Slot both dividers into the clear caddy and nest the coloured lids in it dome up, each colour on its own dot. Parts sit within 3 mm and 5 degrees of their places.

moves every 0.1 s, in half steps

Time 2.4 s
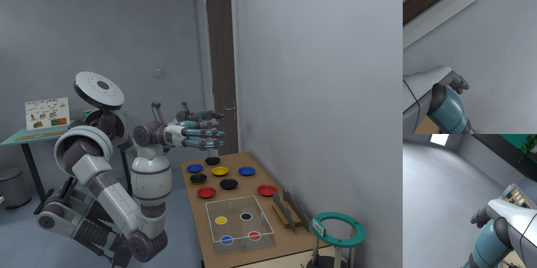C520 R500570434600501506506496400119t521486652i530630654m506630655e425687453 L499621629531496405405497469119t521513652i530370654m506370654e380710683

hold
Rt500503501i500497501m500496500 Lt500497501i500503501m500504500
Rt500507501i500493501m500493500 Lt500493501i500507501m500507500
Rt500510501i500490501m500490500 Lt500490501i500510501m500510500
Rt500511500i500490500m500490500 Lt500490500i500510500m500510500
Rt500510500i500491500m500489500 Lt500490500i500509500m500511500
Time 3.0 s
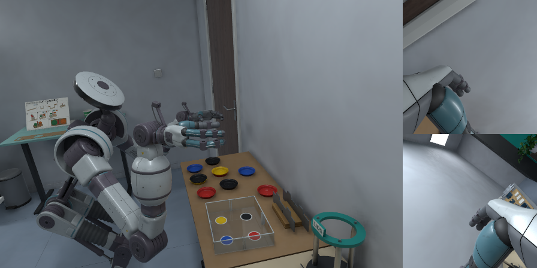C520 R500570434600501506506496400101t522497653i530618655m506620654e425687453 L499621629531496405405497469101t522503653i530382655m506380654e380710683

Rt500510500i500490500m500489500 Lt500490500i500510500m500511500
Rt500510500i500490500m500489500 Lt500489500i500510500m500511500
R500498500499500498500t500511500i500490500m500490500 L500496500t500489500i500510500m500511500
R498490501t500511500i500490500m500490500e514496524 L500490500t500489500i500510500m500511500e498484512
R497480499t500510500i500490500m500489500e523486540 L500480500502500499500t500490500i500510500m500511500e493472516
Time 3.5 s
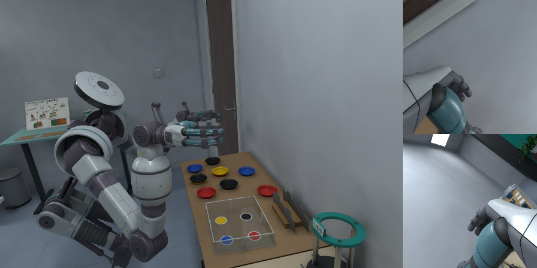C520 R500570434600500506506496400068t521514653i530602655m506603655e427687455 L499620629531496405405497469068t522486653i530398655m506398655e380708684

R498470501t500510500i500489500m500489500e523474540 L498472501t500490500i500511500m500510500e493462514
R498464501t500509500i500489500m500489500e520468537 L498464501t500491500i500511500m500510500e494458511
R499458498t500509500i500489500m500489500e521460537 L498456501t500491500i500511500m500511500e496452512
R499450498t500509500i500489500m500489500e525452535 L500448500t500491500i500511500m500511500e501448513
R500450500t500510500m500489500e524450531 L500448500t500490500m500511500e503448512
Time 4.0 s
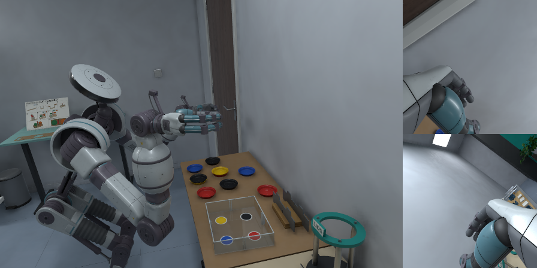C520 R499558434600500506506495400036t521528653i530585655m506585655e433677465 L499609629531497405405498469036t522472653i530415655m506416655e379696688

R500454500t500510500i500493500m500495500e515454526 L500454500t500490500i500507500m500505500e499452509
R500458500502500499500t500502500i500498500m500499500e510456524 L500458500t500498500i500502500m500501500e498454505
R500456500t500504499i500493499m500497499e510456524 L500456500t500496498i500507498m500503499e498454505
R500456500t501511497i500489497m500493498e510456524 L500456500t501489497i500511497m500507498e498454505
R500460500t502518494i500485495m500491497e505458522 L500460500t502482495i500514496m500509498e495456504
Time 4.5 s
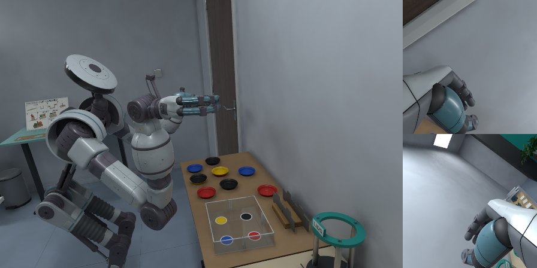C520 R499546434600499506506496400016t522539652i530574654m506576654e436664472 L499596629531497405405498469015t522461652i530426653m506424654e379683690

R498458501t500498501i500503501m500501501e505458522 L500460500t499503501i500497501m500499500e494456502
R498456501t499493502i500507502m500503501e506454521 L500454500t499509502m500496501e497454503
R499452498t499498501i500503501m500501501e506452521 L500452500499500498500t499508503e500452504
R499456498t499498501i500503501m500502501e505454522 L500456500m500499501e495454504
R498456501e505454524 L498456501e497452503
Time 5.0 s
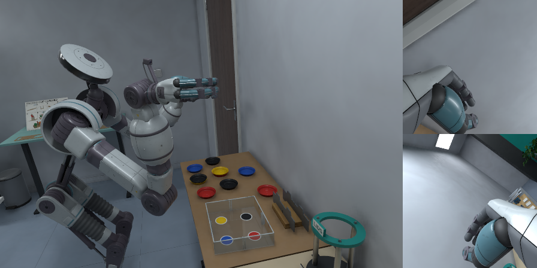C520 R499534434600499506506496400012t522542652i530573654m506575654e438651477 L499584629531496405405498469018t522462653i530424654m506423654e378670690

R498456501499502498500e503456523 L498456501e496454502
R498458501e500456522 L500458500e496454502
R499458498e501454523 L500458500e496452502
R499458498e498452522 L500458500e494452500
R498458501e497452525 L500456500e493450499
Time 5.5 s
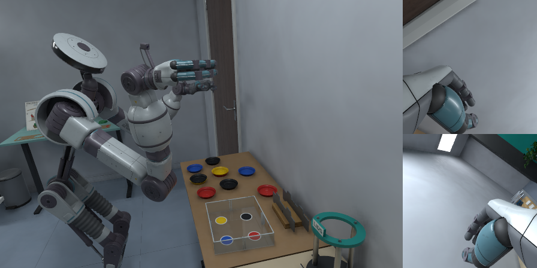C520 R498522434600498506506496400017t521539653i530576655m506577655e438639483 L498573630531496405405498469017t522461653i530424654m506423655e377658691

R498458501e496452528 L497458499e491450499
R498456501e496448528 L498456501e491448499
R498454501e495448530 L500454500e491448499
R499458498e491448532 L500456500502500499500e490448497
R499462498e488450535 L500460500e488448496
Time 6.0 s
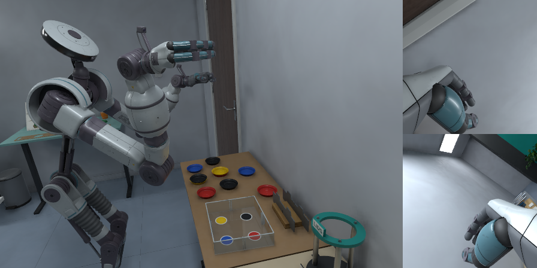C520 R498511434600498506506496400017t521539653i530576655m506577655e437625491 L498561629531496405405499469017t522461653i530424654m506423655e375644690

R500462500e487448538 L500462500500500500500e486448497
R503464501e484448541 L500464500e484450498
R504474500e479454543 L500474500e481452495
R504486500501500502500e474462543 L503488501501500502500e480460493
R506496500e485474537 L504498500502500504500e485474495
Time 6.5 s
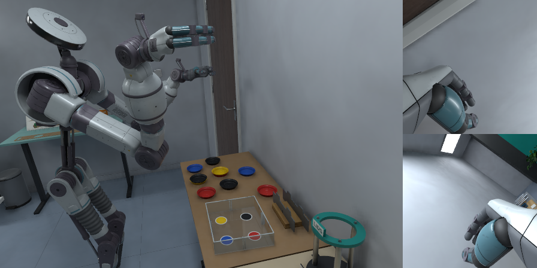C520 R499501434600498506506496400017t521539653i530576655m506577655e431612502 L498552629531496405405499469017t522461653i530424654m506423655e370631689

R509506501500500504500e496488528 L504506500e494490500
R509510501 L504510500499500503500e499502503
hold
hold
hold
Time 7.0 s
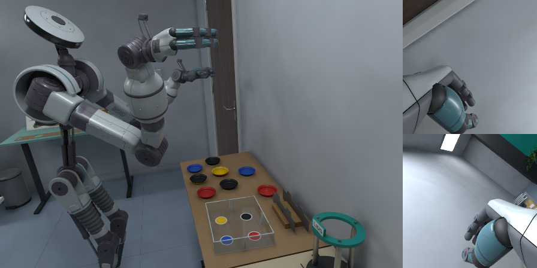C520 R501503434600501506506496400017t521539653i530576655m506577655e431611505 L499554630531496405405497469017t522461653i530424654m506423655e369630689

hold
B500499500
B500496501
B501492501
B502488502
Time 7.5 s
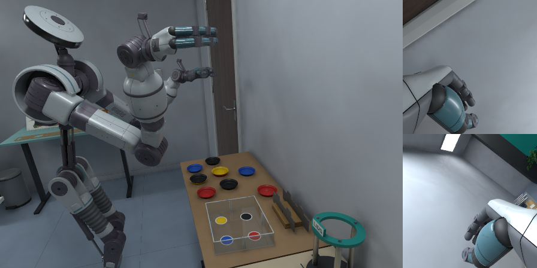C520 R500503434600501506506496400017t521539653i530576655m506577655e432611504 L499554629531496405405497469017t522461653i530424654m506423655e369630687

L500496494 B502485502
B502482503
R499500498 B502479503
B502476504
B503473505
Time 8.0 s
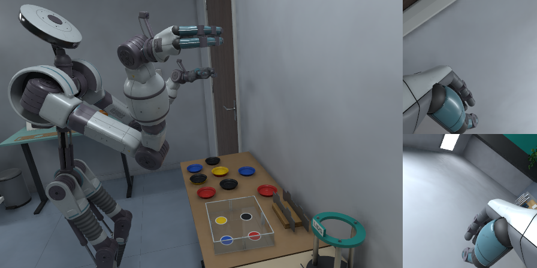C520 R504503425600501507507496400017t521539653i530576655m506577655e434611495 L500554620532496405405497468017t522461653i530424654m506423655e370630678

B504471505
B504469505
B504467505
B504465506
B504464506
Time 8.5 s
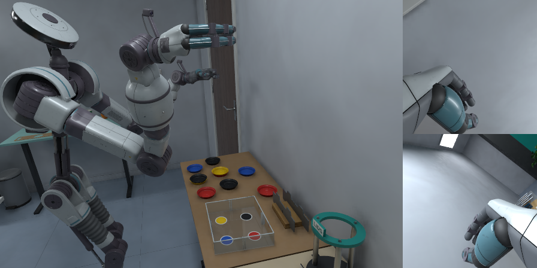C520 R510503412600501509509496401017t521539653i530576655m506577655e439611480 L503554607534496406406497466017t522461653i530424654m506423655e371630662

B504462506
B504461506
B504461506
B504461506
B505461507
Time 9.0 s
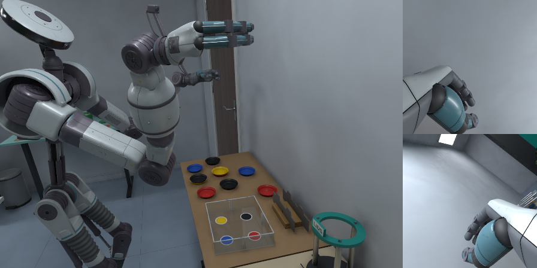C520 R517503395599501512512496401017t521539653i530576655m506577655e445611462 L505554590536496407407497464017t522461653i530424654m506423655e373630642

B505461507
B504462506
B504463506
B504464506
B504466506
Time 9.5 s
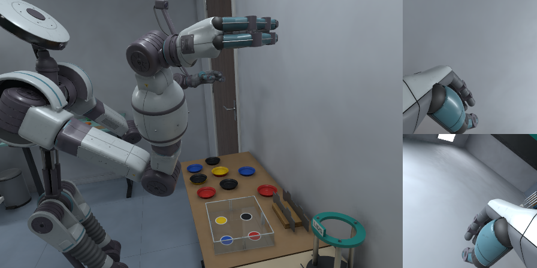C520 R525503380599500514514496401017t521539653i530576655m506577655e451611445 L509554574539496408408497462017t522461653i530424654m506423655e375630623

B504468505
B503470505
B503472504
B503474504
B503477504
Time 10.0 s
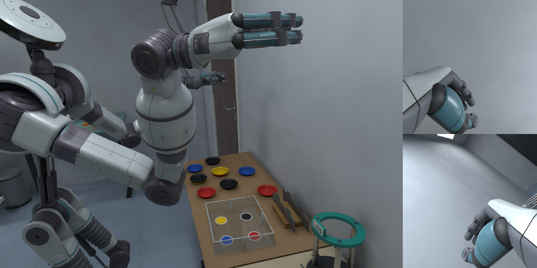C520 R532503367599500516516496401017t521539653i530576655m506577655e456611431 L512554561540496408408497460017t522461653i530424654m506423655e377630608

B502480503
B502484502
B501487502
B501490502
B501493501
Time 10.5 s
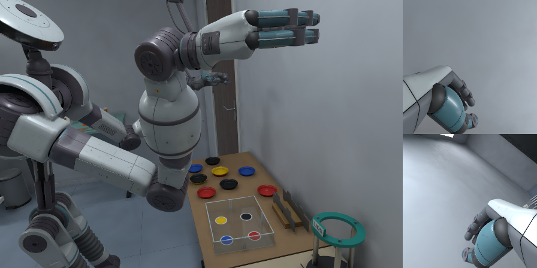C520 R535503361599500517517496402017t521539653i530576655m506577655e459611424 L513554555541496409409497459017t522461653i530424654m506423655e378630600

hold
hold
hold
hold
hold
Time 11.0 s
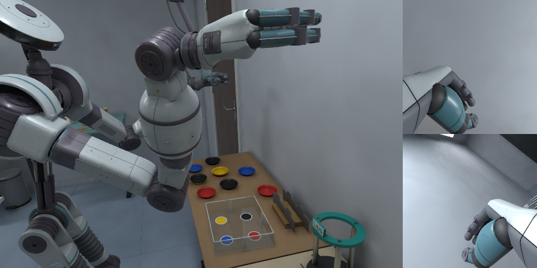C520 R535503361599500517517496402017t521539653i530576655m506577655e459611424 L513554555541496409409497459017t522461653i530424654m506423655e378630600

hold
hold
hold
hold
L512520487505502502500
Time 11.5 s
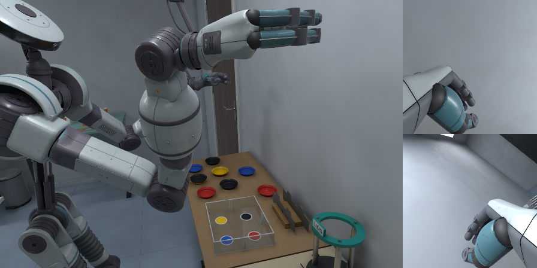C520 R535503361599500517517496402017t521539653i530576655m506577655e460611424 L513554554541496409409497459017t522461653i530424654m506423655e378630600

L527540470512504502500
L538560454514504503500
L545570447519504505500
L548576444522506506500
L548574444521506504500
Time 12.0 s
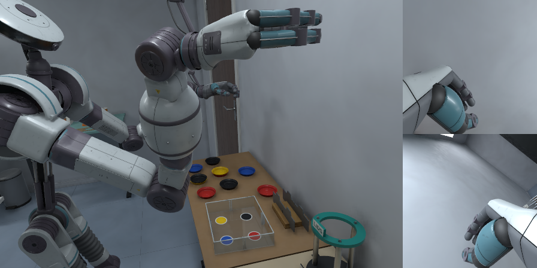C520 R536503360599500517517496402017t521539653i530576655m506577655e460611424 L523570542537511408407500463017t522461653i530424654m506423655e384630596

L550578443519506505500
L549578441520506507500
L549578441522506506500
L549578441521506504500
L550578443521504504500
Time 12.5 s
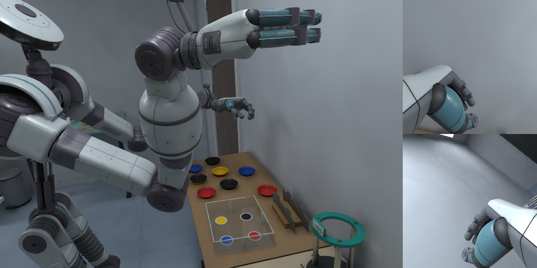C520 R535503360599500517517496402017t521539653i530576655m506577655e460611424 L537592527529530409405501470017t522461653i530424654m506423655e395629590

L549576441522504506500
L549576441522506506500
L549576441521506504500
L549580441521504504500
L549578441522504506500
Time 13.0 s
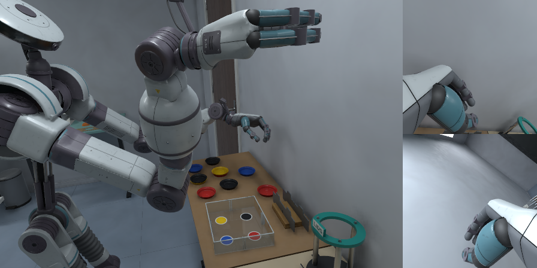C520 R535503361599500517517496402017t521539653i530576655m506577655e459611424 L550614511522549416403502476017t522461653i530424654m506423655e407628579

L549578439522506506500
L549576441521506504500
L551578440521504504500
L550578438523504504500
L549578439523504504500
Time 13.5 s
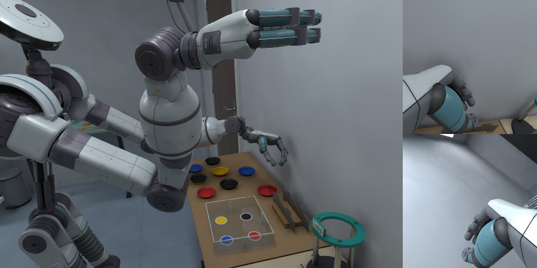C520 R535503361599500517517496402017t521539653i530576655m506577655e460611424 L562634497515564424402501481017t522461653i530424654m506423655e421623565

L546578442521504504500
L541574451519504505500
L534568460517504504500
L526560474512502502500m500493501
L523556486m499488503
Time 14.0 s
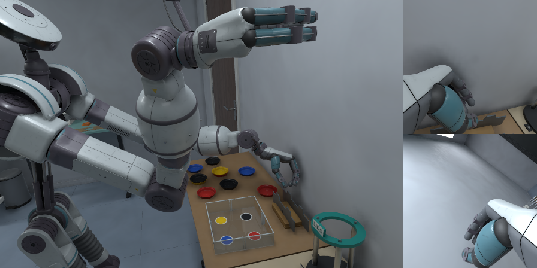C520 R534502360599500517517496402017t521539653i530576655m506577655e459611424 L571653484511576436401501485012t522461653i530424654m506434652e430619551

L518540497m499484504
L517522504m499481505
L516510507499506507500m499479505
Lm498477505
Lm498475504
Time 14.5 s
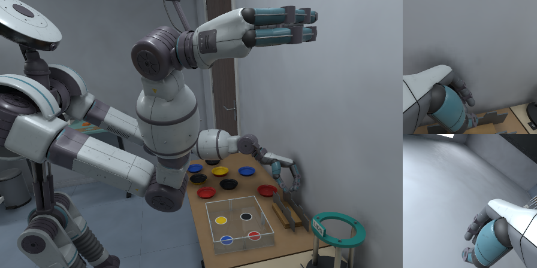C520 R534502360599500517517496402017t521539653i530576655m506577655e459611424 L571658482513578438401504484012t522461653i530424654m507433652e430620549

L520512507m498475504
L531530511496512512500m498474504
L541550516493516516500m498472504
L541572516m498469505
L538590515m497465506
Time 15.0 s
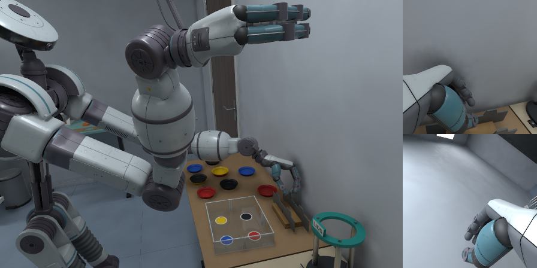C520 R531501360599499517517496402017t521539653i530576655m506577655e459611424 L571662482513577438401505486012t522461653i530424654m507434651e431619546

L518506501500500504500t500499500i500501500m496464506
L519510503499500503500m496462506 B500500500
Lm497467504
hold
hold
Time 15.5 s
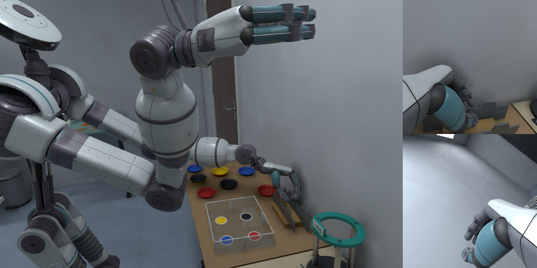C520 R533501360599499517517496402017t521539653i530576655m506577655e460610423 L570667480517577439402508483014t522460653i530425654m505426653e428624546

L516496508498510512500m498469504
L504488505497512514500m499469504
L492484501498512516500
L481482497499512513500
L476484495497512510500m501483502
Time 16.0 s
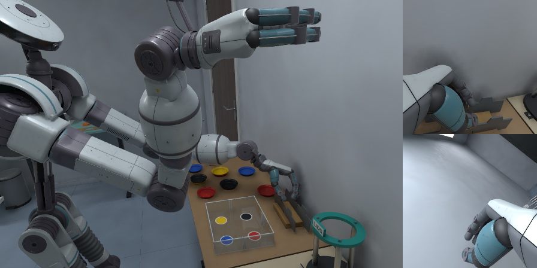C520 R535502361599500517517496402017t521539653i530576655m506577655e460610424 L567665479508578437401499487025t522460653i530425654m504404657e428623548

L476490495499510507500m501490500
L483500496m501509500
L495500498499502503500m501520498
Lm501521498
L500498500m501518497
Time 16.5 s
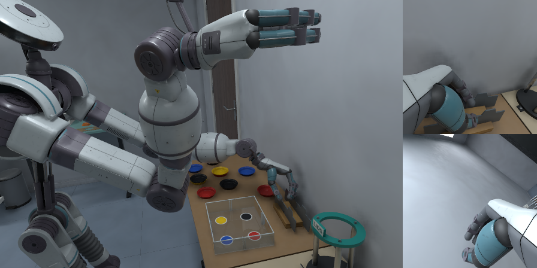C520 R535503360599500517517496402017t521539653i530576655m506577655e459611424 L564664478503577436401496490020t522460653i530425654m506414656e427623549

L497500499m500510498
L488498492500496496500
L479496487501492491500
L483498490
hold
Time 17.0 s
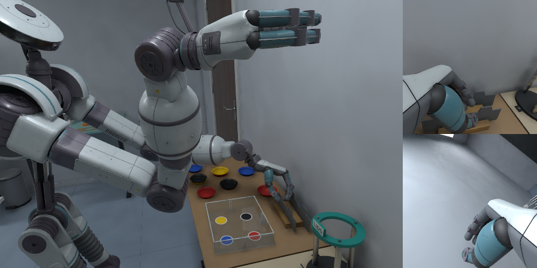C520 R535503360599500517517496402017t521539653i530576655m506577655e459611423 L560664476508577437401500487015t522460653i530425654m506424654e423627550

L502498499
hold
hold
L500498500
L500496500
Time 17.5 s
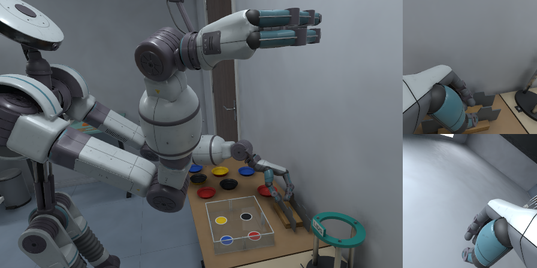C520 R535503360599500517517496402017t521539653i530576655m506577655e459611423 L561663476508577437401499487015t522460653i530425654m506424654e423627550

hold
R500500500 L500498500
hold
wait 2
Li500493500m500492499
Li499487502m501490501
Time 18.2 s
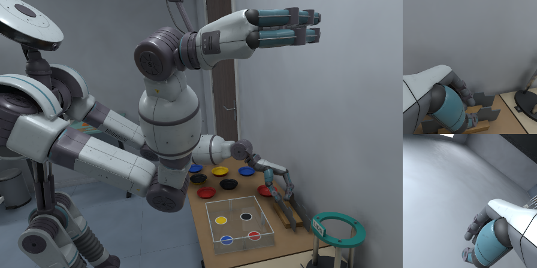C520 R535503360599500517517496402017t521539653i530576655m506577655e459611423 L561663476508577437401499487016t522460653i530424654m506424654e423627550

Li499484502m501484504
Li500484502m500484504
Li500484501m500484503
Li500484500m500485501
Li500485499m500486500
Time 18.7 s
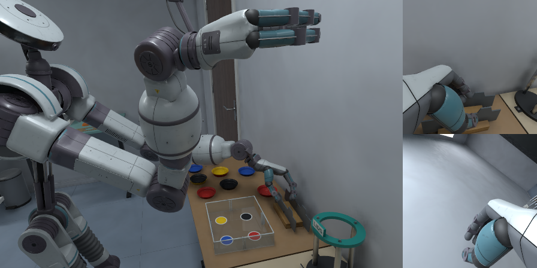C520 R535503360599500517517496402017t521539653i530576655m506577655e459611423 L561663476508577437401499487043t522460653i529397657m506397659e423627550

Li500488499m500487499
Lm500488498
Li500495500m500488498
Li500496500m500488497
Li500496500m500489497
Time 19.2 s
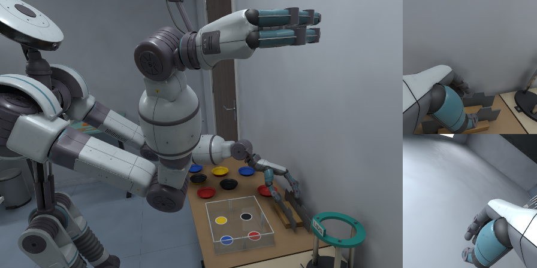C520 R535503360599500517517496402017t521539653i530576655m506577655e459611423 L561663476508577437401499487060t522460653i529382656m506377656e423627550

Li500495499
Li501495499
L500502500i501495499
hold
Li500497499
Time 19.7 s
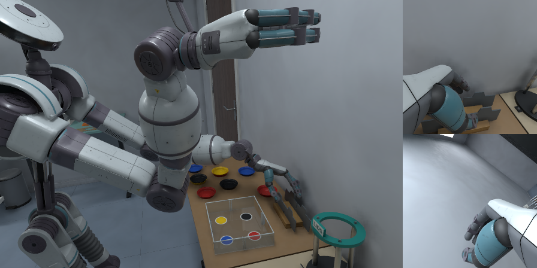C520 R535503360599500517517496402017t521539653i530576655m506577655e459611423 L561663476508577437401499487068t522460653i530375655m506370654e423627550

Li500497499
hold
Li500499500
L501502497500496500500
L504506494499488498500i500499500
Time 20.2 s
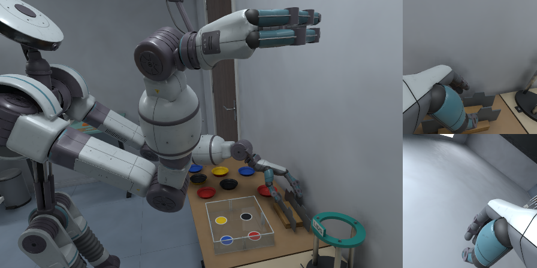C520 R535503360599500517517496402017t521539653i530576655m506577655e459611423 L561663475509577437401500486069t522460653i530372654m506370654e423627550

L507510491499482498500
L508514488502480499500
L506516489502484499500
L504528494i500499500
L502534499
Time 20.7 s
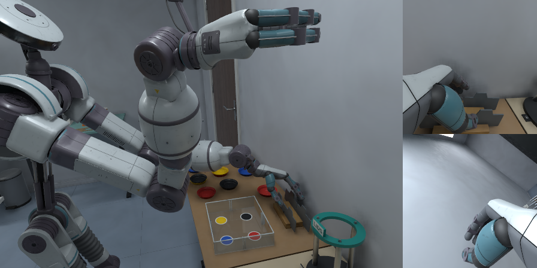C520 R535503360599500517517496402017t521539653i530576655m506577655e459611423 L563668473518577439404500473070t522460653i530371654m506370654e421631544

L501530502
L498522501e498500501
L496514500
L491504499
L485504500500504500500
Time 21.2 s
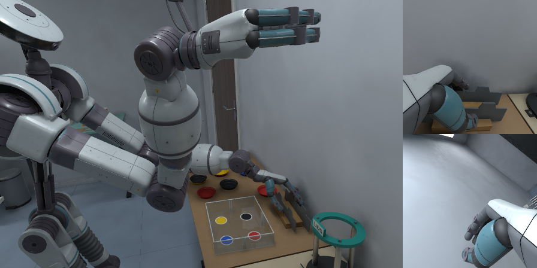C520 R535503360599500517517496402017t521539653i530576655m506577655e459611424 L562673473518577439404501473070t522460653i530370653m506370654e420632544

L480502499500506500500
L481500501500506500500
L480500499500506500500
L481500501500506500500m499501501
L483500500498506501500m499502501
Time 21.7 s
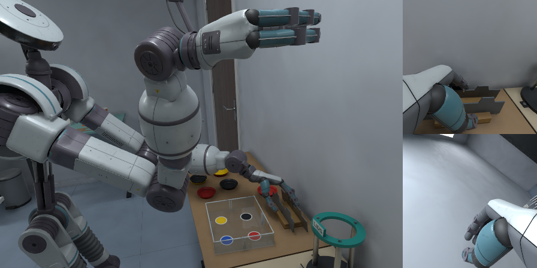C520 R535503360599500517517496402017t521539653i530576655m506577655e459611424 L557673473515577438402501478070t522460653i530370653m506369654e417634548

L485500500498504501500m499503502
L487500501500504500500m499504501
L491500499m500503501
L496500500m501502499
Lm502500498
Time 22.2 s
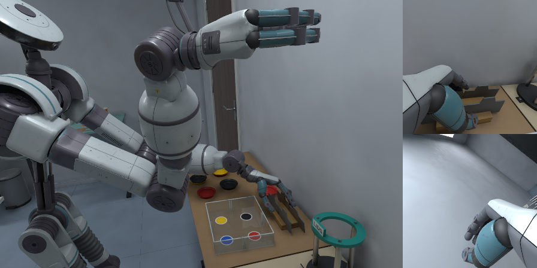C520 R535503360599500517517496402017t521539653i530576655m506577655e459611424 L554673473513577438402501481069t522460653i530370653m505372656e415635550

Lm502497498
Lm501495498
Lm500498500
L501488502m499500501
L503466501
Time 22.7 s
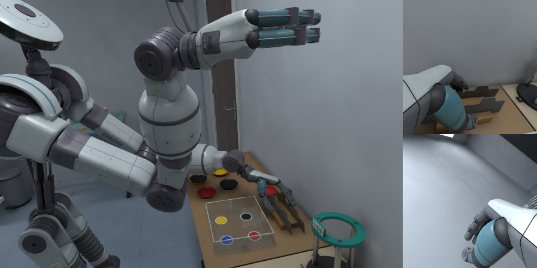C520 R535503360599500517517496402017t521539653i530576655m506577655e459611424 L554673473513577438402501481070t522460653i530370653m507369654e415635550

L510452504500502500500m499501501
L520448511
L525460520498502501500
L530478525
L526492522
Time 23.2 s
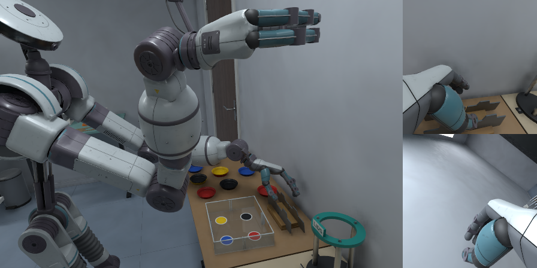C520 R535503360599500517517496402017t521539653i530576655m506577655e459611424 L558662476512577437402500482070t522460653i530370653m506370655e420629552

hold
hold
hold
hold
Li500501500m500515501
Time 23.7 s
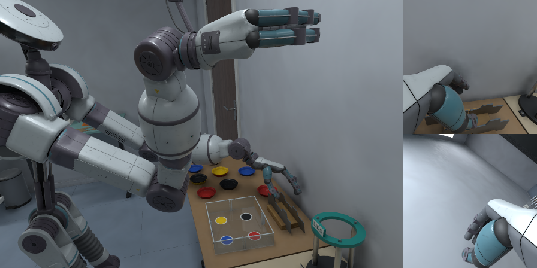C520 R535503360599500517517496402017t521539653i530576655m506577655e459611424 L560661478512577437402500482070t522460653i530370653m506370655e421628552

Li500515504m500516501
Li501516504m499515501
Li501516503m499512501
Li501516502m499512501
Li500516501m500512501
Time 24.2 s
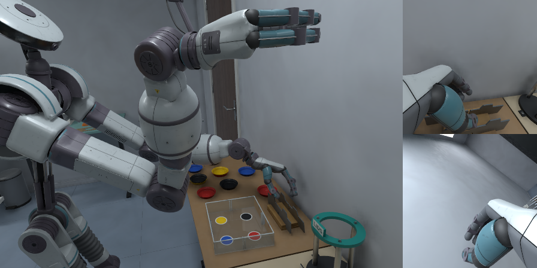C520 R535503360599500517517496402017t521539653i530576655m506577655e459611424 L560661478512577437402500482047t522460653i531391658m505393656e421628552

Li499516500m500511500
Li499516499m500512500
Li499516498m500512499
Li500514498m501511499
Li500510498m501511499
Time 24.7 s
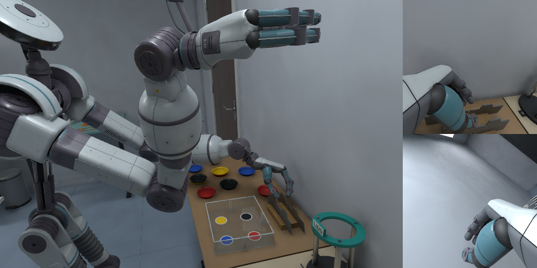C520 R535503360599500517517496402017t521539653i530576655m506577655e459611424 L560662478512577437402500482025t522460653i530418657m505412656e421628552

Li500506498m501511499
L503500501t500501500m500503499
L514502507m500504499
L526504511
L532504515
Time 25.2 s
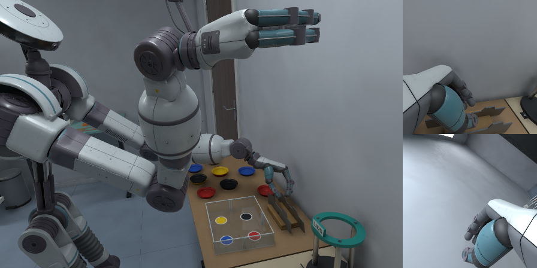C520 R535503360599500517517496402017t521539653i530576655m506577655e459611424 L563662480512576437402500482017t522461653i530424655m506422655e423627551

L529506514e523478497
L519502510
hold
hold
hold
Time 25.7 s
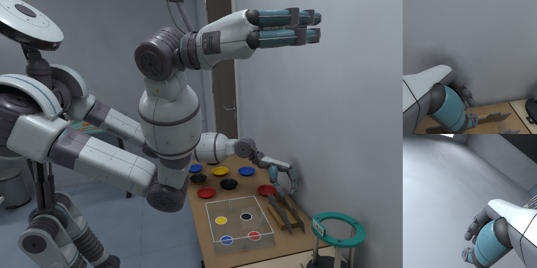C520 R535503360599500517517496402017t521539653i530576655m506577655e459611424 L567662482512577437402500482017t522461653i530424655m506423655e426624551

L503518501500502500500
L503536501500504500500
L503544501
L502540499
L500534500
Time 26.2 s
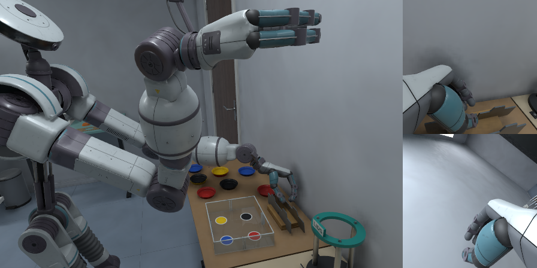C520 R535503360599500517517496402017t521539653i530576655m506577655e459611424 L568671482511576436401500484017t522461653i530424655m506423655e427624548

L500530500
L500518500
hold
hold
hold
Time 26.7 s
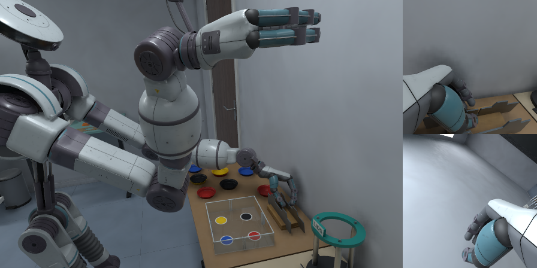C520 R535503360599500517517496402017t521539653i530576655m506577655e459611424 L568675482511576436401500484017t522461653i530424655m506423655e427625547

Lt500499500i500502500m500502500
Lt500496500i500505500m500505500
Li500505500m500505500
Lt500496500i500506500m500505500
Lt499496500i500506500m500505500
Lt499496500i500506500m500505500
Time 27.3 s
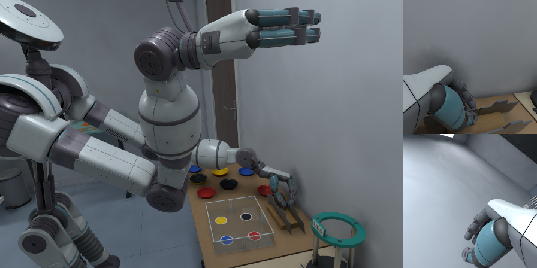C520 R535503360599500517517496402017t521539653i530576655m506577655e459611424 L568675482511577437401500484006t522456653i530430655m506429655e427625547

Lt500496500m500505500
Lt500499500m500501500
Lt501494498i499505498m500501499
Lt501489496i499508497m500503498
Lt502485494i499510495m500505497
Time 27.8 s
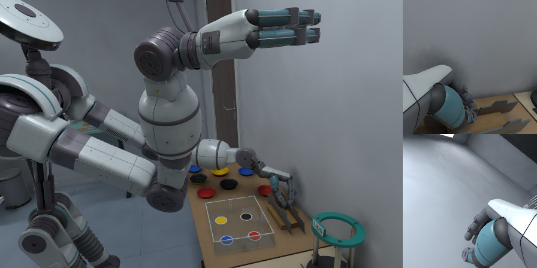C520 R535503360599500517517496402017t521539653i530576655m506577655e459611424 L568675482511577437401500484000t521453653i529435655m506433654e427625547

Li500510496
Lt502485495i500511496
hold
Lt501486496
hold
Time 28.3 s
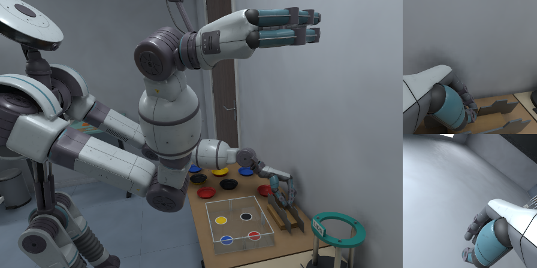C520 R535503360599500517517496402017t521539653i530576655m506577655e459611424 L568675482511577437401500484000t521453653i530435655m505433654e427625547

hold
R503520514490496506500e478532451 L500494500
R508540529480492515500e455558400 L500486500
R510556535473490520500e445562391 L499480498
R506558536472488522500 L499472498
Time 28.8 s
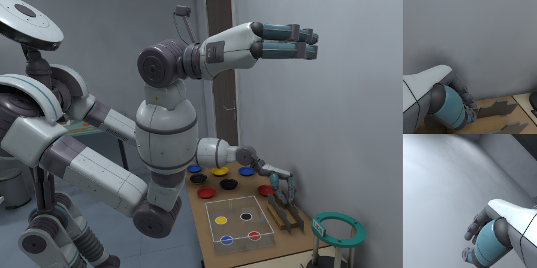C520 R537512366597514520523483404017t521539653i530576655m506577655e452620408 L568671481511576437401501484000t521453653i530435655m505433654e427624548

R508560542470486523500e466534469 L499470503
R511558547470486523500e470530480 L500466504
R511558547470486521500 L502460504
R510560541470486523500 L499454498
R511562537472488522500 L498452496
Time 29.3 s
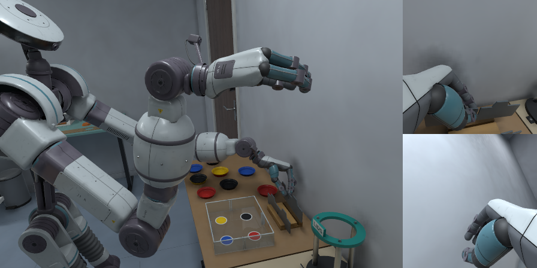C520 R539529378589539524539464415017t521539653i530576655m506577655e443628399 L568661482511576437401500484000t521453653i530435655m505433654e427623551

R510558539472488522500 L497450497
R512560545472486522500 L488456498501502502500
R512558545472486522500 L475462497
R512560545470488523500 L463472494e483508526
R510558546470488521500 L457482490499502503500e478514526
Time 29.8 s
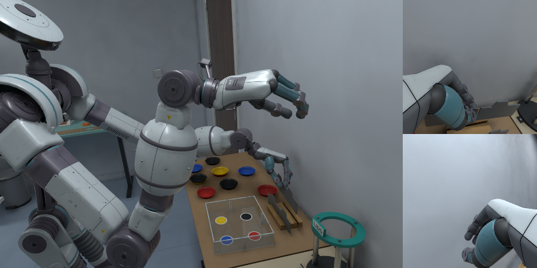C520 R541545389578560519554453430017t521539653i530576655m506577655e437632391 L563651481510577437401500484000t521453653i530435655m505433654e425623555

R509558544472488520500 L454488488e476518521
R511562543472488522500 L452498487501502502500e473522518
R514560544472488522500 L452498489501502502500
R512558545472486522500 L452498489
R512560545472486522500 L451502490
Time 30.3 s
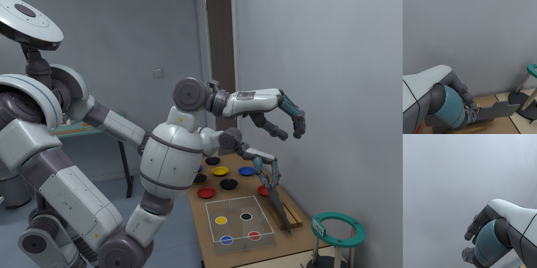C520 R544564401561579507572449453017t521539653i530576655m506577655e433632384 L548650477508577437401499485000t521453653i530435655m505433654e417629560

R512560545472488522500e502490478 L452500489501502502500
R512560545472488522500 L452500489
R513560547472488522500 L452500487499502503500
R513562547472488522500 L452502487499504503500
R513560547472488520500 L452500489
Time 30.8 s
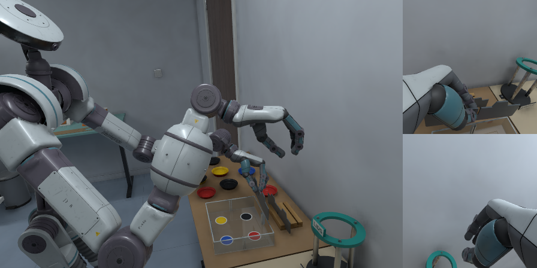C520 R546581413544589489586455475017t521539653i530576655m506577655e435629381 L535650474506578437401498487000t521453653i530435655m505433654e410634563

R513562547472488522500 L452502489501502502500
R511564547472488522500 L452502489e477510514
R511562547472488520500 L455502490501502502500
R513564547472488520500 L457502490
R513566547472488522500 L459506491502502504500
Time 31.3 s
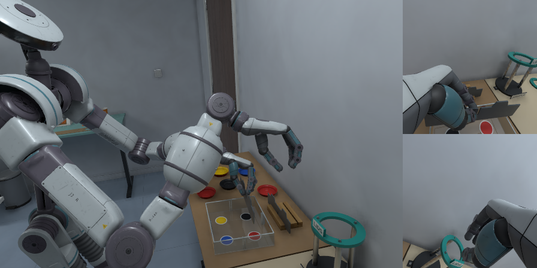C520 R549598425528590467595469496017t521539653i530576655m506577655e438627383 L523651471505578438401496488000t521453653i530435655m505433654e403638566

R511564547472488522500 L462506492
R511562547472488522500 L467504492
R511566547472488522500e522486521 L469508493
R511564547472488520500 L474510495
R512562545473488520500 L481510495
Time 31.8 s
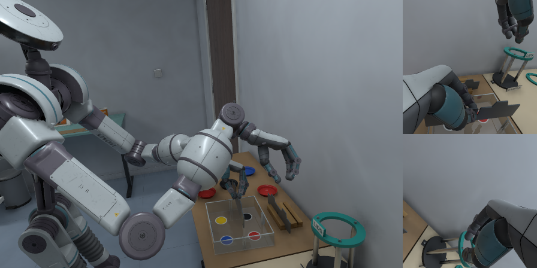C520 R551615436515582445599489512017t521539653i530576655m506577655e444624389 L515653469504579438401496488000t521453653i530435655m505433654e397641567

R510556539477490518500 L485514495
R507544532482492514500 L490514497
R503524518490494508500
hold
R499500498
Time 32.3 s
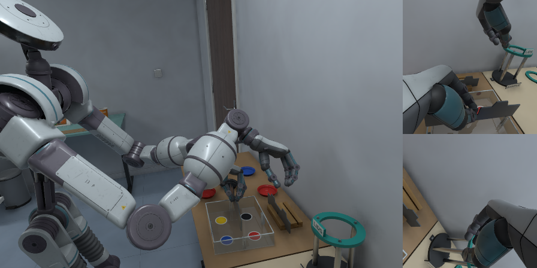C520 R552623442511577437598500518017t521539653i530576655m506577655e447622394 L513655469504579438401496488000t521453653i530435655m505433654e395642567

hold
hold
hold
L499510503498496496500
L497518503498492494500t501486495m501504499
L496520502498494494500
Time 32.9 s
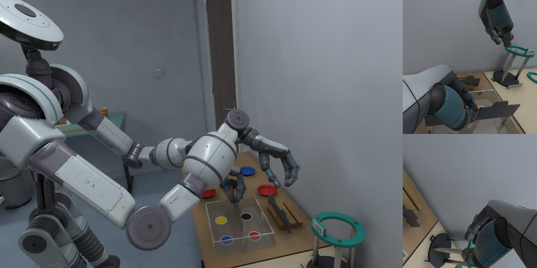C520 R552623442511577437598500518017t521539653i530576655m506577655e447623394 L513657469507578438401497485000t521453653i530435655m506433654e392644566

L498514501500496496500
hold
hold
hold
hold
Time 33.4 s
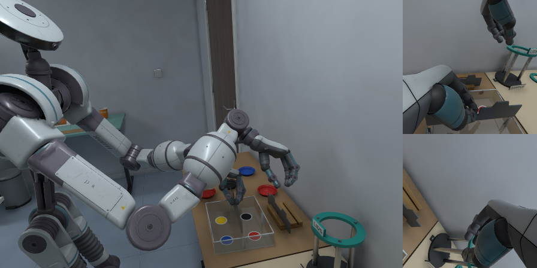C520 R552623441511577437598500518017t521539653i530576655m506577655e447623394 L513659469510578438401499484000t521453653i530435655m506433655e390645566

L499498498502496499500
L498498496506492498500
L498502496
L499508498
L500512500
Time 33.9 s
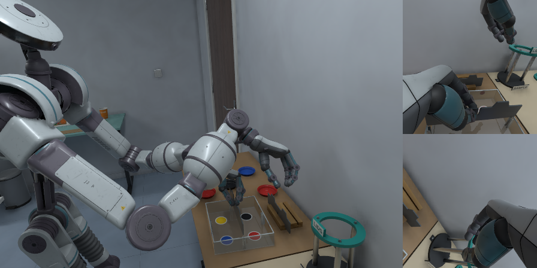C520 R552623441511577437598500518017t521539653i530576655m506577655e447623394 L512660469512579440402501480000t521453653i530435655m506433655e389647563

L500510500
L499508498
L498510496e501500502
L499510498
L500512500
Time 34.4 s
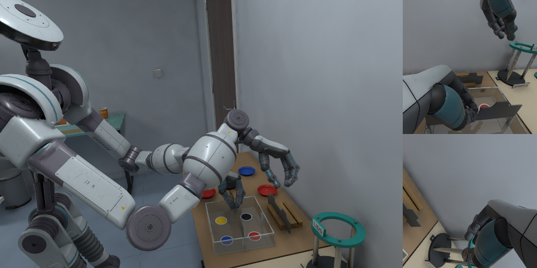C520 R552623442511577437598500518017t521539653i530576655m506577655e447623394 L512663468513579440402501480000t521453653i530435655m506433655e389647564

L501512502498500501500
L501512502496498500500
L501508502
hold
L501498502
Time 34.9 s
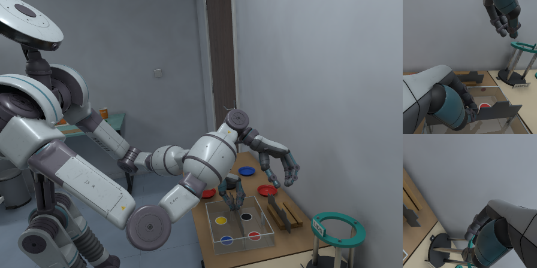C520 R552623441511577437598500518017t521539653i530576655m506577655e447623394 L512665468513578439402500479000t521453653i530435655m506433655e387648563

hold
hold
L499510503498500501500
L499518503
L499528503497500499500
L501528502
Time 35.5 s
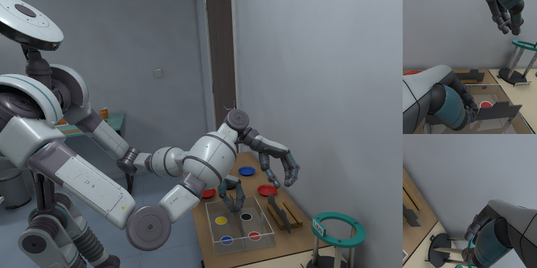C520 R552623441511577437598500518017t521539653i530576655m506577655e447623394 L512667469513578438402500479000t521453653i530435655m506433655e386649563

L500530500
L500528500
L498524501
L500518500
L500510500
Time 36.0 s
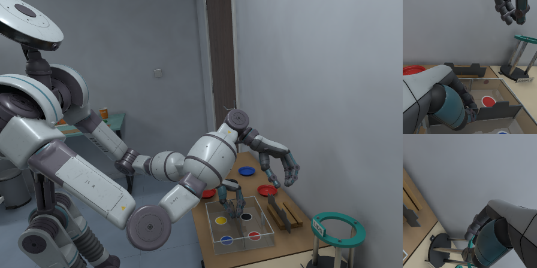C520 R552623442511577437598500518017t521539653i530576655m506577655e447623394 L512675469513577438402500479000t521453653i530435655m506433655e384650562

L500506500
hold
hold
hold
R501502508 Lt501493498i499506498m500503499
R501504519 Lt501500500i500501500m500501500
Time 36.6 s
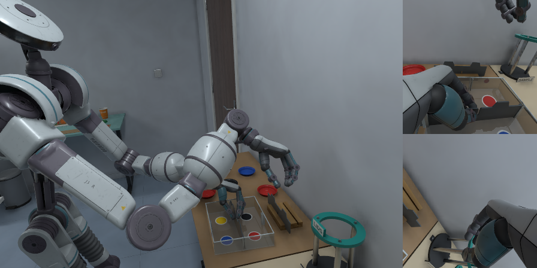C520 R552623442511577437598500518017t521539653i530576655m506577655e447623395 L512676469513577438402500479000t521453653i530435655m506433655e384650562

R502506527 Lt500501500i500499500m500499500
R504508531 L501496502
R504510535 L500476500t500500499i500499500m500499500
R503512538 L498452501t500501500i500499500m500498500e513488512
R503514540 L498430505500496500500t500505500i500494500m500495500
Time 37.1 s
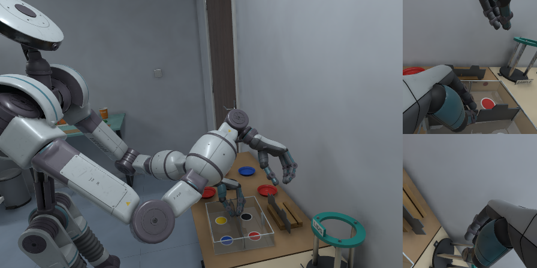C520 R553626451511577437598500517017t521539653i530576655m506577655e448623402 L512670469514577438402501479003t521455653i530433655m506431655e385649563

R504516542 L491424515500490500500t500509500i500489499m500491499
R502520542 L470444543501480502500
R503522544 L451470572500470500500t500503500i500494500
R502522542 L442490591499466498500e412524523
R502522542 L439504594500464500500e405522521
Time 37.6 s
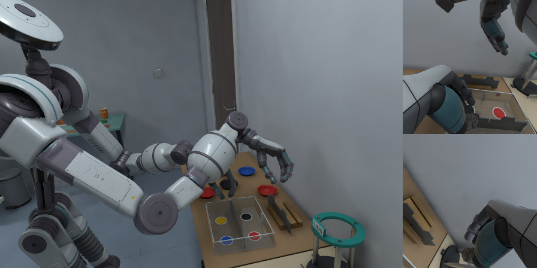C520 R554631462511577437598500517017t521539653i530576655m506577655e449624411 L504658483526577442409501459020t521463653i530422655m506422654e373652566

R504526537 L439510594500464500500e404520513
R504530535502500499500 L440510591500464500500e403518507
R502536532 L441512593500464500500e404514503
R503534533 L443510593500462500500e409510498
R502534532 L441510593500462500500e412506495
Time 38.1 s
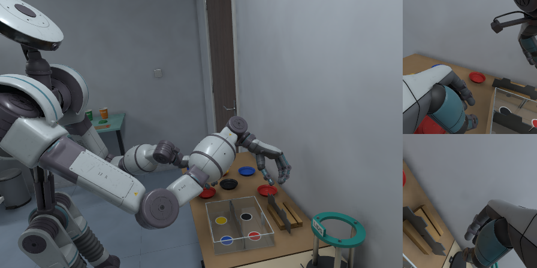C520 R555638471511577437599500517017t521539653i530576655m506577655e448625418 L490660506543576452425500434020t521462653i530422655m506422654e347656568

R501538530 L440512591500464500500e413506492
R502536527 L442512591502464499500e416504491
R504534524 L442512591502462499500e421500487
R502530521 L443510593500462500500e425498485
R499532520 L443512593500462500500e430498481
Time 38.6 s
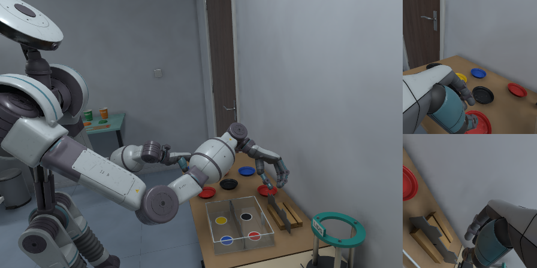C520 R555648478511577437599500517017t521539653i530576655m506577655e447626424 L474662531558575468451501413020t521462653i530422655m506422654e325656566

R500532515 L442514591502462499500e433498480
R503524512 L444512590502464499500e442496479
R502522510 L450514585501466502500e450498477
R501522508 L458520578501470502500e461498479
R502518504 L476528557502480499500e474496489
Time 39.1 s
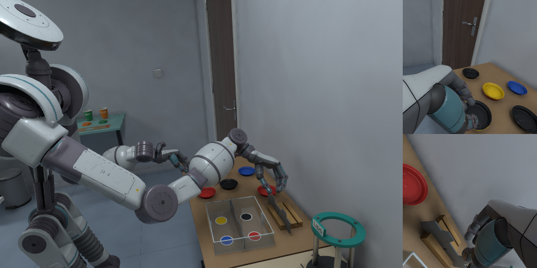C520 R556656482511577437599500517017t521539653i530576655m506577655e446627427 L459665558565575489484500401020t521462653i530422655m506422654e310655561

R500518500 L494534537502490499500e486496497
R500510500 L501524519
L500510506501498502500
hold
hold
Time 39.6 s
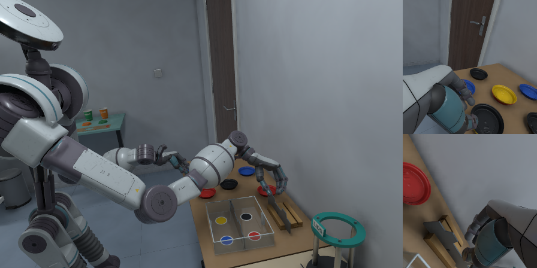C520 R556658482511577437599500517017t521539653i530576655m506577655e445628428 L458670563565576493488501401020t521462653i530422655m506422654e308655561

R504520498499502503500
R508542499
R506556500499502503500
R502556499e495506504
R500548500
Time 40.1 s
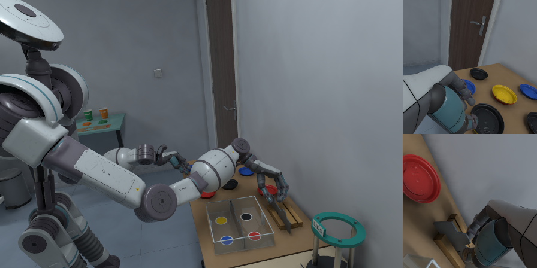C520 R557668482509577436599502516017t521539653i530576655m506577655e445628430 L458670563565576493488501401020t521462653i530422655m506422654e308655561

R500538500
R500520500
hold
hold
L500500500
Rt500502500i500497500m500498500
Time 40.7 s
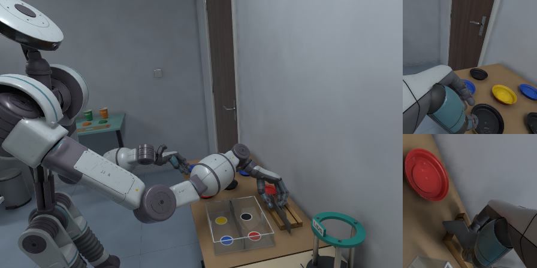C520 R557674482509577437599501516017t521539653i530576655m506577655e444629430 L458670563565576493488501401020t521462653i530422655m506422654e308655561

R499500503t500505500i500494500m500494500
Ri500494500
Rt500504500i500494499m500494499
Rt500504500i500494499m500494499
Rt500504500i500495500m500495500
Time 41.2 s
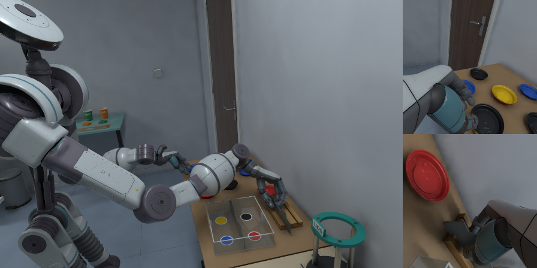C520 R557674482509577437599501516003t521545653i530568654m506569654e444629431 L458670563565576493488501401020t521462653i530422655m506422654e309655561

Rt500504500i500496500m500496500
Rt500502499i500499499m500501500
Rt501508497i500495497m500499498
Rt502514495i500492496m500497498
Ri499491496
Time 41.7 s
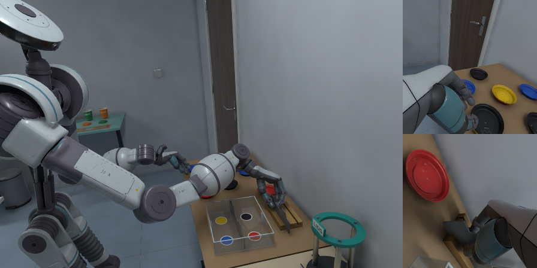C520 R557674482509577437599501516000t521547653i530567654m506567654e444629431 L458670563565576493488501401020t521462653i530422655m506422654e309655561

Ri499491497
Rm501496498 Lt500505502i499492502m500504497
Lt500521503i497476503m501517483
Lt500536502i495464501m502522462
Lt501539498i493460496m502517451
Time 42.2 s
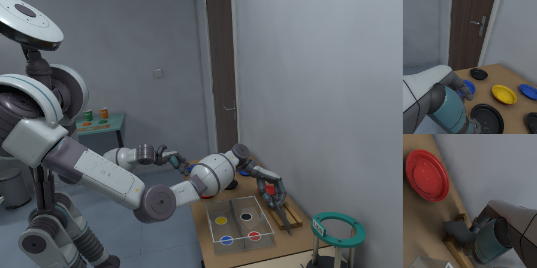C520 R557674482509577437599501516000t521548653i529566654m506567654e444629431 L458670563565576493488501401043t521483656i527398658m507440634e309655561

Lt501530496m502506460
Lt500518496i497486496m501500480
Lm500500492
hold
Lt500501500
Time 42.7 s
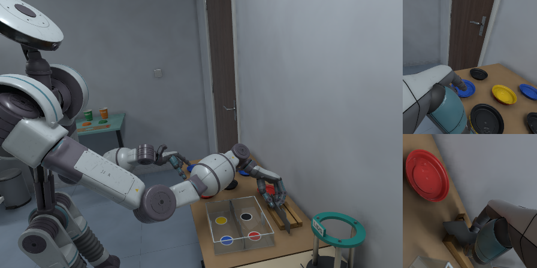C520 R557674482509577437599501516000t521548653i529566654m506567654e444629431 L458670563565576493488501401085t521513652i522370653m509446594e309655561

hold
hold
hold
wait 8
R500480500 Lt500497501i499508502
R500456500 Lt500494501
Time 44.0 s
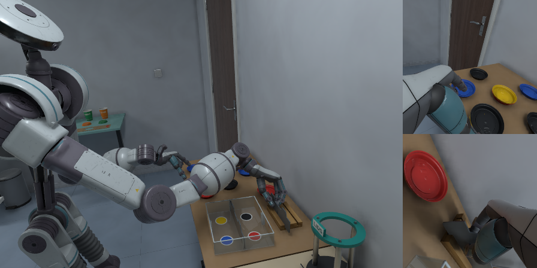C520 R557672482509577437599502516000t521548653i529566654m506567654e444629430 L458670563565576493488501401084t521513652i522372653m508446593e308655561

R502426499 Lt500494501
R499414498500498500500 Lt500495500
R494422496500488500500 Lt500497501i501504501
R486444493500476500500e500502448 Lt500499500i501500500
R474464489500468500500e491512430
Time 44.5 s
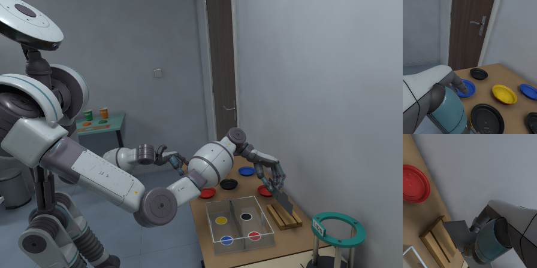C520 R555652481518577439596501528000t521548653i529566654m506567654e446627423 L458670563565576493488501401073t522506653i522379655m508446593e308655561

R463472485501464502500
R456484481501464502500
R453488480501464502500
R451496481501462502500
R452498478503462501500
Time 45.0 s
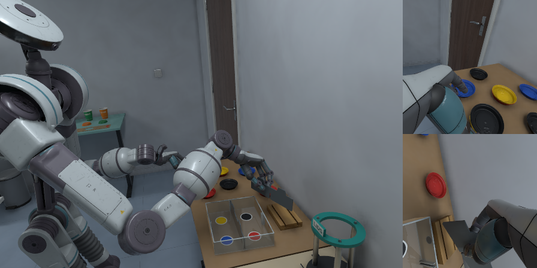C520 R544649477537577449580501560000t521548653i529566654m506567654e439632401 L458670563565576493488501401074t522506653i522378654m508446593e308655561

R452500478503462501500
R452502478501462502500
R452504478501462502500
R452502478502462504500
R452502478502462504500
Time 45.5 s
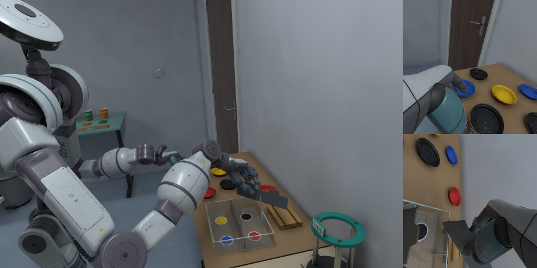C520 R531649472552578465554501584000t521548653i529566654m506567654e431631378 L458670563565576493488501401074t522506653i522378654m508446593e308655561

R454502478503462501500
R454502478503462501500
R454502478502462504500
R454502478502462504500
R456504477502462504500
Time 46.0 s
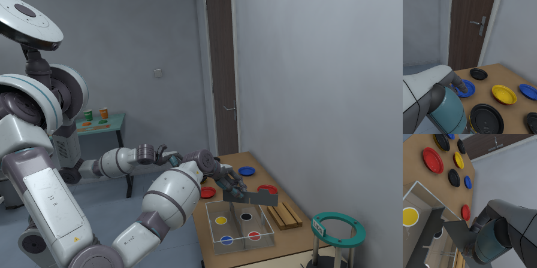C520 R520649468560578484525501597000t521548653i529566654m506567654e425622356 L458670563565576493488501401074t522506653i522378654m508446593e308655561

R456506477503462501500
R457506479503462501500
R459508478502464504500
R464510480502468504500
R467518483501480502500
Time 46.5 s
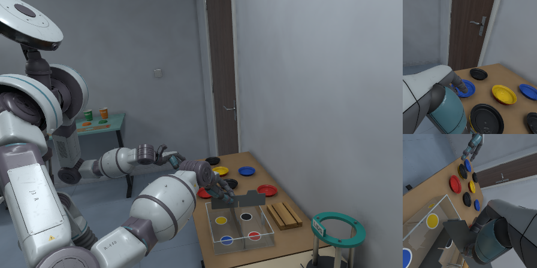C520 R509650463561579505492500600000t521548653i529566654m506567654e421608339 L458670563565576493488501401074t522506653i522378654m508446593e308655561

R471524486501492502500
R482518492
R495506498
hold
hold
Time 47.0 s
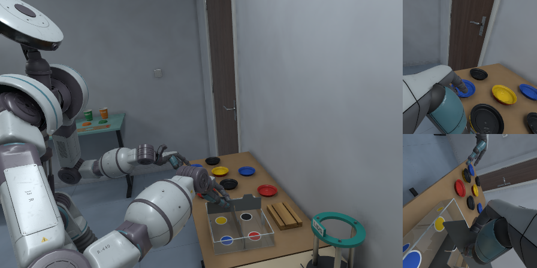C520 R505654461561579507489500599000t521548653i529566654m506567654e418607336 L458670563565576493488501401074t522506653i522378654m508446593e309655561

hold
hold
R504510500504498500500
R507518501508498499500
R506522500506498500500
R504518498
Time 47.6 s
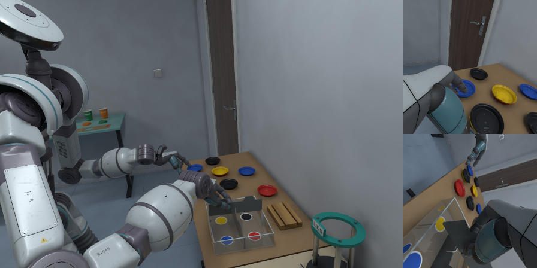C520 R506657461561579511487496599000t521548653i529566654m506567654e417607336 L458670563565576493488501401074t522506653i522378654m508446593e308655561

R500510500502500499500
hold
R500498500i500491496m499497499
hold
hold
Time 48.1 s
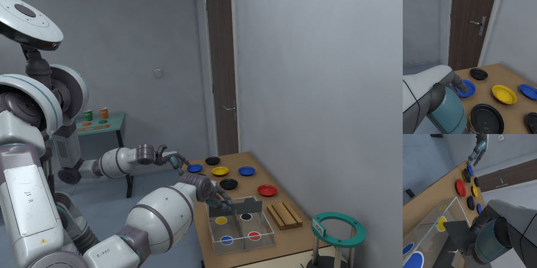C520 R506658461561579511487496599000t521548653i530566654m506567654e417608336 L458670563565576493488501401074t522506653i522378654m508446593e309655561

hold
R500500500503502497500
R499500503505502496500
R498506501503502497500
R500510500
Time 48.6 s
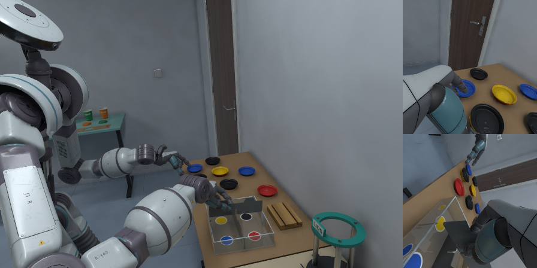C520 R506658462563577512489494599000t521548653i530566654m505567654e416609336 L458670563565576493488501401074t522506653i522378654m508446593e309655561

R500512500
R503510501
R504510500
R504510500
R502510499
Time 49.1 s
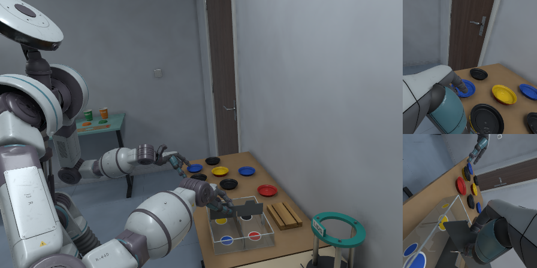C520 R507661462563577512489494599000t521548653i530566654m505567654e415610336 L458670563565576493488501401074t522506653i522378654m508446593e309655561

R500510500
R498512501501500497500
R498512501500500496500
hold
hold
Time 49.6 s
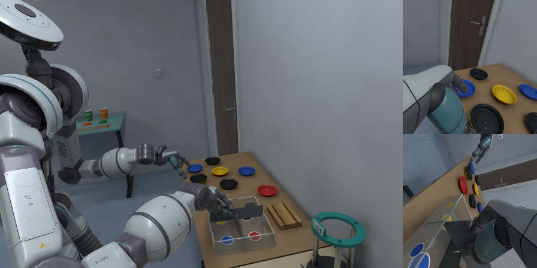C520 R507664462564576512489494599000t521548653i530566654m505567654e414611337 L458670563565576493488501401074t522506653i522378654m508446593e309655561

hold
hold
R497512499500500496500
R495522498503500492500
R497530499
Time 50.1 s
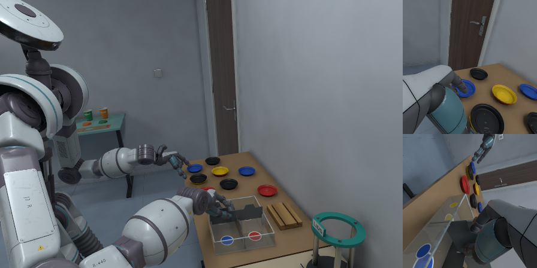C520 R506667461566574513488493599000t521548653i530566654m505567654e412613336 L458670563565576493488501401074t522506653i522378654m508446593e308655561

R499530498501500497500
R500530500
R500528500
R500520500
R500518500
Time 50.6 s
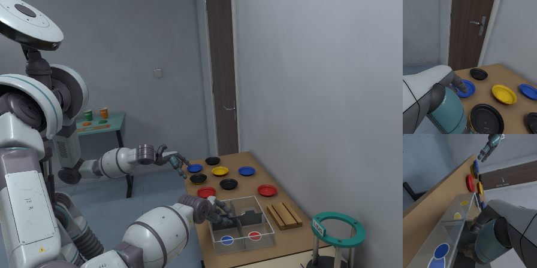C520 R507674461567573513488493599000t521548653i530566654m505567654e411615338 L458670563565576493488501401074t522506653i522378654m508446593e309655561

R500512500
R498506501
Rm501496498
R500504500
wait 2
R500500500
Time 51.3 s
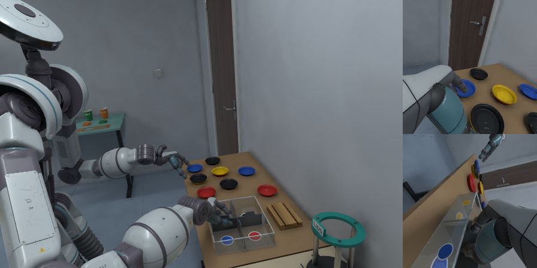C520 R507675461567573513488493599000t521548652i530565654m506567654e411615338 L458670563565576493488501401074t522506653i522378654m508446593e308655561

hold
hold
hold
R500500500
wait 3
Rt502511496i500492497 L504502498
Rt501505499i500496499m500498499 L523512497
Rt499500500i499500500m500501500 L543524493
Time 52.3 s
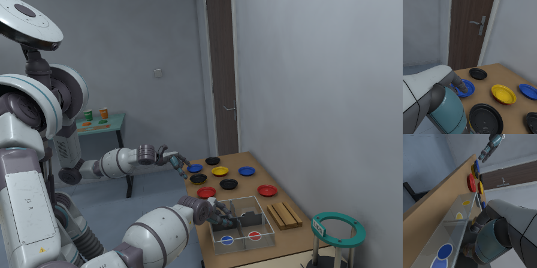C520 R506675461567573513488493599000t521547653i530566654m506567654e411615338 L460671563565576493488501401074t522506653i522378654m508446593e310656560

Rt500499500i499500500 L553534491501500497500e543516484
Ri500501500m500501500 L552538490e541514485
Rt500499500m500501500 L538538493e531510487
Rt500499500i500502500m500502500 L524532496e520506490
Rt500495500i500507500m500506500 L510522498e509502494
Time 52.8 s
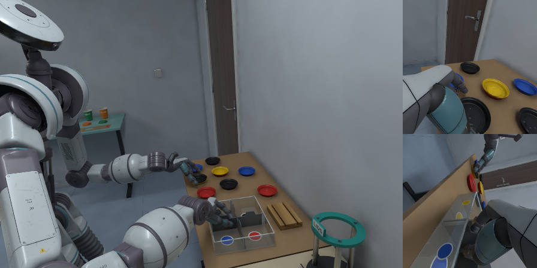C520 R507675461567573513488493599003t521545653i530568654m506569654e411615338 L472681561566575493489501401074t522506653i522378654m508446593e320659556

Rt500492500i500510500m500509500 Le501500497
Rt501494500m500507500
hold
hold
hold
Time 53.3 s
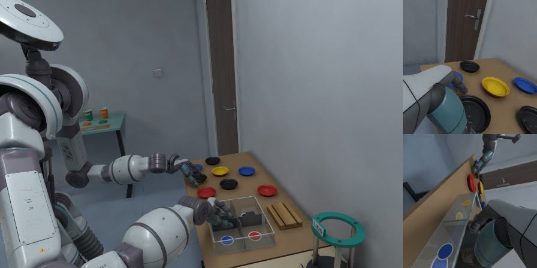C520 R507675461567573513488493599019t522538653i530578654m506578654e411615338 L472682561566575493488501401074t522506653i522378654m508446593e320659556

R500490500 L500500500500498500500t500496500i500504500
R500478500 Lt500494500i500506500
R500466500 Lt500494500i500505500
R502460499 Lt500494500i500505500
R502456499 Lt499494500i499505500
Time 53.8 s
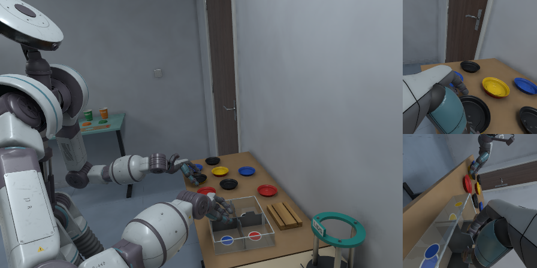C520 R506669461567573513488493599019t522538653i530578654m506578654e412613336 L472682561566575494489501401063t522499653i522385655m508446593e320659555

R502456499 Lt499495500i499506500
R500456500 Lt500497500i500503500
R500456500 Lt501494501i501506501m500500497
R500460500 Lt501492501i501507501m500501496
R501466502 Lt500491501i500509501m500500496
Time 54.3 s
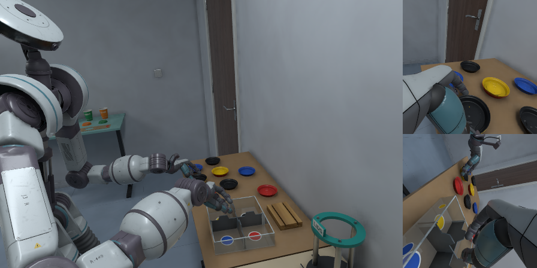C520 R506657461567573513488493599019t522538653i530578654m506578654e413609334 L472682561566575494489501401060t522497653i522387655m508446590e320659555

R502482499 Lm500500496
Lm500500496
R500500500 Lm500500496
hold
Ri500501500 Lm500500496
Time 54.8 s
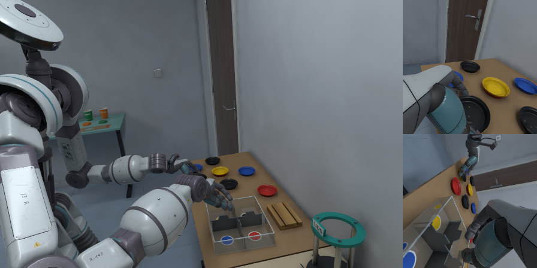C520 R507655461567573513488493599019t522538653i530578654m506578654e414608334 L472682561566575494489501401060t521497653i521387655m509446585e320659555

Rt499494501i499508502m500496497
Rt499479504i497525504m501483483 Lm500500496
Rt500464502i494540501m502478462
Rt501461498i493539496m502484451 Lm500499498
Rt501469495i495525494
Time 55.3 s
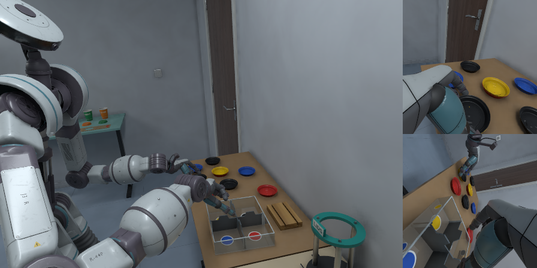C520 R507654461567573513488493599062t521504655i524618656m508555614e414608334 L472682561566575494489501401060t521497653i521387655m509446579e320659555

Rm501499483
Rm500499492
Rt500497500m500500494
hold
hold
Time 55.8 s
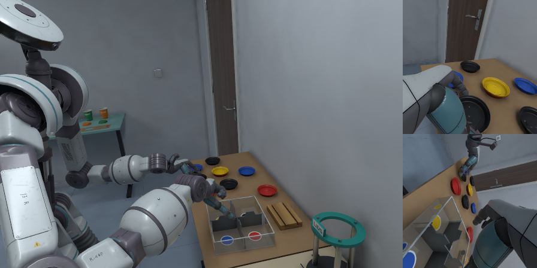C520 R507654461567573513488493599085t522486652i522629652m508554594e414608334 L472682561566575494489501401060t521497653i521387655m509445579e320659555

R504492505508502510500t500508501i500491502 L500482500
R508486510516502519500t500510501 L500464500
R511482511521502524500t500504501 L502456499492500497500e506498510
R511484511522504528500t500505501i500493501m500500498 L505462496483502494500
R512482513525504529500t500502500i500499500m500500499 L511462489475504493500
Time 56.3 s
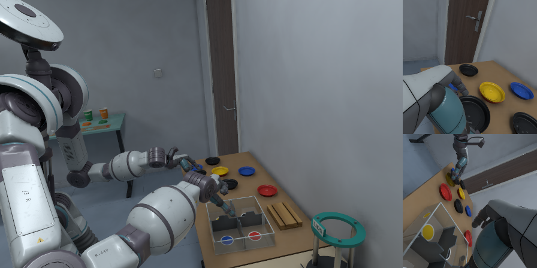C520 R508651464554581523493477597072t522494653i522619655m508555593e417606334 L472673560568573489489496401060t521497653i521387655m509445579e321659557

R512482514524504527500 L516460481473504492500
R512484513524504527500m500500501 L518464475470502491500
R512484513524504527500 L522468474470502491500e516504496
R511484511524504527500 L524470473470504491500
R512482513524504527500 L524472473470504491500
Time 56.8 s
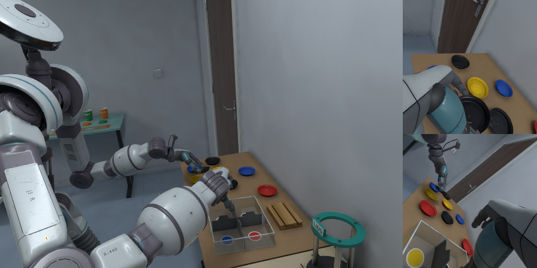C520 R510646468534585540505456590070t522496653i522619654m508555593e420607337 L478663553573561469485470406060t521497653i521387655m509445579e325660555

R510484513524504527500 L523474471468504491500
R512484513524504527500 L522474469468504491500
R512486513524504527500 L524476469470504491500e515504489
R512486513524504527500 L524478469470504491500e514504488
R512486513524504527500 L524478469470504491500e515504485
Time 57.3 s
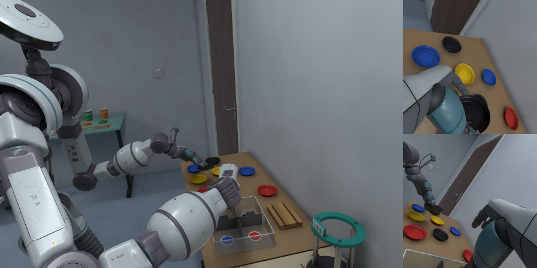C520 R512642472515581556520442579070t522496653i522619654m508555593e420614343 L484657545576545453479449417060t521497653i521387655m509445579e330661551

R512486513524504527500 L524478469470502491500e515506483
R508488514524504527500 L526478468470502491500
R510486513524504527500 L526478468469504489500
R510486513524504527500 L525476466469504489500e513500505
R510488513524504527500 L524478469470504491500t499492500i502509501m500499500e513494527
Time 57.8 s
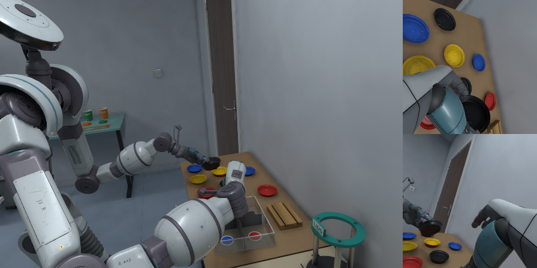C520 R514637476498568573539433563070t522496653i522619654m508555593e419622350 L491649535578522441471430435060t521497653i521387655m509445579e334663548

R509490516524504527500 L524480469470504491500e514498514
R509488518524504527500 L525478466470504491500e516502496
R509490516524504527500 L524480464470504491500e515500505
R508486514524506527500 L527476465470504491500e516494517
R506490515524506527500 L525480466468502491500e516498507
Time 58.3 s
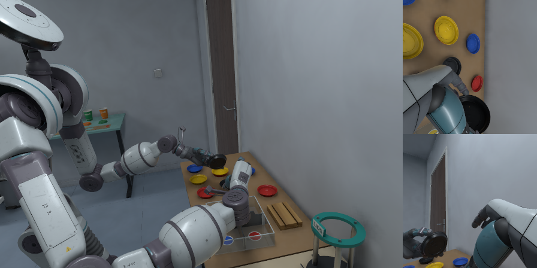C520 R516633481484546588560434545070t522496653i522619654m508555593e418629358 L499642525577495436462417460061t520497653i523387655m509444579e339662551

R506490519524504527500 L525480466470502491500
R506496519524504527500 L523486462470504491500
R506488519524504527500e482536540 L525476462469504489500e516500498
R503494518524504527500e473542546 L523482462470504491500t501491501i499508501e516494517
R502496521523506525500e474538543 L522484463473502492500e516498507
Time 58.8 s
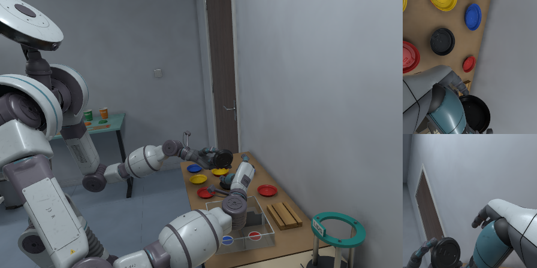C520 R517630486479523595576443531070t522496653i522620654m508555593e413638368 L505636516574473438454413483061t520497653i523387655m509444579e344662550

R498498527517504521500e480530536 L518488465478502494500
R498498527512502513500e487524536 L513492464488502496500e513500495
R499498518507502506500e491516525 L506494478495502498500e508498503
Re495508509 L501498493e502500504
L500502500500500500500e499500503
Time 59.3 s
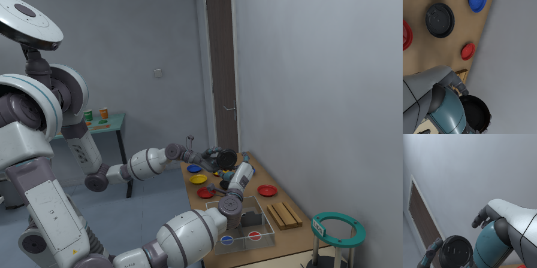C520 R517628492479508597584451522070t522496653i522620654m508555593e410644375 L509633508571461442450414496060t521496653i521387655m509444579e347662549

L500500500e501500502
Le501500502
hold
hold
R496500512
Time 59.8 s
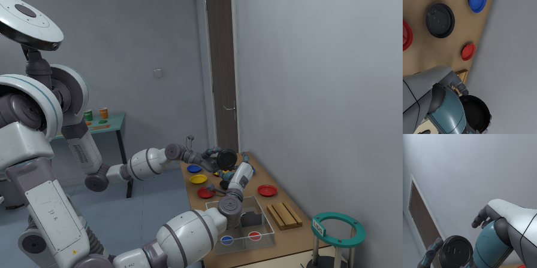C520 R517628492479508597584450522070t522496653i522620654m508555593e410644375 L509633508571461442450414496060t521496653i521387655m509444579e347662549

R491504525
R490504534
R490502534502502499500
R490502534
R492504533
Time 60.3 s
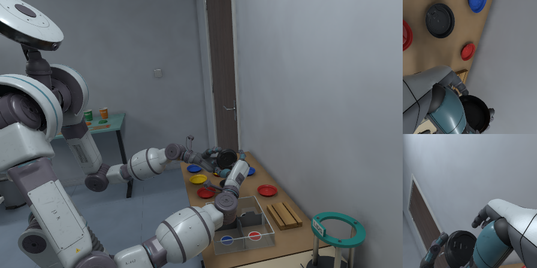C520 R514629499480508598584450521070t522496653i522620654m508555593e409647380 L509633508571461442450414496060t521496653i521387655m509444579e347662549

R494500528
R495502524
R497502514
hold
hold
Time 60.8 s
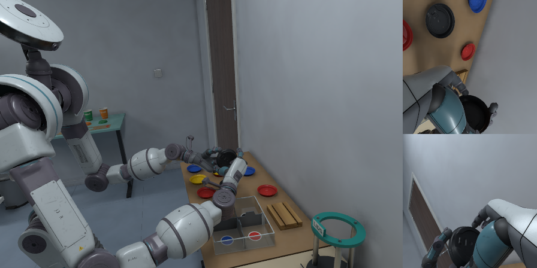C520 R513630505480508598584450521070t522496653i522620654m508555593e409648383 L509633508571461442450414496060t521496653i521387655m509444579e347662549

hold
Rt500504500i500495500
R500500500502500499500t500506500i500494500
Rt500506500i500494500 Lt502492500i501509500
R498500501499500498500t499500500i500494500
Rt499499500i499494500
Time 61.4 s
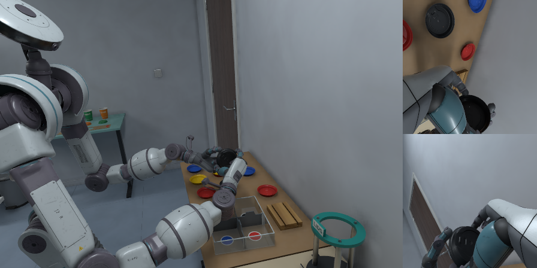C520 R513630505480508598584449521063t522500653i522612654m508555593e409648384 L509633508571461442450414496061t522497653i522387655m509444579e347662549

Rt500504500i500497500
Rt500509501i500495501m500500498
Rt500513501i501492501m500499496
Rt500511501
Ri501491501m500500496
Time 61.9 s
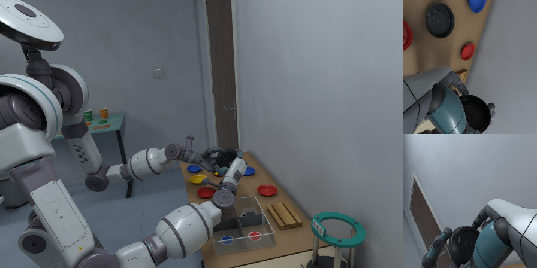C520 R513630505480508598584449521060t522502653i521612655m508554589e409648384 L509633508571461442450414496060t522497653i522387654m509444579e347662549

Rm500500496
Rm500500496 Lt499491501
Rm500500496 Lt499494501i500506501
Lt500498500i500502500
Rt500509500m501500496 Lt501500500i500499500
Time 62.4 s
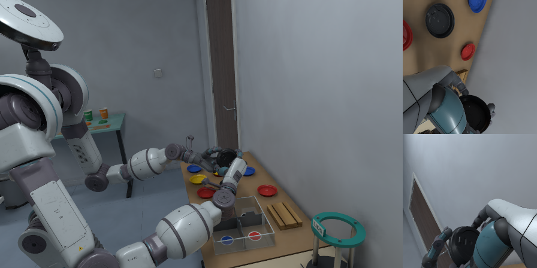C520 R513630505480508598584449521061t522502653i522611655m508554583e409648384 L509633508571461442450414496062t522498653i522387654m509444579e347662549

Lt500501500
Ri500492500m500501497 Lt500501500i500499500
Rm500501498 Lt500501500i500499500
R501500497m500501498 L498500505t500503500i500497500
R504500483e503492486 L490506523t500506500i500494500m500501504
R507502469498500501500 L481510542503500501500t500507500i500494500m500500507
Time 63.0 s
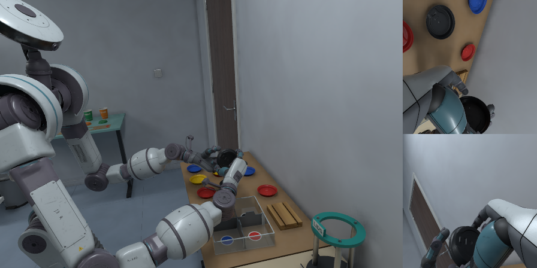C520 R513630504480508598584449521061t522502653i521612654m509555579e409647383 L508633510571461442450414496068t522502653i522382654m509445580e345662551

R509504468488500496500 L475510551512498504500m500500507
R508506477478498494500 L477508548522496506500t499501500m500500507
R511506478471496492500 L478508548529496508500m500501506
R512512478468496491500 L481512549532496511500m500501505
R513514479468496491500 L481516549535494512500e490490534
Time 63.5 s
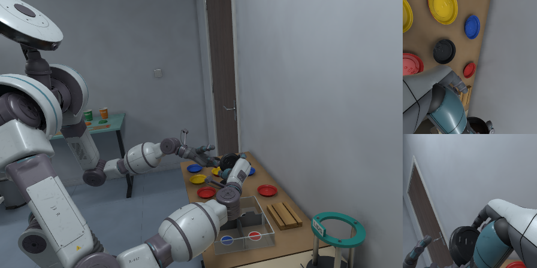C520 R516632497480528594580450532061t522502653i521612654m509555579e417637369 L502637524575478437456413477073t521506653i522378654m508446591e340659560

R510514483468496491500 L484516550535494512500m500500502
R510512483468496489500 L484518550534494510500
R512512482468496489500e548424452 L485516549534494510500
R512516482468496489500 L485520547535494512500
R512516482468496489500 L486520545535494512500
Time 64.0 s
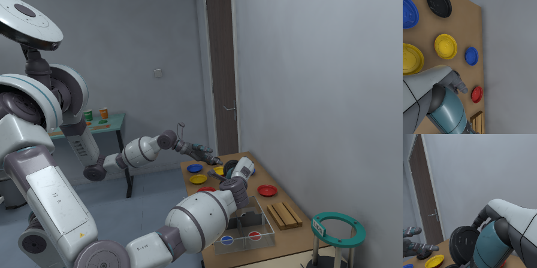C520 R519637492481556581574454549061t522502653i521612654m509555579e429619357 L497643537579507439466422447073t521506653i522378654m508446593e338656568

R509518485467496492500 L486524545535494512500
R511514485467496492500 L487522547535494512500e498488531
R512514487468496489500 L487520547535494512500
R510518487468496489500 L486522545535494512500
R510518487468496491500 L488522544534494510500
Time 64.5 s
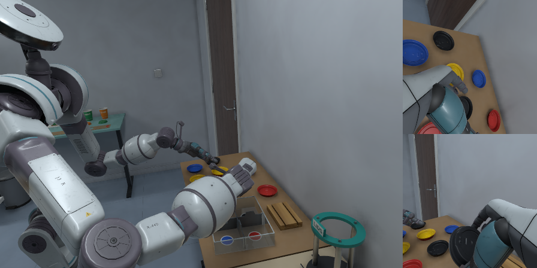C520 R522643487484578560569465563061t522502653i521612654m509555579e439603352 L493650550580534450477440423073t521506653i522378654m508446593e337654575

R510518487468496491500 L488520544534496510500e501488523
R511520489466496490500e535454505 L488522544535494512500e502488525
R511518489466496490500e532458509 L488522544535494512500e502490521
R509518490468496491500e529468512 L487524542535494512500e500490517
R507522491468496491500 L490524543535494512500e500492517
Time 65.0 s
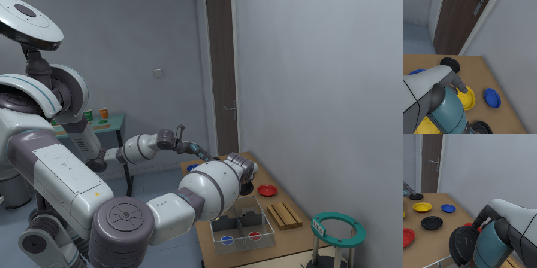C520 R525648483490593536565479573061t522502653i521612654m509555579e447592353 L489656562577554467485464408073t521506653i522378654m508446593e336651581

R508522493468496489500 L491526541535494512500e503492514
R510522492468496489500 L491528541534494510500e503494512
R508522493468496491500 L492530538534494510500e504494509
R505526496471496492500 L495534536530494509500
R506522498480498493500 L505532528519496505500
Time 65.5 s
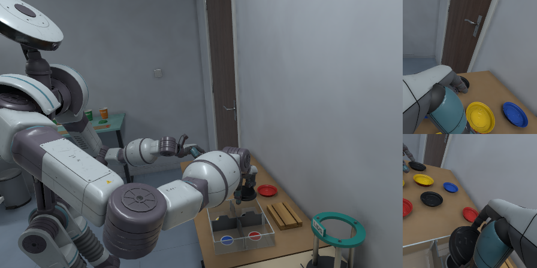C520 R528655480498600506561497579061t522502653i521612654m509555579e453588359 L487665575572569492493496400073t521506653i522378654m508446593e337649584

R500532496488498496500 L508540520510498503500
R501522497 L506526510503500501500
hold
L500500500
hold
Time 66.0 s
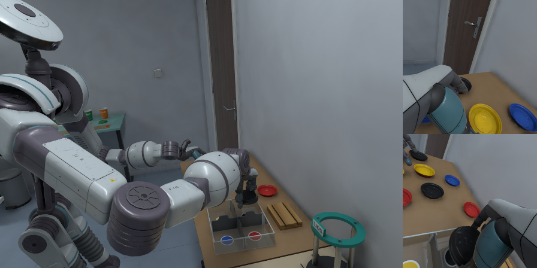C520 R528660479500600500560500580061t522502653i521612654m509555579e454589361 L488671578571570496494500400073t521506653i522378654m508446593e337649583

hold
hold
R497518499 L516508498
R495538498498500501500 L533516497e532504493
R497552499 L544522497
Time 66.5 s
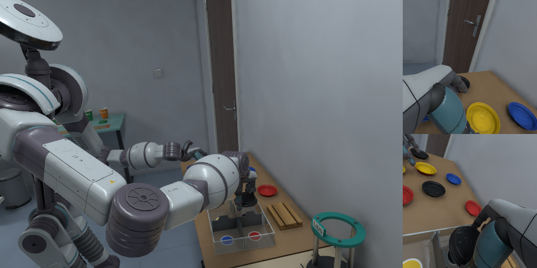C520 R527664478499600500560501580061t522502653i521612654m509555579e453591362 L491673577571570496494500400073t521506653i522378654m508446593e341650582

R502550499 L545522499
R500552500 L540526499501500502500
R496552500e497518510 L533530497
R498542501 L523528497
R500532500 L513524499
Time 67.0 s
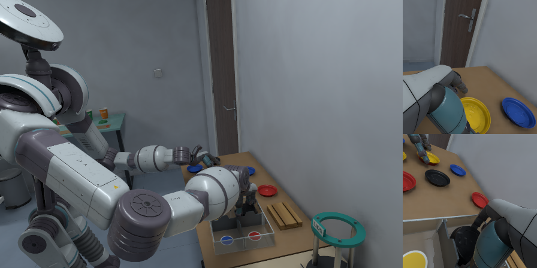C520 R528677478499600499560501580061t521502653i521612654m509555579e452596364 L501680577570571496493501400073t521506653i522378654m508446593e349652578

R500520500 L506512500
hold
hold
hold
Rt500506501i501494501 Lt500498500i500503500
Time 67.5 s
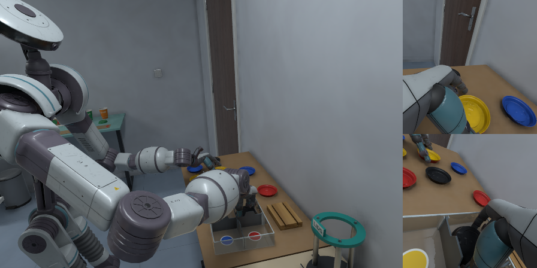C520 R528680478499600499560501580061t521502653i521612654m509555579e452597365 L502681577570571496493501400073t521506653i522378654m508446593e350652577

Rt500502500i500498500 L501502502t500495500i500506500
R500500500t500499500i500501500 Lt500495500i500506500
Lt500495500i500506500
Rt500499500i500501500 Lt500495500i500506500
Rt500499500 Lt500495500i500506500
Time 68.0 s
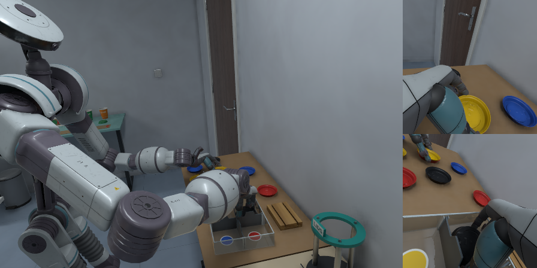C520 R528680478500600499560501580064t521501653i521614654m509555579e452597365 L502682577570571496493501400062t522499653i522387654m508446593e350652577

Rt500497500i500503500 Lt500498500i500502500
Rt500495500i500504500 Lt500495501i500505501m500500497
Ri500503500 Lt500493501i500507501m500501496
Rt501496500 Lm500500496
Lt500492500i500508500m500500496
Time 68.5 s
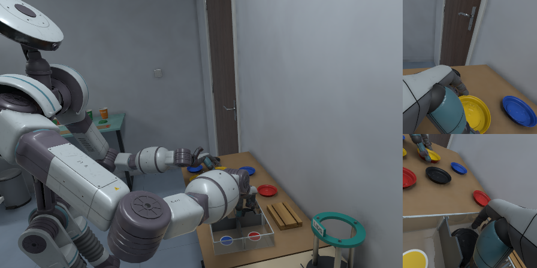C520 R528680478499600499560501580069t521497653i521617655m509555579e452597365 L502682577570571496493501400061t521498653i521388655m509446589e350652577

Lm500500496
Lm500500496
Ri500502500
Rt500501500i500499500m499499514 L498496501t500492501m500500496e499496509
L498478501e501494513
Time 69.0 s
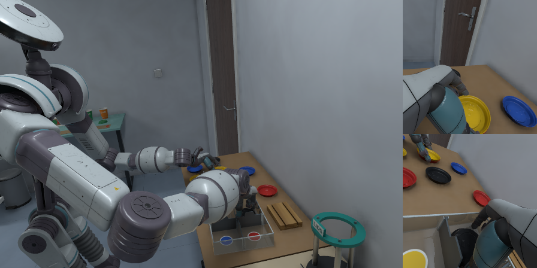C520 R528680478499600500560501580068t521496653i521616655m509554587e452597365 L501681577570571496494501400061t521498653i521389654m509446583e350652578

R500496500t500505501i500496501m500500509 L499460498497502499500m500500496e503494512
R500472500t500508501i500493501m500501498 L501452491487502495500e497494510
R500446500i500493501m500500496 L500454485475502493500i501507501m500499498
R502420499t500505500m500500496 L501456476470504491500
R500416500505500502500t500503500i500498500m500500496 L501462465468504489500
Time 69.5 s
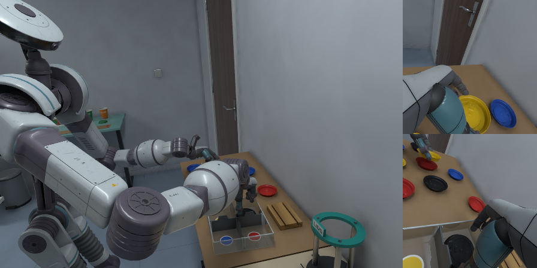C520 R528667478500600500560500580056t522505654i521608656m508554587e453593363 L502669572574564482491483402061t521498653i521388655m509445579e349651580

R501430497516502507500t500496499i500507499m500500506 L502464458465504488500
R500456494525504509500m500500507e485488469 L502466456465506488500e491506493
R498468496532504511500 L503470454467506488500e491506493
R499466498537504511500 L504468453467504488500e494508485
R496466502539504512500 L504472451466504490500e494510481
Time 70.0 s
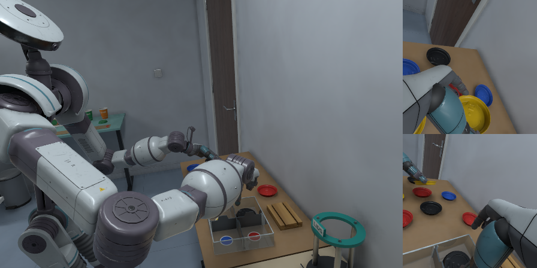C520 R527655479493597523563487577064t522501653i521615655m508554593e449590355 L503660560579548463485457411061t521498653i521388655m509445579e347653576

R494468500538506513500 L502472452465504488500e494510479
R493470503538506513500 L501476450465504488500
R491470504537504511500 L504474451467506488500
R491472506537504511500 L506474450467506488500
R490474508537504511500 L504476451465504488500e494510474
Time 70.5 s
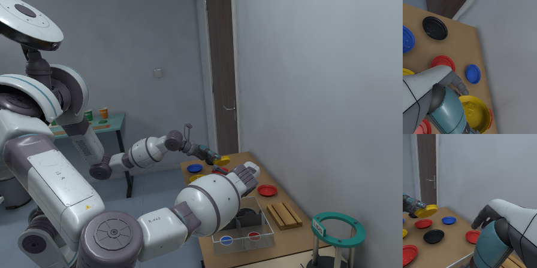C520 R524645481484580557569467565064t522501653i521615655m508554593e441598350 L504651545582522447474431432061t521498653i522388655m509445579e345656569

R489476509539504512500 L503478449465504488500e493510473
R489476509539506512500 L503476449467504488500e492510471
R487478510538506513500 L503476449467504488500
R486476512537504511500 L504476446465504488500
R486478514539504510500 L504478446465506488500
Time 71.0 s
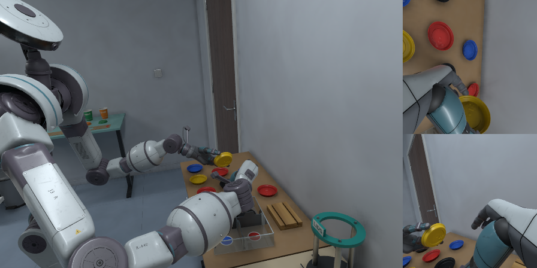C520 R521637484480557579574456551064t522501653i521615655m508554593e429615352 L506644532581498441465418455061t521498653i522388655m509445579e344659560

R485478517539504512500 L505476448467506488500
R485480517538504513500 L505476448467504488500
R486482519537506511500 L504478446465504488500e499508466
R485484521539506510500 L505482444466504490500e499508470
R485488526537504511500 L506482446468504489500e502506473
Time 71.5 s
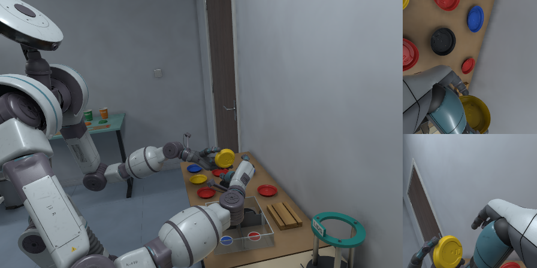C520 R517630489479525595581450531064t522501653i521615655m508554593e416634364 L507636517577470444454412484061t521498653i522388655m509445579e344662551

R487492531530504509500e455568575 L507484449475504491500e505504487
R489494532520502507500e466552566 L506488457484502493500e509498505
R492502523e482528540 L503496475492500497500e506498509
R497500510504500500500e495508513 Le502498506
Re499502503
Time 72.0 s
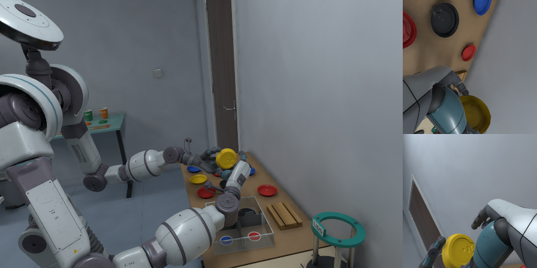C520 R515628496480508598584450522064t522501653i521615655m508554593e410645376 L508633508574459448450414497061t521498653i522388655m509445579e345662549

hold
R501500502t500498500i500502500
R497502514t500496500i500504500
R494504528500498500500t500496500i500504500 L500500500
R493504535
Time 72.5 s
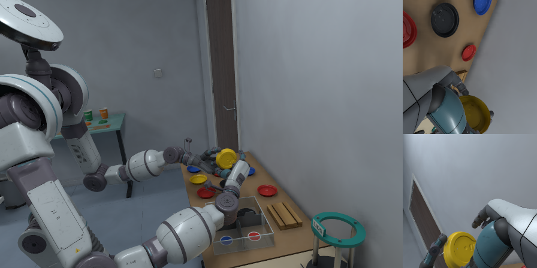C520 R514629499479508597584450522070t521497653i521620655m508554593e410645378 L508633508574459447450414496061t521498653i522388655m509445579e345662549

R493502535500498500500
R493504531
R495504524
R497502514
hold
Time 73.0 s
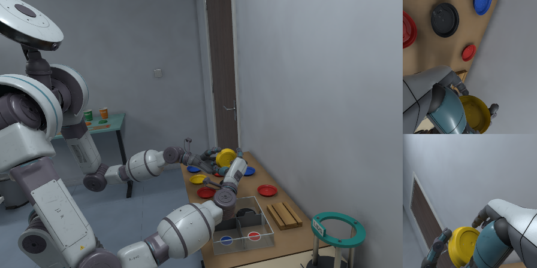C520 R513630506478508597584450523071t521496653i521620655m508554593e411647383 L508633508574459447450414496061t521498653i522388655m509445579e345662549

R500500500
hold
Rt500503500i500499500
R500500500502498499500t500506500i500496500
R498502501i500496500
Rt500501500i500496500
Rt500499500i500496500
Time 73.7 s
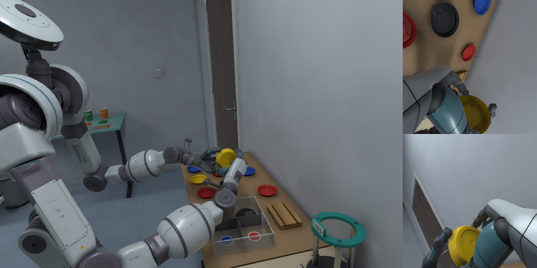C520 R512630506477507597583450523064t522500653i521616655m508554593e410647384 L508633508574459447450414496061t521498653i522388655m509445579e345662549

Ri500496500
Ri500496500
Ri500496500
Rt500503500i500499500
Rt500507501i500497501m500500498
Rt500511501i501493501m500499496
Rt500509501
Rm500500496
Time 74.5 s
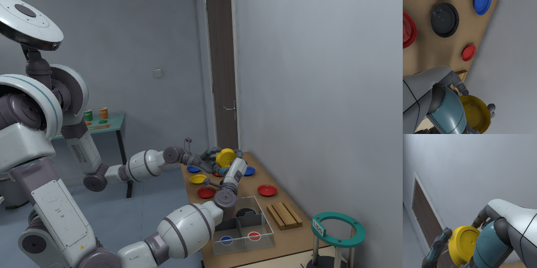C520 R512630506477507597583450523061t522501653i522611655m508554590e410647384 L508633508574459447450414496061t521498653i522388655m509445579e345662549

Rm500500496 Lt499494500i500506500
Ri500493500m500500496 L500500500500502500500t500498500i500502500
Rm500500496 Lt500501500i500499500
hold
Rt500507501m500500496 Lt500501500i500499500
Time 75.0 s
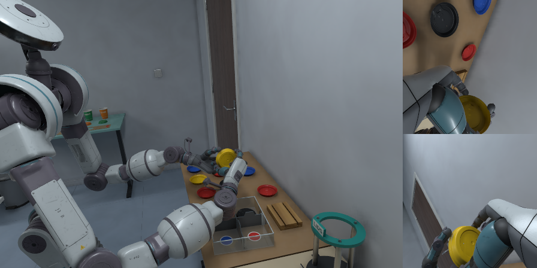C520 R512630506477507597583450523061t522501653i521611655m508554584e410647384 L508633508574459447450414497063t521500653i522386654m509445579e345662551

Ri500494501m500500496 Lt500501500i500499500
R500498496 L497500503t500503500i500497500
R503500481m500501498 L489506522t500506500i500493500m500501504
R504502468496500500500e501488471 L480510541503500501500i500493500m500500507
R500504468488500496500e512474450 L478510546512500502500i500496500m500500507
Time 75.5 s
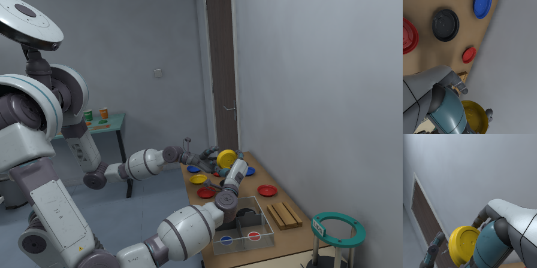C520 R513630502478508597583450524061t522501654i521611655m508555579e410646381 L506634513574460447450413496072t521505653i521379654m509446583e342661555

R496502476477498492500e523460439 L481508542522502500500m500500508
R495508476472496490500e528450432 L492512538530502501500m500500507
R495508476470496491500 L503516538535502501500m500500505
R493514477468496491500 L515522533535502501500
R491512478468496489500 L523524525535504501500
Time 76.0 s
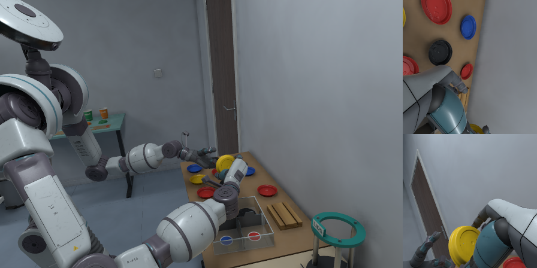C520 R512633495477534591578451538061t522501654i521611655m508555579e418633363 L505639523573476436450417474074t521506653i521378654m509446592e341657568

R490512480468496489500 L527524519538504502500
R490514480468496491500 L531524518538502502500
R490514480468496491500 L533524512536502503500e539490516
R488516481468496489500 L536522509536502503500e541490516
R488514481468496489500 L536520509538502502500e543490510
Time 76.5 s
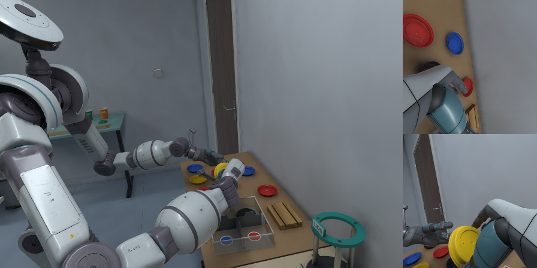C520 R509638490479561577573457554061t522501654i521611655m508555579e427614349 L513646527571500430450430449074t521506653i521378654m509446593e351653574

R489516483468496489500 L535524507538502502500e542492507
R489514483468496489500e538418472 L535522505537502500500e541492505
R487516484468496491500 L536522505535502501500
R487514484468496491500 L536520505536502503500
R488518486468496489500 L536522505538502502500
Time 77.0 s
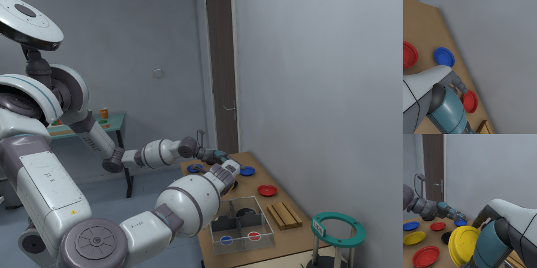C520 R506644484484582555567469567061t522501654i521611655m508555579e435595342 L523654529569525433450450429074t521506653i521378654m509446593e363651575

R488518486468496489500 L536522503538502502500
R489518485468498489500 L536520503536502503500
R490518487468498489500e517480506 L536522503535502501500e540488499
R488520487466496490500 L536522503537502500500
R489520489468496489500 L535524501538502502500
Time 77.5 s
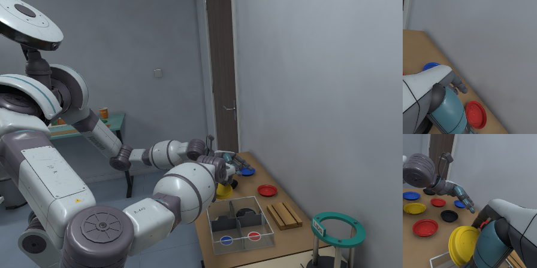C520 R503650479492596528563484576061t522501654i521611655m508555579e439589343 L532661530567548444448476418074t521506653i521378654m509446593e374649574

R487524490468496491500 L534526499536502503500
R490522491468496491500 L532524498535502501500
R493522492470496491500 L530526499530502501500
R494528496480498493500 L530532494520502501500e529494486
R497528497488500496500 L527534493509500501500
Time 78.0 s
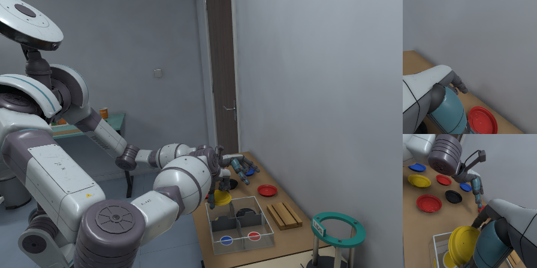C520 R501657476500600502561499580061t522501654i521611655m508555579e443590347 L541669530565563458446499416074t521506653i521378654m509446593e383647570

R497520499 L516522496
hold
L500500500500500500500
hold
R500504500 L502502499
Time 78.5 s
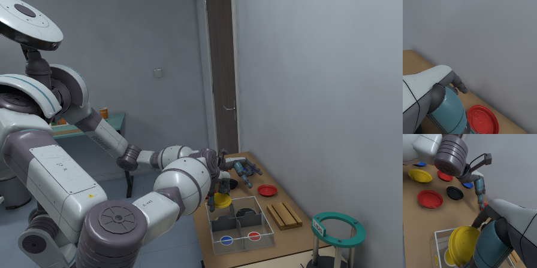C520 R501659475500600500561500580061t522501654i521611655m508555579e443591348 L543672530565564459446500416074t521506653i521378654m509446593e385647568

R497520499 L514508492
R496538500502498499500 L527516482
R497550499 L536522477
R500552500 L536524477
R500552500e497518508 L532528478
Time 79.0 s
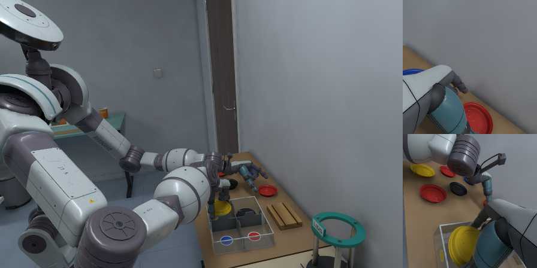C520 R500669475500600500560500580061t522501654i521611655m508555579e442595349 L550676525565564458446500416074t521506653i521378654m509446593e391647562

R498550501e497516508 L527532482
R500544500t499506500i501493500m500501499 L519528488
R498536501 L511522491e512498487
R497524499 L503516497
R500506500 L502504499
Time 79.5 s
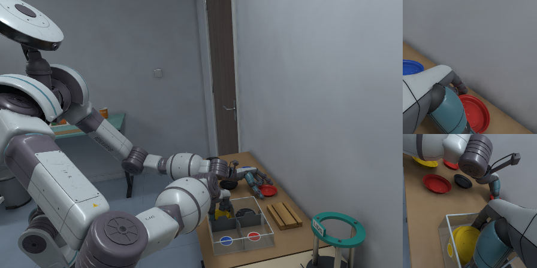C520 R500680475500600500560500580062t521501653i522611655m508556578e441599351 L555683522565564459446500416074t521506653i521378654m509446593e395647557

L500498500
hold
hold
hold
Rt500504500i500497500 L503498501503498501500t500496500i500504500
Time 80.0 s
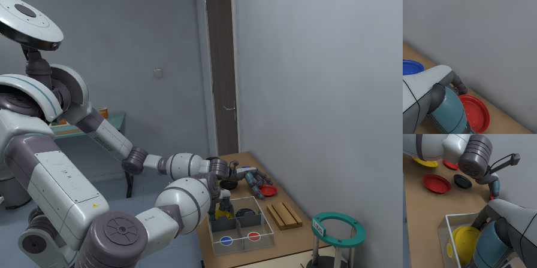C520 R500680475501600500560499580062t521501653i522610655m508556578e441599351 L555683522565564459446500416073t521506653i521378654m509446593e395646557

Rt500501500i500499500 Lt500495500i500506500
Rt500499500i500501500 Lt500495500i500505500
L500500500499500498500t500495500i500505500
Rt500498500i500501500 L500500500t500495500i500505500
Ri500501500 Lt500495500i500505500
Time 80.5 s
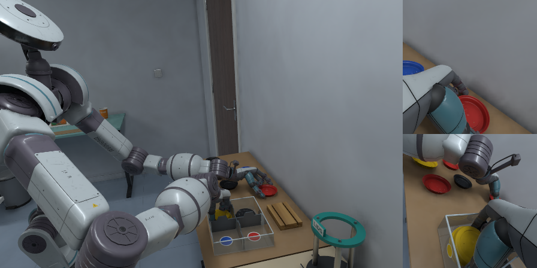C520 R500680475501600500560499580064t520500653i522612655m508556578e441599351 L555683523566564460447501415062t521499653i521387654m509446593e395647556

Rt500497500i500502500 Lt500498500i500502500
Rt500496500i500503500 Lt500494501i500505501m500500498
Lt500491501i500509501m500501496
hold
Rt501497499 Lm500500496
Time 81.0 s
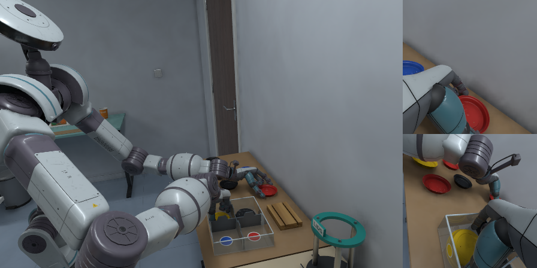C520 R500680475501600500560500580067t520498653i521614655m508556578e441599351 L555683523566564460447501415060t521497653i521387655m509446589e395647556

Li501509501m500500496
Rt501499500m500498515 L500498500m500500496
R500500500501500502500t501502500 L500480500m500500496
R500496500t501504500i500498500m500500510 L498460501498500501500
R500472500t501507501i500494501m500501499 L494452500487500499500m500500496
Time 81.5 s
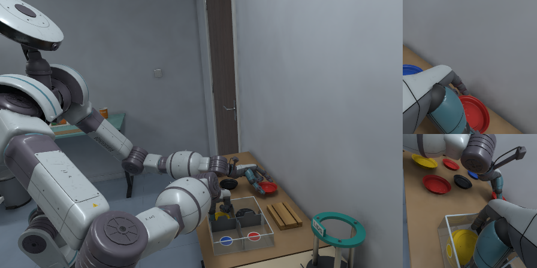C520 R500679475500600500560500580061t521502653i522613655m508554592e441599351 L555677522566563459447500415060t521498653i521388655m509446583e395646557

R500446500t500508501i500492501m500500496 L487458501475498497500e486500519
R502422499t500499500i500503500m500500502 L479462502469496498500m500499497
R502428499502502499500i500506499 L478470500471496499500
R500462500
R499492498501500502500
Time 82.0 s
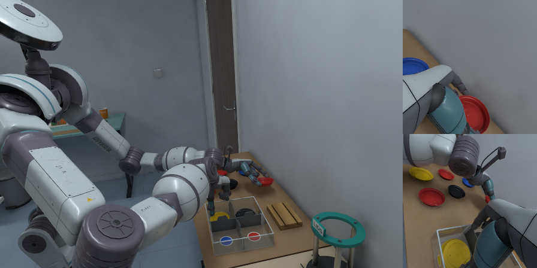C520 R500664475500600502561499580062t521502654i521614655m508554593e442593348 L551670522568553449449483416061t521498653i521388655m509445579e390648560

R502502499
hold
hold
R500486500507500501500 L489490500491500499500
R499474498512502504500 L480482498480498499500
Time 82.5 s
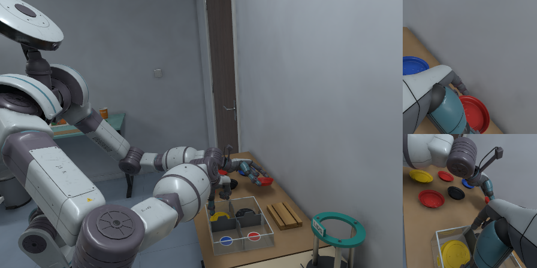C520 R501662475499600505561497580062t521502654i521614655m508554593e442593348 L550668522568550447449479416061t521498653i521388655m509445579e390648560

R498470496515502505500 L477478496478498498500
R499472498517500506500 L477478496477498496500
R504470498525502507500 L472476496471498497500
R509468501532504511500 L466474497466496497500e463512509
R512468502535504512500 L462472496464496497500e460512508
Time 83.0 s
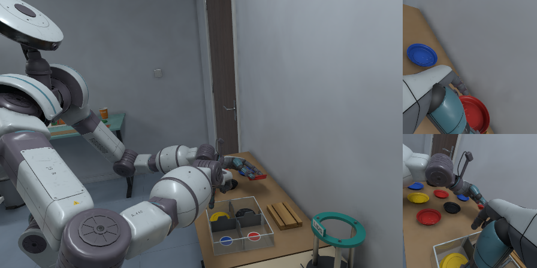C520 R501654476492596527563484576062t521502654i521614655m508554593e437590342 L542661520571533438451459423061t521498653i521388655m509445579e381651561

R514466503537504511500 L462472496464496497500
R514470507538504513500 L463474494464498497500
R516474507538504513500 L462474492464498497500
R518472508538504513500 L462474492464496497500
R519474510537506511500 L462474492464496497500e458516491
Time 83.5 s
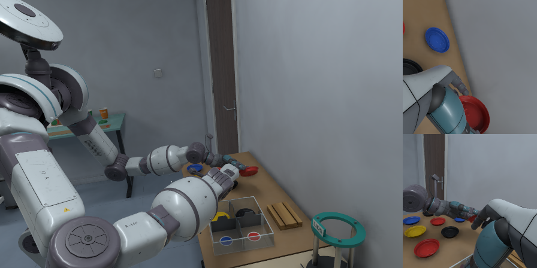C520 R505644479484580558568467565062t521502654i521614655m508554593e433592338 L532653518574509434453437439061t521498653i521388655m509445579e370655560

R518476512537506511500 L460474492464496495500e456514492
R518476512537504511500 L461474494464496495500
R519476514537504511500 L462474492464496497500
R518478517538504513500 L461476490464496497500
R518480517539504512500 L461476490464496495500
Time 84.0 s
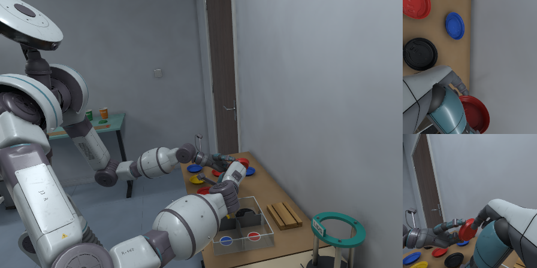C520 R510636484479554581575455549062t521502654i521614655m508554593e424612345 L521644516577484438453421461061t521498653i522388655m509445579e358659555

R516480519539506510500 L461474490464496495500
R515480520537506511500 L463474489464496497500e459510480
R514480523538504513500 L463472485464498497500e460510477
R514484524538504513500 L465474482464498497500e460510465
R511488528537504511500e462582591 L466476479466496497500e462510455
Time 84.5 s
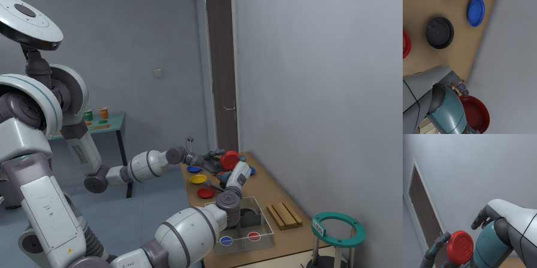C520 R514630490479521595582450529062t521502654i521614655m508554593e415633361 L511636512578463450451414487061t521498653i522388655m509445579e347663546

R505488533529504508500e466568585 L474476474472496496500e471508456
R499498535517502506500e478546563 L482486473482498499500e482508460
R499496524510502503500e492522533 L492488481
Re496508512 L500498494497500499500
L502500499
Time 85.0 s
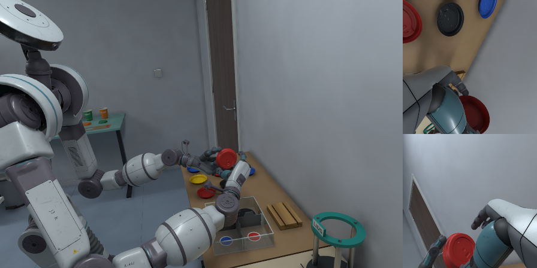C520 R515628495480509598584450522062t521502654i521614655m508554593e410644375 L508633508578456456450413497061t521498653i522388655m509445579e343664538

hold
hold
hold
R499502513500498500500t500495500i500505500
R496504528t500494500
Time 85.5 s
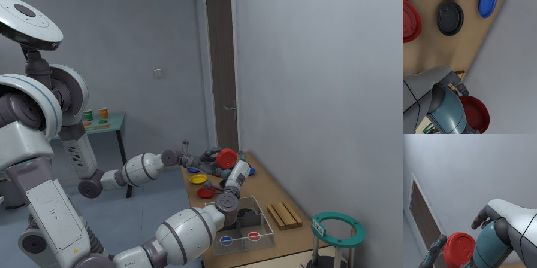C520 R514628497479509597584450523067t521499654i521618655m508554593e410644376 L508633508578456456450413497061t521498653i522388655m509445579e343664538

R495504536i500504500
R495502535
R495502530
R495502524
R497502514
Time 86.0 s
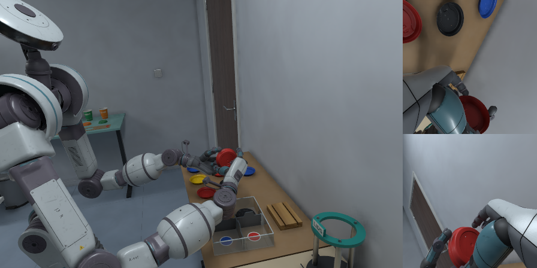C520 R513629505479509597584450523071t521496654i521620655m508554593e411646381 L508633508578456456450413497061t521498653i522388655m509445579e343664538

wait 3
Rt500502500i500497500
Rt500504500i500496500
Ri500496500
Rt500503500i500496500
Rt500498500i500496500
Ri500496500
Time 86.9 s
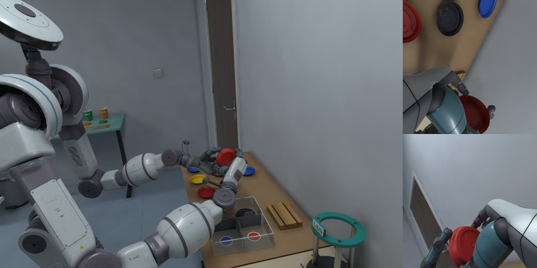C520 R513629506479509597584450523065t521499654i521613655m508554593e411646381 L508633508578456456450413497061t521498653i522388655m509445579e343664538

Ri500496500
Ri500496500
Ri499500500
Rt500504500i500497500m500500498
Rt500508501i500493501m500499496 L500500500
hold
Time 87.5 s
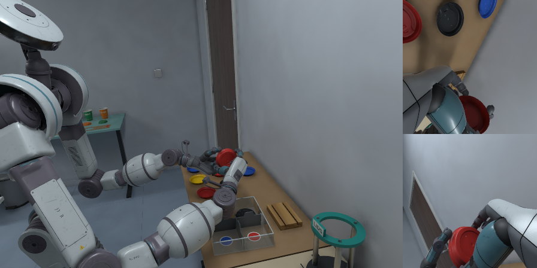C520 R513629506479509597584450523063t521499654i521610655m508554591e411646381 L508633508578457455450413497061t521498653i522388655m509445579e343664538

Rt500508501i501492500m500500496
Rm500500496
Rm500500496
Rm500500496
Rm500500496
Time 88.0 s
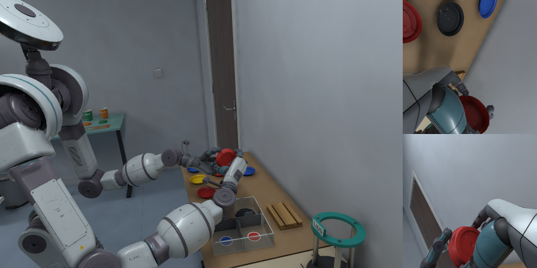C520 R513629506479509597584450523062t521499654i522609655m509554585e411646381 L508633508578457455450413497061t521498653i521388655m509445579e343664538

hold
Rm500500496
Lt501493500i500506500m500499499
Lt500498500i500502500m500499500
Rt501506501m500502499 Lt500501500i500499500m500501500
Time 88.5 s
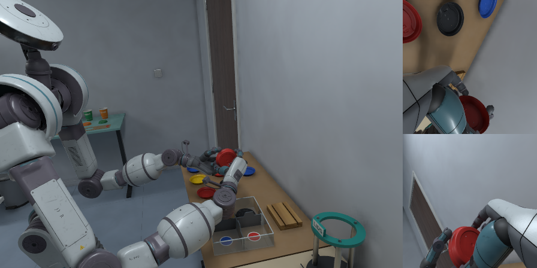C520 R513629506479509597584450523062t521499654i522609655m509554579e411646381 L508633508578456455450413497062t521498653i521387655m509444579e343664538

Lm500501501
Lt500501500i500499500
Ri500495501 Lt500501500
R501500497 L497502503t500503500i500497500
R504500483 L489506520t500506500i500494500m500500504
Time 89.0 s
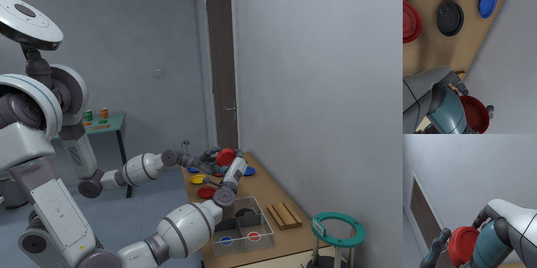C520 R513629505479509597584450523063t522499654i521609655m509556579e411646381 L508633508578457456450413497065t521501653i521385655m509445580e342664538

R507500469e502490478 L479510539503500501500i500494500m500500507
R509502464490498497500e514476460 L477510544512502502500m500501509
R510504466480498493500e524462447 L479506539521502504500m500500507
R512506465475496491500e531450438 L479506532529502508500m500500506
R512508461473496492500 L477510529533502508500
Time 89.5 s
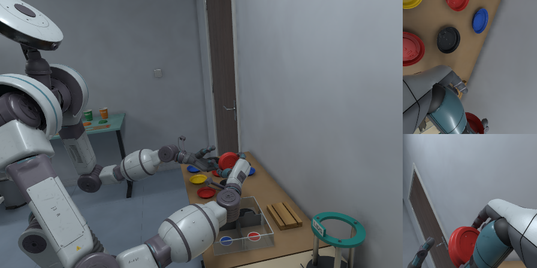C520 R515630497478521595581450530063t522499654i521609655m509556579e415638370 L502636518579466449453413485073t521506653i521379655m509446591e337662550

R512512461470496491500 L476514527535504507500
R511512463470496491500 L476514525536504509500
R511512463470496491500 L474514521536502509500i500499500e489488541
R511512463470496491500 L474518517534502510500
R513512462470496491500 L474518515533504508500
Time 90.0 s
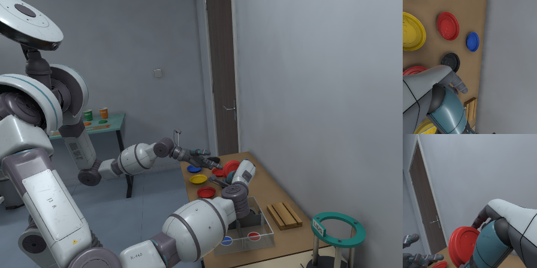C520 R518635486478547585576453545063t522499654i521609655m509556579e424623356 L495641524580492440460419458073t521506653i521378655m509446592e333659561

R513512464470496491500 L473518513533504508500
R512516465470496491500e530434462 L473518513535502507500
R512516465470496491500e529434466 L475518512536502509500
R512514465470496491500e525440472 L474518511534504510500
R512514467470496491500e523446478 L473520509534504510500
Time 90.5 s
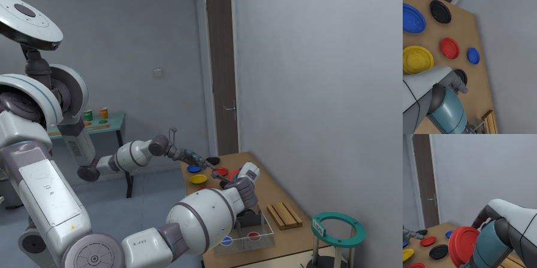C520 R522640476481570569570461559063t522499654i521609655m509556579e431607347 L488647527577518439464433435073t521506653i521378655m509446592e330656568

R512516467470498491500e522450480 L473522509536502509500
R512516467470498491500 L474520506535502507500
R512514465470496491500 L474520504535504507500
R510514466468496491500 L474520506534504510500e496490521
R511516468468496491500 L474520506534502510500e499490520
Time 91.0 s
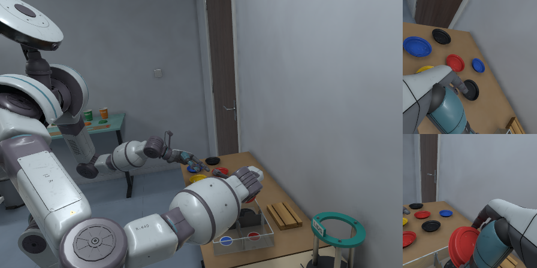C520 R526645465487588546566473570063t522499654i521609655m509556579e436595343 L480654530573543447466456417073t521506653i521378655m509446592e328654572

R511518469470496491500 L474522506535502507500e498492516
R511522468470496491500 L474526504534504510500
R511520468470496491500t499506500 L476524504534504510500
R511516469470496491500 L477522503535502507500
R510524472470498491500 L477526503535502507500
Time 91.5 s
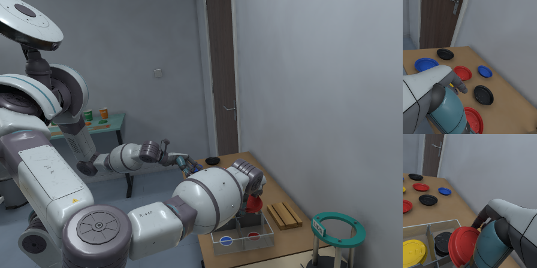C520 R529651456494598520561488578063t521499653i521609655m509556579e439588342 L473661532567564463466482407073t521506653i521378655m509446592e327653575

R509526475472498490500 L479526502532502509500e504496509
R508526477475496491500 L484528502530502509500
R505528485481498495500 L492536501520502507500
R501532493488498498500 L497542499508502503500
R501520497 L499526498
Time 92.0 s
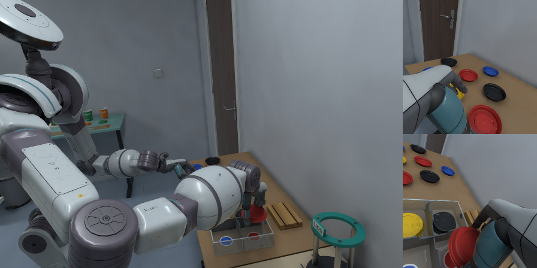C520 R531659450500600501559500580063t521499653i521609655m509556579e442588344 L469671533562575477465501406073t521506653i521378655m509446592e327653575

hold
hold
hold
R497520497500502500500 L516510496
R494538496e496508500 L530518490e527510487
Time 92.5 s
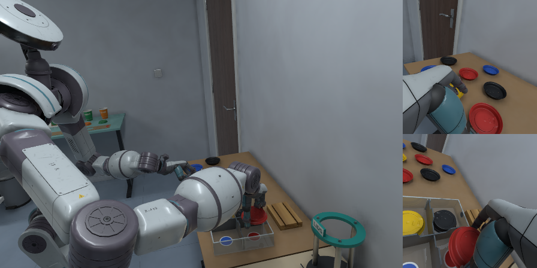C520 R531660450500600500559500581063t521499653i521609655m509556579e441588344 L469672532562575477465500406073t521506653i521378655m509446592e327653575

R495552498 L540524486e534512482
R500552500 L541524485e533512480
R500552500 L536528487e528510480
R499552498 L529530491e521508483
R498544501 L520528492e515506485
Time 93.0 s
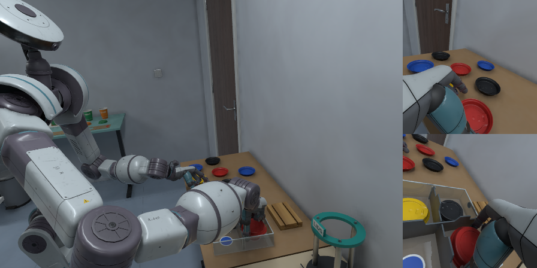C520 R530675449500600500560500580063t521499653i521609655m509556579e441593347 L480679529562575477465500406073t521506653i521378655m509446592e336656570

R498536501 L513524495e509504490
R498520501 L506514498e503502497
Rt501506501 Le502500499
hold
hold
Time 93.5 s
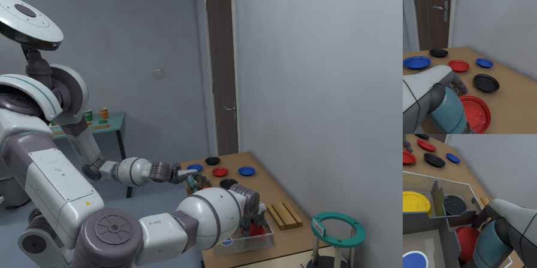C520 R530680449500600500560500580063t521499653i521609655m509556579e441595348 L482683528562575477465500406073t521506653i521378655m509446592e337656568

Rt500505501i500495500 Lt500498500i500502500
Rt500501500i500498500 Lt500495500i500505500
Rt500499500i500501500 Lt500495500
Lt500495500i500504500
Rt500499500i500501500 Lt500495500i500504500
Ri500501500 Lt500495500i500504500
Lt500495500i500504500
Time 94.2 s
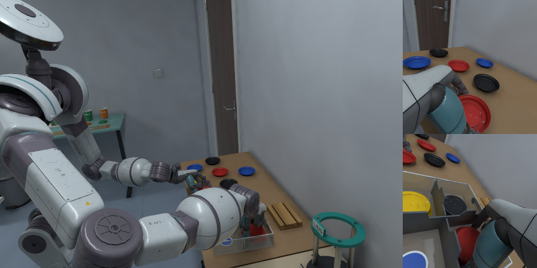C520 R530680449500600500560500580066t521497653i521611655m509556579e441595348 L482683528562575477465500406061t521497653i521386655m509446592e337656568

Lt500498500i500502500
Lt501494501i501506501m500500497
Lt501492501i501508501m500501496
Lm500500496
Lt500491501i500509501m500500496
Lt500491500m500500496
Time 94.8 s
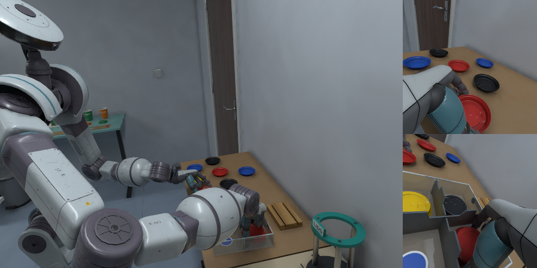C520 R530680449500600500560500580066t521497653i521611655m509556579e441595348 L482683528562575477465500406060t521496654i522386655m509446587e337656568

Lm500500496
R500500500501500502500 Lm500500496
hold
Lm500500496
hold
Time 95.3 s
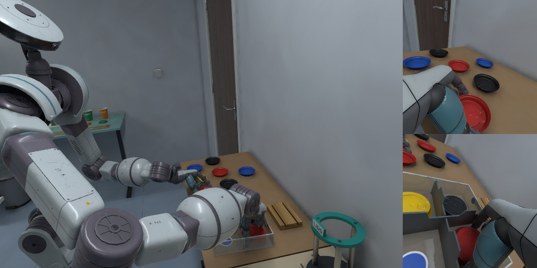C520 R530680449499600501560500580066t521497653i521611655m509556579e441595348 L482683528562575477465500406059t521496653i521386655m509446582e337656568

hold
Lm500498498
Rt500498500i500502500
Rt500499500
hold
hold
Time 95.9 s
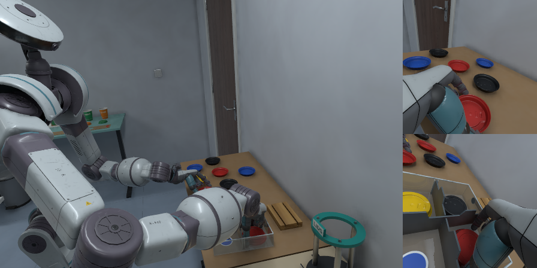C520 R530680449499600501560500580067t521497654i521612655m509556579e441595348 L482683528562575477465500406060t521496653i521386655m509444578e337656568

R502500499503500501500i500503500m500498514 L500480500
R502496499t500504500 L500460500497500499500
R500474500500500500500 L503456501488498498500
R500448500i500501499 L504462500477498496500e499496509
R502420499i501499500 L510464498469500493500e496494512
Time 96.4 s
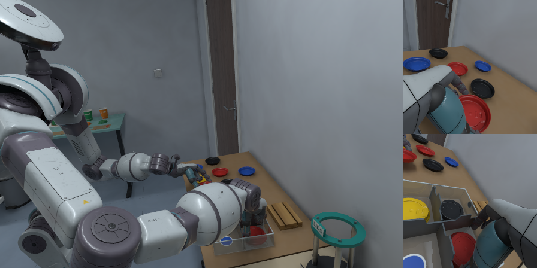C520 R530674449499600501560500580063t521501654i521614655m508554593e441593346 L482674528564571471466493406060t521496653i521386655m509444578e337656569

R501410502503500501500t500505500i501494500m500500497 L512464497465500493500e495496509
R501422502515502505500t500508501i501492501m500499496 L513466495463500494500e497498503
R499444503528504510500t500499500i500501500m500500501 L515468494465500495500e498500501
R497456508535504512500i500505499 L517468493465500495500
R496458517537504511500t500496499 L519468492465500493500
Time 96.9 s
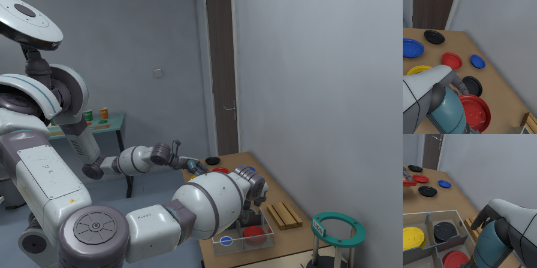C520 R529654451493597521562487577061t521502654i522613655m508554593e438588341 L487663525568552449465462415060t521496653i521386655m509444578e337656570

R492462527537504511500 L518470491465498493500e501502497
R489466532538504513500i499501500 L520470490465498493500
R488470533538504513500 L520470492465500493500
R488472535538506513500 L520472490465500493500
R489476537538506513500 L521472489465500493500e505502491
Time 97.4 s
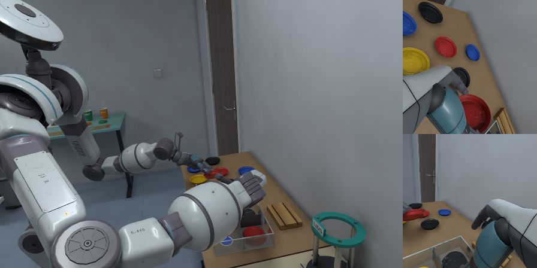C520 R526644462485583553568470567062t522502653i521615654m508554593e433595340 L493654522572528436462438431060t521496653i521386655m509444578e337657568

R488478539537504511500 L521472489465500493500e508502493
R486480540537504511500 L522472491465498493500e507504491
R485480543538506513500 L521474487465498493500
R485480543538506513500 L521472487465500493500
R485480543539504510500 L521472487465500493500
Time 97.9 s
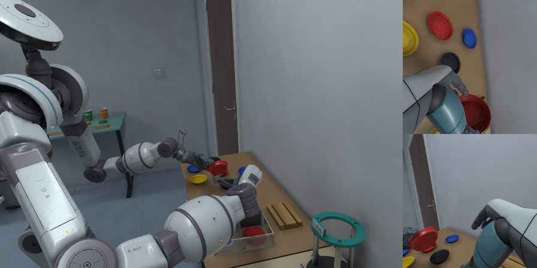C520 R522637473479559578574457552062t522502653i521614654m508554593e427610346 L499645518573500432458422454060t521496653i521386655m509444578e340658565

R485482543539504510500 L520474485465500493500
R485482543538504513500e469572545 L521474483465498493500
R486484545538506513500e469570551 L521474483465498495500
R486486545537506511500e463576563 L520476481465500495500
R485486547537504511500e452590582 L521476478467500492500
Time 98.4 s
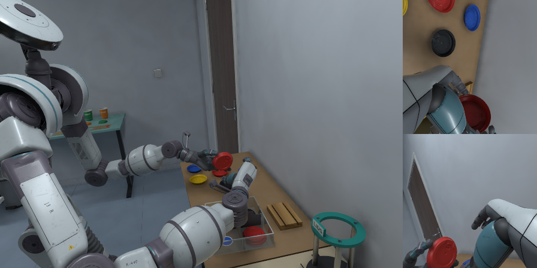C520 R518630485478528594580450533062t522502653i521614654m508554593e419629358 L505637514573474437453414482060t521496653i521386655m509444578e343660558

R485490547537504511500 L520480479467500494500
R487496547530504509500 L517482474474500495500
R489496541519504505500e473548565 L515482472483498496500
R494500526510502503500e482528542 L509490479
Re492512516 L501498493497500499500
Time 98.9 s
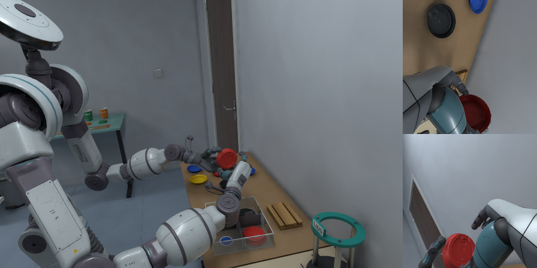C520 R515628495479508598584450522062t522502653i521614654m508554593e410644376 L508633508572461443450414496060t521496653i521386655m509444578e346662551

L500500500
hold
hold
hold
R497502514t500497500i501503500
R494504528t500494500i501505500
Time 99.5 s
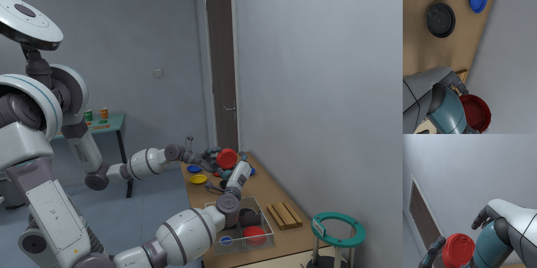C520 R515629496479508598584450522063t522501653i521615654m508554593e410645377 L508633508572461443450414496060t521496653i521386655m509444578e346662551

R492504538502498499500t500495500
R494502537i500502500
R494502533
R493502525
R495502513
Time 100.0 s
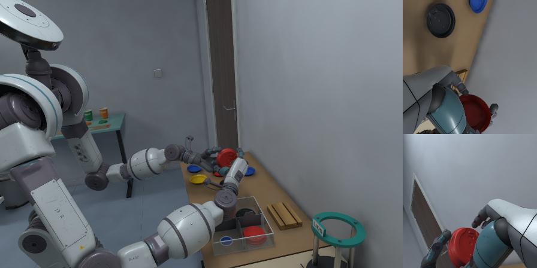C520 R513629505478507597583450522070t521496653i522619654m508554593e410647383 L508633508572461443450414496060t521496653i521386655m509444578e346662551

hold
hold
hold
R503502501t500504500i500496500
R503502503t500506500i500494500
R502500504i500495500
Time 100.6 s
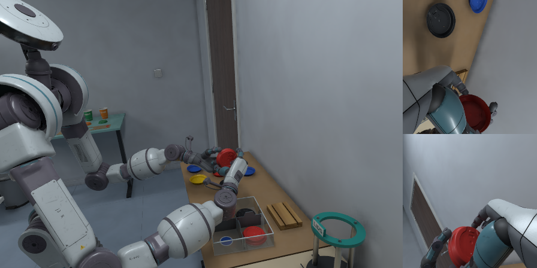C520 R513630506479507597584450522067t522498653i522617655m508554593e410647384 L508633508572461443450414496060t521496653i521386655m509444578e346662551

Rt499500500i500495500
Rt500499500i500494500
Ri500494500 Lt499492501i501509501
Ri500499500
Rt500506501i500497501m500500499
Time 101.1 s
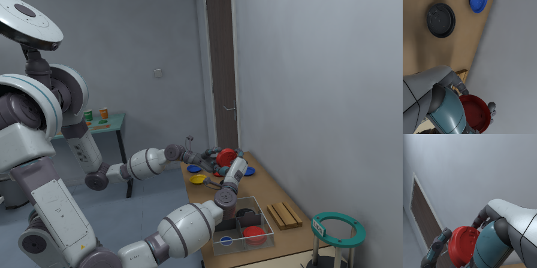C520 R513629506479507597584450522064t521498653i522609654m508554593e410647384 L508633508572461443450414496061t520496653i522387655m509444578e346662551

Rt500510501i500494500m500500497
Rt500511501i500492500m500499496
Ri500492500m500500496
Rm500500496
Rt500507501i500494501
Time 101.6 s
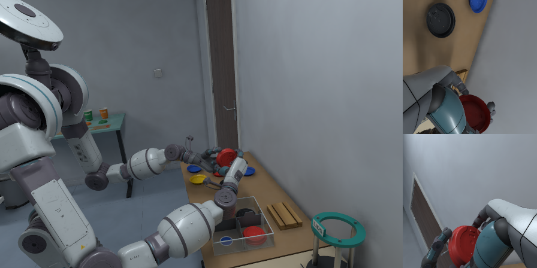C520 R513630506478507597584450522061t521500653i521608654m509554587e410647384 L508633508572461443450414496061t520496654i522387655m509444578e346662551

Rt500502500i500498500m500500501
Rt500499500i500501500m500500503
hold
Rt500499500i500501500 Lt501491500
Ri500501500
Rt500497500i500503500
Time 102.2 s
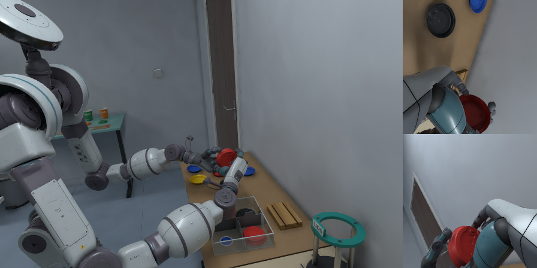C520 R513630506479507597584450522064t521498653i521610655m509554589e410647384 L508633508572461443450414496060t520496653i522387655m509444578e346662551

Rt500493500i500508500m500500501
Rt500495500i500509500m500500502
Rt500499500m500500503
Rt500503500
Rt500503500
Rt500503500
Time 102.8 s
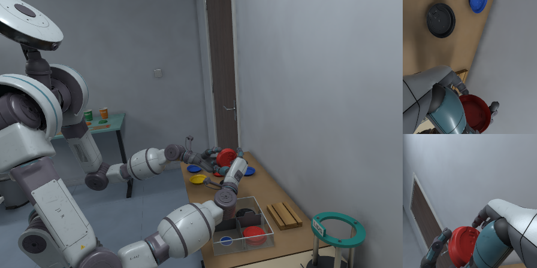C520 R513630506479507597584450522071t521496653i521620655m508554593e410647384 L508633508572461443450414496060t520496653i522386655m509444578e346662551

hold
Lt502492500i500509500
Rt500502500i500498500
Rt500505500i500495500
Rt500505500i500495500
Rt499500500i500495500
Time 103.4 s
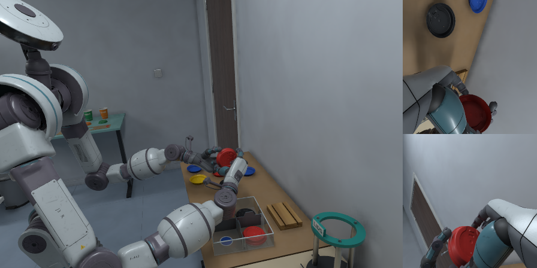C520 R513630506479507597584450522065t522499653i521614655m508554593e410647384 L509633508572461443450414496061t522497653i521387654m509444578e346662551

Rt500499500i500495500
Ri500495500
Ri500495500
Ri500495500
Rt500505501i500498501 Lt499491501i500508501
Rt500509501i501495500m500500497
Rt500511501i501493500m500499496
Ri501492500m500500496
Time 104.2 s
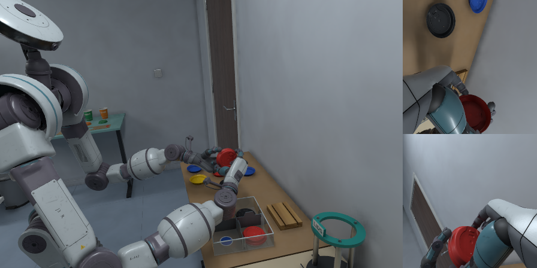C520 R513630506479507597584450522061t521500653i522609654m508554590e410647384 L508633508572461443450414496061t521496653i521387655m509444578e346662551

Rm500500496
Rm500500496 Lt500493501i501506501
Rm500500496 Lt500498500i500502500
Lt500501500i500499500
Rt500508501m500500496
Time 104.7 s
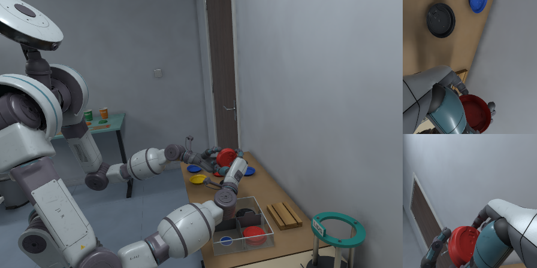C520 R513630506479507597584450522061t521500653i522609654m509554584e410647384 L508633508572461443450414496063t521498653i521385655m509444578e346662551

Lt500501500i500499500
Rm500500497 Li500499500
R498500496t501508501m500501498 L497502503t500503500i500497500
R501500482i500493501 L489506522t500507500i500494500m500501504e488494529
R506500467497500499500m500502498 L480508541503500501500m500502509e478488548
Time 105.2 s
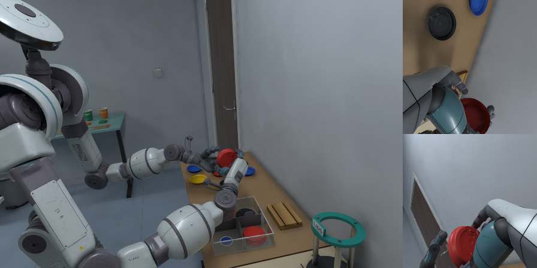C520 R514630503479507597584450522062t522500653i521610655m509555580e410647383 L507634511572461443450414496071t521504653i521380655m509445581e345661553

R510502461488500496500e513474453 L478506546512500502500i500497500m500502509
R510502461477498492500e528456437 L482504540521500504500m500500509
R511508459473496492500e535446427 L486508534529498508500
R513510458470496491500 L487510531535498507500m500500504
R513514458468496489500 L487514531537498506500m500500502
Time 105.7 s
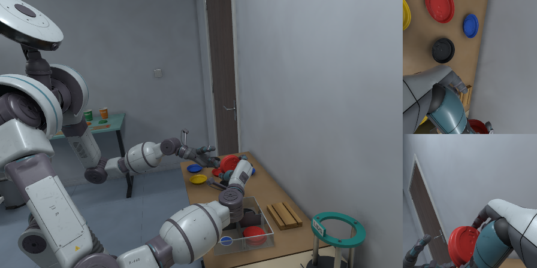C520 R517632493478530593579450535062t522500653i521610655m509556578e417636368 L502637521574480436454415474073t521506653i521378655m509446592e341659563

R514510460468496489500 L489512532535498507500
R512514461468496491500 L489518531535498507500
R512514461468496491500 L490518528535498507500e501488530
R512514461468496489500 L491520525536498509500
R512514461468496489500e531428455 L494520526536498509500
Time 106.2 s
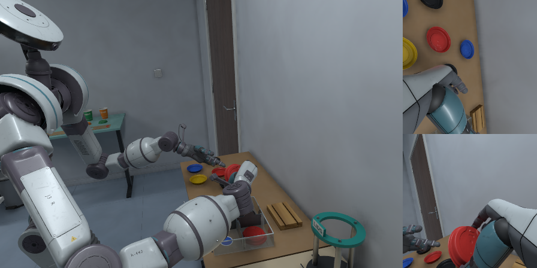C520 R520637481480558579573455551062t522500653i521610655m509556578e425620353 L499643529576507435461425446073t521506653i521378655m509446593e341656570

R512516461466496490500 L493524525535498507500
R513514462468498489500 L494522522535498507500
R511516463468498491500 L494524522535498507500
R511516463468496491500 L496522521535498507500
R513514462468496489500 L495524519535498507500e511492517
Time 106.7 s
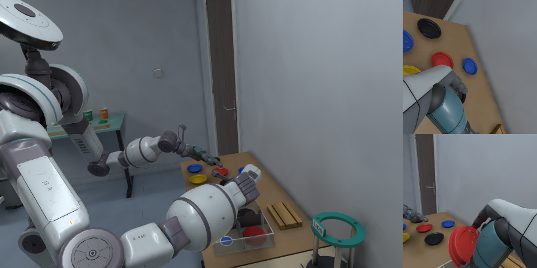C520 R524643470484580558568466565062t522500653i521610655m509556578e432603345 L497650536575533443467445424073t521506653i521378655m509446593e342654574

R513516462468496489500 L495526519536498509500
R512516465468496489500 L495528519538498508500
R512516465466496490500 L497526519535498507500
R511518463468496491500 L496526517535498507500
R512520465468496491500e516466496 L499526518535498507500e513494510
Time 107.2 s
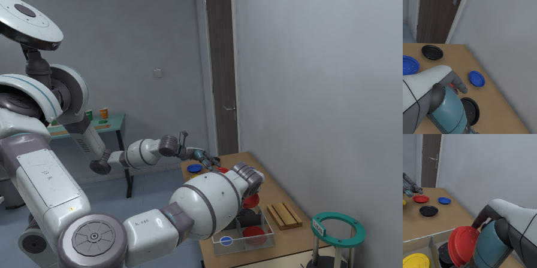C520 R527648460490594534564479574062t522500653i521610655m509556578e436593342 L496657541573553457471468410073t521506653i521378655m509446593e344653576

R510522466468496489500 L498530516535498507500e515494509
R511522468468498489500 L500530515535498507500e514498503
R508528471468498491500 L499532513535498507500e514500498
R509526475470496491500 L503528512531498507500
R508530482478496494500 L507534508519498505500
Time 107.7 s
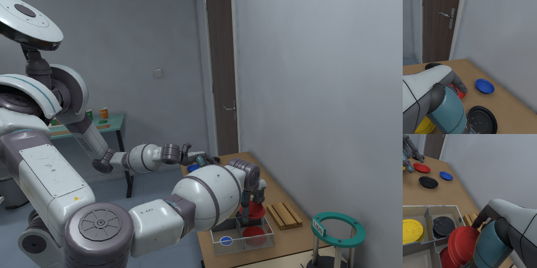C520 R530655450499600504560497580062t522500653i521610655m509556578e440588343 L496667546569569480473498404073t521506653i521378655m509446593e348652578

R504534490488498496500 L509542507510500503500
R500522496 L508528503
L503508501
hold
hold
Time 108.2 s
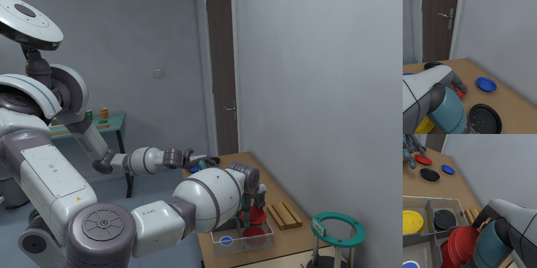C520 R530659449500600500560499580062t522500653i521610655m509556578e440589344 L497672547569570481473501404073t521506653i521378655m509446593e348653576

hold
hold
R502520499 L516508496
R502540499498500501500 L533516491e530502488
R500552500t499507500 L543524489e536504483
R500552500 L546524490e537504479
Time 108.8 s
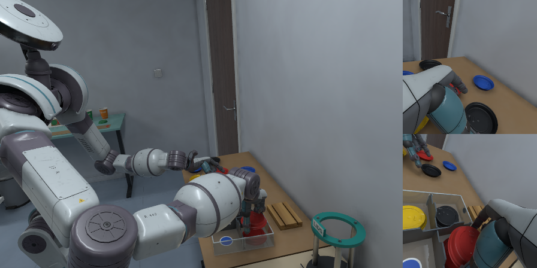C520 R531666449500600500560500580062t522500653i521610655m509556578e440591345 L503675546569570481473501404073t521506653i521378655m509446593e353653574

R499554498 L537530489e530506479
R500550500 L531528492e525504481
R498544501 L521530494e517504484
R500534500 L516522496e511502489
R499522498 L506516498e504502494
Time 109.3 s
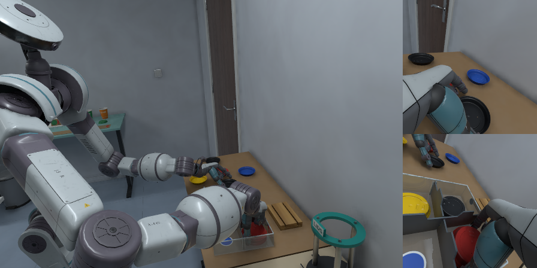C520 R531679449500600500560500580062t521500653i521610655m509556578e440597348 L511682544568571481473501404073t521506653i521378655m509446593e359654569

L502504499e501500497
hold
hold
Rt501505501i501494500 Lt500498500i500502500
Rt500502500i500498500 L498500501500498500500t500495500i500505500
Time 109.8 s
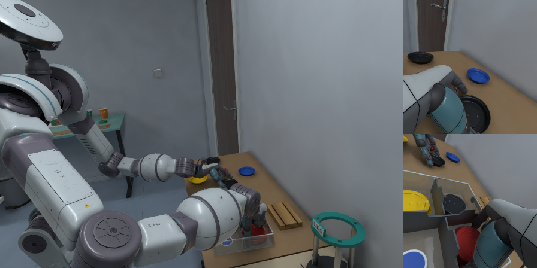C520 R531680449500600499560500580062t521500653i521610655m509556578e440597348 L511683543568570481473501404072t521505653i521379655m509446593e359654569

Rt500499500i500501500 Li500505500
Lt500496500i500505500
Rt500499500i500501500 Lt500495500i500505500
Rt500499500i500501500 Li500505500
Rt500497500i500502500 Lt500499500i501500500
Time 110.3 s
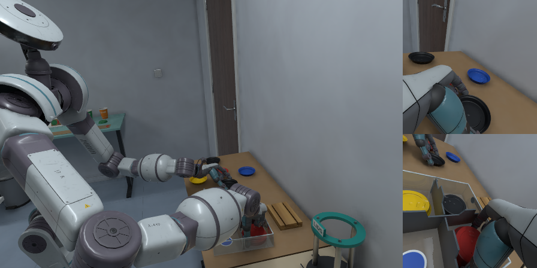C520 R531680449500600499560500580065t521498653i521612655m509556578e440597348 L511683544569570482474501403062t522498653i521387655m509446593e359655569

Ri500503500 Lt500497500i501503500
Rt500497500 Lt500493501i500507501m500500496
Lt500492501i500509501
Lt500491501i500509501m500500496
Ri500502500 Lm500500496
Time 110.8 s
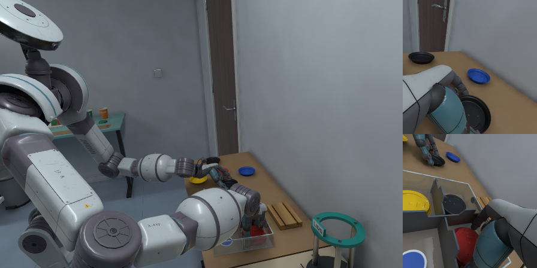C520 R531680449500600499560500580067t521497653i521613655m509556578e440597348 L511683544569570482474501403060t522498654i521388655m509446588e359655569

Rt500501500m500498515 L500496500t500491500m500500496
Rt500504500 L500480500m500500496
R500496500501500502500i500499500m500500510 L500462500499500498500
R500474500t501505501i501494500m500501499 L499456498488500496500m500500496e499496513
R503446501500500500500t501506501i501491500m500500496 L498462496476502495500
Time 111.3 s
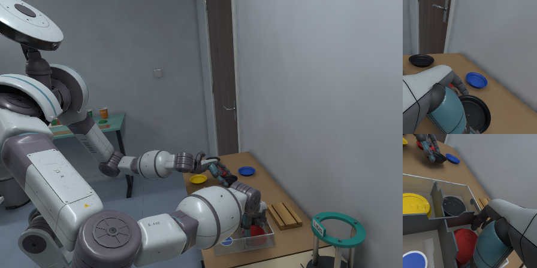C520 R531676449499600500560501580059t521503654i522610655m509554590e440596348 L511675543570568478474495404060t521497653i521388655m509445582e359654570

R503420501t501506500m500500496 L498464494469502493500m500500496
R501408502503502501500t500498499i499506499m500500504 L495464489467502492500
R498422501515502505500e495470478 L496464484464500491500m500499498
R499444503527502508500 L495468483465500493500
R497456510535504512500t500498500i500502500 L496470480465502493500e486502502
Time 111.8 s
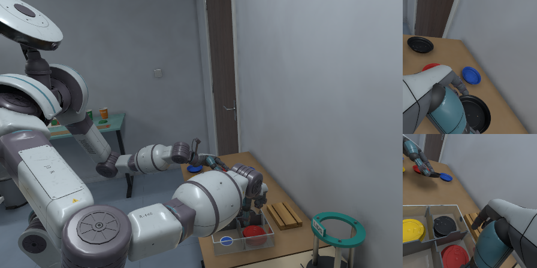C520 R530656450496599513561492579061t521502653i521614654m509554593e439589342 L510665538574552458472467410060t521497653i521388655m509445578e355655570

R494460517538506513500 L498468479464502491500e486502502
R492460527538504513500 L497468482464500491500e486504497
R488464533537504511500 L496470480467502492500
R488470535537504511500 L497472477467502492500
R487474536538504513500 L496470476464502491500
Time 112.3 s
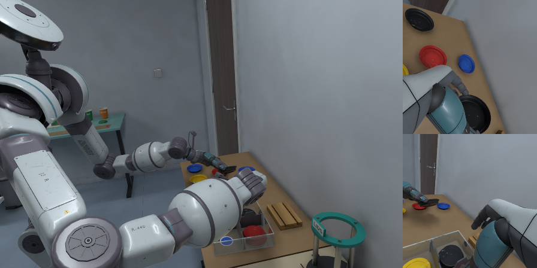C520 R527646459487588545566474570062t521502653i521614654m509554593e434594340 L509656532577529444468442425061t521497653i521388655m509445578e352656569

R487478538538504513500 L496472476464500491500
R486480540538506513500 L496474476467500492500e486506486
R486478540539506512500 L496472476467502492500e487504490
R485478543539504510500 L496470476464502491500e488506487
R485482543537504511500 L496474474464502491500e486508482
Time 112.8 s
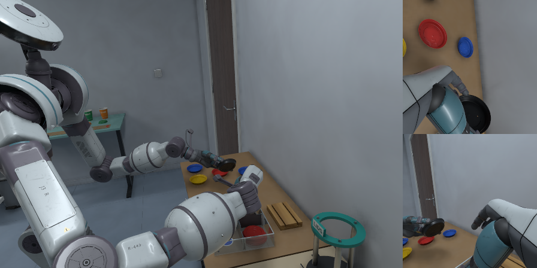C520 R523638471481566573572459556062t521502653i521614654m509554593e428607344 L508647525578503438462424448061t521497653i521388655m509445578e348658564

R485482543538506513500 L498474473465502493500e487508479
R485480543539506512500 L499472472465500493500e491506478
R483484544539504512500 L497476471466500490500
R484486545537504511500 L497478471466500490500
R485486547537504511500 L499476470465502493500
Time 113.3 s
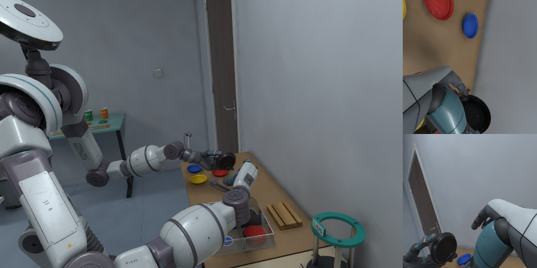C520 R519631483478535591579451537062t521502653i521614654m509554593e420626356 L508639517577477441455414475061t521497653i521388655m509445578e345660557

R485486547538506513500 L500476468465502493500
R485490547537506511500 L500480468467502492500
R487494547529504508500e460570581 L501482465475500493500
R490498543519502505500e472552568 L503484466483500496500
R494500526510502504500 L502492478
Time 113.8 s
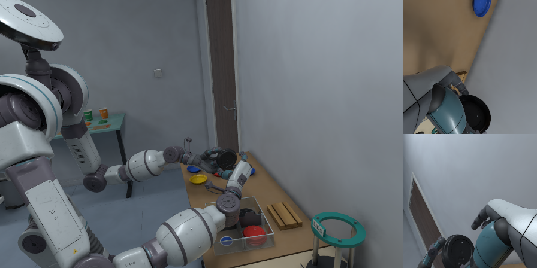C520 R515628495479509597584450522062t521502653i521614654m509554593e410644375 L508633508575459448450413496060t521497653i521388655m509445578e345662548

L501498493497500499500
R500500500500500500500
hold
R500500500
hold
R499500507t500497500i500503500 Lt501491501
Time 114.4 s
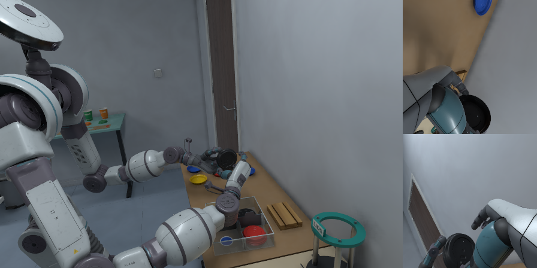C520 R515629496480509598584450522062t521501653i521614654m509554593e410645376 L509633508575459448450413496060t521497653i521388655m509445578e345663548

R498502520502498499500t500495500i500505500
R496504532
R494504537500498500500
R493504535i500501500
R494502528
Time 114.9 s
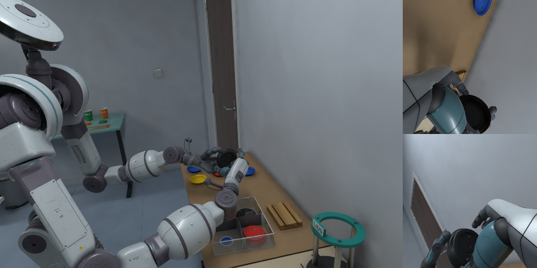C520 R513629504478508597584450523070t521497653i521620654m509554593e411646382 L509633508575459448450414496060t522497653i521388655m509445578e345663548

R495502519
hold
hold
hold
hold
R501502502502500499500t500502500i500498500
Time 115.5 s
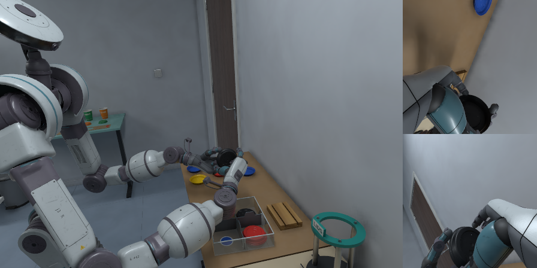C520 R513629506478508597584450523070t521497653i521620654m509554593e411647383 L509633508575459448450414496060t522497653i521388655m509445578e345663548

Rt500505500i500494500
R501502502
Rt500504500i500495500
Rt500499500i500495500
Ri500494500
Rt500502500i500499500
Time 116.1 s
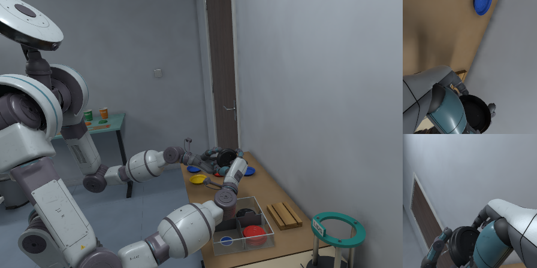C520 R513630506478507597583450522063t521499653i521611654m509554593e411647384 L509633508575459448450413496060t522497653i521388655m509445578e345663548

Rt500508501i500497501m500500498
Rt500511501i501494501m500499496
Ri501492501
Rm500500496
Rm500500496
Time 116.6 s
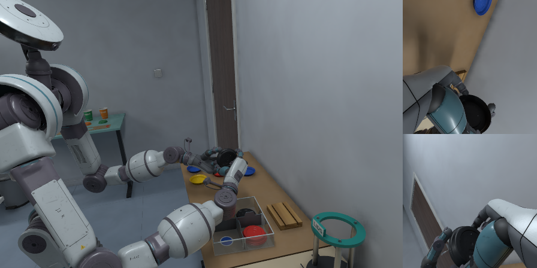C520 R513630506478507597583450523060t521501653i521611655m509553589e411647384 L509633508575459448450414496060t522497654i521388655m509445578e345663548

Rm500500496 Lt500493500i500507500
Rm500500496 Lt500498500i500502500
L500500500500502500500t500501500i500499500
Ri500493500m500500496
Rt500508500m500500496 L498500501500500500500t500501500i500499500
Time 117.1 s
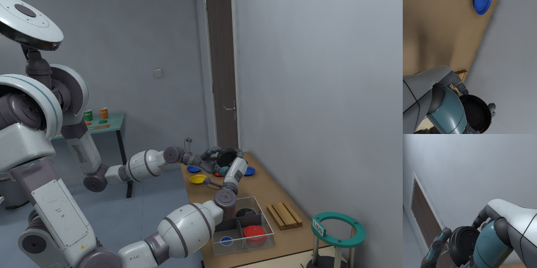C520 R513630506478507597583450523061t521501653i521611655m509554582e411647384 L509633508574459448450414497063t522499653i521386655m509445578e345662549

Rm500501497 Li500499500
R501500497 L497500503t500503500i500497500
R504500483m500502499 L489506522t500506500i500493500m500501504e485494528
R507502469497500499500 L479512543503500501500m500500507e474488547
R509504468488498496500 L474512552512498504500t499503500m500499509e470488549
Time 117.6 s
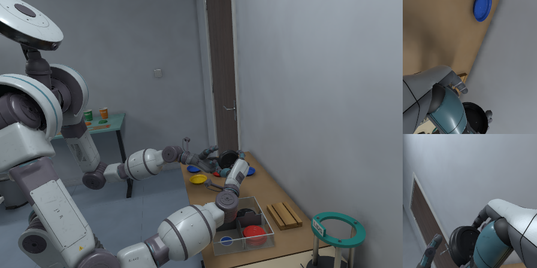C520 R514630502478509597583450523062t521501653i521611655m509556579e410646382 L505635514575460447451413495072t522505653i521379655m509445584e342661553

R507504475478496494500 L473510550525498507500m500500508e476490542
R509506479473496492500 L471510546531498511500m500501506e478490537
R512510478470496491500e544438434 L468512543535498512500m500501504
R511510478468496489500e547432435 L465514542535498512500m500500503
R509512479468496489500 L465516540536498513500
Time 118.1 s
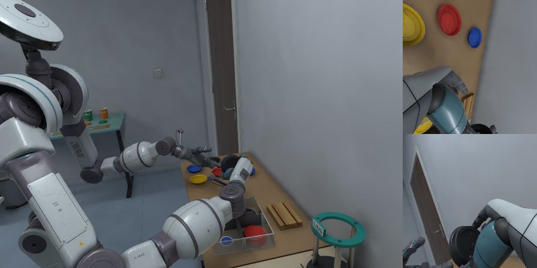C520 R517633496477536590578451539062t521501653i521611655m509556579e421633367 L497639526579486441460414468073t521505653i521378655m509446592e335658564

R510514481468496489500 L464520539536498513500
R511514480468496489500 L463518537537498511500
R510514483468496489500 L462518535535498512500
R508514484468498489500 L462520535536498513500e479484532
R510514483468498489500 L462520533536498513500e481484534
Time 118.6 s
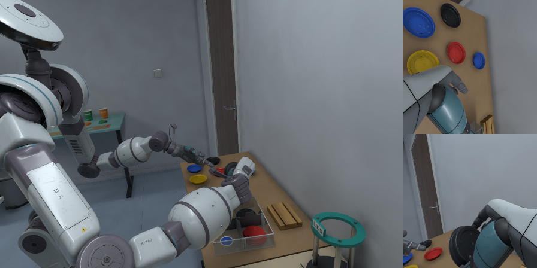C520 R520639490480563575572458555062t521501653i521611655m509556579e431616356 L486646536580516442471426440073t521505653i521378655m509445593e329654572

R510516483466496490500 L462520533535498512500e482484529
R509518485467496492500 L463524530536498513500e480486525
R511512485468496489500 L463520530538498513500e484486524
R509518485468496489500e534442493 L463522530536498513500e484486524
R507522486468496489500e531450496 L463524530535498512500e483486522
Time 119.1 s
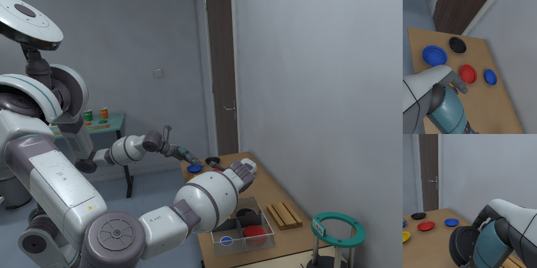C520 R522645485485584552567470568062t521502653i521611655m509556579e441600352 L475653545577543453480447418073t521505653i521378655m509445593e323650579

R508514488468496489500e529456501 L465518530535498512500e485486521
R508518488468496491500e526464506 L463524530536498513500e486486519
R508520488468496491500 L463524530536496513500e485488517
R508520488468496489500 L465524530537496511500e487488516
R507522491468496489500 L466526527535498512500
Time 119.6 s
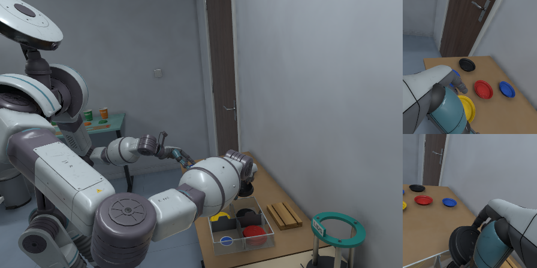C520 R525651481492597525562485577062t521502653i521611655m509556579e448591354 L465660554572564474486476404073t521505653i521378655m509445593e319646584

R507524491468496489500 L466528527536498513500
R508520493468498489500 L468528528535498512500
R506522493470498491500 L473532524531498511500e494492511
R501528497480498493500 L484538519521498509500e495494509
R501528497490498496500 L496540517e494496502
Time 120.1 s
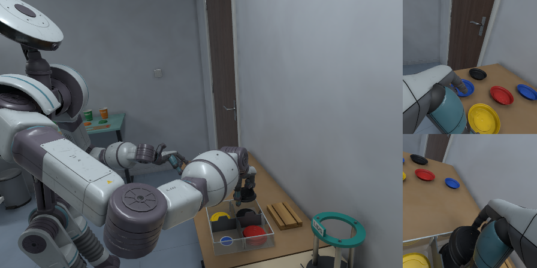C520 R527657478500600501560499580062t521502653i521611655m509556579e453588359 L458670562566575493489500401073t521505653i521378655m509445593e316644587

R501520497 L501526508503500501500
hold
hold
hold
R500520500498500501500 L515508500
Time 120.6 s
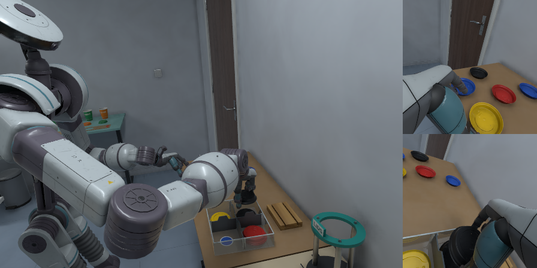C520 R527659478500600500560500580062t521502653i521611655m509556579e453589360 L458672562565575493489501401073t521505653i521378655m509445593e315644587

R501540497 L532516498
R501552497 L542522496
R502550499e499516509 L543524495e537516485
R498552501 L540528497500498500500e536514487
R499550498 L532530498
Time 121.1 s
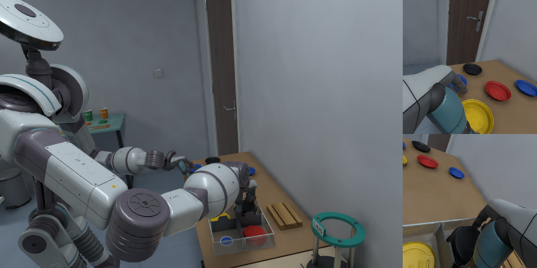C520 R527673477499600500560501580062t521502653i521611655m509556579e452594362 L469678562565575494489501401073t521505653i521378655m509445593e324648583

R498544501 L521528498498500501500
R500536500 L512522497
R498522501 L506512500
L502504499
hold
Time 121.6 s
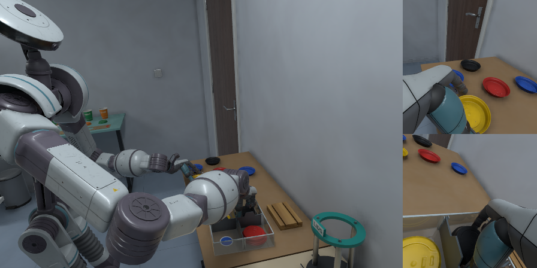C520 R527679478500600500560500580061t521502653i521611655m509556579e451597364 L471682561565576493489500401073t521505653i521378655m509445593e326650581

hold
Rt500505501i501495501 Lt500498500i500502500
Rt500502500i500498500 L502500499501500502500t500495500i500505500
Rt500499500i499500500 Li500505500
Ri500501500 L500500500500500500500t500496500i500505500
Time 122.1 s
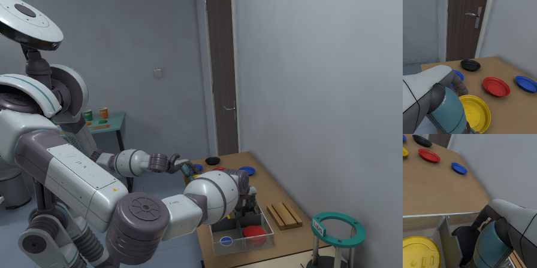C520 R527679477500600500560500580063t521500653i521612654m509556579e451597364 L471682561564576493489500401065t522501653i521384655m509445593e327650581

Rt500499500 L498502501499500498500t500495500i500505500
Rt500499500i500501500 Li500505500
Rt500497500i500503500 Lt500501500i500501500
Rt500496500i500503500 Lt500497500i500503500m500500499
Rt500496500 Lt500492501i501507501m500501496
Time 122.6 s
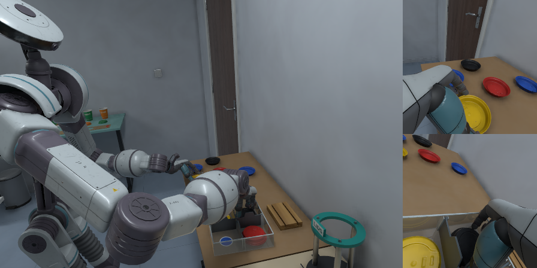C520 R527679478500600500560500580068t521497653i521616655m509556579e451597364 L471683561565576493489500401062t522499653i521387654m509445592e326650581

Rt500497500 Lt500491501i501508501
Lt500490501i500509501m500500496
Lm500500496
R502496499t500501500i500499500m500499514 L500496500m500500496
R502476499 L500478500m500500496
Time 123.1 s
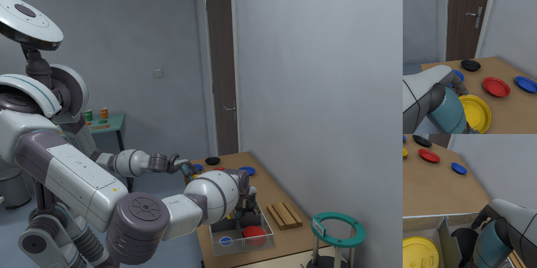C520 R527679477500600500560500580069t521496653i521616655m509555582e451597364 L471682561565576493489500401060t521497654i521388655m509446586e326650581

R500450500t500505501i500496501m500499509 L502460499e506494510
R500424500t501508501i501492501m500500498 L504452494490502496500m500500496e505492513
R500414500501500502500t501509501i501492501 L507456491475502493500e498494512
R499434498509502505500m500500496 L512460482468504491500m500500497
R501454497521504509500t500497499i500507499m500500504 L521458476468504489500m500499498
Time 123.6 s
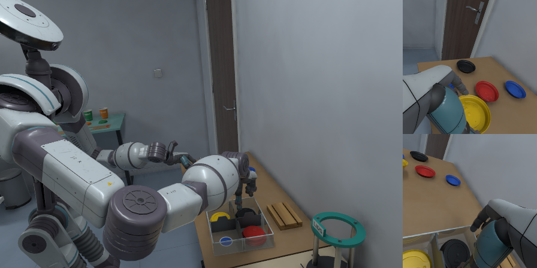C520 R527660478498600504561498579054t522506654i522607656m509554588e452590360 L474670558569569479487483402060t521497654i521388655m509446580e327649583

R501468497530504509500t499495499i499508499 L525462470466504490500
R500470496534504510500 L525464466466504490500e510506492
R497468499535504512500 L527466465465504488500e510506492
R496470500535504512500 L528470467465502488500e510508487
R493472505535504512500 L527472465465502488500e511508485
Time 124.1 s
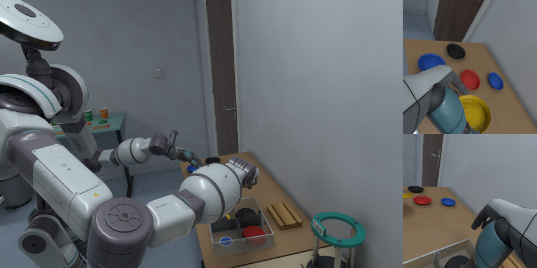C520 R526651479489593535564480574063t521501653i521615655m509554593e446592352 L481660548575551457481454413060t521497654i521388655m509445579e330651580

R493472505534504510500 L527470465467504488500
R493474505534504510500 L528474463468504489500
R491476506535504512500 L528474463466504490500
R490476508535504512500 L528474463465504488500
R491476510535504512500 L528474463465504488500
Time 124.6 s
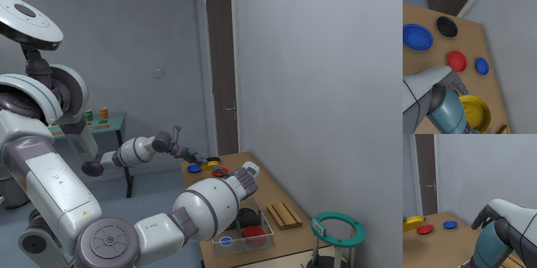C520 R524644481483578560569466564063t521501653i521615655m509554593e438601350 L489652538577529443474434430060t521497654i521388655m509445579e333654574

R489476511535506512500e464554506 L528474463465504488500e516510481
R487478512534506510500e461558511 L531474464465502488500e516510481
R486480512536504509500e458564519 L530476462468502489500
R488480513537504511500e457568526 L529474460468504489500
R488480513535504512500 L529476460465504488500
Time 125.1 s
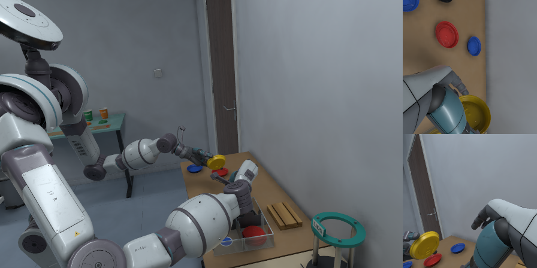C520 R520636485479551584576454547063t521501653i521615655m509554593e428616353 L498643526577499436463417458060t521497654i521388655m509445579e338656568

R485482517535504512500 L527478461465504488500
R486480519534504510500 L528476458465504488500
R487484521534504510500 L528474458465504488500
R488486522537504511500 L528478456468502489500
R487490527535504512500 L525482455468502491500
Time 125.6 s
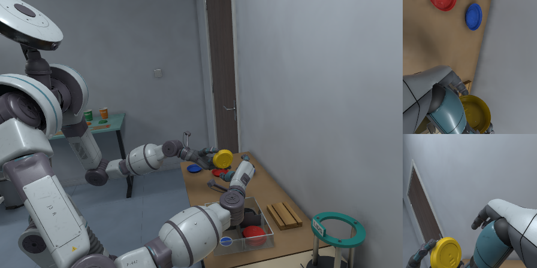C520 R517630490479523595581450530063t521501653i521615655m509554593e416635365 L505636516574473438454413484060t521497654i521388655m509445579e343660559

R489492531527504508500e459562569 L521484457475502491500
R491496530517502504500e470546560 L516486461484502493500
R493500520e486524534 L510494477492500497500
R497500508503500501500e496508510 L503498492497500499500
Re498502501
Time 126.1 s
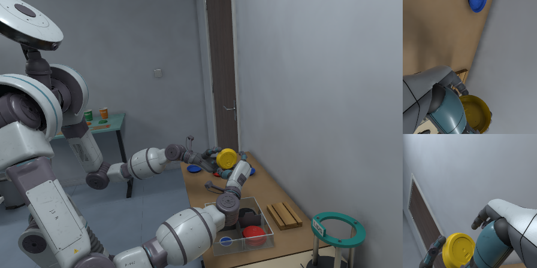C520 R515628496479509597584450522063t521501653i521615655m509554593e410644376 L509633508571461442450414496060t521497654i521388655m509445579e347661553

hold
R499500503t500498500i500503500
R497502514502500499500t500495500i500505500
R495504526504498500500t500496500
R494504533504498500500
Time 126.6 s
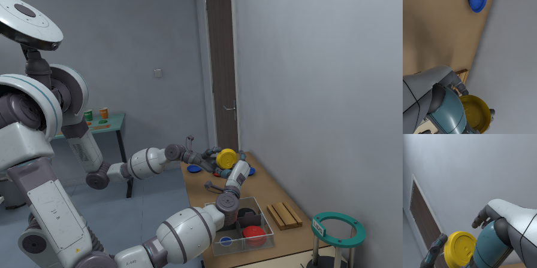C520 R514629499479507597584450522070t521496653i521620655m509554593e410646379 L508633508571461441450414496060t521497654i521388655m509445579e347661553

R493502535
R493502531502500499500
R495500524e505502511
R496502512e505498502
Re502498499
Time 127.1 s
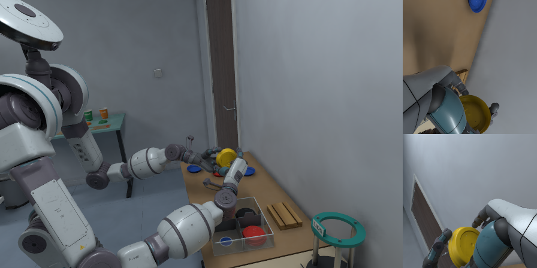C520 R513629505478506597584449522070t521496653i521620655m509554593e410647383 L508633508571461442450414496060t521497654i521388655m509445579e347661553

hold
hold
Rt500501500i500499500
R501500502500498500500t500505500i500496500
hold
R500500500497500499500t500504500i500496500
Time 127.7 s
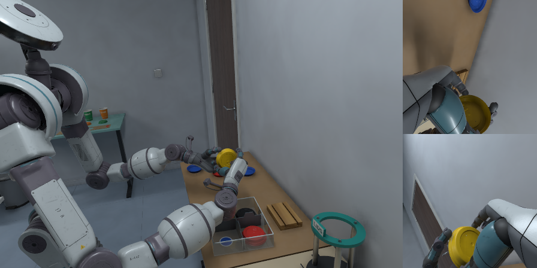C520 R513629506478506597583450522066t521499653i521616655m509554593e411647384 L508633508571461441450414496060t521497654i521388655m509445579e347661553

Rt500499500i500496500
hold
Ri500496500
Ri500496500
hold
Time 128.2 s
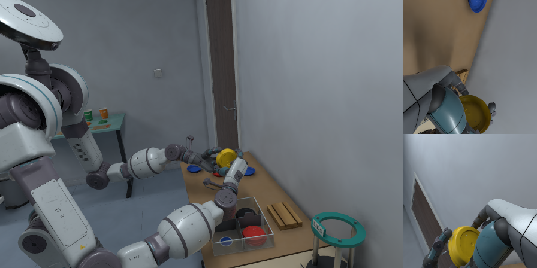C520 R513629505478507597583449523064t521498653i521611655m509554593e411646383 L508633508571461441450414496060t521497654i521388655m509445579e347661553

Rt500503500i500499500
Rt500507501i500496501m500500498
Rt501509501i501493501m500499496
Rt500508501
Rm500500496
Rm500500496
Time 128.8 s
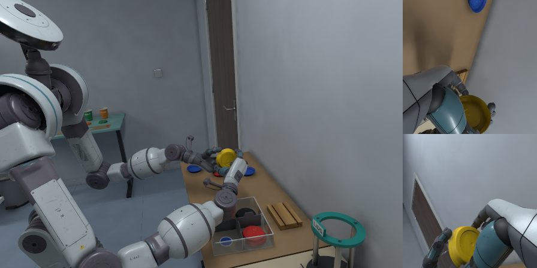C520 R513630505478507597583449523061t521500653i522610655m509554587e411646383 L508633508571461441450414496060t521497654i521388655m509445579e347661553

Ri500493500m500500496
Rm500500496
hold
Rm500500496
Lt500494500i501507500m500499499
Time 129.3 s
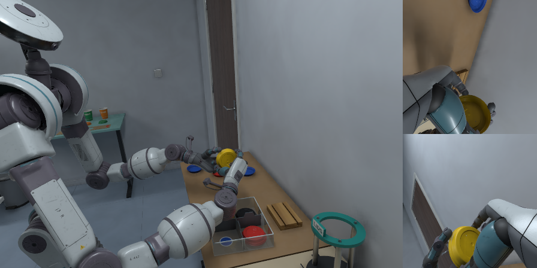C520 R513630505478507597583449523061t521500653i521610655m509554581e411646383 L508633508571461441450414496061t521497654i521388655m509445579e347661553

Lt500498500i500502500m500500499
Ri501494500m500501498 Lt500501500i500499500m500501500
Lm500501501
Rt500507501m500502499 Lt500501500i500499500
Li500499500
R501500497 L498502505t500503500i500497500
R504500483 L489506522t500506500i500493500m500500504e488494529
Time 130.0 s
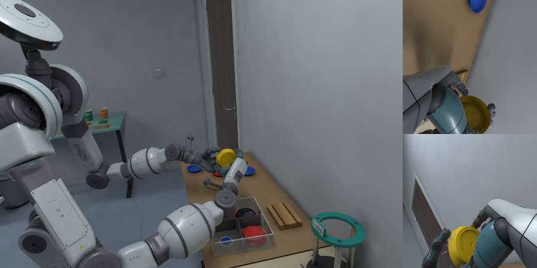C520 R513629505478507597583449523062t521500654i522610655m509556579e411646383 L508633509571461442450414496066t521501653i521384655m509445580e346661553

R504502468497500499500 L480508541501500502500m500500507
R500504468488498496500 L475508551510498504500m500501509
R496504474478498494500 L475506551522496506500m500500507
R496506474473496492500 L478510548530496509500m500500506
R493512477470496491500 L478514548534496510500
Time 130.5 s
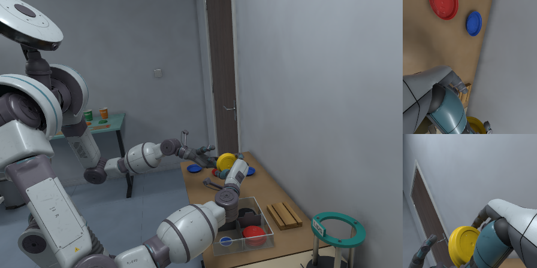C520 R513632497477524594580450532062t521500654i522610655m509556579e414640371 L502636522575476438455413480073t521505653i521379654m509446591e340659562

R491512478468496489500t501506500 L482514551534496510500e488486535
R489512479468496489500 L484516550534494510500e490486534
R489512479468496489500 L484516550535494512500i501500500
R488516481468496491500e538424439 L483522548535494512500
R490512480468496491500 L487520547535494512500
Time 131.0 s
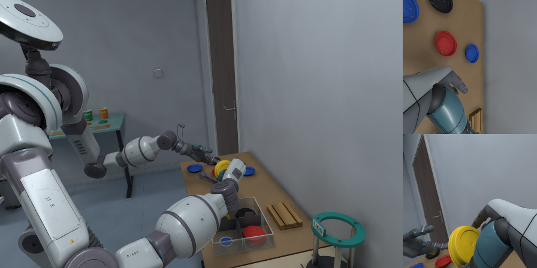C520 R510637491478553582574455549062t522500653i522610655m509556579e423622354 L497643536579504439466420450073t521505653i522379655m509446592e337655571

R490514480468496489500 L488520544535494512500
R489516483468496489500 L487520547536494509500
R487516484468496489500 L487524547534494510500e497486529
R487514484468496489500 L486524545535494512500e501486530
R485514485468496491500 L488522544535494512500
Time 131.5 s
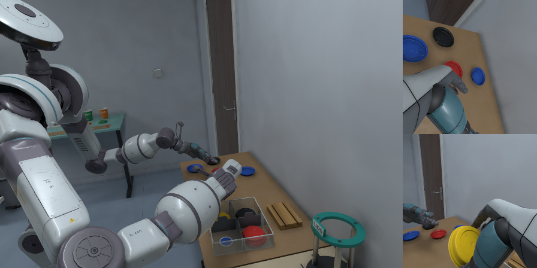C520 R507642486483576562569464563062t522500653i522610655m509556579e432602344 L493650549580531449476438425073t521505653i522379654m509446592e336652579

R485516485468496491500 L488522544535496512500
R487518484468496489500e523450493 L488522544535496512500
R488518486468496489500e521462498 L488522544535494512500
R489518485468496489500e518474501 L488524544534494510500
R488522487468496491500 L489528541534494510500
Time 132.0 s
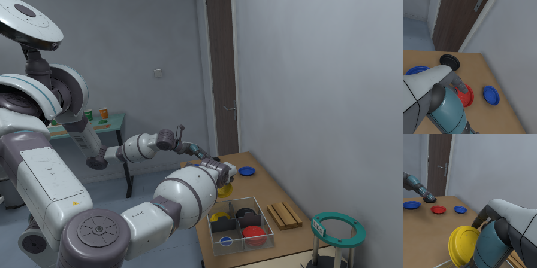C520 R504648480489592537564478574062t522500653i522610655m509556579e437591342 L489658561577554466485464408073t521505653i522379654m509446592e336649584

R489518489468496491500 L490524543535494512500
R489518489468496489500 L491524542535494512500e506490515
R488522487468496489500 L491528541534494510500e506490515
R488524492468496489500 L492530538534494510500e506494510
R491526493470496491500 L495534535530494509500e508498503
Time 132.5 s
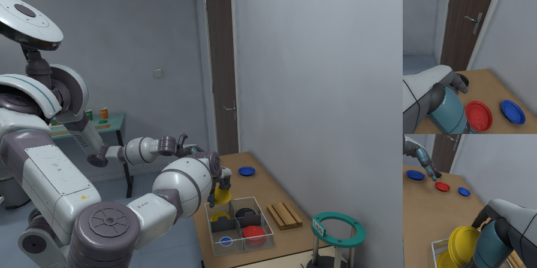C520 R501655476498600508560495580062t522500653i522610655m509556579e441589345 L486666573572569490492494401073t521505653i522379654m509446592e337647587

R494526496478498494500 L505536528520496507500e507500501
R496528495488500496500 L511538521510498503500
R497520497 L506526510
L501506502500500500500
hold
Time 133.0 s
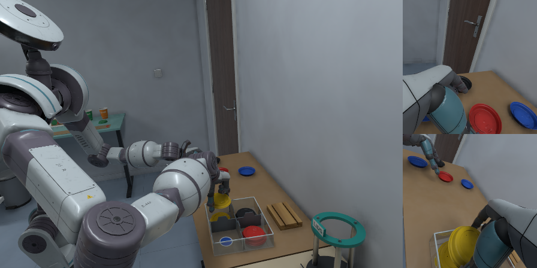C520 R501659475500600501560499580062t522500653i522610655m509556579e443591347 L487672578571571495493500400073t521505653i522379654m509446592e338647587

hold
R499502503 L500502500
hold
L503500501
R501500502 L502500499
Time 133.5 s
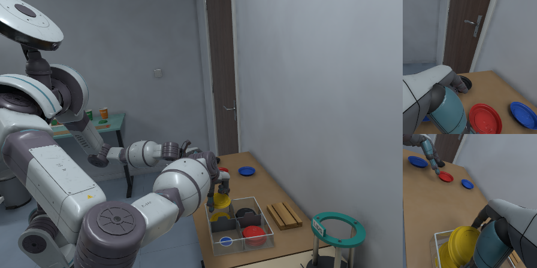C520 R500659475500600501560500580062t522500653i522610655m509556579e443591348 L488672578571571495493500400073t521505653i522379654m509446592e338647587

hold
hold
hold
R498520496 L517508500
R497540493498500501500 L534518499
R498554494 L542524498e536506487
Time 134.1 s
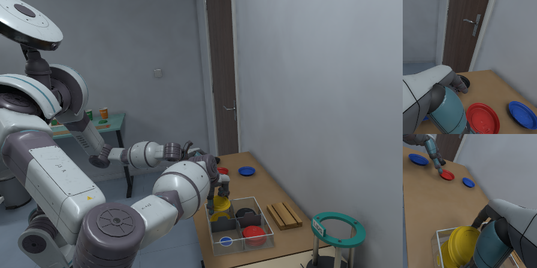C520 R500663475500600500560500580062t522500653i522610655m509556579e442593348 L491674577570571495493500400073t521505653i522379654m509446592e341648585

R502552499 L544524497
R500554500 L540526499502500499500
R498552501 L532532498
R497546499 L523528499
R500536500e498510505 L515524500
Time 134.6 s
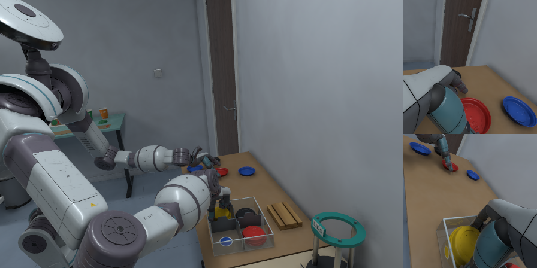C520 R500677474499600500560501580062t522500653i522610655m509556579e441599350 L501681577571571496493501400073t521505653i522379654m509446592e349650581

R500522500 L506514500
hold
R499500498
hold
hold
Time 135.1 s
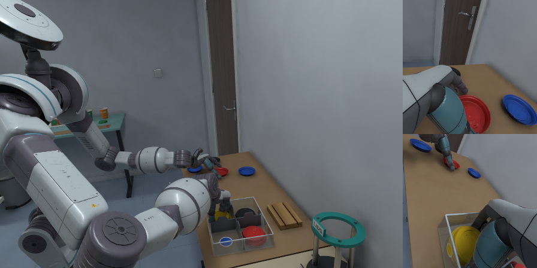C520 R500680474500600500560500580062t522500653i522610655m509556579e440599351 L502683577571571496493501400073t521505653i522379654m509446592e350650580

hold
hold
R501500497
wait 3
Rt500503500i500497500 Lt501497500i500504500
Rt500501500i500499500 L502498499t501495500i500506500
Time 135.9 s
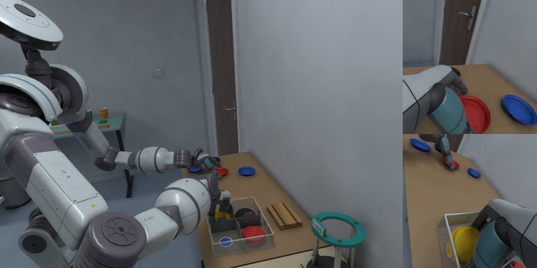C520 R500680474500600500560500580062t522500653i522610655m509556579e440599351 L502683577571571496493501400071t521505653i522380655m509446592e350650580

Rt500499500i500501500 Lt500496500
L500500500t500496500i500505500
Rt500499500i500501500 Lt500496500i500505500
Rt500498500i500502500 Lt500496500i500505500
Rt500496500i500504500 Lt500499500i500502500
Rt500495500i500505500 Lt500495501i500505501m500500498
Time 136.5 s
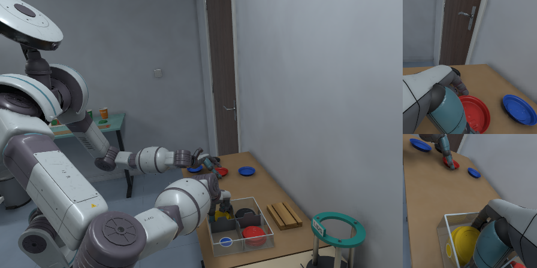C520 R500680474500600500560500580065t522498653i522612655m509556579e440599351 L502683577571571496493501400062t522499653i522388654m509446592e350650580

Lt500492501i500508501m500501496
Ri500504500
Rt500496499i500504499 Lt500492500i500508500m500500496
Rt500501499i500505499m500498514 Lm500500496
Rt500501500i500501500 L500496500m500500496
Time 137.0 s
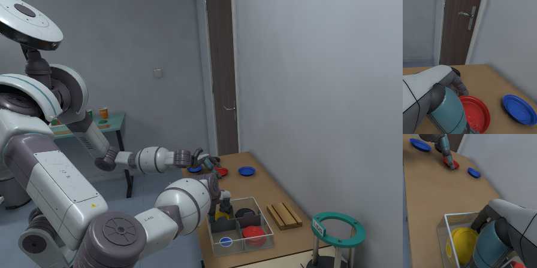C520 R500680474500600500560500580066t522497653i522613655m509555582e440599351 L502683577571571496493501400060t522498653i521389654m509446587e350650580

Rt500505501i500496501m500500508 L500478500t500492501m500500496e505494511
R500494500t500507501i500492501m500500497 L499460498497500499500e504492516
R500472500i500493500 L501452493488502496500m500500496
R500446500m500500496 L500454485475504493500
R500422500i500501500m500500496 L500454474470504491500
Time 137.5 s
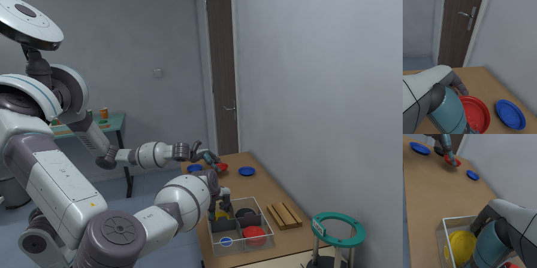C520 R500674474500600500560500580054t522505654i522606655m509554587e441597349 L502673575573568489492492401060t521499653i521389654m509446581e350649583

R500412500504500500500t500496499i500509499m500501506 L499460466468504489500m500498498e491502499
R503430497515502505500 L503464460467504488500e492502497
R503468497513502505500 L502478473478504494500e494502496
R502494499506500504500 L500492489493502499500e497502499
Rt500499500 Le498500501
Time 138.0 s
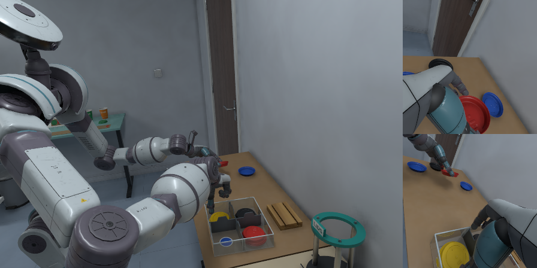C520 R500660474498600507561496579062t522502654i522614655m509554592e440591345 L502665567577558473488472405061t521498653i521389654m509444579e348650582

hold
hold
hold
hold
hold
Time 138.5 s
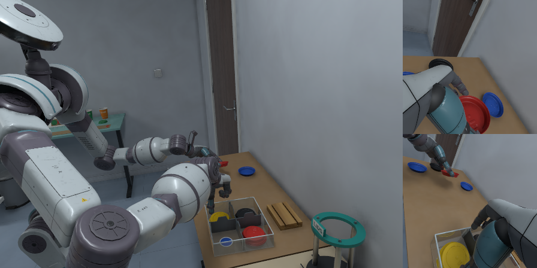C520 R500660474497600507561496579063t522501654i522615655m509555593e440591345 L502665567577558473488472405061t521498653i521389654m509444579e348650582

R502490499510502504500 L501492487490502496500
R504478498520502507500 L501482471478502494500
R506472498526504506500 L503476464475502493500
R506474498527504508500 L502476462475502491500
R509474501531504511500 L503478460470504491500e493508488
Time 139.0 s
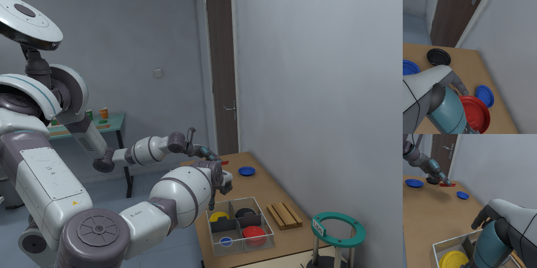C520 R501655474492597524563486576063t522501654i522615655m509555593e437590341 L503660560579548463485457411061t521498653i521389654m509444579e347652578

R513468505535504512500 L504474453468504489500e495508487
R516470507537504511500 L504474453465504488500
R516470508537504511500 L504474451465504488500t499492501i501508501
R517472510537504511500 L503474449467504488500
R518474512537506511500 L503474449467504488500e493510477
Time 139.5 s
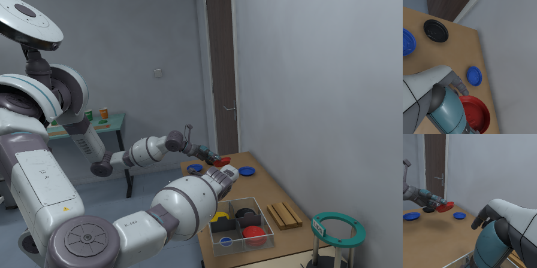C520 R505646478484582554568469567063t522501654i522615655m509555593e433592338 L505652546582525449476433429061t521499654i522389655m509444579e345655572

R519476514538506513500 L504474451465506488500
R519474516538504513500 L506474450465506488500
R519478516539504510500 L505476448465504488500
R518478517539506510500 L504476446467504488500
R516478517537506511500 L502476447467504488500e494510470
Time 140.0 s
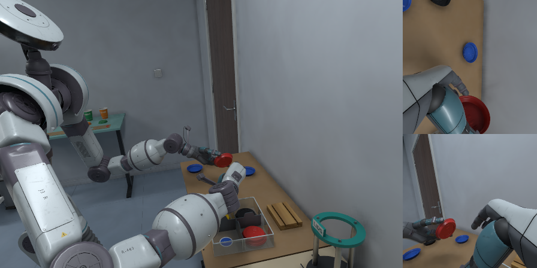C520 R510638483479557580574456551063t522501654i522615655m509555593e424613345 L506644531581498441465418455061t520499654i522389655m509444579e344658564

R516478519537504511500 L505474448465504488500
R515480522539504510500 L505476448465504488500
R514484524539504512500 L506478446465504488500
R513482527537504511500 L506478446467504488500
R512484530534504510500e465578588 L506480446469504487500e501508471
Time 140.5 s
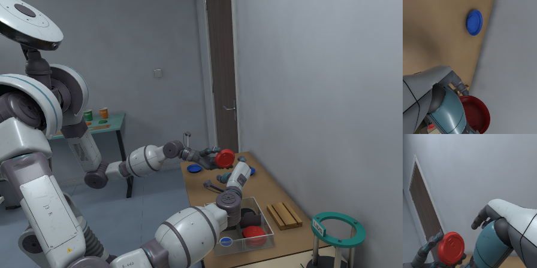C520 R514630489478524594581450532063t522501654i522615655m509555593e415634362 L508636517577470444455412484061t520499654i522389655m509444579e344661553

R505492533527504508500 L506484450475504491500e505506474
R499498535520504507500 L506490457483502494500e506506472
R500494522 L504490472e506502483
Le502500495
R498500501
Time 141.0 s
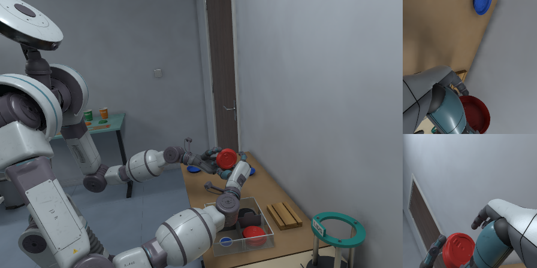C520 R515628495480509597584450522063t522501654i522615655m509555593e410643375 L509633508575459448450413496061t520499654i522389655m509444579e345662548

Lt501492500
hold
hold
R501500502
hold
hold
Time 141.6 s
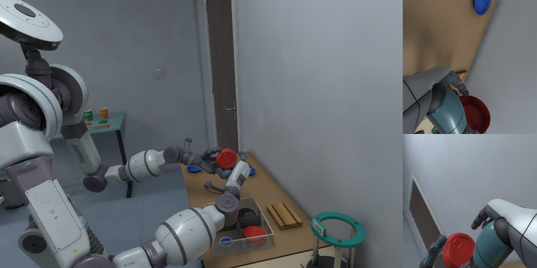C520 R515628496480509597584450522063t522501654i522615655m509555593e410643375 L509633508575459448450413496061t521498653i522389655m509444579e345662548

R498500501
hold
hold
R499502513503500501500t500496500i500504500
R496504528504498500500t500495500i500505500
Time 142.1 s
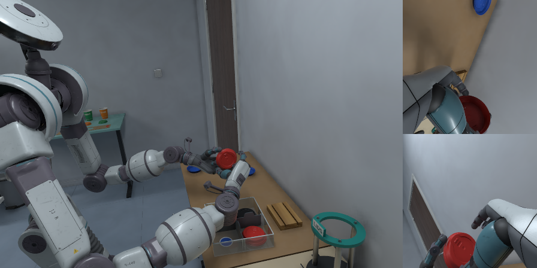C520 R514629496480508598584450522065t522500654i522616655m509555593e410644376 L509633508575459447450413496061t521498653i522389655m509444579e345662548

R493504535
R495502535 L499500503
R493502531
R494502522
R496502512
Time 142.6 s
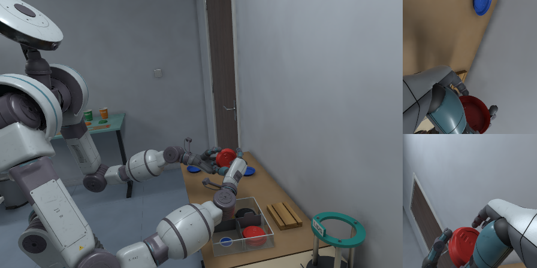C520 R512629505479507597584450522071t522496653i522620654m509555593e410646382 L508633508575459448450413496061t521498653i522389655m509444579e345662548

hold
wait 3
R501500502t500501500i500498500
R503500503501500502500t500504500i500494500
hold
R500500500t500504500i500495500
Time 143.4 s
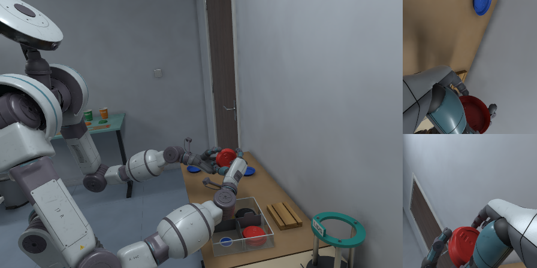C520 R513630506479507597584450522066t522498653i522614655m509555593e411647383 L509633508575459448450413496061t521498653i522389655m509444579e345662548

Rt500498500i500495500
Ri500494500
Ri500494500
Rt500504500i500497500 Lt501492501i500507500
Rt500509501i500495501m500500497
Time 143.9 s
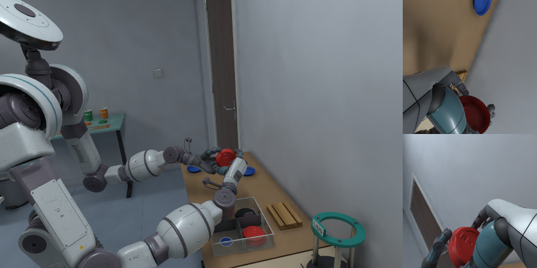C520 R513629506479507597584450522065t522496653i522609654m509555593e411647383 L508633508575459447450413496061t521498653i522389655m509444579e345662548

Rt500510501i501493501m500499496
Rt500508501m500500496
Ri501491500m500500496
Rm500500496 Lt501494501i500506501
Ri500492500m500500496 Lt500498500i500502500
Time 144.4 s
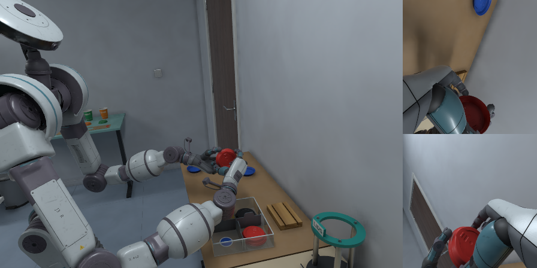C520 R513629506479507597584451522062t522499654i522609655m509554586e410647383 L508633508575459448450413496062t521499653i521388654m509444579e345662548

L500500500500502500500t500501500i500499500
Ri500493500m500500496
L500500500500500500500t500501500i500499500
Rm500500496 Lt500501500i500499500
R501500497m500501497 L499500503t500503500i500497500
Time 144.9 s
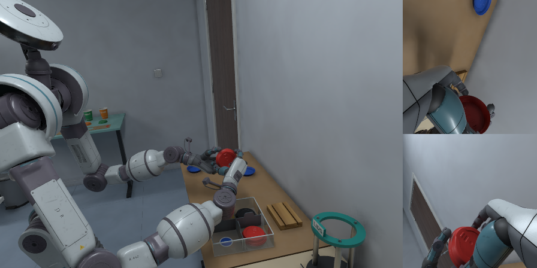C520 R513630506479507597584451522062t522499654i521609654m509554581e410647383 L508633508574459447450413496065t521501653i521387654m509444579e345662549

R504500483t499507501 L489504522t500506500i500492500m500501504
R506500467497500499500e502490473 L481510542i500492500m500500507
R508502460487500495500e515472451 L475512551510498503500m500500507
R510502461477498492500e528456437 L478510548522498506500t501500500m500500508
R512504461473496492500e537444431 L487508547529496508500t500499500m500501506
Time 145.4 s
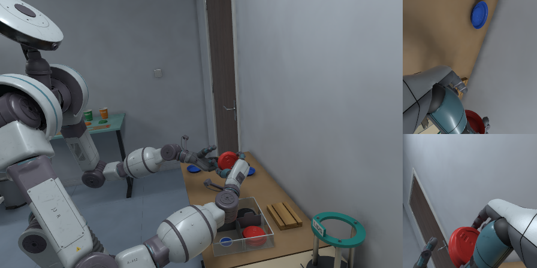C520 R514630498479516596582450526063t521499654i521609654m509555579e413641374 L504635518576465445452413489075t521506653i521378654m509445587e340660557

R513512458470496491500 L493516551534496510500i500501500m500501505
R513514458468496489500 L500520552536496509500m500500503
R513512458468496489500 L506518552536496509500
R512514461468496489500 L510520550534496510500
R512514461468496489500 L513520549534496510500
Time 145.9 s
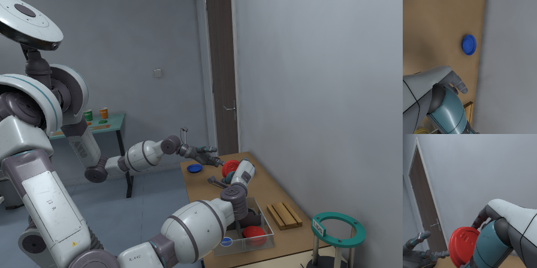C520 R518635487479545587577452543063t521499654i521609654m509555579e422625357 L504641532580491440460418460073t521505653i521379654m509446593e341658565

R512514461468496489500e534426451 L517522547536494509500e525488529
R512514461468496491500 L518522544536494509500e526488526
R512514461467496492500 L520520544534496510500
R512516461466496490500 L520524544535496512500
R513514462468496489500 L520520544536496509500
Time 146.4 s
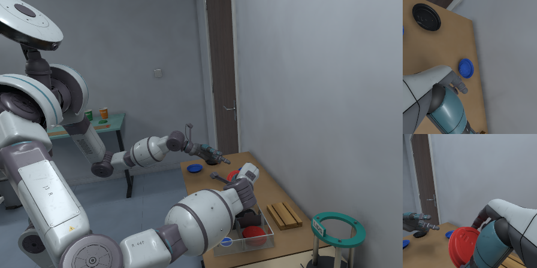C520 R522640475482570569571461559063t521499654i521609654m509555579e430607346 L509648544582517445469432433073t521505653i521379654m509445593e347654573

R511516463468496489500 L520522544536494509500
R511516463468496489500 L520522544534494510500e528490517
R513514462468496489500 L519522542534494510500e529488518
R513518462468496491500 L519524542536496509500
R512518465468496491500 L520524539536496509500
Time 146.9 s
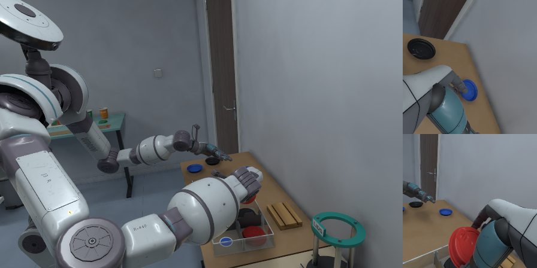C520 R525645464487588545566473571063t521499654i521609654m509555579e435595342 L514656557581541458477456413073t521505653i521379654m509445593e354652577

R512518465468496489500 L521524541534494510500
R512518465468496489500 L521524541534494510500e530490509
R510522466468496489500 L520526539536496509500e531488511
R509524468468496489500 L522528538536496509500e528490506
R508526473468496489500 L523528534534496510500e530492499
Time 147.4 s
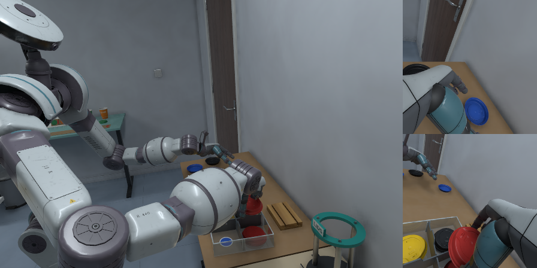C520 R528652453496598517561490578063t521499654i521609654m509555579e439588341 L519664569578559478483485402073t521505653i521379654m509445593e362649579

R509528475470496491500 L523530530530496509500e529494497
R505532481478498494500 L522536523519496505500e526498494
R504532488488498496500 L522538517510498503500
R502520495 L514522507
L505504502
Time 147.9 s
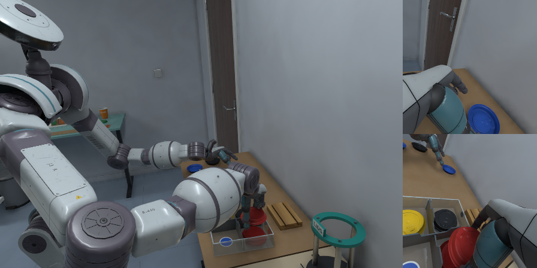C520 R530659448501600500559500581063t521499654i521609654m509555579e440588343 L525672575575565489486500401073t521505653i521379654m509445593e368648578

hold
hold
hold
hold
R500518500e503500503 L518508497
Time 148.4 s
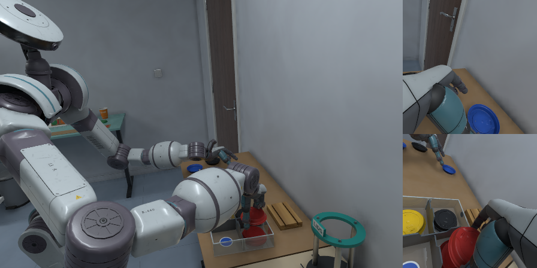C520 R530659448501600500559499581063t521499654i521609654m509555579e440588343 L525672575575565489486500401073t521505653i521379654m509445593e368648578

R498538501498502501500 L535516495
R498550501 L543524493
R500552500 L543524495
R501548502 L539526495500498500500
R498548501 L531528496e529496482
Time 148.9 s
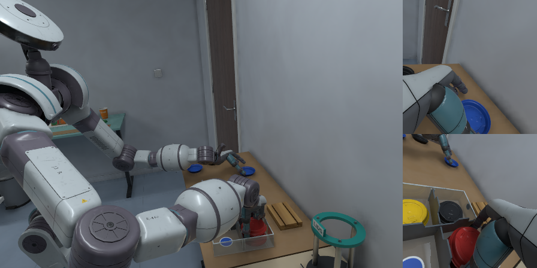C520 R530673449500600499560501580063t521499654i521609654m509555579e441592346 L536679573575565490486500401073t521505653i521379654m509445593e377648572

R499544498 L521528498e521496489
R500534500 L514524498502500499500
R498520501 L506516498
L502504499
hold
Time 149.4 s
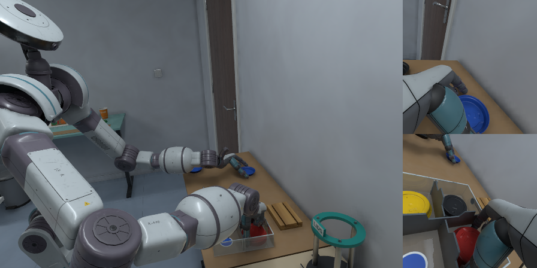C520 R530678448500600499560500580063t521499654i521609654m509555579e440595347 L539683573575565490486501401073t521505653i521379654m509445593e380648570

hold
hold
hold
Rt500504500i500497500 Lt500497500i500504500
Rt501500500i500499500 L498500501499500503500t500495500i500506500
R500500500t500499500i500501500 L498500501498500501500t500495500i500505500
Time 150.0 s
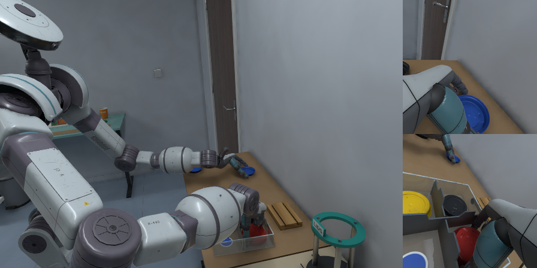C520 R530679448500600499560500580063t521499653i521609654m509555579e440595347 L538683573575565490486501401070t521504653i521381654m509445593e380648570

Lt500495500i500505500
Rt500499500i500501500 Lt500495500i500506500
Rt500499500i500501500 Lt500496500
Rt500498500i500502500 Lt500498500i500503500
Rt500498500 Lt500494501i501505501m500500497
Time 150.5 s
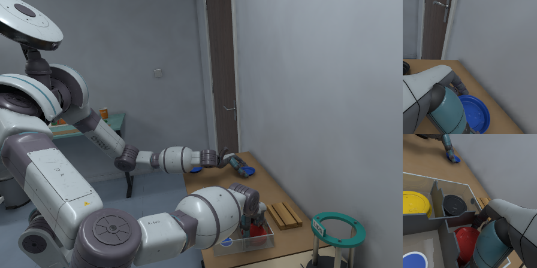C520 R530679448500600499560500580066t521497654i521611654m509555579e440595347 L538683573575566490486500401062t522499653i521387654m509445593e380648570

Rt500498500i500502500 Lt500491501i501508501m500501496
Lm500500496
Rt501498500 Lt500491501i500509501m500500496
Lm500500496
Ri500503500m500499514 L500496500m500500496
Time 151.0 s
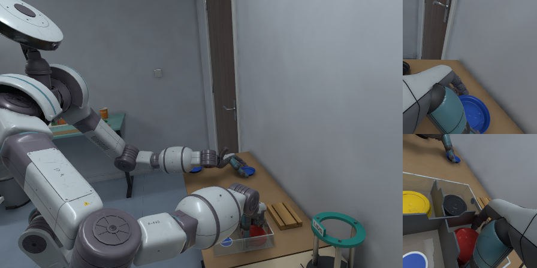C520 R530679448500600499560500580068t521496654i521612654m509555579e440595347 L538683573575565490486500401060t521498654i521388655m509446586e380648570

R500500500501500502500t501502499 L500480500m500500496
R500496500 L498460501497500499500
R500472500t500502499 L495450493488502496500m500500496e492496516
R500444500i500501500 L489452485478502494500e485498517
R500418500502500499500t500503500i500497500m500500499 L484454476470502491500
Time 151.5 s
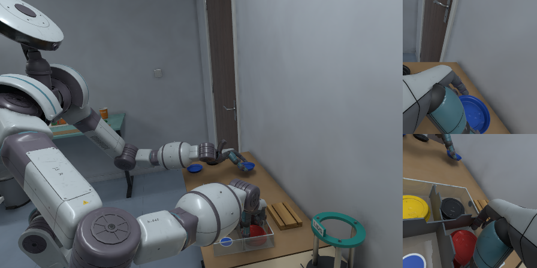C520 R530673448500600500560500580064t521499653i521614655m509554593e440592346 L537673571577562484486492401061t521498654i521388655m509446580e379647573

R500410500504500500500t500502500i500501500m500500501 L478460468466504490500m500499498
R500424500515502505500m500500501 L476464462466504490500
R500446504526502511500e490486480 L476466458466504490500e469512498
R499456509533504512500 L476470456465504488500e468512496
R497458519537504511500 L476470456465502488500e468512491
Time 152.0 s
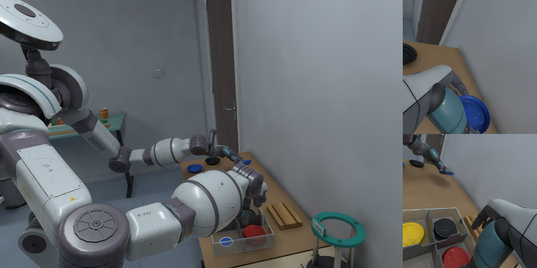C520 R529654450495598517561490578063t521501653i521614655m509554593e438587340 L531663560581546464481463409061t521498654i521388655m509445579e370651572

R492460527537504511500 L473470455466502490500
R489468531538506513500 L473474455466504490500
R488472533538506513500 L475474454466504490500
R488474535538504513500 L475474454466504490500
R488476539538504513500 L475474454465504488500e468514485
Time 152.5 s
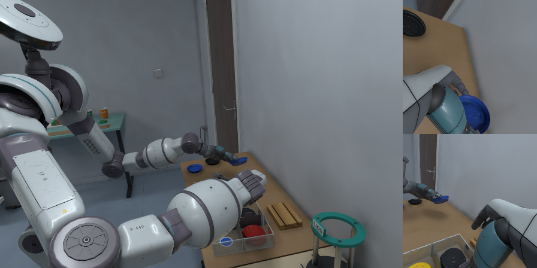C520 R526645459487588546566473570063t521501653i521614655m509554593e433594340 L525655548584526452475440424061t521498654i521388655m509445579e362655567

R486480540538504513500 L474476452465504488500e467514483
R484482541537504511500 L475474454465504488500e469514478
R487478542539506510500 L476472452465504488500e470512475
R485482543539506512500 L473476450466504490500e470512473
R485484543538504513500 L474476452466504490500e469514472
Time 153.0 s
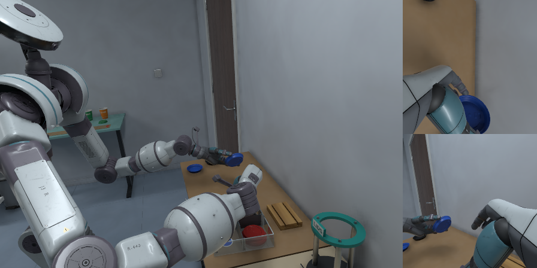C520 R522637472480562576573458554063t521501653i521614655m509554593e427609345 L518646533583498445465421450061t521498654i521388655m509445579e354658560

R485482543537504511500 L476474452465502488500e470512469
R484482545537504511500 L475476450465502488500e471512466
R484484545539506512500 L475474450466504490500e471510466
R484488545539506512500 L477478449466504490500e473510466
R485486547538504513500e453590582 L481476447467504488500
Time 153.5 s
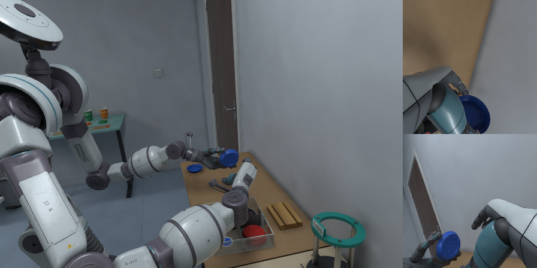C520 R518630484479531593580450535063t521501653i521614655m509554593e418629358 L511637520581472448456413478061t521498654i521388655m509445579e346662550

R485492549535504512500e453588591 L482482445468504489500
R485496549529504508500e462570580 L488482449475502491500
R490496543519502505500e471550566 L493486457483502494500
R493500525510502504500 L498494473
R497502510
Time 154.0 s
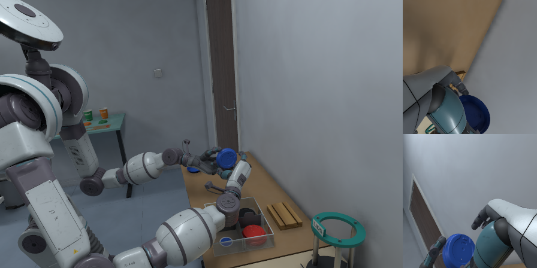C520 R515628495479509597584450523063t521501653i521614655m509554593e410645376 L508633509578457454450413497061t521498654i521388655m509445579e343664541

R500502500500500500500
hold
R500500500
hold
R499500509t500497500i500504500
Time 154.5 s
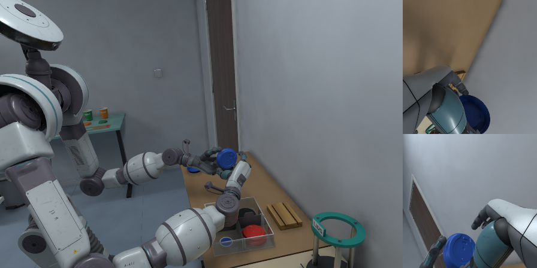C520 R515628495479508597584450522063t521501653i521614655m509554593e410645376 L508633508577457453450413497061t521498654i521388655m509445579e343664542

R496504523502500499500t500495500i500505500
R494504533
R494504537503498501500
R495502535
R495502530
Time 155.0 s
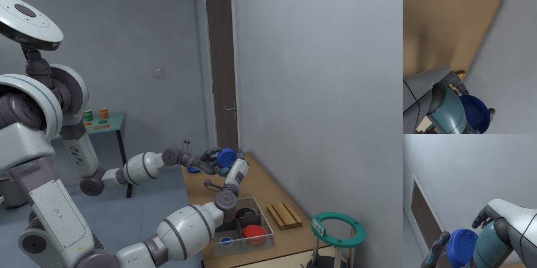C520 R513629502478506597584450522070t521496653i521620655m509554593e410647383 L508633508577457453450413497061t521498654i521388655m509445579e343664542

R495502519
hold
R499500503
hold
R500500500
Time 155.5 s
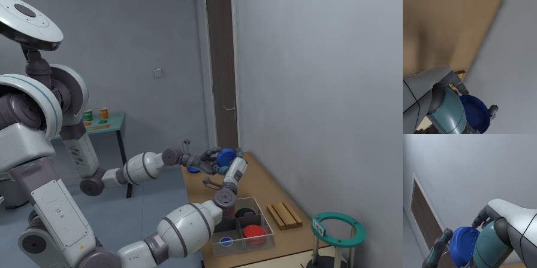C520 R513629506478506597584450522070t521496653i521620655m509554593e410647384 L508633508577457453450413497061t521498654i521388655m509445579e343664542

R500502500t500504500i500497500
R503502501t500506500i500496500e504496498
R503502501t500506500i500496500e504496498
Rt500501500i500496500e501498497
Ri500496500
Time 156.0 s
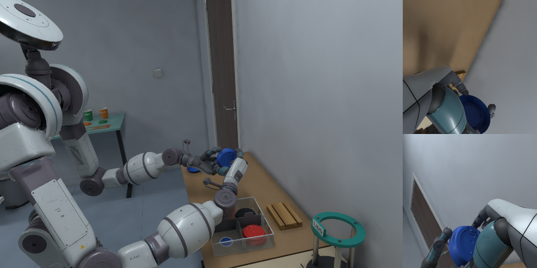C520 R513630506478506597584450522064t521500653i521614655m509554593e410647384 L509633508577457453450413497061t521498654i521388655m509445579e343663542

R500498500499500498500i500496500
Ri500496500
Ri501500500
Rt500506501i501498501m500500499
Rt500510501i501494501m500500496
Rt500511501i500492500
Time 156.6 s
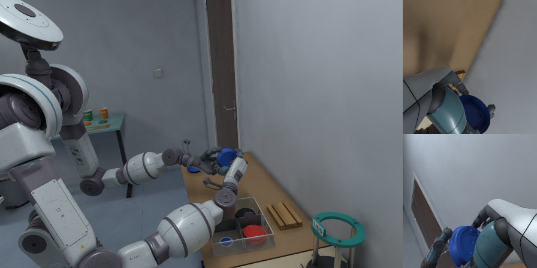C520 R513630506478507597584450522062t521501653i522611655m509554592e411647384 L509633508577457453450413497061t521498654i521388655m509445579e343664542

Rt500509501i500492500m500500496
Rm500500496
Rm500500496 Lt500495500i500504500
Ri500494501m500500496 Lt499500500i500501500
Lt500501500i500499500
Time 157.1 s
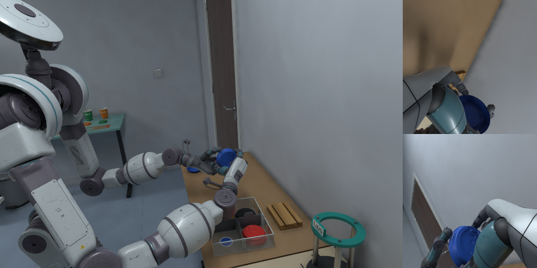C520 R513629506478507597584450522061t521501653i521610655m509555585e411647384 L509633508577457453450413497062t521498654i521387655m509445579e343664542

Rm500500496
Rt500507500i501493500m500500496 Lt500501500i500499500
Lt500501500i500499500
R501500491m500501497 L494504511t500505500i500495500m500500501
R503500475 L484508530t500506500i500493500m500501507
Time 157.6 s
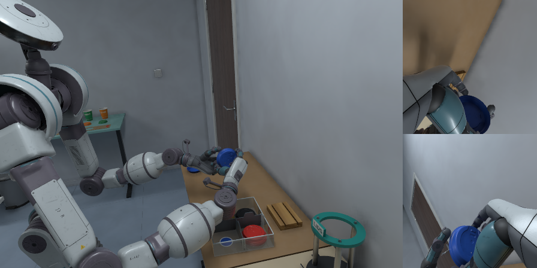C520 R513629506478507597584450522061t521501653i521611655m509555580e411647383 L508633508577457453450413497065t521500654i521385655m509445579e343663542

R505502464495500498500 L474512547505498502500t500504500m500502509
R502502462485498495500 L469512556514498507500m500501509
R497504462478498494500 L467512557522496512500m500500507
R497508460473496492500e524448421 L465512557529496514500m500499505e472490537
R494512459470496491500e528440420 L463516556532496515500e472488542
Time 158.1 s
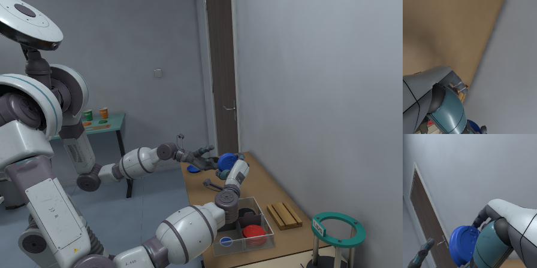C520 R513631495478522595581450531061t521501653i521611655m509556579e413639370 L500637523582471450457411482073t521506654i521379655m509446591e335662552

R496508458470496491500 L463514556532496515500e474488541
R492510460470496491500 L461516557533494517500e474488537
R492514460470496491500 L460518555533494517500e474486537
R492512460470496491500 L461518553533494517500e476486536
R490512461470496491500 L461518553533496517500
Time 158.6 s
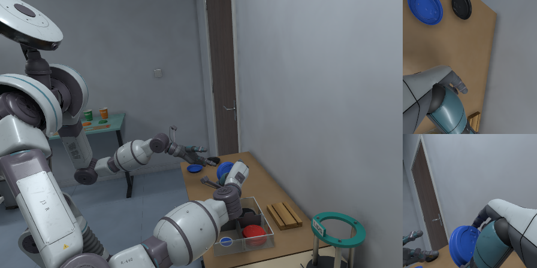C520 R512635485478547586576453545061t521501653i521611655m509556579e419622351 L490642537586497449471415456073t521506654i521379655m509445592e327658563

R490514461470496491500 L461520553531496518500
R490514461470496491500 L461518553530494516500
R491514463470496491500 L462520550532494515500e479484532
R491514463470496491500 L462520550533496517500
R491514463468496491500 L463520552533496517500
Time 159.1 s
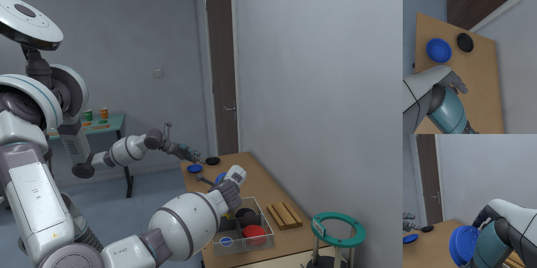C520 R509640474481570569570460559061t521501653i521611655m509556579e423606339 L479649551586525456486428432073t521506654i521379655m509445592e321653572

R491514463469496493500 L463518552532494515500
R489514463471496492500e511444474 L462520550533494517500e482480529
R489514463470496491500 L461520548533494517500e483478533
R491514463470496491500 L462520550533496517500e482480531
R489518463470496491500t501507501 L462524550531496518500e483482526
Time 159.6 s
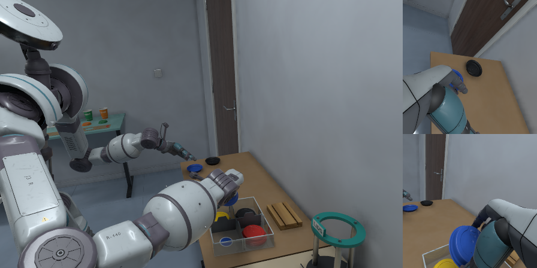C520 R507645462487589544565474571061t521501653i522611655m509556579e425592332 L467656567581551473500454411073t521506654i521379655m509445592e315648580

R490518465470496491500 L464522549531494518500e485484526
R493514466470496491500 L464518549532494515500e486482525
R490522465469496493500 L463524547533494517500e484482524
R491522467470496491500 L464526549533494517500e485482521
R492522469470496491500 L468524548532494515500e489484520
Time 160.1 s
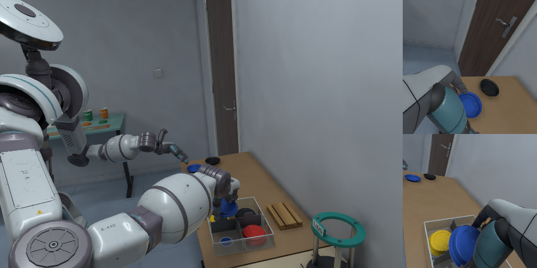C520 R505651451495598518561489578062t522501653i522611655m509556578e426586329 L456662582573568495509482402073t521506654i521379655m509445592e310643587

R489530472471496492500 L471532544530496516500e492486516
R494528479477498492500 L481532538522496512500e496490510
R497528488487498495500 L495536530511498506500e497496503
R497528493493498499500 L499534520e498498501
hold
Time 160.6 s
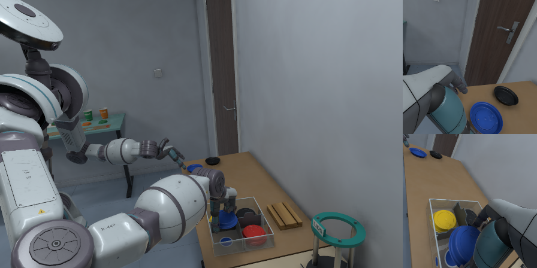C520 R503660445499600500559500581062t522501653i522611655m509556579e426587330 L451672591566575508512500401073t521506654i521379655m509445592e308640590

L503498501502498499500
hold
L500502500500500500500
hold
R500504500 L503502501
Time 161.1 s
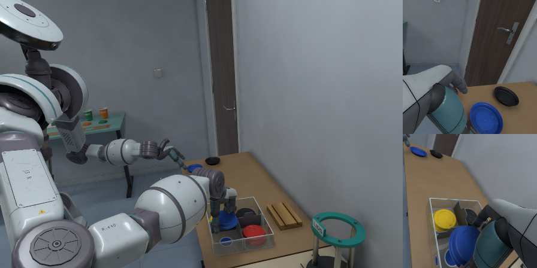C520 R504659445500600500559500581062t522501653i522611655m509556579e426587330 L452672592567574509512500401073t521506654i521379655m509445592e309640590

R498520501500502500500 L516508502
R497540499 L532516504
R499552498 L542520507e537512496
R501554497 L543522506e538512497
R500552500 L539526506
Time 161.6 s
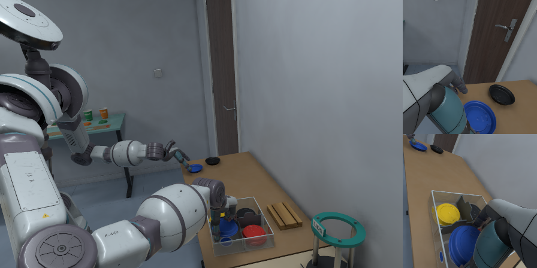C520 R504669445500600500560500580062t522501653i522611655m509556578e426590331 L460676593567574509512500401073t521506654i521379655m509445592e316643589

R496556500 L532532504
R500544500 L523526504500502500500
R500536500 L513522501
R500522500 L507514501
hold
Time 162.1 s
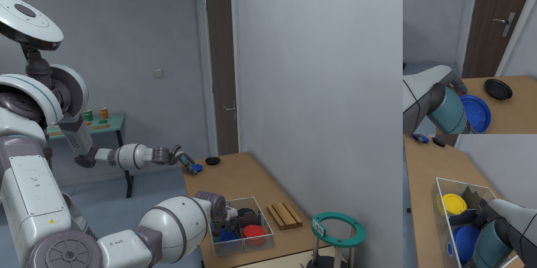C520 R503680445500600500560500580061t522501653i522611655m509556579e425595334 L466683594566575508512500401073t521506654i521379655m509445592e321646586

hold
hold
Rt501506500i500495500 L498500501501498502500i500501500
Rt500502500i500498500 Lt500496500i500505500
Rt500499500i500501500
Li500504500
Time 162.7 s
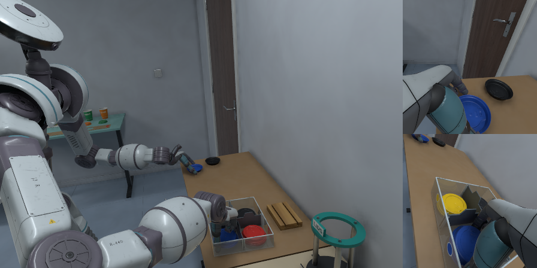C520 R503680445500600500560500580063t522500653i521612654m509556579e425595333 L466683594566575509512501401067t521502654i521384655m509445592e321646586

Rt500499500 Lt500497500i500504500
Rt500499500i500501500 Lt500497500i500504500
Rt500497500i500503500 Lt500497500i500504500
Rt500496500 Lt500501500i500499500
Lt500498500i500503500
Rt501497500 Lt500494501i501506501m500500496
Lt500492501i501508501
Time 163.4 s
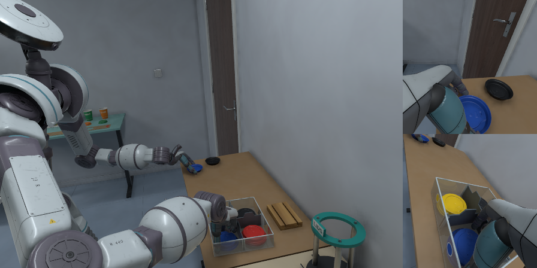C520 R504680445500600500560500580068t521497653i521615654m509556579e425595334 L466683594566575509512501401062t521499654i521388655m509445591e321646586

Lt500492501i501508501m500500496
Lm500500496
Lm500500496
R500490500t500501500m500499514 L500490500i500507500m500500496
R500468500t499504500 L500472500m500500496e501492513
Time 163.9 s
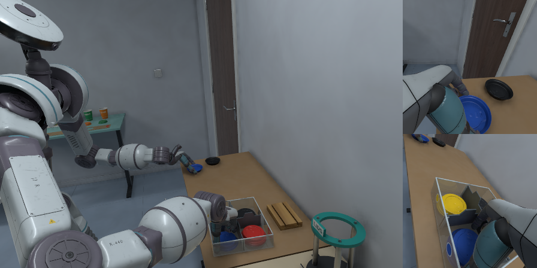C520 R503680445500600500560500580068t522496653i521615654m509555582e425595333 L465682594566575509512501401061t521499654i522389655m509445584e321646586

R500442500 L502454495495502498500e502490516
R500420500i500496500 L507446484484504492500t501492500m500500496e498492512
R500418500503500503500i500501500 L512450471474506489500e497498503
R503430501513502505500t500501500i500501500 L522452459471506486500e505504496
R503450503523502508500 L528458447468508485500m500499499e511508489
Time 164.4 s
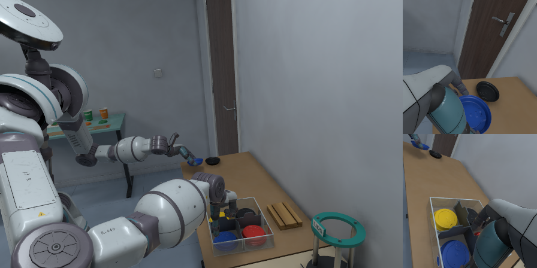C520 R503661445499600504560497580064t521500654i521615655m509555592e425588329 L469669588572570495508484402061t522498653i521389655m509445579e321645588

R509458511531504511500 L530464442466508486500e511512485
R512458519535504512500 L530466440466508486500e513514479
R511462526535504512500 L530470442468506485500e512516478
R513466531534504510500 L532472440468508485500e514516477
R514470535534504510500 L532474440466508486500e514516477
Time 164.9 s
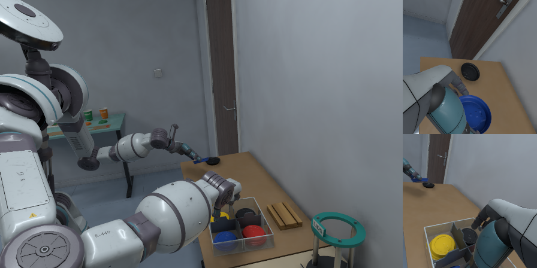C520 R505650451490595531563482575063t521501654i521615655m509555592e423587328 L477660572579556473499457410061t522498653i521389655m509444579e325649582

R513474536534504510500 L532474440465508484500e513516473
R513476536535506512500 L532474440467508483500e515516472
R514478540535506512500 L533474439468508485500e517516472
R514480540534504510500 L533476439466508486500e518516469
R515480541534504510500 L533476437466508486500e517514467
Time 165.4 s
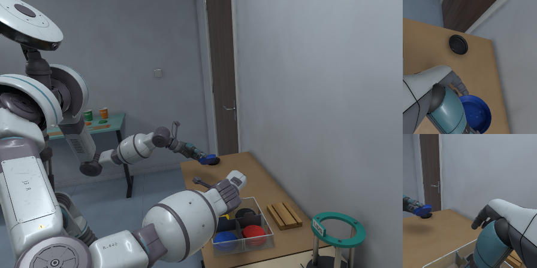C520 R509642464483577562569465563063t521501654i521615655m509555592e422598333 L487651553582529452484430430061t522498653i521389655m509444579e330654574

R512484540534504510500 L531478438468508485500e515516468
R513482542534504510500 L533476437468506485500e517516467
R513484542533506512500 L533478437466506486500
R513480542534506510500 L533474437467508483500
R511484543534504510500 L533478437468508485500
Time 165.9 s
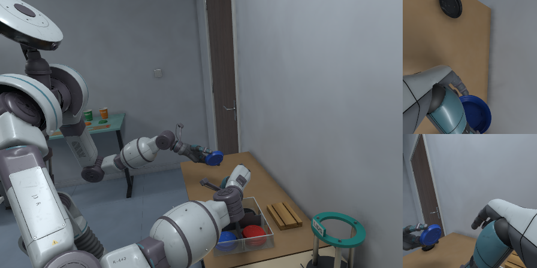C520 R512635476479552583575455547063t521501654i521615655m509555592e419616344 L496643535581501442469416456061t522498653i521389655m509444579e336658564

R509484544534504510500e484574563 L533480437466508486500
R512484545534504510500e483570565 L534476434466508486500
R510486546535506512500e477574576 L531480433468506485500
R507488549535506512500e468582591 L531478433468506485500
R504490546530504509500e469574593 L528482437471506486500
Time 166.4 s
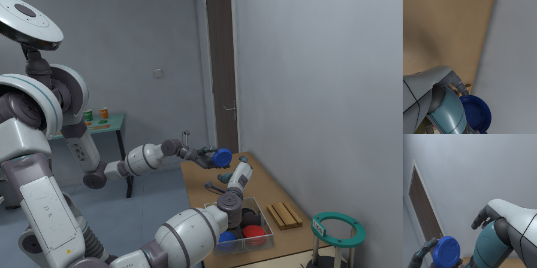C520 R515630488479521595582450529063t521501654i521615655m509555592e414636364 L505635517575472441455412485061t522498653i521389655m509444579e343661553

R499498546522502506500e477554576 L522490443478506489500
R500496537514504503500 L515492457486504493500
R497500519507502501500 L508496477
R497502503
hold
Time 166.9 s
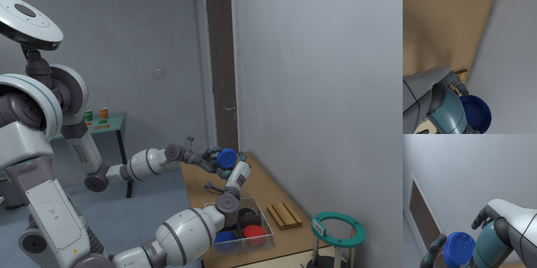C520 R515629496479509597584450522063t521501654i521615655m509555592e410644376 L509633508572461443450414497061t522498653i521389655m509444579e346662548

hold
hold
R500500515t500498500i500501500
R497500529500498500500t500495500i500505500
R495502536
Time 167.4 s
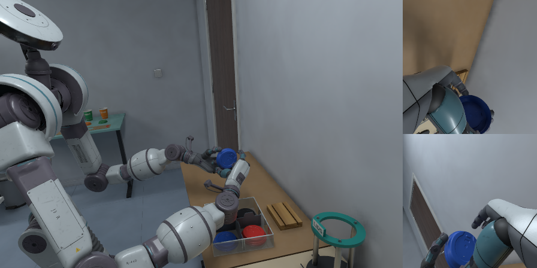C520 R514629500478509597584450523069t521497654i521619655m509555592e411644377 L509633508572461443450413496061t522498653i521389655m509444579e346662549

R495502535500498500500
R495502530
R495502524
R497502514
hold
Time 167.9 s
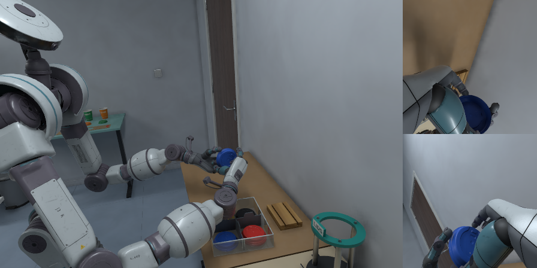C520 R513629506478509597583450523071t521496653i521620654m509555592e412646382 L509633508572461443450413496061t522498653i521389655m509444579e346662549

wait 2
Rt500502500i500496500
Rt500504500i500494500
Ri500495500
Rt500504500i500495500
Rt500499500i500495500
Ri500495500
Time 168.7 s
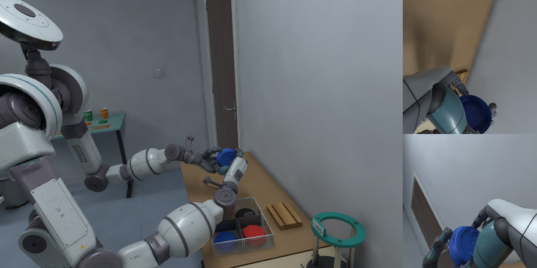C520 R513629506478509597583450523063t522500653i521612655m509555592e412646382 L509633508572461443450413496061t522498653i521389655m509444579e346662549

Rt500501500i500498500
Rt500506501i500495501m500500499
R498500501t500510501i500492501m500499496 L500500500
hold
Ri501492500m500500496
Rm500500496
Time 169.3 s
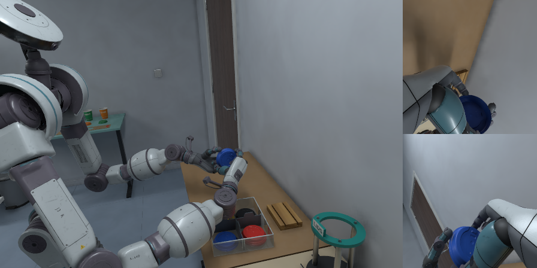C520 R513629506478509597583450523061t521501654i521610655m509554588e412646382 L509633508572461443450413496061t522498653i521389655m509444579e346662549

Rt500507500i501493500m500500496 Lt500495501i501505501
Rm500500496 Lt500498500i500502500
Lt501500500i500499500
Rt500506501m500500496 Lt500501500
Li500499500
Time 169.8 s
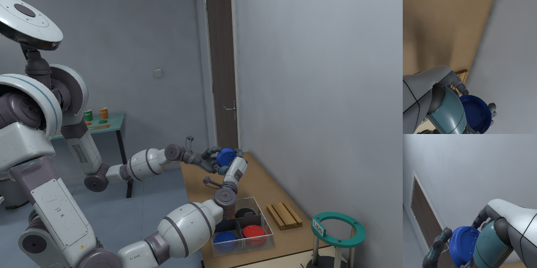C520 R513629506478509597583450523061t521500653i521610654m509554583e412646382 L509633508572461443450413496063t522500653i521388655m509444579e346662549

Ri500494501m500501497 Lt500501500i500499500
R501500497 L497502503t500503500i500497500
R504500483t501507501m500501498e504492483 L489506522t500506500i500492500m500501504
R505500465498500501500e503486471 L480510545503500501500m500500507
R502502458488498496500e508474451 L472512559510496504500t500502500m500500507
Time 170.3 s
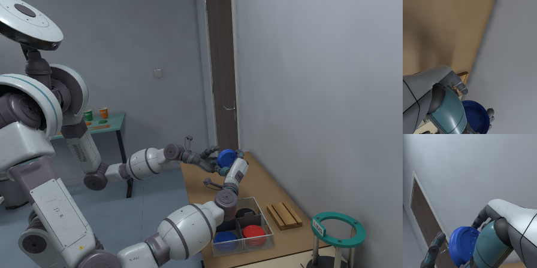C520 R513629502478509597584450524062t522500654i521610655m509555578e412644379 L506634513572462443450413496073t521506653i521380655m509445583e343661553

R499504460478496494500e519460436 L467512563521494509500i500499500m500500507
R496508458473496492500e525448425 L468514565529492512500m500501506e472490537
R494508455470496491500 L473514572534492514500m500501505
R494510455468496489500 L476516574534492514500m500500503
R493514457468496489500 L476518574534490514500m500500502
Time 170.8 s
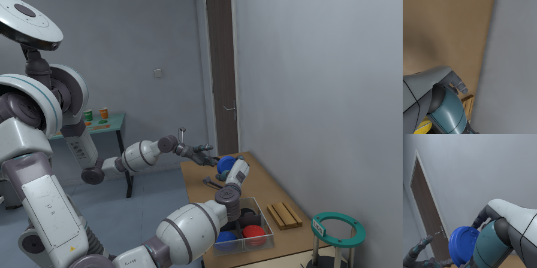C520 R513632492477531592579451536062t522501654i521610655m509555578e418630360 L499639530579483441460412473073t521506653i521379655m509446591e336658563

R492514458468496489500 L477520572534490514500
R491514456468496489500 L479520571534490514500e489484537
R491514456469496489500 L480520573534490514500e491482541
R490516459470496491500 L480522573534490514500e491484536
R490516461468496491500 L479524571535490516500e492486533
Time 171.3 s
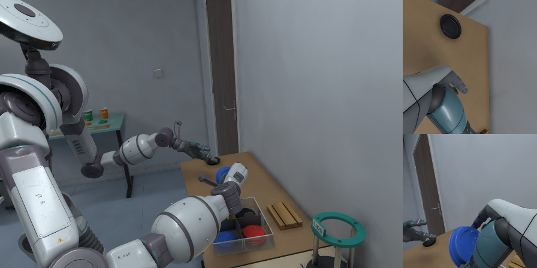C520 R510637480479559578573456552062t522501654i521610655m509555578e422613344 L493645550584511447475421443073t521506653i521379655m509446593e332654573

R490512461468494489500 L481518570534490514500
R490514459468494489500 L481518570534492514500
R488518460468496491500e514434466 L481522570535492516500e494482533
R490516461468496491500e512436471 L481522570534490514500e496482532
R490514461468496489500 L481522570534490514500e496484528
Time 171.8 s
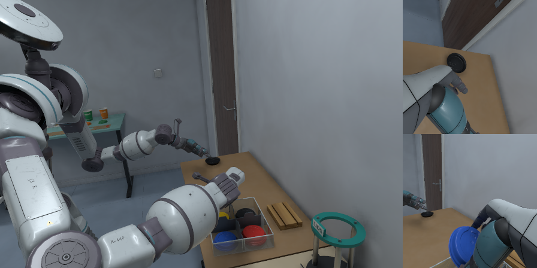C520 R508643467484582554567469567062t522501654i521610655m509555578e426595334 L487653572584540464492444418073t521506653i521379655m509446593e330650582

R490518461468496489500t499506500 L480524568532490515500e497486525
R489518461468496491500 L482522568532490515500e499486524
R489518463468496491500 L483522570534490514500e499486524
R489518463468496489500 L483522570534490514500e500486522
R489522463468496489500 L482526568534490514500e499488520
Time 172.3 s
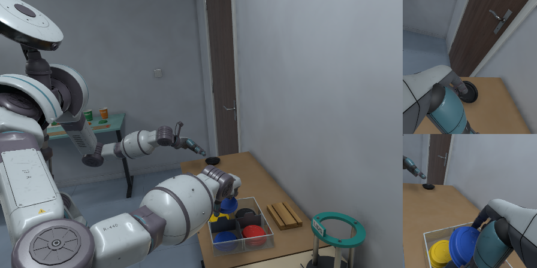C520 R505649455491596527563484576062t521500653i521610655m509555578e427586330 L481660592579560486505471404073t521506653i521379655m509446593e329646589

R490522465470496491500 L485526569534490514500e501488519
R489528468470496491500 L485530564534490514500e506490515
R492528471470496491500 L492530559531490513500e508492510
R494532479478498494500 L502538547521494509500e510498503
R497532488488498496500 L509538533e508502499
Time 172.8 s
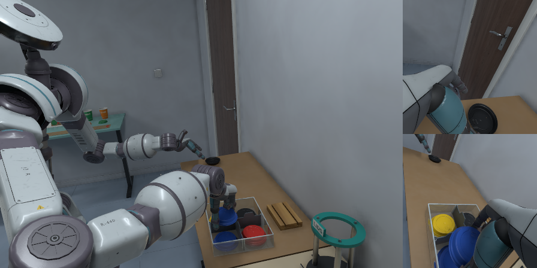C520 R503656446499600502560498580062t521500653i521610655m509555578e427584329 L478668610572569510514500401073t521506653i521379655m509446593e330643592

R498524494 L504526516503498501500e504504498
L502506504
hold
hold
hold
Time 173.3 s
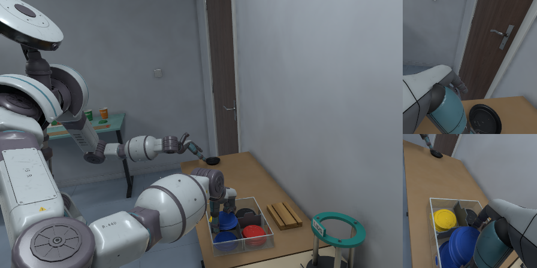C520 R503659445500600500559500581062t521500653i521610655m509555578e427585329 L479672611571569511515501401073t521506653i521379655m509446593e330643592

hold
R498520501500502500500 L519508503
R496540500 L535516505
R497552499t501506501 L543524506
R500552500500500500500 L543526506e540504492
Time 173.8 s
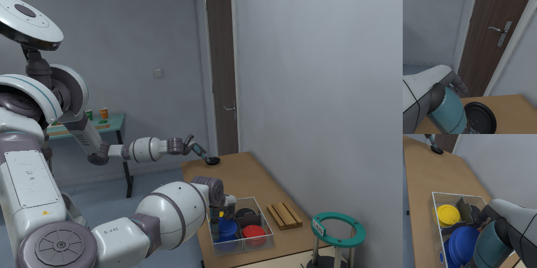C520 R503668445500600500560500580062t521500653i521610655m509555578e426588330 L486676613571569511515501401073t521506653i521379655m509446593e336645590

R500554500 L539528506e536504494
R498552501 L533530506
R497548499 L521532504499502503500
R500534500 L516520502
R500520500 L507512501500500500500
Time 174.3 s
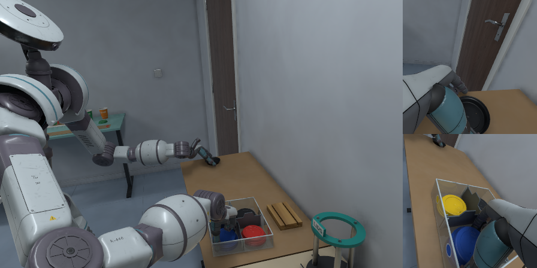C520 R503680445500600500560500580062t521500653i521610655m509555578e426593333 L493683614571570511514501401073t521506653i521379655m509446593e343646588

hold
L500500500
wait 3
Rt500503500i500497500 Lt500496500i500503500
Rt499500500i500499500 Lt500495500i500505500
Rt500499500i500501500 Lt500495500
Lt500495500i500504500
Rt501499500i500501500 Lt499495500i500504500
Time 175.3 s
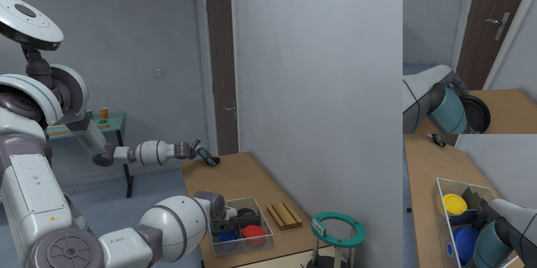C520 R503680445500600500560500580064t521499653i521612655m509555578e426594333 L493683614571570511515501401064t522499653i521384655m509446593e344647588

Ri500501500 Lt499495500i500504500
Lt500499500i501500500
Lt501496501i501504501m500500499
Lt501493501i501508501m500501496
Lt501492501
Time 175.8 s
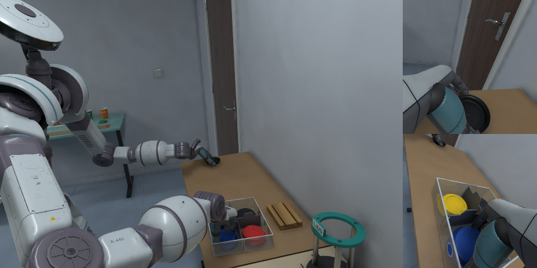C520 R503680445500600500560500580065t521499653i521613655m509555578e426594333 L493683614571570511515501401060t522497654i522386655m509446591e344647588

Rt501499500 Lm500500496
Lm500500496
R499496498t500501500m500499515 L500496500m500500496
R499476498i500501500 L499478498m500500496
R500450500t500503500i500498500m500500510 L498456496499500498500
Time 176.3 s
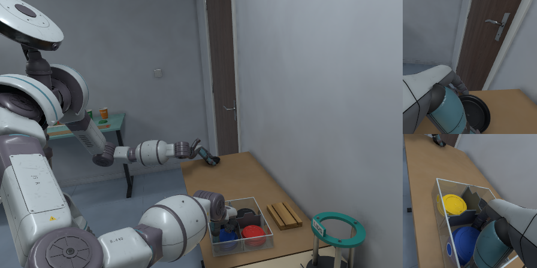C520 R503678445500600500560500580064t521499653i521613655m509554590e426593333 L493681614571570511515501401059t522497654i522387655m509446585e344647588

R500424500t500507501i501493501m500501498e505464487 L500444485489502494500m500500496e495490513
R500414500501500502500t500508501i501492501m500499496 L502446469477506490500e490492513
R503424501510502504500t500508501m500500496 L506450452471508486500e489500500
R503446503521504509500i500493500m500500496 L507458437468508485500i500507500m500499498e489506489
R507456508530504509500m500500496 L509460427466508486500e493510483
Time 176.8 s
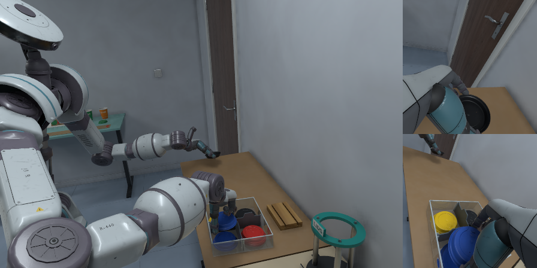C520 R503659445497600507561496579061t521501654i521611655m509554587e425584328 L494668603578563494509480403060t522497654i522387655m509446580e341646588

R511458515534504510500m500500496 L510464425466508486500e496512480
R511464526535504512500m500500496 L508474425466508486500i500507501m500499499e495516476
R513466531535504512500 L508472425468508485500e494516474
R514470533534504510500m500500497 L509472423467508483500e495516472
R516472534534504510500 L510472425467508483500e495516472
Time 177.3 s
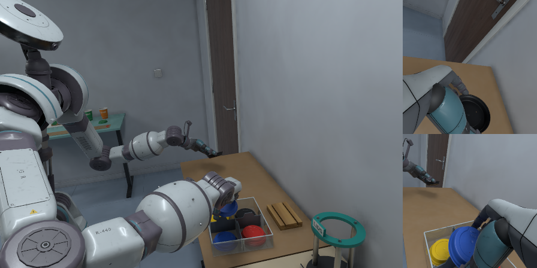C520 R505648453489592538565478573061t521501654i521611655m509554581e424585327 L497658581584545472498450413060t522497654i521387655m509444579e340650581

R515476537535504512500m500501498 L509476423466508486500e496516469
R515478537534504510500 L509474423466508486500e497516467
R516480539534506510500 L511472422467510483500e498516464
R512484540535506512500 L509478423468510485500e496518465
R513482542534504510500 L509476423468508485500e497518462
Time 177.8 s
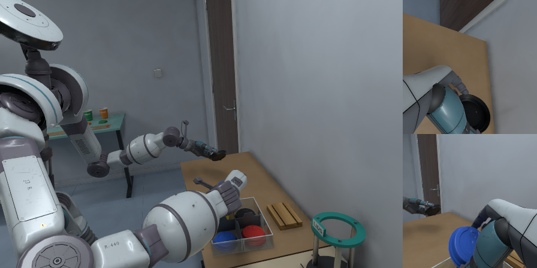C520 R509641465482574565571464561061t521501654i521611655m509555579e423598333 L500650559586522455483427433060t522497654i521387655m509444579e340655572

R515480541534504510500 L511474422467508483500e499516461
R515480541534504510500 L511474422465508484500e499514460
R513484542534504510500 L509478421466508486500e500516457
R513482542534506510500 L511476420468508485500e502514456
R511486543535506512500 L511478420467508483500e502514456
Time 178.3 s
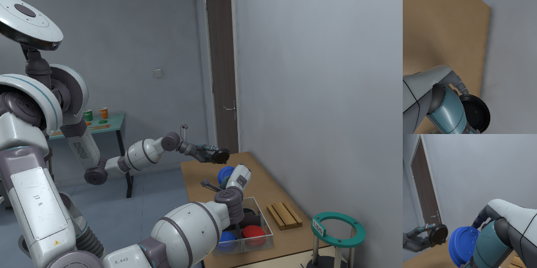C520 R513635477479548585576454545061t521501654i521611655m509555579e419617345 L504642537584494447468414460060t522497654i521387655m509444579e341659560

R512482545534504510500 L513472421467508483500
R509488548534504510500e473586582 L511480420466508486500
R509486548534506510500e467590593 L512476419467508483500
R506490547532506511500e467580593 L511480422470508484500
R501496545525504509500e474564584 L511486433477506490500e512502487
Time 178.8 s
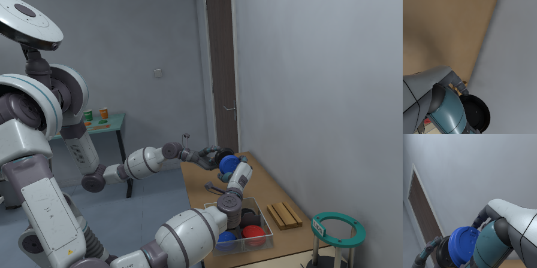C520 R515630489479520596582450529061t521501654i521611655m509555579e412638367 L507635518578467447454412486060t522497654i521387655m509444579e343663547

R500496541517502506500e477548572 L510486446484504493500e515498505
R499500524 L504496468492502497500e508498510
R497502510 Le501498508
hold
hold
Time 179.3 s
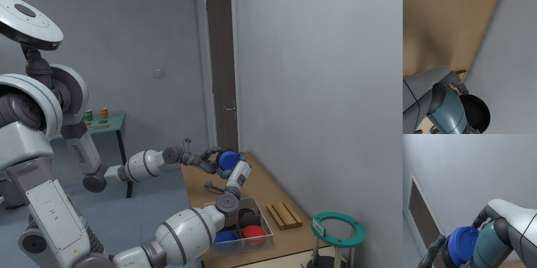C520 R515629496479509597584451522061t521501654i521611655m509555579e410644376 L508632508576459449450413496060t522497654i521387655m509444579e345662548

L500502500500502500500
hold
R502498499502500499500 L499502513502500499500
R501500497 L494506537505500502500
R500500496 L489510558511498506500
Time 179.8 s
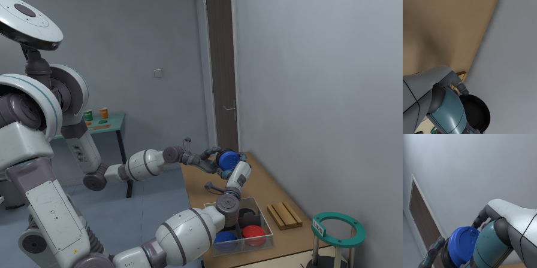C520 R515629495479508597584450522061t521501654i521611655m509555579e409645377 L508633511575460448451413495060t522497654i521387655m509444579e344661552

R500500496 L488514572521494509500
R500500496 L487518574529492512500
R501502493 L488520576532492515500
R501500493 L490520575535492516500e497486546
R501500493 L491522577535492516500
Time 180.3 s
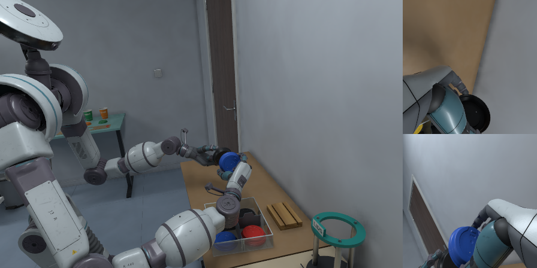C520 R515629494479508597584450522061t521501654i521611655m509555579e409645376 L505639529581480446460412473060t522497654i521387655m509444579e341659563

R502500495 L491522577532492515500
R501498493 L492522575532492515500
R501500491 L492524575535492516500e500482543
R501500491 L492524575535492516500e501480545
R501500493 L492524575532492515500e501480540
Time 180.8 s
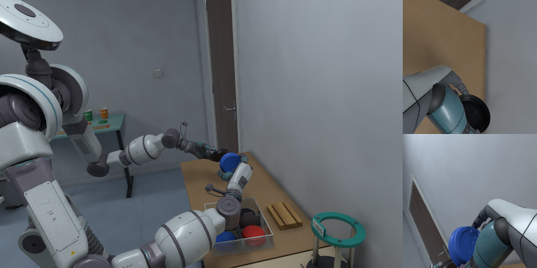C520 R515628492479508598584450522061t521501654i521611655m509555579e409644375 L502647552586512451477422441060t522497654i521387655m509444579e340654575

R501502493 L491524573532492515500e504482535
R501500493 L491524573535492516500e505482535
R501500493 L491524573535492516500e507482532
R501500493 L493524572532492515500e506482530
R501500493 L493526572532492515500e508484529
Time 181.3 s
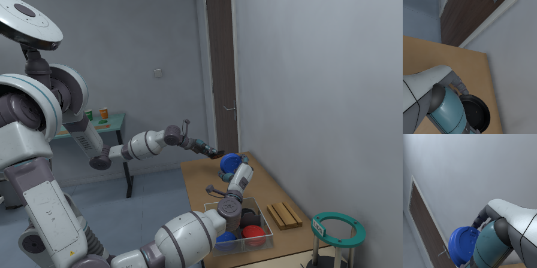C520 R516629490479508597584450522061t521501654i521611655m509555579e408644374 L499655573585538464492442419060t522497654i521387655m509444579e340649584

R500500496 L492526575535490516500e507484527
R500500496 L493526572535490516500e508484525
R501498493 L493522572534492514500e510484524
R501504493 L492528570532492515500e508486520
R500502496 L493528572532492515500e510488520
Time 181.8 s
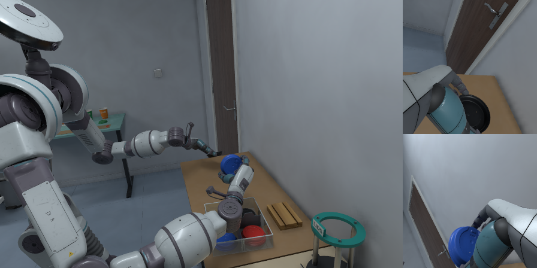C520 R516629488479508597584450522061t521501654i521611655m509555579e408644373 L496663594580558486505469405060t522497654i521387655m509444579e342644591

R502496495 L495526571534492514500e513488516
R500502496 L492536566533492517500e512490513
R500498496 L494536561532492515500e514492507
R500498496 L496544547526492511500e511498500
R500504496 L497558529513496505500e503506492
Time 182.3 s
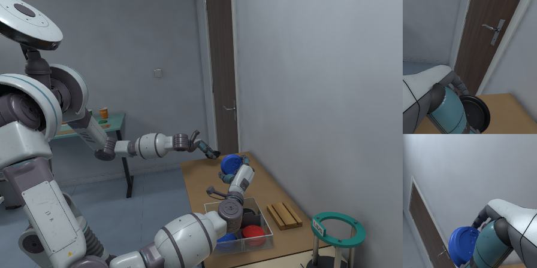C520 R516628487479508597584450522061t521501654i521611655m509555579e408643373 L494673612572569509513499401060t522497654i521387655m509444579e345642595

R500502496 L499556513505498502500e500510489
R500498496 L499544503e500508489
L499528498
R501498497t501507501m500501499
hold
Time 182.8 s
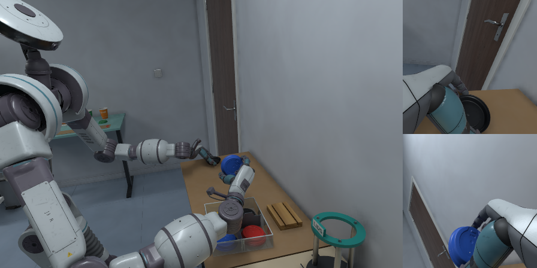C520 R517628486479508597584450522062t521501654i521611655m509556579e408643372 L494683614571570511514501401060t522497654i521387655m509444579e345643592

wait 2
Lt500496500i500504500
Lt500501500i500501500
Li500499500
hold
Lt500501500i500499500
Li500499500
Lt500505500i500495500m500500501
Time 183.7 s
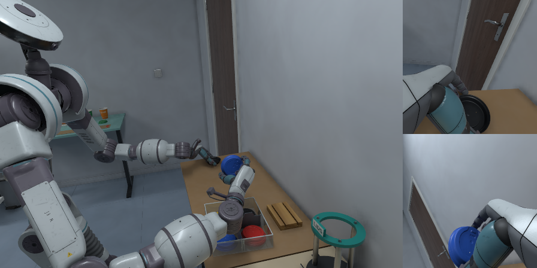C520 R517628486479508597584450522062t522501654i521611655m509556578e408643372 L494683614571570511514501401064t522499654i521385655m509444579e345643592

Lt500506500i500494500m500501506
Li500495500m500502509
Lm500502509
Lt500501500m500500507
Lm500499505
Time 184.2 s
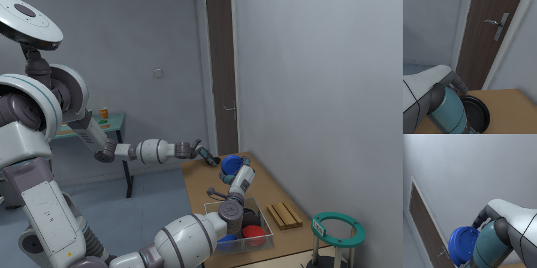C520 R517628486479508597584450522062t522501654i521611655m509556578e408643372 L494683614571570511514501401073t521505654i521378655m509446590e345643592

hold
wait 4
L499500503t500498500i500503500
L497500503t500496500i500505500
Li500505500
Lt500497500i500504500
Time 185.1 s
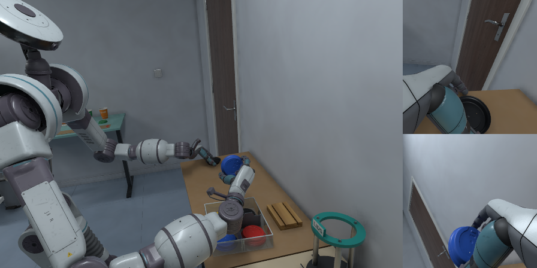C520 R517628486479508597584450522062t522501654i521611655m509556578e408643372 L493683614571570511514501401066t522502654i521384655m509446592e344643593

Lt500497500i500504500
Lt500497500i500504500
Lt500497500i500504500
Lt499501500i500501500
Lt500497500i501503500m500500499
Lt500493501i501506501m500501496
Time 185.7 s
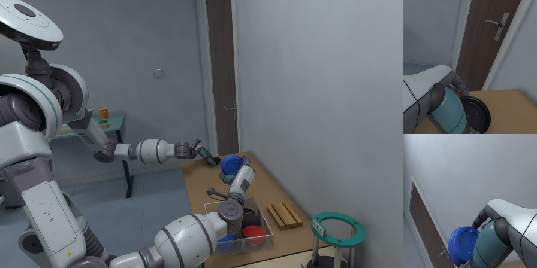C520 R517628486479508597584450522062t522501654i521611655m509556578e408643372 L493683614571570511514501401062t521500654i522388655m509446592e345643593

hold
Lt500493501i500507501m500500496
Lm500500496
Lm500500496
Rt500505500i501495500 L499496498i500507500m500500496
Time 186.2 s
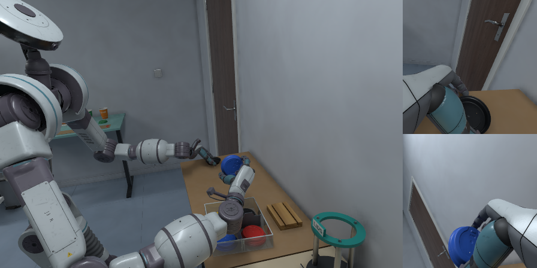C520 R517628486479508597584450522062t522501654i521611655m509556578e408643372 L493683614571570511514501401061t521499654i521388655m509446585e345643593

R499500503t500502500i500498500 L499478498
R500500504t500499500i500501500 L499458498497500497500m500500496
R500500504 L503446486486502493500e495492513
R498500505t500499500i500501500 L502446469477504490500e490492513
R499500507i500501500 L506450450471508488500t501493500m500499498
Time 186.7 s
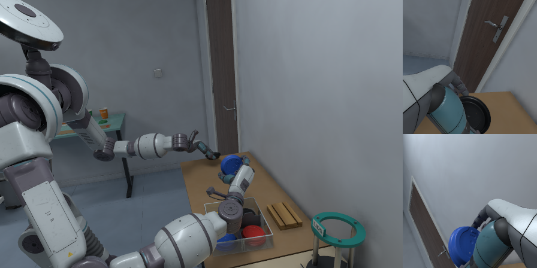C520 R516628487479508597584450522065t522499654i521613655m509556578e408644373 L494671609575566502512489401061t521499654i521389655m509446580e343642595

R499500507t500497500i500503500 L507454437468508485500
R499502507 L507464428466508486500e489510485
R499500507i500504500m500499504 L508468425466508486500e491512484
R500498506i500504500m500498509 L510470425468508485500e492514481
R499502507i500504500m500498509 L508476423468508485500e493516477
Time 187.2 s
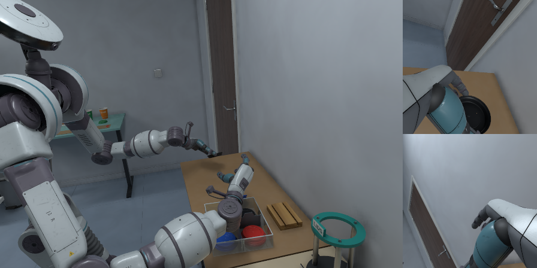C520 R516629489479508597584450522070t521496654i521618655m509554585e408644374 L497661588583552478502458409061t522499653i521389655m509445579e341645590

R499498509m500500509 L510472425467508483500e494516474
R499498509 L510472425465510484500e493516473
R499502507m500500504 L509476423465510484500e494518470
R499500507 L508476425468508485500e496518469
R499500507 L509476423468508485500e497520467
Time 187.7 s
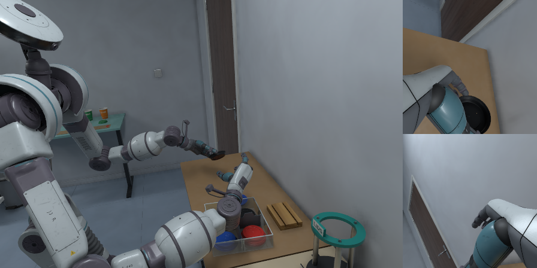C520 R516629491479508597584450522070t521496654i521620655m509554592e409644375 L500653566587529459488433426061t522499653i521389655m509445579e340650582

R499498507 L509474423467508483500e498518464
R499502507 L509476423466508486500e497518462
R499500507 L511474422466508486500e499518461
R499500507 L511476420467510483500e499518461
R499502507 L511478420467510483500e499518460
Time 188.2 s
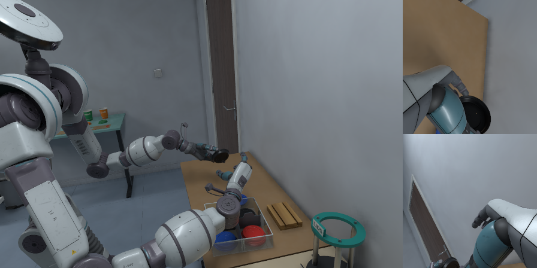C520 R515629493479508597584450522070t521496654i521620655m509554592e409645376 L503645544585502448472417452061t522499653i521389655m509445579e340655571

R500498506 L509476423468508485500e502518458
R500496504501500497500 L511474422468508485500e504516457
R498502505 L511480420466508486500e503516455
R500500506 L511476420465508484500e506514457
R500500506 L511478420467508483500e507512458
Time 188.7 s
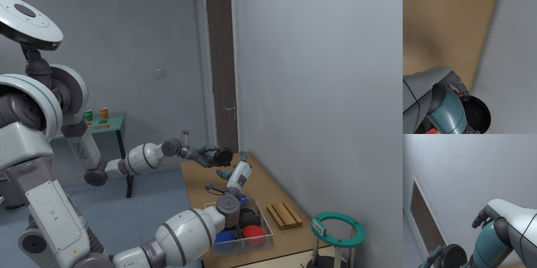C520 R515629495479508598583449522070t521496654i521620655m509554592e409645377 L506637522580473446457412481061t522499653i521389655m509445579e342660559

R498500505 L511482422470508484500e509512459
R498500505 L511486431476506488500e513510462
R500502504 L510490444484504493500e511506468
L506492467e508502482
Le503500497
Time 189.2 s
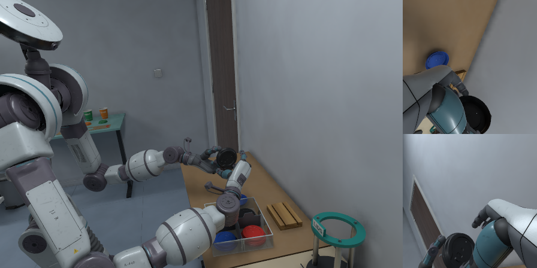C520 R515628496479508598583449522070t521496654i521620655m509554592e409645378 L509632508575458449450414496061t522499653i521389655m509445579e345662549

hold
hold
R500496500
hold
L500502500
R499500498 L500502500
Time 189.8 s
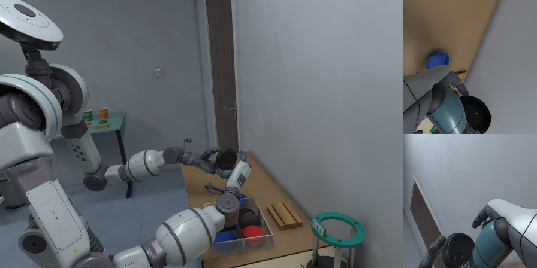C520 R515628496479508598583449522070t521496654i521620655m509554592e409645378 L508633508575459449450414496061t522499653i521389655m509445579e345662550

Lt499493501m500499500
hold
hold
R500502515
R497502529499498503500
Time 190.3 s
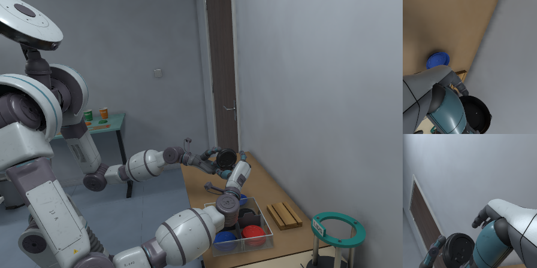C520 R515629496479508598583449522070t521496654i521620655m509554592e409646378 L508633508575459449450414496062t521499654i521389655m509444579e345662550

R494502537 L500500500
R493502535
R493504531e505504513
R495502526e506502510
R497500514
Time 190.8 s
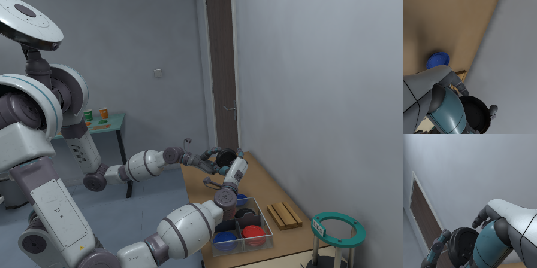C520 R513629505478508597584450523070t521496654i521620655m509554592e411646382 L508633508575459449450413496062t521499654i521389655m509444579e345662549

R498500505
hold
hold
Ri501499500
R499500498502498499500t500503500i501495500
hold
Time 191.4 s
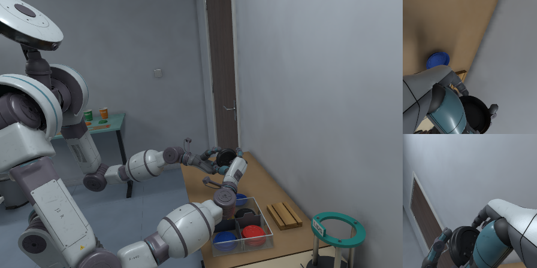C520 R513629506478508597584450523068t522497654i522618655m509554592e411647383 L508633508575459449450414496062t521499654i521389655m509444579e345662550

R500500500500500500500t500503500i500496500
Rt500503500i500495500
Rt500503500
Rt500498500i500495500
Rt500501500i500498500 Lt501493500
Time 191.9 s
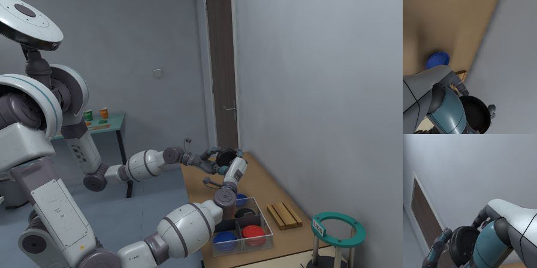C520 R513629506478508597584450523063t522499654i522611655m509554592e411647383 L508633508575459449450413496062t521499654i521389655m509444579e345662550

Rt500505500i500496500m500500498
Rt500509501i500493501m500499496
Ri500492501
Rt500509501i500491501m500500496
Rm500500496 Lt500495501i500505501
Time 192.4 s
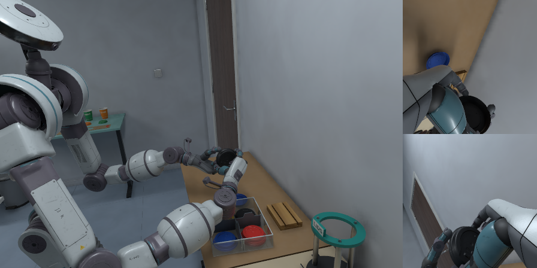C520 R513629506478508597584450523061t521501654i521610655m509553587e411647383 L508633508575459449450413496062t522499653i521389655m509444579e345662549

Rt500508500m500500496 Lt500498500i500502500
Ri501492500m500500496 Lt500501500i501500500
Li500499500
Rm500500496 Lt500501500
Ri500493500m500501497 Lt500501500i500499500
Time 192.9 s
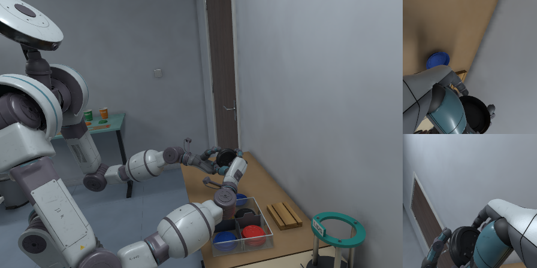C520 R513629506478508597584450523061t521500653i522610655m509554582e411647383 L508633508575459449450413496064t521500653i521387655m509444579e345662549

R500500496 L497502503t500503500i500497500
R504500483m500502498 L488506522t500506500i500493500m500501504
R509502468497500499500 L478510541502500499500i500493500m500500507
R509504468488498496500 L479510543513504499500t500502500m500500507
R507504475478498494500 L485506537523506499500m500500507
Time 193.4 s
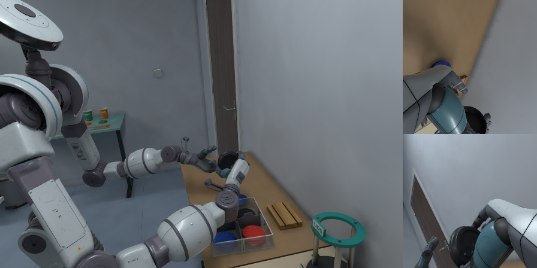C520 R514630500477514596582450527062t521501653i521610655m509556579e411645379 L504635516574462445450414492074t521506653i521379655m509445586e341660558

R511506478472498490500 L491504530532508498500m500501506
R511510478470496491500e543440437 L491510525536508498500m500501505
R511512478468496491500 L492514523538508497500
R511512478468496489500 L495518519538510497500m500500502e506470567
R509516479468496489500 L498522516538510497500e510472561
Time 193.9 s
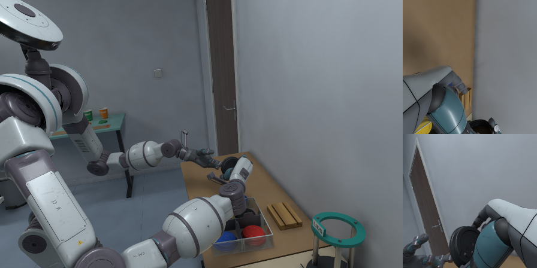C520 R517634494478542588577452543062t521501653i521610655m509556579e422630363 L502640522569482430447422468073t521506653i521379655m509446593e341653575

R510514481468496489500 L501522513536508498500e513476549
R510514483468496489500 L503526507536508498500
R510514483468496489500 L504524505538508497500
R510516483468496491500 L504524500538508497500
R508516484468496491500 L504524500536508498500
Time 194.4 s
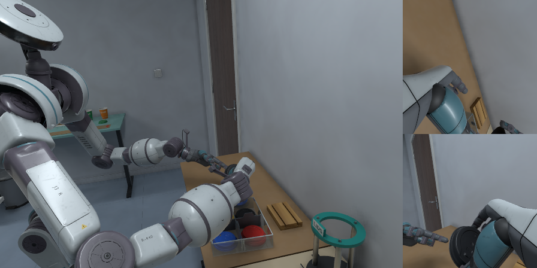C520 R520640489480568571571460558062t521501653i521610655m509556579e433613354 L502647523563507423442438447073t521506653i521379655m509446593e344648585

R508516484468496489500e537432480 L506524498537510500500
R508516484468496489500 L508524499539510499500
R509516485468498489500 L507524497538508497500
R507522486468496489500 L506526493536508498500
R509518485468496489500 L506522493538508497500e524492512
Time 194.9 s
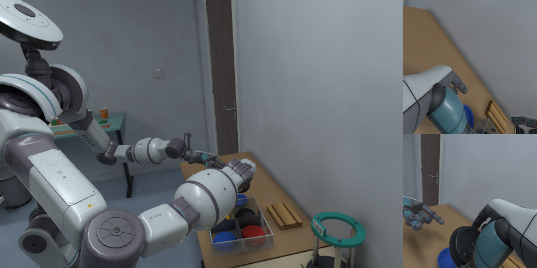C520 R522646484486587547566472570062t521501653i521610655m509556579e441598351 L504655522557533425436460434073t521506653i521379655m509446593e350646588

R509518485468496489500 L508522493538508497500
R508520488468496489500 L509524494536508498500
R509518490468498489500 L508524493536508498500
R507520491468498491500e526474515 L508524493538508497500
R505524491468496491500 L507526491539508499500
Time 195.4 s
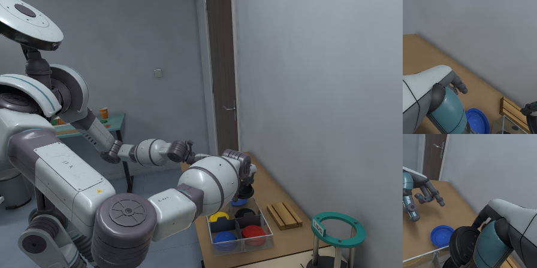C520 R525652479494598519562489578062t521501653i521610655m509556579e448591354 L506663521552557437430486430073t521506653i521379655m509446593e356644589

R507524491468496489500 L509522490536508498500e527494502
R506524493470496491500 L509524490532508498500
R505526496480498493500 L511532489522506500500
R501528497490500496500 L512538487511502500500
R501520497495500498500 L506526489
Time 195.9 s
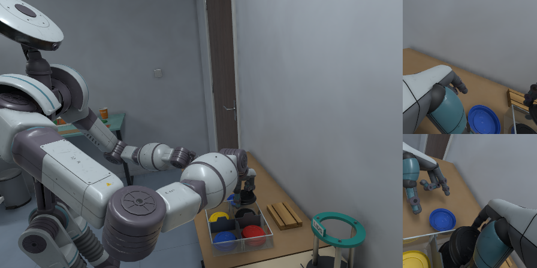C520 R526659477500600500560500580062t521501653i521610655m509556579e452590359 L508672518549569447427501432073t521506653i521379655m509446593e362645587

hold
L500498500
R498500501
hold
hold
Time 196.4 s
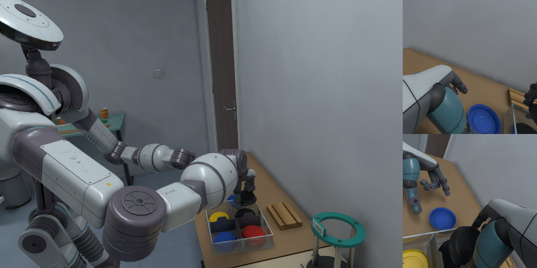C520 R526659477500600500560500580062t521501653i521610655m509556579e452590359 L508672518550569447427501432073t521506653i521379655m509446593e362645586

R497518499 L511508489
R496536500 L522516476
R496550500501500502500 L528524469501500502500
R498550501 L528524469e529508471
R501550502 L525528472
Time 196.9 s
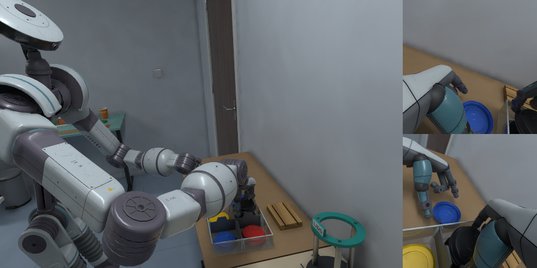C520 R526670477500600500560500580062t521501653i521610655m509556579e451594360 L515677511549569447427500432073t521506653i521379655m509446593e367648580

R498550501 L521530478
R497544499 L513530484
R498534501e499510507 L509522490500500500500
R498520501 L504512494
hold
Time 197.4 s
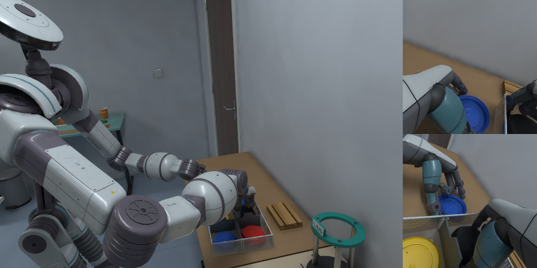C520 R526679477500600500560500580062t521501653i521610655m509556579e450598363 L518683508549569447427500432073t521506653i521379655m509446593e370650574

hold
hold
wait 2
Rt500504500i501496500 L500502500501500502500t500496500i500503500
Rt499500500i500500501 Lt500494500i500505500
Rt500499500i500501500 L501500502
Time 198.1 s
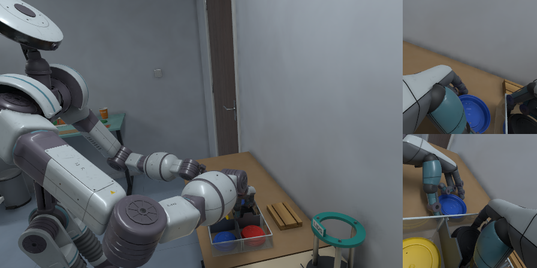C520 R526679477500600500560500580063t520500653i521611655m509556579e450598363 L517683508548570447427500432066t521501653i521383655m509446593e370649574

Lt500495500i500504500
Rt501499500i500500499 Lt500494500i500504500
Ri500501500 Li500504500
Rt501496500i500504500 Lt500499500i500501500
Lt500496501i501504501m500500498
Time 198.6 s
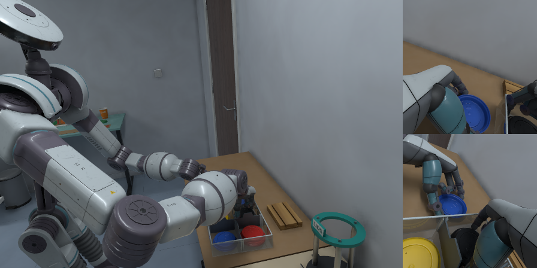C520 R526679477500600500560500580067t521497653i521614654m509556579e450598363 L517683508548570447427500432061t521497653i521386655m509446593e370649575

Rt500496500i500502500 Lt500492501i501508501m500501496
Lt500491501
Lm500500496
Lm500500496
Rt501501500m499499514 L500496500m500500496
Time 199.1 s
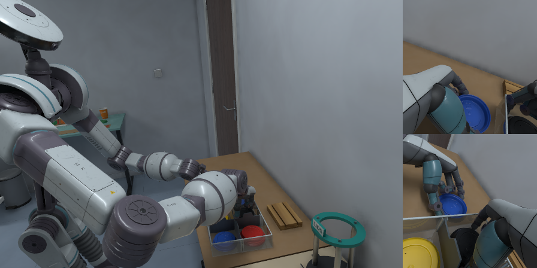C520 R526679477500600500560500580069t521495653i521615654m509556579e450598363 L517683508548570447427500432059t521496654i522387655m509446586e370649575

Rt501505500 L500480500i500508501m500500496
R502496499t500504501i500497501m500500510 L500462500497498499500
R502474499t500507501i500493501m500500499 L498458501487496499500t501492500m500500496e500496511
R500446500t500502500i500501500m500500502 L497468503475494502500e493498509
R500422500m500500502 L498470505468494502500m500499497e485500506
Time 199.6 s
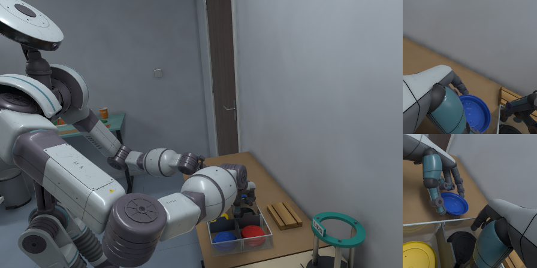C520 R526671477500600500560500580061t521502654i521613655m508554592e450596361 L517674509550563441429491430059t522496653i521387655m509446581e369649576

R502410499503502501500 L495470504464492502500e481504501
R501428497515502505500 L492472507464492502500
R498458496528502510500 L491476506464492502500m500499499
R500468496535504512500 L493470505464492502500
R499468498535504512500 L493470503464492502500
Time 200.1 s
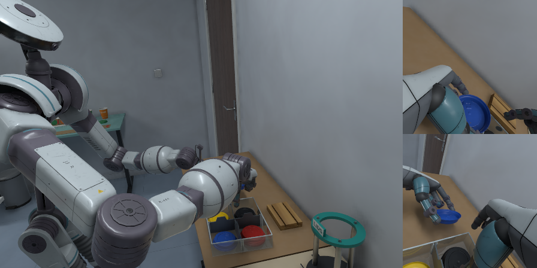C520 R525655477494598520563488577063t521501653i521615655m508554593e448591354 L515665509555541427435466432060t522496653i521387655m509444579e364650576

R497470499537504511500 L493470505464492502500
R495468504538504513500 L491472506464492502500e479506496
R493470503538506513500 L491472506464490502500e478506494
R493472505537506511500 L491472506464490502500
R492476507537504511500 L491474504464492502500
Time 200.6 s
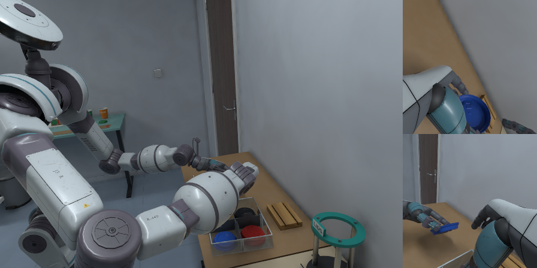C520 R523646480486584552568470567063t521501653i521615655m508554593e440597349 L513656510561516422441443442060t522496653i521387655m509444579e358652574

R491476510538504513500 L491474504464492502500
R491476510538504513500 L491472504464492502500
R489476511537504511500 L490472502464492502500
R488478513537504511500 L490472502463492500500
R489478515539504510500 L490472502464490502500e478514477
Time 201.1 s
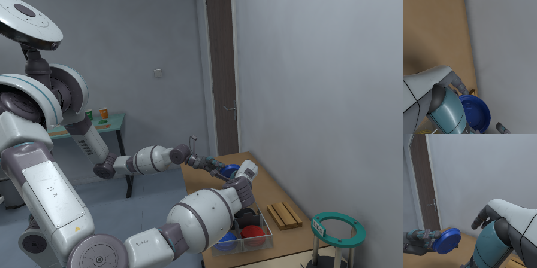C520 R521638484480560577573457552063t521501653i521615655m508554593e430612351 L511647511567490426446426460060t522496653i521387655m509444579e352656569

R487480516539504512500 L492472501464490502500e480514473
R487482516538504513500 L490472497464492502500e479514465
R488480518537506511500 L490470497463492500500e480514461
R487482521537506511500 L492470497463492500500
R485488526538504513500 L491476495464492502500
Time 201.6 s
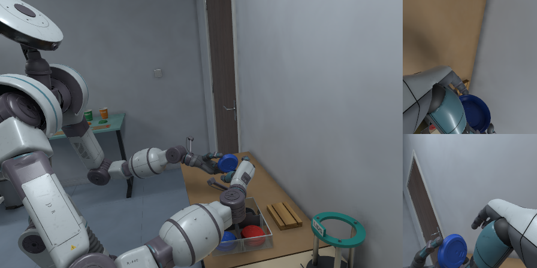C520 R517631489479529594580451533063t521501653i521615655m508554593e418631361 L509639511573468439449415484060t522496653i521387655m509444579e347659559

R488486529537504511500 L494470490466492501500
R489494531529504508500 L496474484475492502500
R489500532520502507500e468550565 L498478479483494500500
R494500522 L500486485
R497502510504500500500
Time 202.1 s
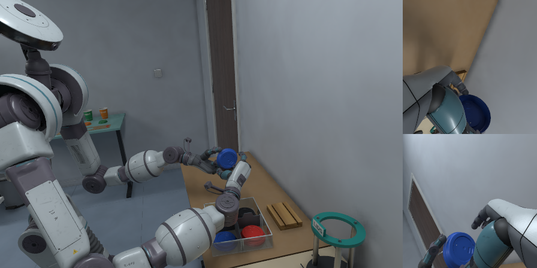C520 R515629495480509597584450522063t521501653i521615655m508554593e410645376 L509633508576459449450413496060t522496653i521387655m509444579e345663546

hold
hold
hold
hold
R497502514501498502500t500496500i500504500
R497502529501496502500t500495500
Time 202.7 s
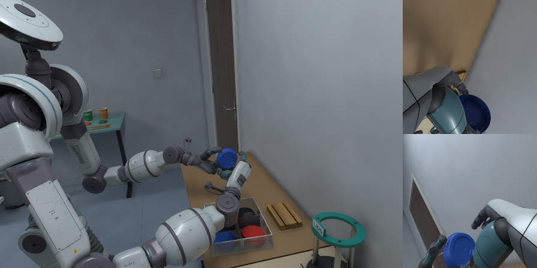C520 R515629496479508597584450522065t521500653i521617655m508554593e409645378 L509633508575459449450413496060t522496653i521387655m509444579e345663546

R495502536i500503500
R495502535500498500500
R495504530
R495502524
R495502515
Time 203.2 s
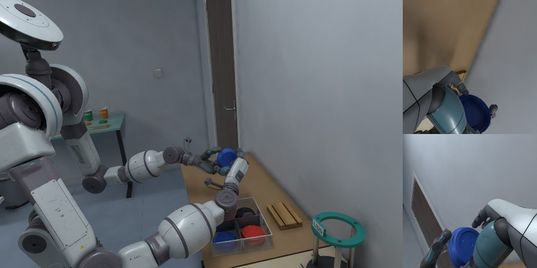C520 R513629505477508597584450524071t521496653i521620655m508554593e411647383 L509633508575459449450413496060t522496653i521387655m509444579e345663546

hold
hold
hold
R502500499503498501500t500503500i500497500
R504500498t500504500i500495500
R502500499t500504500
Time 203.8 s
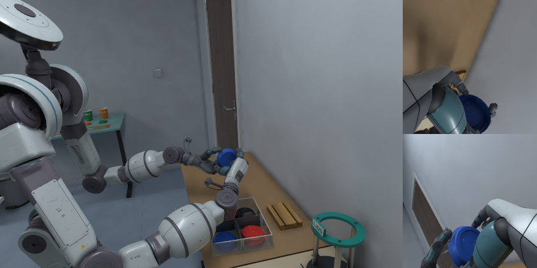C520 R513630506476507597584451524066t522499653i521616655m508554593e411647384 L509633508575459449450413496060t522496653i521387655m509444579e345663546

Rt500504500i500496500 Lt499492501
Rt500499500i500495500
hold
Rt499500500i500501500
Rt500505500i500497500m500500499
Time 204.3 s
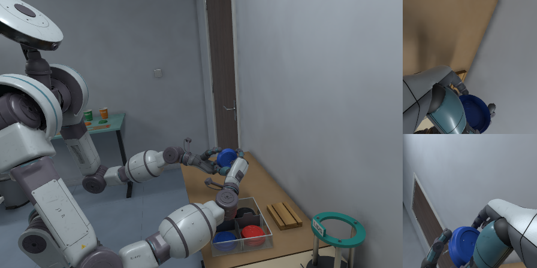C520 R513629506476507597584451524064t521499653i521612655m508554593e411647384 L509633508575459449450413496060t521496654i521387655m509444579e345663546

Rt500509501i500493501m500499496
Rt500509501i500492501
Rt500510501i501492501m500500496
Ri501492500m500500496
Rm500500496 Lt501494500i501506500
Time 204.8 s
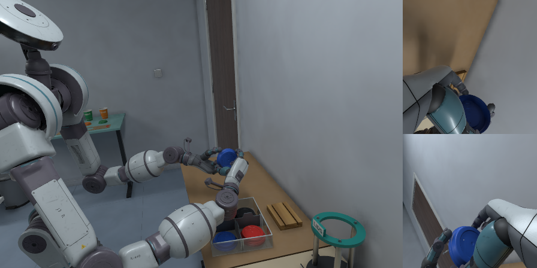C520 R513630506476507597584451524061t521501653i521610655m508554587e411647384 L509633508575459449450413496060t521496654i521387655m509444579e345663546

Rt500509500m500500496 Lt500498500i500502500
Lt500501500i500499500
Rt500508501i500493501m500500496
Rm500500496 Lt500501500i500499500
Lt500501500
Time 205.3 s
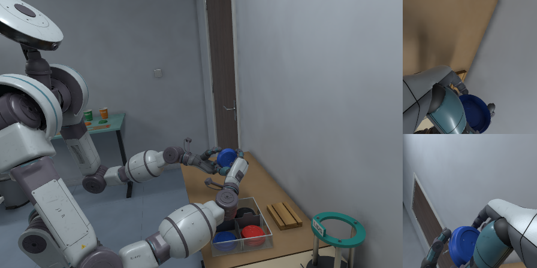C520 R513630506476507597584451524061t521501654i521611655m509554581e411647384 L509633508575459449450413496063t521498653i521385655m509444579e345663546

R501500497m500501498 L497500503t500503500i500497500
R503500481497500499500i501493500 L488506522t500506500i500495500m500501504
R505500464495500498500e502486467 L480510541501500502500i500495500m500500507e476490547
R502502456485500495500e509472442 L479508539510498504500t501504500m500500507
R497504456475498493500e519456425 L485502528522496506500m500500507
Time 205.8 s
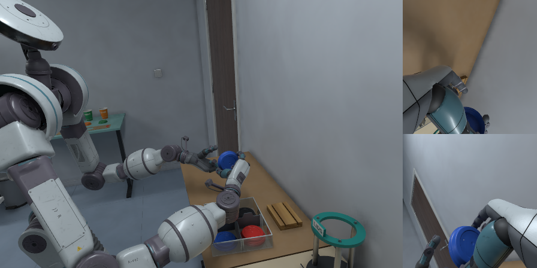C520 R514630499477515596582450528061t521501654i522611655m509555579e412644377 L505635515577463448452413491073t521505653i521379655m509445586e341662552

R496508452470496491500e524444415 L490500517530496509500m500501506
R493510451467496488500e525434414 L492498516533494512500m500501505
R491514452465496488500e524430417 L492498516535494512500m500500503
R490512454465496488500e522428422 L492498516535494512500
R488516455466496490500e522426426 L490500517535494512500
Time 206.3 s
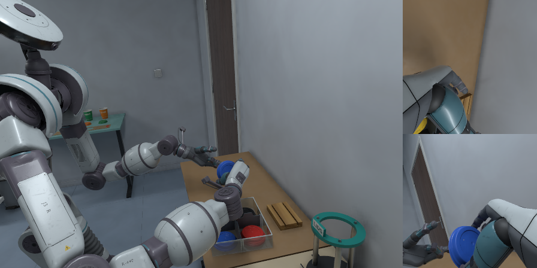C520 R512634486477543587577453543061t521501654i522611655m509555579e418627355 L502636519582487444462415464073t522505653i521379655m509445592e342661552

R488514455466496490500 L491496515535494512500
R488514455465496488500 L493498514535494512500
R488516455465496488500 L493498514535494512500
R486516456466496490500 L493500514535492512500e523496508
R487516458466494490500 L493498514535492512500
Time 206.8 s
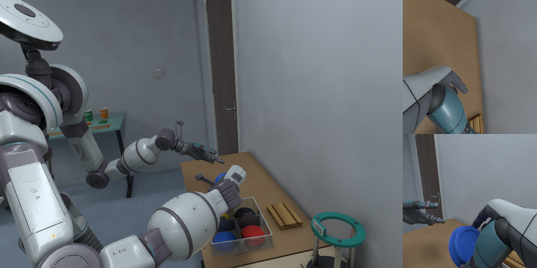C520 R509640472481572566570463560061t521501654i522611655m509555579e422607339 L500636524585516450475430433073t522505653i521379655m509445592e347661554

R487516458465494488500 L492498512535494512500
R487518458465496488500 L492500512535494512500
R487516458465496488500e508442471 L492498512535494512500e528494515
R487516458466496490500e507450475 L492500512535494512500e529492518
R487518458466496490500e503460481 L492500512535494512500e529492514
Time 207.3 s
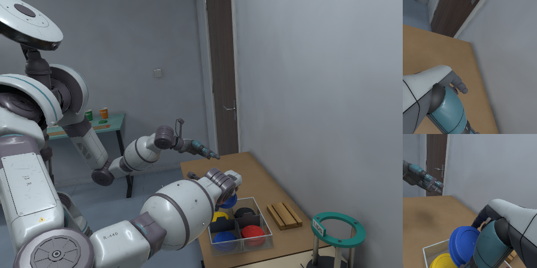C520 R506646461487590542565475572061t521501654i522611655m509555579e425592331 L498637528585538462484451414073t522505653i521379655m509445592e353659557

R488520460466496490500 L492502512533494512500e530494509
R488520460465496488500 L494500511535494512500e530492509
R487524462465496488500 L494502511536494513500e530492509
R488526466468496489500 L494500511535494512500e529490512
R490530470468496489500 L494502511533494512500e527490513
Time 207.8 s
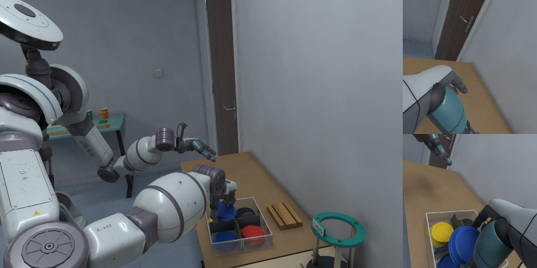C520 R503653448497600509561494579061t521501654i522611655m509555579e425586328 L495638532580558485494483402073t522505653i521379655m509445592e360657561

R493534477475498493500 L493504509532494511500e526492511
R497532486485500495500 L495500509528494510500e523492508
R495524493 L497504503518498508500
R499504498
L499504498500500500500
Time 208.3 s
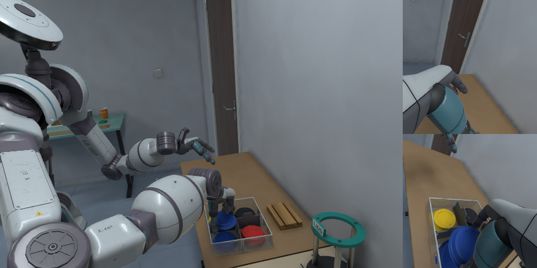C520 R502659444501600500561500580061t521501654i522611655m509555579e425587329 L494639534576565498497500400073t522505653i521379655m509445592e365656563

L498502501
hold
hold
R500522500
R500542500501500502500
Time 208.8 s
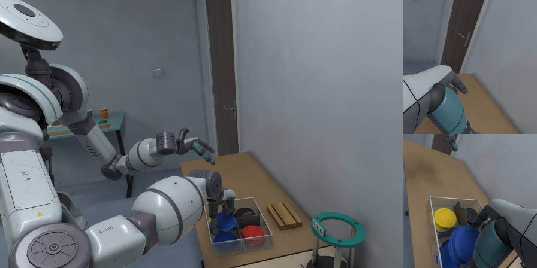C520 R502662444500600500561500580061t521501654i522611655m509555579e425588329 L494639534577564498498500400073t522505653i521379655m509445592e364656563

R498554501t501507500m500501499
R501552502 L502498499
R500554500
R500552500
R497548499
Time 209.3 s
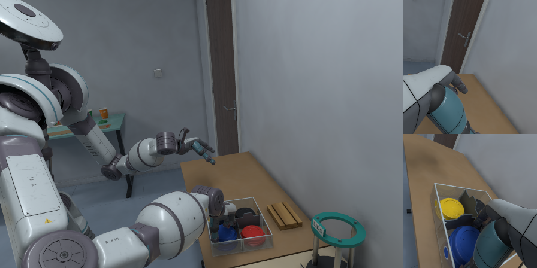C520 R502675445499600500561501580062t522501653i522611655m508556579e424594332 L494639534577564498498500400073t522505653i521379655m509445592e365656562

R498538501
R500522500
hold
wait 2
Rt500506501i500495501
Rt500502500i500498500
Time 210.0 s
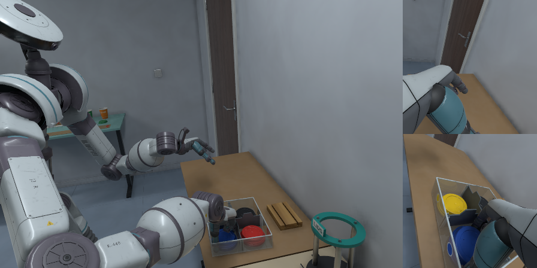C520 R502680445500600500561500580062t522501653i522611655m508556579e424596333 L494639534577564498498500400073t522505653i521379655m509445592e365656562

Rt500499500i500500499
Ri500501500
Rt500499500
Rt500499500i500501500
Rt500497500i500502500
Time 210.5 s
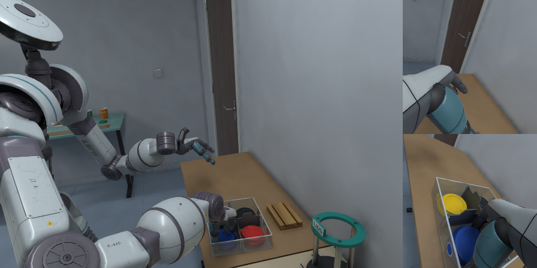C520 R502680445500600500561500580065t522499653i521613654m508556579e424596333 L494639534577564498498500400073t522505653i521379655m509445592e365656562

Rt500496500
Ri500502500
hold
hold
R499474498t500502500m500498514
R499444498t500501500i500499500
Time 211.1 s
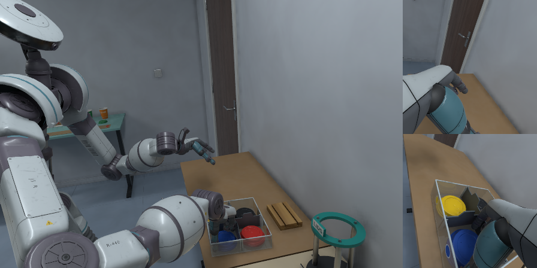C520 R502676445500600500561500580067t522497653i521615654m509554586e424596333 L494639534577564498498500400073t522505653i521379655m509445592e365656562

R502416499t500505501i500496501m500500510e506460483
R498404496501498497500t500508501i500493501m500501498e502454478
R488402477502498488500t500503500i500501500m500500501e476446458
R476412452502500480500
R461432425505500476500
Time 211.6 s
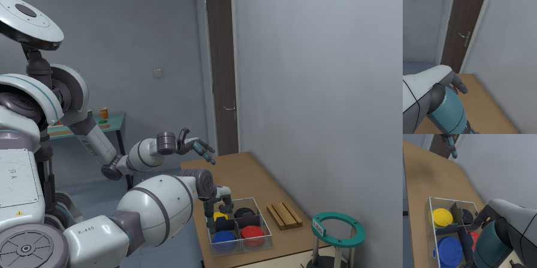C520 R499652438511599501560492580062t522501654i521614655m509554592e419582323 L494639534577564498497499400073t522505653i521379655m509445592e365656563

R454450409507500475500
R453464400506500474500i500501500
R454470404505500474500
R460478417504500479500
R466484434504500483500
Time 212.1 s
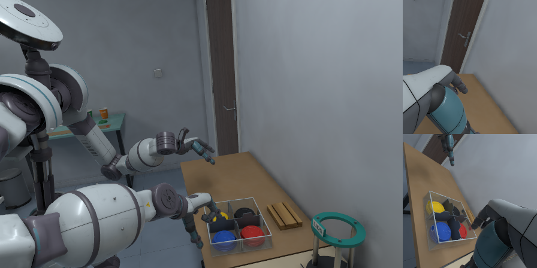C520 R489643413533594506556475579063t522501653i521615655m508554593e394558306 L494639534577564498497500400073t522505653i521379655m509445592e365656563

R471486440503500486500
R474486446504500488500
R477488453503500490500
R479490459503500490500
R482490460502500488500
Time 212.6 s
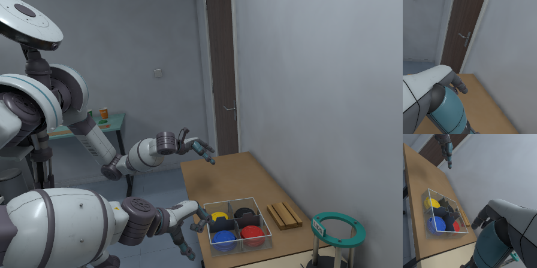C520 R483639400544589509553467578063t522501653i521615655m508554593e382542302 L494639534577564498497500400073t522505653i521379655m509445592e365656563

R482490462501500491500
R483492464501500491500
R487494473501500493500
R493498483
hold
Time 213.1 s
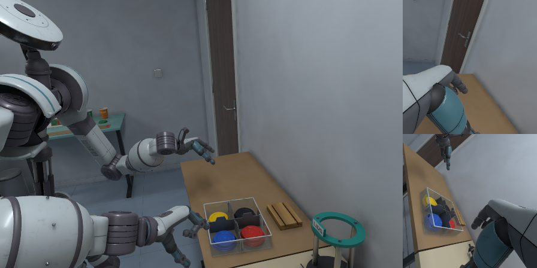C520 R480637394549586509551463578063t522501653i521615655m508554593e371540301 L494639534577564498497500400073t522506653i521379655m509445592e365656563

R500502500
R501500502
hold
hold
hold
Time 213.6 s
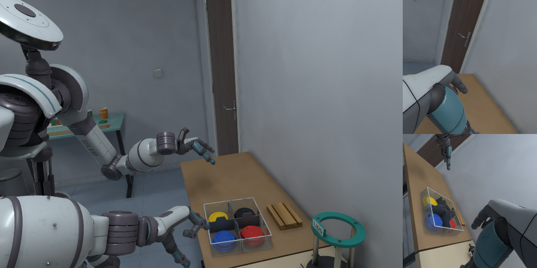C520 R480637394549587509551463578063t522501653i521615655m508554593e372539301 L494639534577564498498500400073t522505653i521379655m509445592e365656562

hold
hold
hold
hold
hold
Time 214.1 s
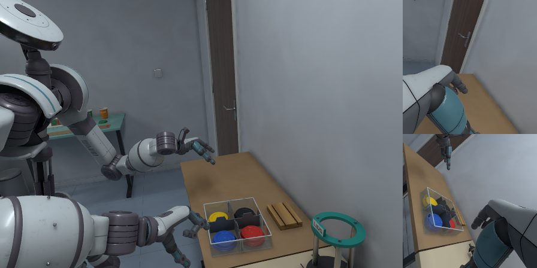C520 R480637394549587509551463578063t522501653i521615655m508554593e372539301 L494639534577564498498500400073t522505653i521379655m509445592e365656562

hold
hold
hold
hold
hold
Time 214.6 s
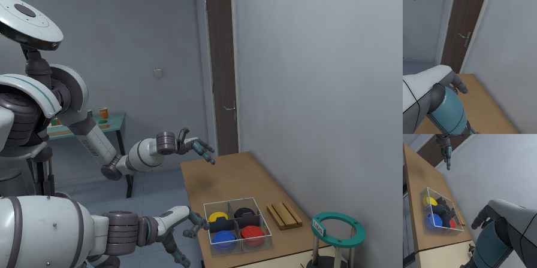C520 R480637394549587509551463578063t522501653i521615655m508554593e372539301 L494639534577564498498500400073t522505653i521379655m509445592e365656562

done
